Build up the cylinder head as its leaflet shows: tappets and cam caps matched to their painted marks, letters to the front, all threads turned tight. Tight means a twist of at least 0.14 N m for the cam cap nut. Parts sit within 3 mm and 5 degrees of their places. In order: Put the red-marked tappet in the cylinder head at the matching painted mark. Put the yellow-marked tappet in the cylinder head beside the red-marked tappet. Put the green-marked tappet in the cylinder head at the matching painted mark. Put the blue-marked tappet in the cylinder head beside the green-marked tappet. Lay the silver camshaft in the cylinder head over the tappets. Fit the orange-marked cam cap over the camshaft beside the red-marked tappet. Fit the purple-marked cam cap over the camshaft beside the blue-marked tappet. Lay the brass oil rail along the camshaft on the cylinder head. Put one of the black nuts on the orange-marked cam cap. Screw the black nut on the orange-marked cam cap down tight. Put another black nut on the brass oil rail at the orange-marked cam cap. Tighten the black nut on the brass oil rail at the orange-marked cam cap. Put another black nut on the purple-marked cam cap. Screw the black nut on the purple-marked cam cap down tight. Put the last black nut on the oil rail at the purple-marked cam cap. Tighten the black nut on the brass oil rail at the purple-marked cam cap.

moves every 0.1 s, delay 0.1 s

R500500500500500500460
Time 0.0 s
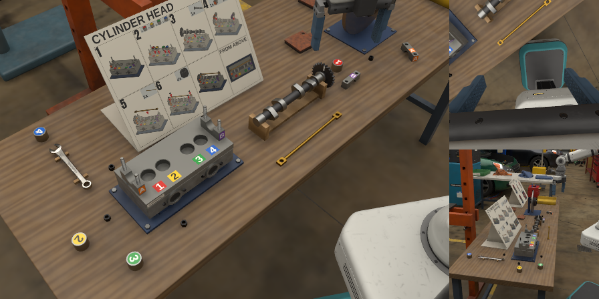C550 R555636426500600501598500518110e607551353

R502503505500500500460
R504508514500499500460
R507514526500498500460
R510520535500497500460
R512525541500497500462
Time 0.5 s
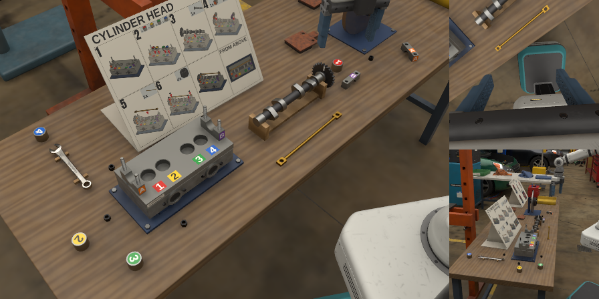C550 R558640433500600501598500520083e604552357

R513527544500497500500
R513527546500497500500
R513527545500497500500
R513527545501497500500
R513527545501497500500
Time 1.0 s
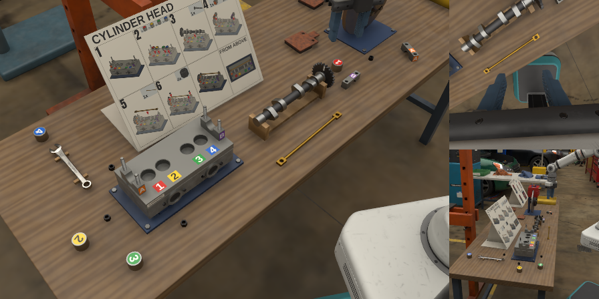C550 R564653456499600500597501525050e597556377

R514527545501496500500
R514527545500496500500
R513527545500497500500
R513528544501497500500
R513530543501497500500
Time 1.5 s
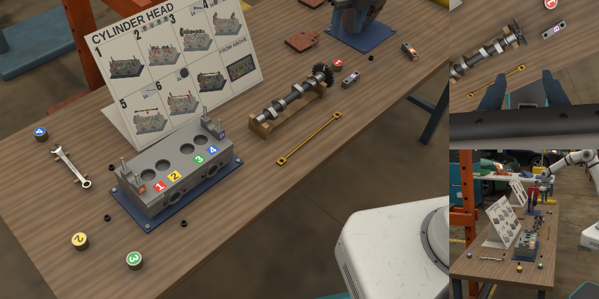C550 R571666477499600499595501531050e594565399

R513531542501497499500
R512533540500497499500
R511535538500496500500
R510534532
R508532525501498500500
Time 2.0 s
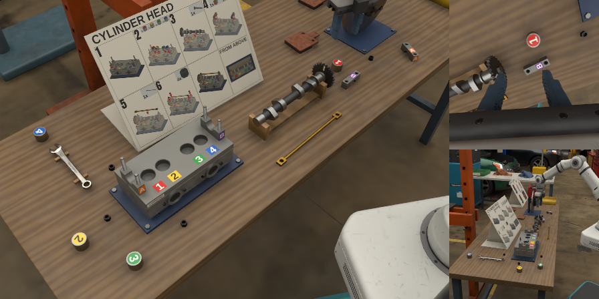C550 R578685501500600499593500537050e594581419

R505525517501498500500
R503519511501498500500
R502512506
hold
hold
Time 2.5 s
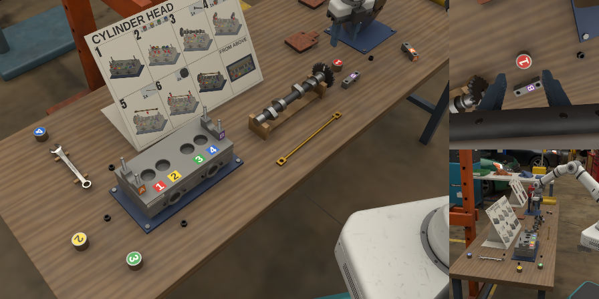C550 R581695508500600500592500540050e594591428

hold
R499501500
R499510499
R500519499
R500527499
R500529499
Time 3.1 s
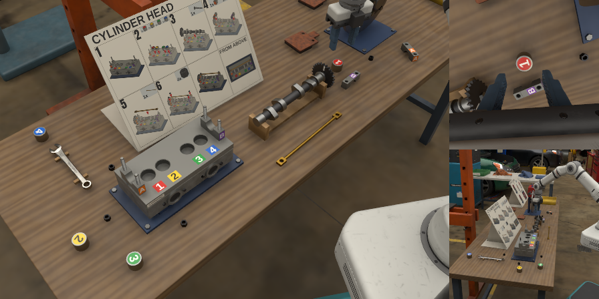C550 R580698507500600500592500540050e594593429

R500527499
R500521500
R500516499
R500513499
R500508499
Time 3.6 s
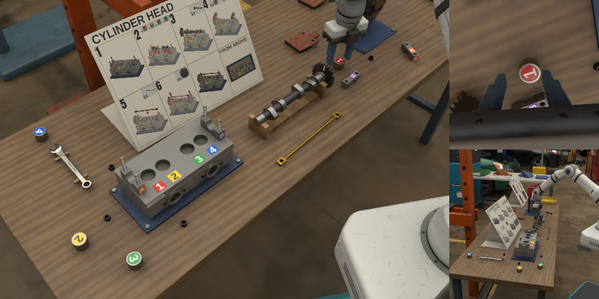C550 R580711507500600500592500540050e593599433

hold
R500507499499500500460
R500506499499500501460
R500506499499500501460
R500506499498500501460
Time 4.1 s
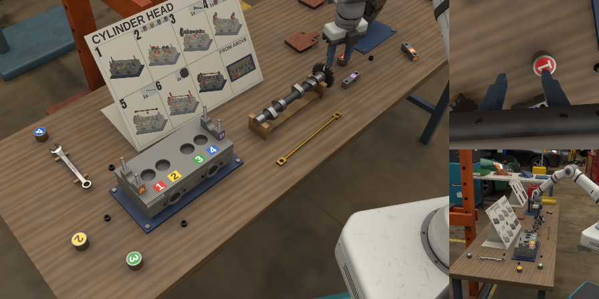C550 R580712507501600501592499539048e593599433

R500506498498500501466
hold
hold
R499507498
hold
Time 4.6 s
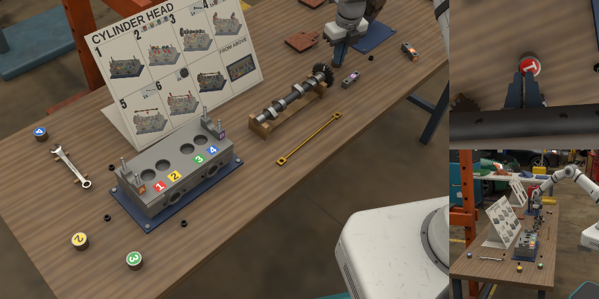C550 R581712507500600501592499539004e593599434

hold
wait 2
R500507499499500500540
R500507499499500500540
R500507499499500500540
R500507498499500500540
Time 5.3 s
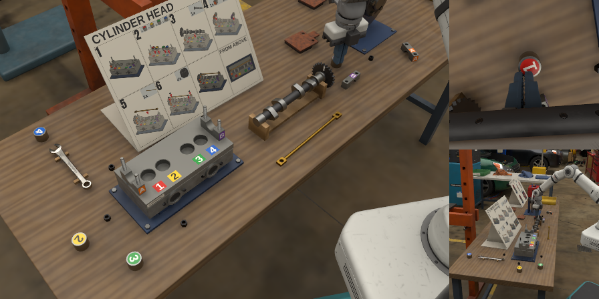C550 R580712507500600501592500539002e593599434

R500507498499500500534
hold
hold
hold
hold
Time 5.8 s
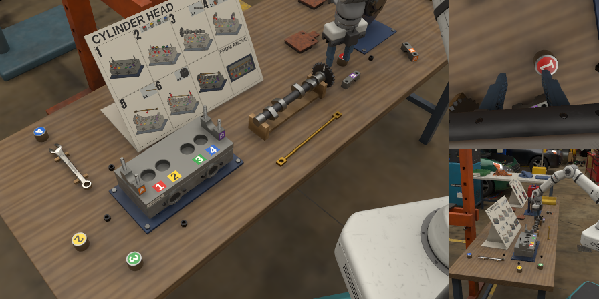C550 R580712507500600501592499539047e593599433

hold
R502500499
R502490500
R501476500
R500463499
R500464499
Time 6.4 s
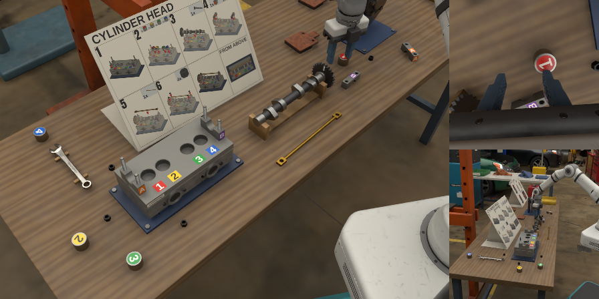C550 R580710507500600500592500539050e594597432

R500472500
R500484500
R500492500
R500499500
hold
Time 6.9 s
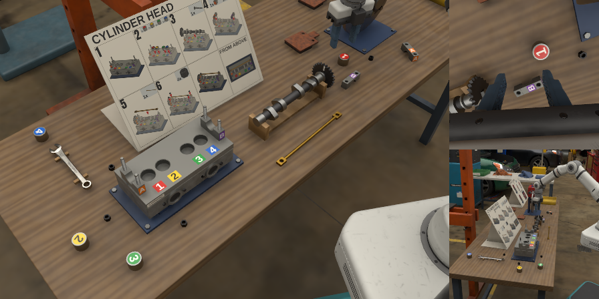C550 R580696507500600500592500539050e594591428

hold
R505500505500499500500
R510503510
R513514513500498500500
R511526513500497500500
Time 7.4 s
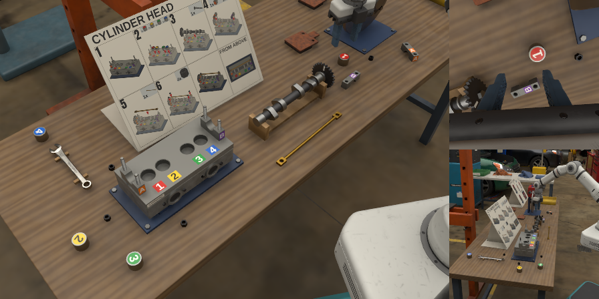C550 R582696509500600500592500540050e595592429

R508530510
R505527507500498500500
R502521503
R501517501
R500515500
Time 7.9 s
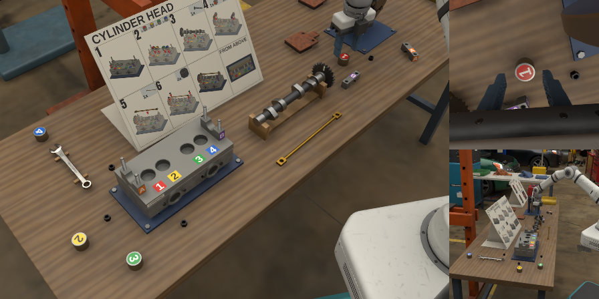C550 R586709514500600499590500544050e597602436

R500512500
R500507500
hold
hold
R500500500500500500460
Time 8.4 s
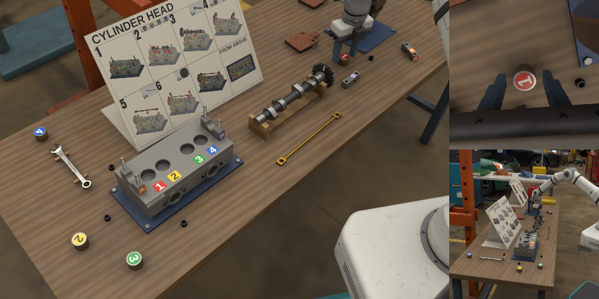C550 R586714514500600500590500544050e596605437

R500500500500500500460
R500500500500500500460
hold
R500499499500500500460
hold
hold
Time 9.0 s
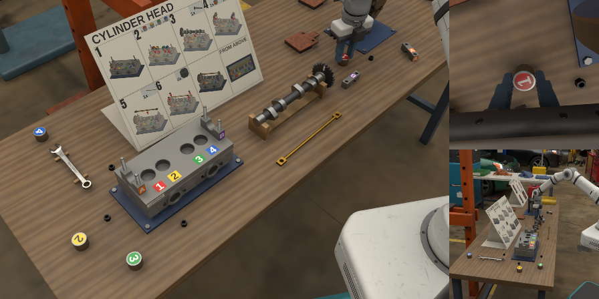C550 R586714514500600499590500544031e596605437

R500500500
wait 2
R499489499500501500500
R496478496500503500500
R487466488500507500500
R479461481500510500500
R472461474500512500500
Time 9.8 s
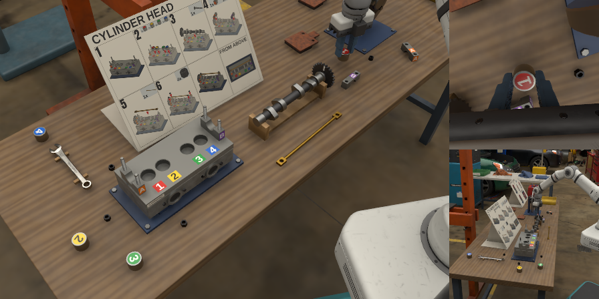C550 R584707512500600500592500539031e596599434

R469465470500513500500
R466468468500514500500
R464470467499514500500
R463473466499513500500
R462476465499513500500
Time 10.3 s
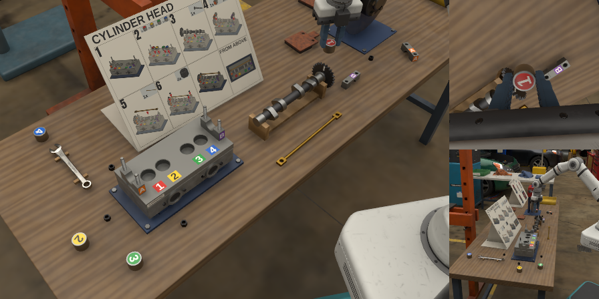C550 R569691498500600500598500519031e589583420

R462478464500513500500
R461480464500513500500
R460483463499513500500
R460486463499513500500
R460489463500513500500
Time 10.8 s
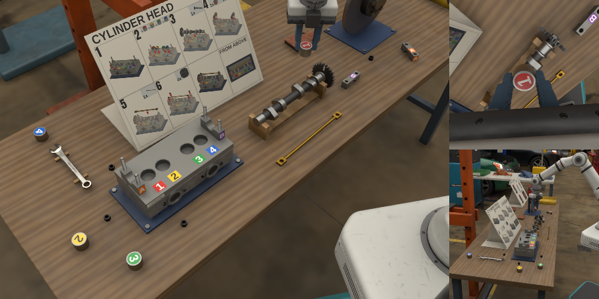C550 R547678478500600500600500493031e581573406

R459491462500513500500
R458493462500513501500
R458494462500513501500
R459494462499514500500
R459492462499514500500
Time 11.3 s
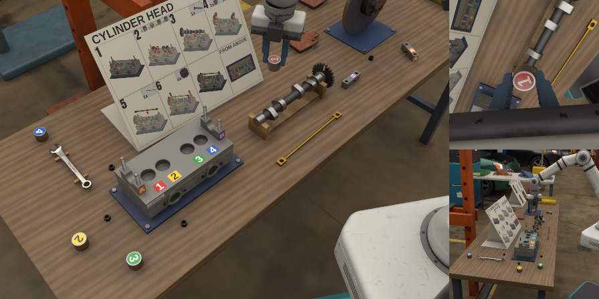C550 R525674459499600500595501470031e574569395

R459490463500513500500
R460488463500513500500
R459487462500513501500
R459488463500513501500
R459489462500513500500
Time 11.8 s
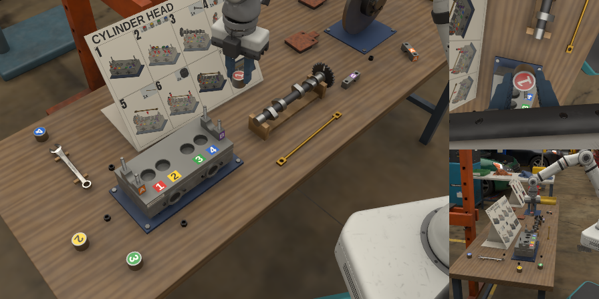C550 R506669441500600500586500450031e566568386

R459492462500513500500
R458496462500513500500
R459499462500513501500
R459503462499513501500
R459507463499514501500
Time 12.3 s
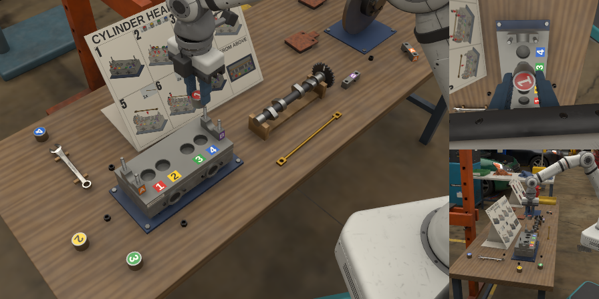C550 R482665420499600500571501429031e557571378

R460512463500514500500
R461515465500513500500
R467518469500511500500
R474520476500509501500
R482518484500507501500
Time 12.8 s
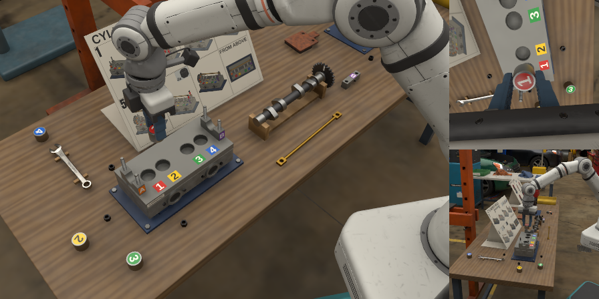C550 R463671403499600500554500416031e543579373

R488513490500505501500
R495507495500503500500
hold
hold
hold
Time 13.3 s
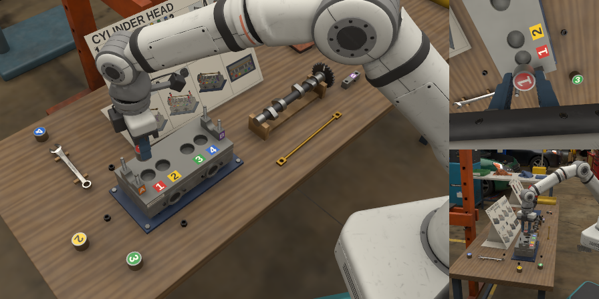C550 R456678397499600500545501411031e538584371

R499509501
R499518502500500501500
R499527502
R500530501
R500528500
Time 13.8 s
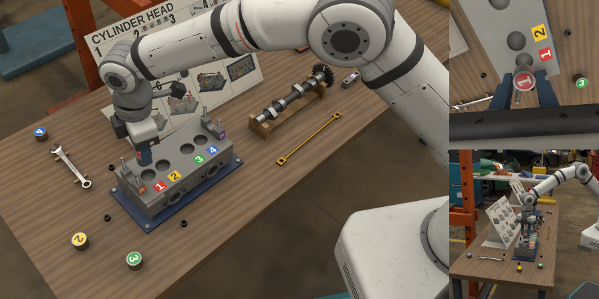C550 R456683397498600500545501411031e536586372

R500522500
R500516500
R501514500
R500513500
R500512500501500500510
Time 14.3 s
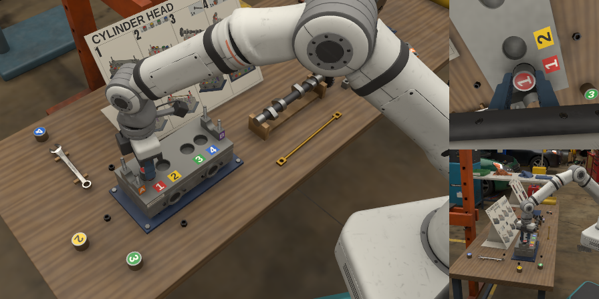C550 R456696397498600500545501411031e533590373

R500508500
R500503500500500500500
hold
hold
R501501498
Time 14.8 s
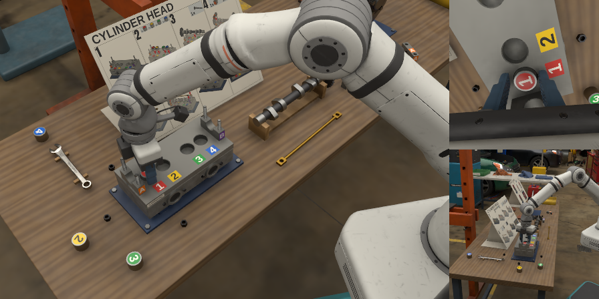C550 R456699398498600501545502411040e532592373

hold
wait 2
R501490499500499500510
R501477500500498500500
R503460503500496500500
R503452503500494500500
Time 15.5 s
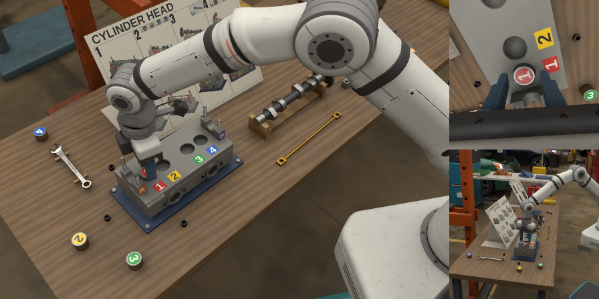C550 R456693397498600501547502412047e533590373

R492454492500493499500
R478463478500492499500
R465480467500492499500
R460495462500492499500
R459510461499492499500
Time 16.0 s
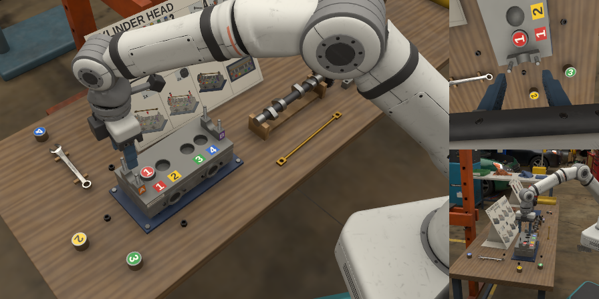C550 R446675388499600501558501419050e534587368

R460518462499492500500
R463525465500492500500
R465528468500492500500
R471532473500493500500
R478531480500494501500
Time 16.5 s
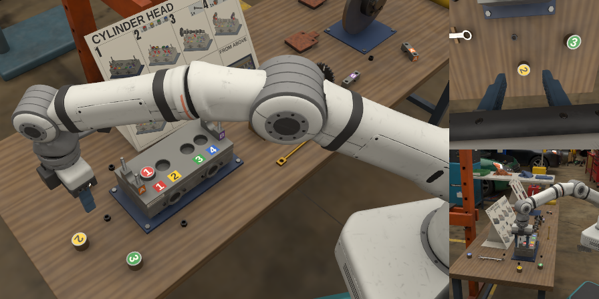C550 R428684372500600500569500427050e519609360

R487525487500496501500
R492518493500497500500
R496510498
hold
hold
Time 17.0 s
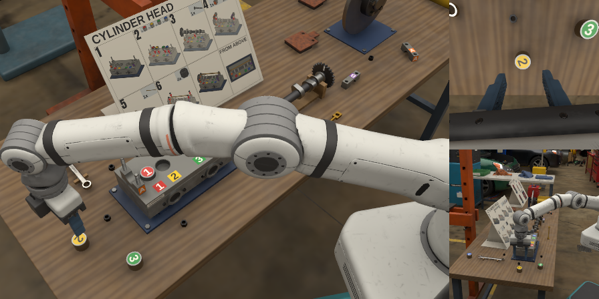C550 R421696366500600500574500432050e513625357

hold
R500510500
R500520500
R499529501
R498529501
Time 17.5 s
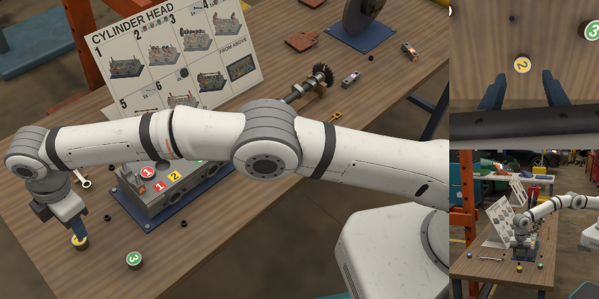C550 R421701366500600500574500432050e512626357

R499526501
R500520500
R500516500
R500514500
R500509500
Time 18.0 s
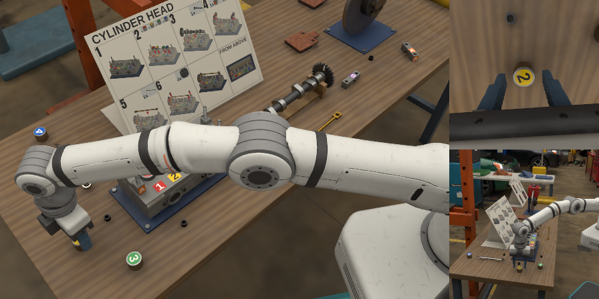C550 R421713366500600500574500432050e511633357

hold
hold
R500499500500500501460
R500499500499500501460
R500499500499500500460
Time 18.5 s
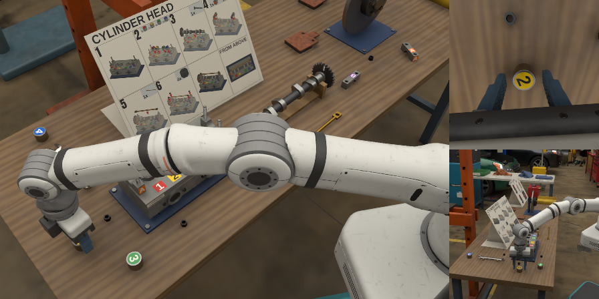C550 R421714366500600500574500432050e511634357

R500500500500500499460
R500500500501500500461
hold
hold
hold
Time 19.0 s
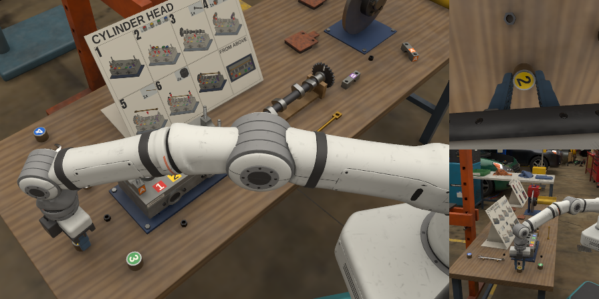C550 R421714366500600500574500432031e511633357

R500490501499497500500
R501480502499492500500
R505469505500481500500
R509465508500470500500
R513463512500464500500
R516464514500463500500
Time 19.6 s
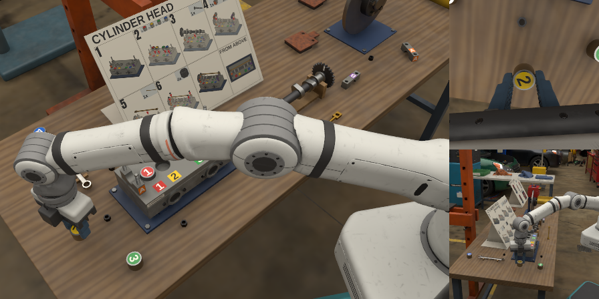C550 R422703368500600500588500453031e513624358

R518465515500462499500
R518466517500462499500
R519468519500462499500
R521469519500462500500
R522469519500462500500
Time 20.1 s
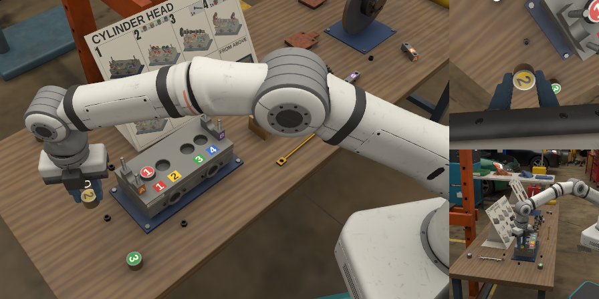C550 R432686376500600500598500519031e521606362

R523471521500462500500
R524475522500462499500
R526480524500462499500
R528488525500462500500
R530497527500462500500
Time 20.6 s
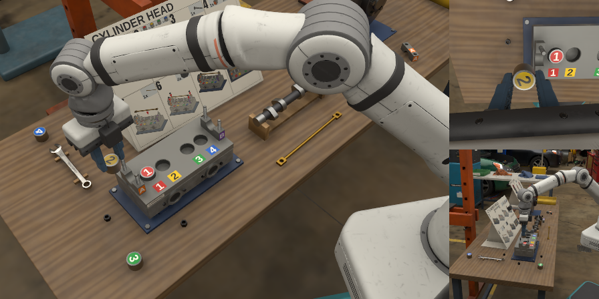C550 R444672387500600501564499577031e531590366

R529508526500462500500
R526517524500462500500
R522525521500462500500
R519529517500463500500
R514530513500467500500
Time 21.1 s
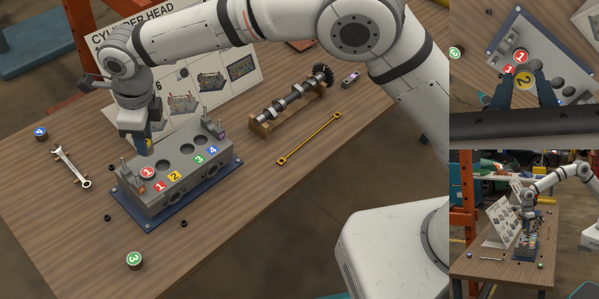C550 R458678400499600500501500600031e539583372

R510528508500472500500
R506522505500479500500
R503514502500485500500
R501506501
hold
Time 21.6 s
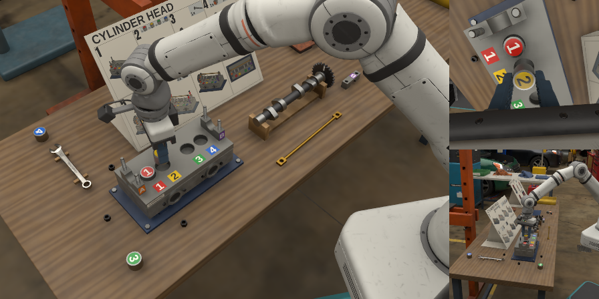C550 R463690404499600500459500591031e538585375

R500500500500500500500
hold
hold
R500505499501500500500
R500511499
R500514499
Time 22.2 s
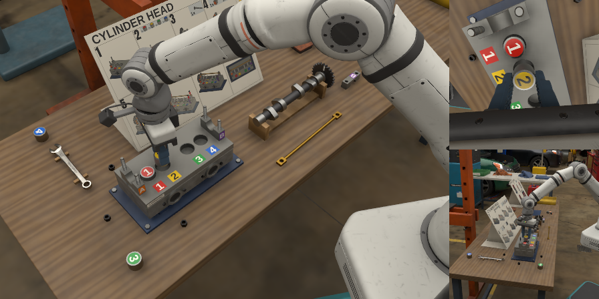C550 R463691404499600501455499589031e538586375

R500512500
R500511500
R500511500500500501510
R500507500
hold
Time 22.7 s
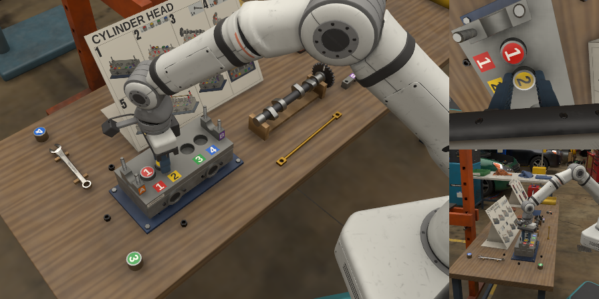C550 R463698404498600501455498589031e536588376

hold
hold
hold
R500490500501501500509
R500480497500505500500
R500470487500513500500
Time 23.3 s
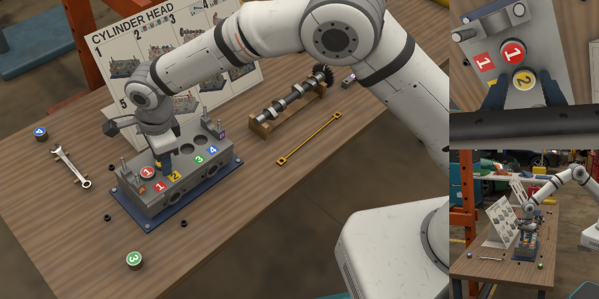C550 R463698404499600501456498590049e536588376

R501466477500522499500
R501469465500528499500
R501476456500530500500
R498485451500530500500
R494491450499530500500
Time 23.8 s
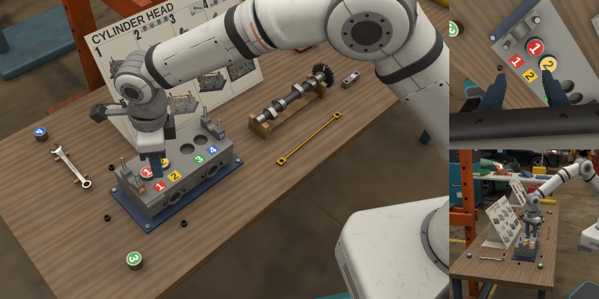C550 R463684393499600501487498599050e542579367

R488499451499530499500
R484506452499530499500
R481515455500530500500
R481522460500529500500
R483524469499525501500
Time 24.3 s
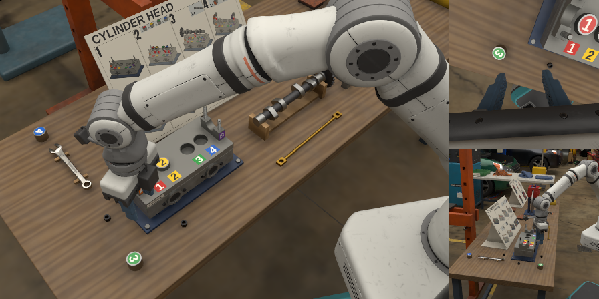C550 R458682367500600501540499592050e538581356

R488525478499520501500
R493521488500515501500
R497516493500511500500
R498508497500506500500
hold
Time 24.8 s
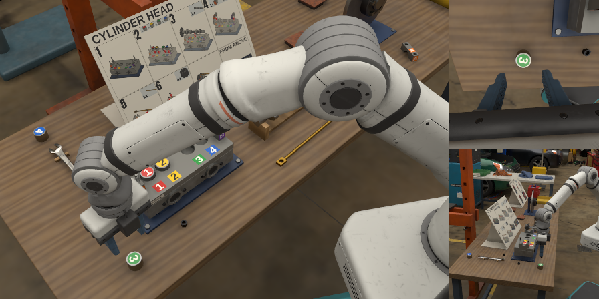C550 R451695354500600501572500569050e530589351

hold
hold
hold
R500509501
R500520501499501500500
R500529501
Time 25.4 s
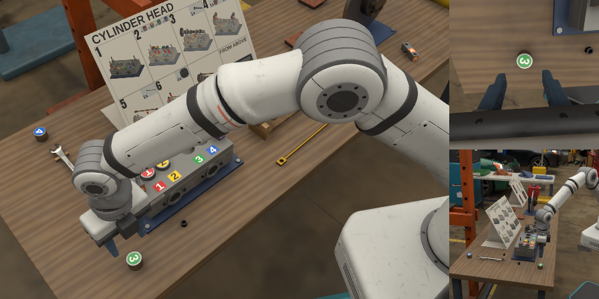C550 R451696354500600500573500568050e530590351

R500530500
R501526500
R501521500
R500517500
R500514500
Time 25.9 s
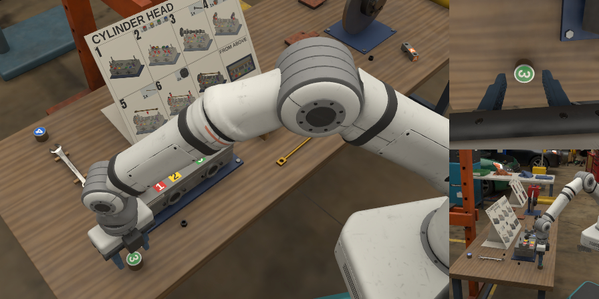C550 R451709354500600500574500567050e525597352

R500508500
hold
hold
R500500500500501500460
R500500500500501500460
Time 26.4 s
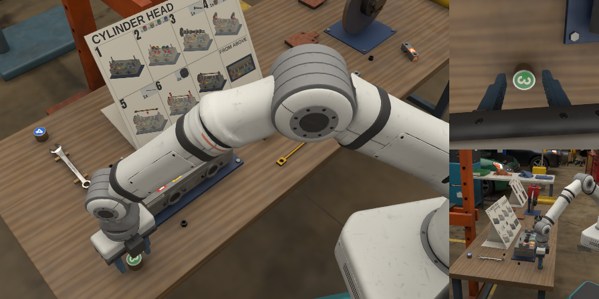C550 R451714355500600500574500567050e524599352

R500500500500500500460
hold
hold
hold
R500499500500500500460
R500499500500500500463
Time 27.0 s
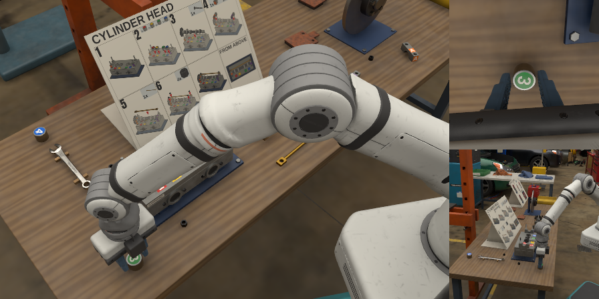C550 R451714355500600500574500567033e524599352

hold
R500500500
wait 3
R501489501500497500500
R502478503500492500500
R506465510500482500500
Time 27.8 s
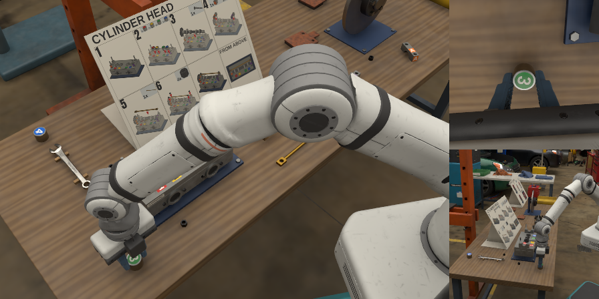C550 R451713355500600500573500568031e524598352

R512460519500473500500
R517459528500467500500
R520462535500465499500
R521467539500464499500
R521472543500464500500
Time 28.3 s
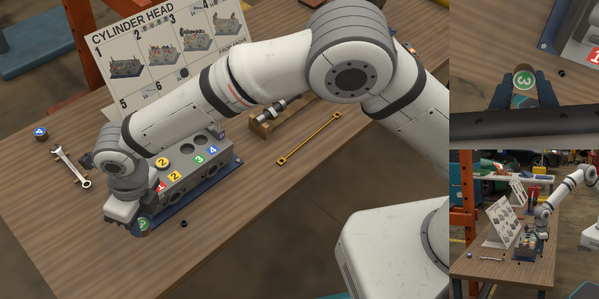C550 R457694365500600500534500594031e534585357

R521477546500464500500
R519482549501464500500
R517486551501464499500
R517490552501464499500
R517497552500464500500
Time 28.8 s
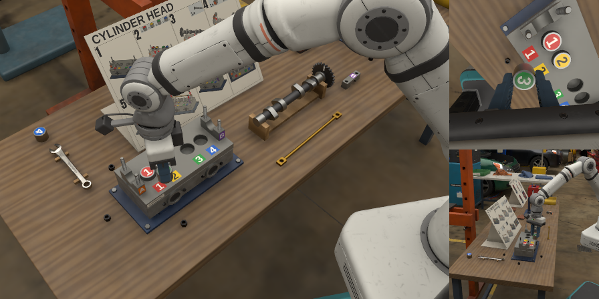C550 R467683387500600501477499597031e544577367

R516505550500465500500
R513513542501469500500
R509519532501474500500
R505519519500481500500
R503515510500487500500
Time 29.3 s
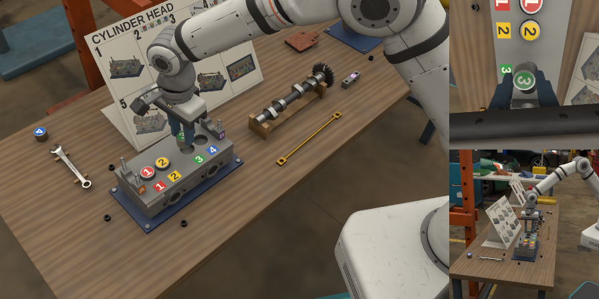C550 R475686413500600502423499564031e546579378

R501508503501493500500
hold
hold
hold
R500506500499500501500
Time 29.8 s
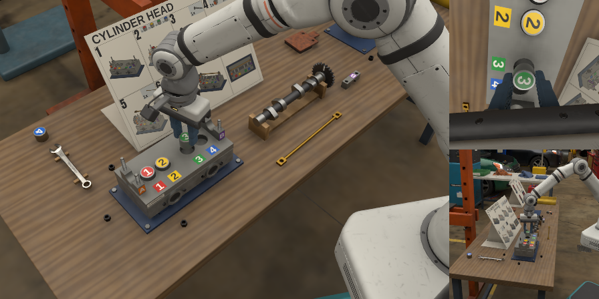C550 R476690415500600502416499554031e545580380

R501512499
R501514500
R500512500
R500511500
R500511500500500500510
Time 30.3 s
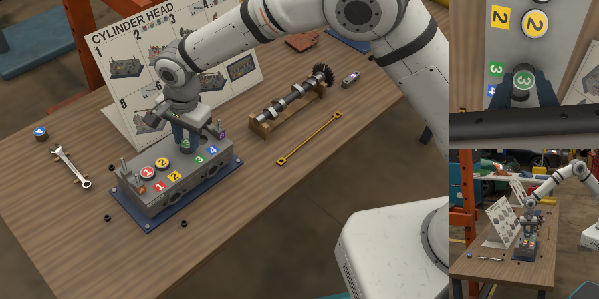C550 R476696415499600501416498554031e544582381

hold
R500502500
hold
hold
hold
R500490499
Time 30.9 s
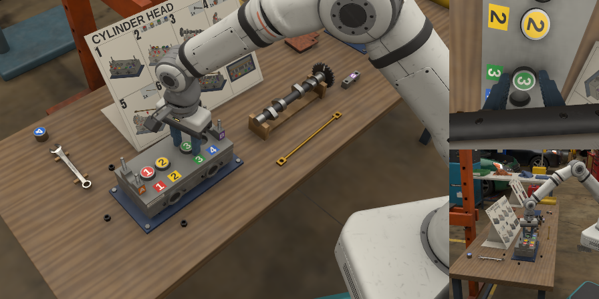C550 R476698415499600501416498554041e542584382

R500479500
R500466500
R500459500
R500459500
R500464500
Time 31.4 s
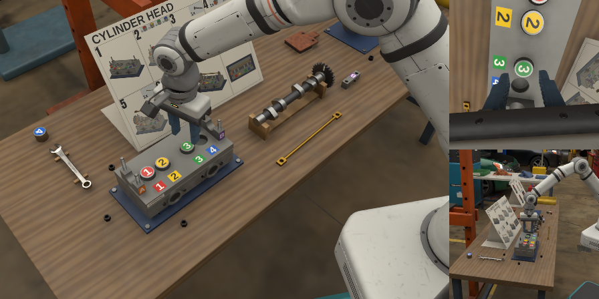C550 R476686415499600501416498554041e547579380

R500473500
R500481500
R500490500
hold
hold
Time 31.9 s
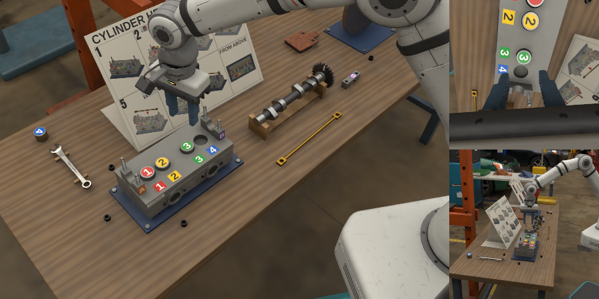C550 R476673415499600501416498554041e551574377

hold
R500498500
R500491500e500491500
R500482500e500482500
R500477500e499477500
R500480500e499479500
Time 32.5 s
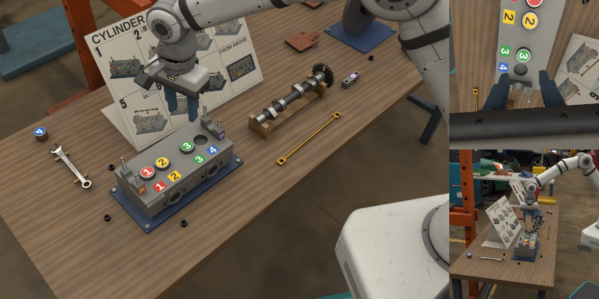C550 R476671415499600501416499554041e551571377

R500486500e499485500
hold
hold
hold
hold
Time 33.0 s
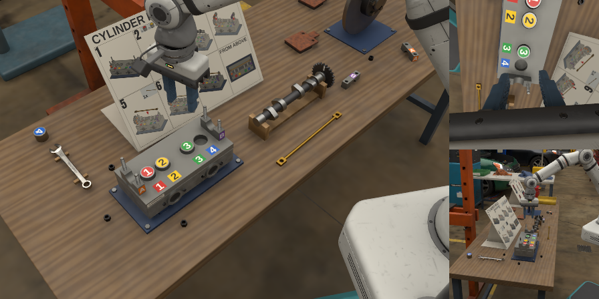C550 R476664415499600501416499554041e551565378

hold
B502500503
B508500509
B515500520
R499501501 B522501533
R499501499 B528501545
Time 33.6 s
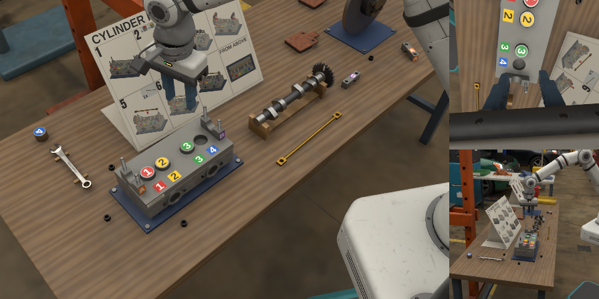C550 R475663416499600501416498554041e550565380

B535502556
B541503565
R499500500 B547504575
B551505580
R500500499500499500500 B553507586
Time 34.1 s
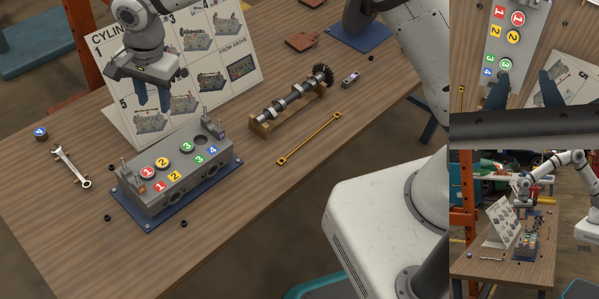C550 R462664414499600501410498543041e540565388

B556509589
B557511588
B555511584
B554512577
B552515565
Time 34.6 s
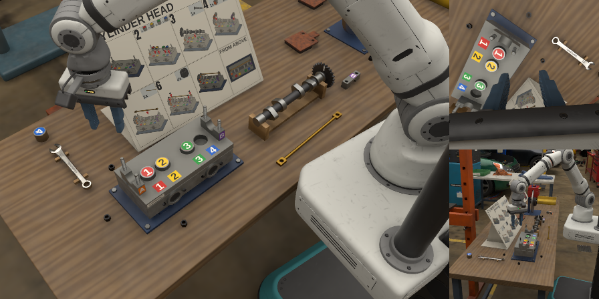C550 R439664397499600501401499514041e523565394

R497502501 B548515558
B542515552
R502497500 B537517541
B530518532
B523518526
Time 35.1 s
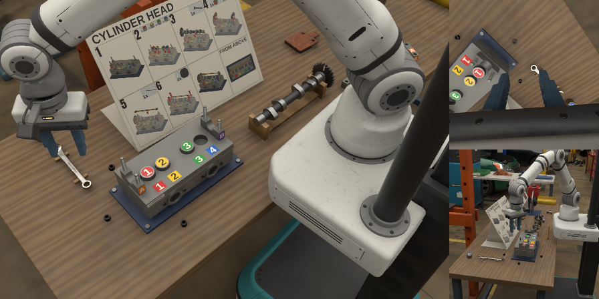C550 R425663384498600501400498493041e506565398

B516520516
R500500501500501500500 B509521504
hold
hold
hold
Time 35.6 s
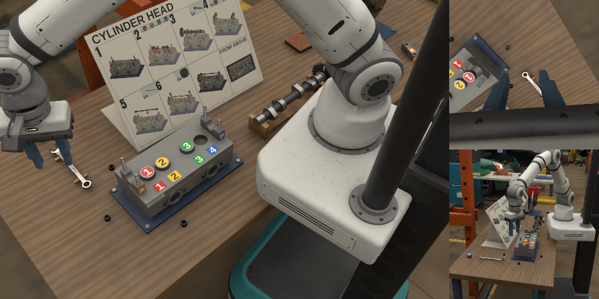C550 R420664378499600500401499486041e501565399

hold
hold
hold
hold
R495502509500500500510 B500500500
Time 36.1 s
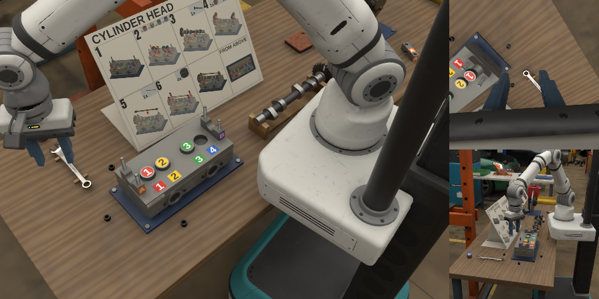C550 R420664379498600500401499487041e502565399

R489505519
R482509529
R475512538
R472513544500501500500
R473513544500501500500
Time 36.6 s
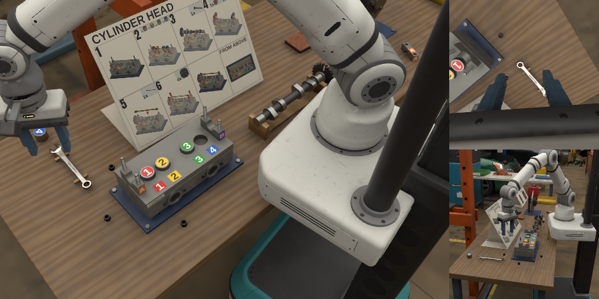C550 R413667390499600500401499487051e497568403

R472513545
R471514545
R472515545500501500500
R473515544
R472517544
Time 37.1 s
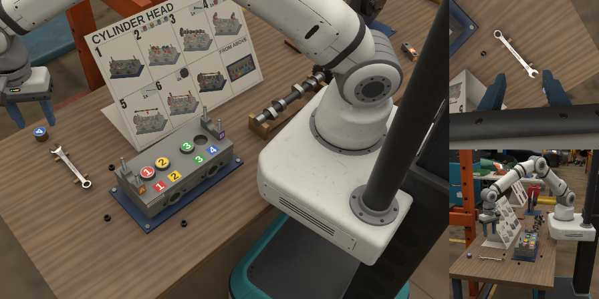C550 R399674414499600500401499488051e485580414

R473519543500500500500
R474523541
R476526538
R481528531500501500500
R486527523
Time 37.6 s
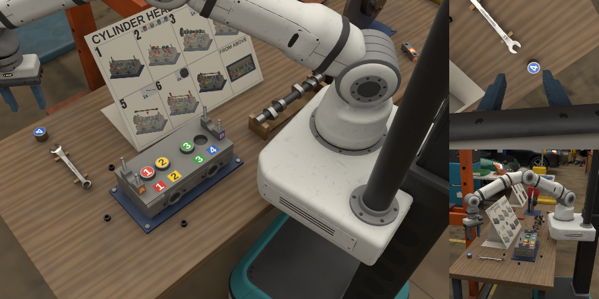C550 R385685436500600500401500488051e473600425

R491523514
R495517508
R498509503
hold
hold
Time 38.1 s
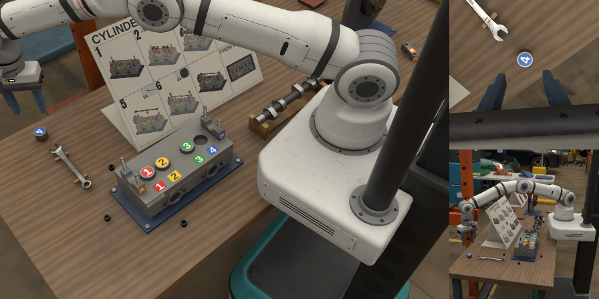C550 R381695443500600500401500489051e469612429

R501500499
hold
R500505499
R499514499
R499524499
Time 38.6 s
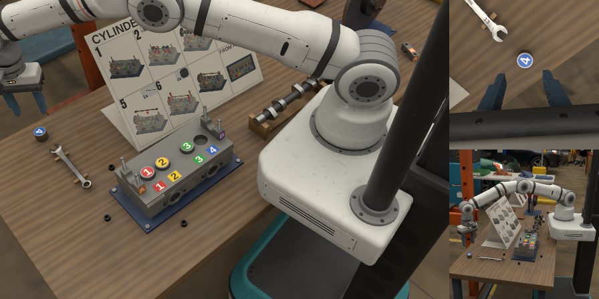C550 R381696443500600500401500489051e469612429

R500530498
R500529498500499500500
R500524499
R500518500
R500515500
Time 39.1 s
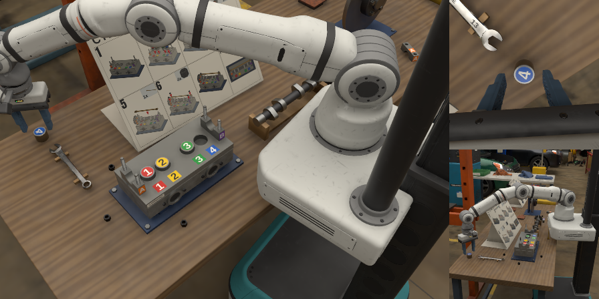C550 R380710442500600500401500488051e467620429

R500511500
hold
R500500500
R501499500500500500460
R500500500500500500460
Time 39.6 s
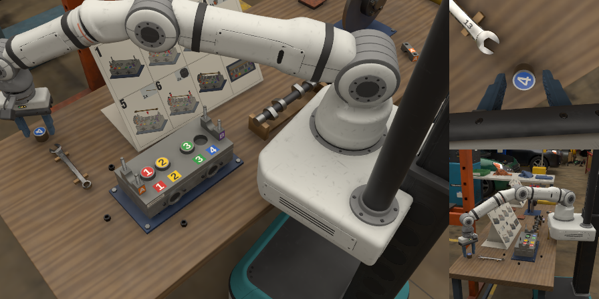C550 R380714442500600500401500488051e466623429

R500499500500500500460
R500499500500500500460
R500499500500500500467
R500500500
hold
hold
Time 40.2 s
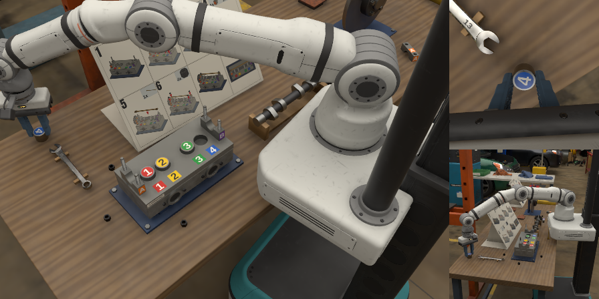C550 R380714442500600500401500488031e466623429

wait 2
R501490499500504500500
R504481498500509500500
R510472494500519500500
R517470491500529500500
R523470488501535500500
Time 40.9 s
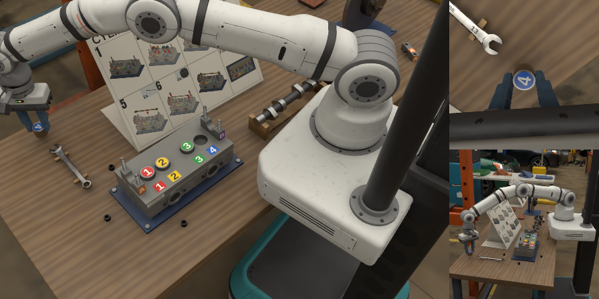C550 R381709442500600500400500497031e468616428

R528474486501537499500
R531478485500537499500
R532480485500537499500
R533481486500538499500
R534483487500538500500
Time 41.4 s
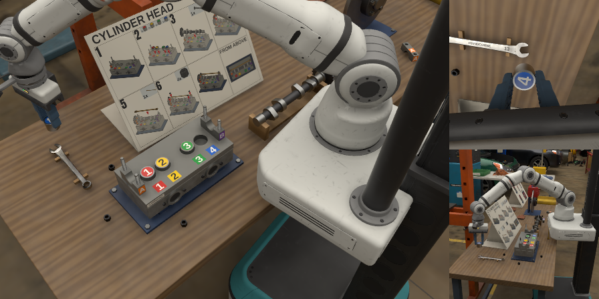C550 R396695434500600500422500563031e477592424

R536485489500538500500
R537486490500537500500
R538488491500537499500
R538489492500538499500
R539490494500538499500
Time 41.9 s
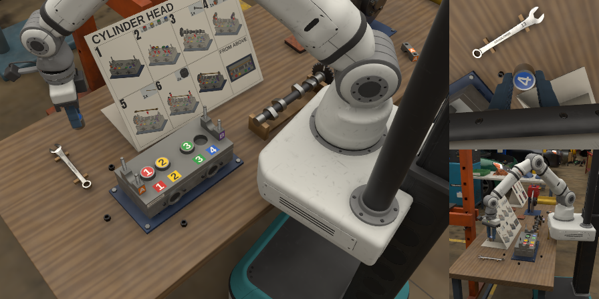C550 R413688428499600500472500596031e490575421

R539491495500537500500
R540493496500537500500
R540494497500538500500
R540494498500538499500
R540494498500537499500
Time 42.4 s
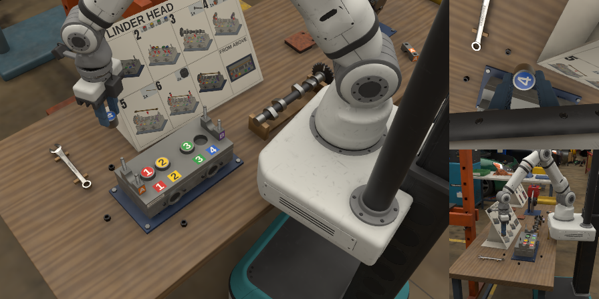C550 R435684425499600500545500590031e503562420

R540493498500537500500
R540493498500538500500
R540494497500538500500
R540496497500537499500
R540499496500537499500
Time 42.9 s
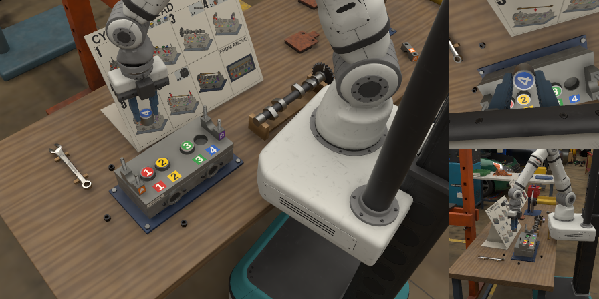C550 R456681424499600500591501542031e518553419

R540502497501538500500
R539507497501538500500
R537512498500536500500
R530516499500532500500
R522518500500528499500
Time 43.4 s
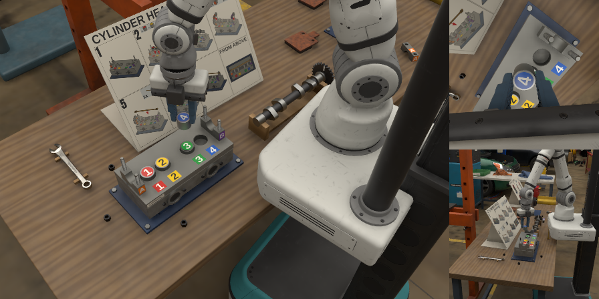C550 R477683422499600501597501477031e529548418

R514516499500521499500
R508512500500514500500
R504506500500507500500
R501502500
hold
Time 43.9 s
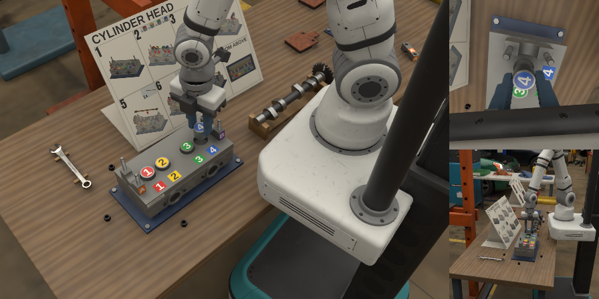C550 R484690422500600501584501446031e526549418

hold
R499506500
R499512500501500501500
R499515500
R500513500
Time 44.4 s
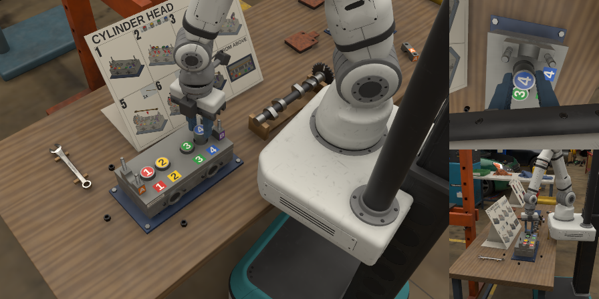C550 R484692422500600501584500445031e523550418

R500512500
R500511500500500500510
hold
R500502500
hold
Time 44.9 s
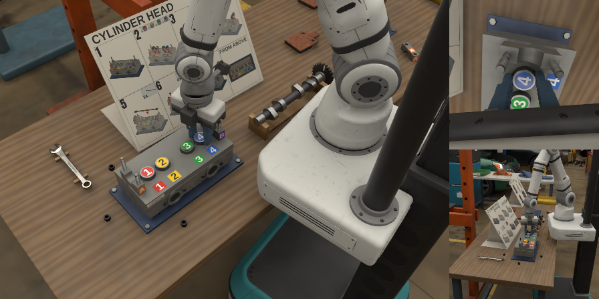C550 R483699422499600501584501445031e517553418

R500500500
hold
hold
R500490500
R499478499
R496464496
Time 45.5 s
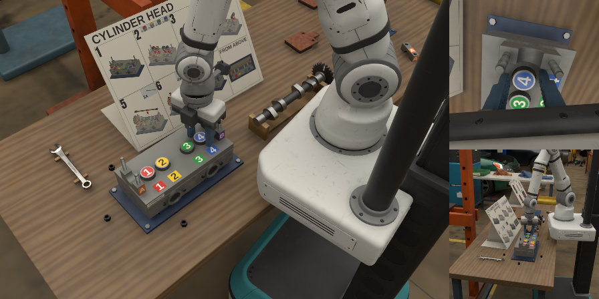C550 R483699422499600501584501445041e518553418

R494455494
R496449496
R502449501
R504454504
R505462504
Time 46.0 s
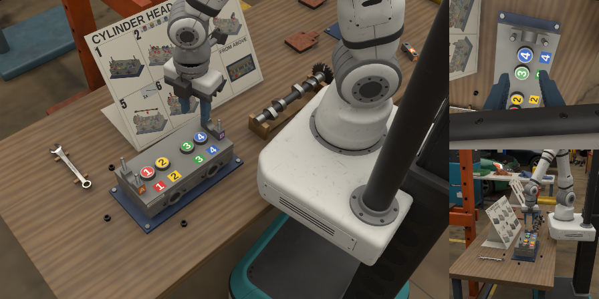C550 R482677420499600501584502446041e541544416

R503472503
R501480502
R500490501
hold
hold
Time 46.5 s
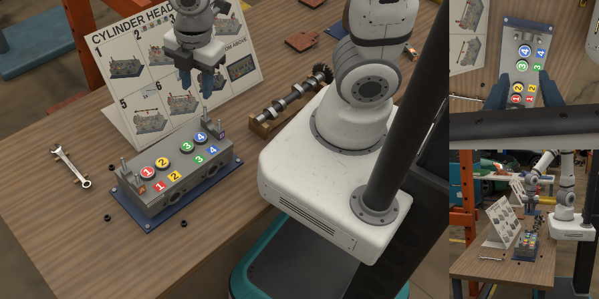C550 R483661422499600501584502445041e554542416

hold
B495500495
B487500487
B477501475
B469501463
B460501452
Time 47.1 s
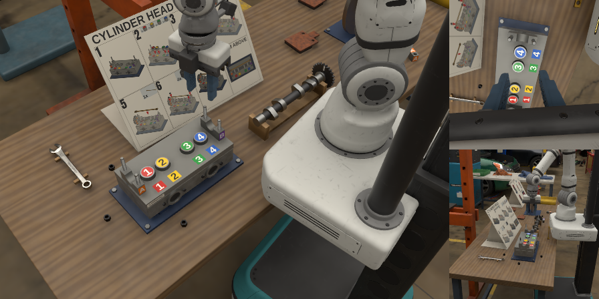C550 R487661420499600501583501444041e557542413

B454502442
R501499499 B449502435
B447502428
R500500502 B445504424
B446504423
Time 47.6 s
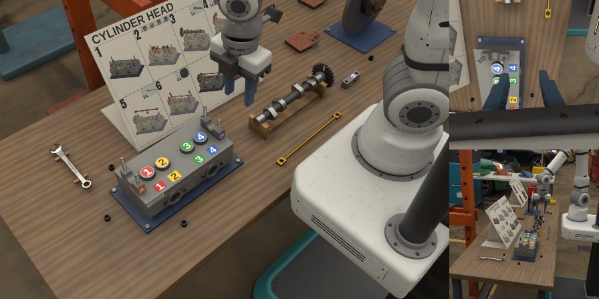C550 R505661417499600501575502434041e576542399

B450504426
B454505430
B460507438
B469506451
B478507467
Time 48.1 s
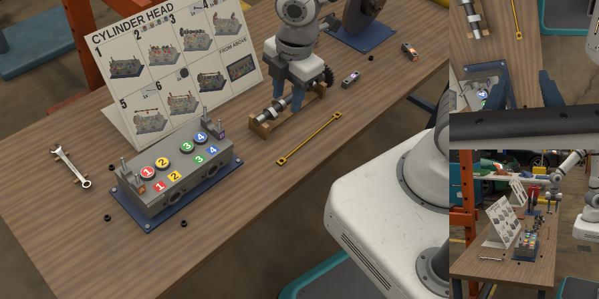C550 R531661412500600502560502420041e594542383

R499501501 B487509488
R497500497
hold
R500500502
hold
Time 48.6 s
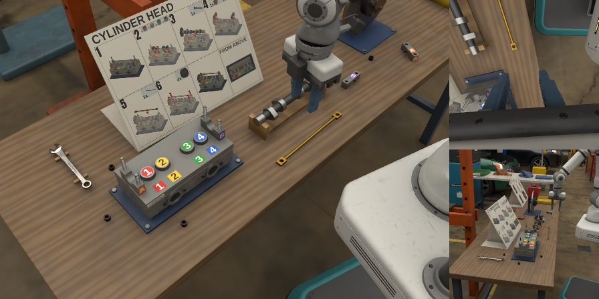C550 R537661413500600502554502416041e599542379

hold
hold
R500503511499499499489 B500500500
R501506523497498498500
R500511539496498498500
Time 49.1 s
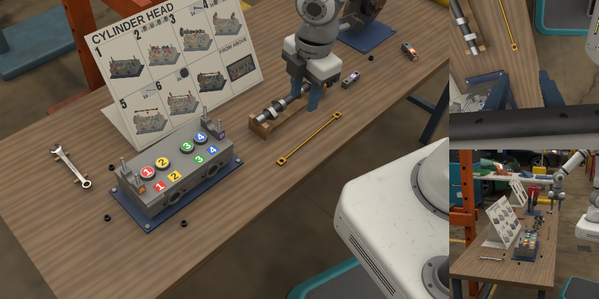C550 R537661413500600502554501416041e598542380

R501513548495497497500
R502514553495496496500
R501516555495496496500
R501517555495496496500
R502518554495496496500
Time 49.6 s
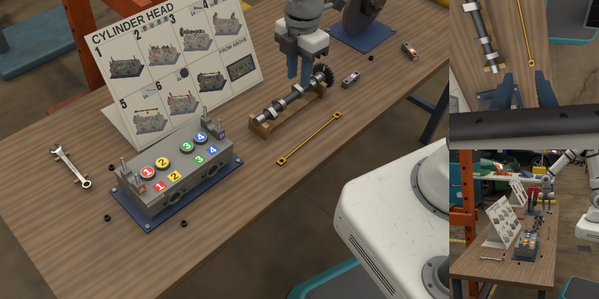C550 R538667436505600493558491419030e584547397

R502521553495496496500
R502525550495496496500
R501528541496497496500
R501529530497498496500
R501526518498498497500
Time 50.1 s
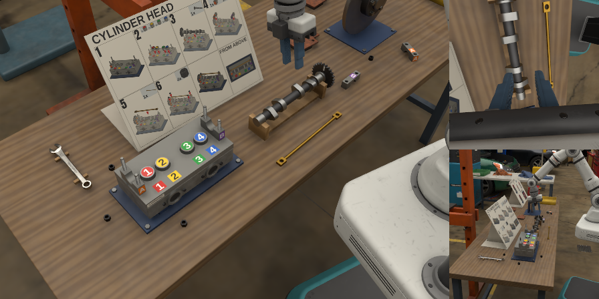C550 R539680464514598483563478425030e572560420

R501520509498498498500
R500510503
R500503501
hold
hold
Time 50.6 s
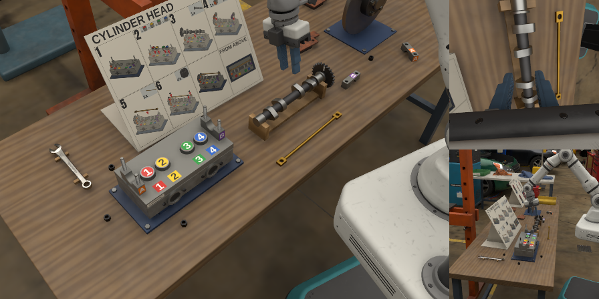C550 R539688470518596480564473428030e568567428

R502509497
R504519495501499500500
R505526494
R505527494
R505524495
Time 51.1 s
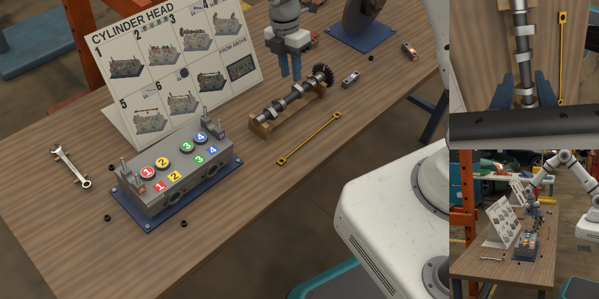C550 R541694469518597481564474428030e567569430

R504520496
R503516497
R503516497
R503515497
R503514497
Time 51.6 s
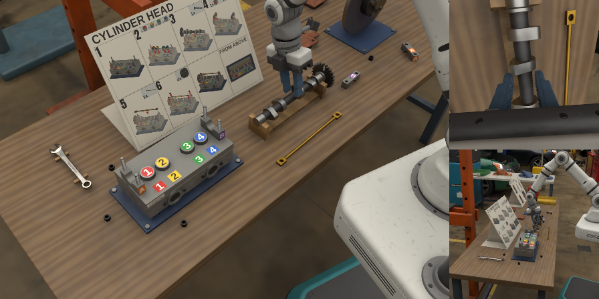C550 R543705466518597481564474428030e564574433

R502508498
hold
hold
R500500499500499500493
hold
R500500500500500500500
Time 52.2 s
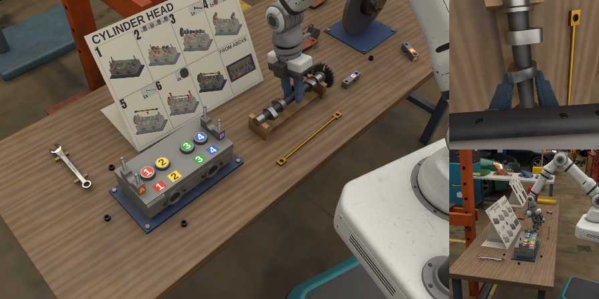C550 R543709465518597481564474428030e563576435

hold
hold
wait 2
R502500502
hold
hold
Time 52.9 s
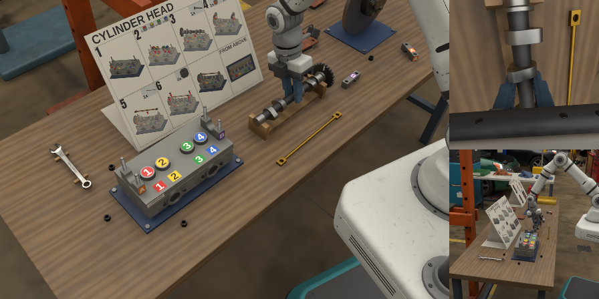C550 R544709466518597481565474428023e563576435

R501500501500500500477
hold
hold
hold
hold
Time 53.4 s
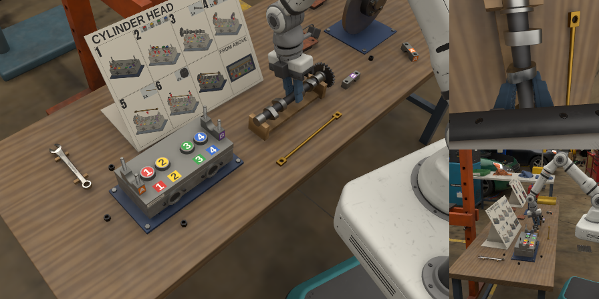C550 R544709466518597481565474428021e563576435

hold
R500498501
R500495501
R500491501
R500486501
R500484500
R500482501
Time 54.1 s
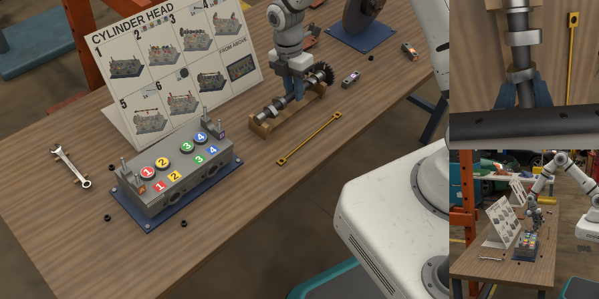C550 R544708466518597481565474428021e564575434

R500487500
hold
R500496500
hold
R500494500
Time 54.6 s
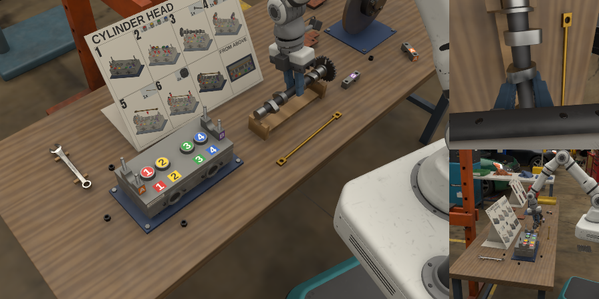C550 R544704466517597481565474428021e565572433

R500487499
R500480499
R498479498500496499500
R495483496500491499500
R492485494500487500500
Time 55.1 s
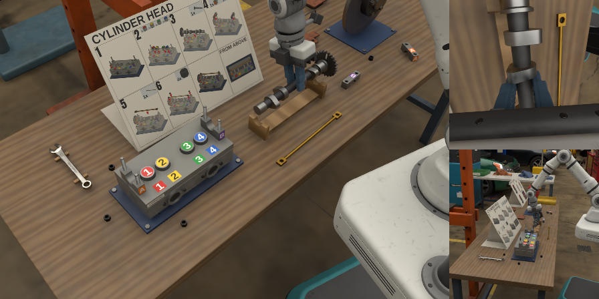C550 R544699466518597481566474430021e567569430

R491485492500486500500
R490484491501485500500
R488485491501485500500
R487486490500485500500
R487486489500484500500
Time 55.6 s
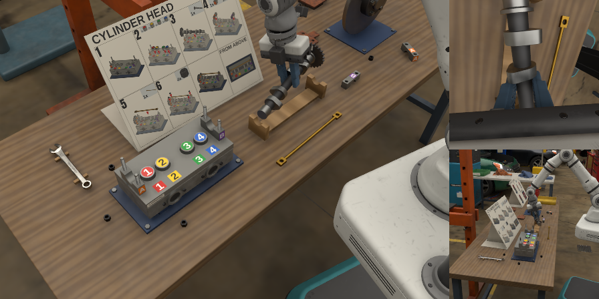C550 R539694462522597487581474447021e565566424

R487487489500484500500
R487488489500485500500
R487489490500485499500
R487489490500485499500
R486489489500484500500
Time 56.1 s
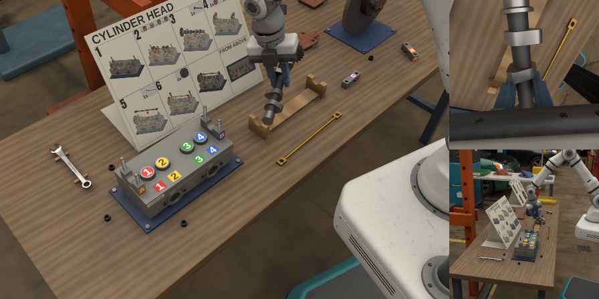C550 R532689457525597494593474475021e562564417

R486489489500484501500
R487489489500485500500
R486489489501485500500
R486489489501485500500
R486489488500485500500
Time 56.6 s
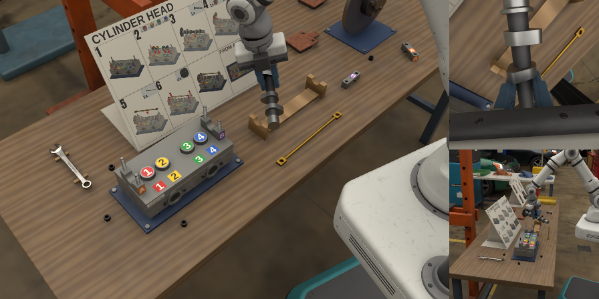C550 R525685451526597501597474503021e560562411

R486490489500485500500
R486490490500484500500
R486490489500484500500
R486489488500485500500
R485490488501485500500
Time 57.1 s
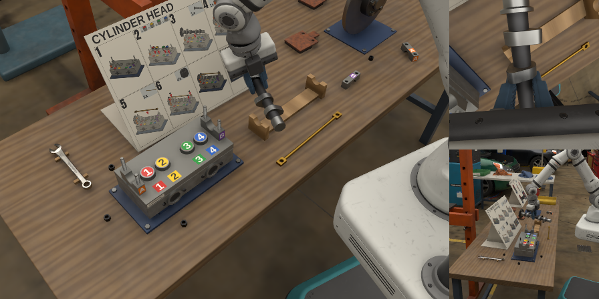C550 R518682446525597508593474528021e558560405

R485490489501484500500
R485490489500484500500
R485490489500485501500
R486490489500485501500
R486490488500485500500
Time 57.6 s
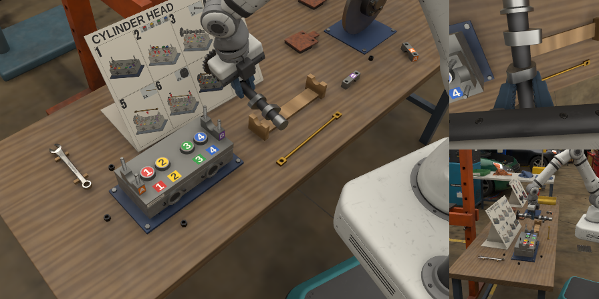C550 R510679441521597514581474553021e557559400

R486490488500485500500
R484490488501484500500
R485490488501484501500
R485490488500485501500
R486490488500485500500
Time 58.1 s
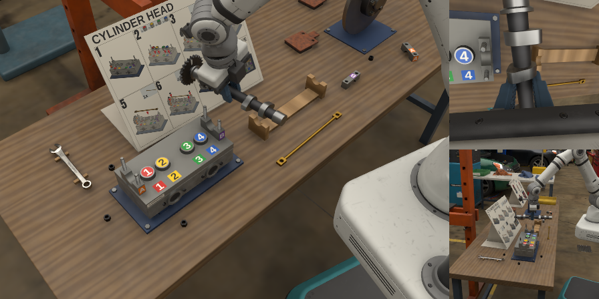C550 R502676435516597520562474574021e557558395

R485490488500484500500
R485491488500484500500
R485490488500485501500
R485490488501485501500
R484490487501485501500
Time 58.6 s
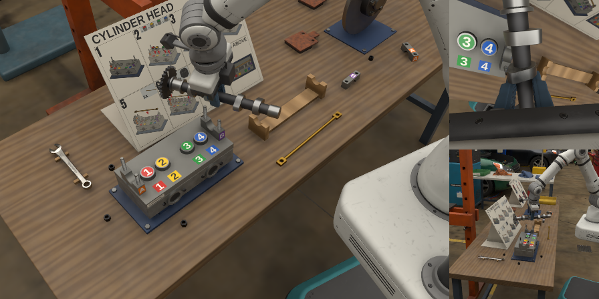C550 R493673428509597523535475590021e556558391

R485491487500485500500
R485492487500484500500
R485492488500484500500
R485492487500485501500
R485493487500485501500
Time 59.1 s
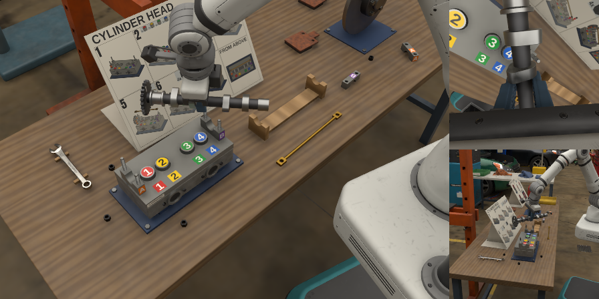C550 R486671423503597525511475596021e555558388

R485495487500485501500
R485496487500484500500
R485497487500484500500
R485497487500485501500
R485499487500485501500
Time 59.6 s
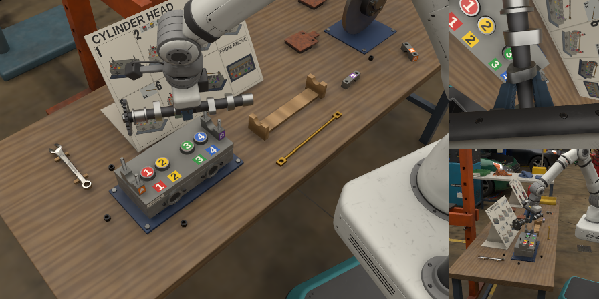C550 R477670416495597524479475595021e553559386

R486502487500484501500
R486504488500485500500
R488505490500486500500
R490505490500486501500
R493507492500487501500
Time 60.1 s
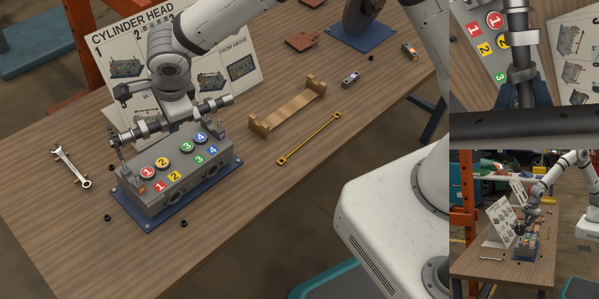C550 R469674410489597522454475585021e549561384

R495507494500489500500
R496506496500491500500
R498504497500493501500
R500501498500495501500
R500499499500496500500
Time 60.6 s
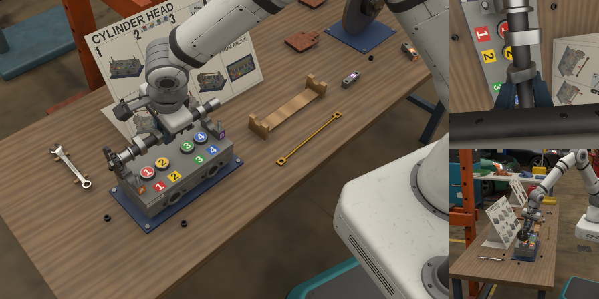C550 R466679407484597519438475575021e546564384

R500498499
R500496499499499501500
R501495499
hold
hold
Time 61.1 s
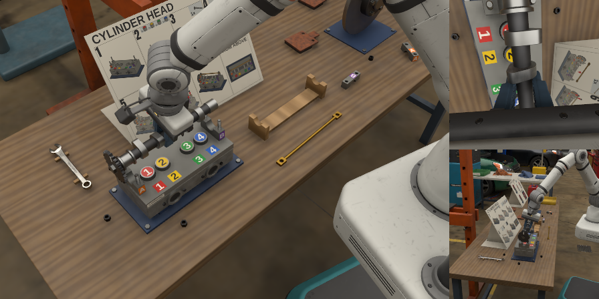C550 R465680407483597518435476572021e545564384

hold
hold
R502494499
hold
R501495499
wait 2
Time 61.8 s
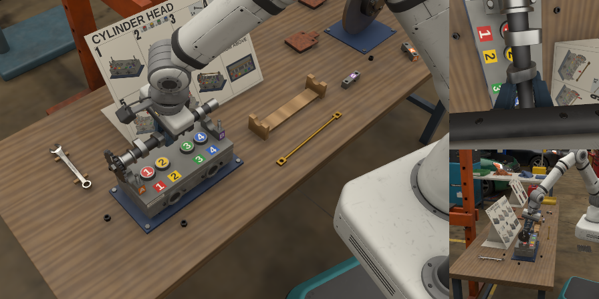C550 R466680407483597518435476572021e546564384

R501503500501499502500
R501511500501499503500
R501516499
R501514500
R501513500
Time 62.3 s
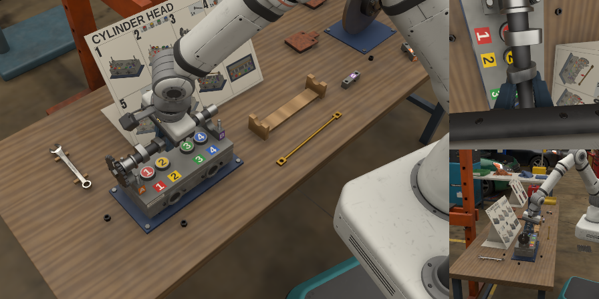C550 R465685407481596519435473571021e543566384

R501513500
R501513499
R501511499
R500504499
R499503499500500501510
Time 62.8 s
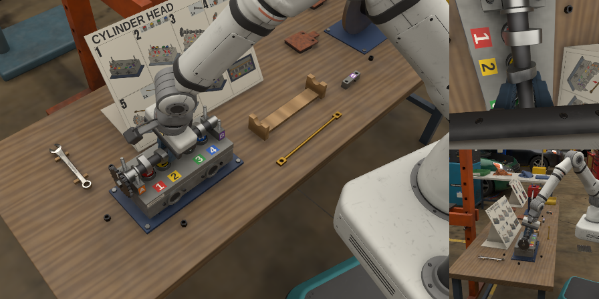C550 R466694407481596519435474572021e539570385

R499500500500500501507
hold
hold
hold
hold
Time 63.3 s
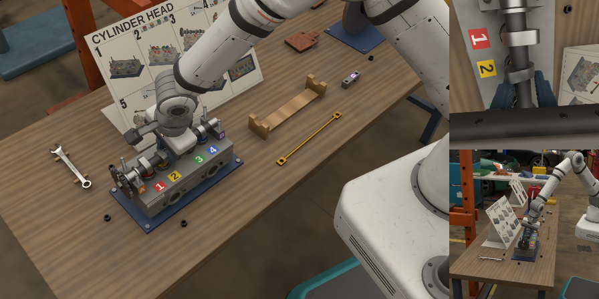C550 R465695407481596519436473572028e538570385

R503490497
R508479496500500499540
R520470501500501499540
R532469510499502499540
R540474520498503499540
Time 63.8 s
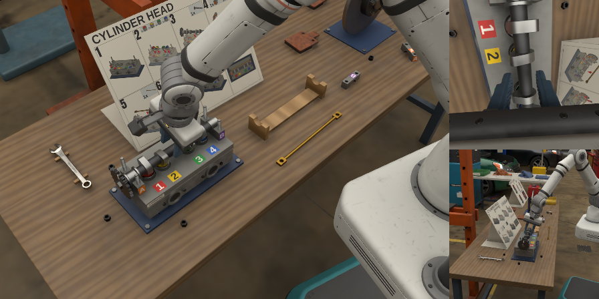C550 R469687407481596519436473572032e544565385

R546482525498503498540
R548489528498503498534
R549491530499503498500
R549492531499504498500
R548493530498504498500
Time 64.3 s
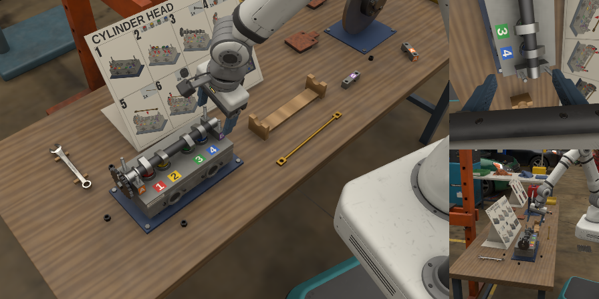C550 R492678419484597517439476576077e562554389

R548494531498504498500
R548495531499503498500
R548495531499503498500
R548496531498504498500
R548496532498504498500
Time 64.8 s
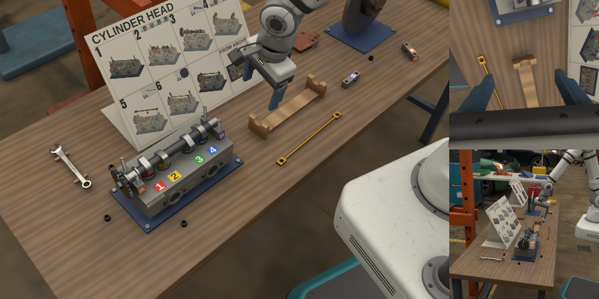C550 R520675437488598515444481581084e577548394

R548496532499503498500
R548497532499503498500
R548498532499504498500
R547500533498504498500
R547502533498503498500
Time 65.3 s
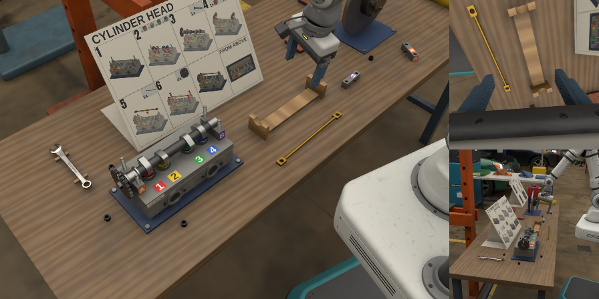C550 R542674451491599513448484584084e588546398

R546506535499503499500
R545508535499503499500
R545509536499504498500
R545509536499504498500
R545510535498503498500
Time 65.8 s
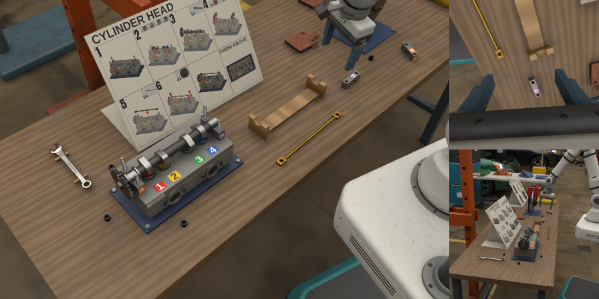C550 R566677469493599510453488588084e594548407

R545510535498503498500
R544510536498504498500
R544510536499504499500
R545510536499503499500
R545510535499503498500
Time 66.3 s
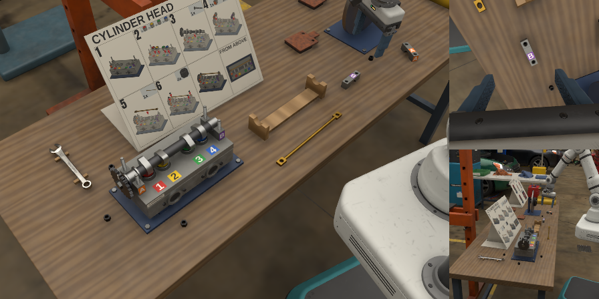C550 R590682486496600507459492591084e601554422

R544511535498503498500
R544511534498504499500
R545512534499504499500
R545512534499503498500
R543513534498503498500
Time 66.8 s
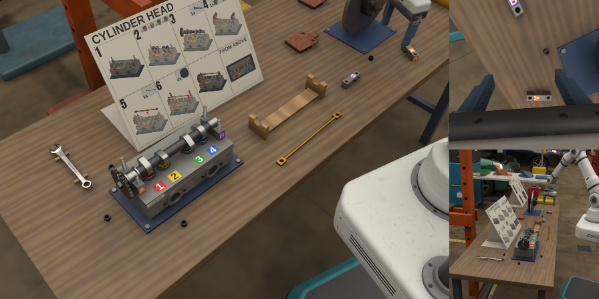C550 R613687504498600504464496593084e611563437

R542514534498503499500
R537515529499503499500
R531514524500503499500
R523511518500502499500
R516508512
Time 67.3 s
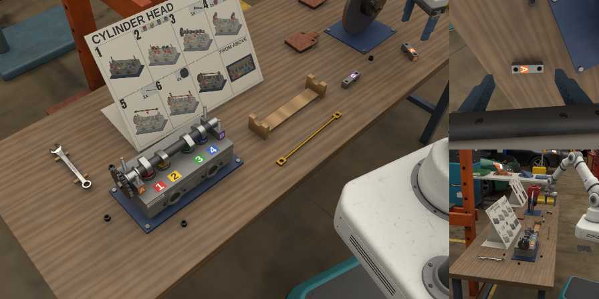C550 R635695521500600501469499595084e621577449

R508504506
R502502502500501500500
hold
hold
hold
hold
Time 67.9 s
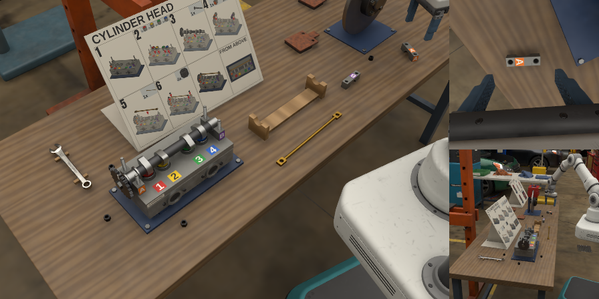C550 R638697523500600500471500596084e623581452

hold
R499500500
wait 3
R500509499
R500520499500501500500
R500529499500502500500
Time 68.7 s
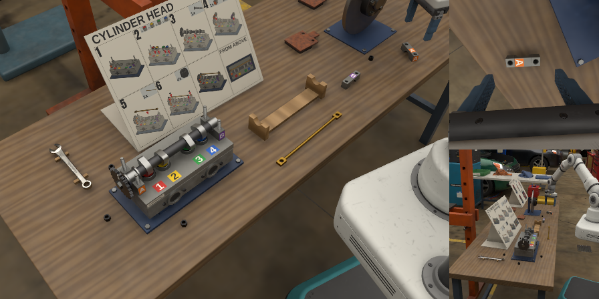C550 R638698523500600500471500596084e623581453

R501531500500503500500
R501527499
R500521500
R500517500
R500514500
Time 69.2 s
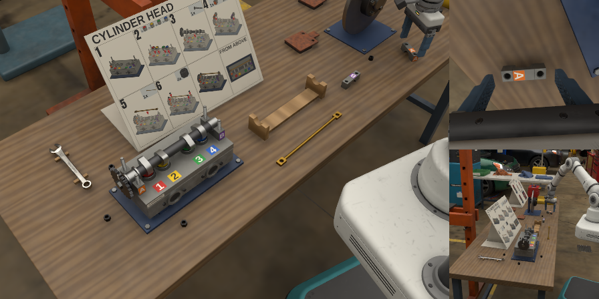C550 R638712523500600500474500596084e625589458

R500509499
hold
hold
R500499500500500499460
R500499500500500499460
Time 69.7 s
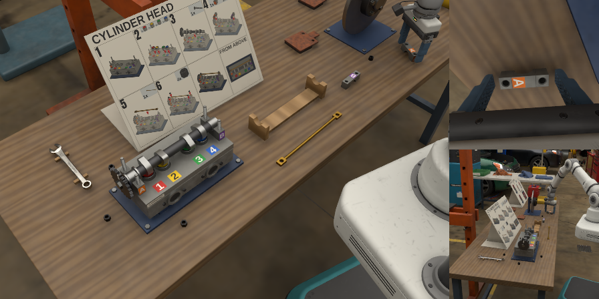C550 R638716523500600500473500596084e625591459

R500500500500500500460
hold
R501500500500501500460
R500499500500500500460
R500499500500500500490
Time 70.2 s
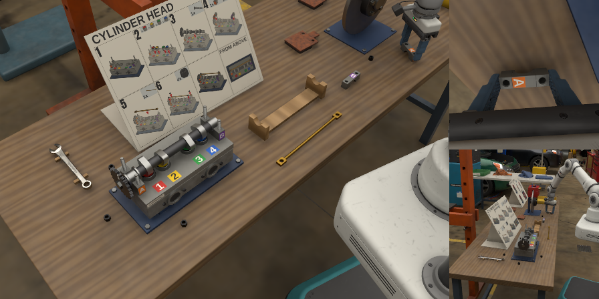C550 R638716523500600500474500597066e625591459

R500499500500500500490
R500500500500500500490
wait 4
R498489498
R494478496
R483469488500498500500
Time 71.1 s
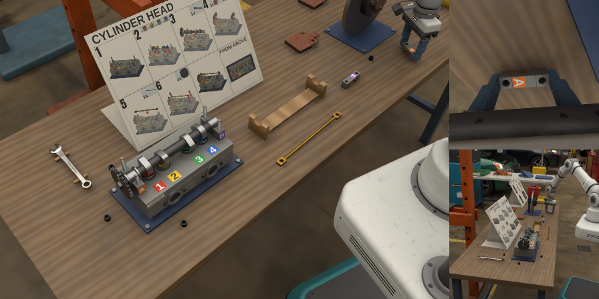C550 R638715523500600500474500596065e624590459

R472468480500497500500
R464470474500497500500
R460474471499497500500
R457479470499497501500
R456481469499497501500
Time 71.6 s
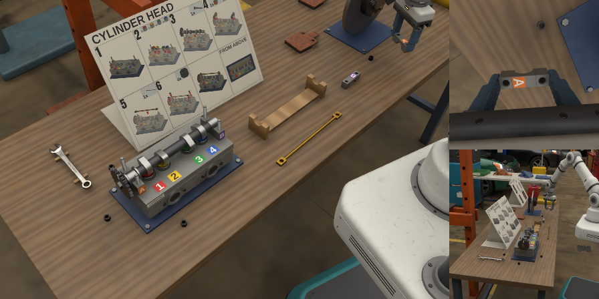C550 R623700512501600500470500595065e616575448

R456483468500497500500
R456484468500496500500
R455485468500496500500
R455486468499497501500
R455487468499497501500
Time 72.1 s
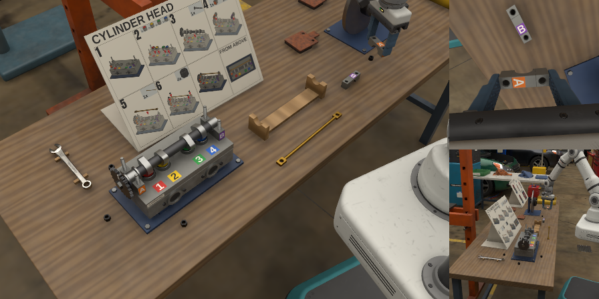C550 R600691496501600501464500593065e603563436

R455489468499497501500
R455490468500497500500
R454490468500497500500
R454491468500497500500
R454492468499497501500
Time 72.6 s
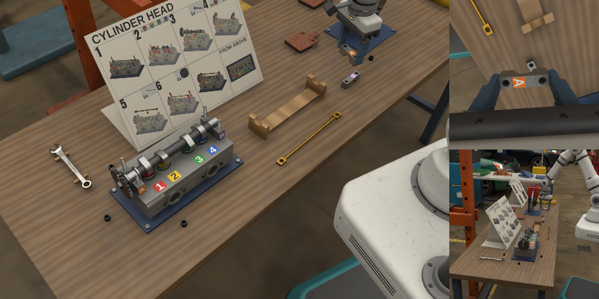C550 R576685480500600501459500591065e593555423

R454493468499496501500
R454492467500496501500
R454492467500497500500
R454493467500497500500
R454493468499497501500
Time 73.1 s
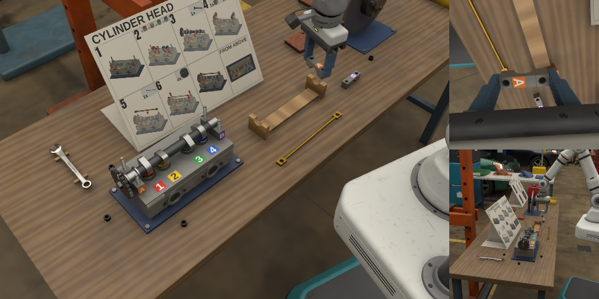C550 R552681463500600501453500588065e584552412

R454493468499497501500
R454493468500497500500
R453493468500497500500
R453493467499497501500
R454493467499497501500
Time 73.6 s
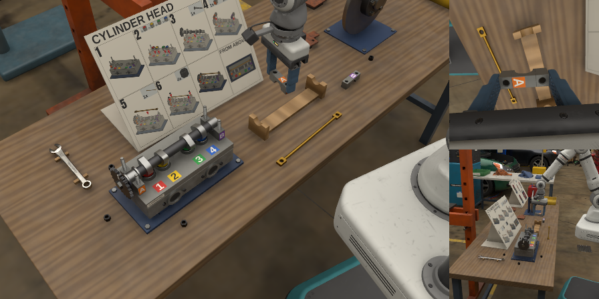C550 R530678448500600501449500586065e575552404

R454494468500496501500
R454494468500496500500
R454493468500497500500
R454493467499497501500
R454494467499497501500
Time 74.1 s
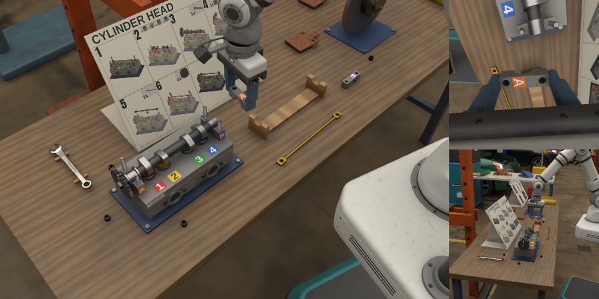C550 R504675430500600500443500582065e565554397

R454495467500497500500
R454495467500497500500
R454495467500496501500
R454495468500496501500
R454495468500497501500
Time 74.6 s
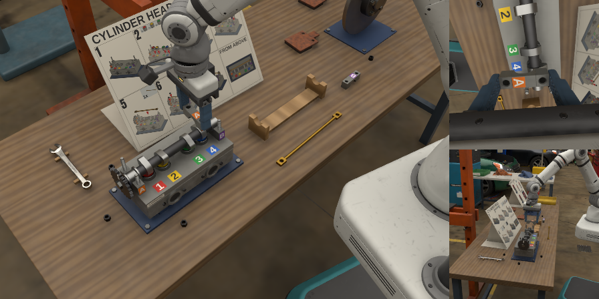C550 R480672412500600500439500579065e552560390

R454497467499497500500
R456499468499497500500
R460501471500497501500
R467502475500498501500
R476502482
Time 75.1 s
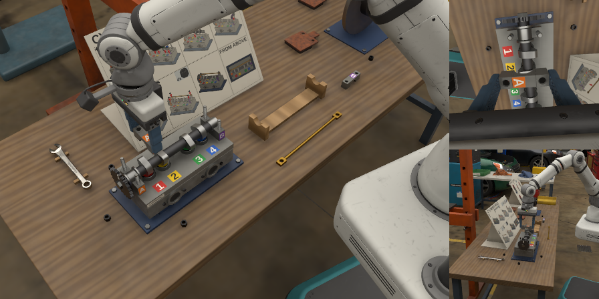C550 R456671396500600500434500575065e538570384

R483501488500499500500
R491500494
hold
hold
hold
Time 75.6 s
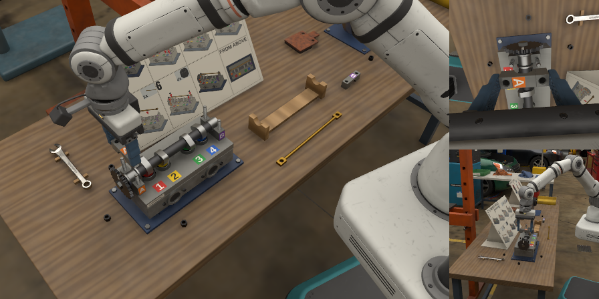C550 R448671391500600500433500574065e533576381

hold
R500500500
R501500501
hold
hold
hold
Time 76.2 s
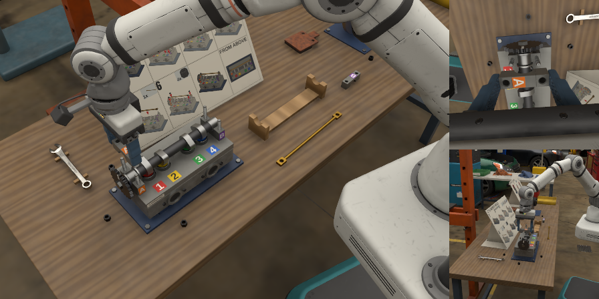C550 R449671391499600500433500574065e533575382

R499508500
R499515500
R499520500
R500519500
R500518500
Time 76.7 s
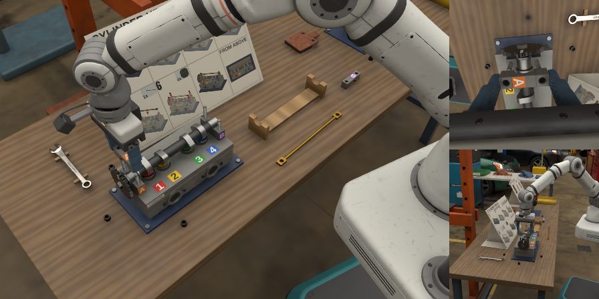C550 R448678391500600500433500574065e531577382

R500516500
R500517500
R500517500
R500515500
R500513500500500500510
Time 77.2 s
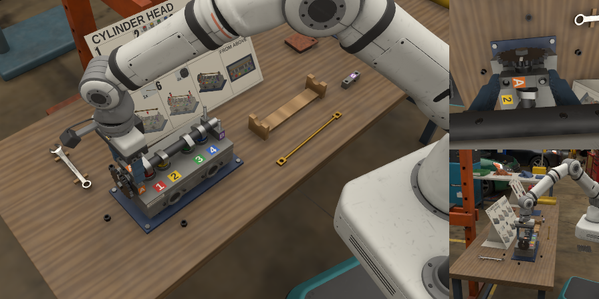C550 R448686391500600500433500574066e529581382

R500508500500500500509
hold
hold
hold
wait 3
R500488500
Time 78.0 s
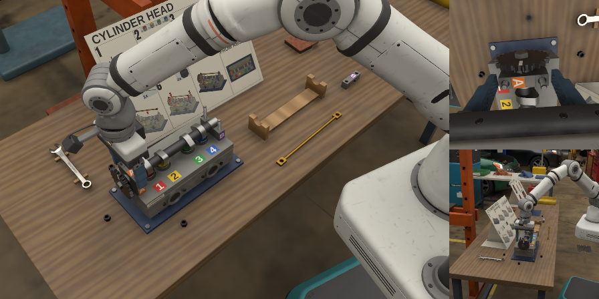C550 R448689391499600500433500574075e527583382

R502477502500500500510
R513469509500504500500
R525470518500509500500
R536476527500513500500
R543485532500514500500
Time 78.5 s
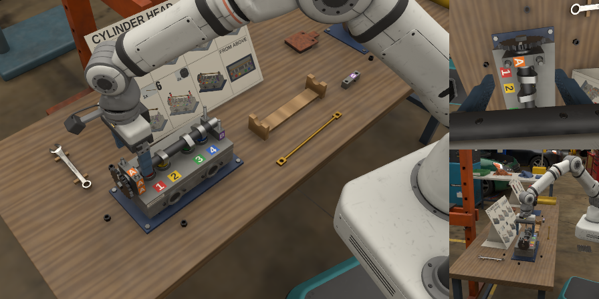C550 R453678394499600500438499578085e534575383

R546492534500515499500
R546494534500515499500
R546496534500515499500
R546497534500515500500
R546498534500515500500
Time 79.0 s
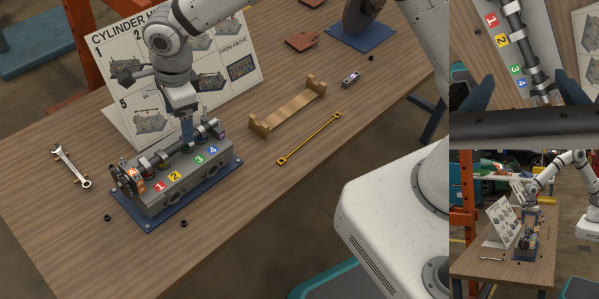C550 R477674411499600500461500592085e550562390

R546498534500515499500
R546498534500514499500
R546499534500514499500
R547499534501514499500
R546500535501514499500
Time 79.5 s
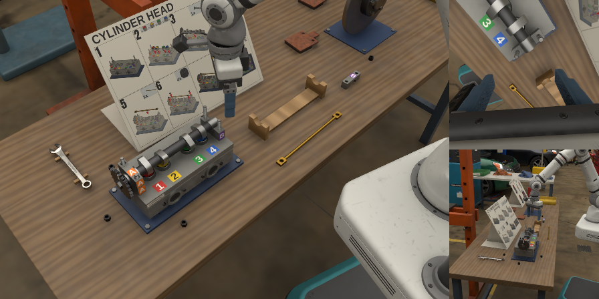C550 R498673427499600499483500599085e564555397

R545503535500515500500
R546507534500515500500
R545509534500515500500
R545511533501514499500
R545512533501514499500
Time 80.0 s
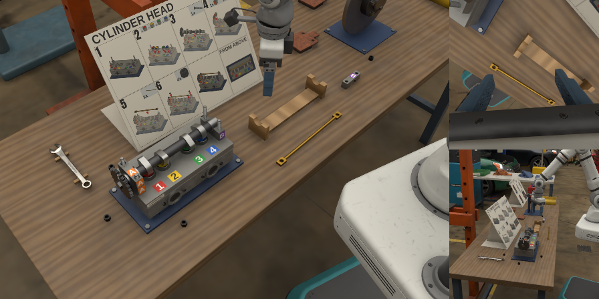C550 R525675447499600499513501599085e575552403

R545512534500515499500
R545512534500515500500
R545513534500515500500
R545513533501514499500
R545513533500514499500
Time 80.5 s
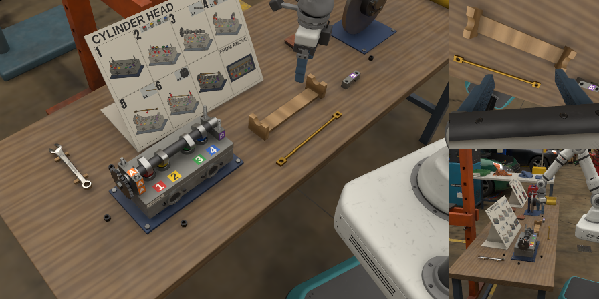C550 R549682464499600500538501592085e582553413

R544514534500515499500
R544515534501515500500
R544516533501514499500
R543516531500514499500
R538517528500513499500
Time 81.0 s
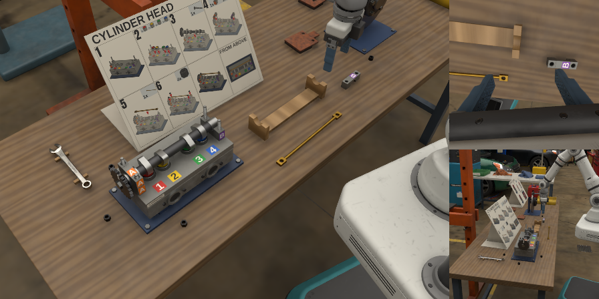C550 R572689481499600500561501579085e590558426

R531517524501511500500
R523514517501508500500
R515510512500506500500
R508505506
hold
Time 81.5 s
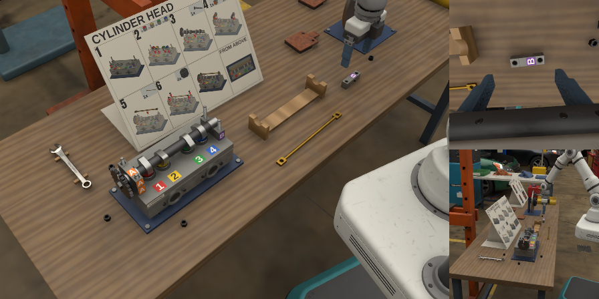C550 R587697492499600499574501567085e597564437

hold
hold
hold
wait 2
R499500499
hold
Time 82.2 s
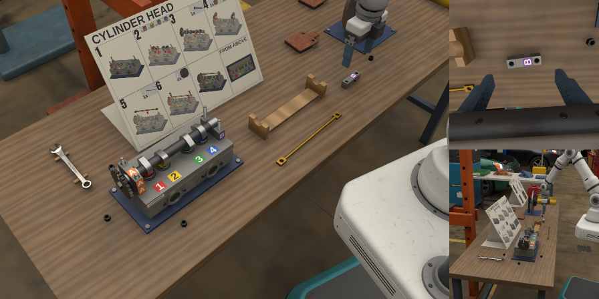C550 R588697492500600500575501566085e597565438

hold
hold
R500510500500499500500
R500520500500498500500
R500529500500497500500
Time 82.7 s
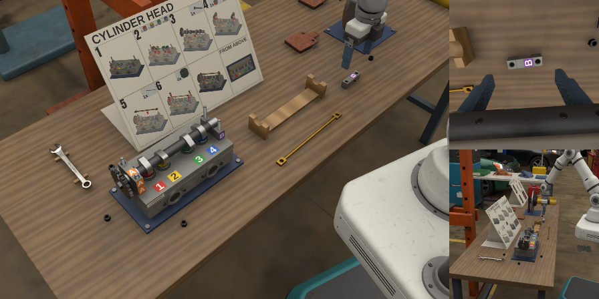C550 R587700492500600500574501567085e597565438

R501530500501496500500
R501527500
R500521500
R500517500
R500514499
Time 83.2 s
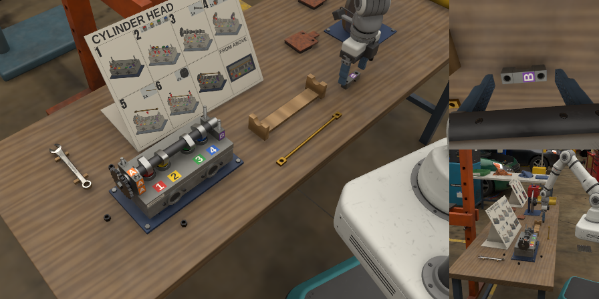C550 R587713492500600500571500570085e595574447

R500508499
R500502500
R500500500
R500500500500500500460
R500500500500500500460
R500500500500500500460
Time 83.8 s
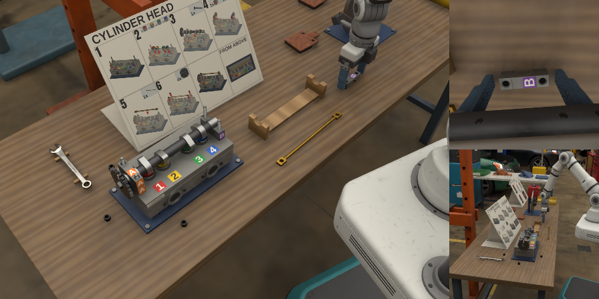C550 R587716492500600500571500570085e595576449

R500500500500500500460
R500500500500500500460
R500499499500500500490
R500499499500500500490
R500500500500500500490
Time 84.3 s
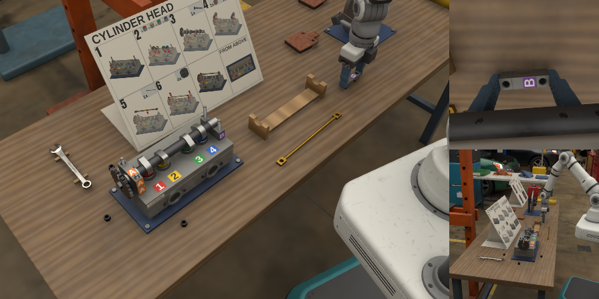C550 R587716492500600500571500570066e595576449

hold
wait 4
R498489498500501500500
R494478496500504500500
R484468489500510499500
R474464482500516499500
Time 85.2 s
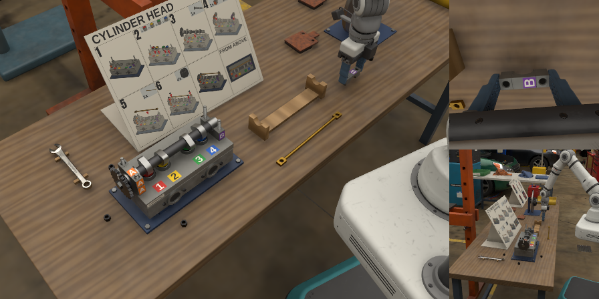C550 R586711491500600500574500567065e594573446

R465465477499519500500
R461467474499520500500
R460470473499520500500
R459471472500520500500
R458473472500520501500
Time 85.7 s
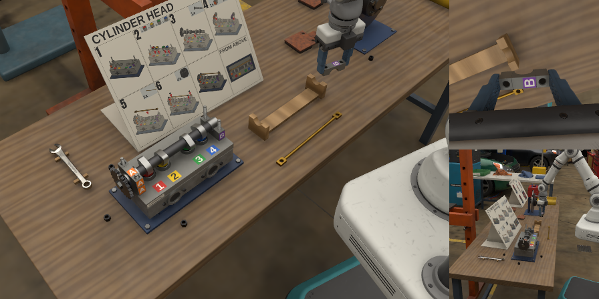C550 R567694479501600500592499538065e587561430

R458474472500520501500
R458474472499520500500
R457475471499520500500
R456476471500520501500
R456477471500520501500
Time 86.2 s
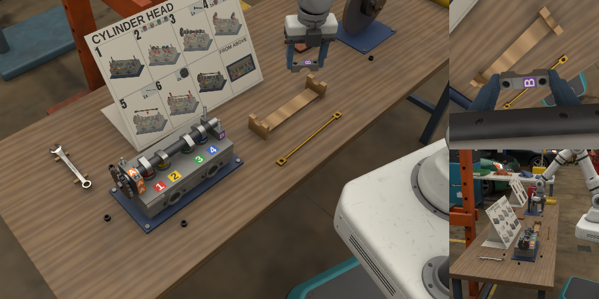C550 R545680464500600500600500503065e581554414

R457477471500520501500
R456478471499520500500
R456479471499520500500
R455480471500520501500
R455482470500520501500
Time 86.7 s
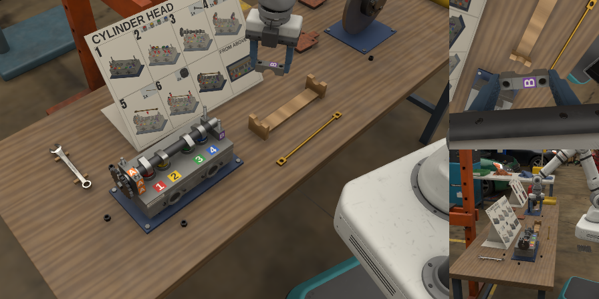C550 R522669449500600500595500468065e576551403

R455486469500520501500
R454493469500520500500
R455501470500520500500
R461510474500518500500
R470517479500514501500
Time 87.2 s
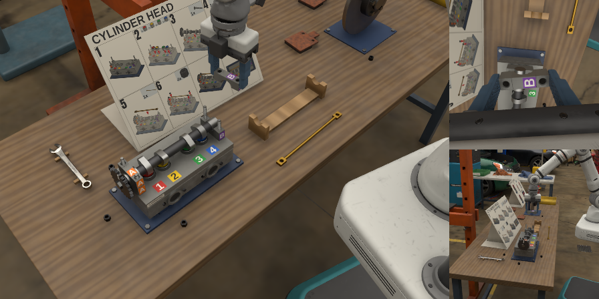C550 R498665433499600500577501436065e567553397

R481519487500511501500
R489516493500508501500
R496509497500505501500
R499503499
R501500500500500500500
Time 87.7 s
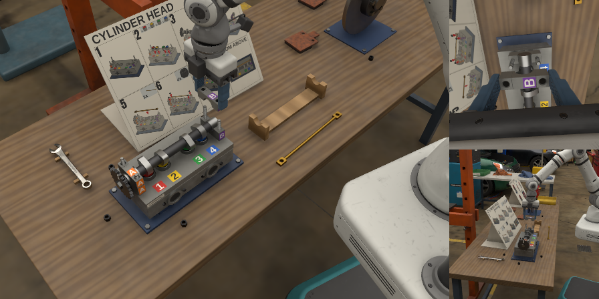C550 R490672428498600501566502425065e558558397

hold
R500501500
R501507500
R501515500
R501519501
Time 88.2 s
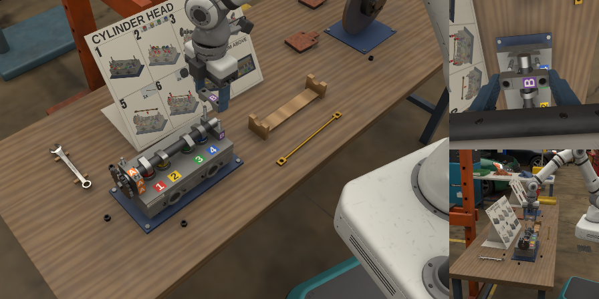C550 R491674428499600501567501425065e558558397

R500518501500500499500
R500517500
R500516499
R501516500
R501516500
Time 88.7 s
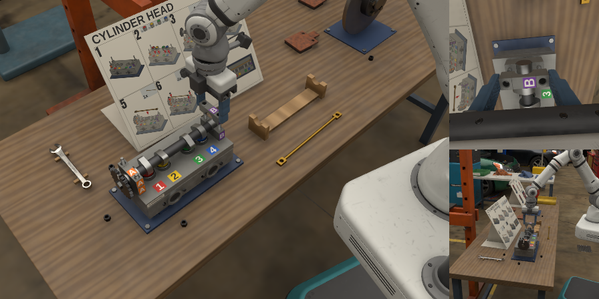C550 R491684428499600501567501425065e553562399

R500515500
R500513500500500500510
R500507500500500500509
R500502500
hold
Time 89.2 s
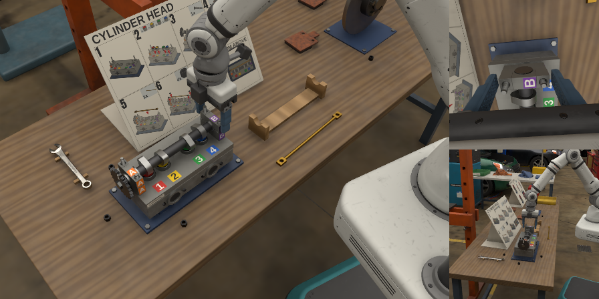C550 R491690428500600500567501425076e549565401

hold
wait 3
R500490500
R501478500500500500460
R508466501500500500460
R517462503500499500460
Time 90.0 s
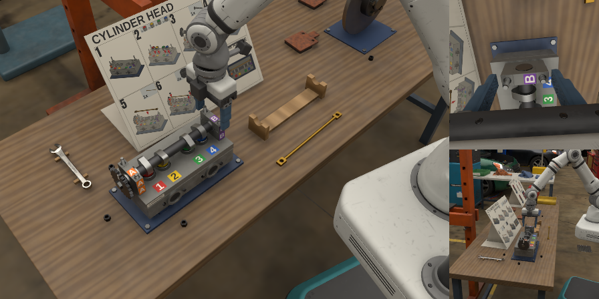C550 R491686428499600501567501425074e552563400

R531468507499499500460
R544479509499500500463
R551490510500500500500
R553498510
R552506510500499499500
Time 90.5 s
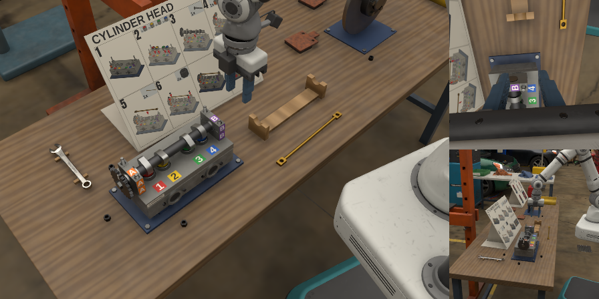C550 R505673431499600500567501426041e569552397

R551512510
R551516510
R550518509500499499500
R547522509
R543526508
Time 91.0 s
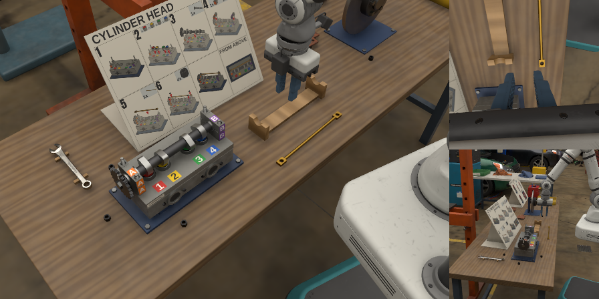C550 R535679436499600500568500427026e580549398

R535528507
R526527505
R516523503
R509518501
R504509500
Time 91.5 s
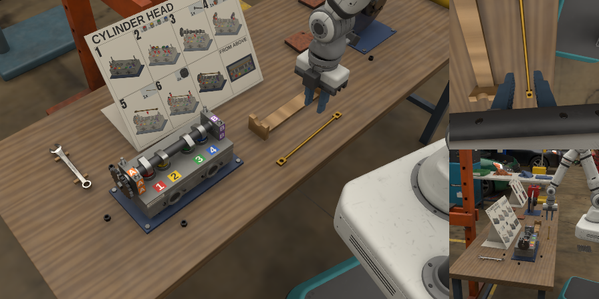C550 R551692440500600500569500427026e579551407

hold
hold
R500508500500499500500
R499519500
R500529500
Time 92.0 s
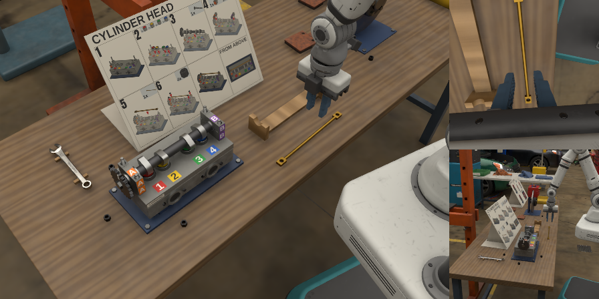C550 R552695439500600500569500428026e578553410

R500534500
R500533499
R500528499
R500522499
R501517500
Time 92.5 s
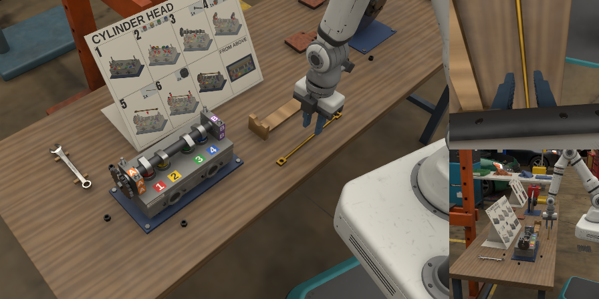C550 R552711439500600500569500428026e567563421

R500514500
R500512500
R500508499
hold
hold
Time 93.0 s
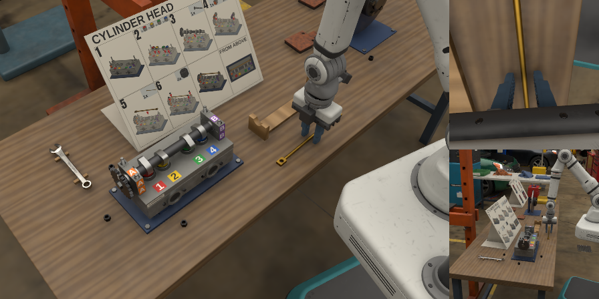C550 R552719439500600500569500428026e563569426

R501499500500500500474
hold
hold
hold
hold
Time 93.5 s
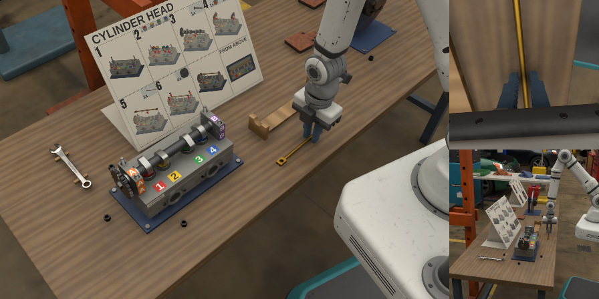C550 R552718439500600500569500428011e563569426

hold
hold
hold
R498489500
R495476499
R486464495
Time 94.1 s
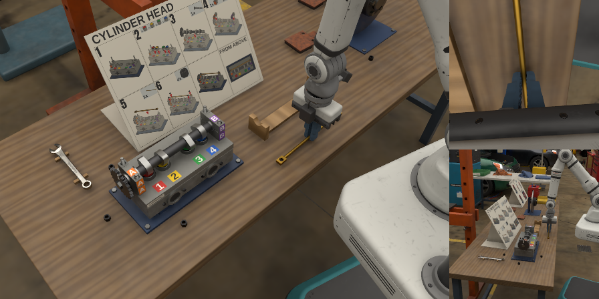C550 R552716440500600500569500428007e564568425

R477458492
R466458490
R460462487
R456466486500501500500
R454468485
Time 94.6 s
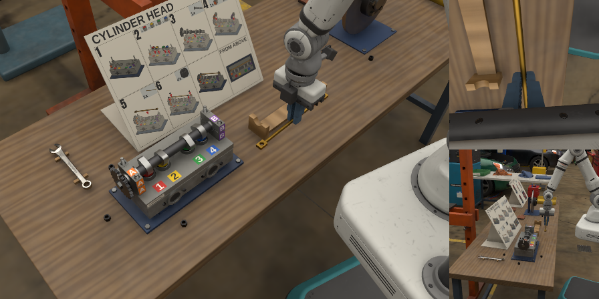C550 R539697435500600500569500428007e569556408

R454469484
R453471484
R452472485
R451473485
R451475485500501500500
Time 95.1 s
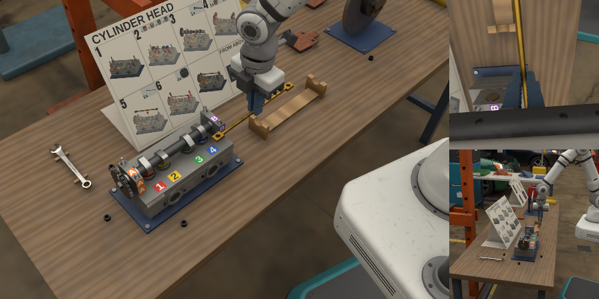C550 R512680427500600500568500427007e567553397

R450476485
R449478486
R448482486
R447489486500501501500
R447497485
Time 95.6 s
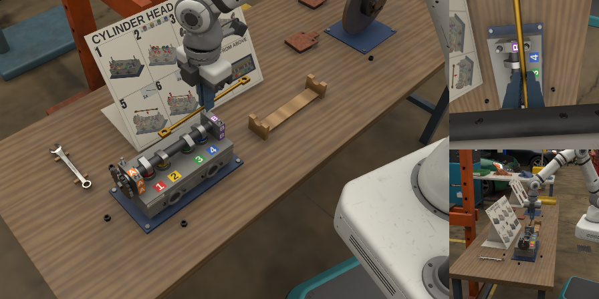C550 R485669419501600500568500426007e558557393

R454507487
R464515490
R477518494
R488516496
R496510498
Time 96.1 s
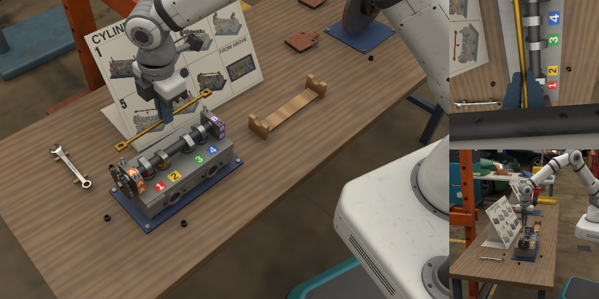C550 R466674414500600500567500426007e543568392

hold
hold
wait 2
R500506501
R500512501
R500514501
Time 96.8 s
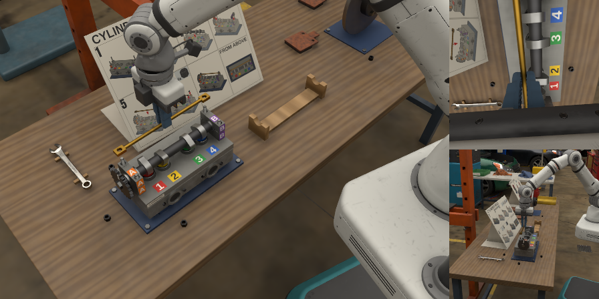C550 R466677414500600500567500426007e541569392

R500512500
R500511500
R500511500
R500510500
R500509500500500500510
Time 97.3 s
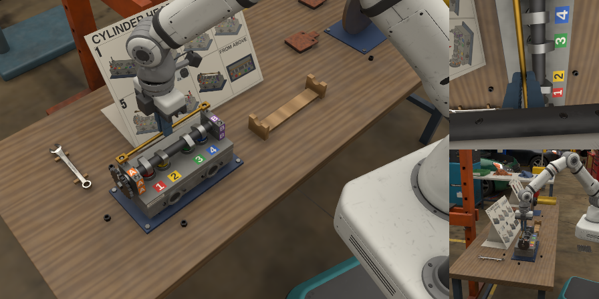C550 R465684414500600500567500426007e538572393

R500506500
hold
hold
hold
hold
R501489500500500500512
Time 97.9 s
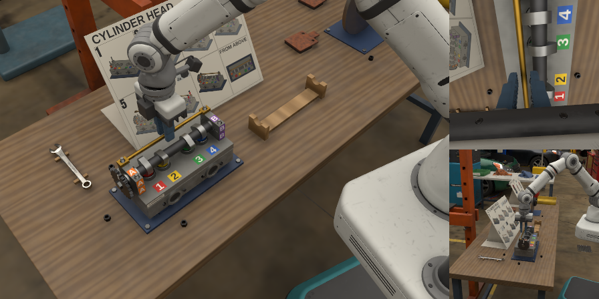C550 R465686414500600500567500426017e537573394

R505478502500499500500
R519473512501495499500
R534477522502491498500
R543484530503488497500
R547490531503487497500
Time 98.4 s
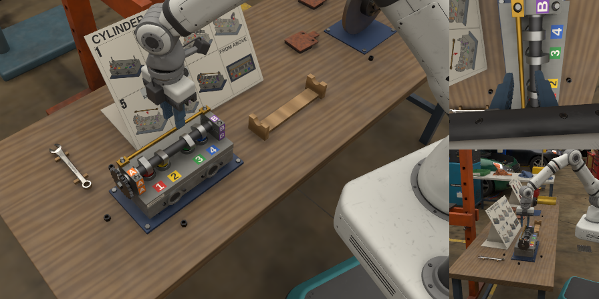C550 R471678417501600501570500429029e545566394

R549494532503488497500
R549496532503488497500
R549498533504488497500
R548499532504487497500
R549499532504487498500
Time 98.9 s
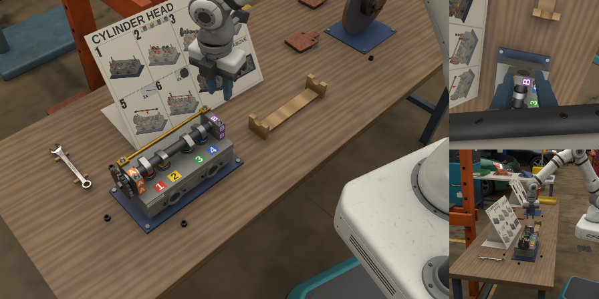C550 R498674435505600508586500448029e559557398

R549500532504488498500
R548501533504488498500
R548502533504488498500
R548503533505488498500
R548504532505488499500
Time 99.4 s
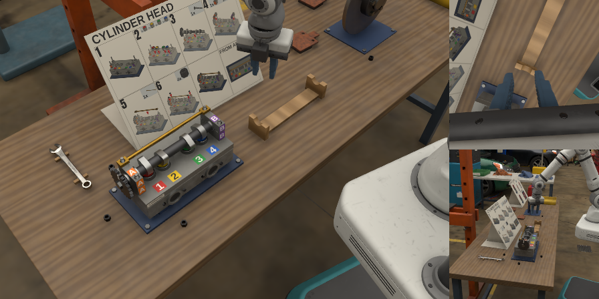C550 R523675452505599516595500469029e572552402

R547508532504488499500
R547511532504488499500
R546513532505488499500
R546512531505488499500
R546512532505488500500
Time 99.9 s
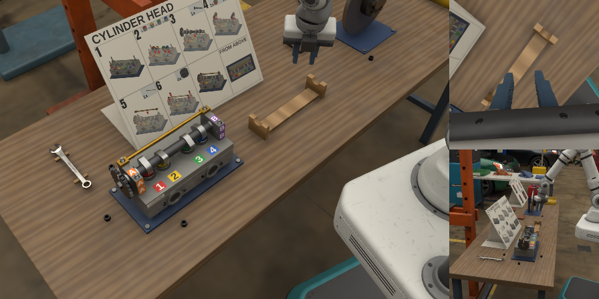C550 R548679468502597524600500491029e582551407

R547513532504488500500
R546513532504488500500
R544513530504488500500
R536510525504490500500
R527507519503493500500
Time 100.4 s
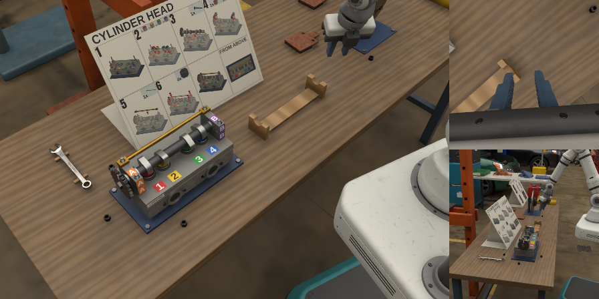C550 R570685482496595531599500511029e592553418

R521506515502494501500
R520506515502494501500
R521506514502494500500
R519505513502494500500
R517505512502495501500
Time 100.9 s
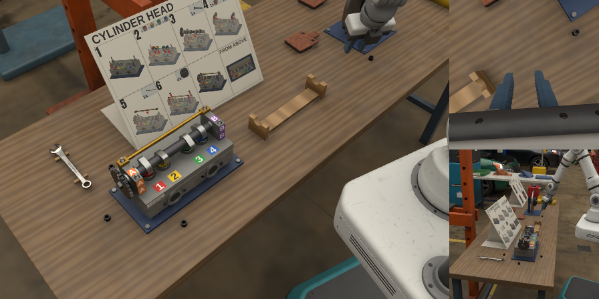C550 R584689492491593534597500524029e598556425

R517506512502495501500
R517506512502495501500
R521507515503494501500
R528510520504492501500
R533513523504491501500
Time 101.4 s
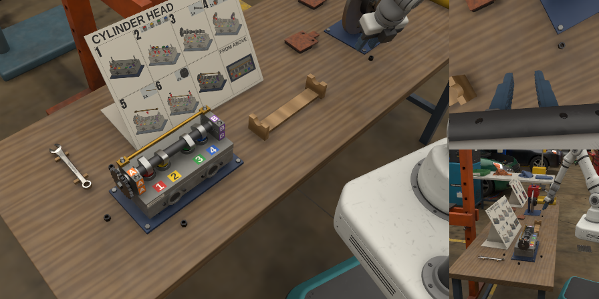C550 R594693499487592536595500532029e604559431

R533515523503490501500
R530515520503491501500
R523513516503493501500
R516509511502495501500
R508504506501497500500
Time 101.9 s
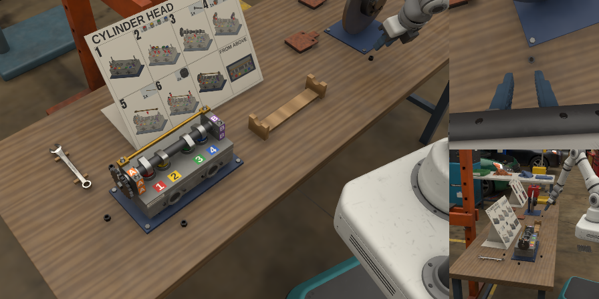C550 R610700509479590538588500547029e616567441

hold
hold
hold
R498504501496500498500
R497507503493500496500
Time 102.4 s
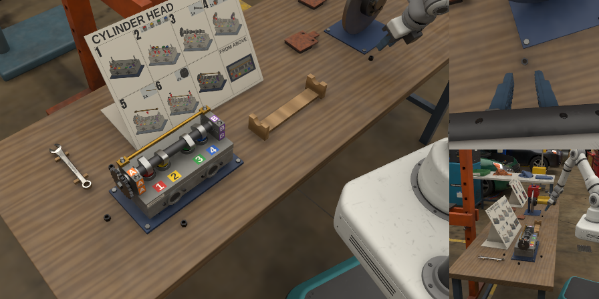C550 R612701511478590539587500549029e618569442

R496510505491500495500
R497511505490500494500
R497512506488500493500
R496514507486500492500
R497515508485500491500
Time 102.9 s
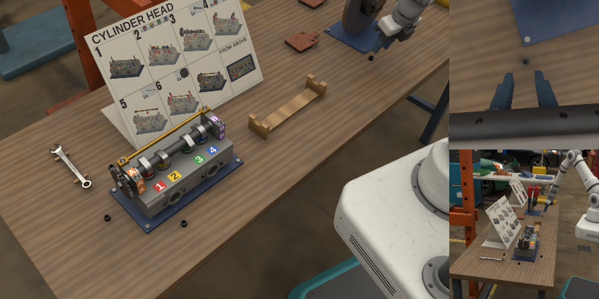C550 R610706513486596524587500549029e614573447

R498514507486500491500
R499512506488500492500
R499512504492500495500
R499513502495500497500
R499514501
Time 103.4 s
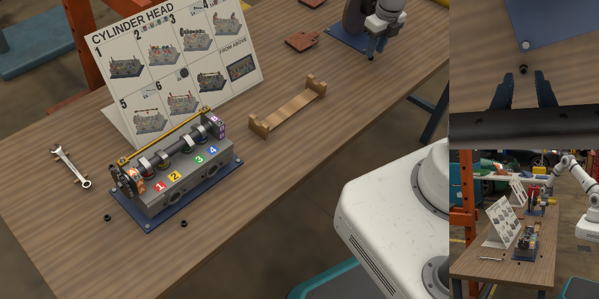C550 R608713517499600502587500550029e608584456

R500513500
R500508500
hold
hold
R500500500500500500471
R500500500
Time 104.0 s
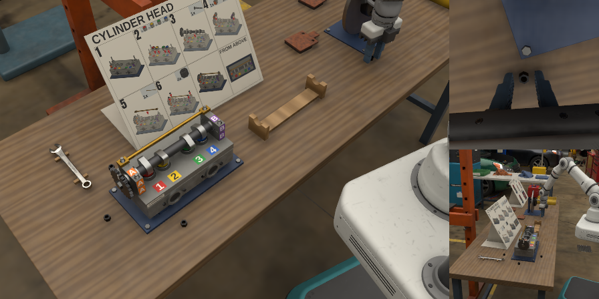C550 R608718517500600500587500550029e608588459

hold
hold
hold
hold
hold
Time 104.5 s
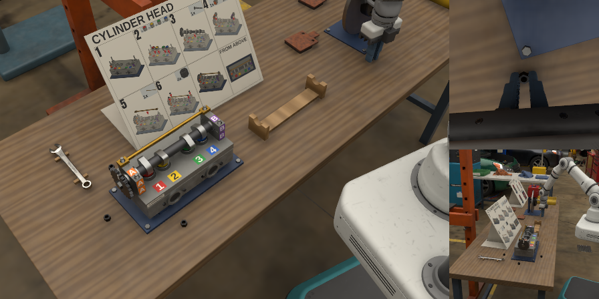C550 R608718517500600500587500550013e608588459

hold
R498490498500497500500
R494480494500493500500
R485471485500485500500
R475470475500477500500
R468471468500472500500
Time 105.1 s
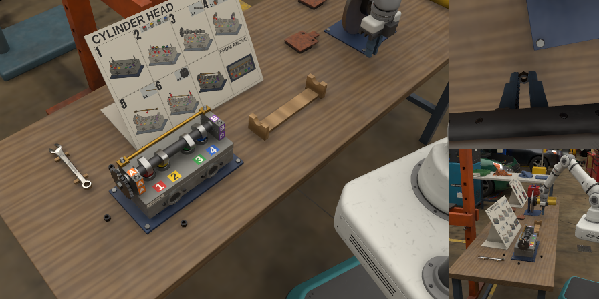C550 R604710513500600500578500562012e606582455

R465474465500470500500
R464477464499470500500
R463479463499470500500
R463480463499471501500
R463480463500471501500
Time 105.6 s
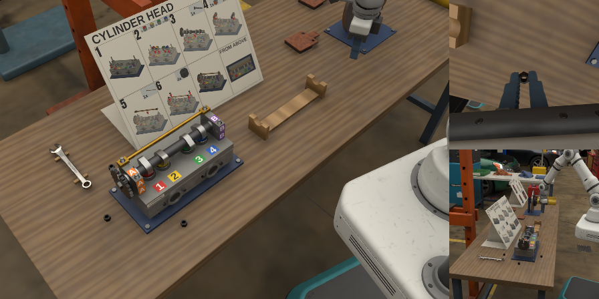C550 R585697495501600500535500594012e596567440

R463481463500470500500
R462482462499470500500
R462483462499471500500
R462483463499471501500
R462483463500470501500
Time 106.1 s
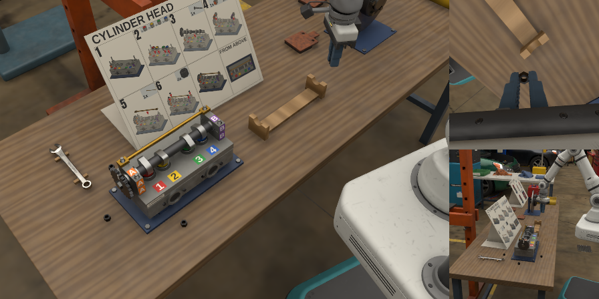C550 R565688475501600500483500599012e588557424

R462484463500470500500
R461485462499471500500
R460485463499471500500
R459489464499471501500
R458492465499471501500
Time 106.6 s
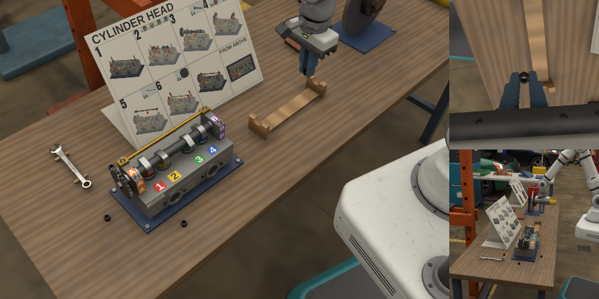C550 R545680456501600501435500576012e582552409

R457495466499471500500
R456496466500471500500
R455497466500470501500
R455497466499471501500
R455498466499471500500
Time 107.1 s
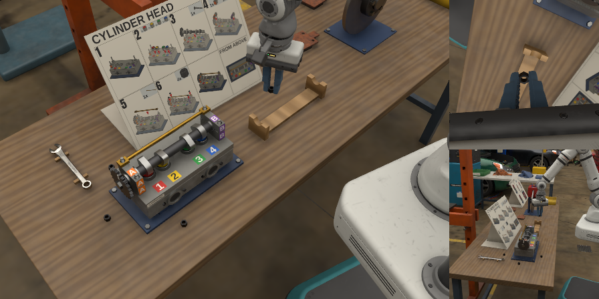C550 R522678438501600501405500532012e574551401

R455498467500471500500
R455498466500470501500
R455498466499470501500
R455498466499471501500
R455498466499471500500
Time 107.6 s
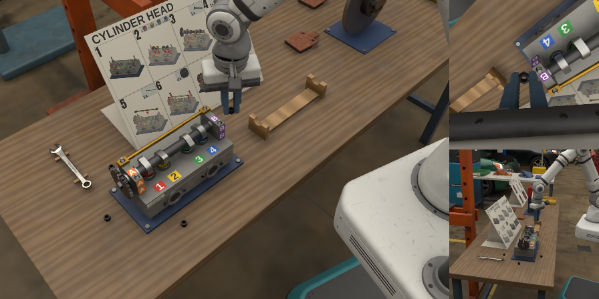C550 R499676421500600501402501479012e562555394

R455498466500470500500
R455499466500470501500
R456499467499471501500
R456500467499471500500
R456501467500471500500
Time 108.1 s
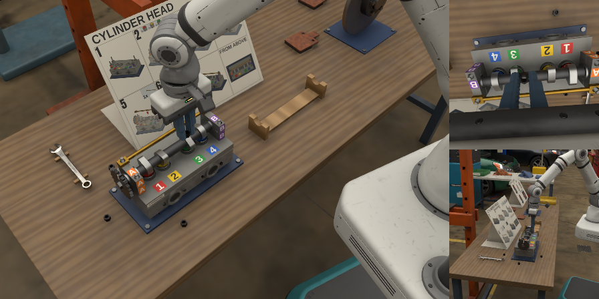C550 R475676404500600501427501432012e549561388

R457503467500473501500
R462504470499475501500
R468506475499478501500
R476506482500483501500
R484504487500488500500
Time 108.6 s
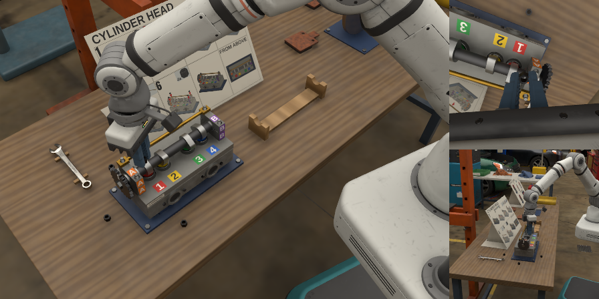C550 R457677390499600501461501408012e536572381

R492501494
hold
hold
hold
hold
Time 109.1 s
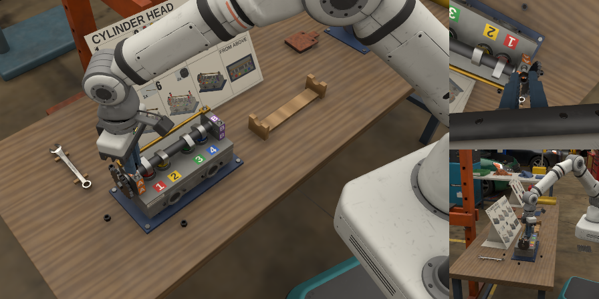C550 R452679386499600501471501404012e533575379

R499506500
R499512500500500501500
R500513500
R500510500
R500508500
R500508500500503500500
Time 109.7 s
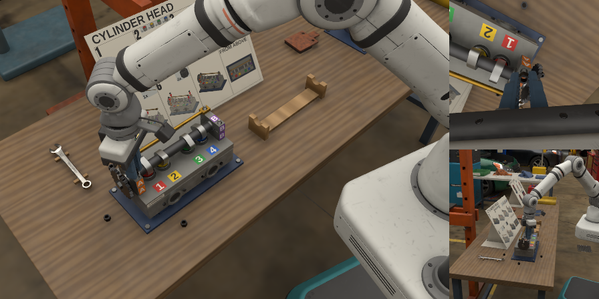C550 R452683386498600501471500404012e532577380

R501505500499523500500
R500503500499545500500
R500501501500556500500
R500501501500558500500
R500501500500559500500
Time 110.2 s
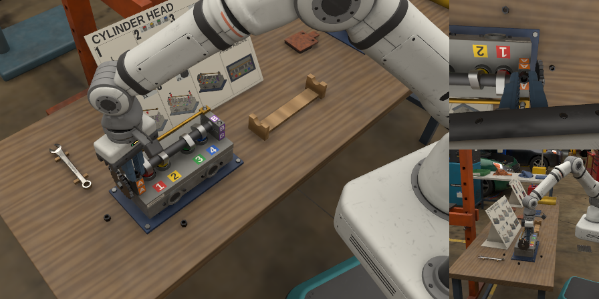C550 R452685387499600501428499431012e531577380

R500501500500559500500
R501501500499559501500
R501501500499559501500
R501501500499559500500
R500501500500559500500
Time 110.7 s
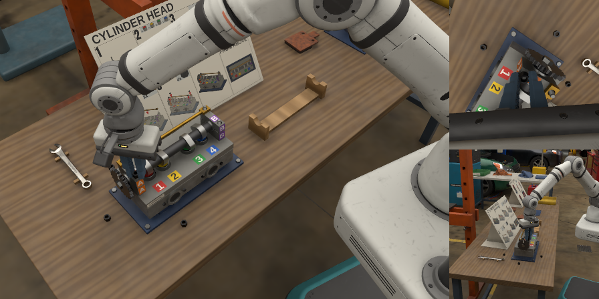C550 R453685387498600500404498528012e532577380

R500501499500559500500
R500501499499559500500
R500501499499559500500
R500501499499559500500
R500501499500559500500
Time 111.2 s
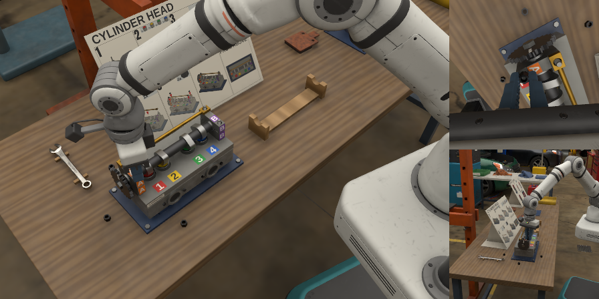C550 R453685386499600501476499597012e532577380

R499501499500559500500
R499501499499559501500
R499501499499559501500
R499501499499559501500
R499501499500559500500
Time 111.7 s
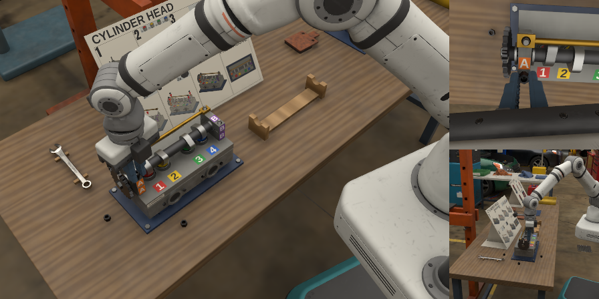C550 R453685386499600501572501569012e532577379

R499501500499559500500
R499501500499558501500
R499501500500558501500
R499501500500559500500
R499501500499559500500
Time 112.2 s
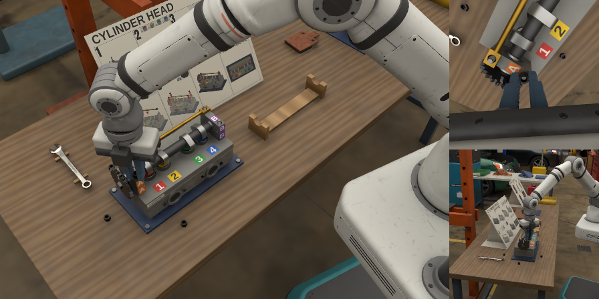C550 R452685386499600501596501472012e531577379

R499501500499559501500
R499501501500559501500
R499501501500555500510
R499501500500535500505
R499501500500514500500
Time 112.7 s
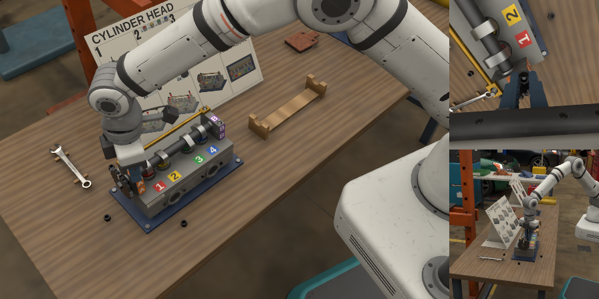C550 R452685386499600500526501403012e531578380

hold
R500499500500497500500
R501499500500479500500
R501499499500460500500
R501500499500449500500
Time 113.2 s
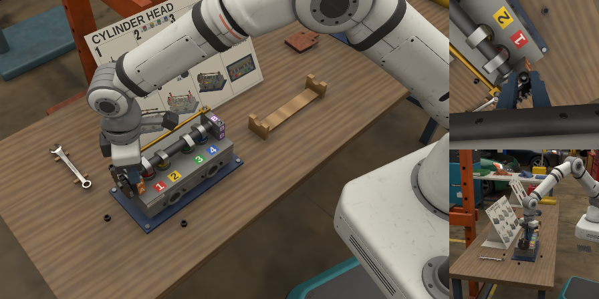C550 R452685386499600500518501402017e531578380

R501500499500447500500
R501500499500447500500
R501500500500447500500
R501500500500447500500
R501500500501447500500
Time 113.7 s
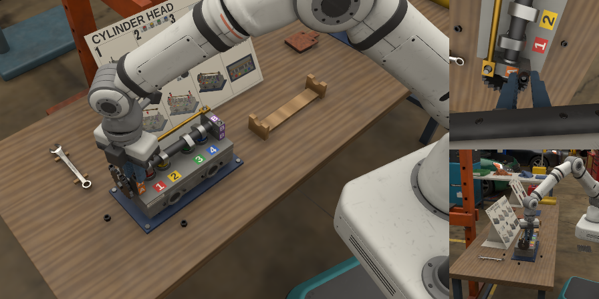C550 R452685386499600500588501453017e531578379

R501499500501447500500
R501499500500447500500
R500500501500447500500
R500500501500447500500
R501500500501447500500
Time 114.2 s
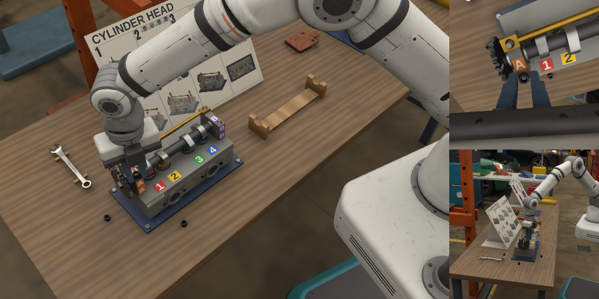C550 R453685386498600500585501553017e531577379

R501500500501447500500
R500500501500447499500
R500500501500447499500
R500500501500447500500
R500499501501447500500
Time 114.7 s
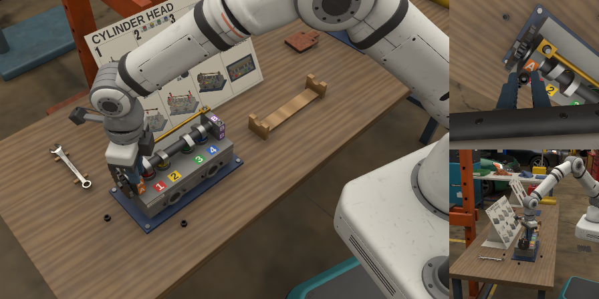C550 R453686386499600500506500600017e531577380

R500499501501447500500
R499500501500447500500
R500500501500447500500
R500500501500450500500
R500500500501468500500
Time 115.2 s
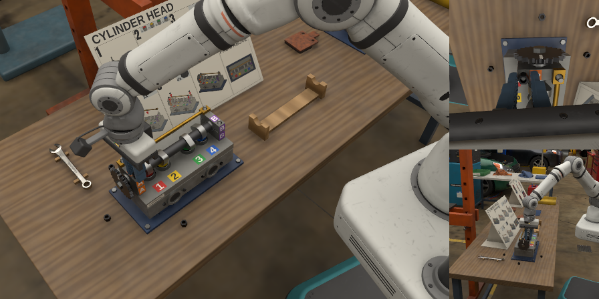C550 R453685387499600500429499570017e531577380

R499500500500487500500
R500500499500498500500
R500500500500500500483
hold
hold
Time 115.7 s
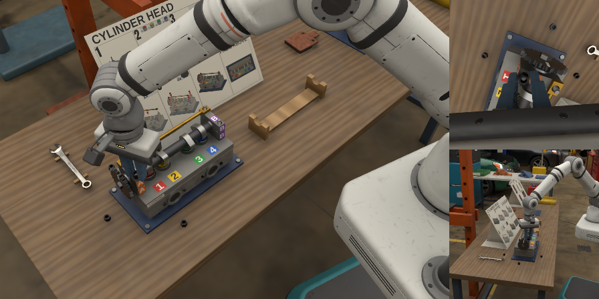C550 R453686387499600500407499538017e531577380

hold
hold
hold
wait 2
R500499500500524500500
R500500500500547500500
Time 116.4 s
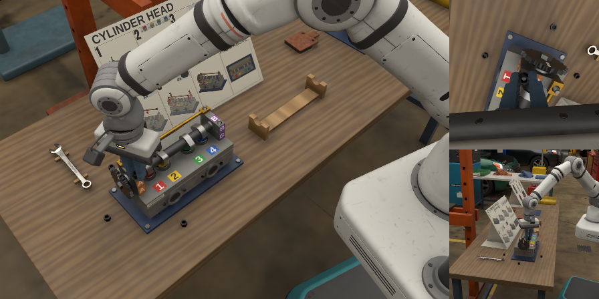C550 R453686387499600500407499538012e531577380

R501500500500557500500
R500500499500558501500
R500500499500558501500
R500500499500558500500
R500500499499559500500
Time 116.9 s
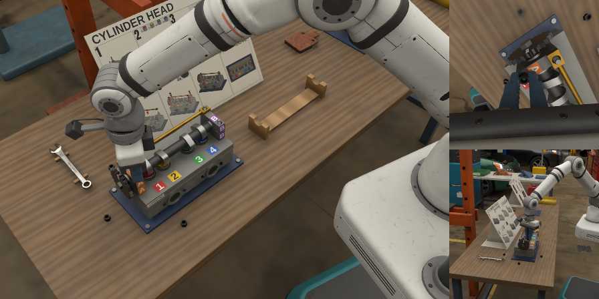C550 R453686386499600501486499599012e531577380

R500500499499559501500
R500500499500558501500
R499500499500558500500
R499500499499559500500
R499500499499559501500
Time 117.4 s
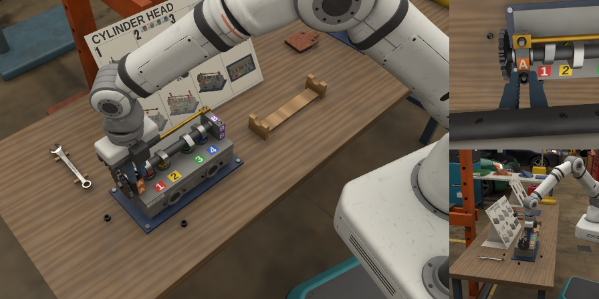C550 R453686386499600501579500561012e531577379

R499500499499558501500
R499500499500558501500
R499500500500558500500
R499500500499558501500
R499500500499559501500
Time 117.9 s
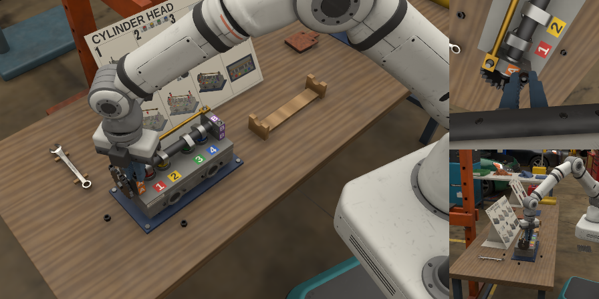C550 R452686386499600501593501462012e531578379

R499500500499559501500
R499500500500558500500
R499500500500554500510
R499499500500535500505
R500500500500514500500
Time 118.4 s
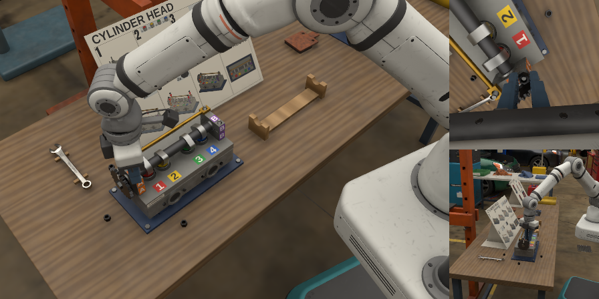C550 R452686386499600501519501402020e531578379

hold
hold
hold
R500499500500496501500
R500499500500478500500
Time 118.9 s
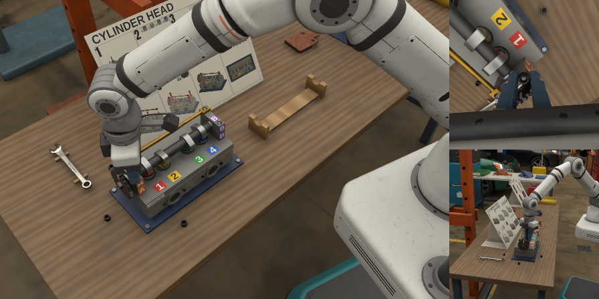C550 R452686386499600501514501401017e531578380

R500499499500458500500
R500500499500446500500
R501500499500444500500
R501500500500444500500
R501500500501444500500
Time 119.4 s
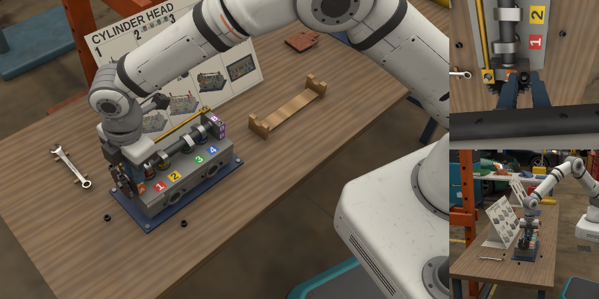C550 R452686386498600500581501441017e531578379

R501500500501444500500
R501500499500444500500
R501500500500444499500
R501499501501444499500
R501499500501443500500
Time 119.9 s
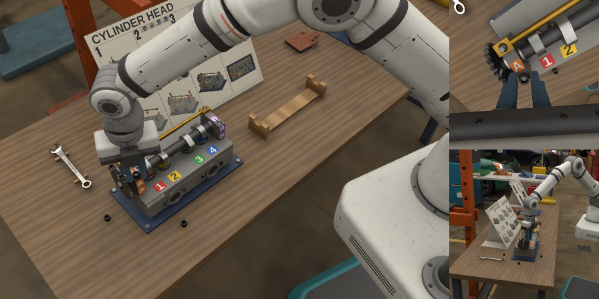C550 R453686386499600500593501536017e531577379

R501500500500443500500
R501500501500444500500
R500500502500444500500
R500500501500444500500
R500500501501444499500
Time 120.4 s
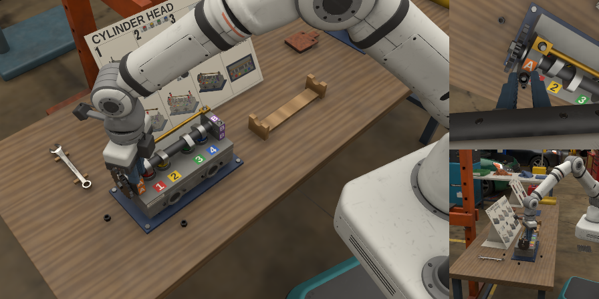C550 R453686386498600500518500598017e532577380

R500500501501444500500
R500499500500444500500
R500499501500444500500
R499500501501444500500
R499500501501444500500
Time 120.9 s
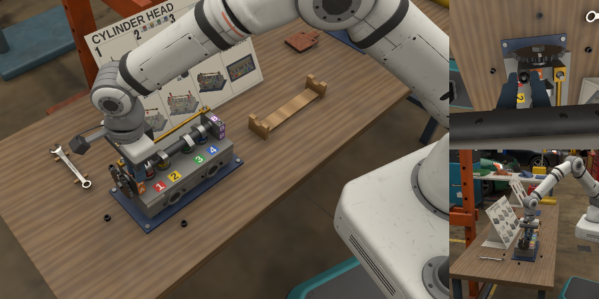C550 R453686387499600500427499568017e531577380

R499500500501444500500
R499500500500444500500
R499500499500443500500
R499499500500444500500
R500499500501448500500
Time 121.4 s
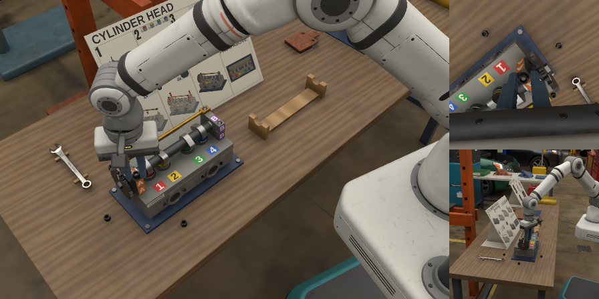C550 R452686387498600500403499474017e531578380

R500500500501466500500
hold
R500500500500498500500
R500500500500500500483
hold
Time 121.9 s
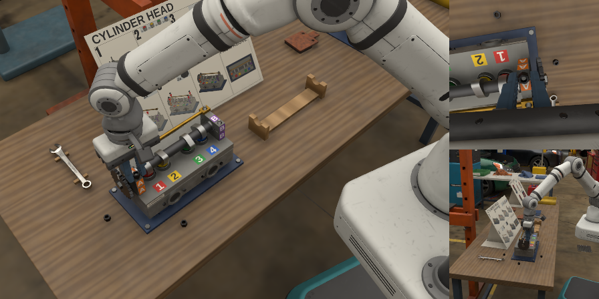C550 R452686387498600501421499439017e531578380

hold
hold
R500500500500504500500
R500500500500523500500
R500500500499543500500
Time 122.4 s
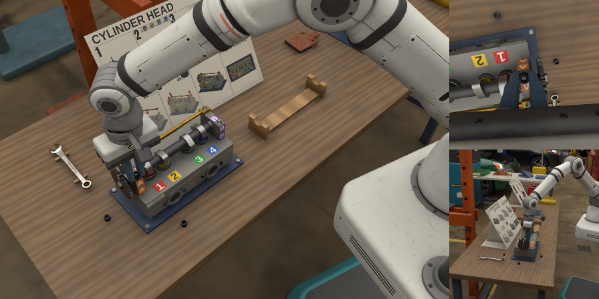C550 R452686387499600501420499440012e531578380

R501500500499553500500
R501500500500556500500
R501500499500556500500
R500500499499556501500
R500500499499556501500
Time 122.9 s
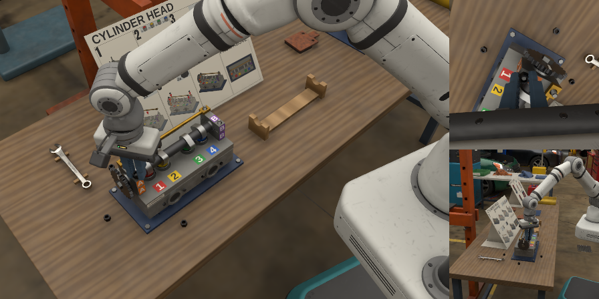C550 R453686387499600501406499534012e531578380

R500500499500557501500
R500500499500557500500
R500500499499556500500
R500500499499556501500
R499500499500556501500
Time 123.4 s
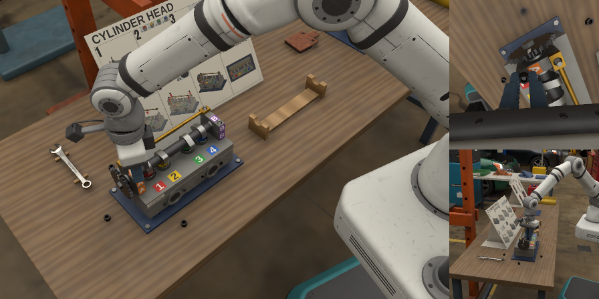C550 R453686386499600500479499598012e531577380

R499500499500556500500
R499500499500556500500
R499500499500557501500
R499500499500557501500
R499500500499556501500
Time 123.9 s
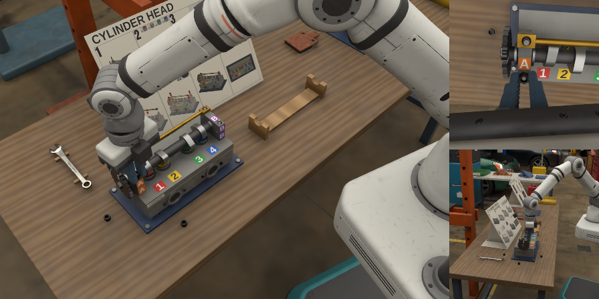C550 R453686386499600501564500577012e531577379

R499500500499556501500
R499500500500556500500
R499500500500556500500
R499500500500556500500
R499500501499557501500
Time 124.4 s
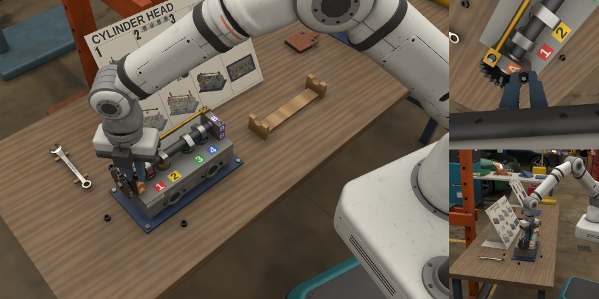C550 R453686386499600501599501487012e531578379

R499500501499557501500
R499500501500556500500
R499500501500556500500
R500500501500552500510
R500500501500534500505
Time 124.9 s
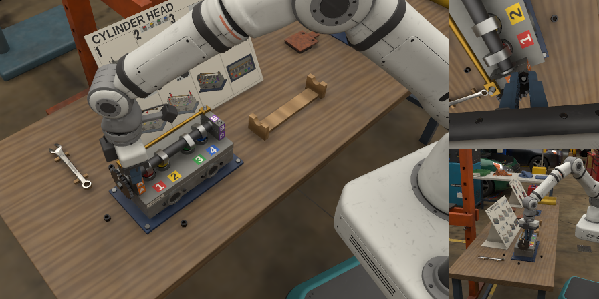C550 R452686386499600501532501405012e531578380

R500500500
hold
R500500499500500500500
hold
hold
R500499500500478500500
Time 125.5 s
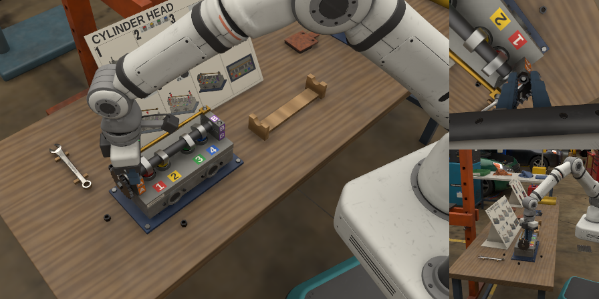C550 R452686386499600501512501401017e531578380

R501499500500455500500
R501500499500444500500
R501500499500444500500
R501500499500444500500
R501499500500444500500
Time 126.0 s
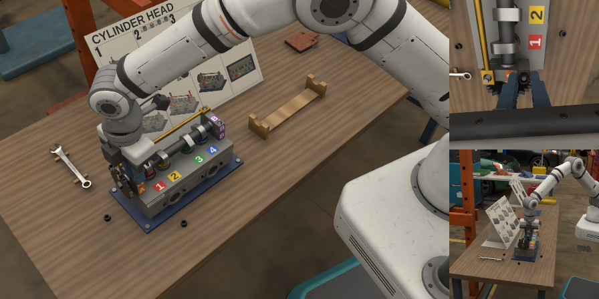C550 R452686386499600500580501440017e531578379

R501500500500444500500
R501500500501444500500
R501500500501444500500
R501499500500444500500
R501499501500444500500
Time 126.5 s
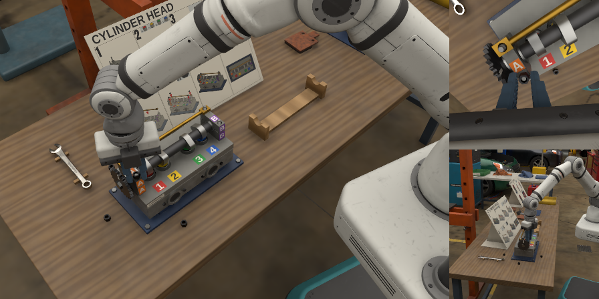C550 R453686386498600501593501536017e531577379

R500500501500444500500
R500500501501444499500
R500500501501444499500
R500500501500443500500
R501500501500443500500
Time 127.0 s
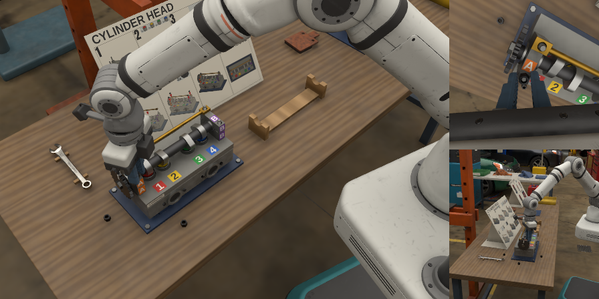C550 R453686386499600501520500598017e531577380

R500500501500444500500
R499499500501444500500
R499500500501444500500
R500500500500444500500
R500500501500444500500
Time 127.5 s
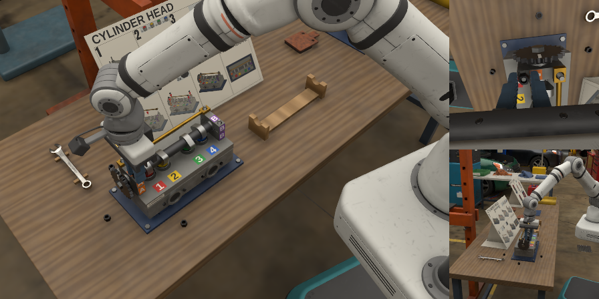C550 R453686387499600501428499569017e531577380

R499499501501444500500
R499499500501444500500
R499500500500444500500
R499500500500444500500
R499500500500447500500
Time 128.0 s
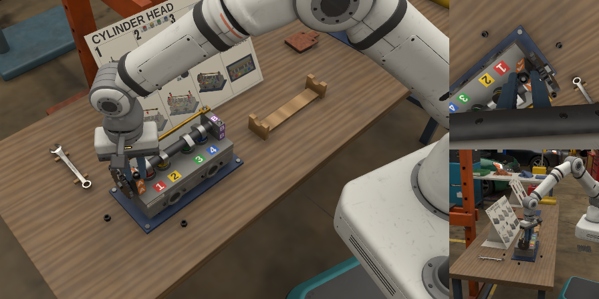C550 R452686387498600500403499476017e531578380

R500500499501466500500
R500500500501487500500
R500500500500498500500
R500500500500500500483
hold
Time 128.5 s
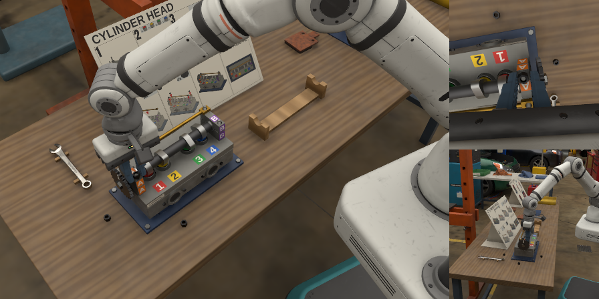C550 R452686387498600501420499439017e531578380

hold
hold
R500499499500504500500
R500499500499522500500
R501499500499543500500
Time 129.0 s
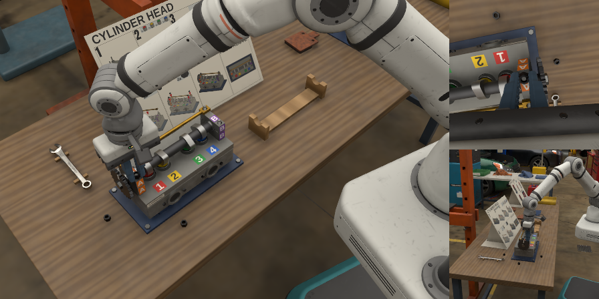C550 R452686387499600501417499444012e531578380

R501499500499554500500
R501499499500556500500
R501499499500556501500
R500499499500556501500
R500499499499556500500
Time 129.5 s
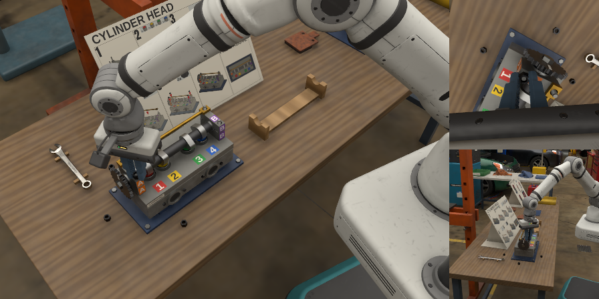C550 R453686387499600501403499526012e531578380

R500499499499556501500
R500499499499556501500
R500499499500556501500
R499499499500556500500
R499499499500556500500
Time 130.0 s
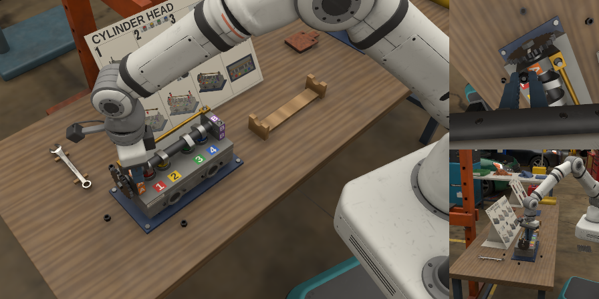C550 R453686386499600501479499598012e531577380

R499499499500556501500
R499499499500556501500
R499499499500556501500
R499499499499556501500
R499499500499557501500
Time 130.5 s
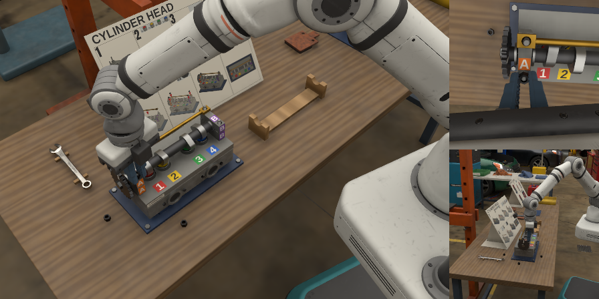C550 R453686386499600501572500570012e531578379

R498499500500557501500
R499499500500556501500
R499499500500556501500
R499499501500556501500
R499499501500556500500
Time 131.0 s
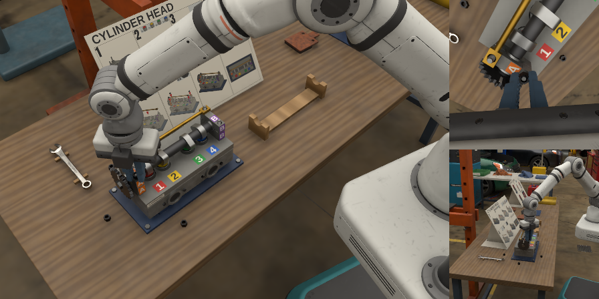C550 R452686386499600501597501476012e531578379

R499499501499556500500
R499499501499556501500
R499499501500556501500
R500499501500553500510
R500499501500534500505
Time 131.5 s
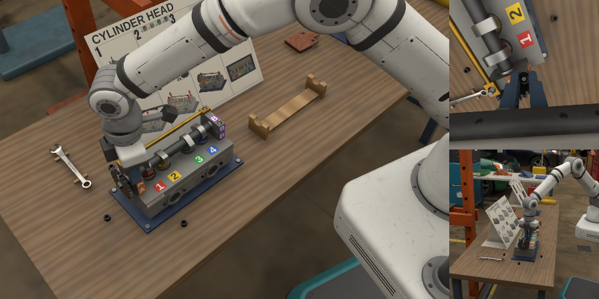C550 R452686386499600500533501405012e531578380

R500499500500513500500
hold
R500501500500500500500
hold
R501500500
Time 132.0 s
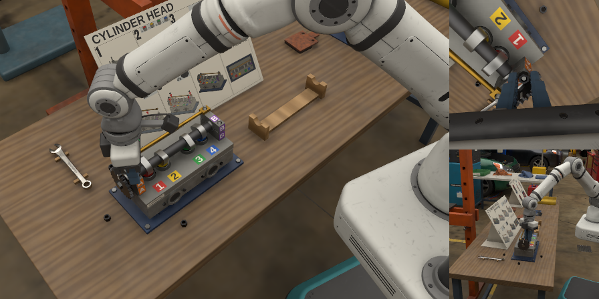C550 R452686386499600500513500401017e531578380

hold
hold
R500500499500478500500
R500500499501455500500
R501500499501444500500
R501500499500444500500
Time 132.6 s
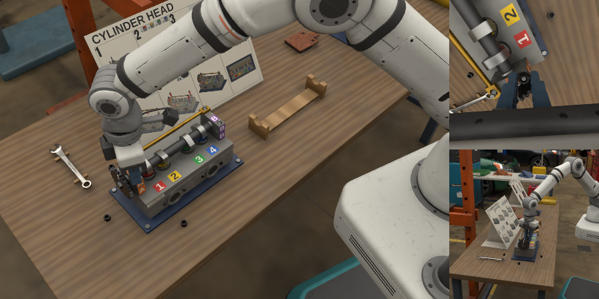C550 R452686386499600501542501409017e531578380

R501499500500444500500
R501499500500444500500
R501500500500444500500
R501500500501444500500
R501500500501444500500
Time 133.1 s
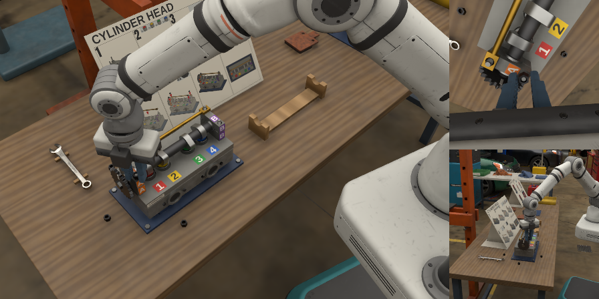C550 R453686386498600500599502486017e531578380

R501499500501444499500
R501500500500444499500
R500500501500444500500
R500500501500444500500
R500499501501444500500
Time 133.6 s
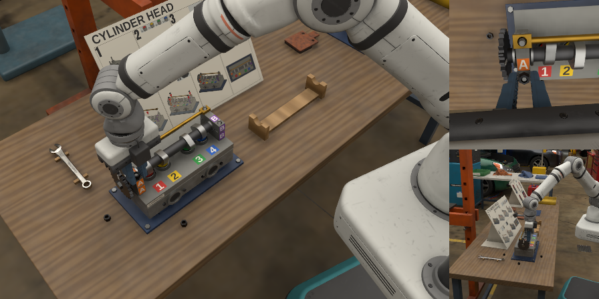C550 R453686386499600500565501576017e531577380

R500500501501444500500
R500500501500443500500
R500500501500443499500
R500500501501444499500
R500499500501444500500
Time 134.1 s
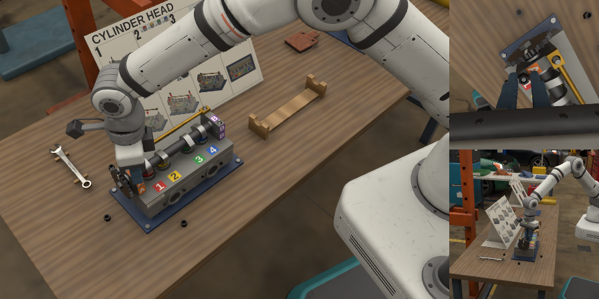C550 R453686387499600500469499595017e531578380

R500499500500444500500
R499499501500444500500
R499500501500444500500
R499500500500444500500
R499500500501444500500
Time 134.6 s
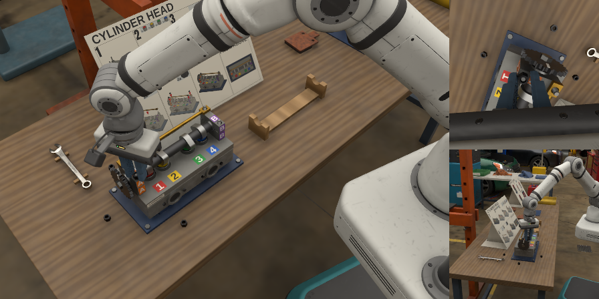C550 R453686387499600500403499525017e531578380

R499500500501444500500
R500500499500447500500
R500500499500466500500
R500500500500487500500
hold
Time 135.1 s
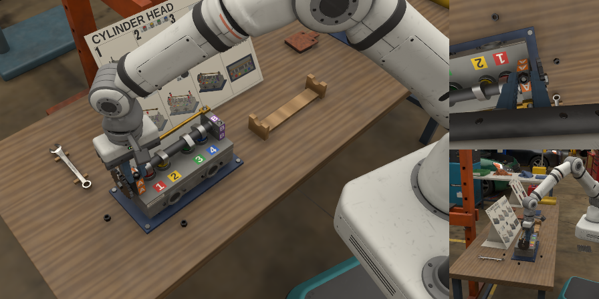C550 R452686387499600500419499441017e531578380

R500500500500500500483
hold
hold
hold
R500500500500504500500
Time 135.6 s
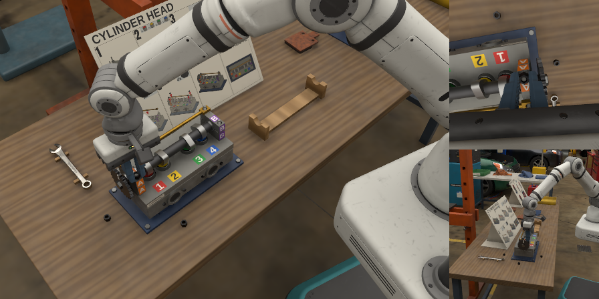C550 R452686387499600501420499439012e531578380

R500500500500523500500
R500500500500545500500
R501500500500556500500
R501500500499558501500
R501500500499558501500
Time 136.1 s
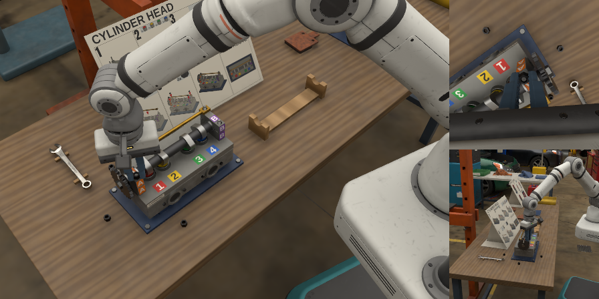C550 R453686387499600501401499488012e531578380

R501500499500558500500
R500500499500559500500
R500500499500559500500
R500500499499558501500
R500500499499558501500
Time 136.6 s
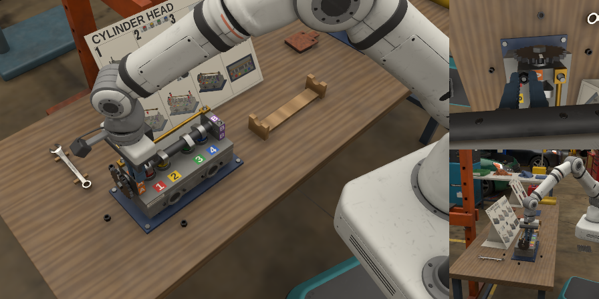C550 R453686387499600501432499573012e531578380

R500500499499558500500
R499500499500559500500
R499500499500559500500
R499500499500558501500
R499500499500558501500
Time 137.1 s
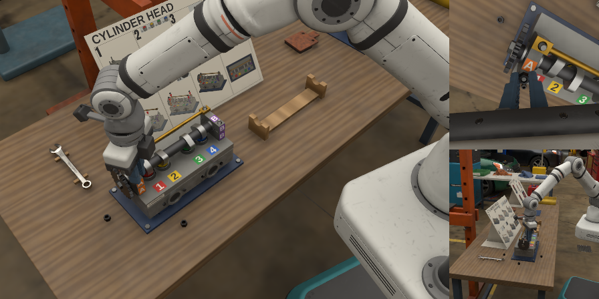C550 R453686386499600501529500596012e531578380

R499500499499558501500
R499500500499559501500
R499500500500559500500
R499500500500559500500
R499500500500558501500
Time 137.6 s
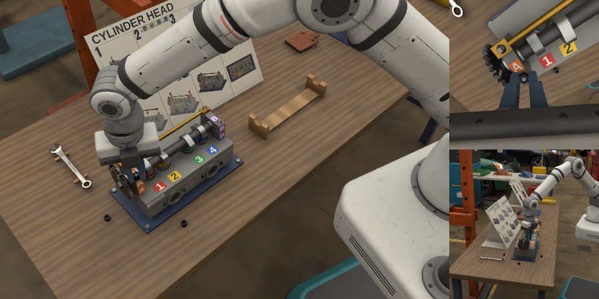C550 R453686386499600501597501523012e531578379

R499500500500558501500
R499500501500559501500
R499500501500559501500
R499500501500555501500
R499500500500536500500
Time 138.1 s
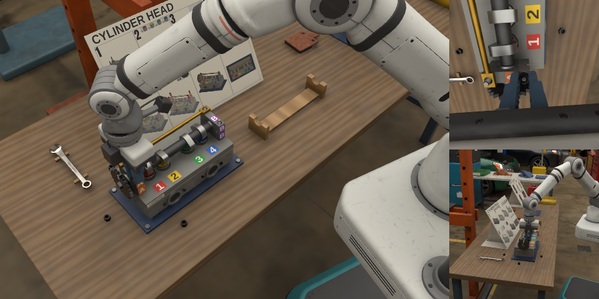C550 R452686386499600501561501421012e531578379

R500500500
hold
R500500500
R500500500500501501510
R500500500500501500506
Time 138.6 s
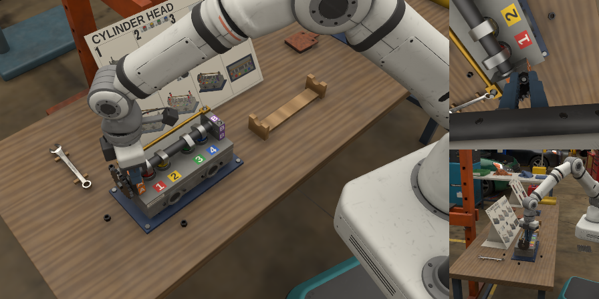C550 R452686386499600501534501406013e531578380

hold
R500500500500500500500
R500498500500500500510
R500489500500499500500
R497479499500498500500
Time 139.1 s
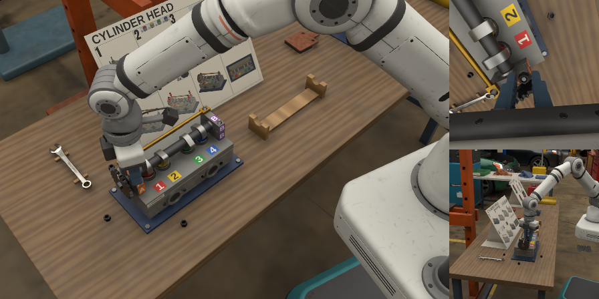C550 R452686386499600501533501406020e531578380

R487472495501494498500
R474475490502490495500
R463494486503488493500
R460514486503487493500
R465533489503487493500
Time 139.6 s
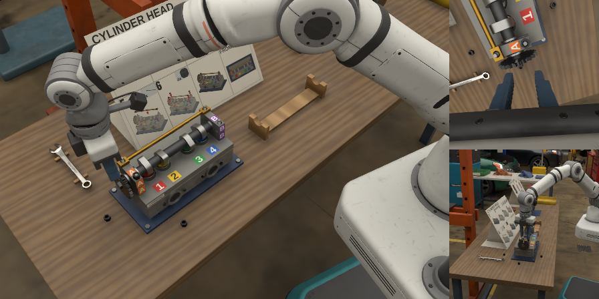C550 R441677382506600504547501412029e526584377

R473542493504487494500
R483543496503489495500
R489538498503491497500
R494529500502493498500
R497520500502495498500
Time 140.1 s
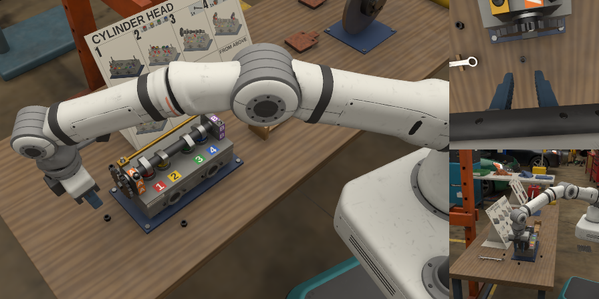C550 R429697379514598511563500423029e512614373

R499510500501497499500
hold
hold
hold
R501505500501493499500
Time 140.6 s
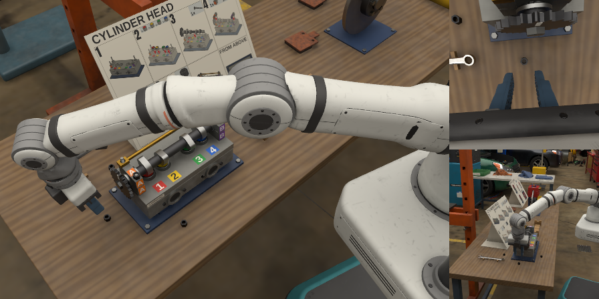C550 R429701379515598513566500425029e510620372

R502510501502485498500
R504516501504476497500
R504519501505470496500
R504519501506470497500
R502517501505474498500
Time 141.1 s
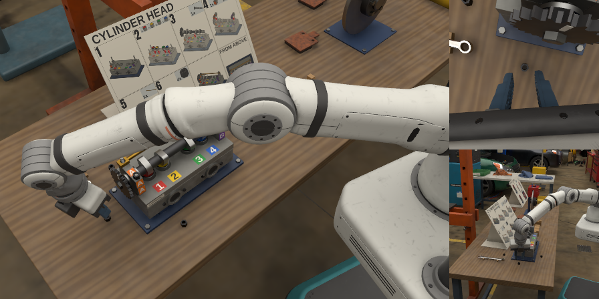C550 R430708380513596524589500454029e510620370

R502515502504482499500
R502515503502490499500
R502515504501496500500
R501513505500498500471
R501508503500500500500
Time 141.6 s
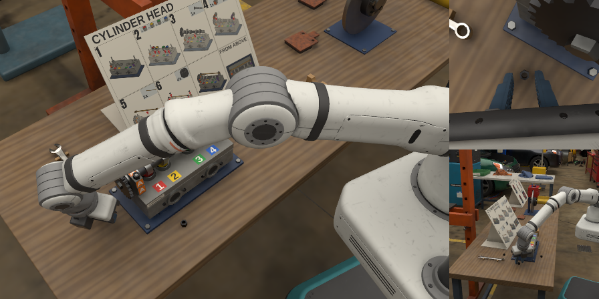C550 R431716381508595532597500476029e510620367

hold
hold
hold
hold
hold
hold
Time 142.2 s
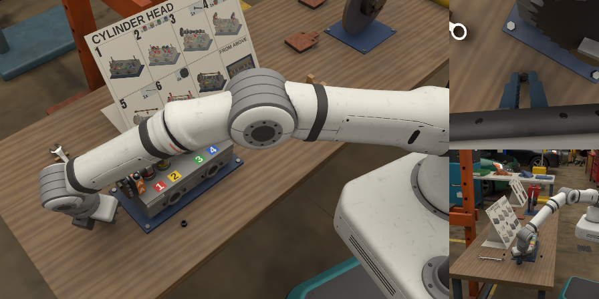C550 R432717382508595531597500476012e510621368

R499492500500496500500
R498483499500491500500
R494476496500481500500
R491476494500472500500
R486477491500465500500
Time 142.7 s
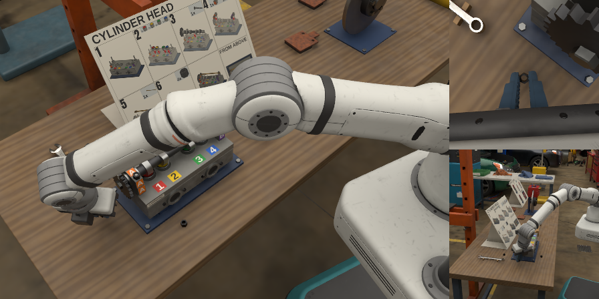C550 R430710381502595532600500495012e511615367

R484477488500463500500
R483477487500463500500
R483477487500463500500
R485476489500463500500
R488474492499463500500
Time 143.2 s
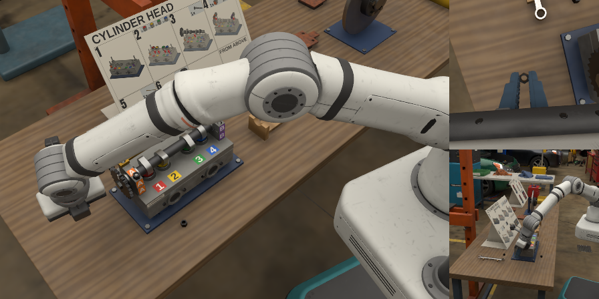C550 R422700375483594528586500552012e515604366

R494473497499463500500
R498472501500463500500
R503473504500463500500
R506474507500462499500
R509476509500462499500
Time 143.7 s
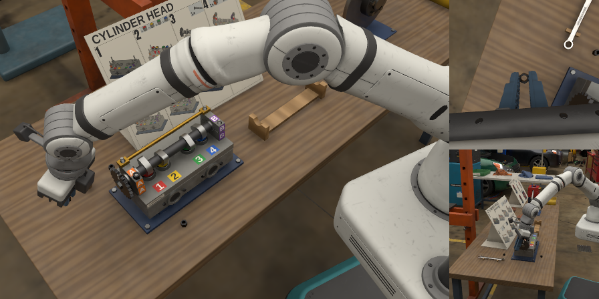C550 R420685374469594510529500596012e521591370

R511477510500462500500
R512478511500463500500
R514478512500462500500
R515480513500462500500
R516482514500462500500
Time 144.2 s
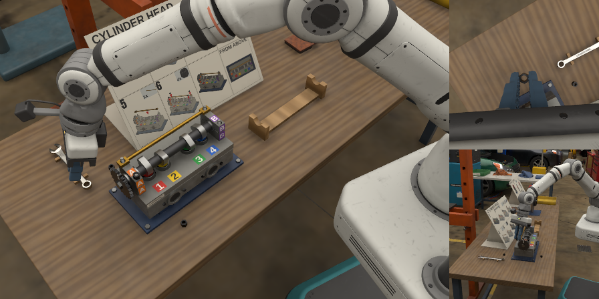C550 R426673380469594489463499593012e528581379

R518484515500462500500
R519487516500462500500
R521493518499463500500
R521498519500463500500
R521506519500462500500
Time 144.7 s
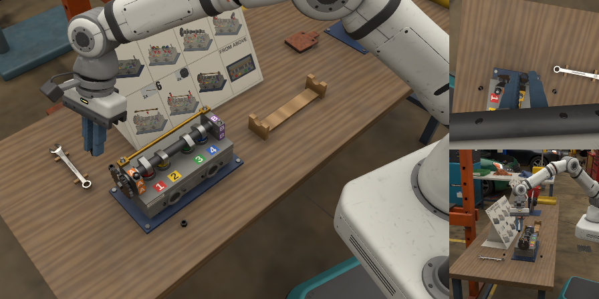C550 R435667387481594473417499556012e531578387

R519511516500463500500
R515516512500468500500
R510517508500473500500
R506515504500479500500
R502510502500485500500
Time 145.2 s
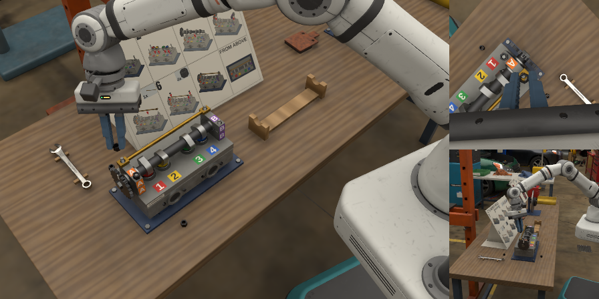C550 R444672395499594467400499499012e528584393

R501505501
hold
R501500499500500500500
hold
R500500500
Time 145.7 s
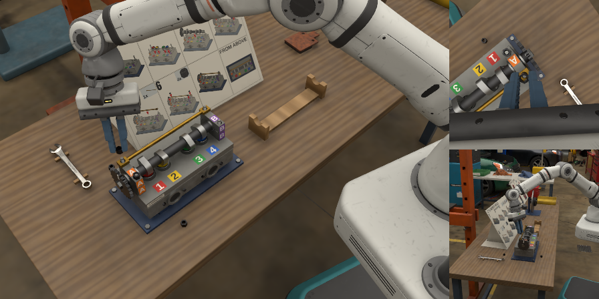C550 R445675395504594467401499485012e526587394

R500506500
R500512500
R500513500501500501500
R500510500
R500507500
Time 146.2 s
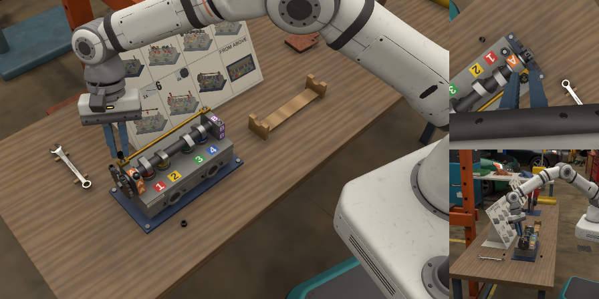C550 R444680395503595468401499485012e525588394

R500507500500501500500
R500505500500507500500
R500502500500515500500
R500501499500519500500
R500501499500520500500
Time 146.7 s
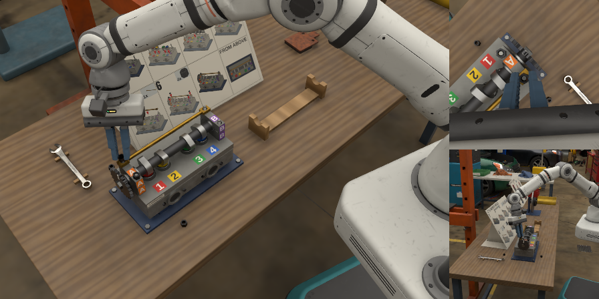C550 R444682395500595468400498495012e526587394

R500501499500519500500
R500501499499518499510
R500501499499512499505
hold
hold
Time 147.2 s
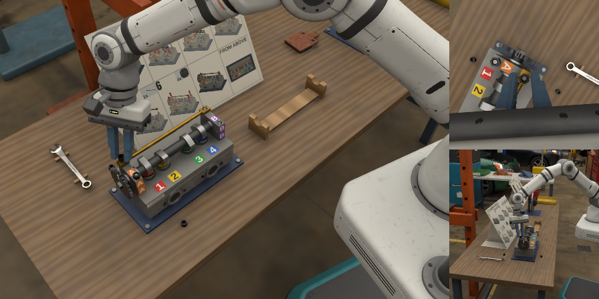C550 R445682395490594469404499526018e529583393

R500499501501500500500
R500500501504500499500
R500500500507500498500
R500501499512500497500
R500501500515500496500
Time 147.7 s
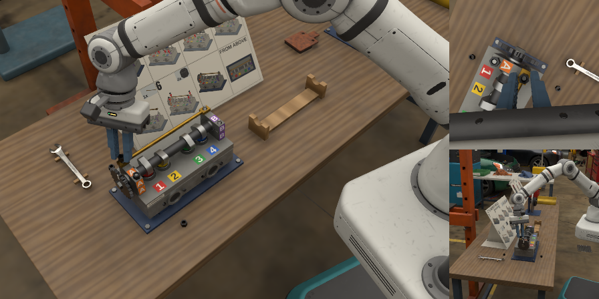C550 R444682395492597475404499527017e529583392

R500500500516500496500
R500500501514500496500
R500500501510500497500
R500501500507500498500
R500500500504500499500
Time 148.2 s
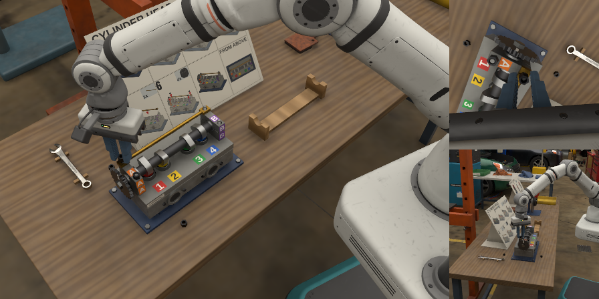C550 R444683396498600498404499527017e528583385

hold
hold
R500500500500500500483
hold
hold
hold
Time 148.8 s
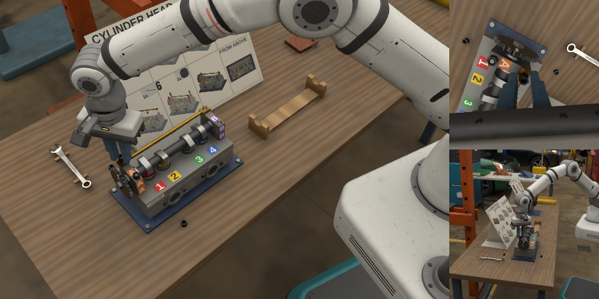C550 R444683395499600501404499527016e527583384

hold
hold
R500500500500503500500
R500500500500522500500
R500500500500542500500
R500500500500553500500
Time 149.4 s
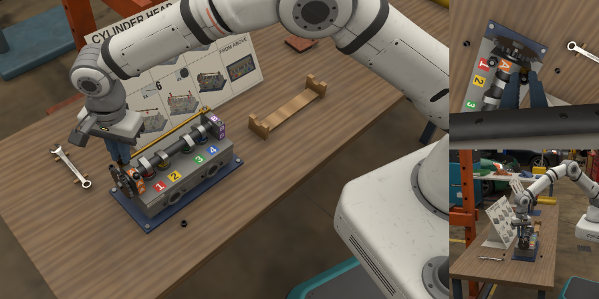C550 R444683395499600501407499538012e527583384

R500500500500555500500
R501500500500555500500
R501500500500555501500
R501500500500556500500
R501500500500556500500
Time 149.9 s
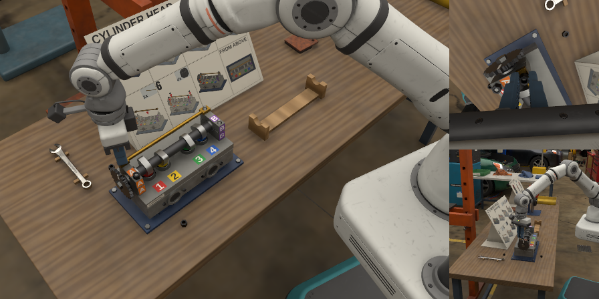C550 R444683395499600501479499598012e527583384

R501500500500555500500
R501500500500555500500
R501500499499555500500
R501500499499556500500
R501500499500556500500
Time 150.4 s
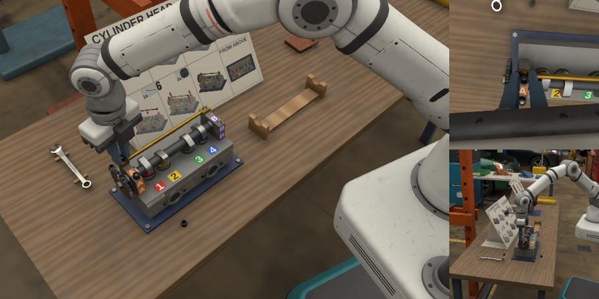C550 R444683396499600501563500578012e527583384

R500500499500555500500
R500500499500555501500
R500500499500555501500
R500500499499555501500
R500500499499556500500
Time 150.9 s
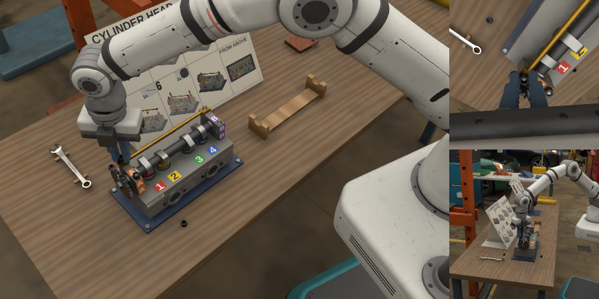C550 R444683396499600501599501489012e527583384

R500500499500556500500
R500500499500555500500
R500500499500555501500
R500500499500552501510
R499500499500534500505
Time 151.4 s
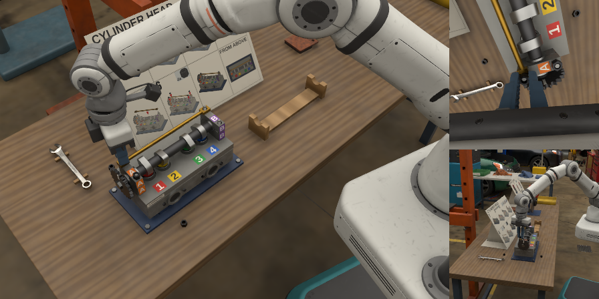C550 R445683396499600501537501407012e527583384

hold
R500500500
hold
hold
R500500500500496500500
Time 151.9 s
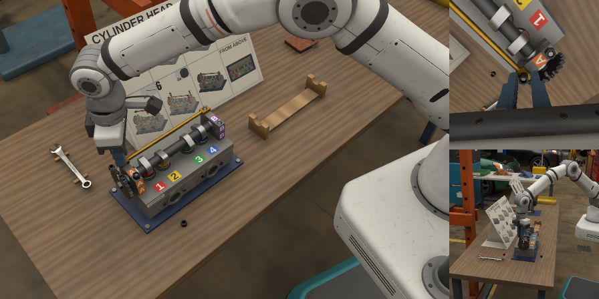C550 R445683395499600501507501400017e527583384

R500500500500478500500
R500500500500457500500
R500500500500446500500
R500500500500444500500
R500499500500444500500
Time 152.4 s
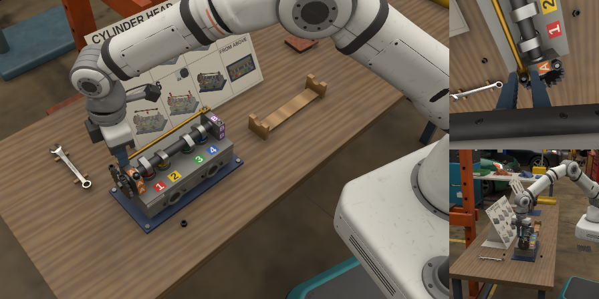C550 R444683395499600501546501411017e527583384

R500499500500444500500
R500500500500444500500
R500500500500444500500
R501500500500444499500
R501500500500444499500
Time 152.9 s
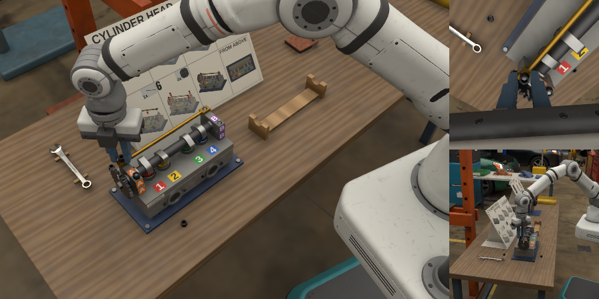C550 R444683395499600501600501501017e527583384

R500500500500444500500
R500499500500444500500
R500499500500444500500
R500500500500444500500
R500500500500444500500
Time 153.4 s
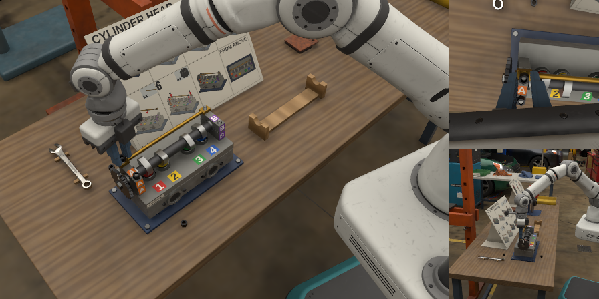C550 R445683395499600500552500585017e527583384

R500500500500444500500
R500500500500443500500
R500500500501443500500
R500500500501444500500
R500499500500444500500
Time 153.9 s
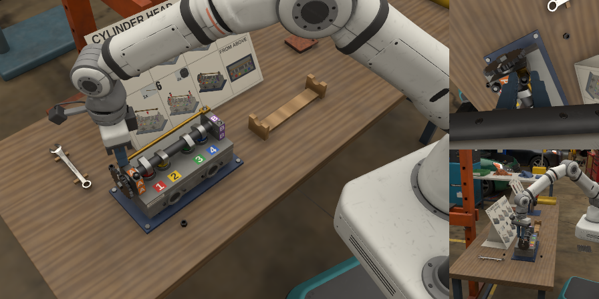C550 R444683395499600500465500594017e527583384

R500499500500444500500
R500500500500444500500
R500500500500444500500
R500500500500444500500
R500500500501444500500
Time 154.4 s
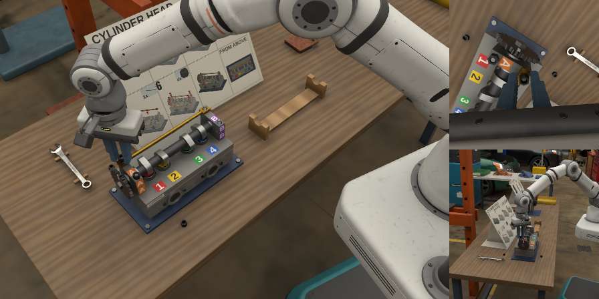C550 R444683395499600500402499521017e527583384

R501500500501447500500
R501499500500466500500
R500499500500487500500
R500500500500498500500
R500500499500500500483
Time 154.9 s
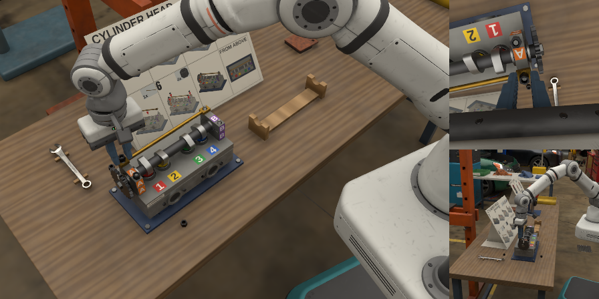C550 R445683396499600500417499444017e527583384

R500500500
hold
hold
hold
hold
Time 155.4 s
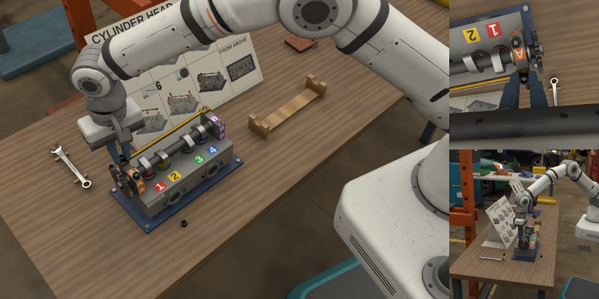C550 R444683395499600501417500444012e527583384

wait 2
R500500500500523500500
R500500500500546500500
R500500500500558500500
R500500500500558500500
R500500500500558500500
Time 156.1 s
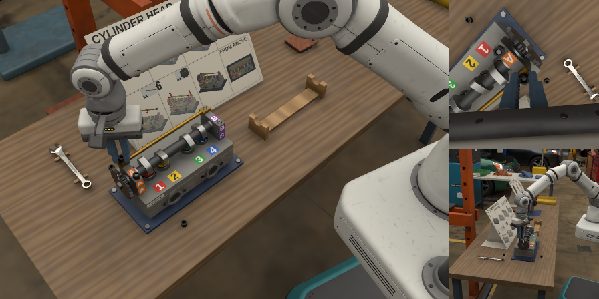C550 R444683395499600501400499493012e527583384

R500500500500558501500
R500500500500559501500
R500500500500559500500
R500500500499558500500
R500500500500558500500
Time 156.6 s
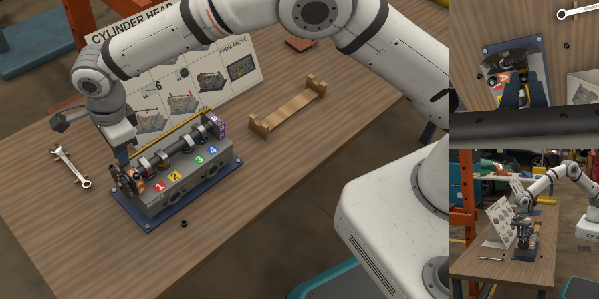C550 R444683395499600501453499588012e527583384

R500500500500559500500
R500500500500559500500
R500500500500558501500
R500500500500558501500
R500500500500558501500
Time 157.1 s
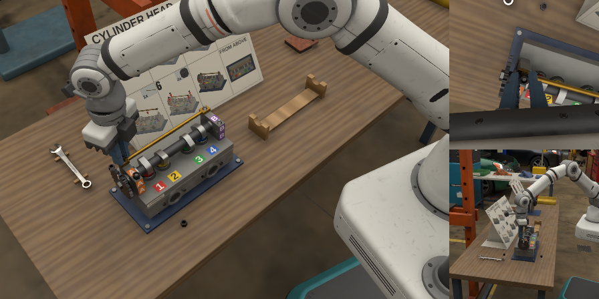C550 R444683396499600501543500590012e527583384

R500500500500558500500
R500500499499559500500
R500500499500559501500
R500500499500558501500
R500500499500558501500
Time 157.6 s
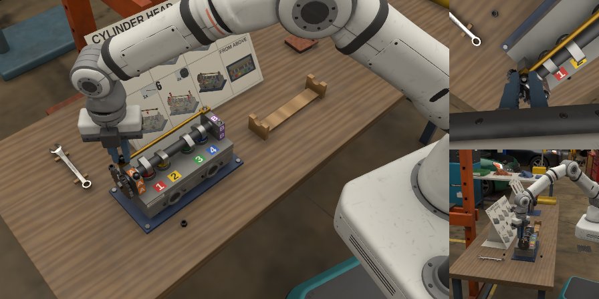C550 R444683396499600501600501497012e527583384

R500500499499559500500
R500500499499559500500
R500500499500558501500
R500500500500554501510
R500500500500535500505
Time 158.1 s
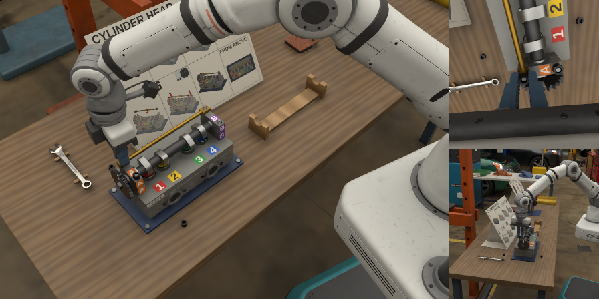C550 R445683396499600501548501412012e527583384

R500500500500514500500
hold
R500499500500496500500
R500499500500477500500
R500500500500457500500
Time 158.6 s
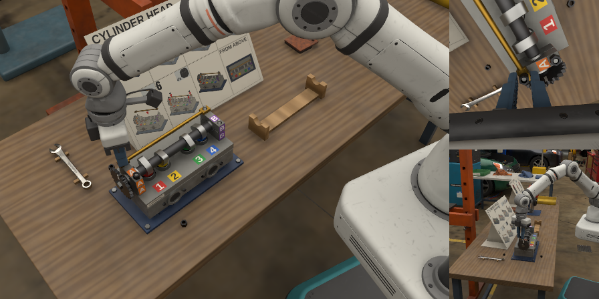C550 R444683395499600501530501405017e527583384

R500500500500447500500
R500500500500444500500
R500500500500444500500
R500500500500444500500
R500500500500444500500
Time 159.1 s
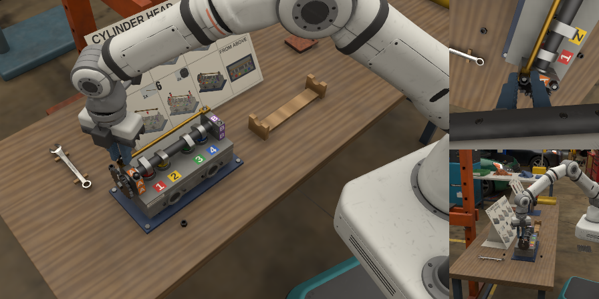C550 R444683395499600501596501473017e527583384

R500500500500444499500
R501500500500444499500
R500499500500444500500
R500499500500444500500
R500500500500444500500
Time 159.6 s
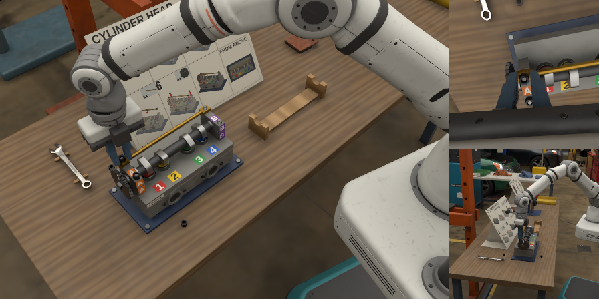C550 R444683395499600500581501559017e527583384

R500500499500443500500
R500500500500443500500
R500499500500444500500
R500500500501444500500
R500500500501444500500
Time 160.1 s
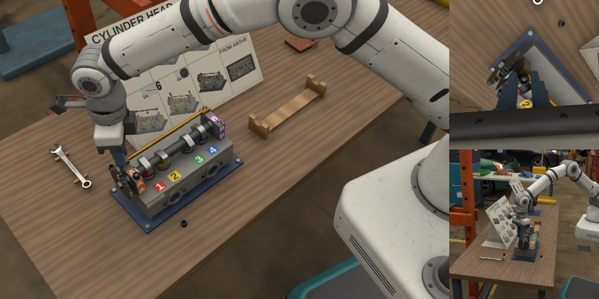C550 R444683395499600500493500600017e527583384

R501500500500444500500
R501500500500444500500
R500500500500444500500
R500499499500444500500
R500500500500444500500
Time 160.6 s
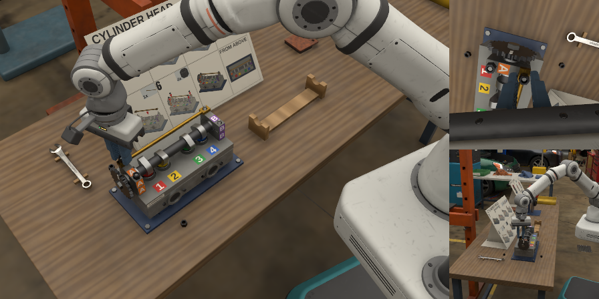C550 R444683395499600500408499539017e527583384

R500500500501444500500
R500500500501444500500
R500499500500444500500
R500499501500447500500
R500500500500466500500
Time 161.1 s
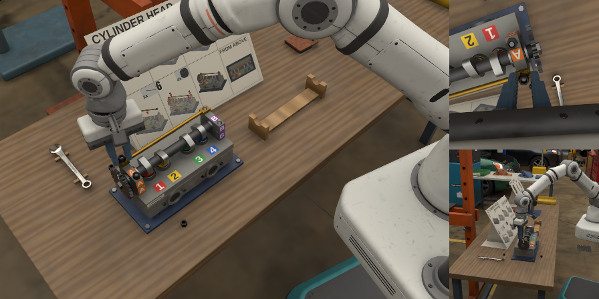C550 R444683395499600500413499451017e527583384

R500500499500487500500
R500500500500498500500
R500499500500500500483
R500500500
hold
hold
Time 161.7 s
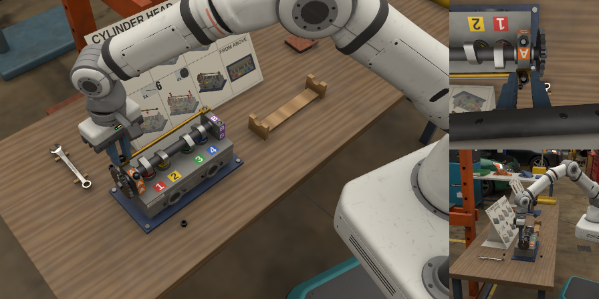C550 R444683395499600500431500427017e527583384

R500500500
hold
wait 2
R500500500500523500500
R500500500500546500500
R500500500500557500500
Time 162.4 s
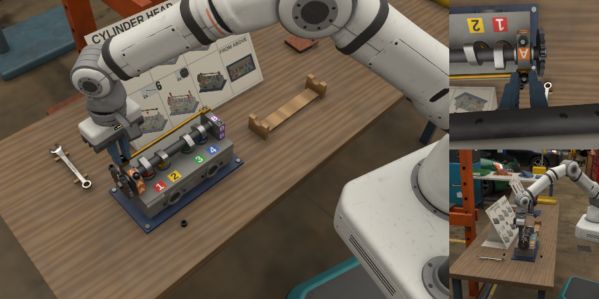C550 R444683395499600500423500436012e527583384

R500500500500558500500
R500500500500559500500
R500500500500559500500
R500500500500558500500
R500500500500558500500
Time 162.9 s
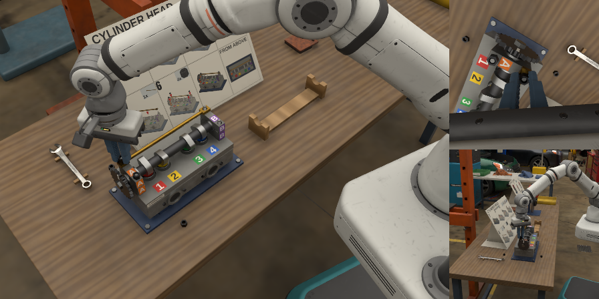C550 R444683395499600500406499534012e527583384

R500500500500558501500
R500500500500559501500
R500500500500559500500
R500500500500558500500
R500500500500558500500
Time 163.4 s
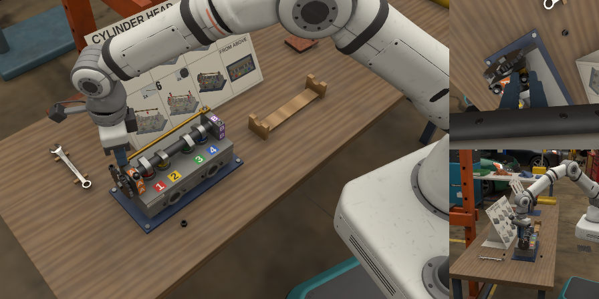C550 R444683395499600501482499598012e527583384

R500500500500558500500
R500500500500559500500
R500500500500559501500
R500500500500558501500
R500500500500558500500
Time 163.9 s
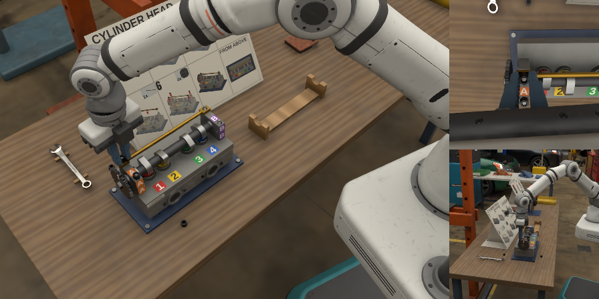C550 R444683396499600501576500565012e527583384

R500500500500558500500
R500500500500559501500
R500500500500559501500
R500500500500558501500
R500500500500558500500
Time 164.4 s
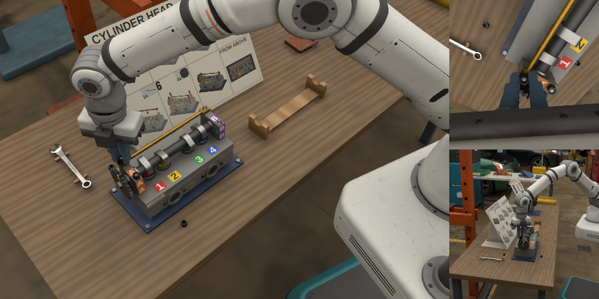C550 R444683396499600501594501467012e527583384

R500500500500558500500
R500500500500559501500
R500500500500555501510
R500500500500535500505
R500500500500514500500
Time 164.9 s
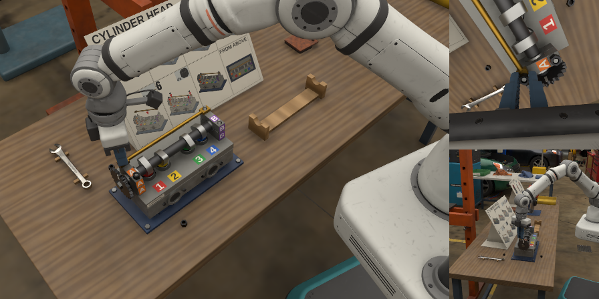C550 R444683395499600501520501402012e527583384

hold
hold
hold
R500500500500496500500
R500500500500477500500
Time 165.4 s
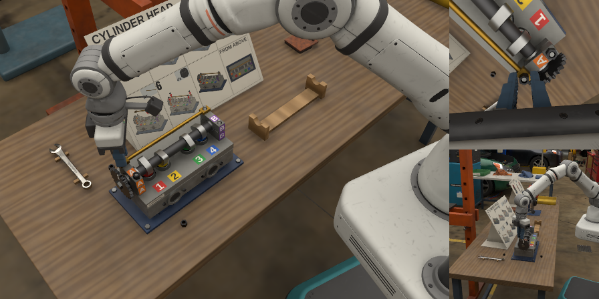C550 R444683396499600501508501400017e527583384

R500499500500457500500
R500499500500446500500
R500500500500444500500
R500500500500444500500
R500500500500444500500
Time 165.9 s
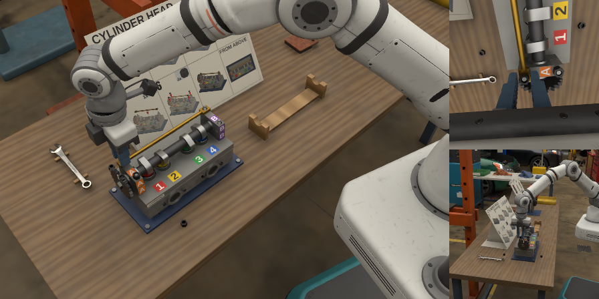C550 R444683396499600501571501430017e527583384

R501500500500444500500
R501500500500444500500
R500499500500444499500
R500499500501444499500
R500500499500444500500
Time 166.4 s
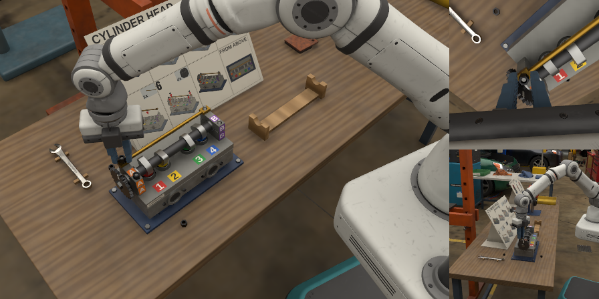C550 R445683396499600500598501522017e527583384

R500500499500444500500
R500500500500444500500
R500500500500443500500
R500500500500444500500
R500499500500444500500
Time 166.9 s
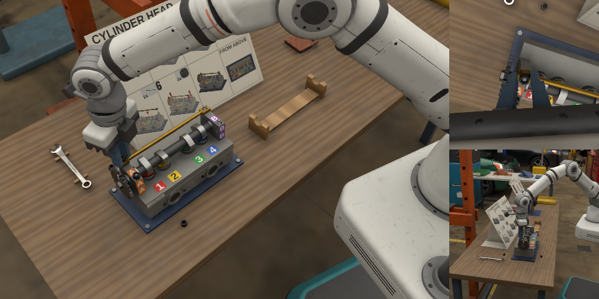C550 R444683395499600500543500590017e527583384

R500500500500444500500
R500500500501444500500
R500500500501444500500
R500499500500444500500
R500500500500444500500
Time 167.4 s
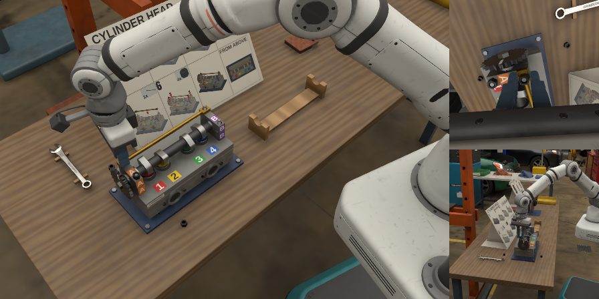C550 R444683395499600501438499579017e527583384

R501500500500444500500
R501500500501443500500
R500499500500443500500
R500500500500444500500
R500500500500448500500
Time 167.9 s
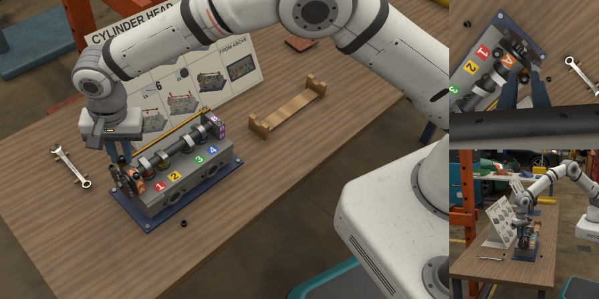C550 R445683395499600501400499500017e527583384

R500500500501466500500
hold
R500500500500498500500
R500500500500500500483
hold
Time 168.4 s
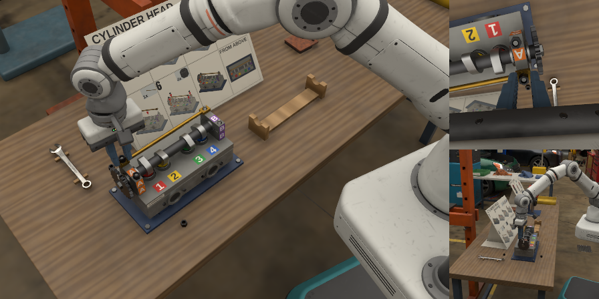C550 R444683395499600501418499443017e527583384

hold
hold
hold
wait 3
R500499500500523500500
R500499500499547500500
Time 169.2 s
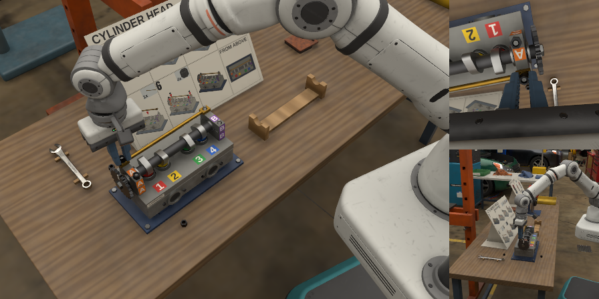C550 R444684395499600501418500443012e527583384

R500500500499558500500
R500500500500558500500
R500499500500558500500
R500499500500558500500
R500499500500558500500
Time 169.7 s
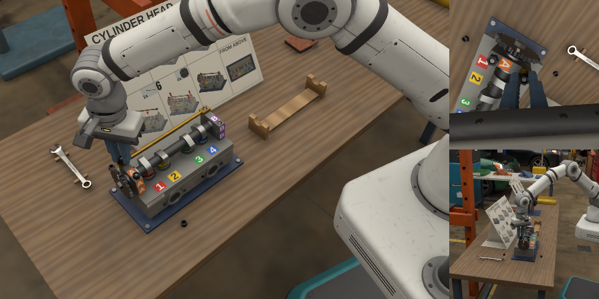C550 R444684395499600500406499533012e527583384

R500499500500559500500
R500499500500559500500
R500499500500558500500
R500499500500558500500
R500500500500558501500
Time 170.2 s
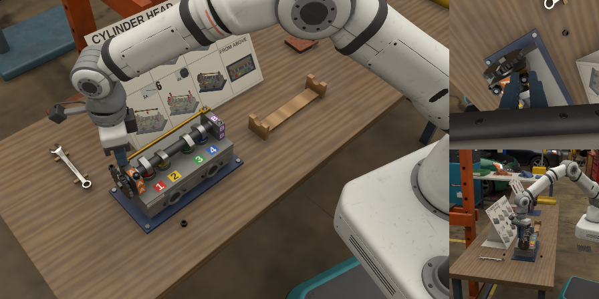C550 R444684395499600501471499596012e527584384

R500500500500559501500
R500500500500559500500
R500500500500558500500
R500500500500558500500
R500500500500558501500
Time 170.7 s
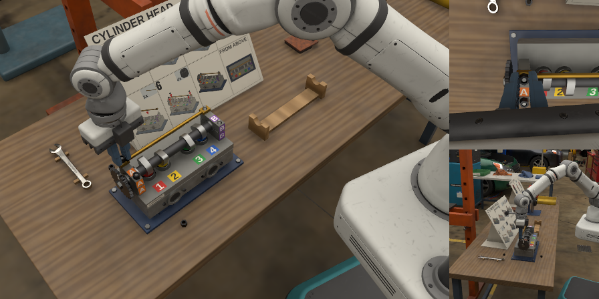C550 R444684396499600501576500565012e527584384

R500500500500559501500
R500500500500559501500
R500499500500558501500
R500499500500558501500
R500499500500558501500
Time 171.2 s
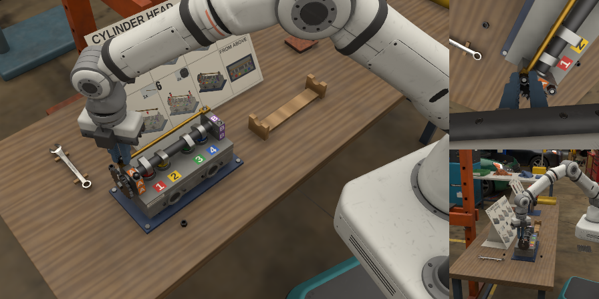C550 R444684396499600501594501467012e527584384

R500500500500559501500
R500500500500555501510
R500499500500535500505
R500499500500514500500
hold
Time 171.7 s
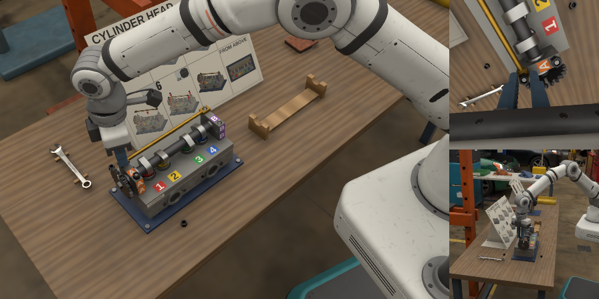C550 R444684396499600501531501405020e527584384

hold
hold
R500500500500496500500
R500500500500477500500
R500500500500457500500
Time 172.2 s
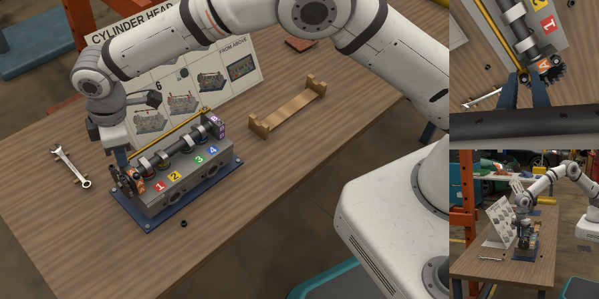C550 R444684396499600501534501406017e527584384

R500500500500446500500
R500500500500444500500
R500500500500444500500
R500500500500444500500
R500500500500444500500
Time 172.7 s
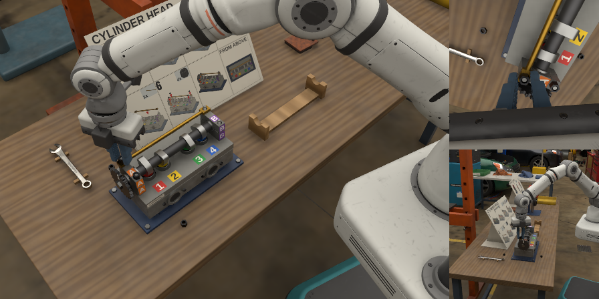C550 R444684396499600501596501473017e527584384

R501499500500444500500
R501499500500444499500
R500500499500444499500
R500500499500444500500
R500500500500444500500
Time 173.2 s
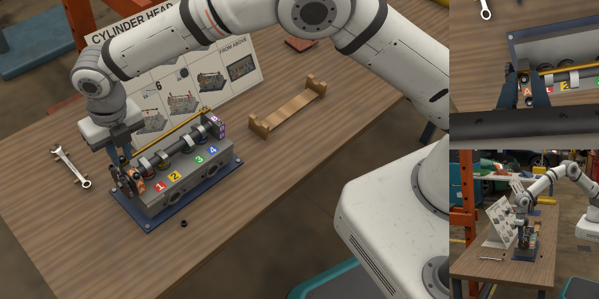C550 R444684395499600500574500567017e527584384

R500499500500444500500
R500500500500444500500
R500500500500443500500
R500500500501443500500
R500500500501444500500
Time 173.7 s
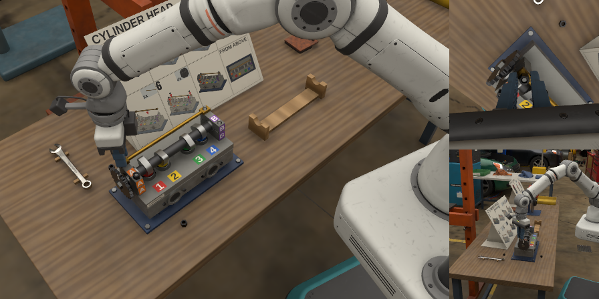C550 R444684395499600500482500598017e527584384

R500500500500444500500
R500499500500444500500
R500500500500444500500
R500500500500444500500
R501500500500444500500
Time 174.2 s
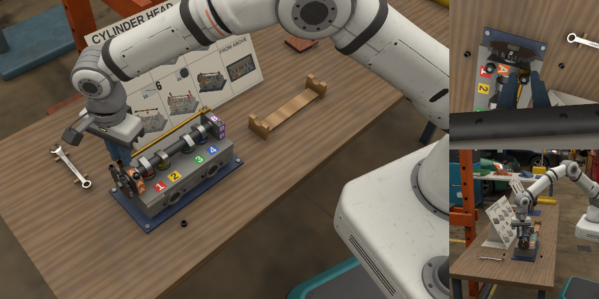C550 R444684395499600500407499538017e527584384

R501499500500444500500
R500499500501444500500
R500500500501444500500
R500500500500447500500
R500500500500466500500
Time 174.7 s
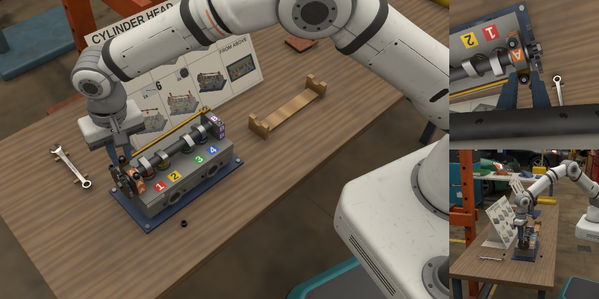C550 R445684395499600501418500443017e527583384

R500500500500487500500
hold
R500500500500500500483
hold
hold
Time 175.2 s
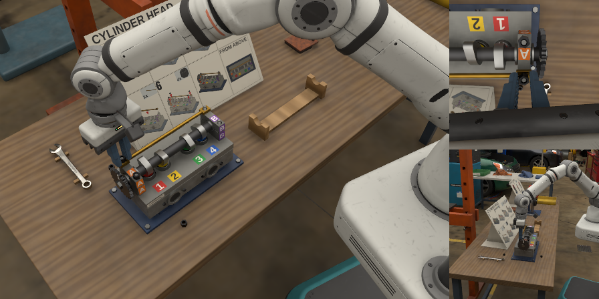C550 R444684395499600501432500427013e527583384

hold
R500499500500504500500
R500499500500523500500
R500500500500543500500
R500500500500554500500
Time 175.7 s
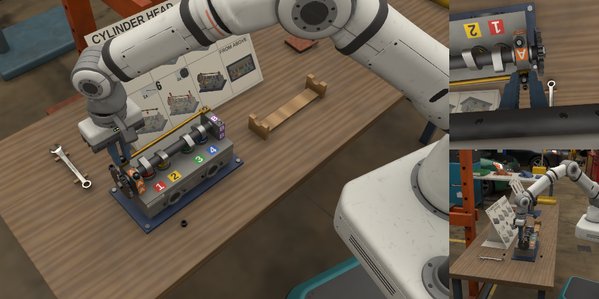C550 R444684395499600501423500436012e527583384

R500500500500556500500
R500500500500556500500
R500499500500556501500
R500499500500557501500
R500500500500557500500
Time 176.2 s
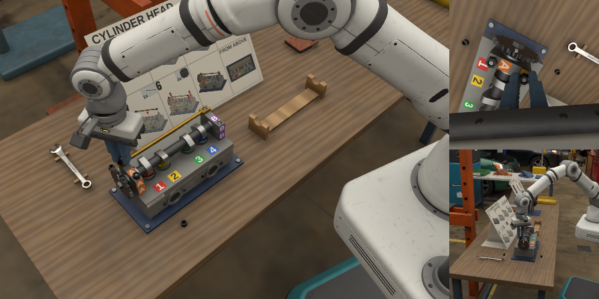C550 R444684395499600501408499539012e527584384

R500500500499557500500
R500500500499557501500
R500500500500556501500
R500500500500556500500
R500500500500557500500
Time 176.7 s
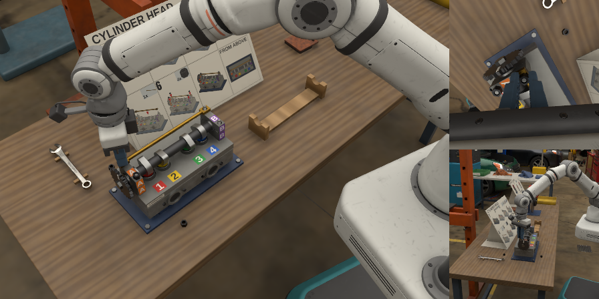C550 R444684395499600501484499599012e527584384

R500500500500557500500
R500500500500556500500
R500500500500556500500
R500500500500557500500
R500500500500557501500
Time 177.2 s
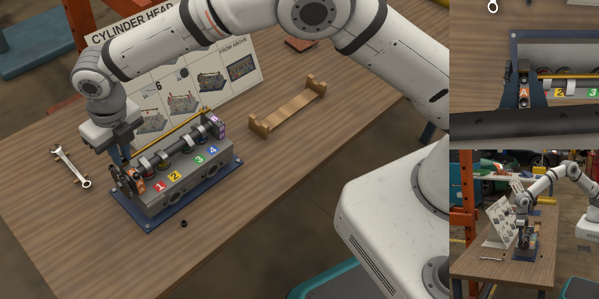C550 R444684396499600501568500573012e527584384

R500500500500557501500
R500500500500556500500
R500500500500556500500
R500500500500557501500
R500500500500557501500
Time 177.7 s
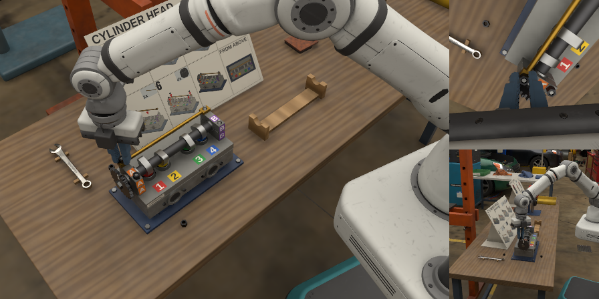C550 R444684396499600501596501471012e527584384

R500500500500557501500
R500500500500556500500
R500500500500553500500
R500499500500535500500
hold
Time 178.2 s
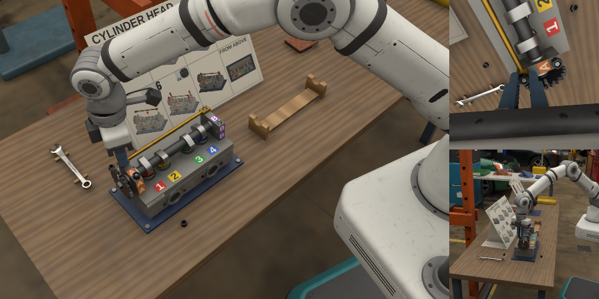C550 R444684395500600501531501405014e527584384

R500499500500503501500
hold
hold
R500499500500500500510
R500499500500500500506
hold
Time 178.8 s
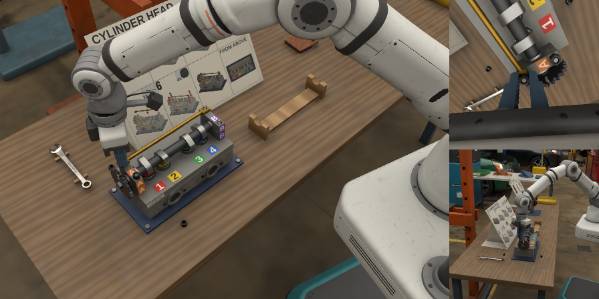C550 R444684395499600500526501403013e527584384

hold
R500499500500500500509
R500490500
R498479502500498500500
R490473513500491500500
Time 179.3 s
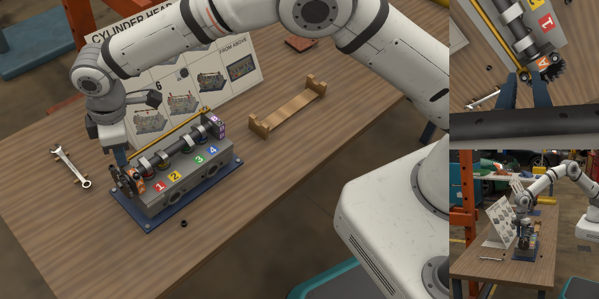C550 R444681396499600500526501403024e527583384

R481477525500483500500
R475497534500479499500
R474518535500479499500
R477536531500479500500
R482544525500480500500
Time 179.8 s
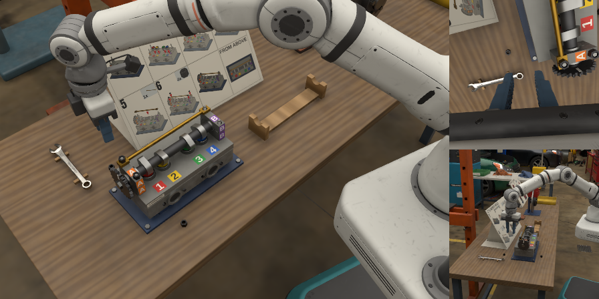C550 R434679410500600500554500416029e522592390

R488544517500482500500
R492540511500485500500
R496530506500488500500
R498520502500491500500
R499510500
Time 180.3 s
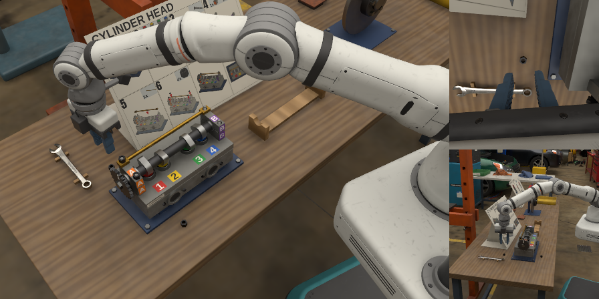C550 R429699417501600500576500435029e515612396

hold
R500500500500500501500
hold
R500499500
R500501500500501500500
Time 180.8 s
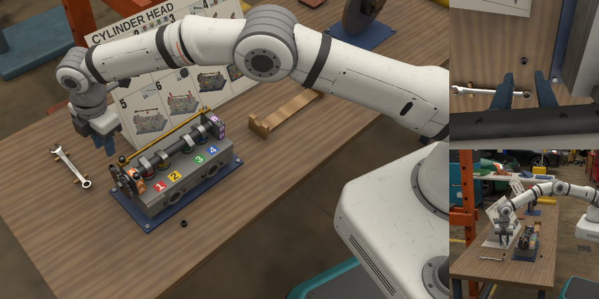C550 R429701417500600500577500436029e514613396

R500508500500507500500
R500516500500514500500
R500523500500520500500
R500526500500521500500
R501525500500516500500
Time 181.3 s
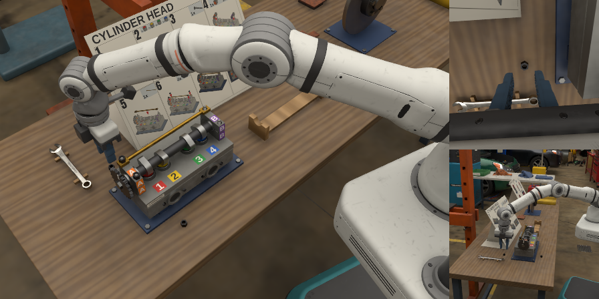C550 R429708417500600500562500421029e514616396

R500520500500510500500
R500517500
R500514500500501500471
R500509500
hold
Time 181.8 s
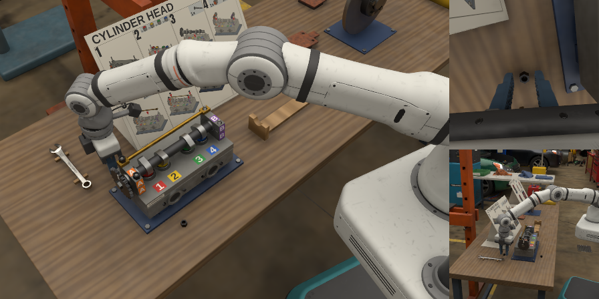C550 R429718417500600500551500414029e512623397

hold
hold
hold
hold
hold
R501492500500497500500
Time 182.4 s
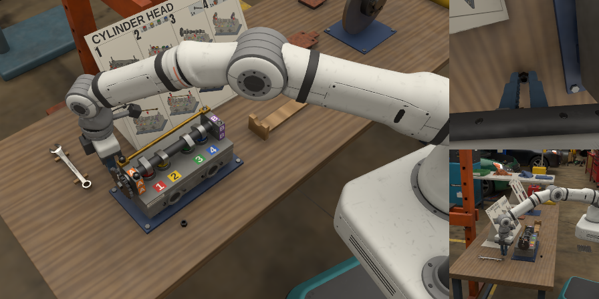C550 R429718417500600500552500414012e512624397

R502483500500492500500
R505477500500481500500
R509477501500471500500
R512476502500465500500
R515476502500464499500
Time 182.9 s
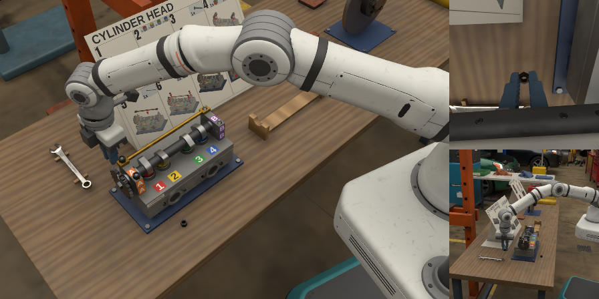C550 R431709417500600500576500435012e514616396

R517477502499464499500
R518479503499463500500
R519479503500463500500
R519480503500463500500
R520481502500463499500
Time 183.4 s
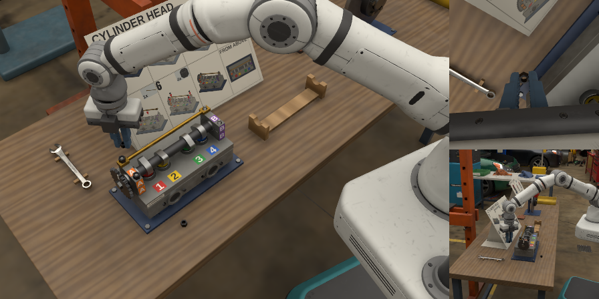C550 R440697418500600500600500495012e520599397

R520482503500463499500
R521481503500463499500
R521481503499463500500
R521482503499463500500
R521482503500463500500
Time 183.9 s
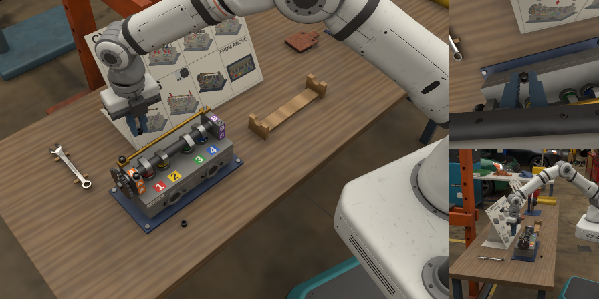C550 R450689420500600500585500552012e528586397

R522483502500463499500
R522483502500463499500
R523484503500463500500
R523484503500463500500
R524485502500463500500
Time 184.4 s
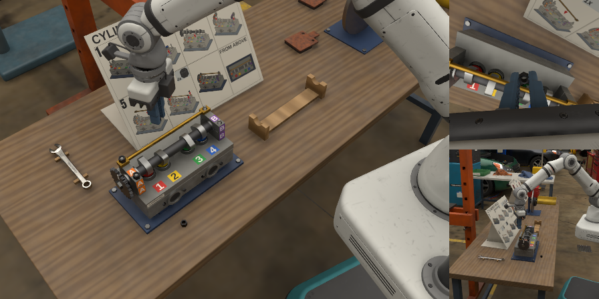C550 R461680421500600501535499594012e537574396

R524486502500463500500
R524487503500463500500
R525488503500463499500
R525490502500463499500
R526492502500463500500
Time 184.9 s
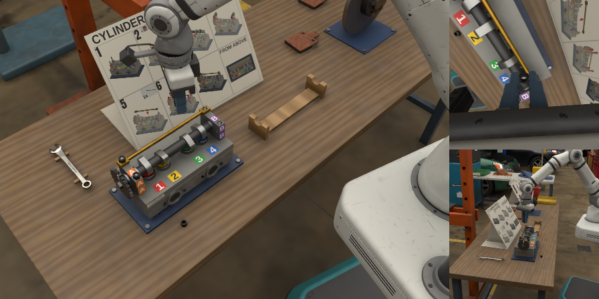C550 R475673422500600501463499593012e547565395

R527495502500463500500
R528499502500463500500
R526504502500463500500
R524508502499464499500
R519512502500468499500
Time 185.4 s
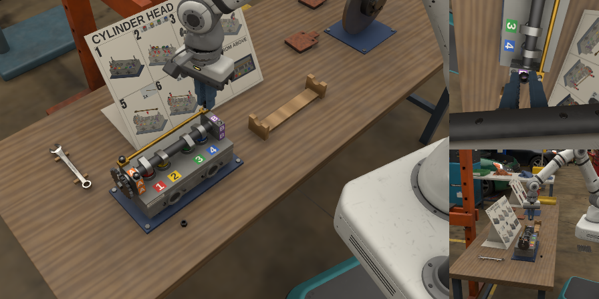C550 R489672423499600501414499550012e557558394

R513514501500473500500
R508512500500480500500
R505508500500486500500
R502504500500493500500
hold
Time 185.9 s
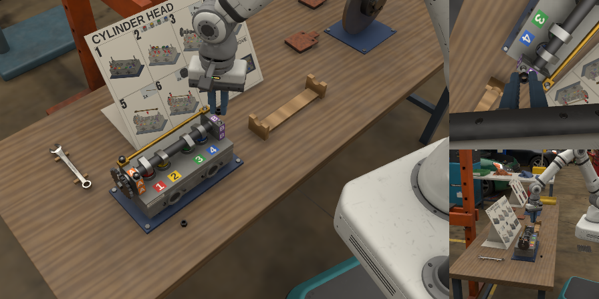C550 R494678423499600501401499514012e558557395

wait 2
R500507500
R500513500
R500514500
R500509500
R500507500500499501500
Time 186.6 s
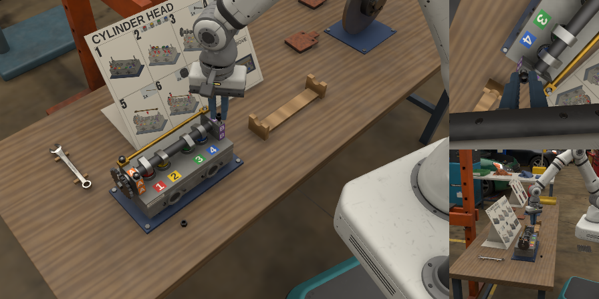C550 R494682423500600500401499513012e556559397

R500507500499503501500
R500505500499522500500
R500502500500543500500
R500501500500553499500
R500501500500556499500
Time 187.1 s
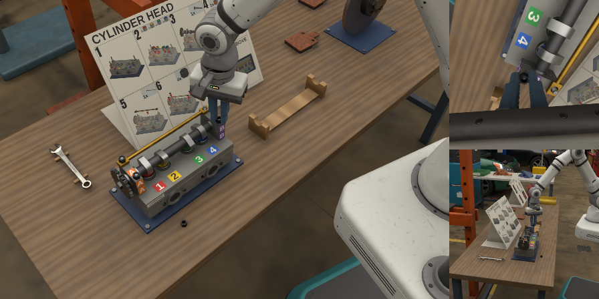C550 R495684424499600500409499542012e555560397

R500501500500556500500
R500501500500556500500
R500501500499556500500
R500501500499556500500
R500501500499557500500
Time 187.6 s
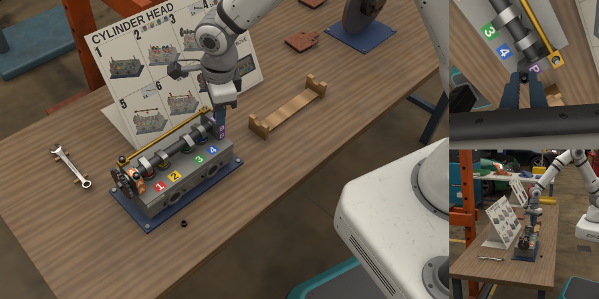C550 R495684424499600500485500599012e555560397

R500501499500557499500
R500501499500556499500
R500501499499556500500
R500501499499556500500
R500501499499556500500
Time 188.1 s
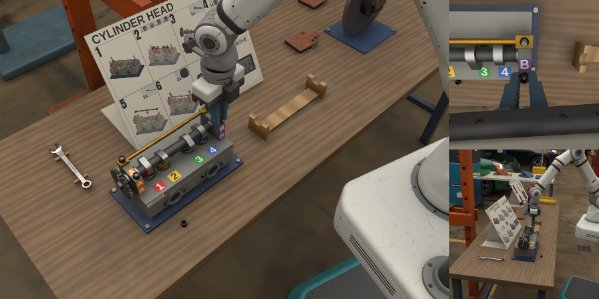C550 R495684424499600501568500573012e555560397

R500501499499556500500
R500501499499557500500
R500501499499557500500
R500501499500556500500
R500501499500556499500
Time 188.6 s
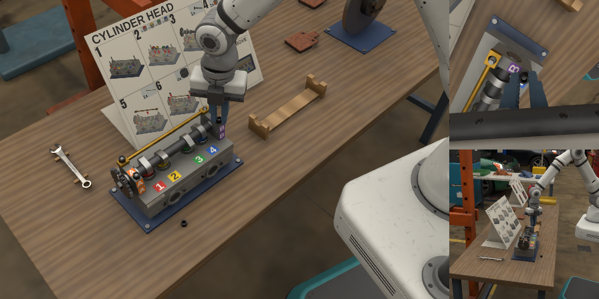C550 R495685424499600500598501482012e555560397

R500501499499556500500
R499501499499556500500
R499501499499557500500
R499501499500557500500
R499501499500553500510
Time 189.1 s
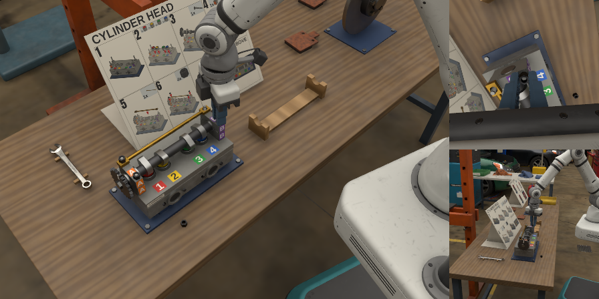C550 R495685424499600500529500404012e554560397

R499501499499534500505
hold
R500500501500502500500
R500499501501496500500
R500499500500478500500
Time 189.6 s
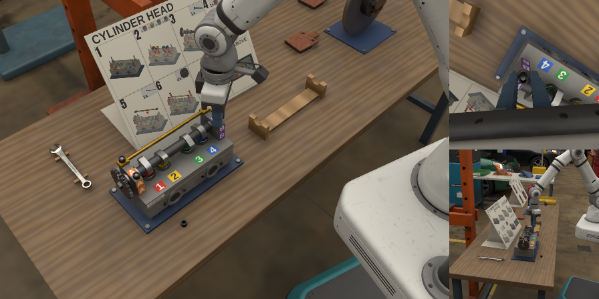C550 R494685423499600500479499402017e554560397

R500499499500457500500
R500500500500446500500
R500500500500444500500
R501500500500444501500
R501500500500444501500
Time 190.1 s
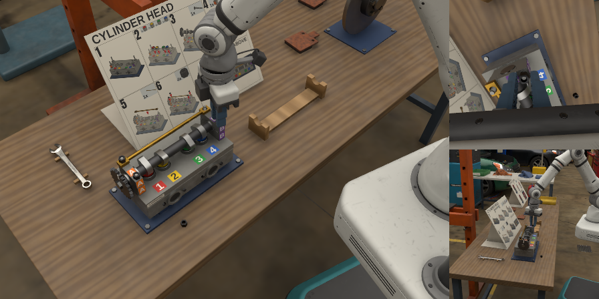C550 R494685423499600500548500412017e554560397

R500500500500444500500
R500500500501444500500
R500500500500444500500
R501499500500444500500
R500500500500444500500
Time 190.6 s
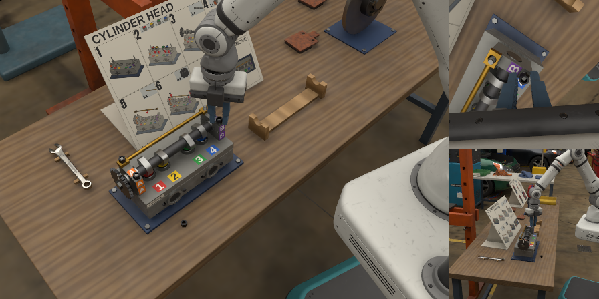C550 R495685423499600500600501493017e554560397

R500500500500444501500
R500500500500444501500
R500500500500443500500
R500500500501443500500
R500500500501444500500
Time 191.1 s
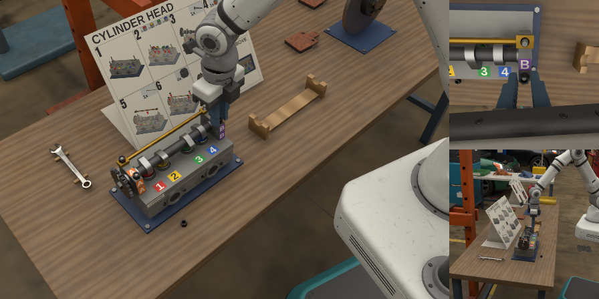C550 R495685423499600500559501581017e554560397

R501499500500444500500
R500499500500444500500
R500500500500444500500
R500500500500444501500
R500500500500444501500
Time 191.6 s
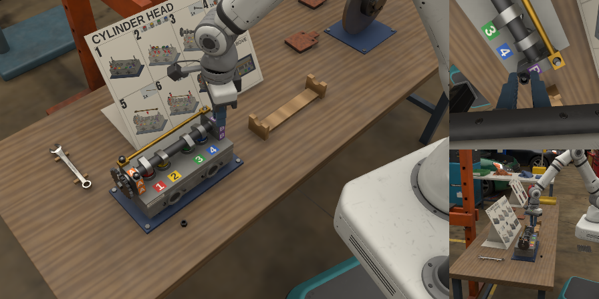C550 R495685423499600500463500593017e554560397

R500500500501444500500
R500500500501444500500
R500500500500444500500
R500500501500444500500
R500500500500447501500
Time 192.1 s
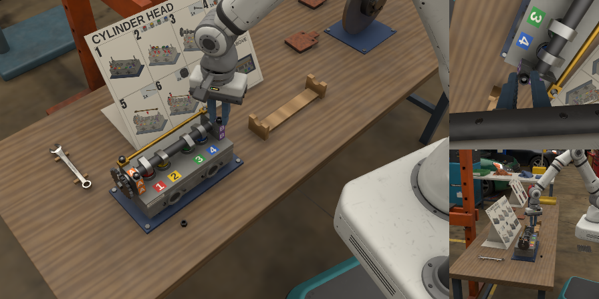C550 R495685423499600500402499519017e554560397

R500499499500466501500
R500499500500487500500
hold
R500500500500500500483
R500500500
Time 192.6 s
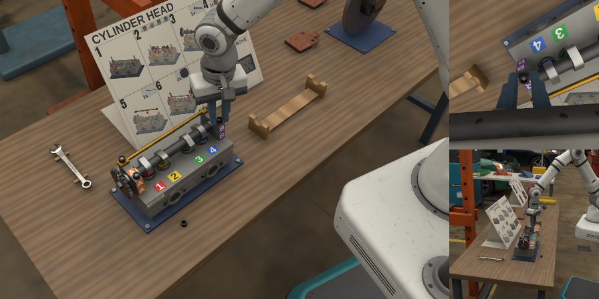C550 R494685424499600500405499469017e554560397

hold
hold
hold
hold
R500500500500523500500
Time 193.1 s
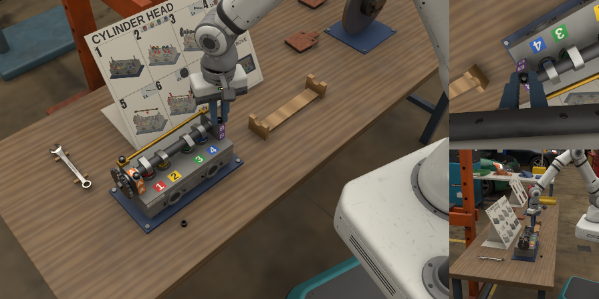C550 R495685424499600500405499469012e554560397

R500500500500546500500
R500500500500558500500
R500500500500558500500
R500500500500558500500
R500500500499558500500
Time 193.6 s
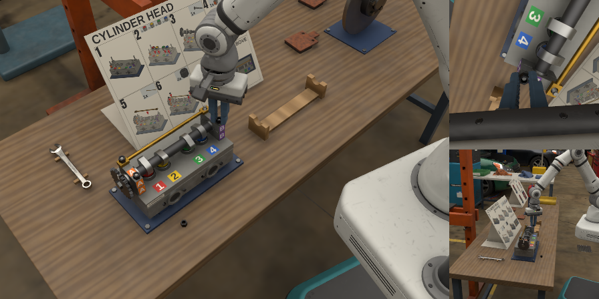C550 R495685424499600500409499541012e554560397

R500500500499559500500
R500500500500559500500
R500500500500558499500
R500500500499558499500
R500500499499559500500
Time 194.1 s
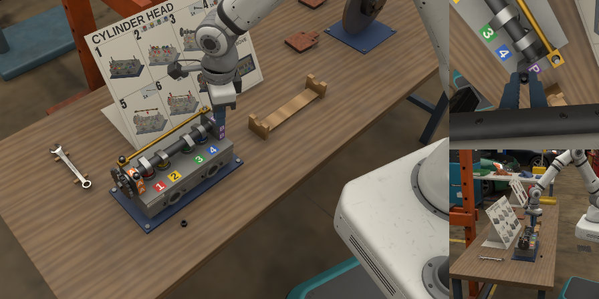C550 R495685424499600500489500599012e554560397

R500500499500559500500
R500500499500558500500
R500500499499558500500
R500500499499558500500
R500500499499559500500
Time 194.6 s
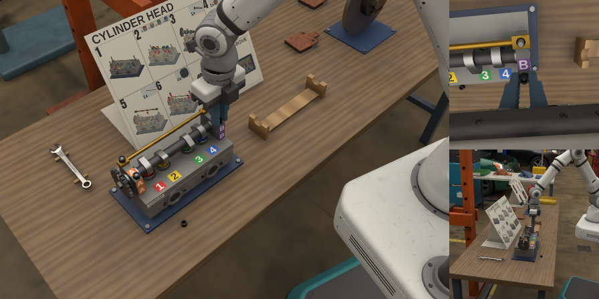C550 R495685424499600500581501559012e554560397

R500500499500559500500
R500500499500558500500
R500500499499558500500
R500500499499559500500
R500500499499559500500
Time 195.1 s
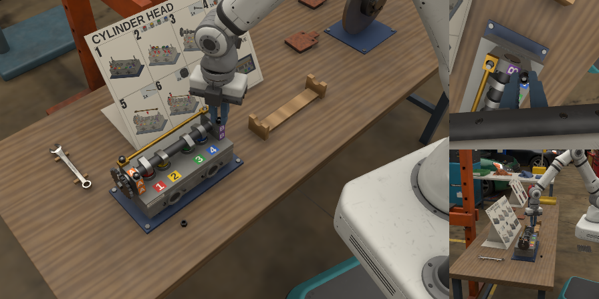C550 R495685424499600500592501460012e554560397

R500500499499558500500
R500500499500558500500
R500500499500555500510
R500500499499535500505
R500500499499514500500
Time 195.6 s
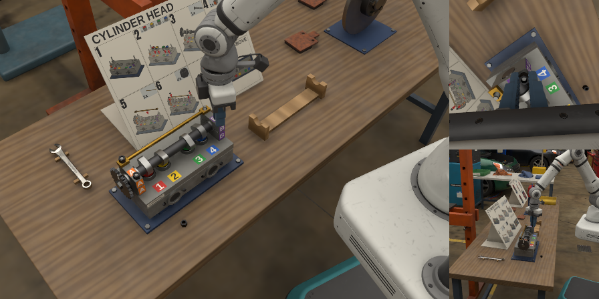C550 R495685424499600501522501402012e554560397

hold
R500500501500496500500
R500500500500477500500
R500500500500457500500
R500499500501446500500
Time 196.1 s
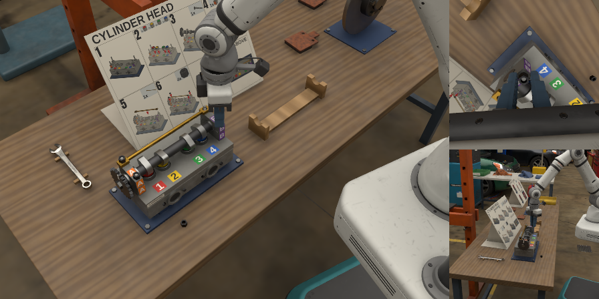C550 R495685423499600500513500401017e554560397

R500499500501444501500
R500500500500444501500
R500500500500444500500
R500500500500444500500
R500500500500444500500
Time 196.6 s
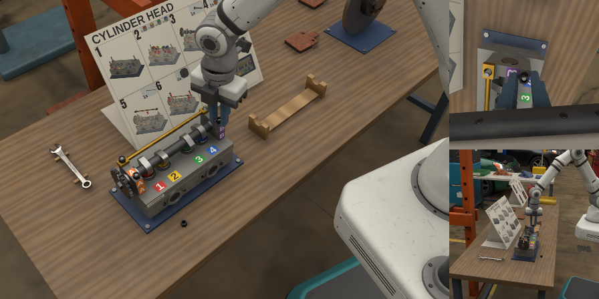C550 R494685423499600500590501456017e554560397

R501500500500444500500
R501500500500444500500
R500499500500444500500
R500499500500444500500
R500500500501444501500
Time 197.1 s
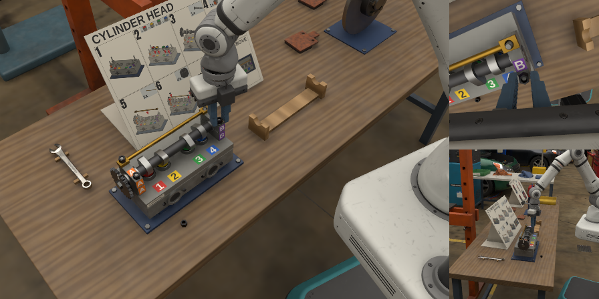C550 R495685423499600500585501552017e554560397

R500500500501444501500
R500500500500444500500
R500500500500444500500
R500500500500444500500
R500499500501443500500
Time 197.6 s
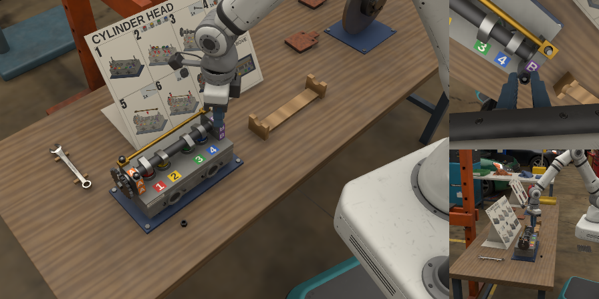C550 R495685423499600500512500599017e554560397

R500500500501443500500
R500500500500444500500
R500500500500444500500
R500500501500444501500
R500500500500444501500
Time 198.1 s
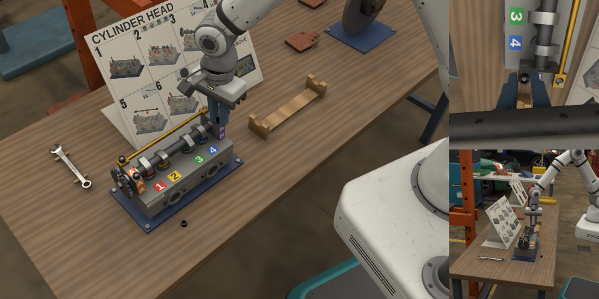C550 R495685423499600500416499555017e554560397

R500499500500444500500
R500499500501444500500
R500500500500447500500
R500500500500466500500
hold
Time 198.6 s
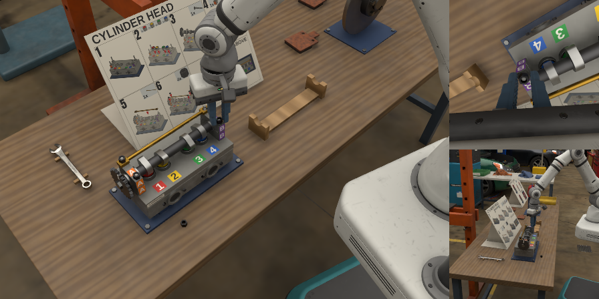C550 R494685424499600500408499460017e554560397

hold
R500500499500500500483
hold
R500500500
hold
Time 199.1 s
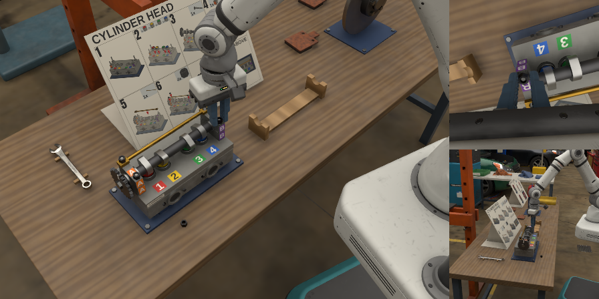C550 R494685423499600500414499450016e554560397

hold
hold
R499500500500523501500
R500500500500546500500
R500500500500558500500
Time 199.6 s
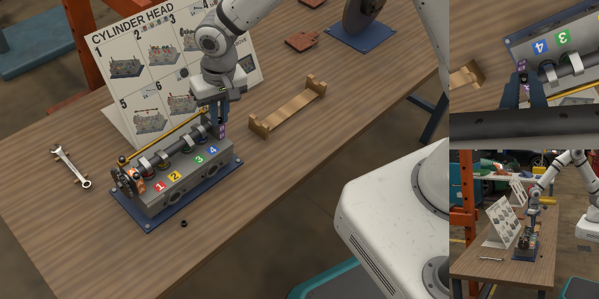C550 R495685423499600500405499469012e554560397

R500500500500559500500
R500500500500559500500
R500500500500558500500
R500500500500558500500
R500500500499558500500
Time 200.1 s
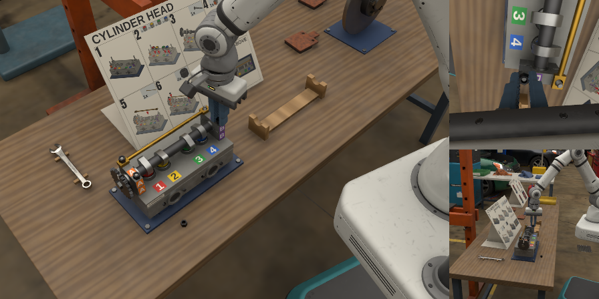C550 R495685424499600500425499566012e554560397

R500500500499559500500
R500500500499559500500
R500500500500558499500
R500500500499558499500
R500500499499558500500
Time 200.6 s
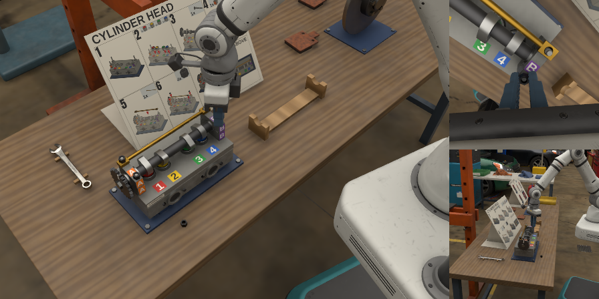C550 R494685424499600500520500598012e554560397

R500500499500559500500
R500500499500559500500
R500500499499558500500
R500500499499558500500
R500500499500558500500
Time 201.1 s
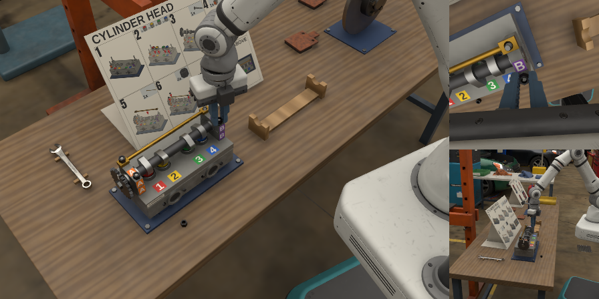C550 R495685424499600500595501532012e554560397

R500500499500559500500
R500500499499559500500
R500500499499558500500
R500500499499558500500
R499500499500559500500
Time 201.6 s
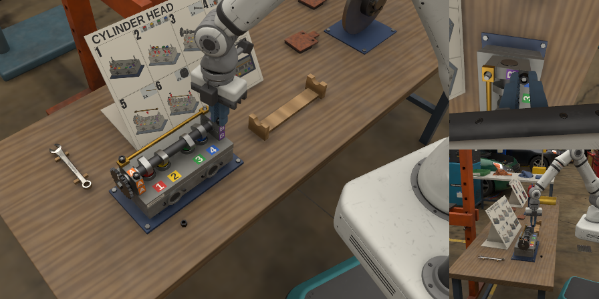C550 R495685424499600500581501442012e554560397

R499500499500559500500
R499500499500558500500
R499500499500554500510
R499500499500535500505
R499500499500514500500
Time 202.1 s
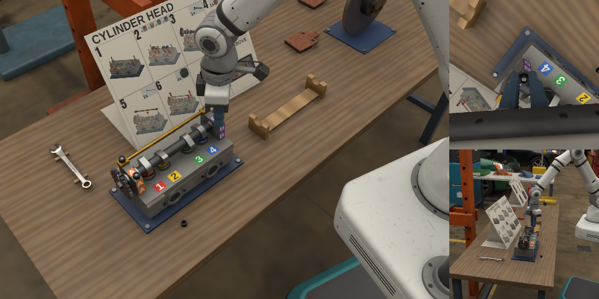C550 R494686423499600500485500401017e554561397

hold
hold
hold
R500499501500496500500
R500499501500478500500
R500500500500458500500
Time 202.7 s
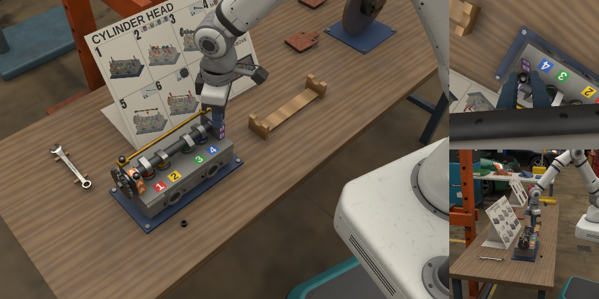C550 R494686423499600500482500402017e554561397

R501500499500446501500
R501500499500444501500
R501499500500444500500
R500500500500444500500
R500500500500444500500
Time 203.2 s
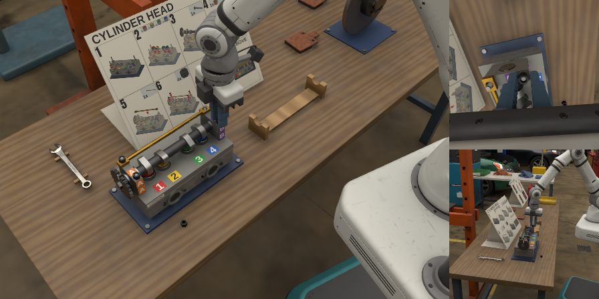C550 R495685423499600500565501424017e554560397

R500500500500444500500
R500500500500443500500
R500500500500443500500
R500500500500444500500
R500499500500444501500
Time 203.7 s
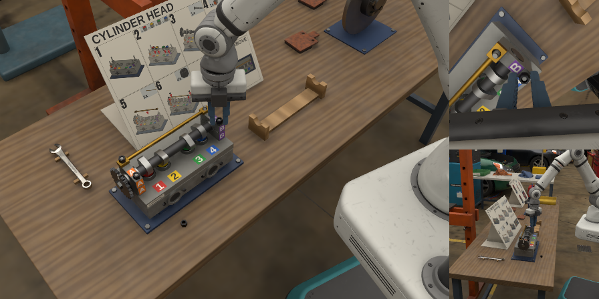C550 R494686423499600500599501514017e554561397

R500500500500444501500
R501500501501444500500
R501500500501444500500
R500500500500444500500
R500499500500444500500
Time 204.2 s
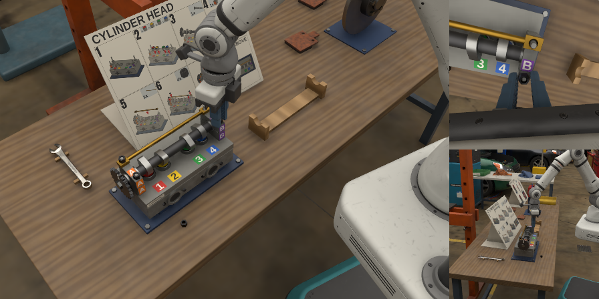C550 R495686423499600500541500591017e554560397

R500500501500444500500
R500500500500444501500
R500500500500444501500
R500499500501444500500
R500499500501444500500
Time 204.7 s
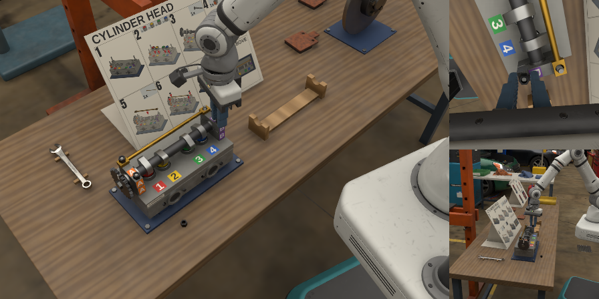C550 R495686424499600500445500584017e554560398

R499500500500443500500
R500500500500444500500
R500500500500444501500
R500500499500447501500
R500500500500466500500
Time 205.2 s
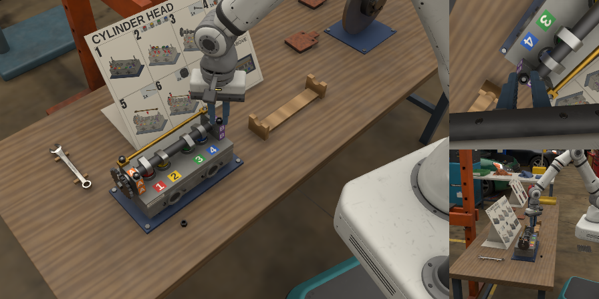C550 R494686424499600500400499508017e554561397

hold
R500500500500498500500
R500499500500500500483
hold
hold
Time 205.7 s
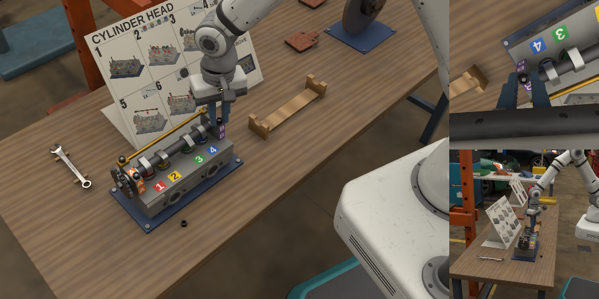C550 R494686424499600500405499468017e554561398

hold
hold
hold
R500500500500523500500
R500500500500546500500
R500500500500558500500
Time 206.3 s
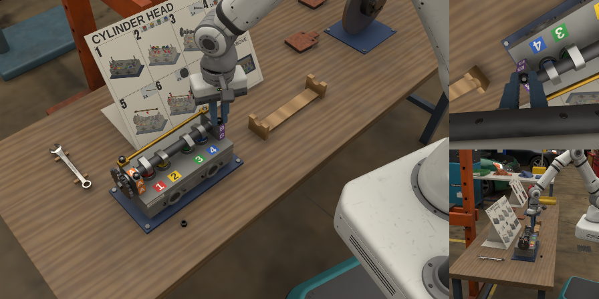C550 R495685424499600500402499479012e554561398

R500500500500558500500
R500500500500558500500
R500500500500558500500
R500500500500559500500
R500500500500559500500
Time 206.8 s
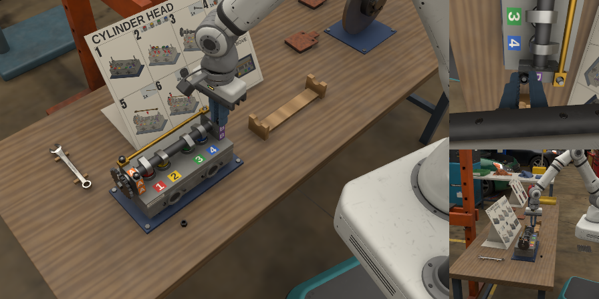C550 R495686424499600500432499574012e554560397

R500500500499558500500
R500500500499558500500
R500500499499559499500
R500500499499559499500
R500500499500558500500
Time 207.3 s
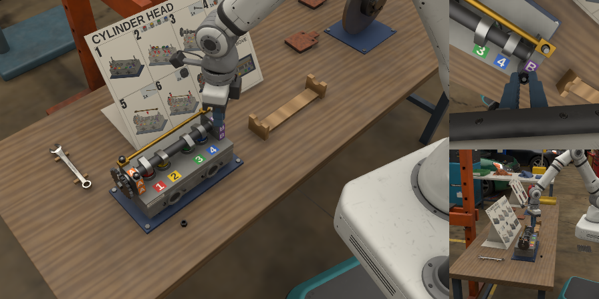C550 R495686424499600500530500595012e554560397

R500500499500558500500
R500500499499558500500
R500500499499559500500
R500500499499559500500
R500500499499558500500
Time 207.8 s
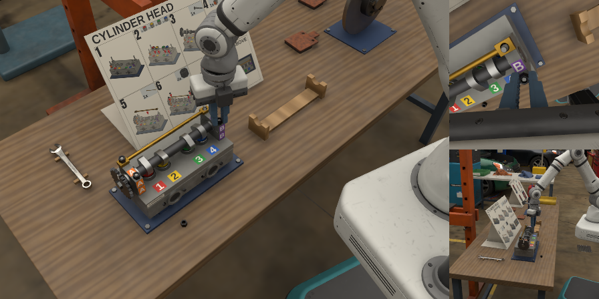C550 R495686424499600500598501522012e554560397

R500500499499558500500
R500500499499559500500
R500500499499559500500
R500500499499558500500
R500500499499558500500
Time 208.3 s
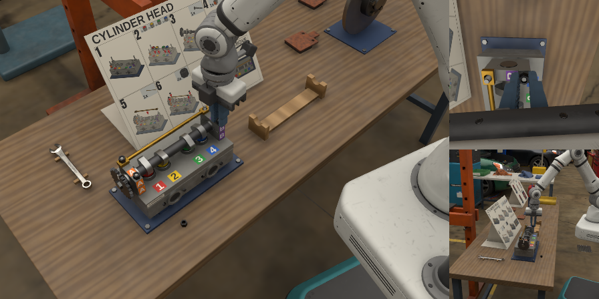C550 R495686424499600500568501426012e554560397

R500500499500555500510
R500500499500535500505
R500500499499514500500
hold
R500500501500496500500
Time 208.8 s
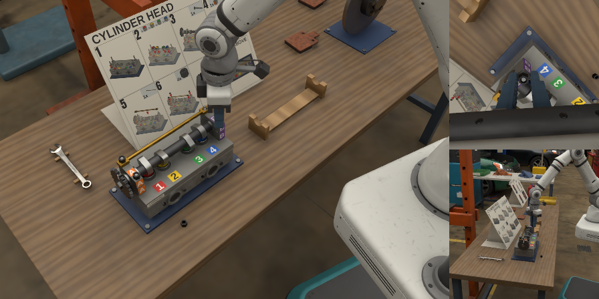C550 R494686423499600500502500400017e554560397

R500500501500477500500
R500500500500457500500
R500500500500446500500
R500499500501444500500
R500499500500444500500
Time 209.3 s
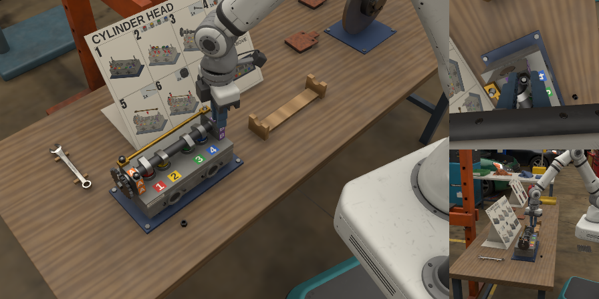C550 R494686423499600500549500413017e554561398

R500500499500444500500
R500500500500444501500
R500500500500444501500
R501499500500444500500
R501500500500444500500
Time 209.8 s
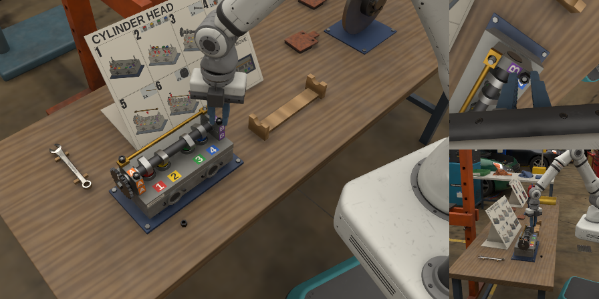C550 R494686423499600500599501485017e554561397

R500500500500444500500
R500500500500444500500
R500500500501443500500
R500500500501443501500
R500499500500444501500
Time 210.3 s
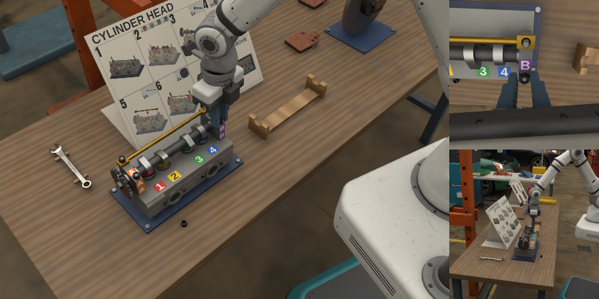C550 R495686423499600500557500582017e554561397

R500499500500444500500
R500500500500444500500
R500500500500444500500
R500500501500444500500
R500500501501444500500
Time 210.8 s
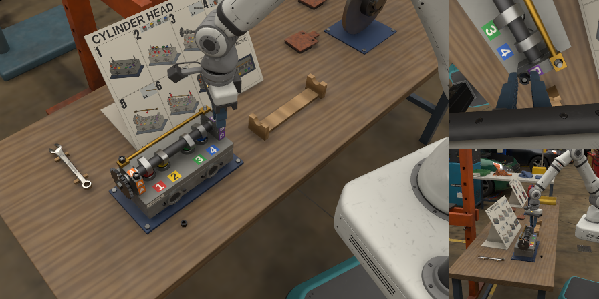C550 R495686423499600500462500592017e554561398

R500500500501444501500
R500500499500444501500
R500499500500444500500
R500500500500444500500
R500500500500444500500
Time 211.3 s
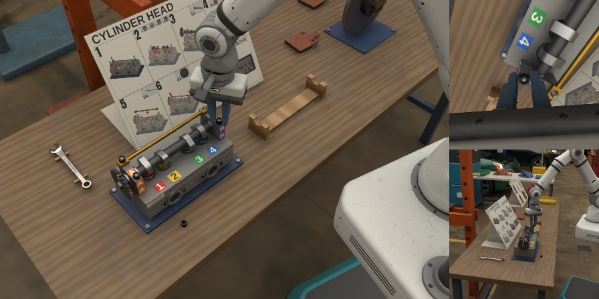C550 R494686424499600500401499517017e554561398

R500500500500447501500
R500500500501466501500
R500500500501487500500
R500499500500498500500
R500499500499500500483
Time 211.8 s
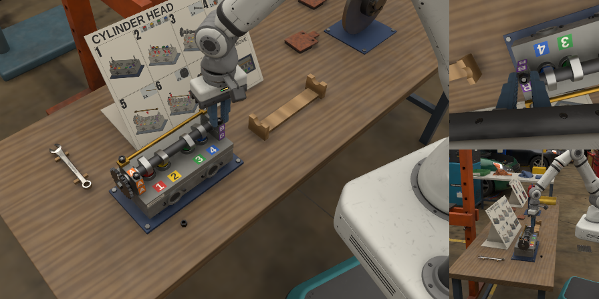C550 R494686424499600500414499449017e554561397

hold
hold
hold
R500500500500504500500
R500500500500523500500
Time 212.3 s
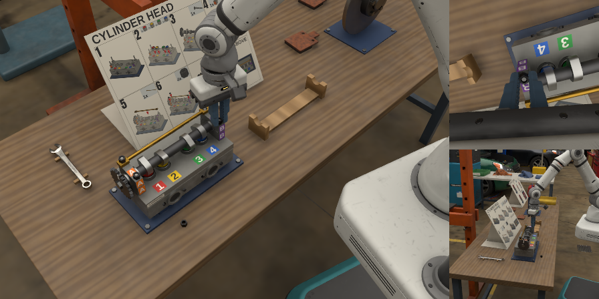C550 R495686424499600500414499449012e554561398

R500500500500543500500
R500500500500554500500
R500500500500556499500
R500500500500556499500
R500500500500556500500
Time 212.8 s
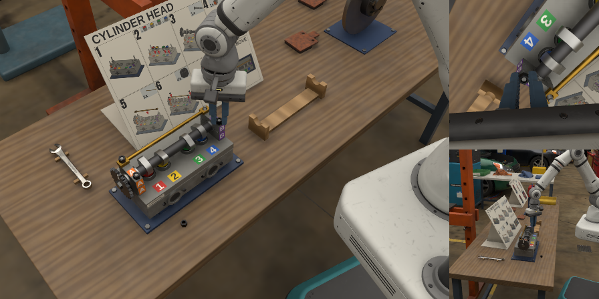C550 R495686424499600500402499518012e554561398

R500500500500557500500
R500500500500557500500
R500500500499557500500
R500500500499556500500
R500500500499556500500
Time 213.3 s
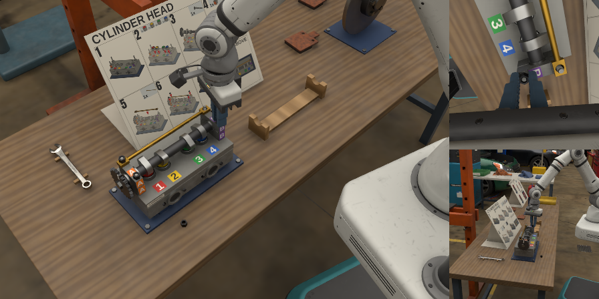C550 R495686424499600500463499593012e554561397

R500500500500557500500
R500500499500557499500
R500500499499556499500
R500500499499556500500
R500500499500557500500
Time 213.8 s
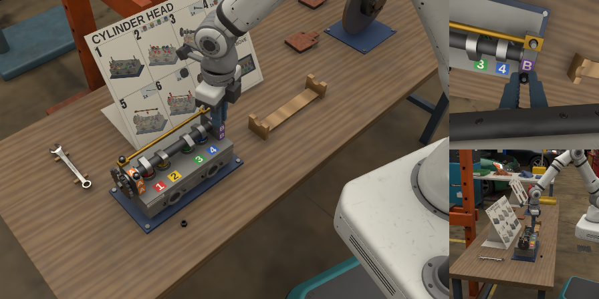C550 R495686424499600500559500581012e554561397

R500500499500557500500
R500500499500557500500
R500500499499557500500
R500500499499556500500
R500500499499556500500
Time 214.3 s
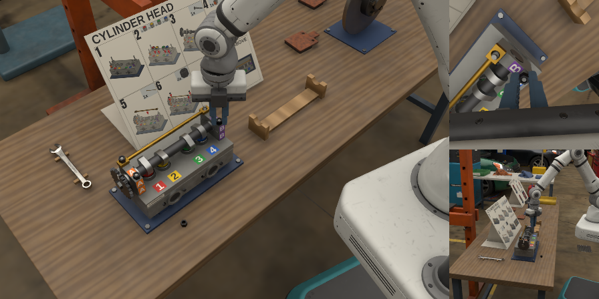C550 R495686423499600500600501492012e554561397

R500500500500557500500
R500500500500557500500
R500500500500556500500
R500500500499556500500
R500500500499553500500
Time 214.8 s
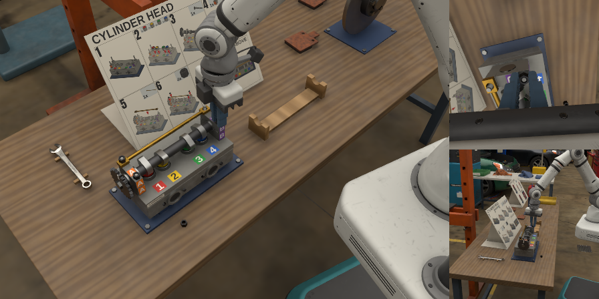C550 R494686424499600500547501412012e554561397

R500500500500535500500
hold
R500500499500503500500
hold
R500500499500501500510
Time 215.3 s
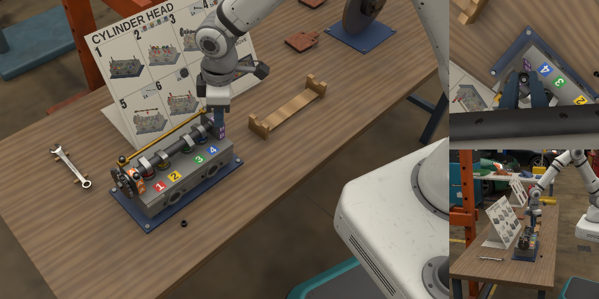C550 R494686424499600500498500400014e554561397

R500500499500501500506
hold
hold
R500498500500500500510
R500490500500498500500
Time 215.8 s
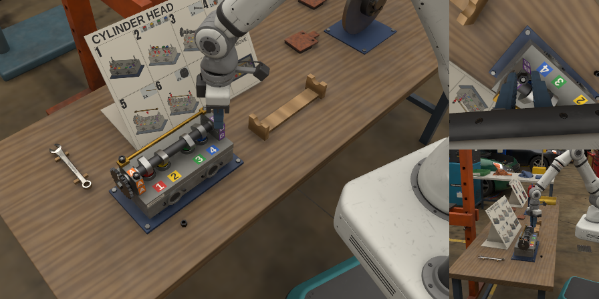C550 R494686423499600500497500400020e554561397

R499481499500495500500
R497475494500485500500
R495475487500473500500
R491480478500466500500
R488487472500464499500
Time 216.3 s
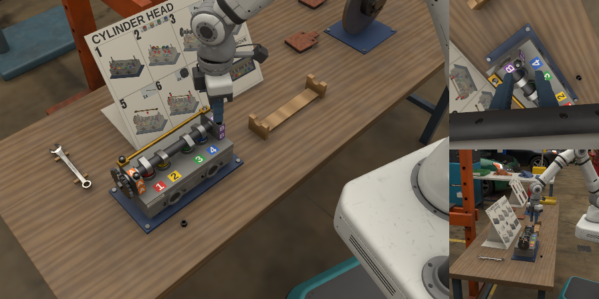C550 R493676420498600500525501403030e558557394

R487495469500464499500
R487501468499463500500
R487505468499463500500
R487509469500464500500
R487513470500464500500
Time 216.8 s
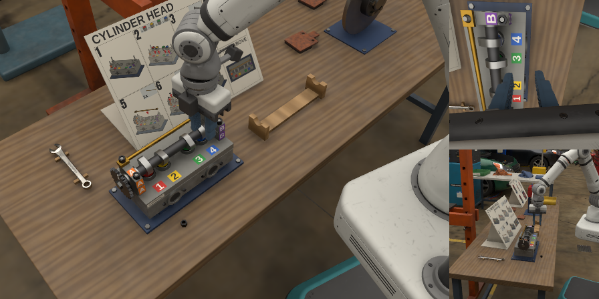C550 R486675404500600500579500439030e556557387

R488515471499464500500
R488517472499464500500
R488519473500464500500
R489521474500463500500
R490523476500463500500
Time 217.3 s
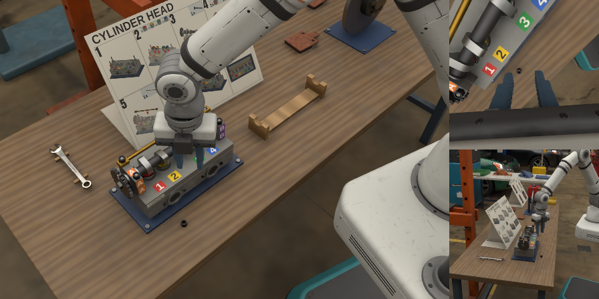C550 R480683390500600500600500493030e548562381

R491524478499464501500
R492525480499465500500
R494524484500469500500
R495522488500474500500
R497517493500480501500
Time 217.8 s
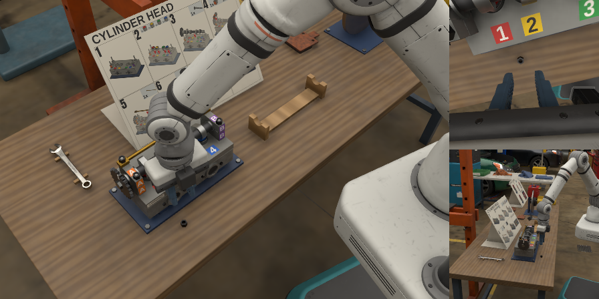C550 R475696379500600500582499557030e539569377

R498512496500486501500
R500506498500493500500
hold
R500499500
hold
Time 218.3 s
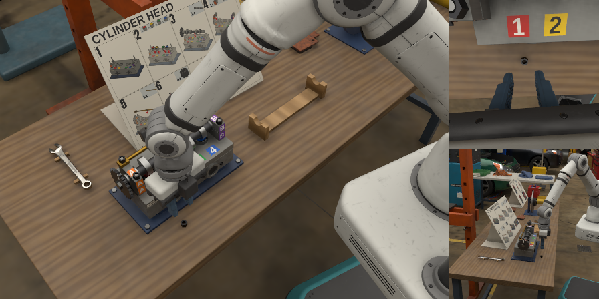C550 R474701377500600500571500570030e535573375

hold
hold
R500509501500505500500
R500519501500510500500
R501527501500514500500
R501528500500515500500
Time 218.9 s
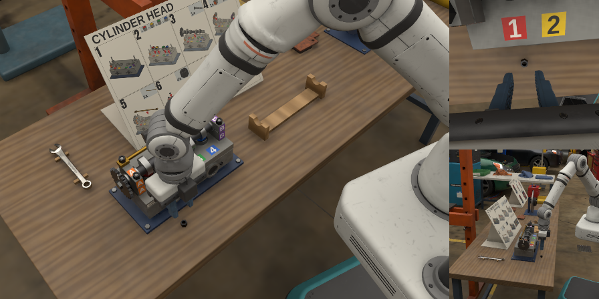C550 R474704377500600500576500565030e533575375

R501525500500511500500
R500520500500506501500
R500516500
R500513500
R500508500
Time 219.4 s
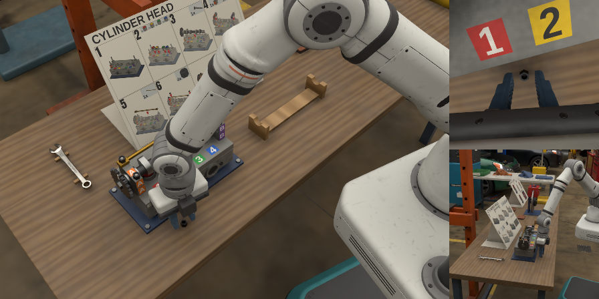C550 R474716377500600500585500552030e528582376

hold
hold
R500499500500500500471
R500500500
hold
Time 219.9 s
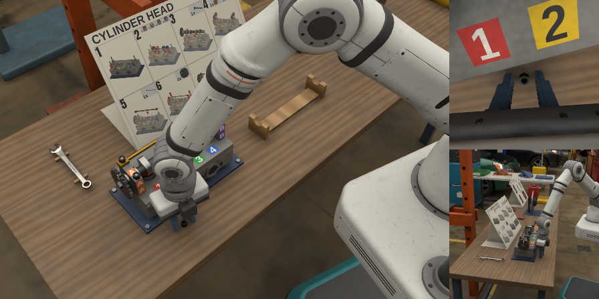C550 R474718378500600500585500552030e527583376

hold
hold
hold
hold
hold
R500490500500497500500
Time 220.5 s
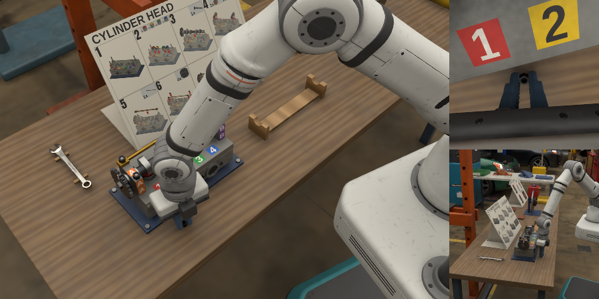C550 R474718378500600500585500552012e527583376

R501480501500492500500
R503469504499481500500
R506464508499471499500
R508461513500466499500
R511462517500464500500
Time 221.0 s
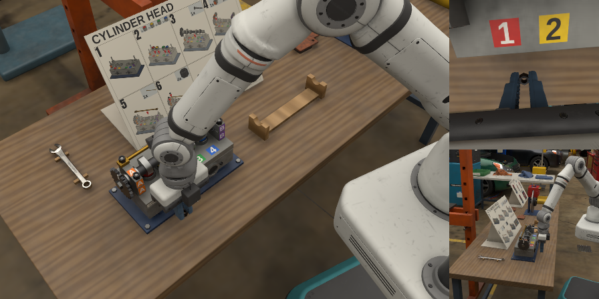C550 R476707379500600499570501572012e533575377

R511464522500463500500
R509466526500463500500
R508468528500463500500
R506470530500463500500
R505472533500463500500
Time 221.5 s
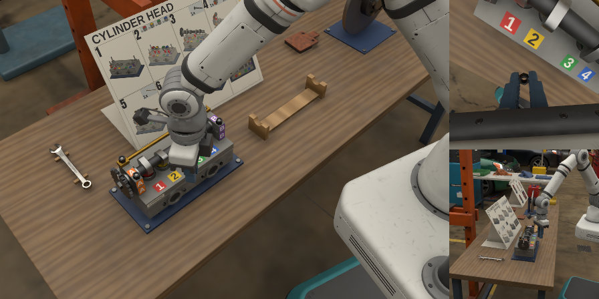C550 R480690389500600500518500598012e545564382

R504473534500463500500
R504474535500463500500
R504475536501463500500
R504479538501463500500
R504483539500463500500
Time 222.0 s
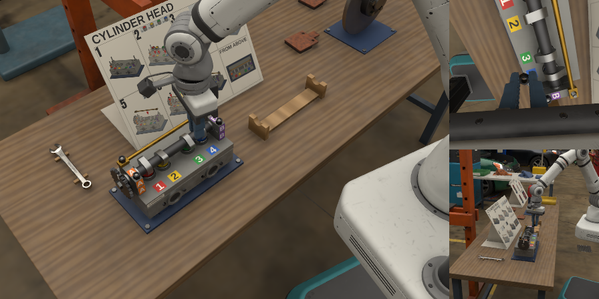C550 R483675408500600500448500585012e553559389

R505490540500463500500
R505498540500464500500
R504508534500468500500
R503514525500473501500
R502516515500480501500
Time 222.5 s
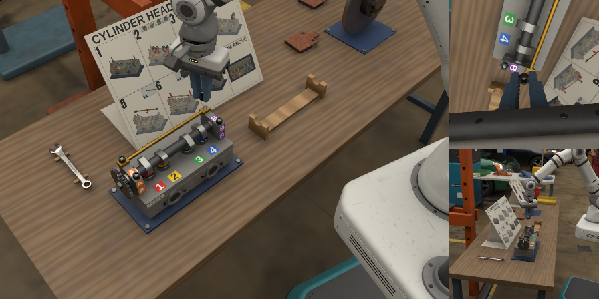C550 R486670427500600500409500542012e555560397

R501512507500486500500
R500507503
R500502501501498500500
hold
R500499499
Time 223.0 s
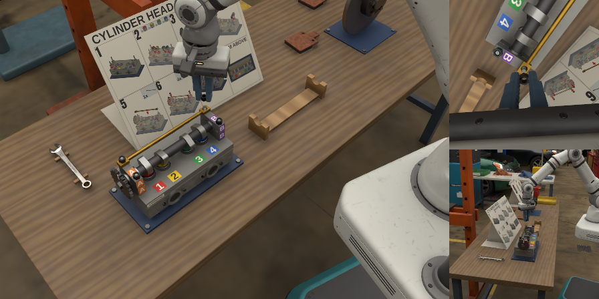C550 R486677433500600500401500517012e553562400

R500501499
R500507499
R500512499
R500512500
R500509500
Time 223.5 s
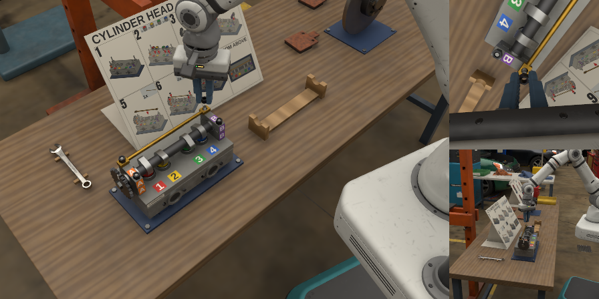C550 R486678433500600500401499517012e552563401

R500508500
R500507500500503501500
R500504500500522500500
R500501500500542500500
R500501500500553500500
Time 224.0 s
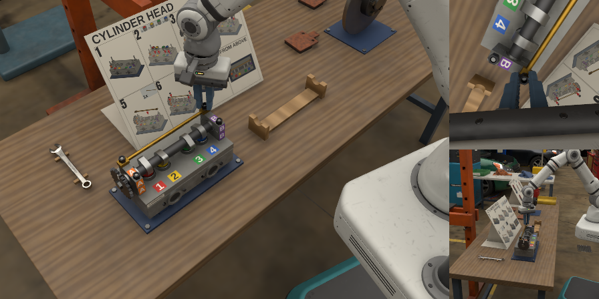C550 R486683433499600500404499528012e550564402

R500501500500556500500
R500501500500556500500
R500501500500556500500
R500501500500556500500
R500501500500556500500
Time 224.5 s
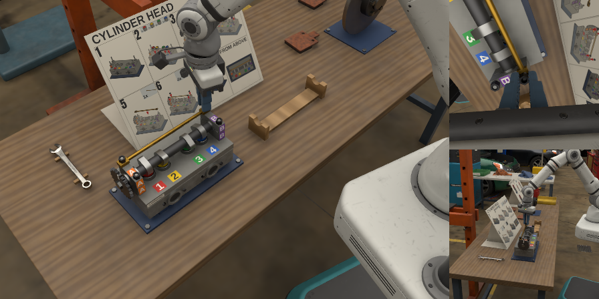C550 R486683433499600500469499595012e550564402

R500501500500556500500
R500501500500556500500
R500501500500556500500
R500501500500556500500
R500501500500556500500
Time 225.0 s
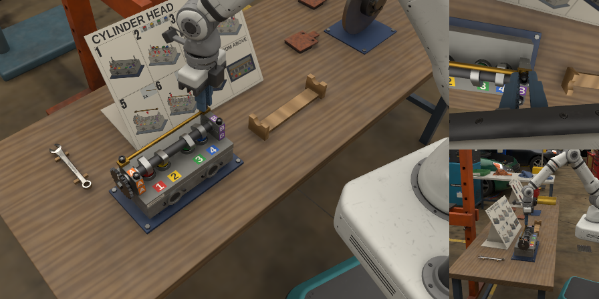C550 R486683433499600501555500583012e550564402

R500501499500556500500
R500501499500556500500
R500501499500556500500
R500501499499556500500
R500501499499556500500
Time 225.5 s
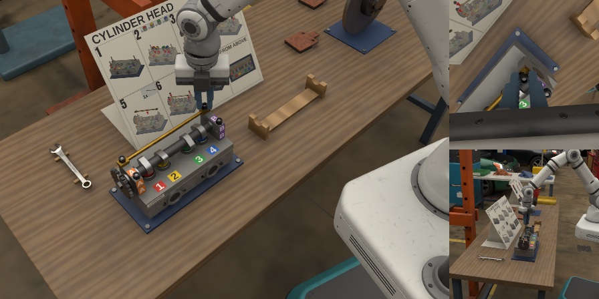C550 R486683433499600501599501488012e550564402

R500501499500556500500
R500501499500556500500
R500501499500556500500
R500501499500556500500
R500501499500556500500
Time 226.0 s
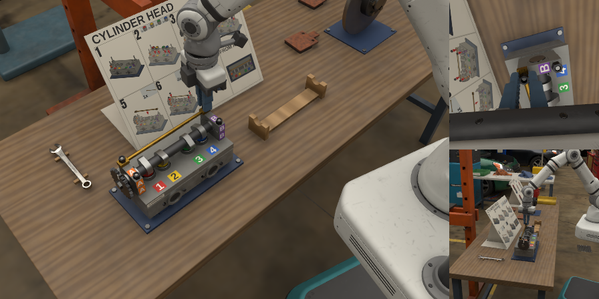C550 R486683433499600500544501410012e550564402

R500501499500552500510
R500501499500534500505
hold
hold
R500499500500497500500
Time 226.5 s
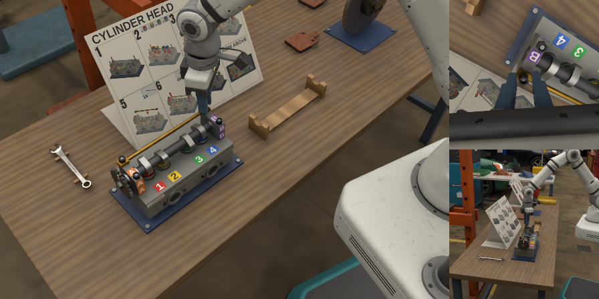C550 R486683432499600500476500403017e550565402

R500499500500478500500
R500500500500457500500
R500500500500446500500
R500500501500444500500
R500499501500444500500
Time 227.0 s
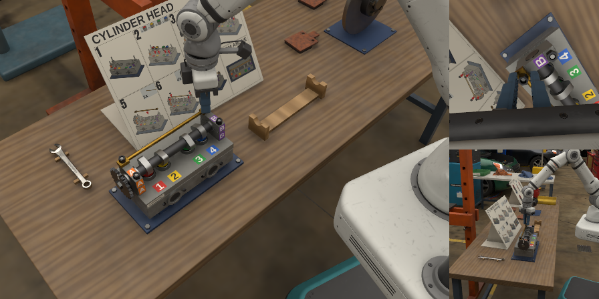C550 R487683432500600500526501403017e550565402

R500500500500444500500
R500500500500444500500
R500500500500444500500
R500500500500444500500
R500500500500444500500
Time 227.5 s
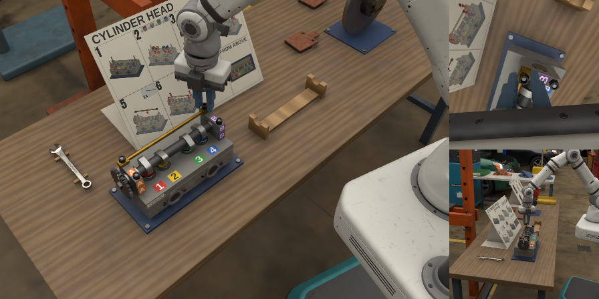C550 R486683433499600501592501460017e550565402

R500499500500444500500
R500499500500444500500
R500500500500443500500
R500500500500443500500
R500500500500444500500
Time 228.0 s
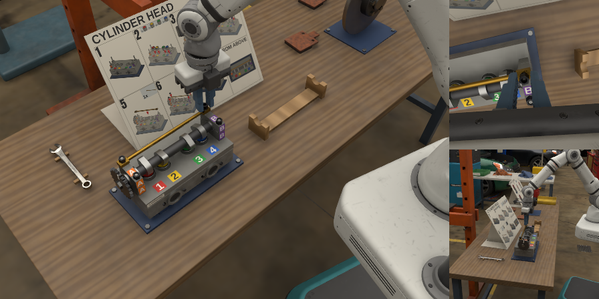C550 R486683433499600501576500565017e550564402

R500500500500444500500
R500500499500444500500
R500500499500444500500
R500499500500444500500
R500499500501444500500
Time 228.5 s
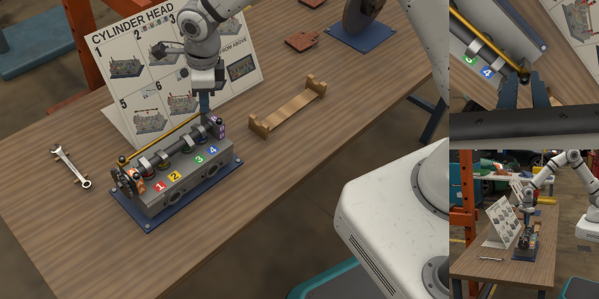C550 R486683433499600500486500599017e550565402

R500500500501444500500
R500500499500444500500
R500500500500444500500
R500500500500444500500
R500500500500444500500
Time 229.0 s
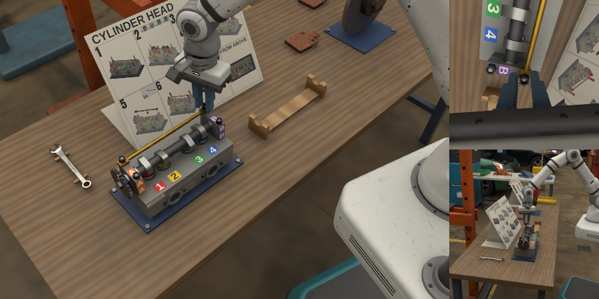C550 R486683433499600500409499541017e550565402

R500500500500447500500
R501500500500466500500
R501500500500487500500
R500499500
R500499500500500500483
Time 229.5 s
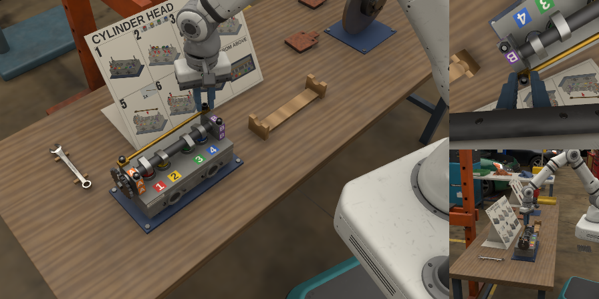C550 R486683432499600500404500472017e550565402

hold
hold
R500500500
hold
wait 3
R500500500500523500500
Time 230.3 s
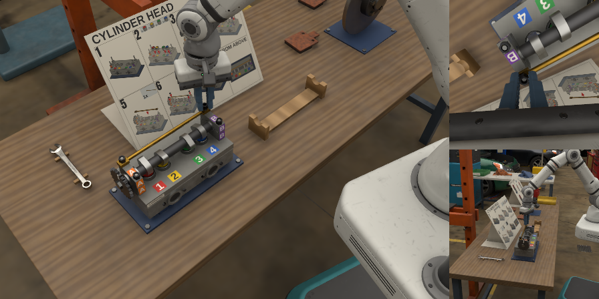C550 R486683433500600500404500473012e550565402

R500500500500546500500
R500500500500557500500
R500500500500558500500
R500500500500559500500
R500500500500559500500
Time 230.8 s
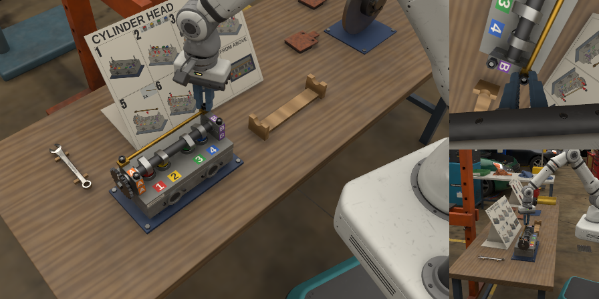C550 R486683433499600500410499543012e550565402

R500500500500558500500
R500500500500558500500
R500500500500558500500
R500500500500559500500
R501500500500559500500
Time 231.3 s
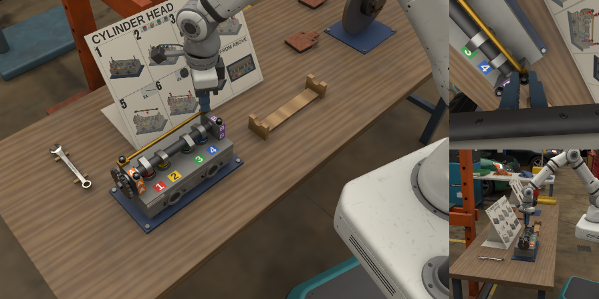C550 R486683433499600500493500600012e550565402

R501500500500558500500
R501500500500558500500
R501500499500558500500
R501500499500559500500
R501500499499559500500
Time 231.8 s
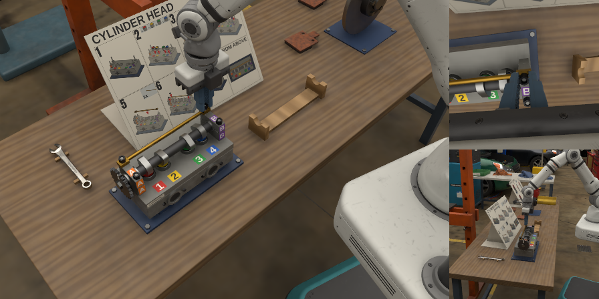C550 R486683433499600501583500556012e550565402

R500500499499558500500
R500500499500558500500
R500500499500558500500
R500500499499559500500
R500500499500559500500
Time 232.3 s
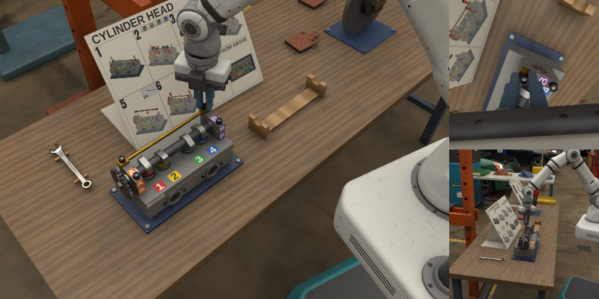C550 R486683433499600501590501457012e550565402

R500500499500558500500
R500500499500558500500
R500500499500555500510
R499500499500535500505
R499500499500514500500
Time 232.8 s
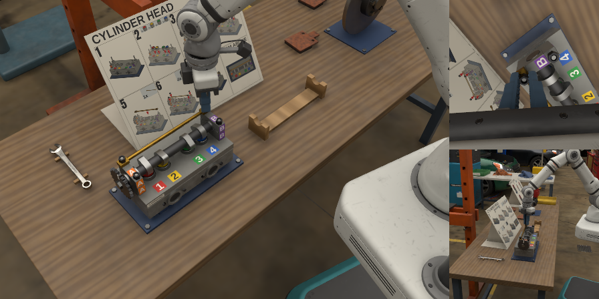C550 R487683433500600501509501400012e550565402

hold
R501500500500496500500
R501500501500477501500
R500500501500457501500
R500499500500446500500
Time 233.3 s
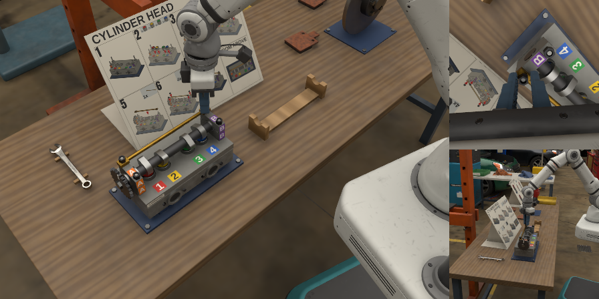C550 R487683433499600500509501400017e550565402

R500499500500444500500
R500500500500444500500
R500500500500444500500
R500500500500444500500
R500500500500444500500
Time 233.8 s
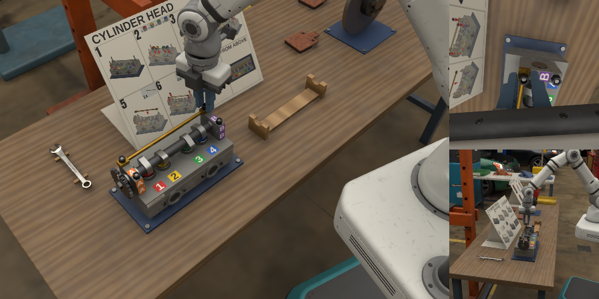C550 R487683433499600500583501444017e550565402

R500500500500444500500
R500500500500444500500
R500500500500444500500
R500499500500444500500
R500499500500443500500
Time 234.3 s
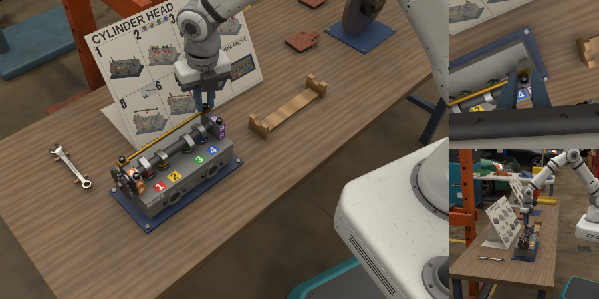C550 R486683433499600500587501549017e550565402

R500500500500443500500
R500500500501444500500
R500500500500444500500
R500500499500444500500
R500500500500444500500
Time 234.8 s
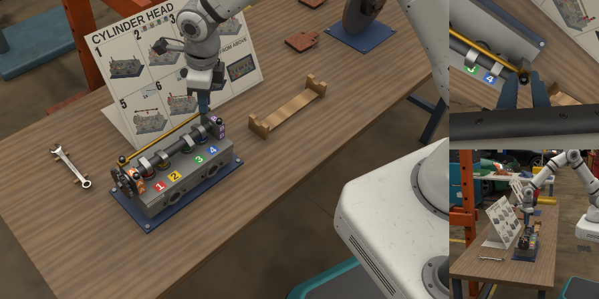C550 R486683433499600500505500600017e550565402

R500500499500444500500
R500499500500444500500
R500500500500444501500
R500500500500444501500
R500500500500444500500
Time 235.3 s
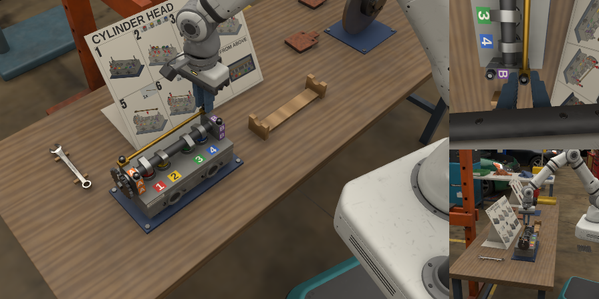C550 R486683433499600500418499558017e550565402

R500499500500444500500
R500500500500444500500
R501500500500447500500
R501500500500466500500
R500499500500487500500
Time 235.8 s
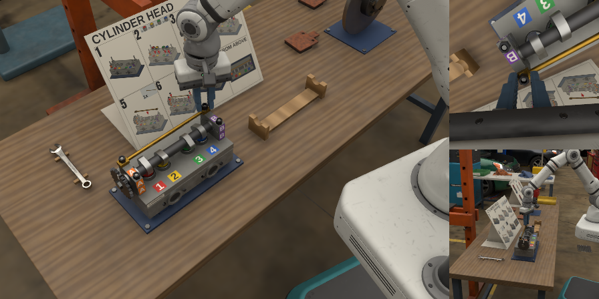C550 R486683433499600500407499463017e550565402

hold
R500500499500500500483
hold
R500500500
hold
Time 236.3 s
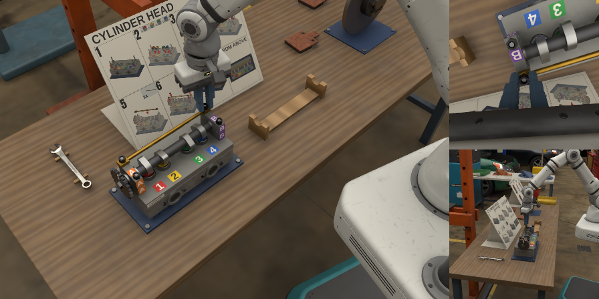C550 R486683433500600500412500453013e550565402

hold
hold
R500500500500523501500
R499500500500546500500
R499500500500558500500
R500500500500558500500
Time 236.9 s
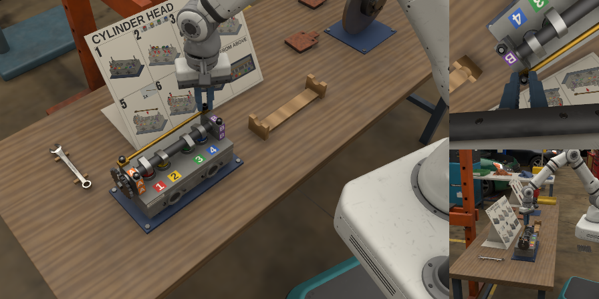C550 R486683433499600500400499493012e550565402

R500500500500558500500
R500500500500558500500
R500500500500559500500
R500500500500559500500
R500500500500558500500
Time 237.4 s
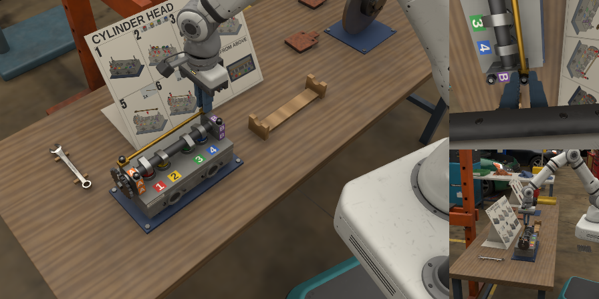C550 R486683433499600500435499576012e550565402

R500500500500558500500
R500500500500558500500
R501500500500559500500
R501500500499559500500
R501500500499558500500
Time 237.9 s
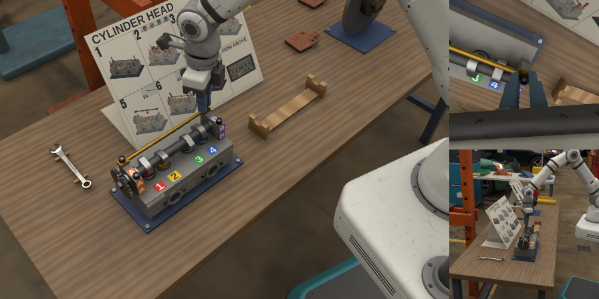C550 R486683433499600501534500594012e550565402

R501500499500558500500
R501500499500558500500
R501500499499559500500
R500500499499559500500
R500500499499558500500
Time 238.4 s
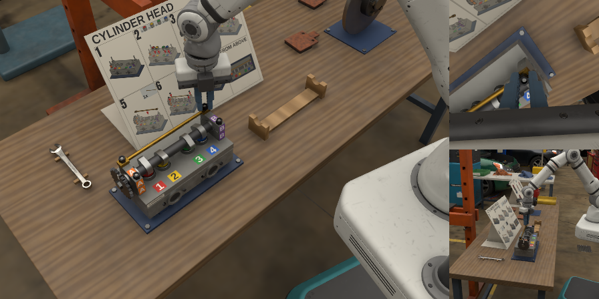C550 R486684433499600501600501507012e550565402

R500500499499558500500
R500500499499558500500
R500500499500559500500
R500500499500559500500
R500500499500558500500
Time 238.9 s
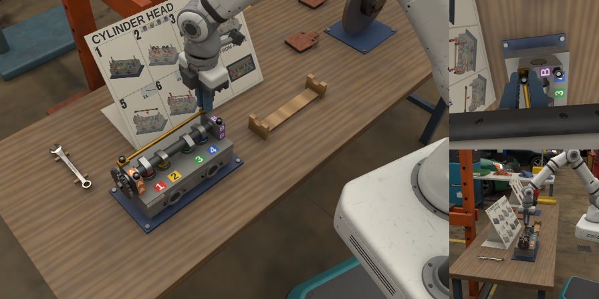C550 R487684433499600501556501417012e550565402

R500500499500558500500
R499500499500555500510
R499500499500535500505
R499500499500514500500
hold
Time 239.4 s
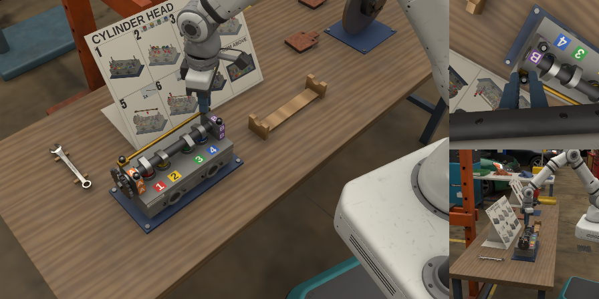C550 R487684433499600501479500402013e550565402

R500500500500496500500
R501499501500477500500
R501500501500457500500
R500500500500446500500
R500500500500444500500
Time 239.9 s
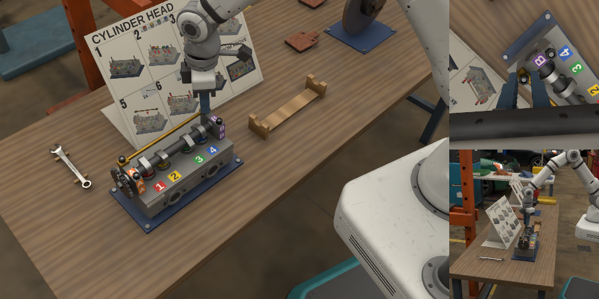C550 R487684433499600501517501401017e550565402

R500499500500444500500
R500499500500444500500
R500500500500444500500
R500500500500444500500
R500500500500444500500
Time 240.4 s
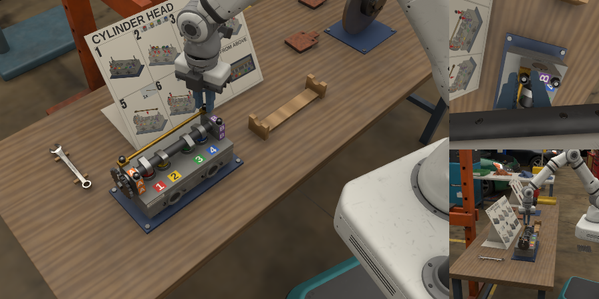C550 R486684433499600501592501461017e550565402

R500500500500444500500
R500500500500444500500
R500500500500444500500
R500499500500444500500
R500499500500443500500
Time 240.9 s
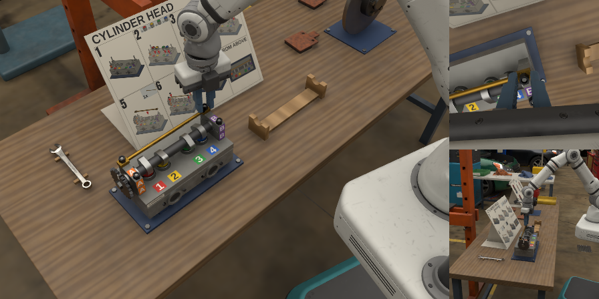C550 R486684433499600500582501557017e550565402

R500500500500443500500
R500500500500444500500
R500500500500444500500
R500500500501444500500
R500500500501444500500
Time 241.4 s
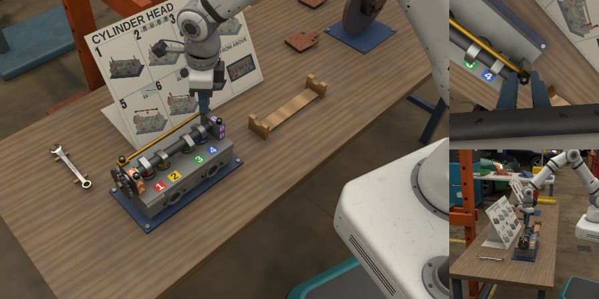C550 R486684433499600500495500600017e550565402

R500499499500444500500
R500499499500444500500
R500500500500444500500
R500500500500444500500
R500500500500444500500
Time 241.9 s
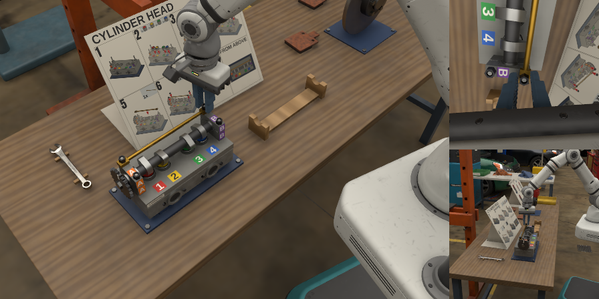C550 R486684433499600500419499558017e550565402

R500500500500444500500
R501500500500447500500
R500500500500466500500
R500500500500487501500
hold
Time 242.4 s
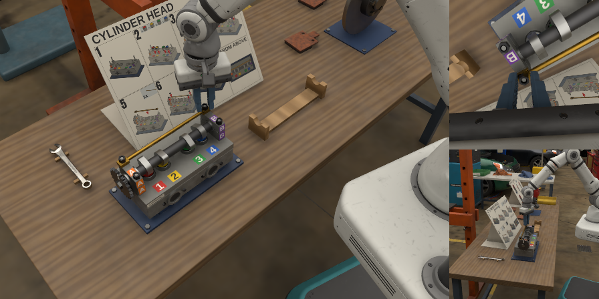C550 R486684433500600500404500472017e550565402

R501499500500500500483
hold
R500500500
hold
hold
hold
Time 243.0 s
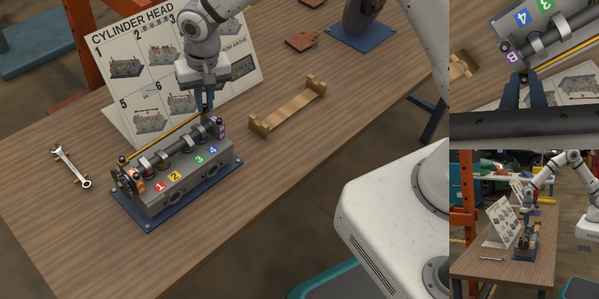C550 R486684433499600500404499472012e550565402

R500500500500523500500
R500500500500547500500
R500500500500558500500
R500500500500558500500
R500500500500558500500
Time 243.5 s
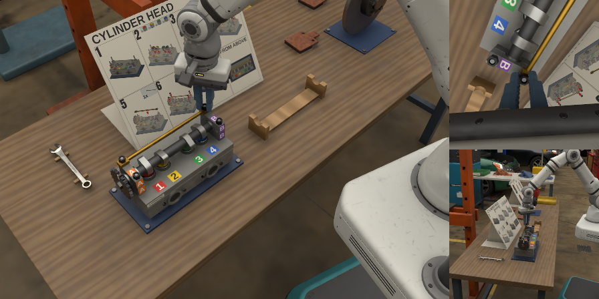C550 R486684433499600500406499534012e550565402

R500500500500558500500
R500500500500558500500
R500500500500558500500
R500500500500559500500
R500500500500559500500
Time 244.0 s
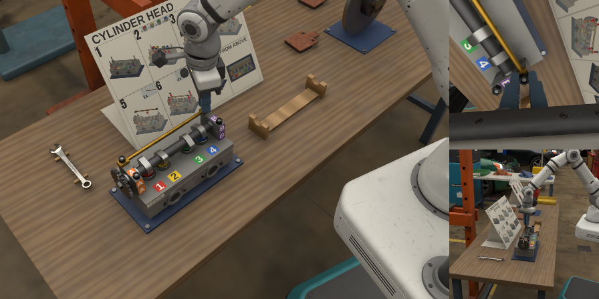C550 R486684433499600501482499598012e550565402

R500500500500558500500
R500500500499558500500
R500500500499558500500
R500500500500559500500
R500500499500559500500
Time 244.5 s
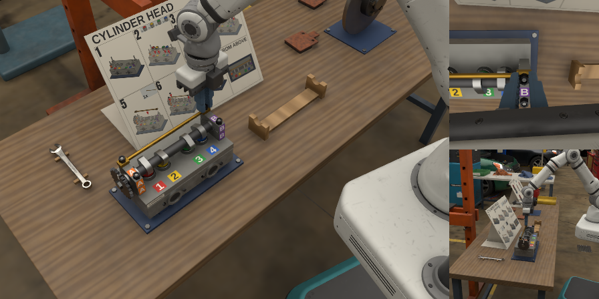C550 R486684433499600500576500565012e550565402

R500500499500558500500
R500500499500558500500
R500500499500558500500
R500500499499559500500
R500500499500559500500
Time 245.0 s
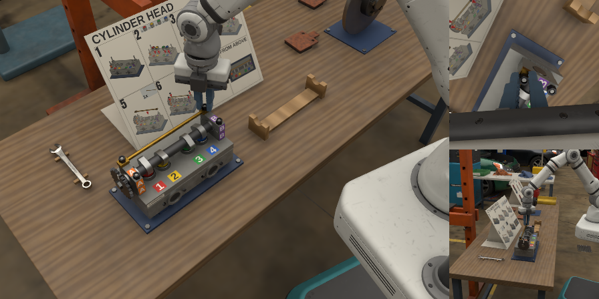C550 R486684433499600501594501467012e550565402

R500500499500558500500
R500500499500558500500
R500500499500558501500
R500500499500555501510
R500500499500536500505
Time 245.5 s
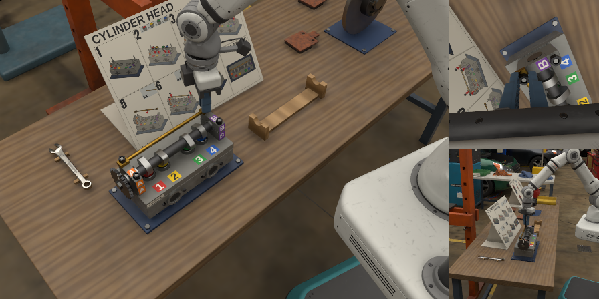C550 R487684433499600501519501402012e550565402

hold
hold
R500500500500496500500
R500500500500478500500
R500500500500457500500
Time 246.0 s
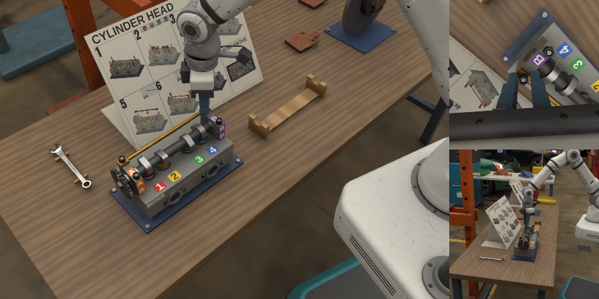C550 R486684432500600501499501400017e550565402

R500500500500446500500
R500499501500444500500
R500499501500444500500
R500500500500444500500
R500500500500444500500
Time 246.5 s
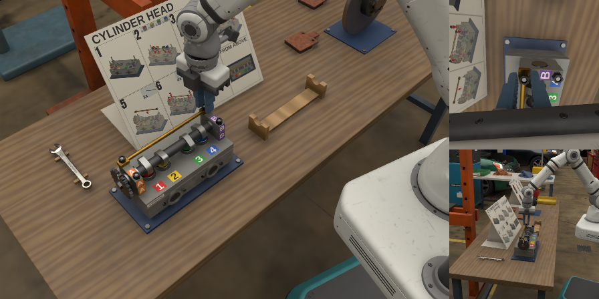C550 R486684433499600501583501444017e550565402

R500500500500444500500
R500500500500444500500
R500500500500443500500
R500500500500443500500
R500500500500444500500
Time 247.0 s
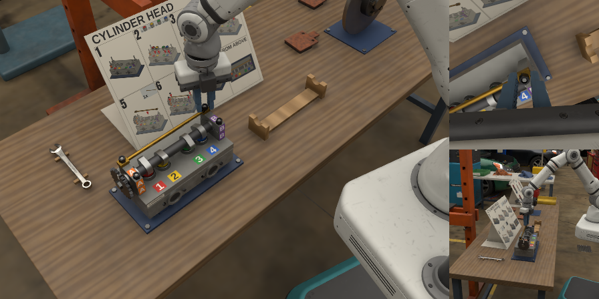C550 R486684433499600501591501541017e550565402

R500499500500444500500
R500499500500444500500
R500500500500444500500
R500500499500444500500
R500500499500444500500
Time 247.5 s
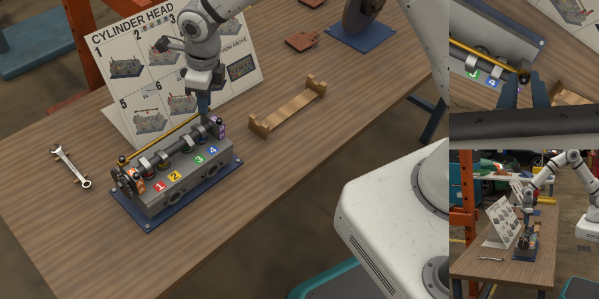C550 R486684433499600500524500597017e550565402

R500499500501444500500
R500500500501444500500
R500500500500444500500
R500500500500444500500
R500500500500444500500
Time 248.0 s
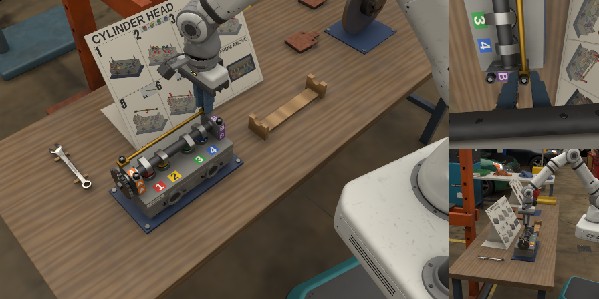C550 R486684433499600500424499565017e550565402

R500500499500443500500
R500500499500443500500
R501500500500444500500
R501500500500448500500
R500499500500466501500
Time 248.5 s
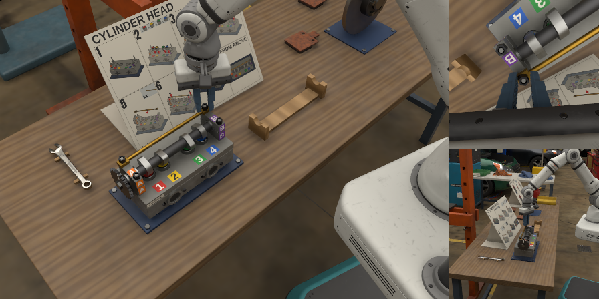C550 R486684432500600500404500471017e550565402

hold
R500500500500498500500
R500500500500500500483
R500500500
hold
hold
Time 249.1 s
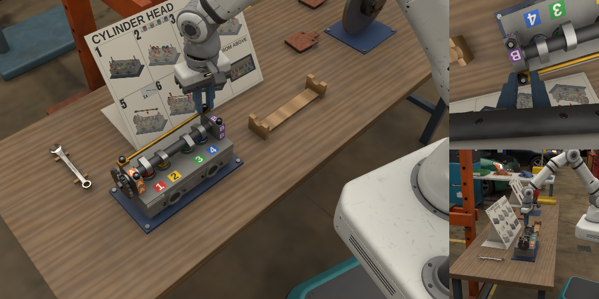C550 R486684433499600500412499452014e550565402

R500500500500504500500
R500500500500523500500
R499500500500543500500
R499500500500554500500
R500500500500556500500
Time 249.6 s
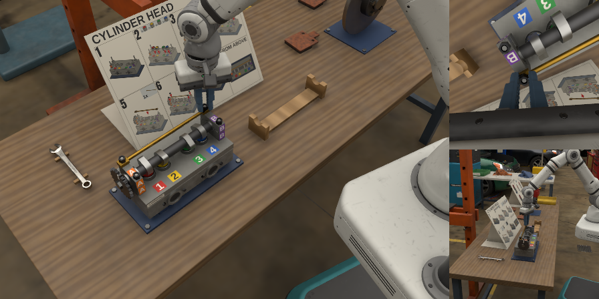C550 R486684433499600500402499481012e550565402

R500500500500557500500
R500500500500557500500
R500500500500557500500
R500500500500556500500
R500500500499556500500
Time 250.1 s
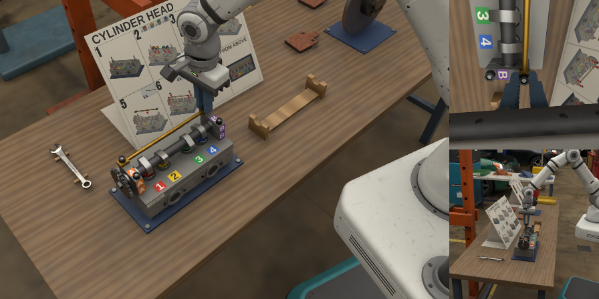C550 R486684433499600501432499573012e550565402

R500500500499557500500
R500500500500557500500
R500500500500557500500
R500500500500556500500
R500500500500556500500
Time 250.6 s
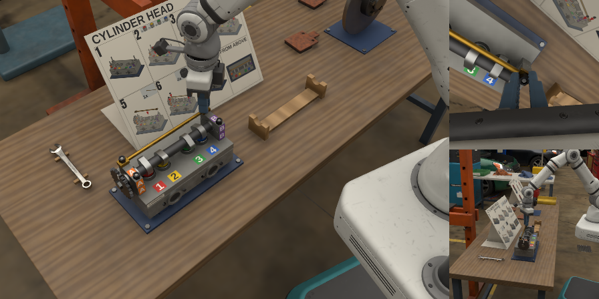C550 R486684433499600501516500599012e550565402

R500500500500557500500
R501500499499557500500
R500500499499556500500
R500500499500556500500
R500500499500557500500
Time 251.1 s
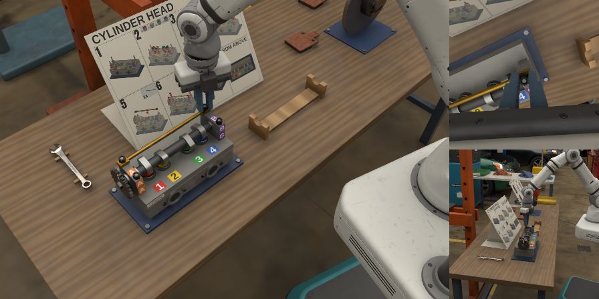C550 R486684433499600500596501529012e550565402

R500500499500557500500
R500500499500557500500
R500500499500556500500
R500500499500556500500
R500500499500557500500
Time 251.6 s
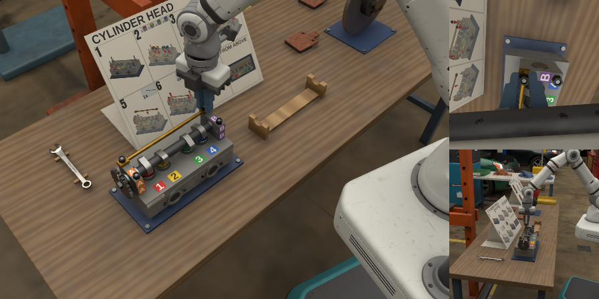C550 R487684433500600501575501434012e550565402

R500500499500557500500
R500500499500553501500
R500500499500535501500
hold
hold
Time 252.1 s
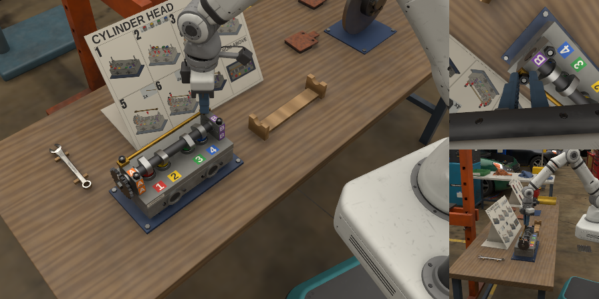C550 R486684433499600501500501400014e550565402

hold
R500499499500501500510
R500499499500501499506
hold
R500500500
R500495501500500501540
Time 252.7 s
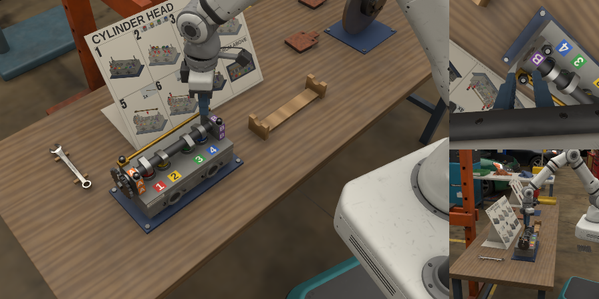C550 R486684432500600501493501400022e550565402

R500485500500500501540
R503472498500500500540
R508461496500499500540
R515456494500499500540
R522455491500500500540
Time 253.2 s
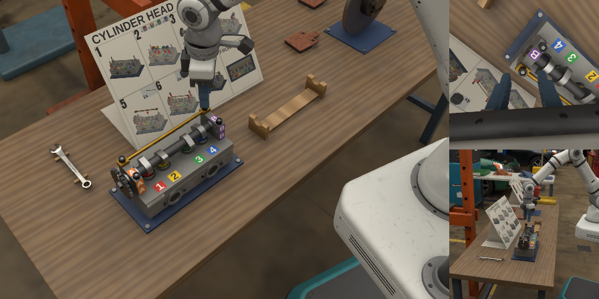C550 R487676432499600501493501400036e555560399

R524460489499500499540
R521466490499500499540
R517474492500500500540
R512480494500500500533
R507487496
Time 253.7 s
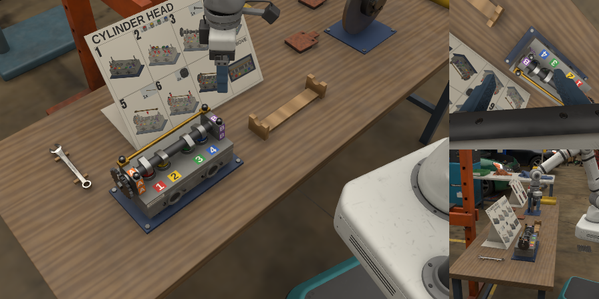C550 R498655427499600500494500400086e571550392

hold
hold
hold
hold
hold
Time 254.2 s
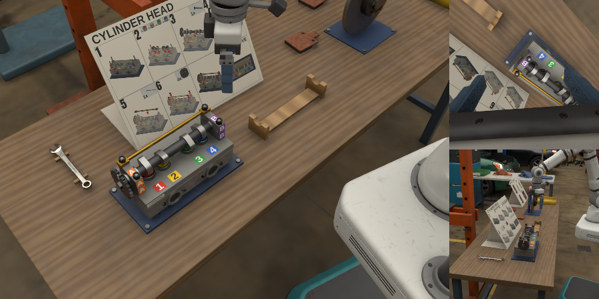C550 R500652426499600500494500400110e574549391

hold
hold
hold
hold
hold
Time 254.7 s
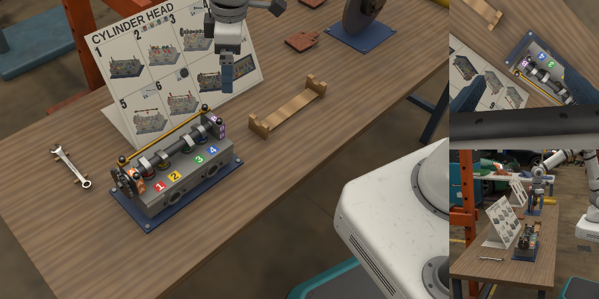C550 R500652426499600500494500400110e574549391

done
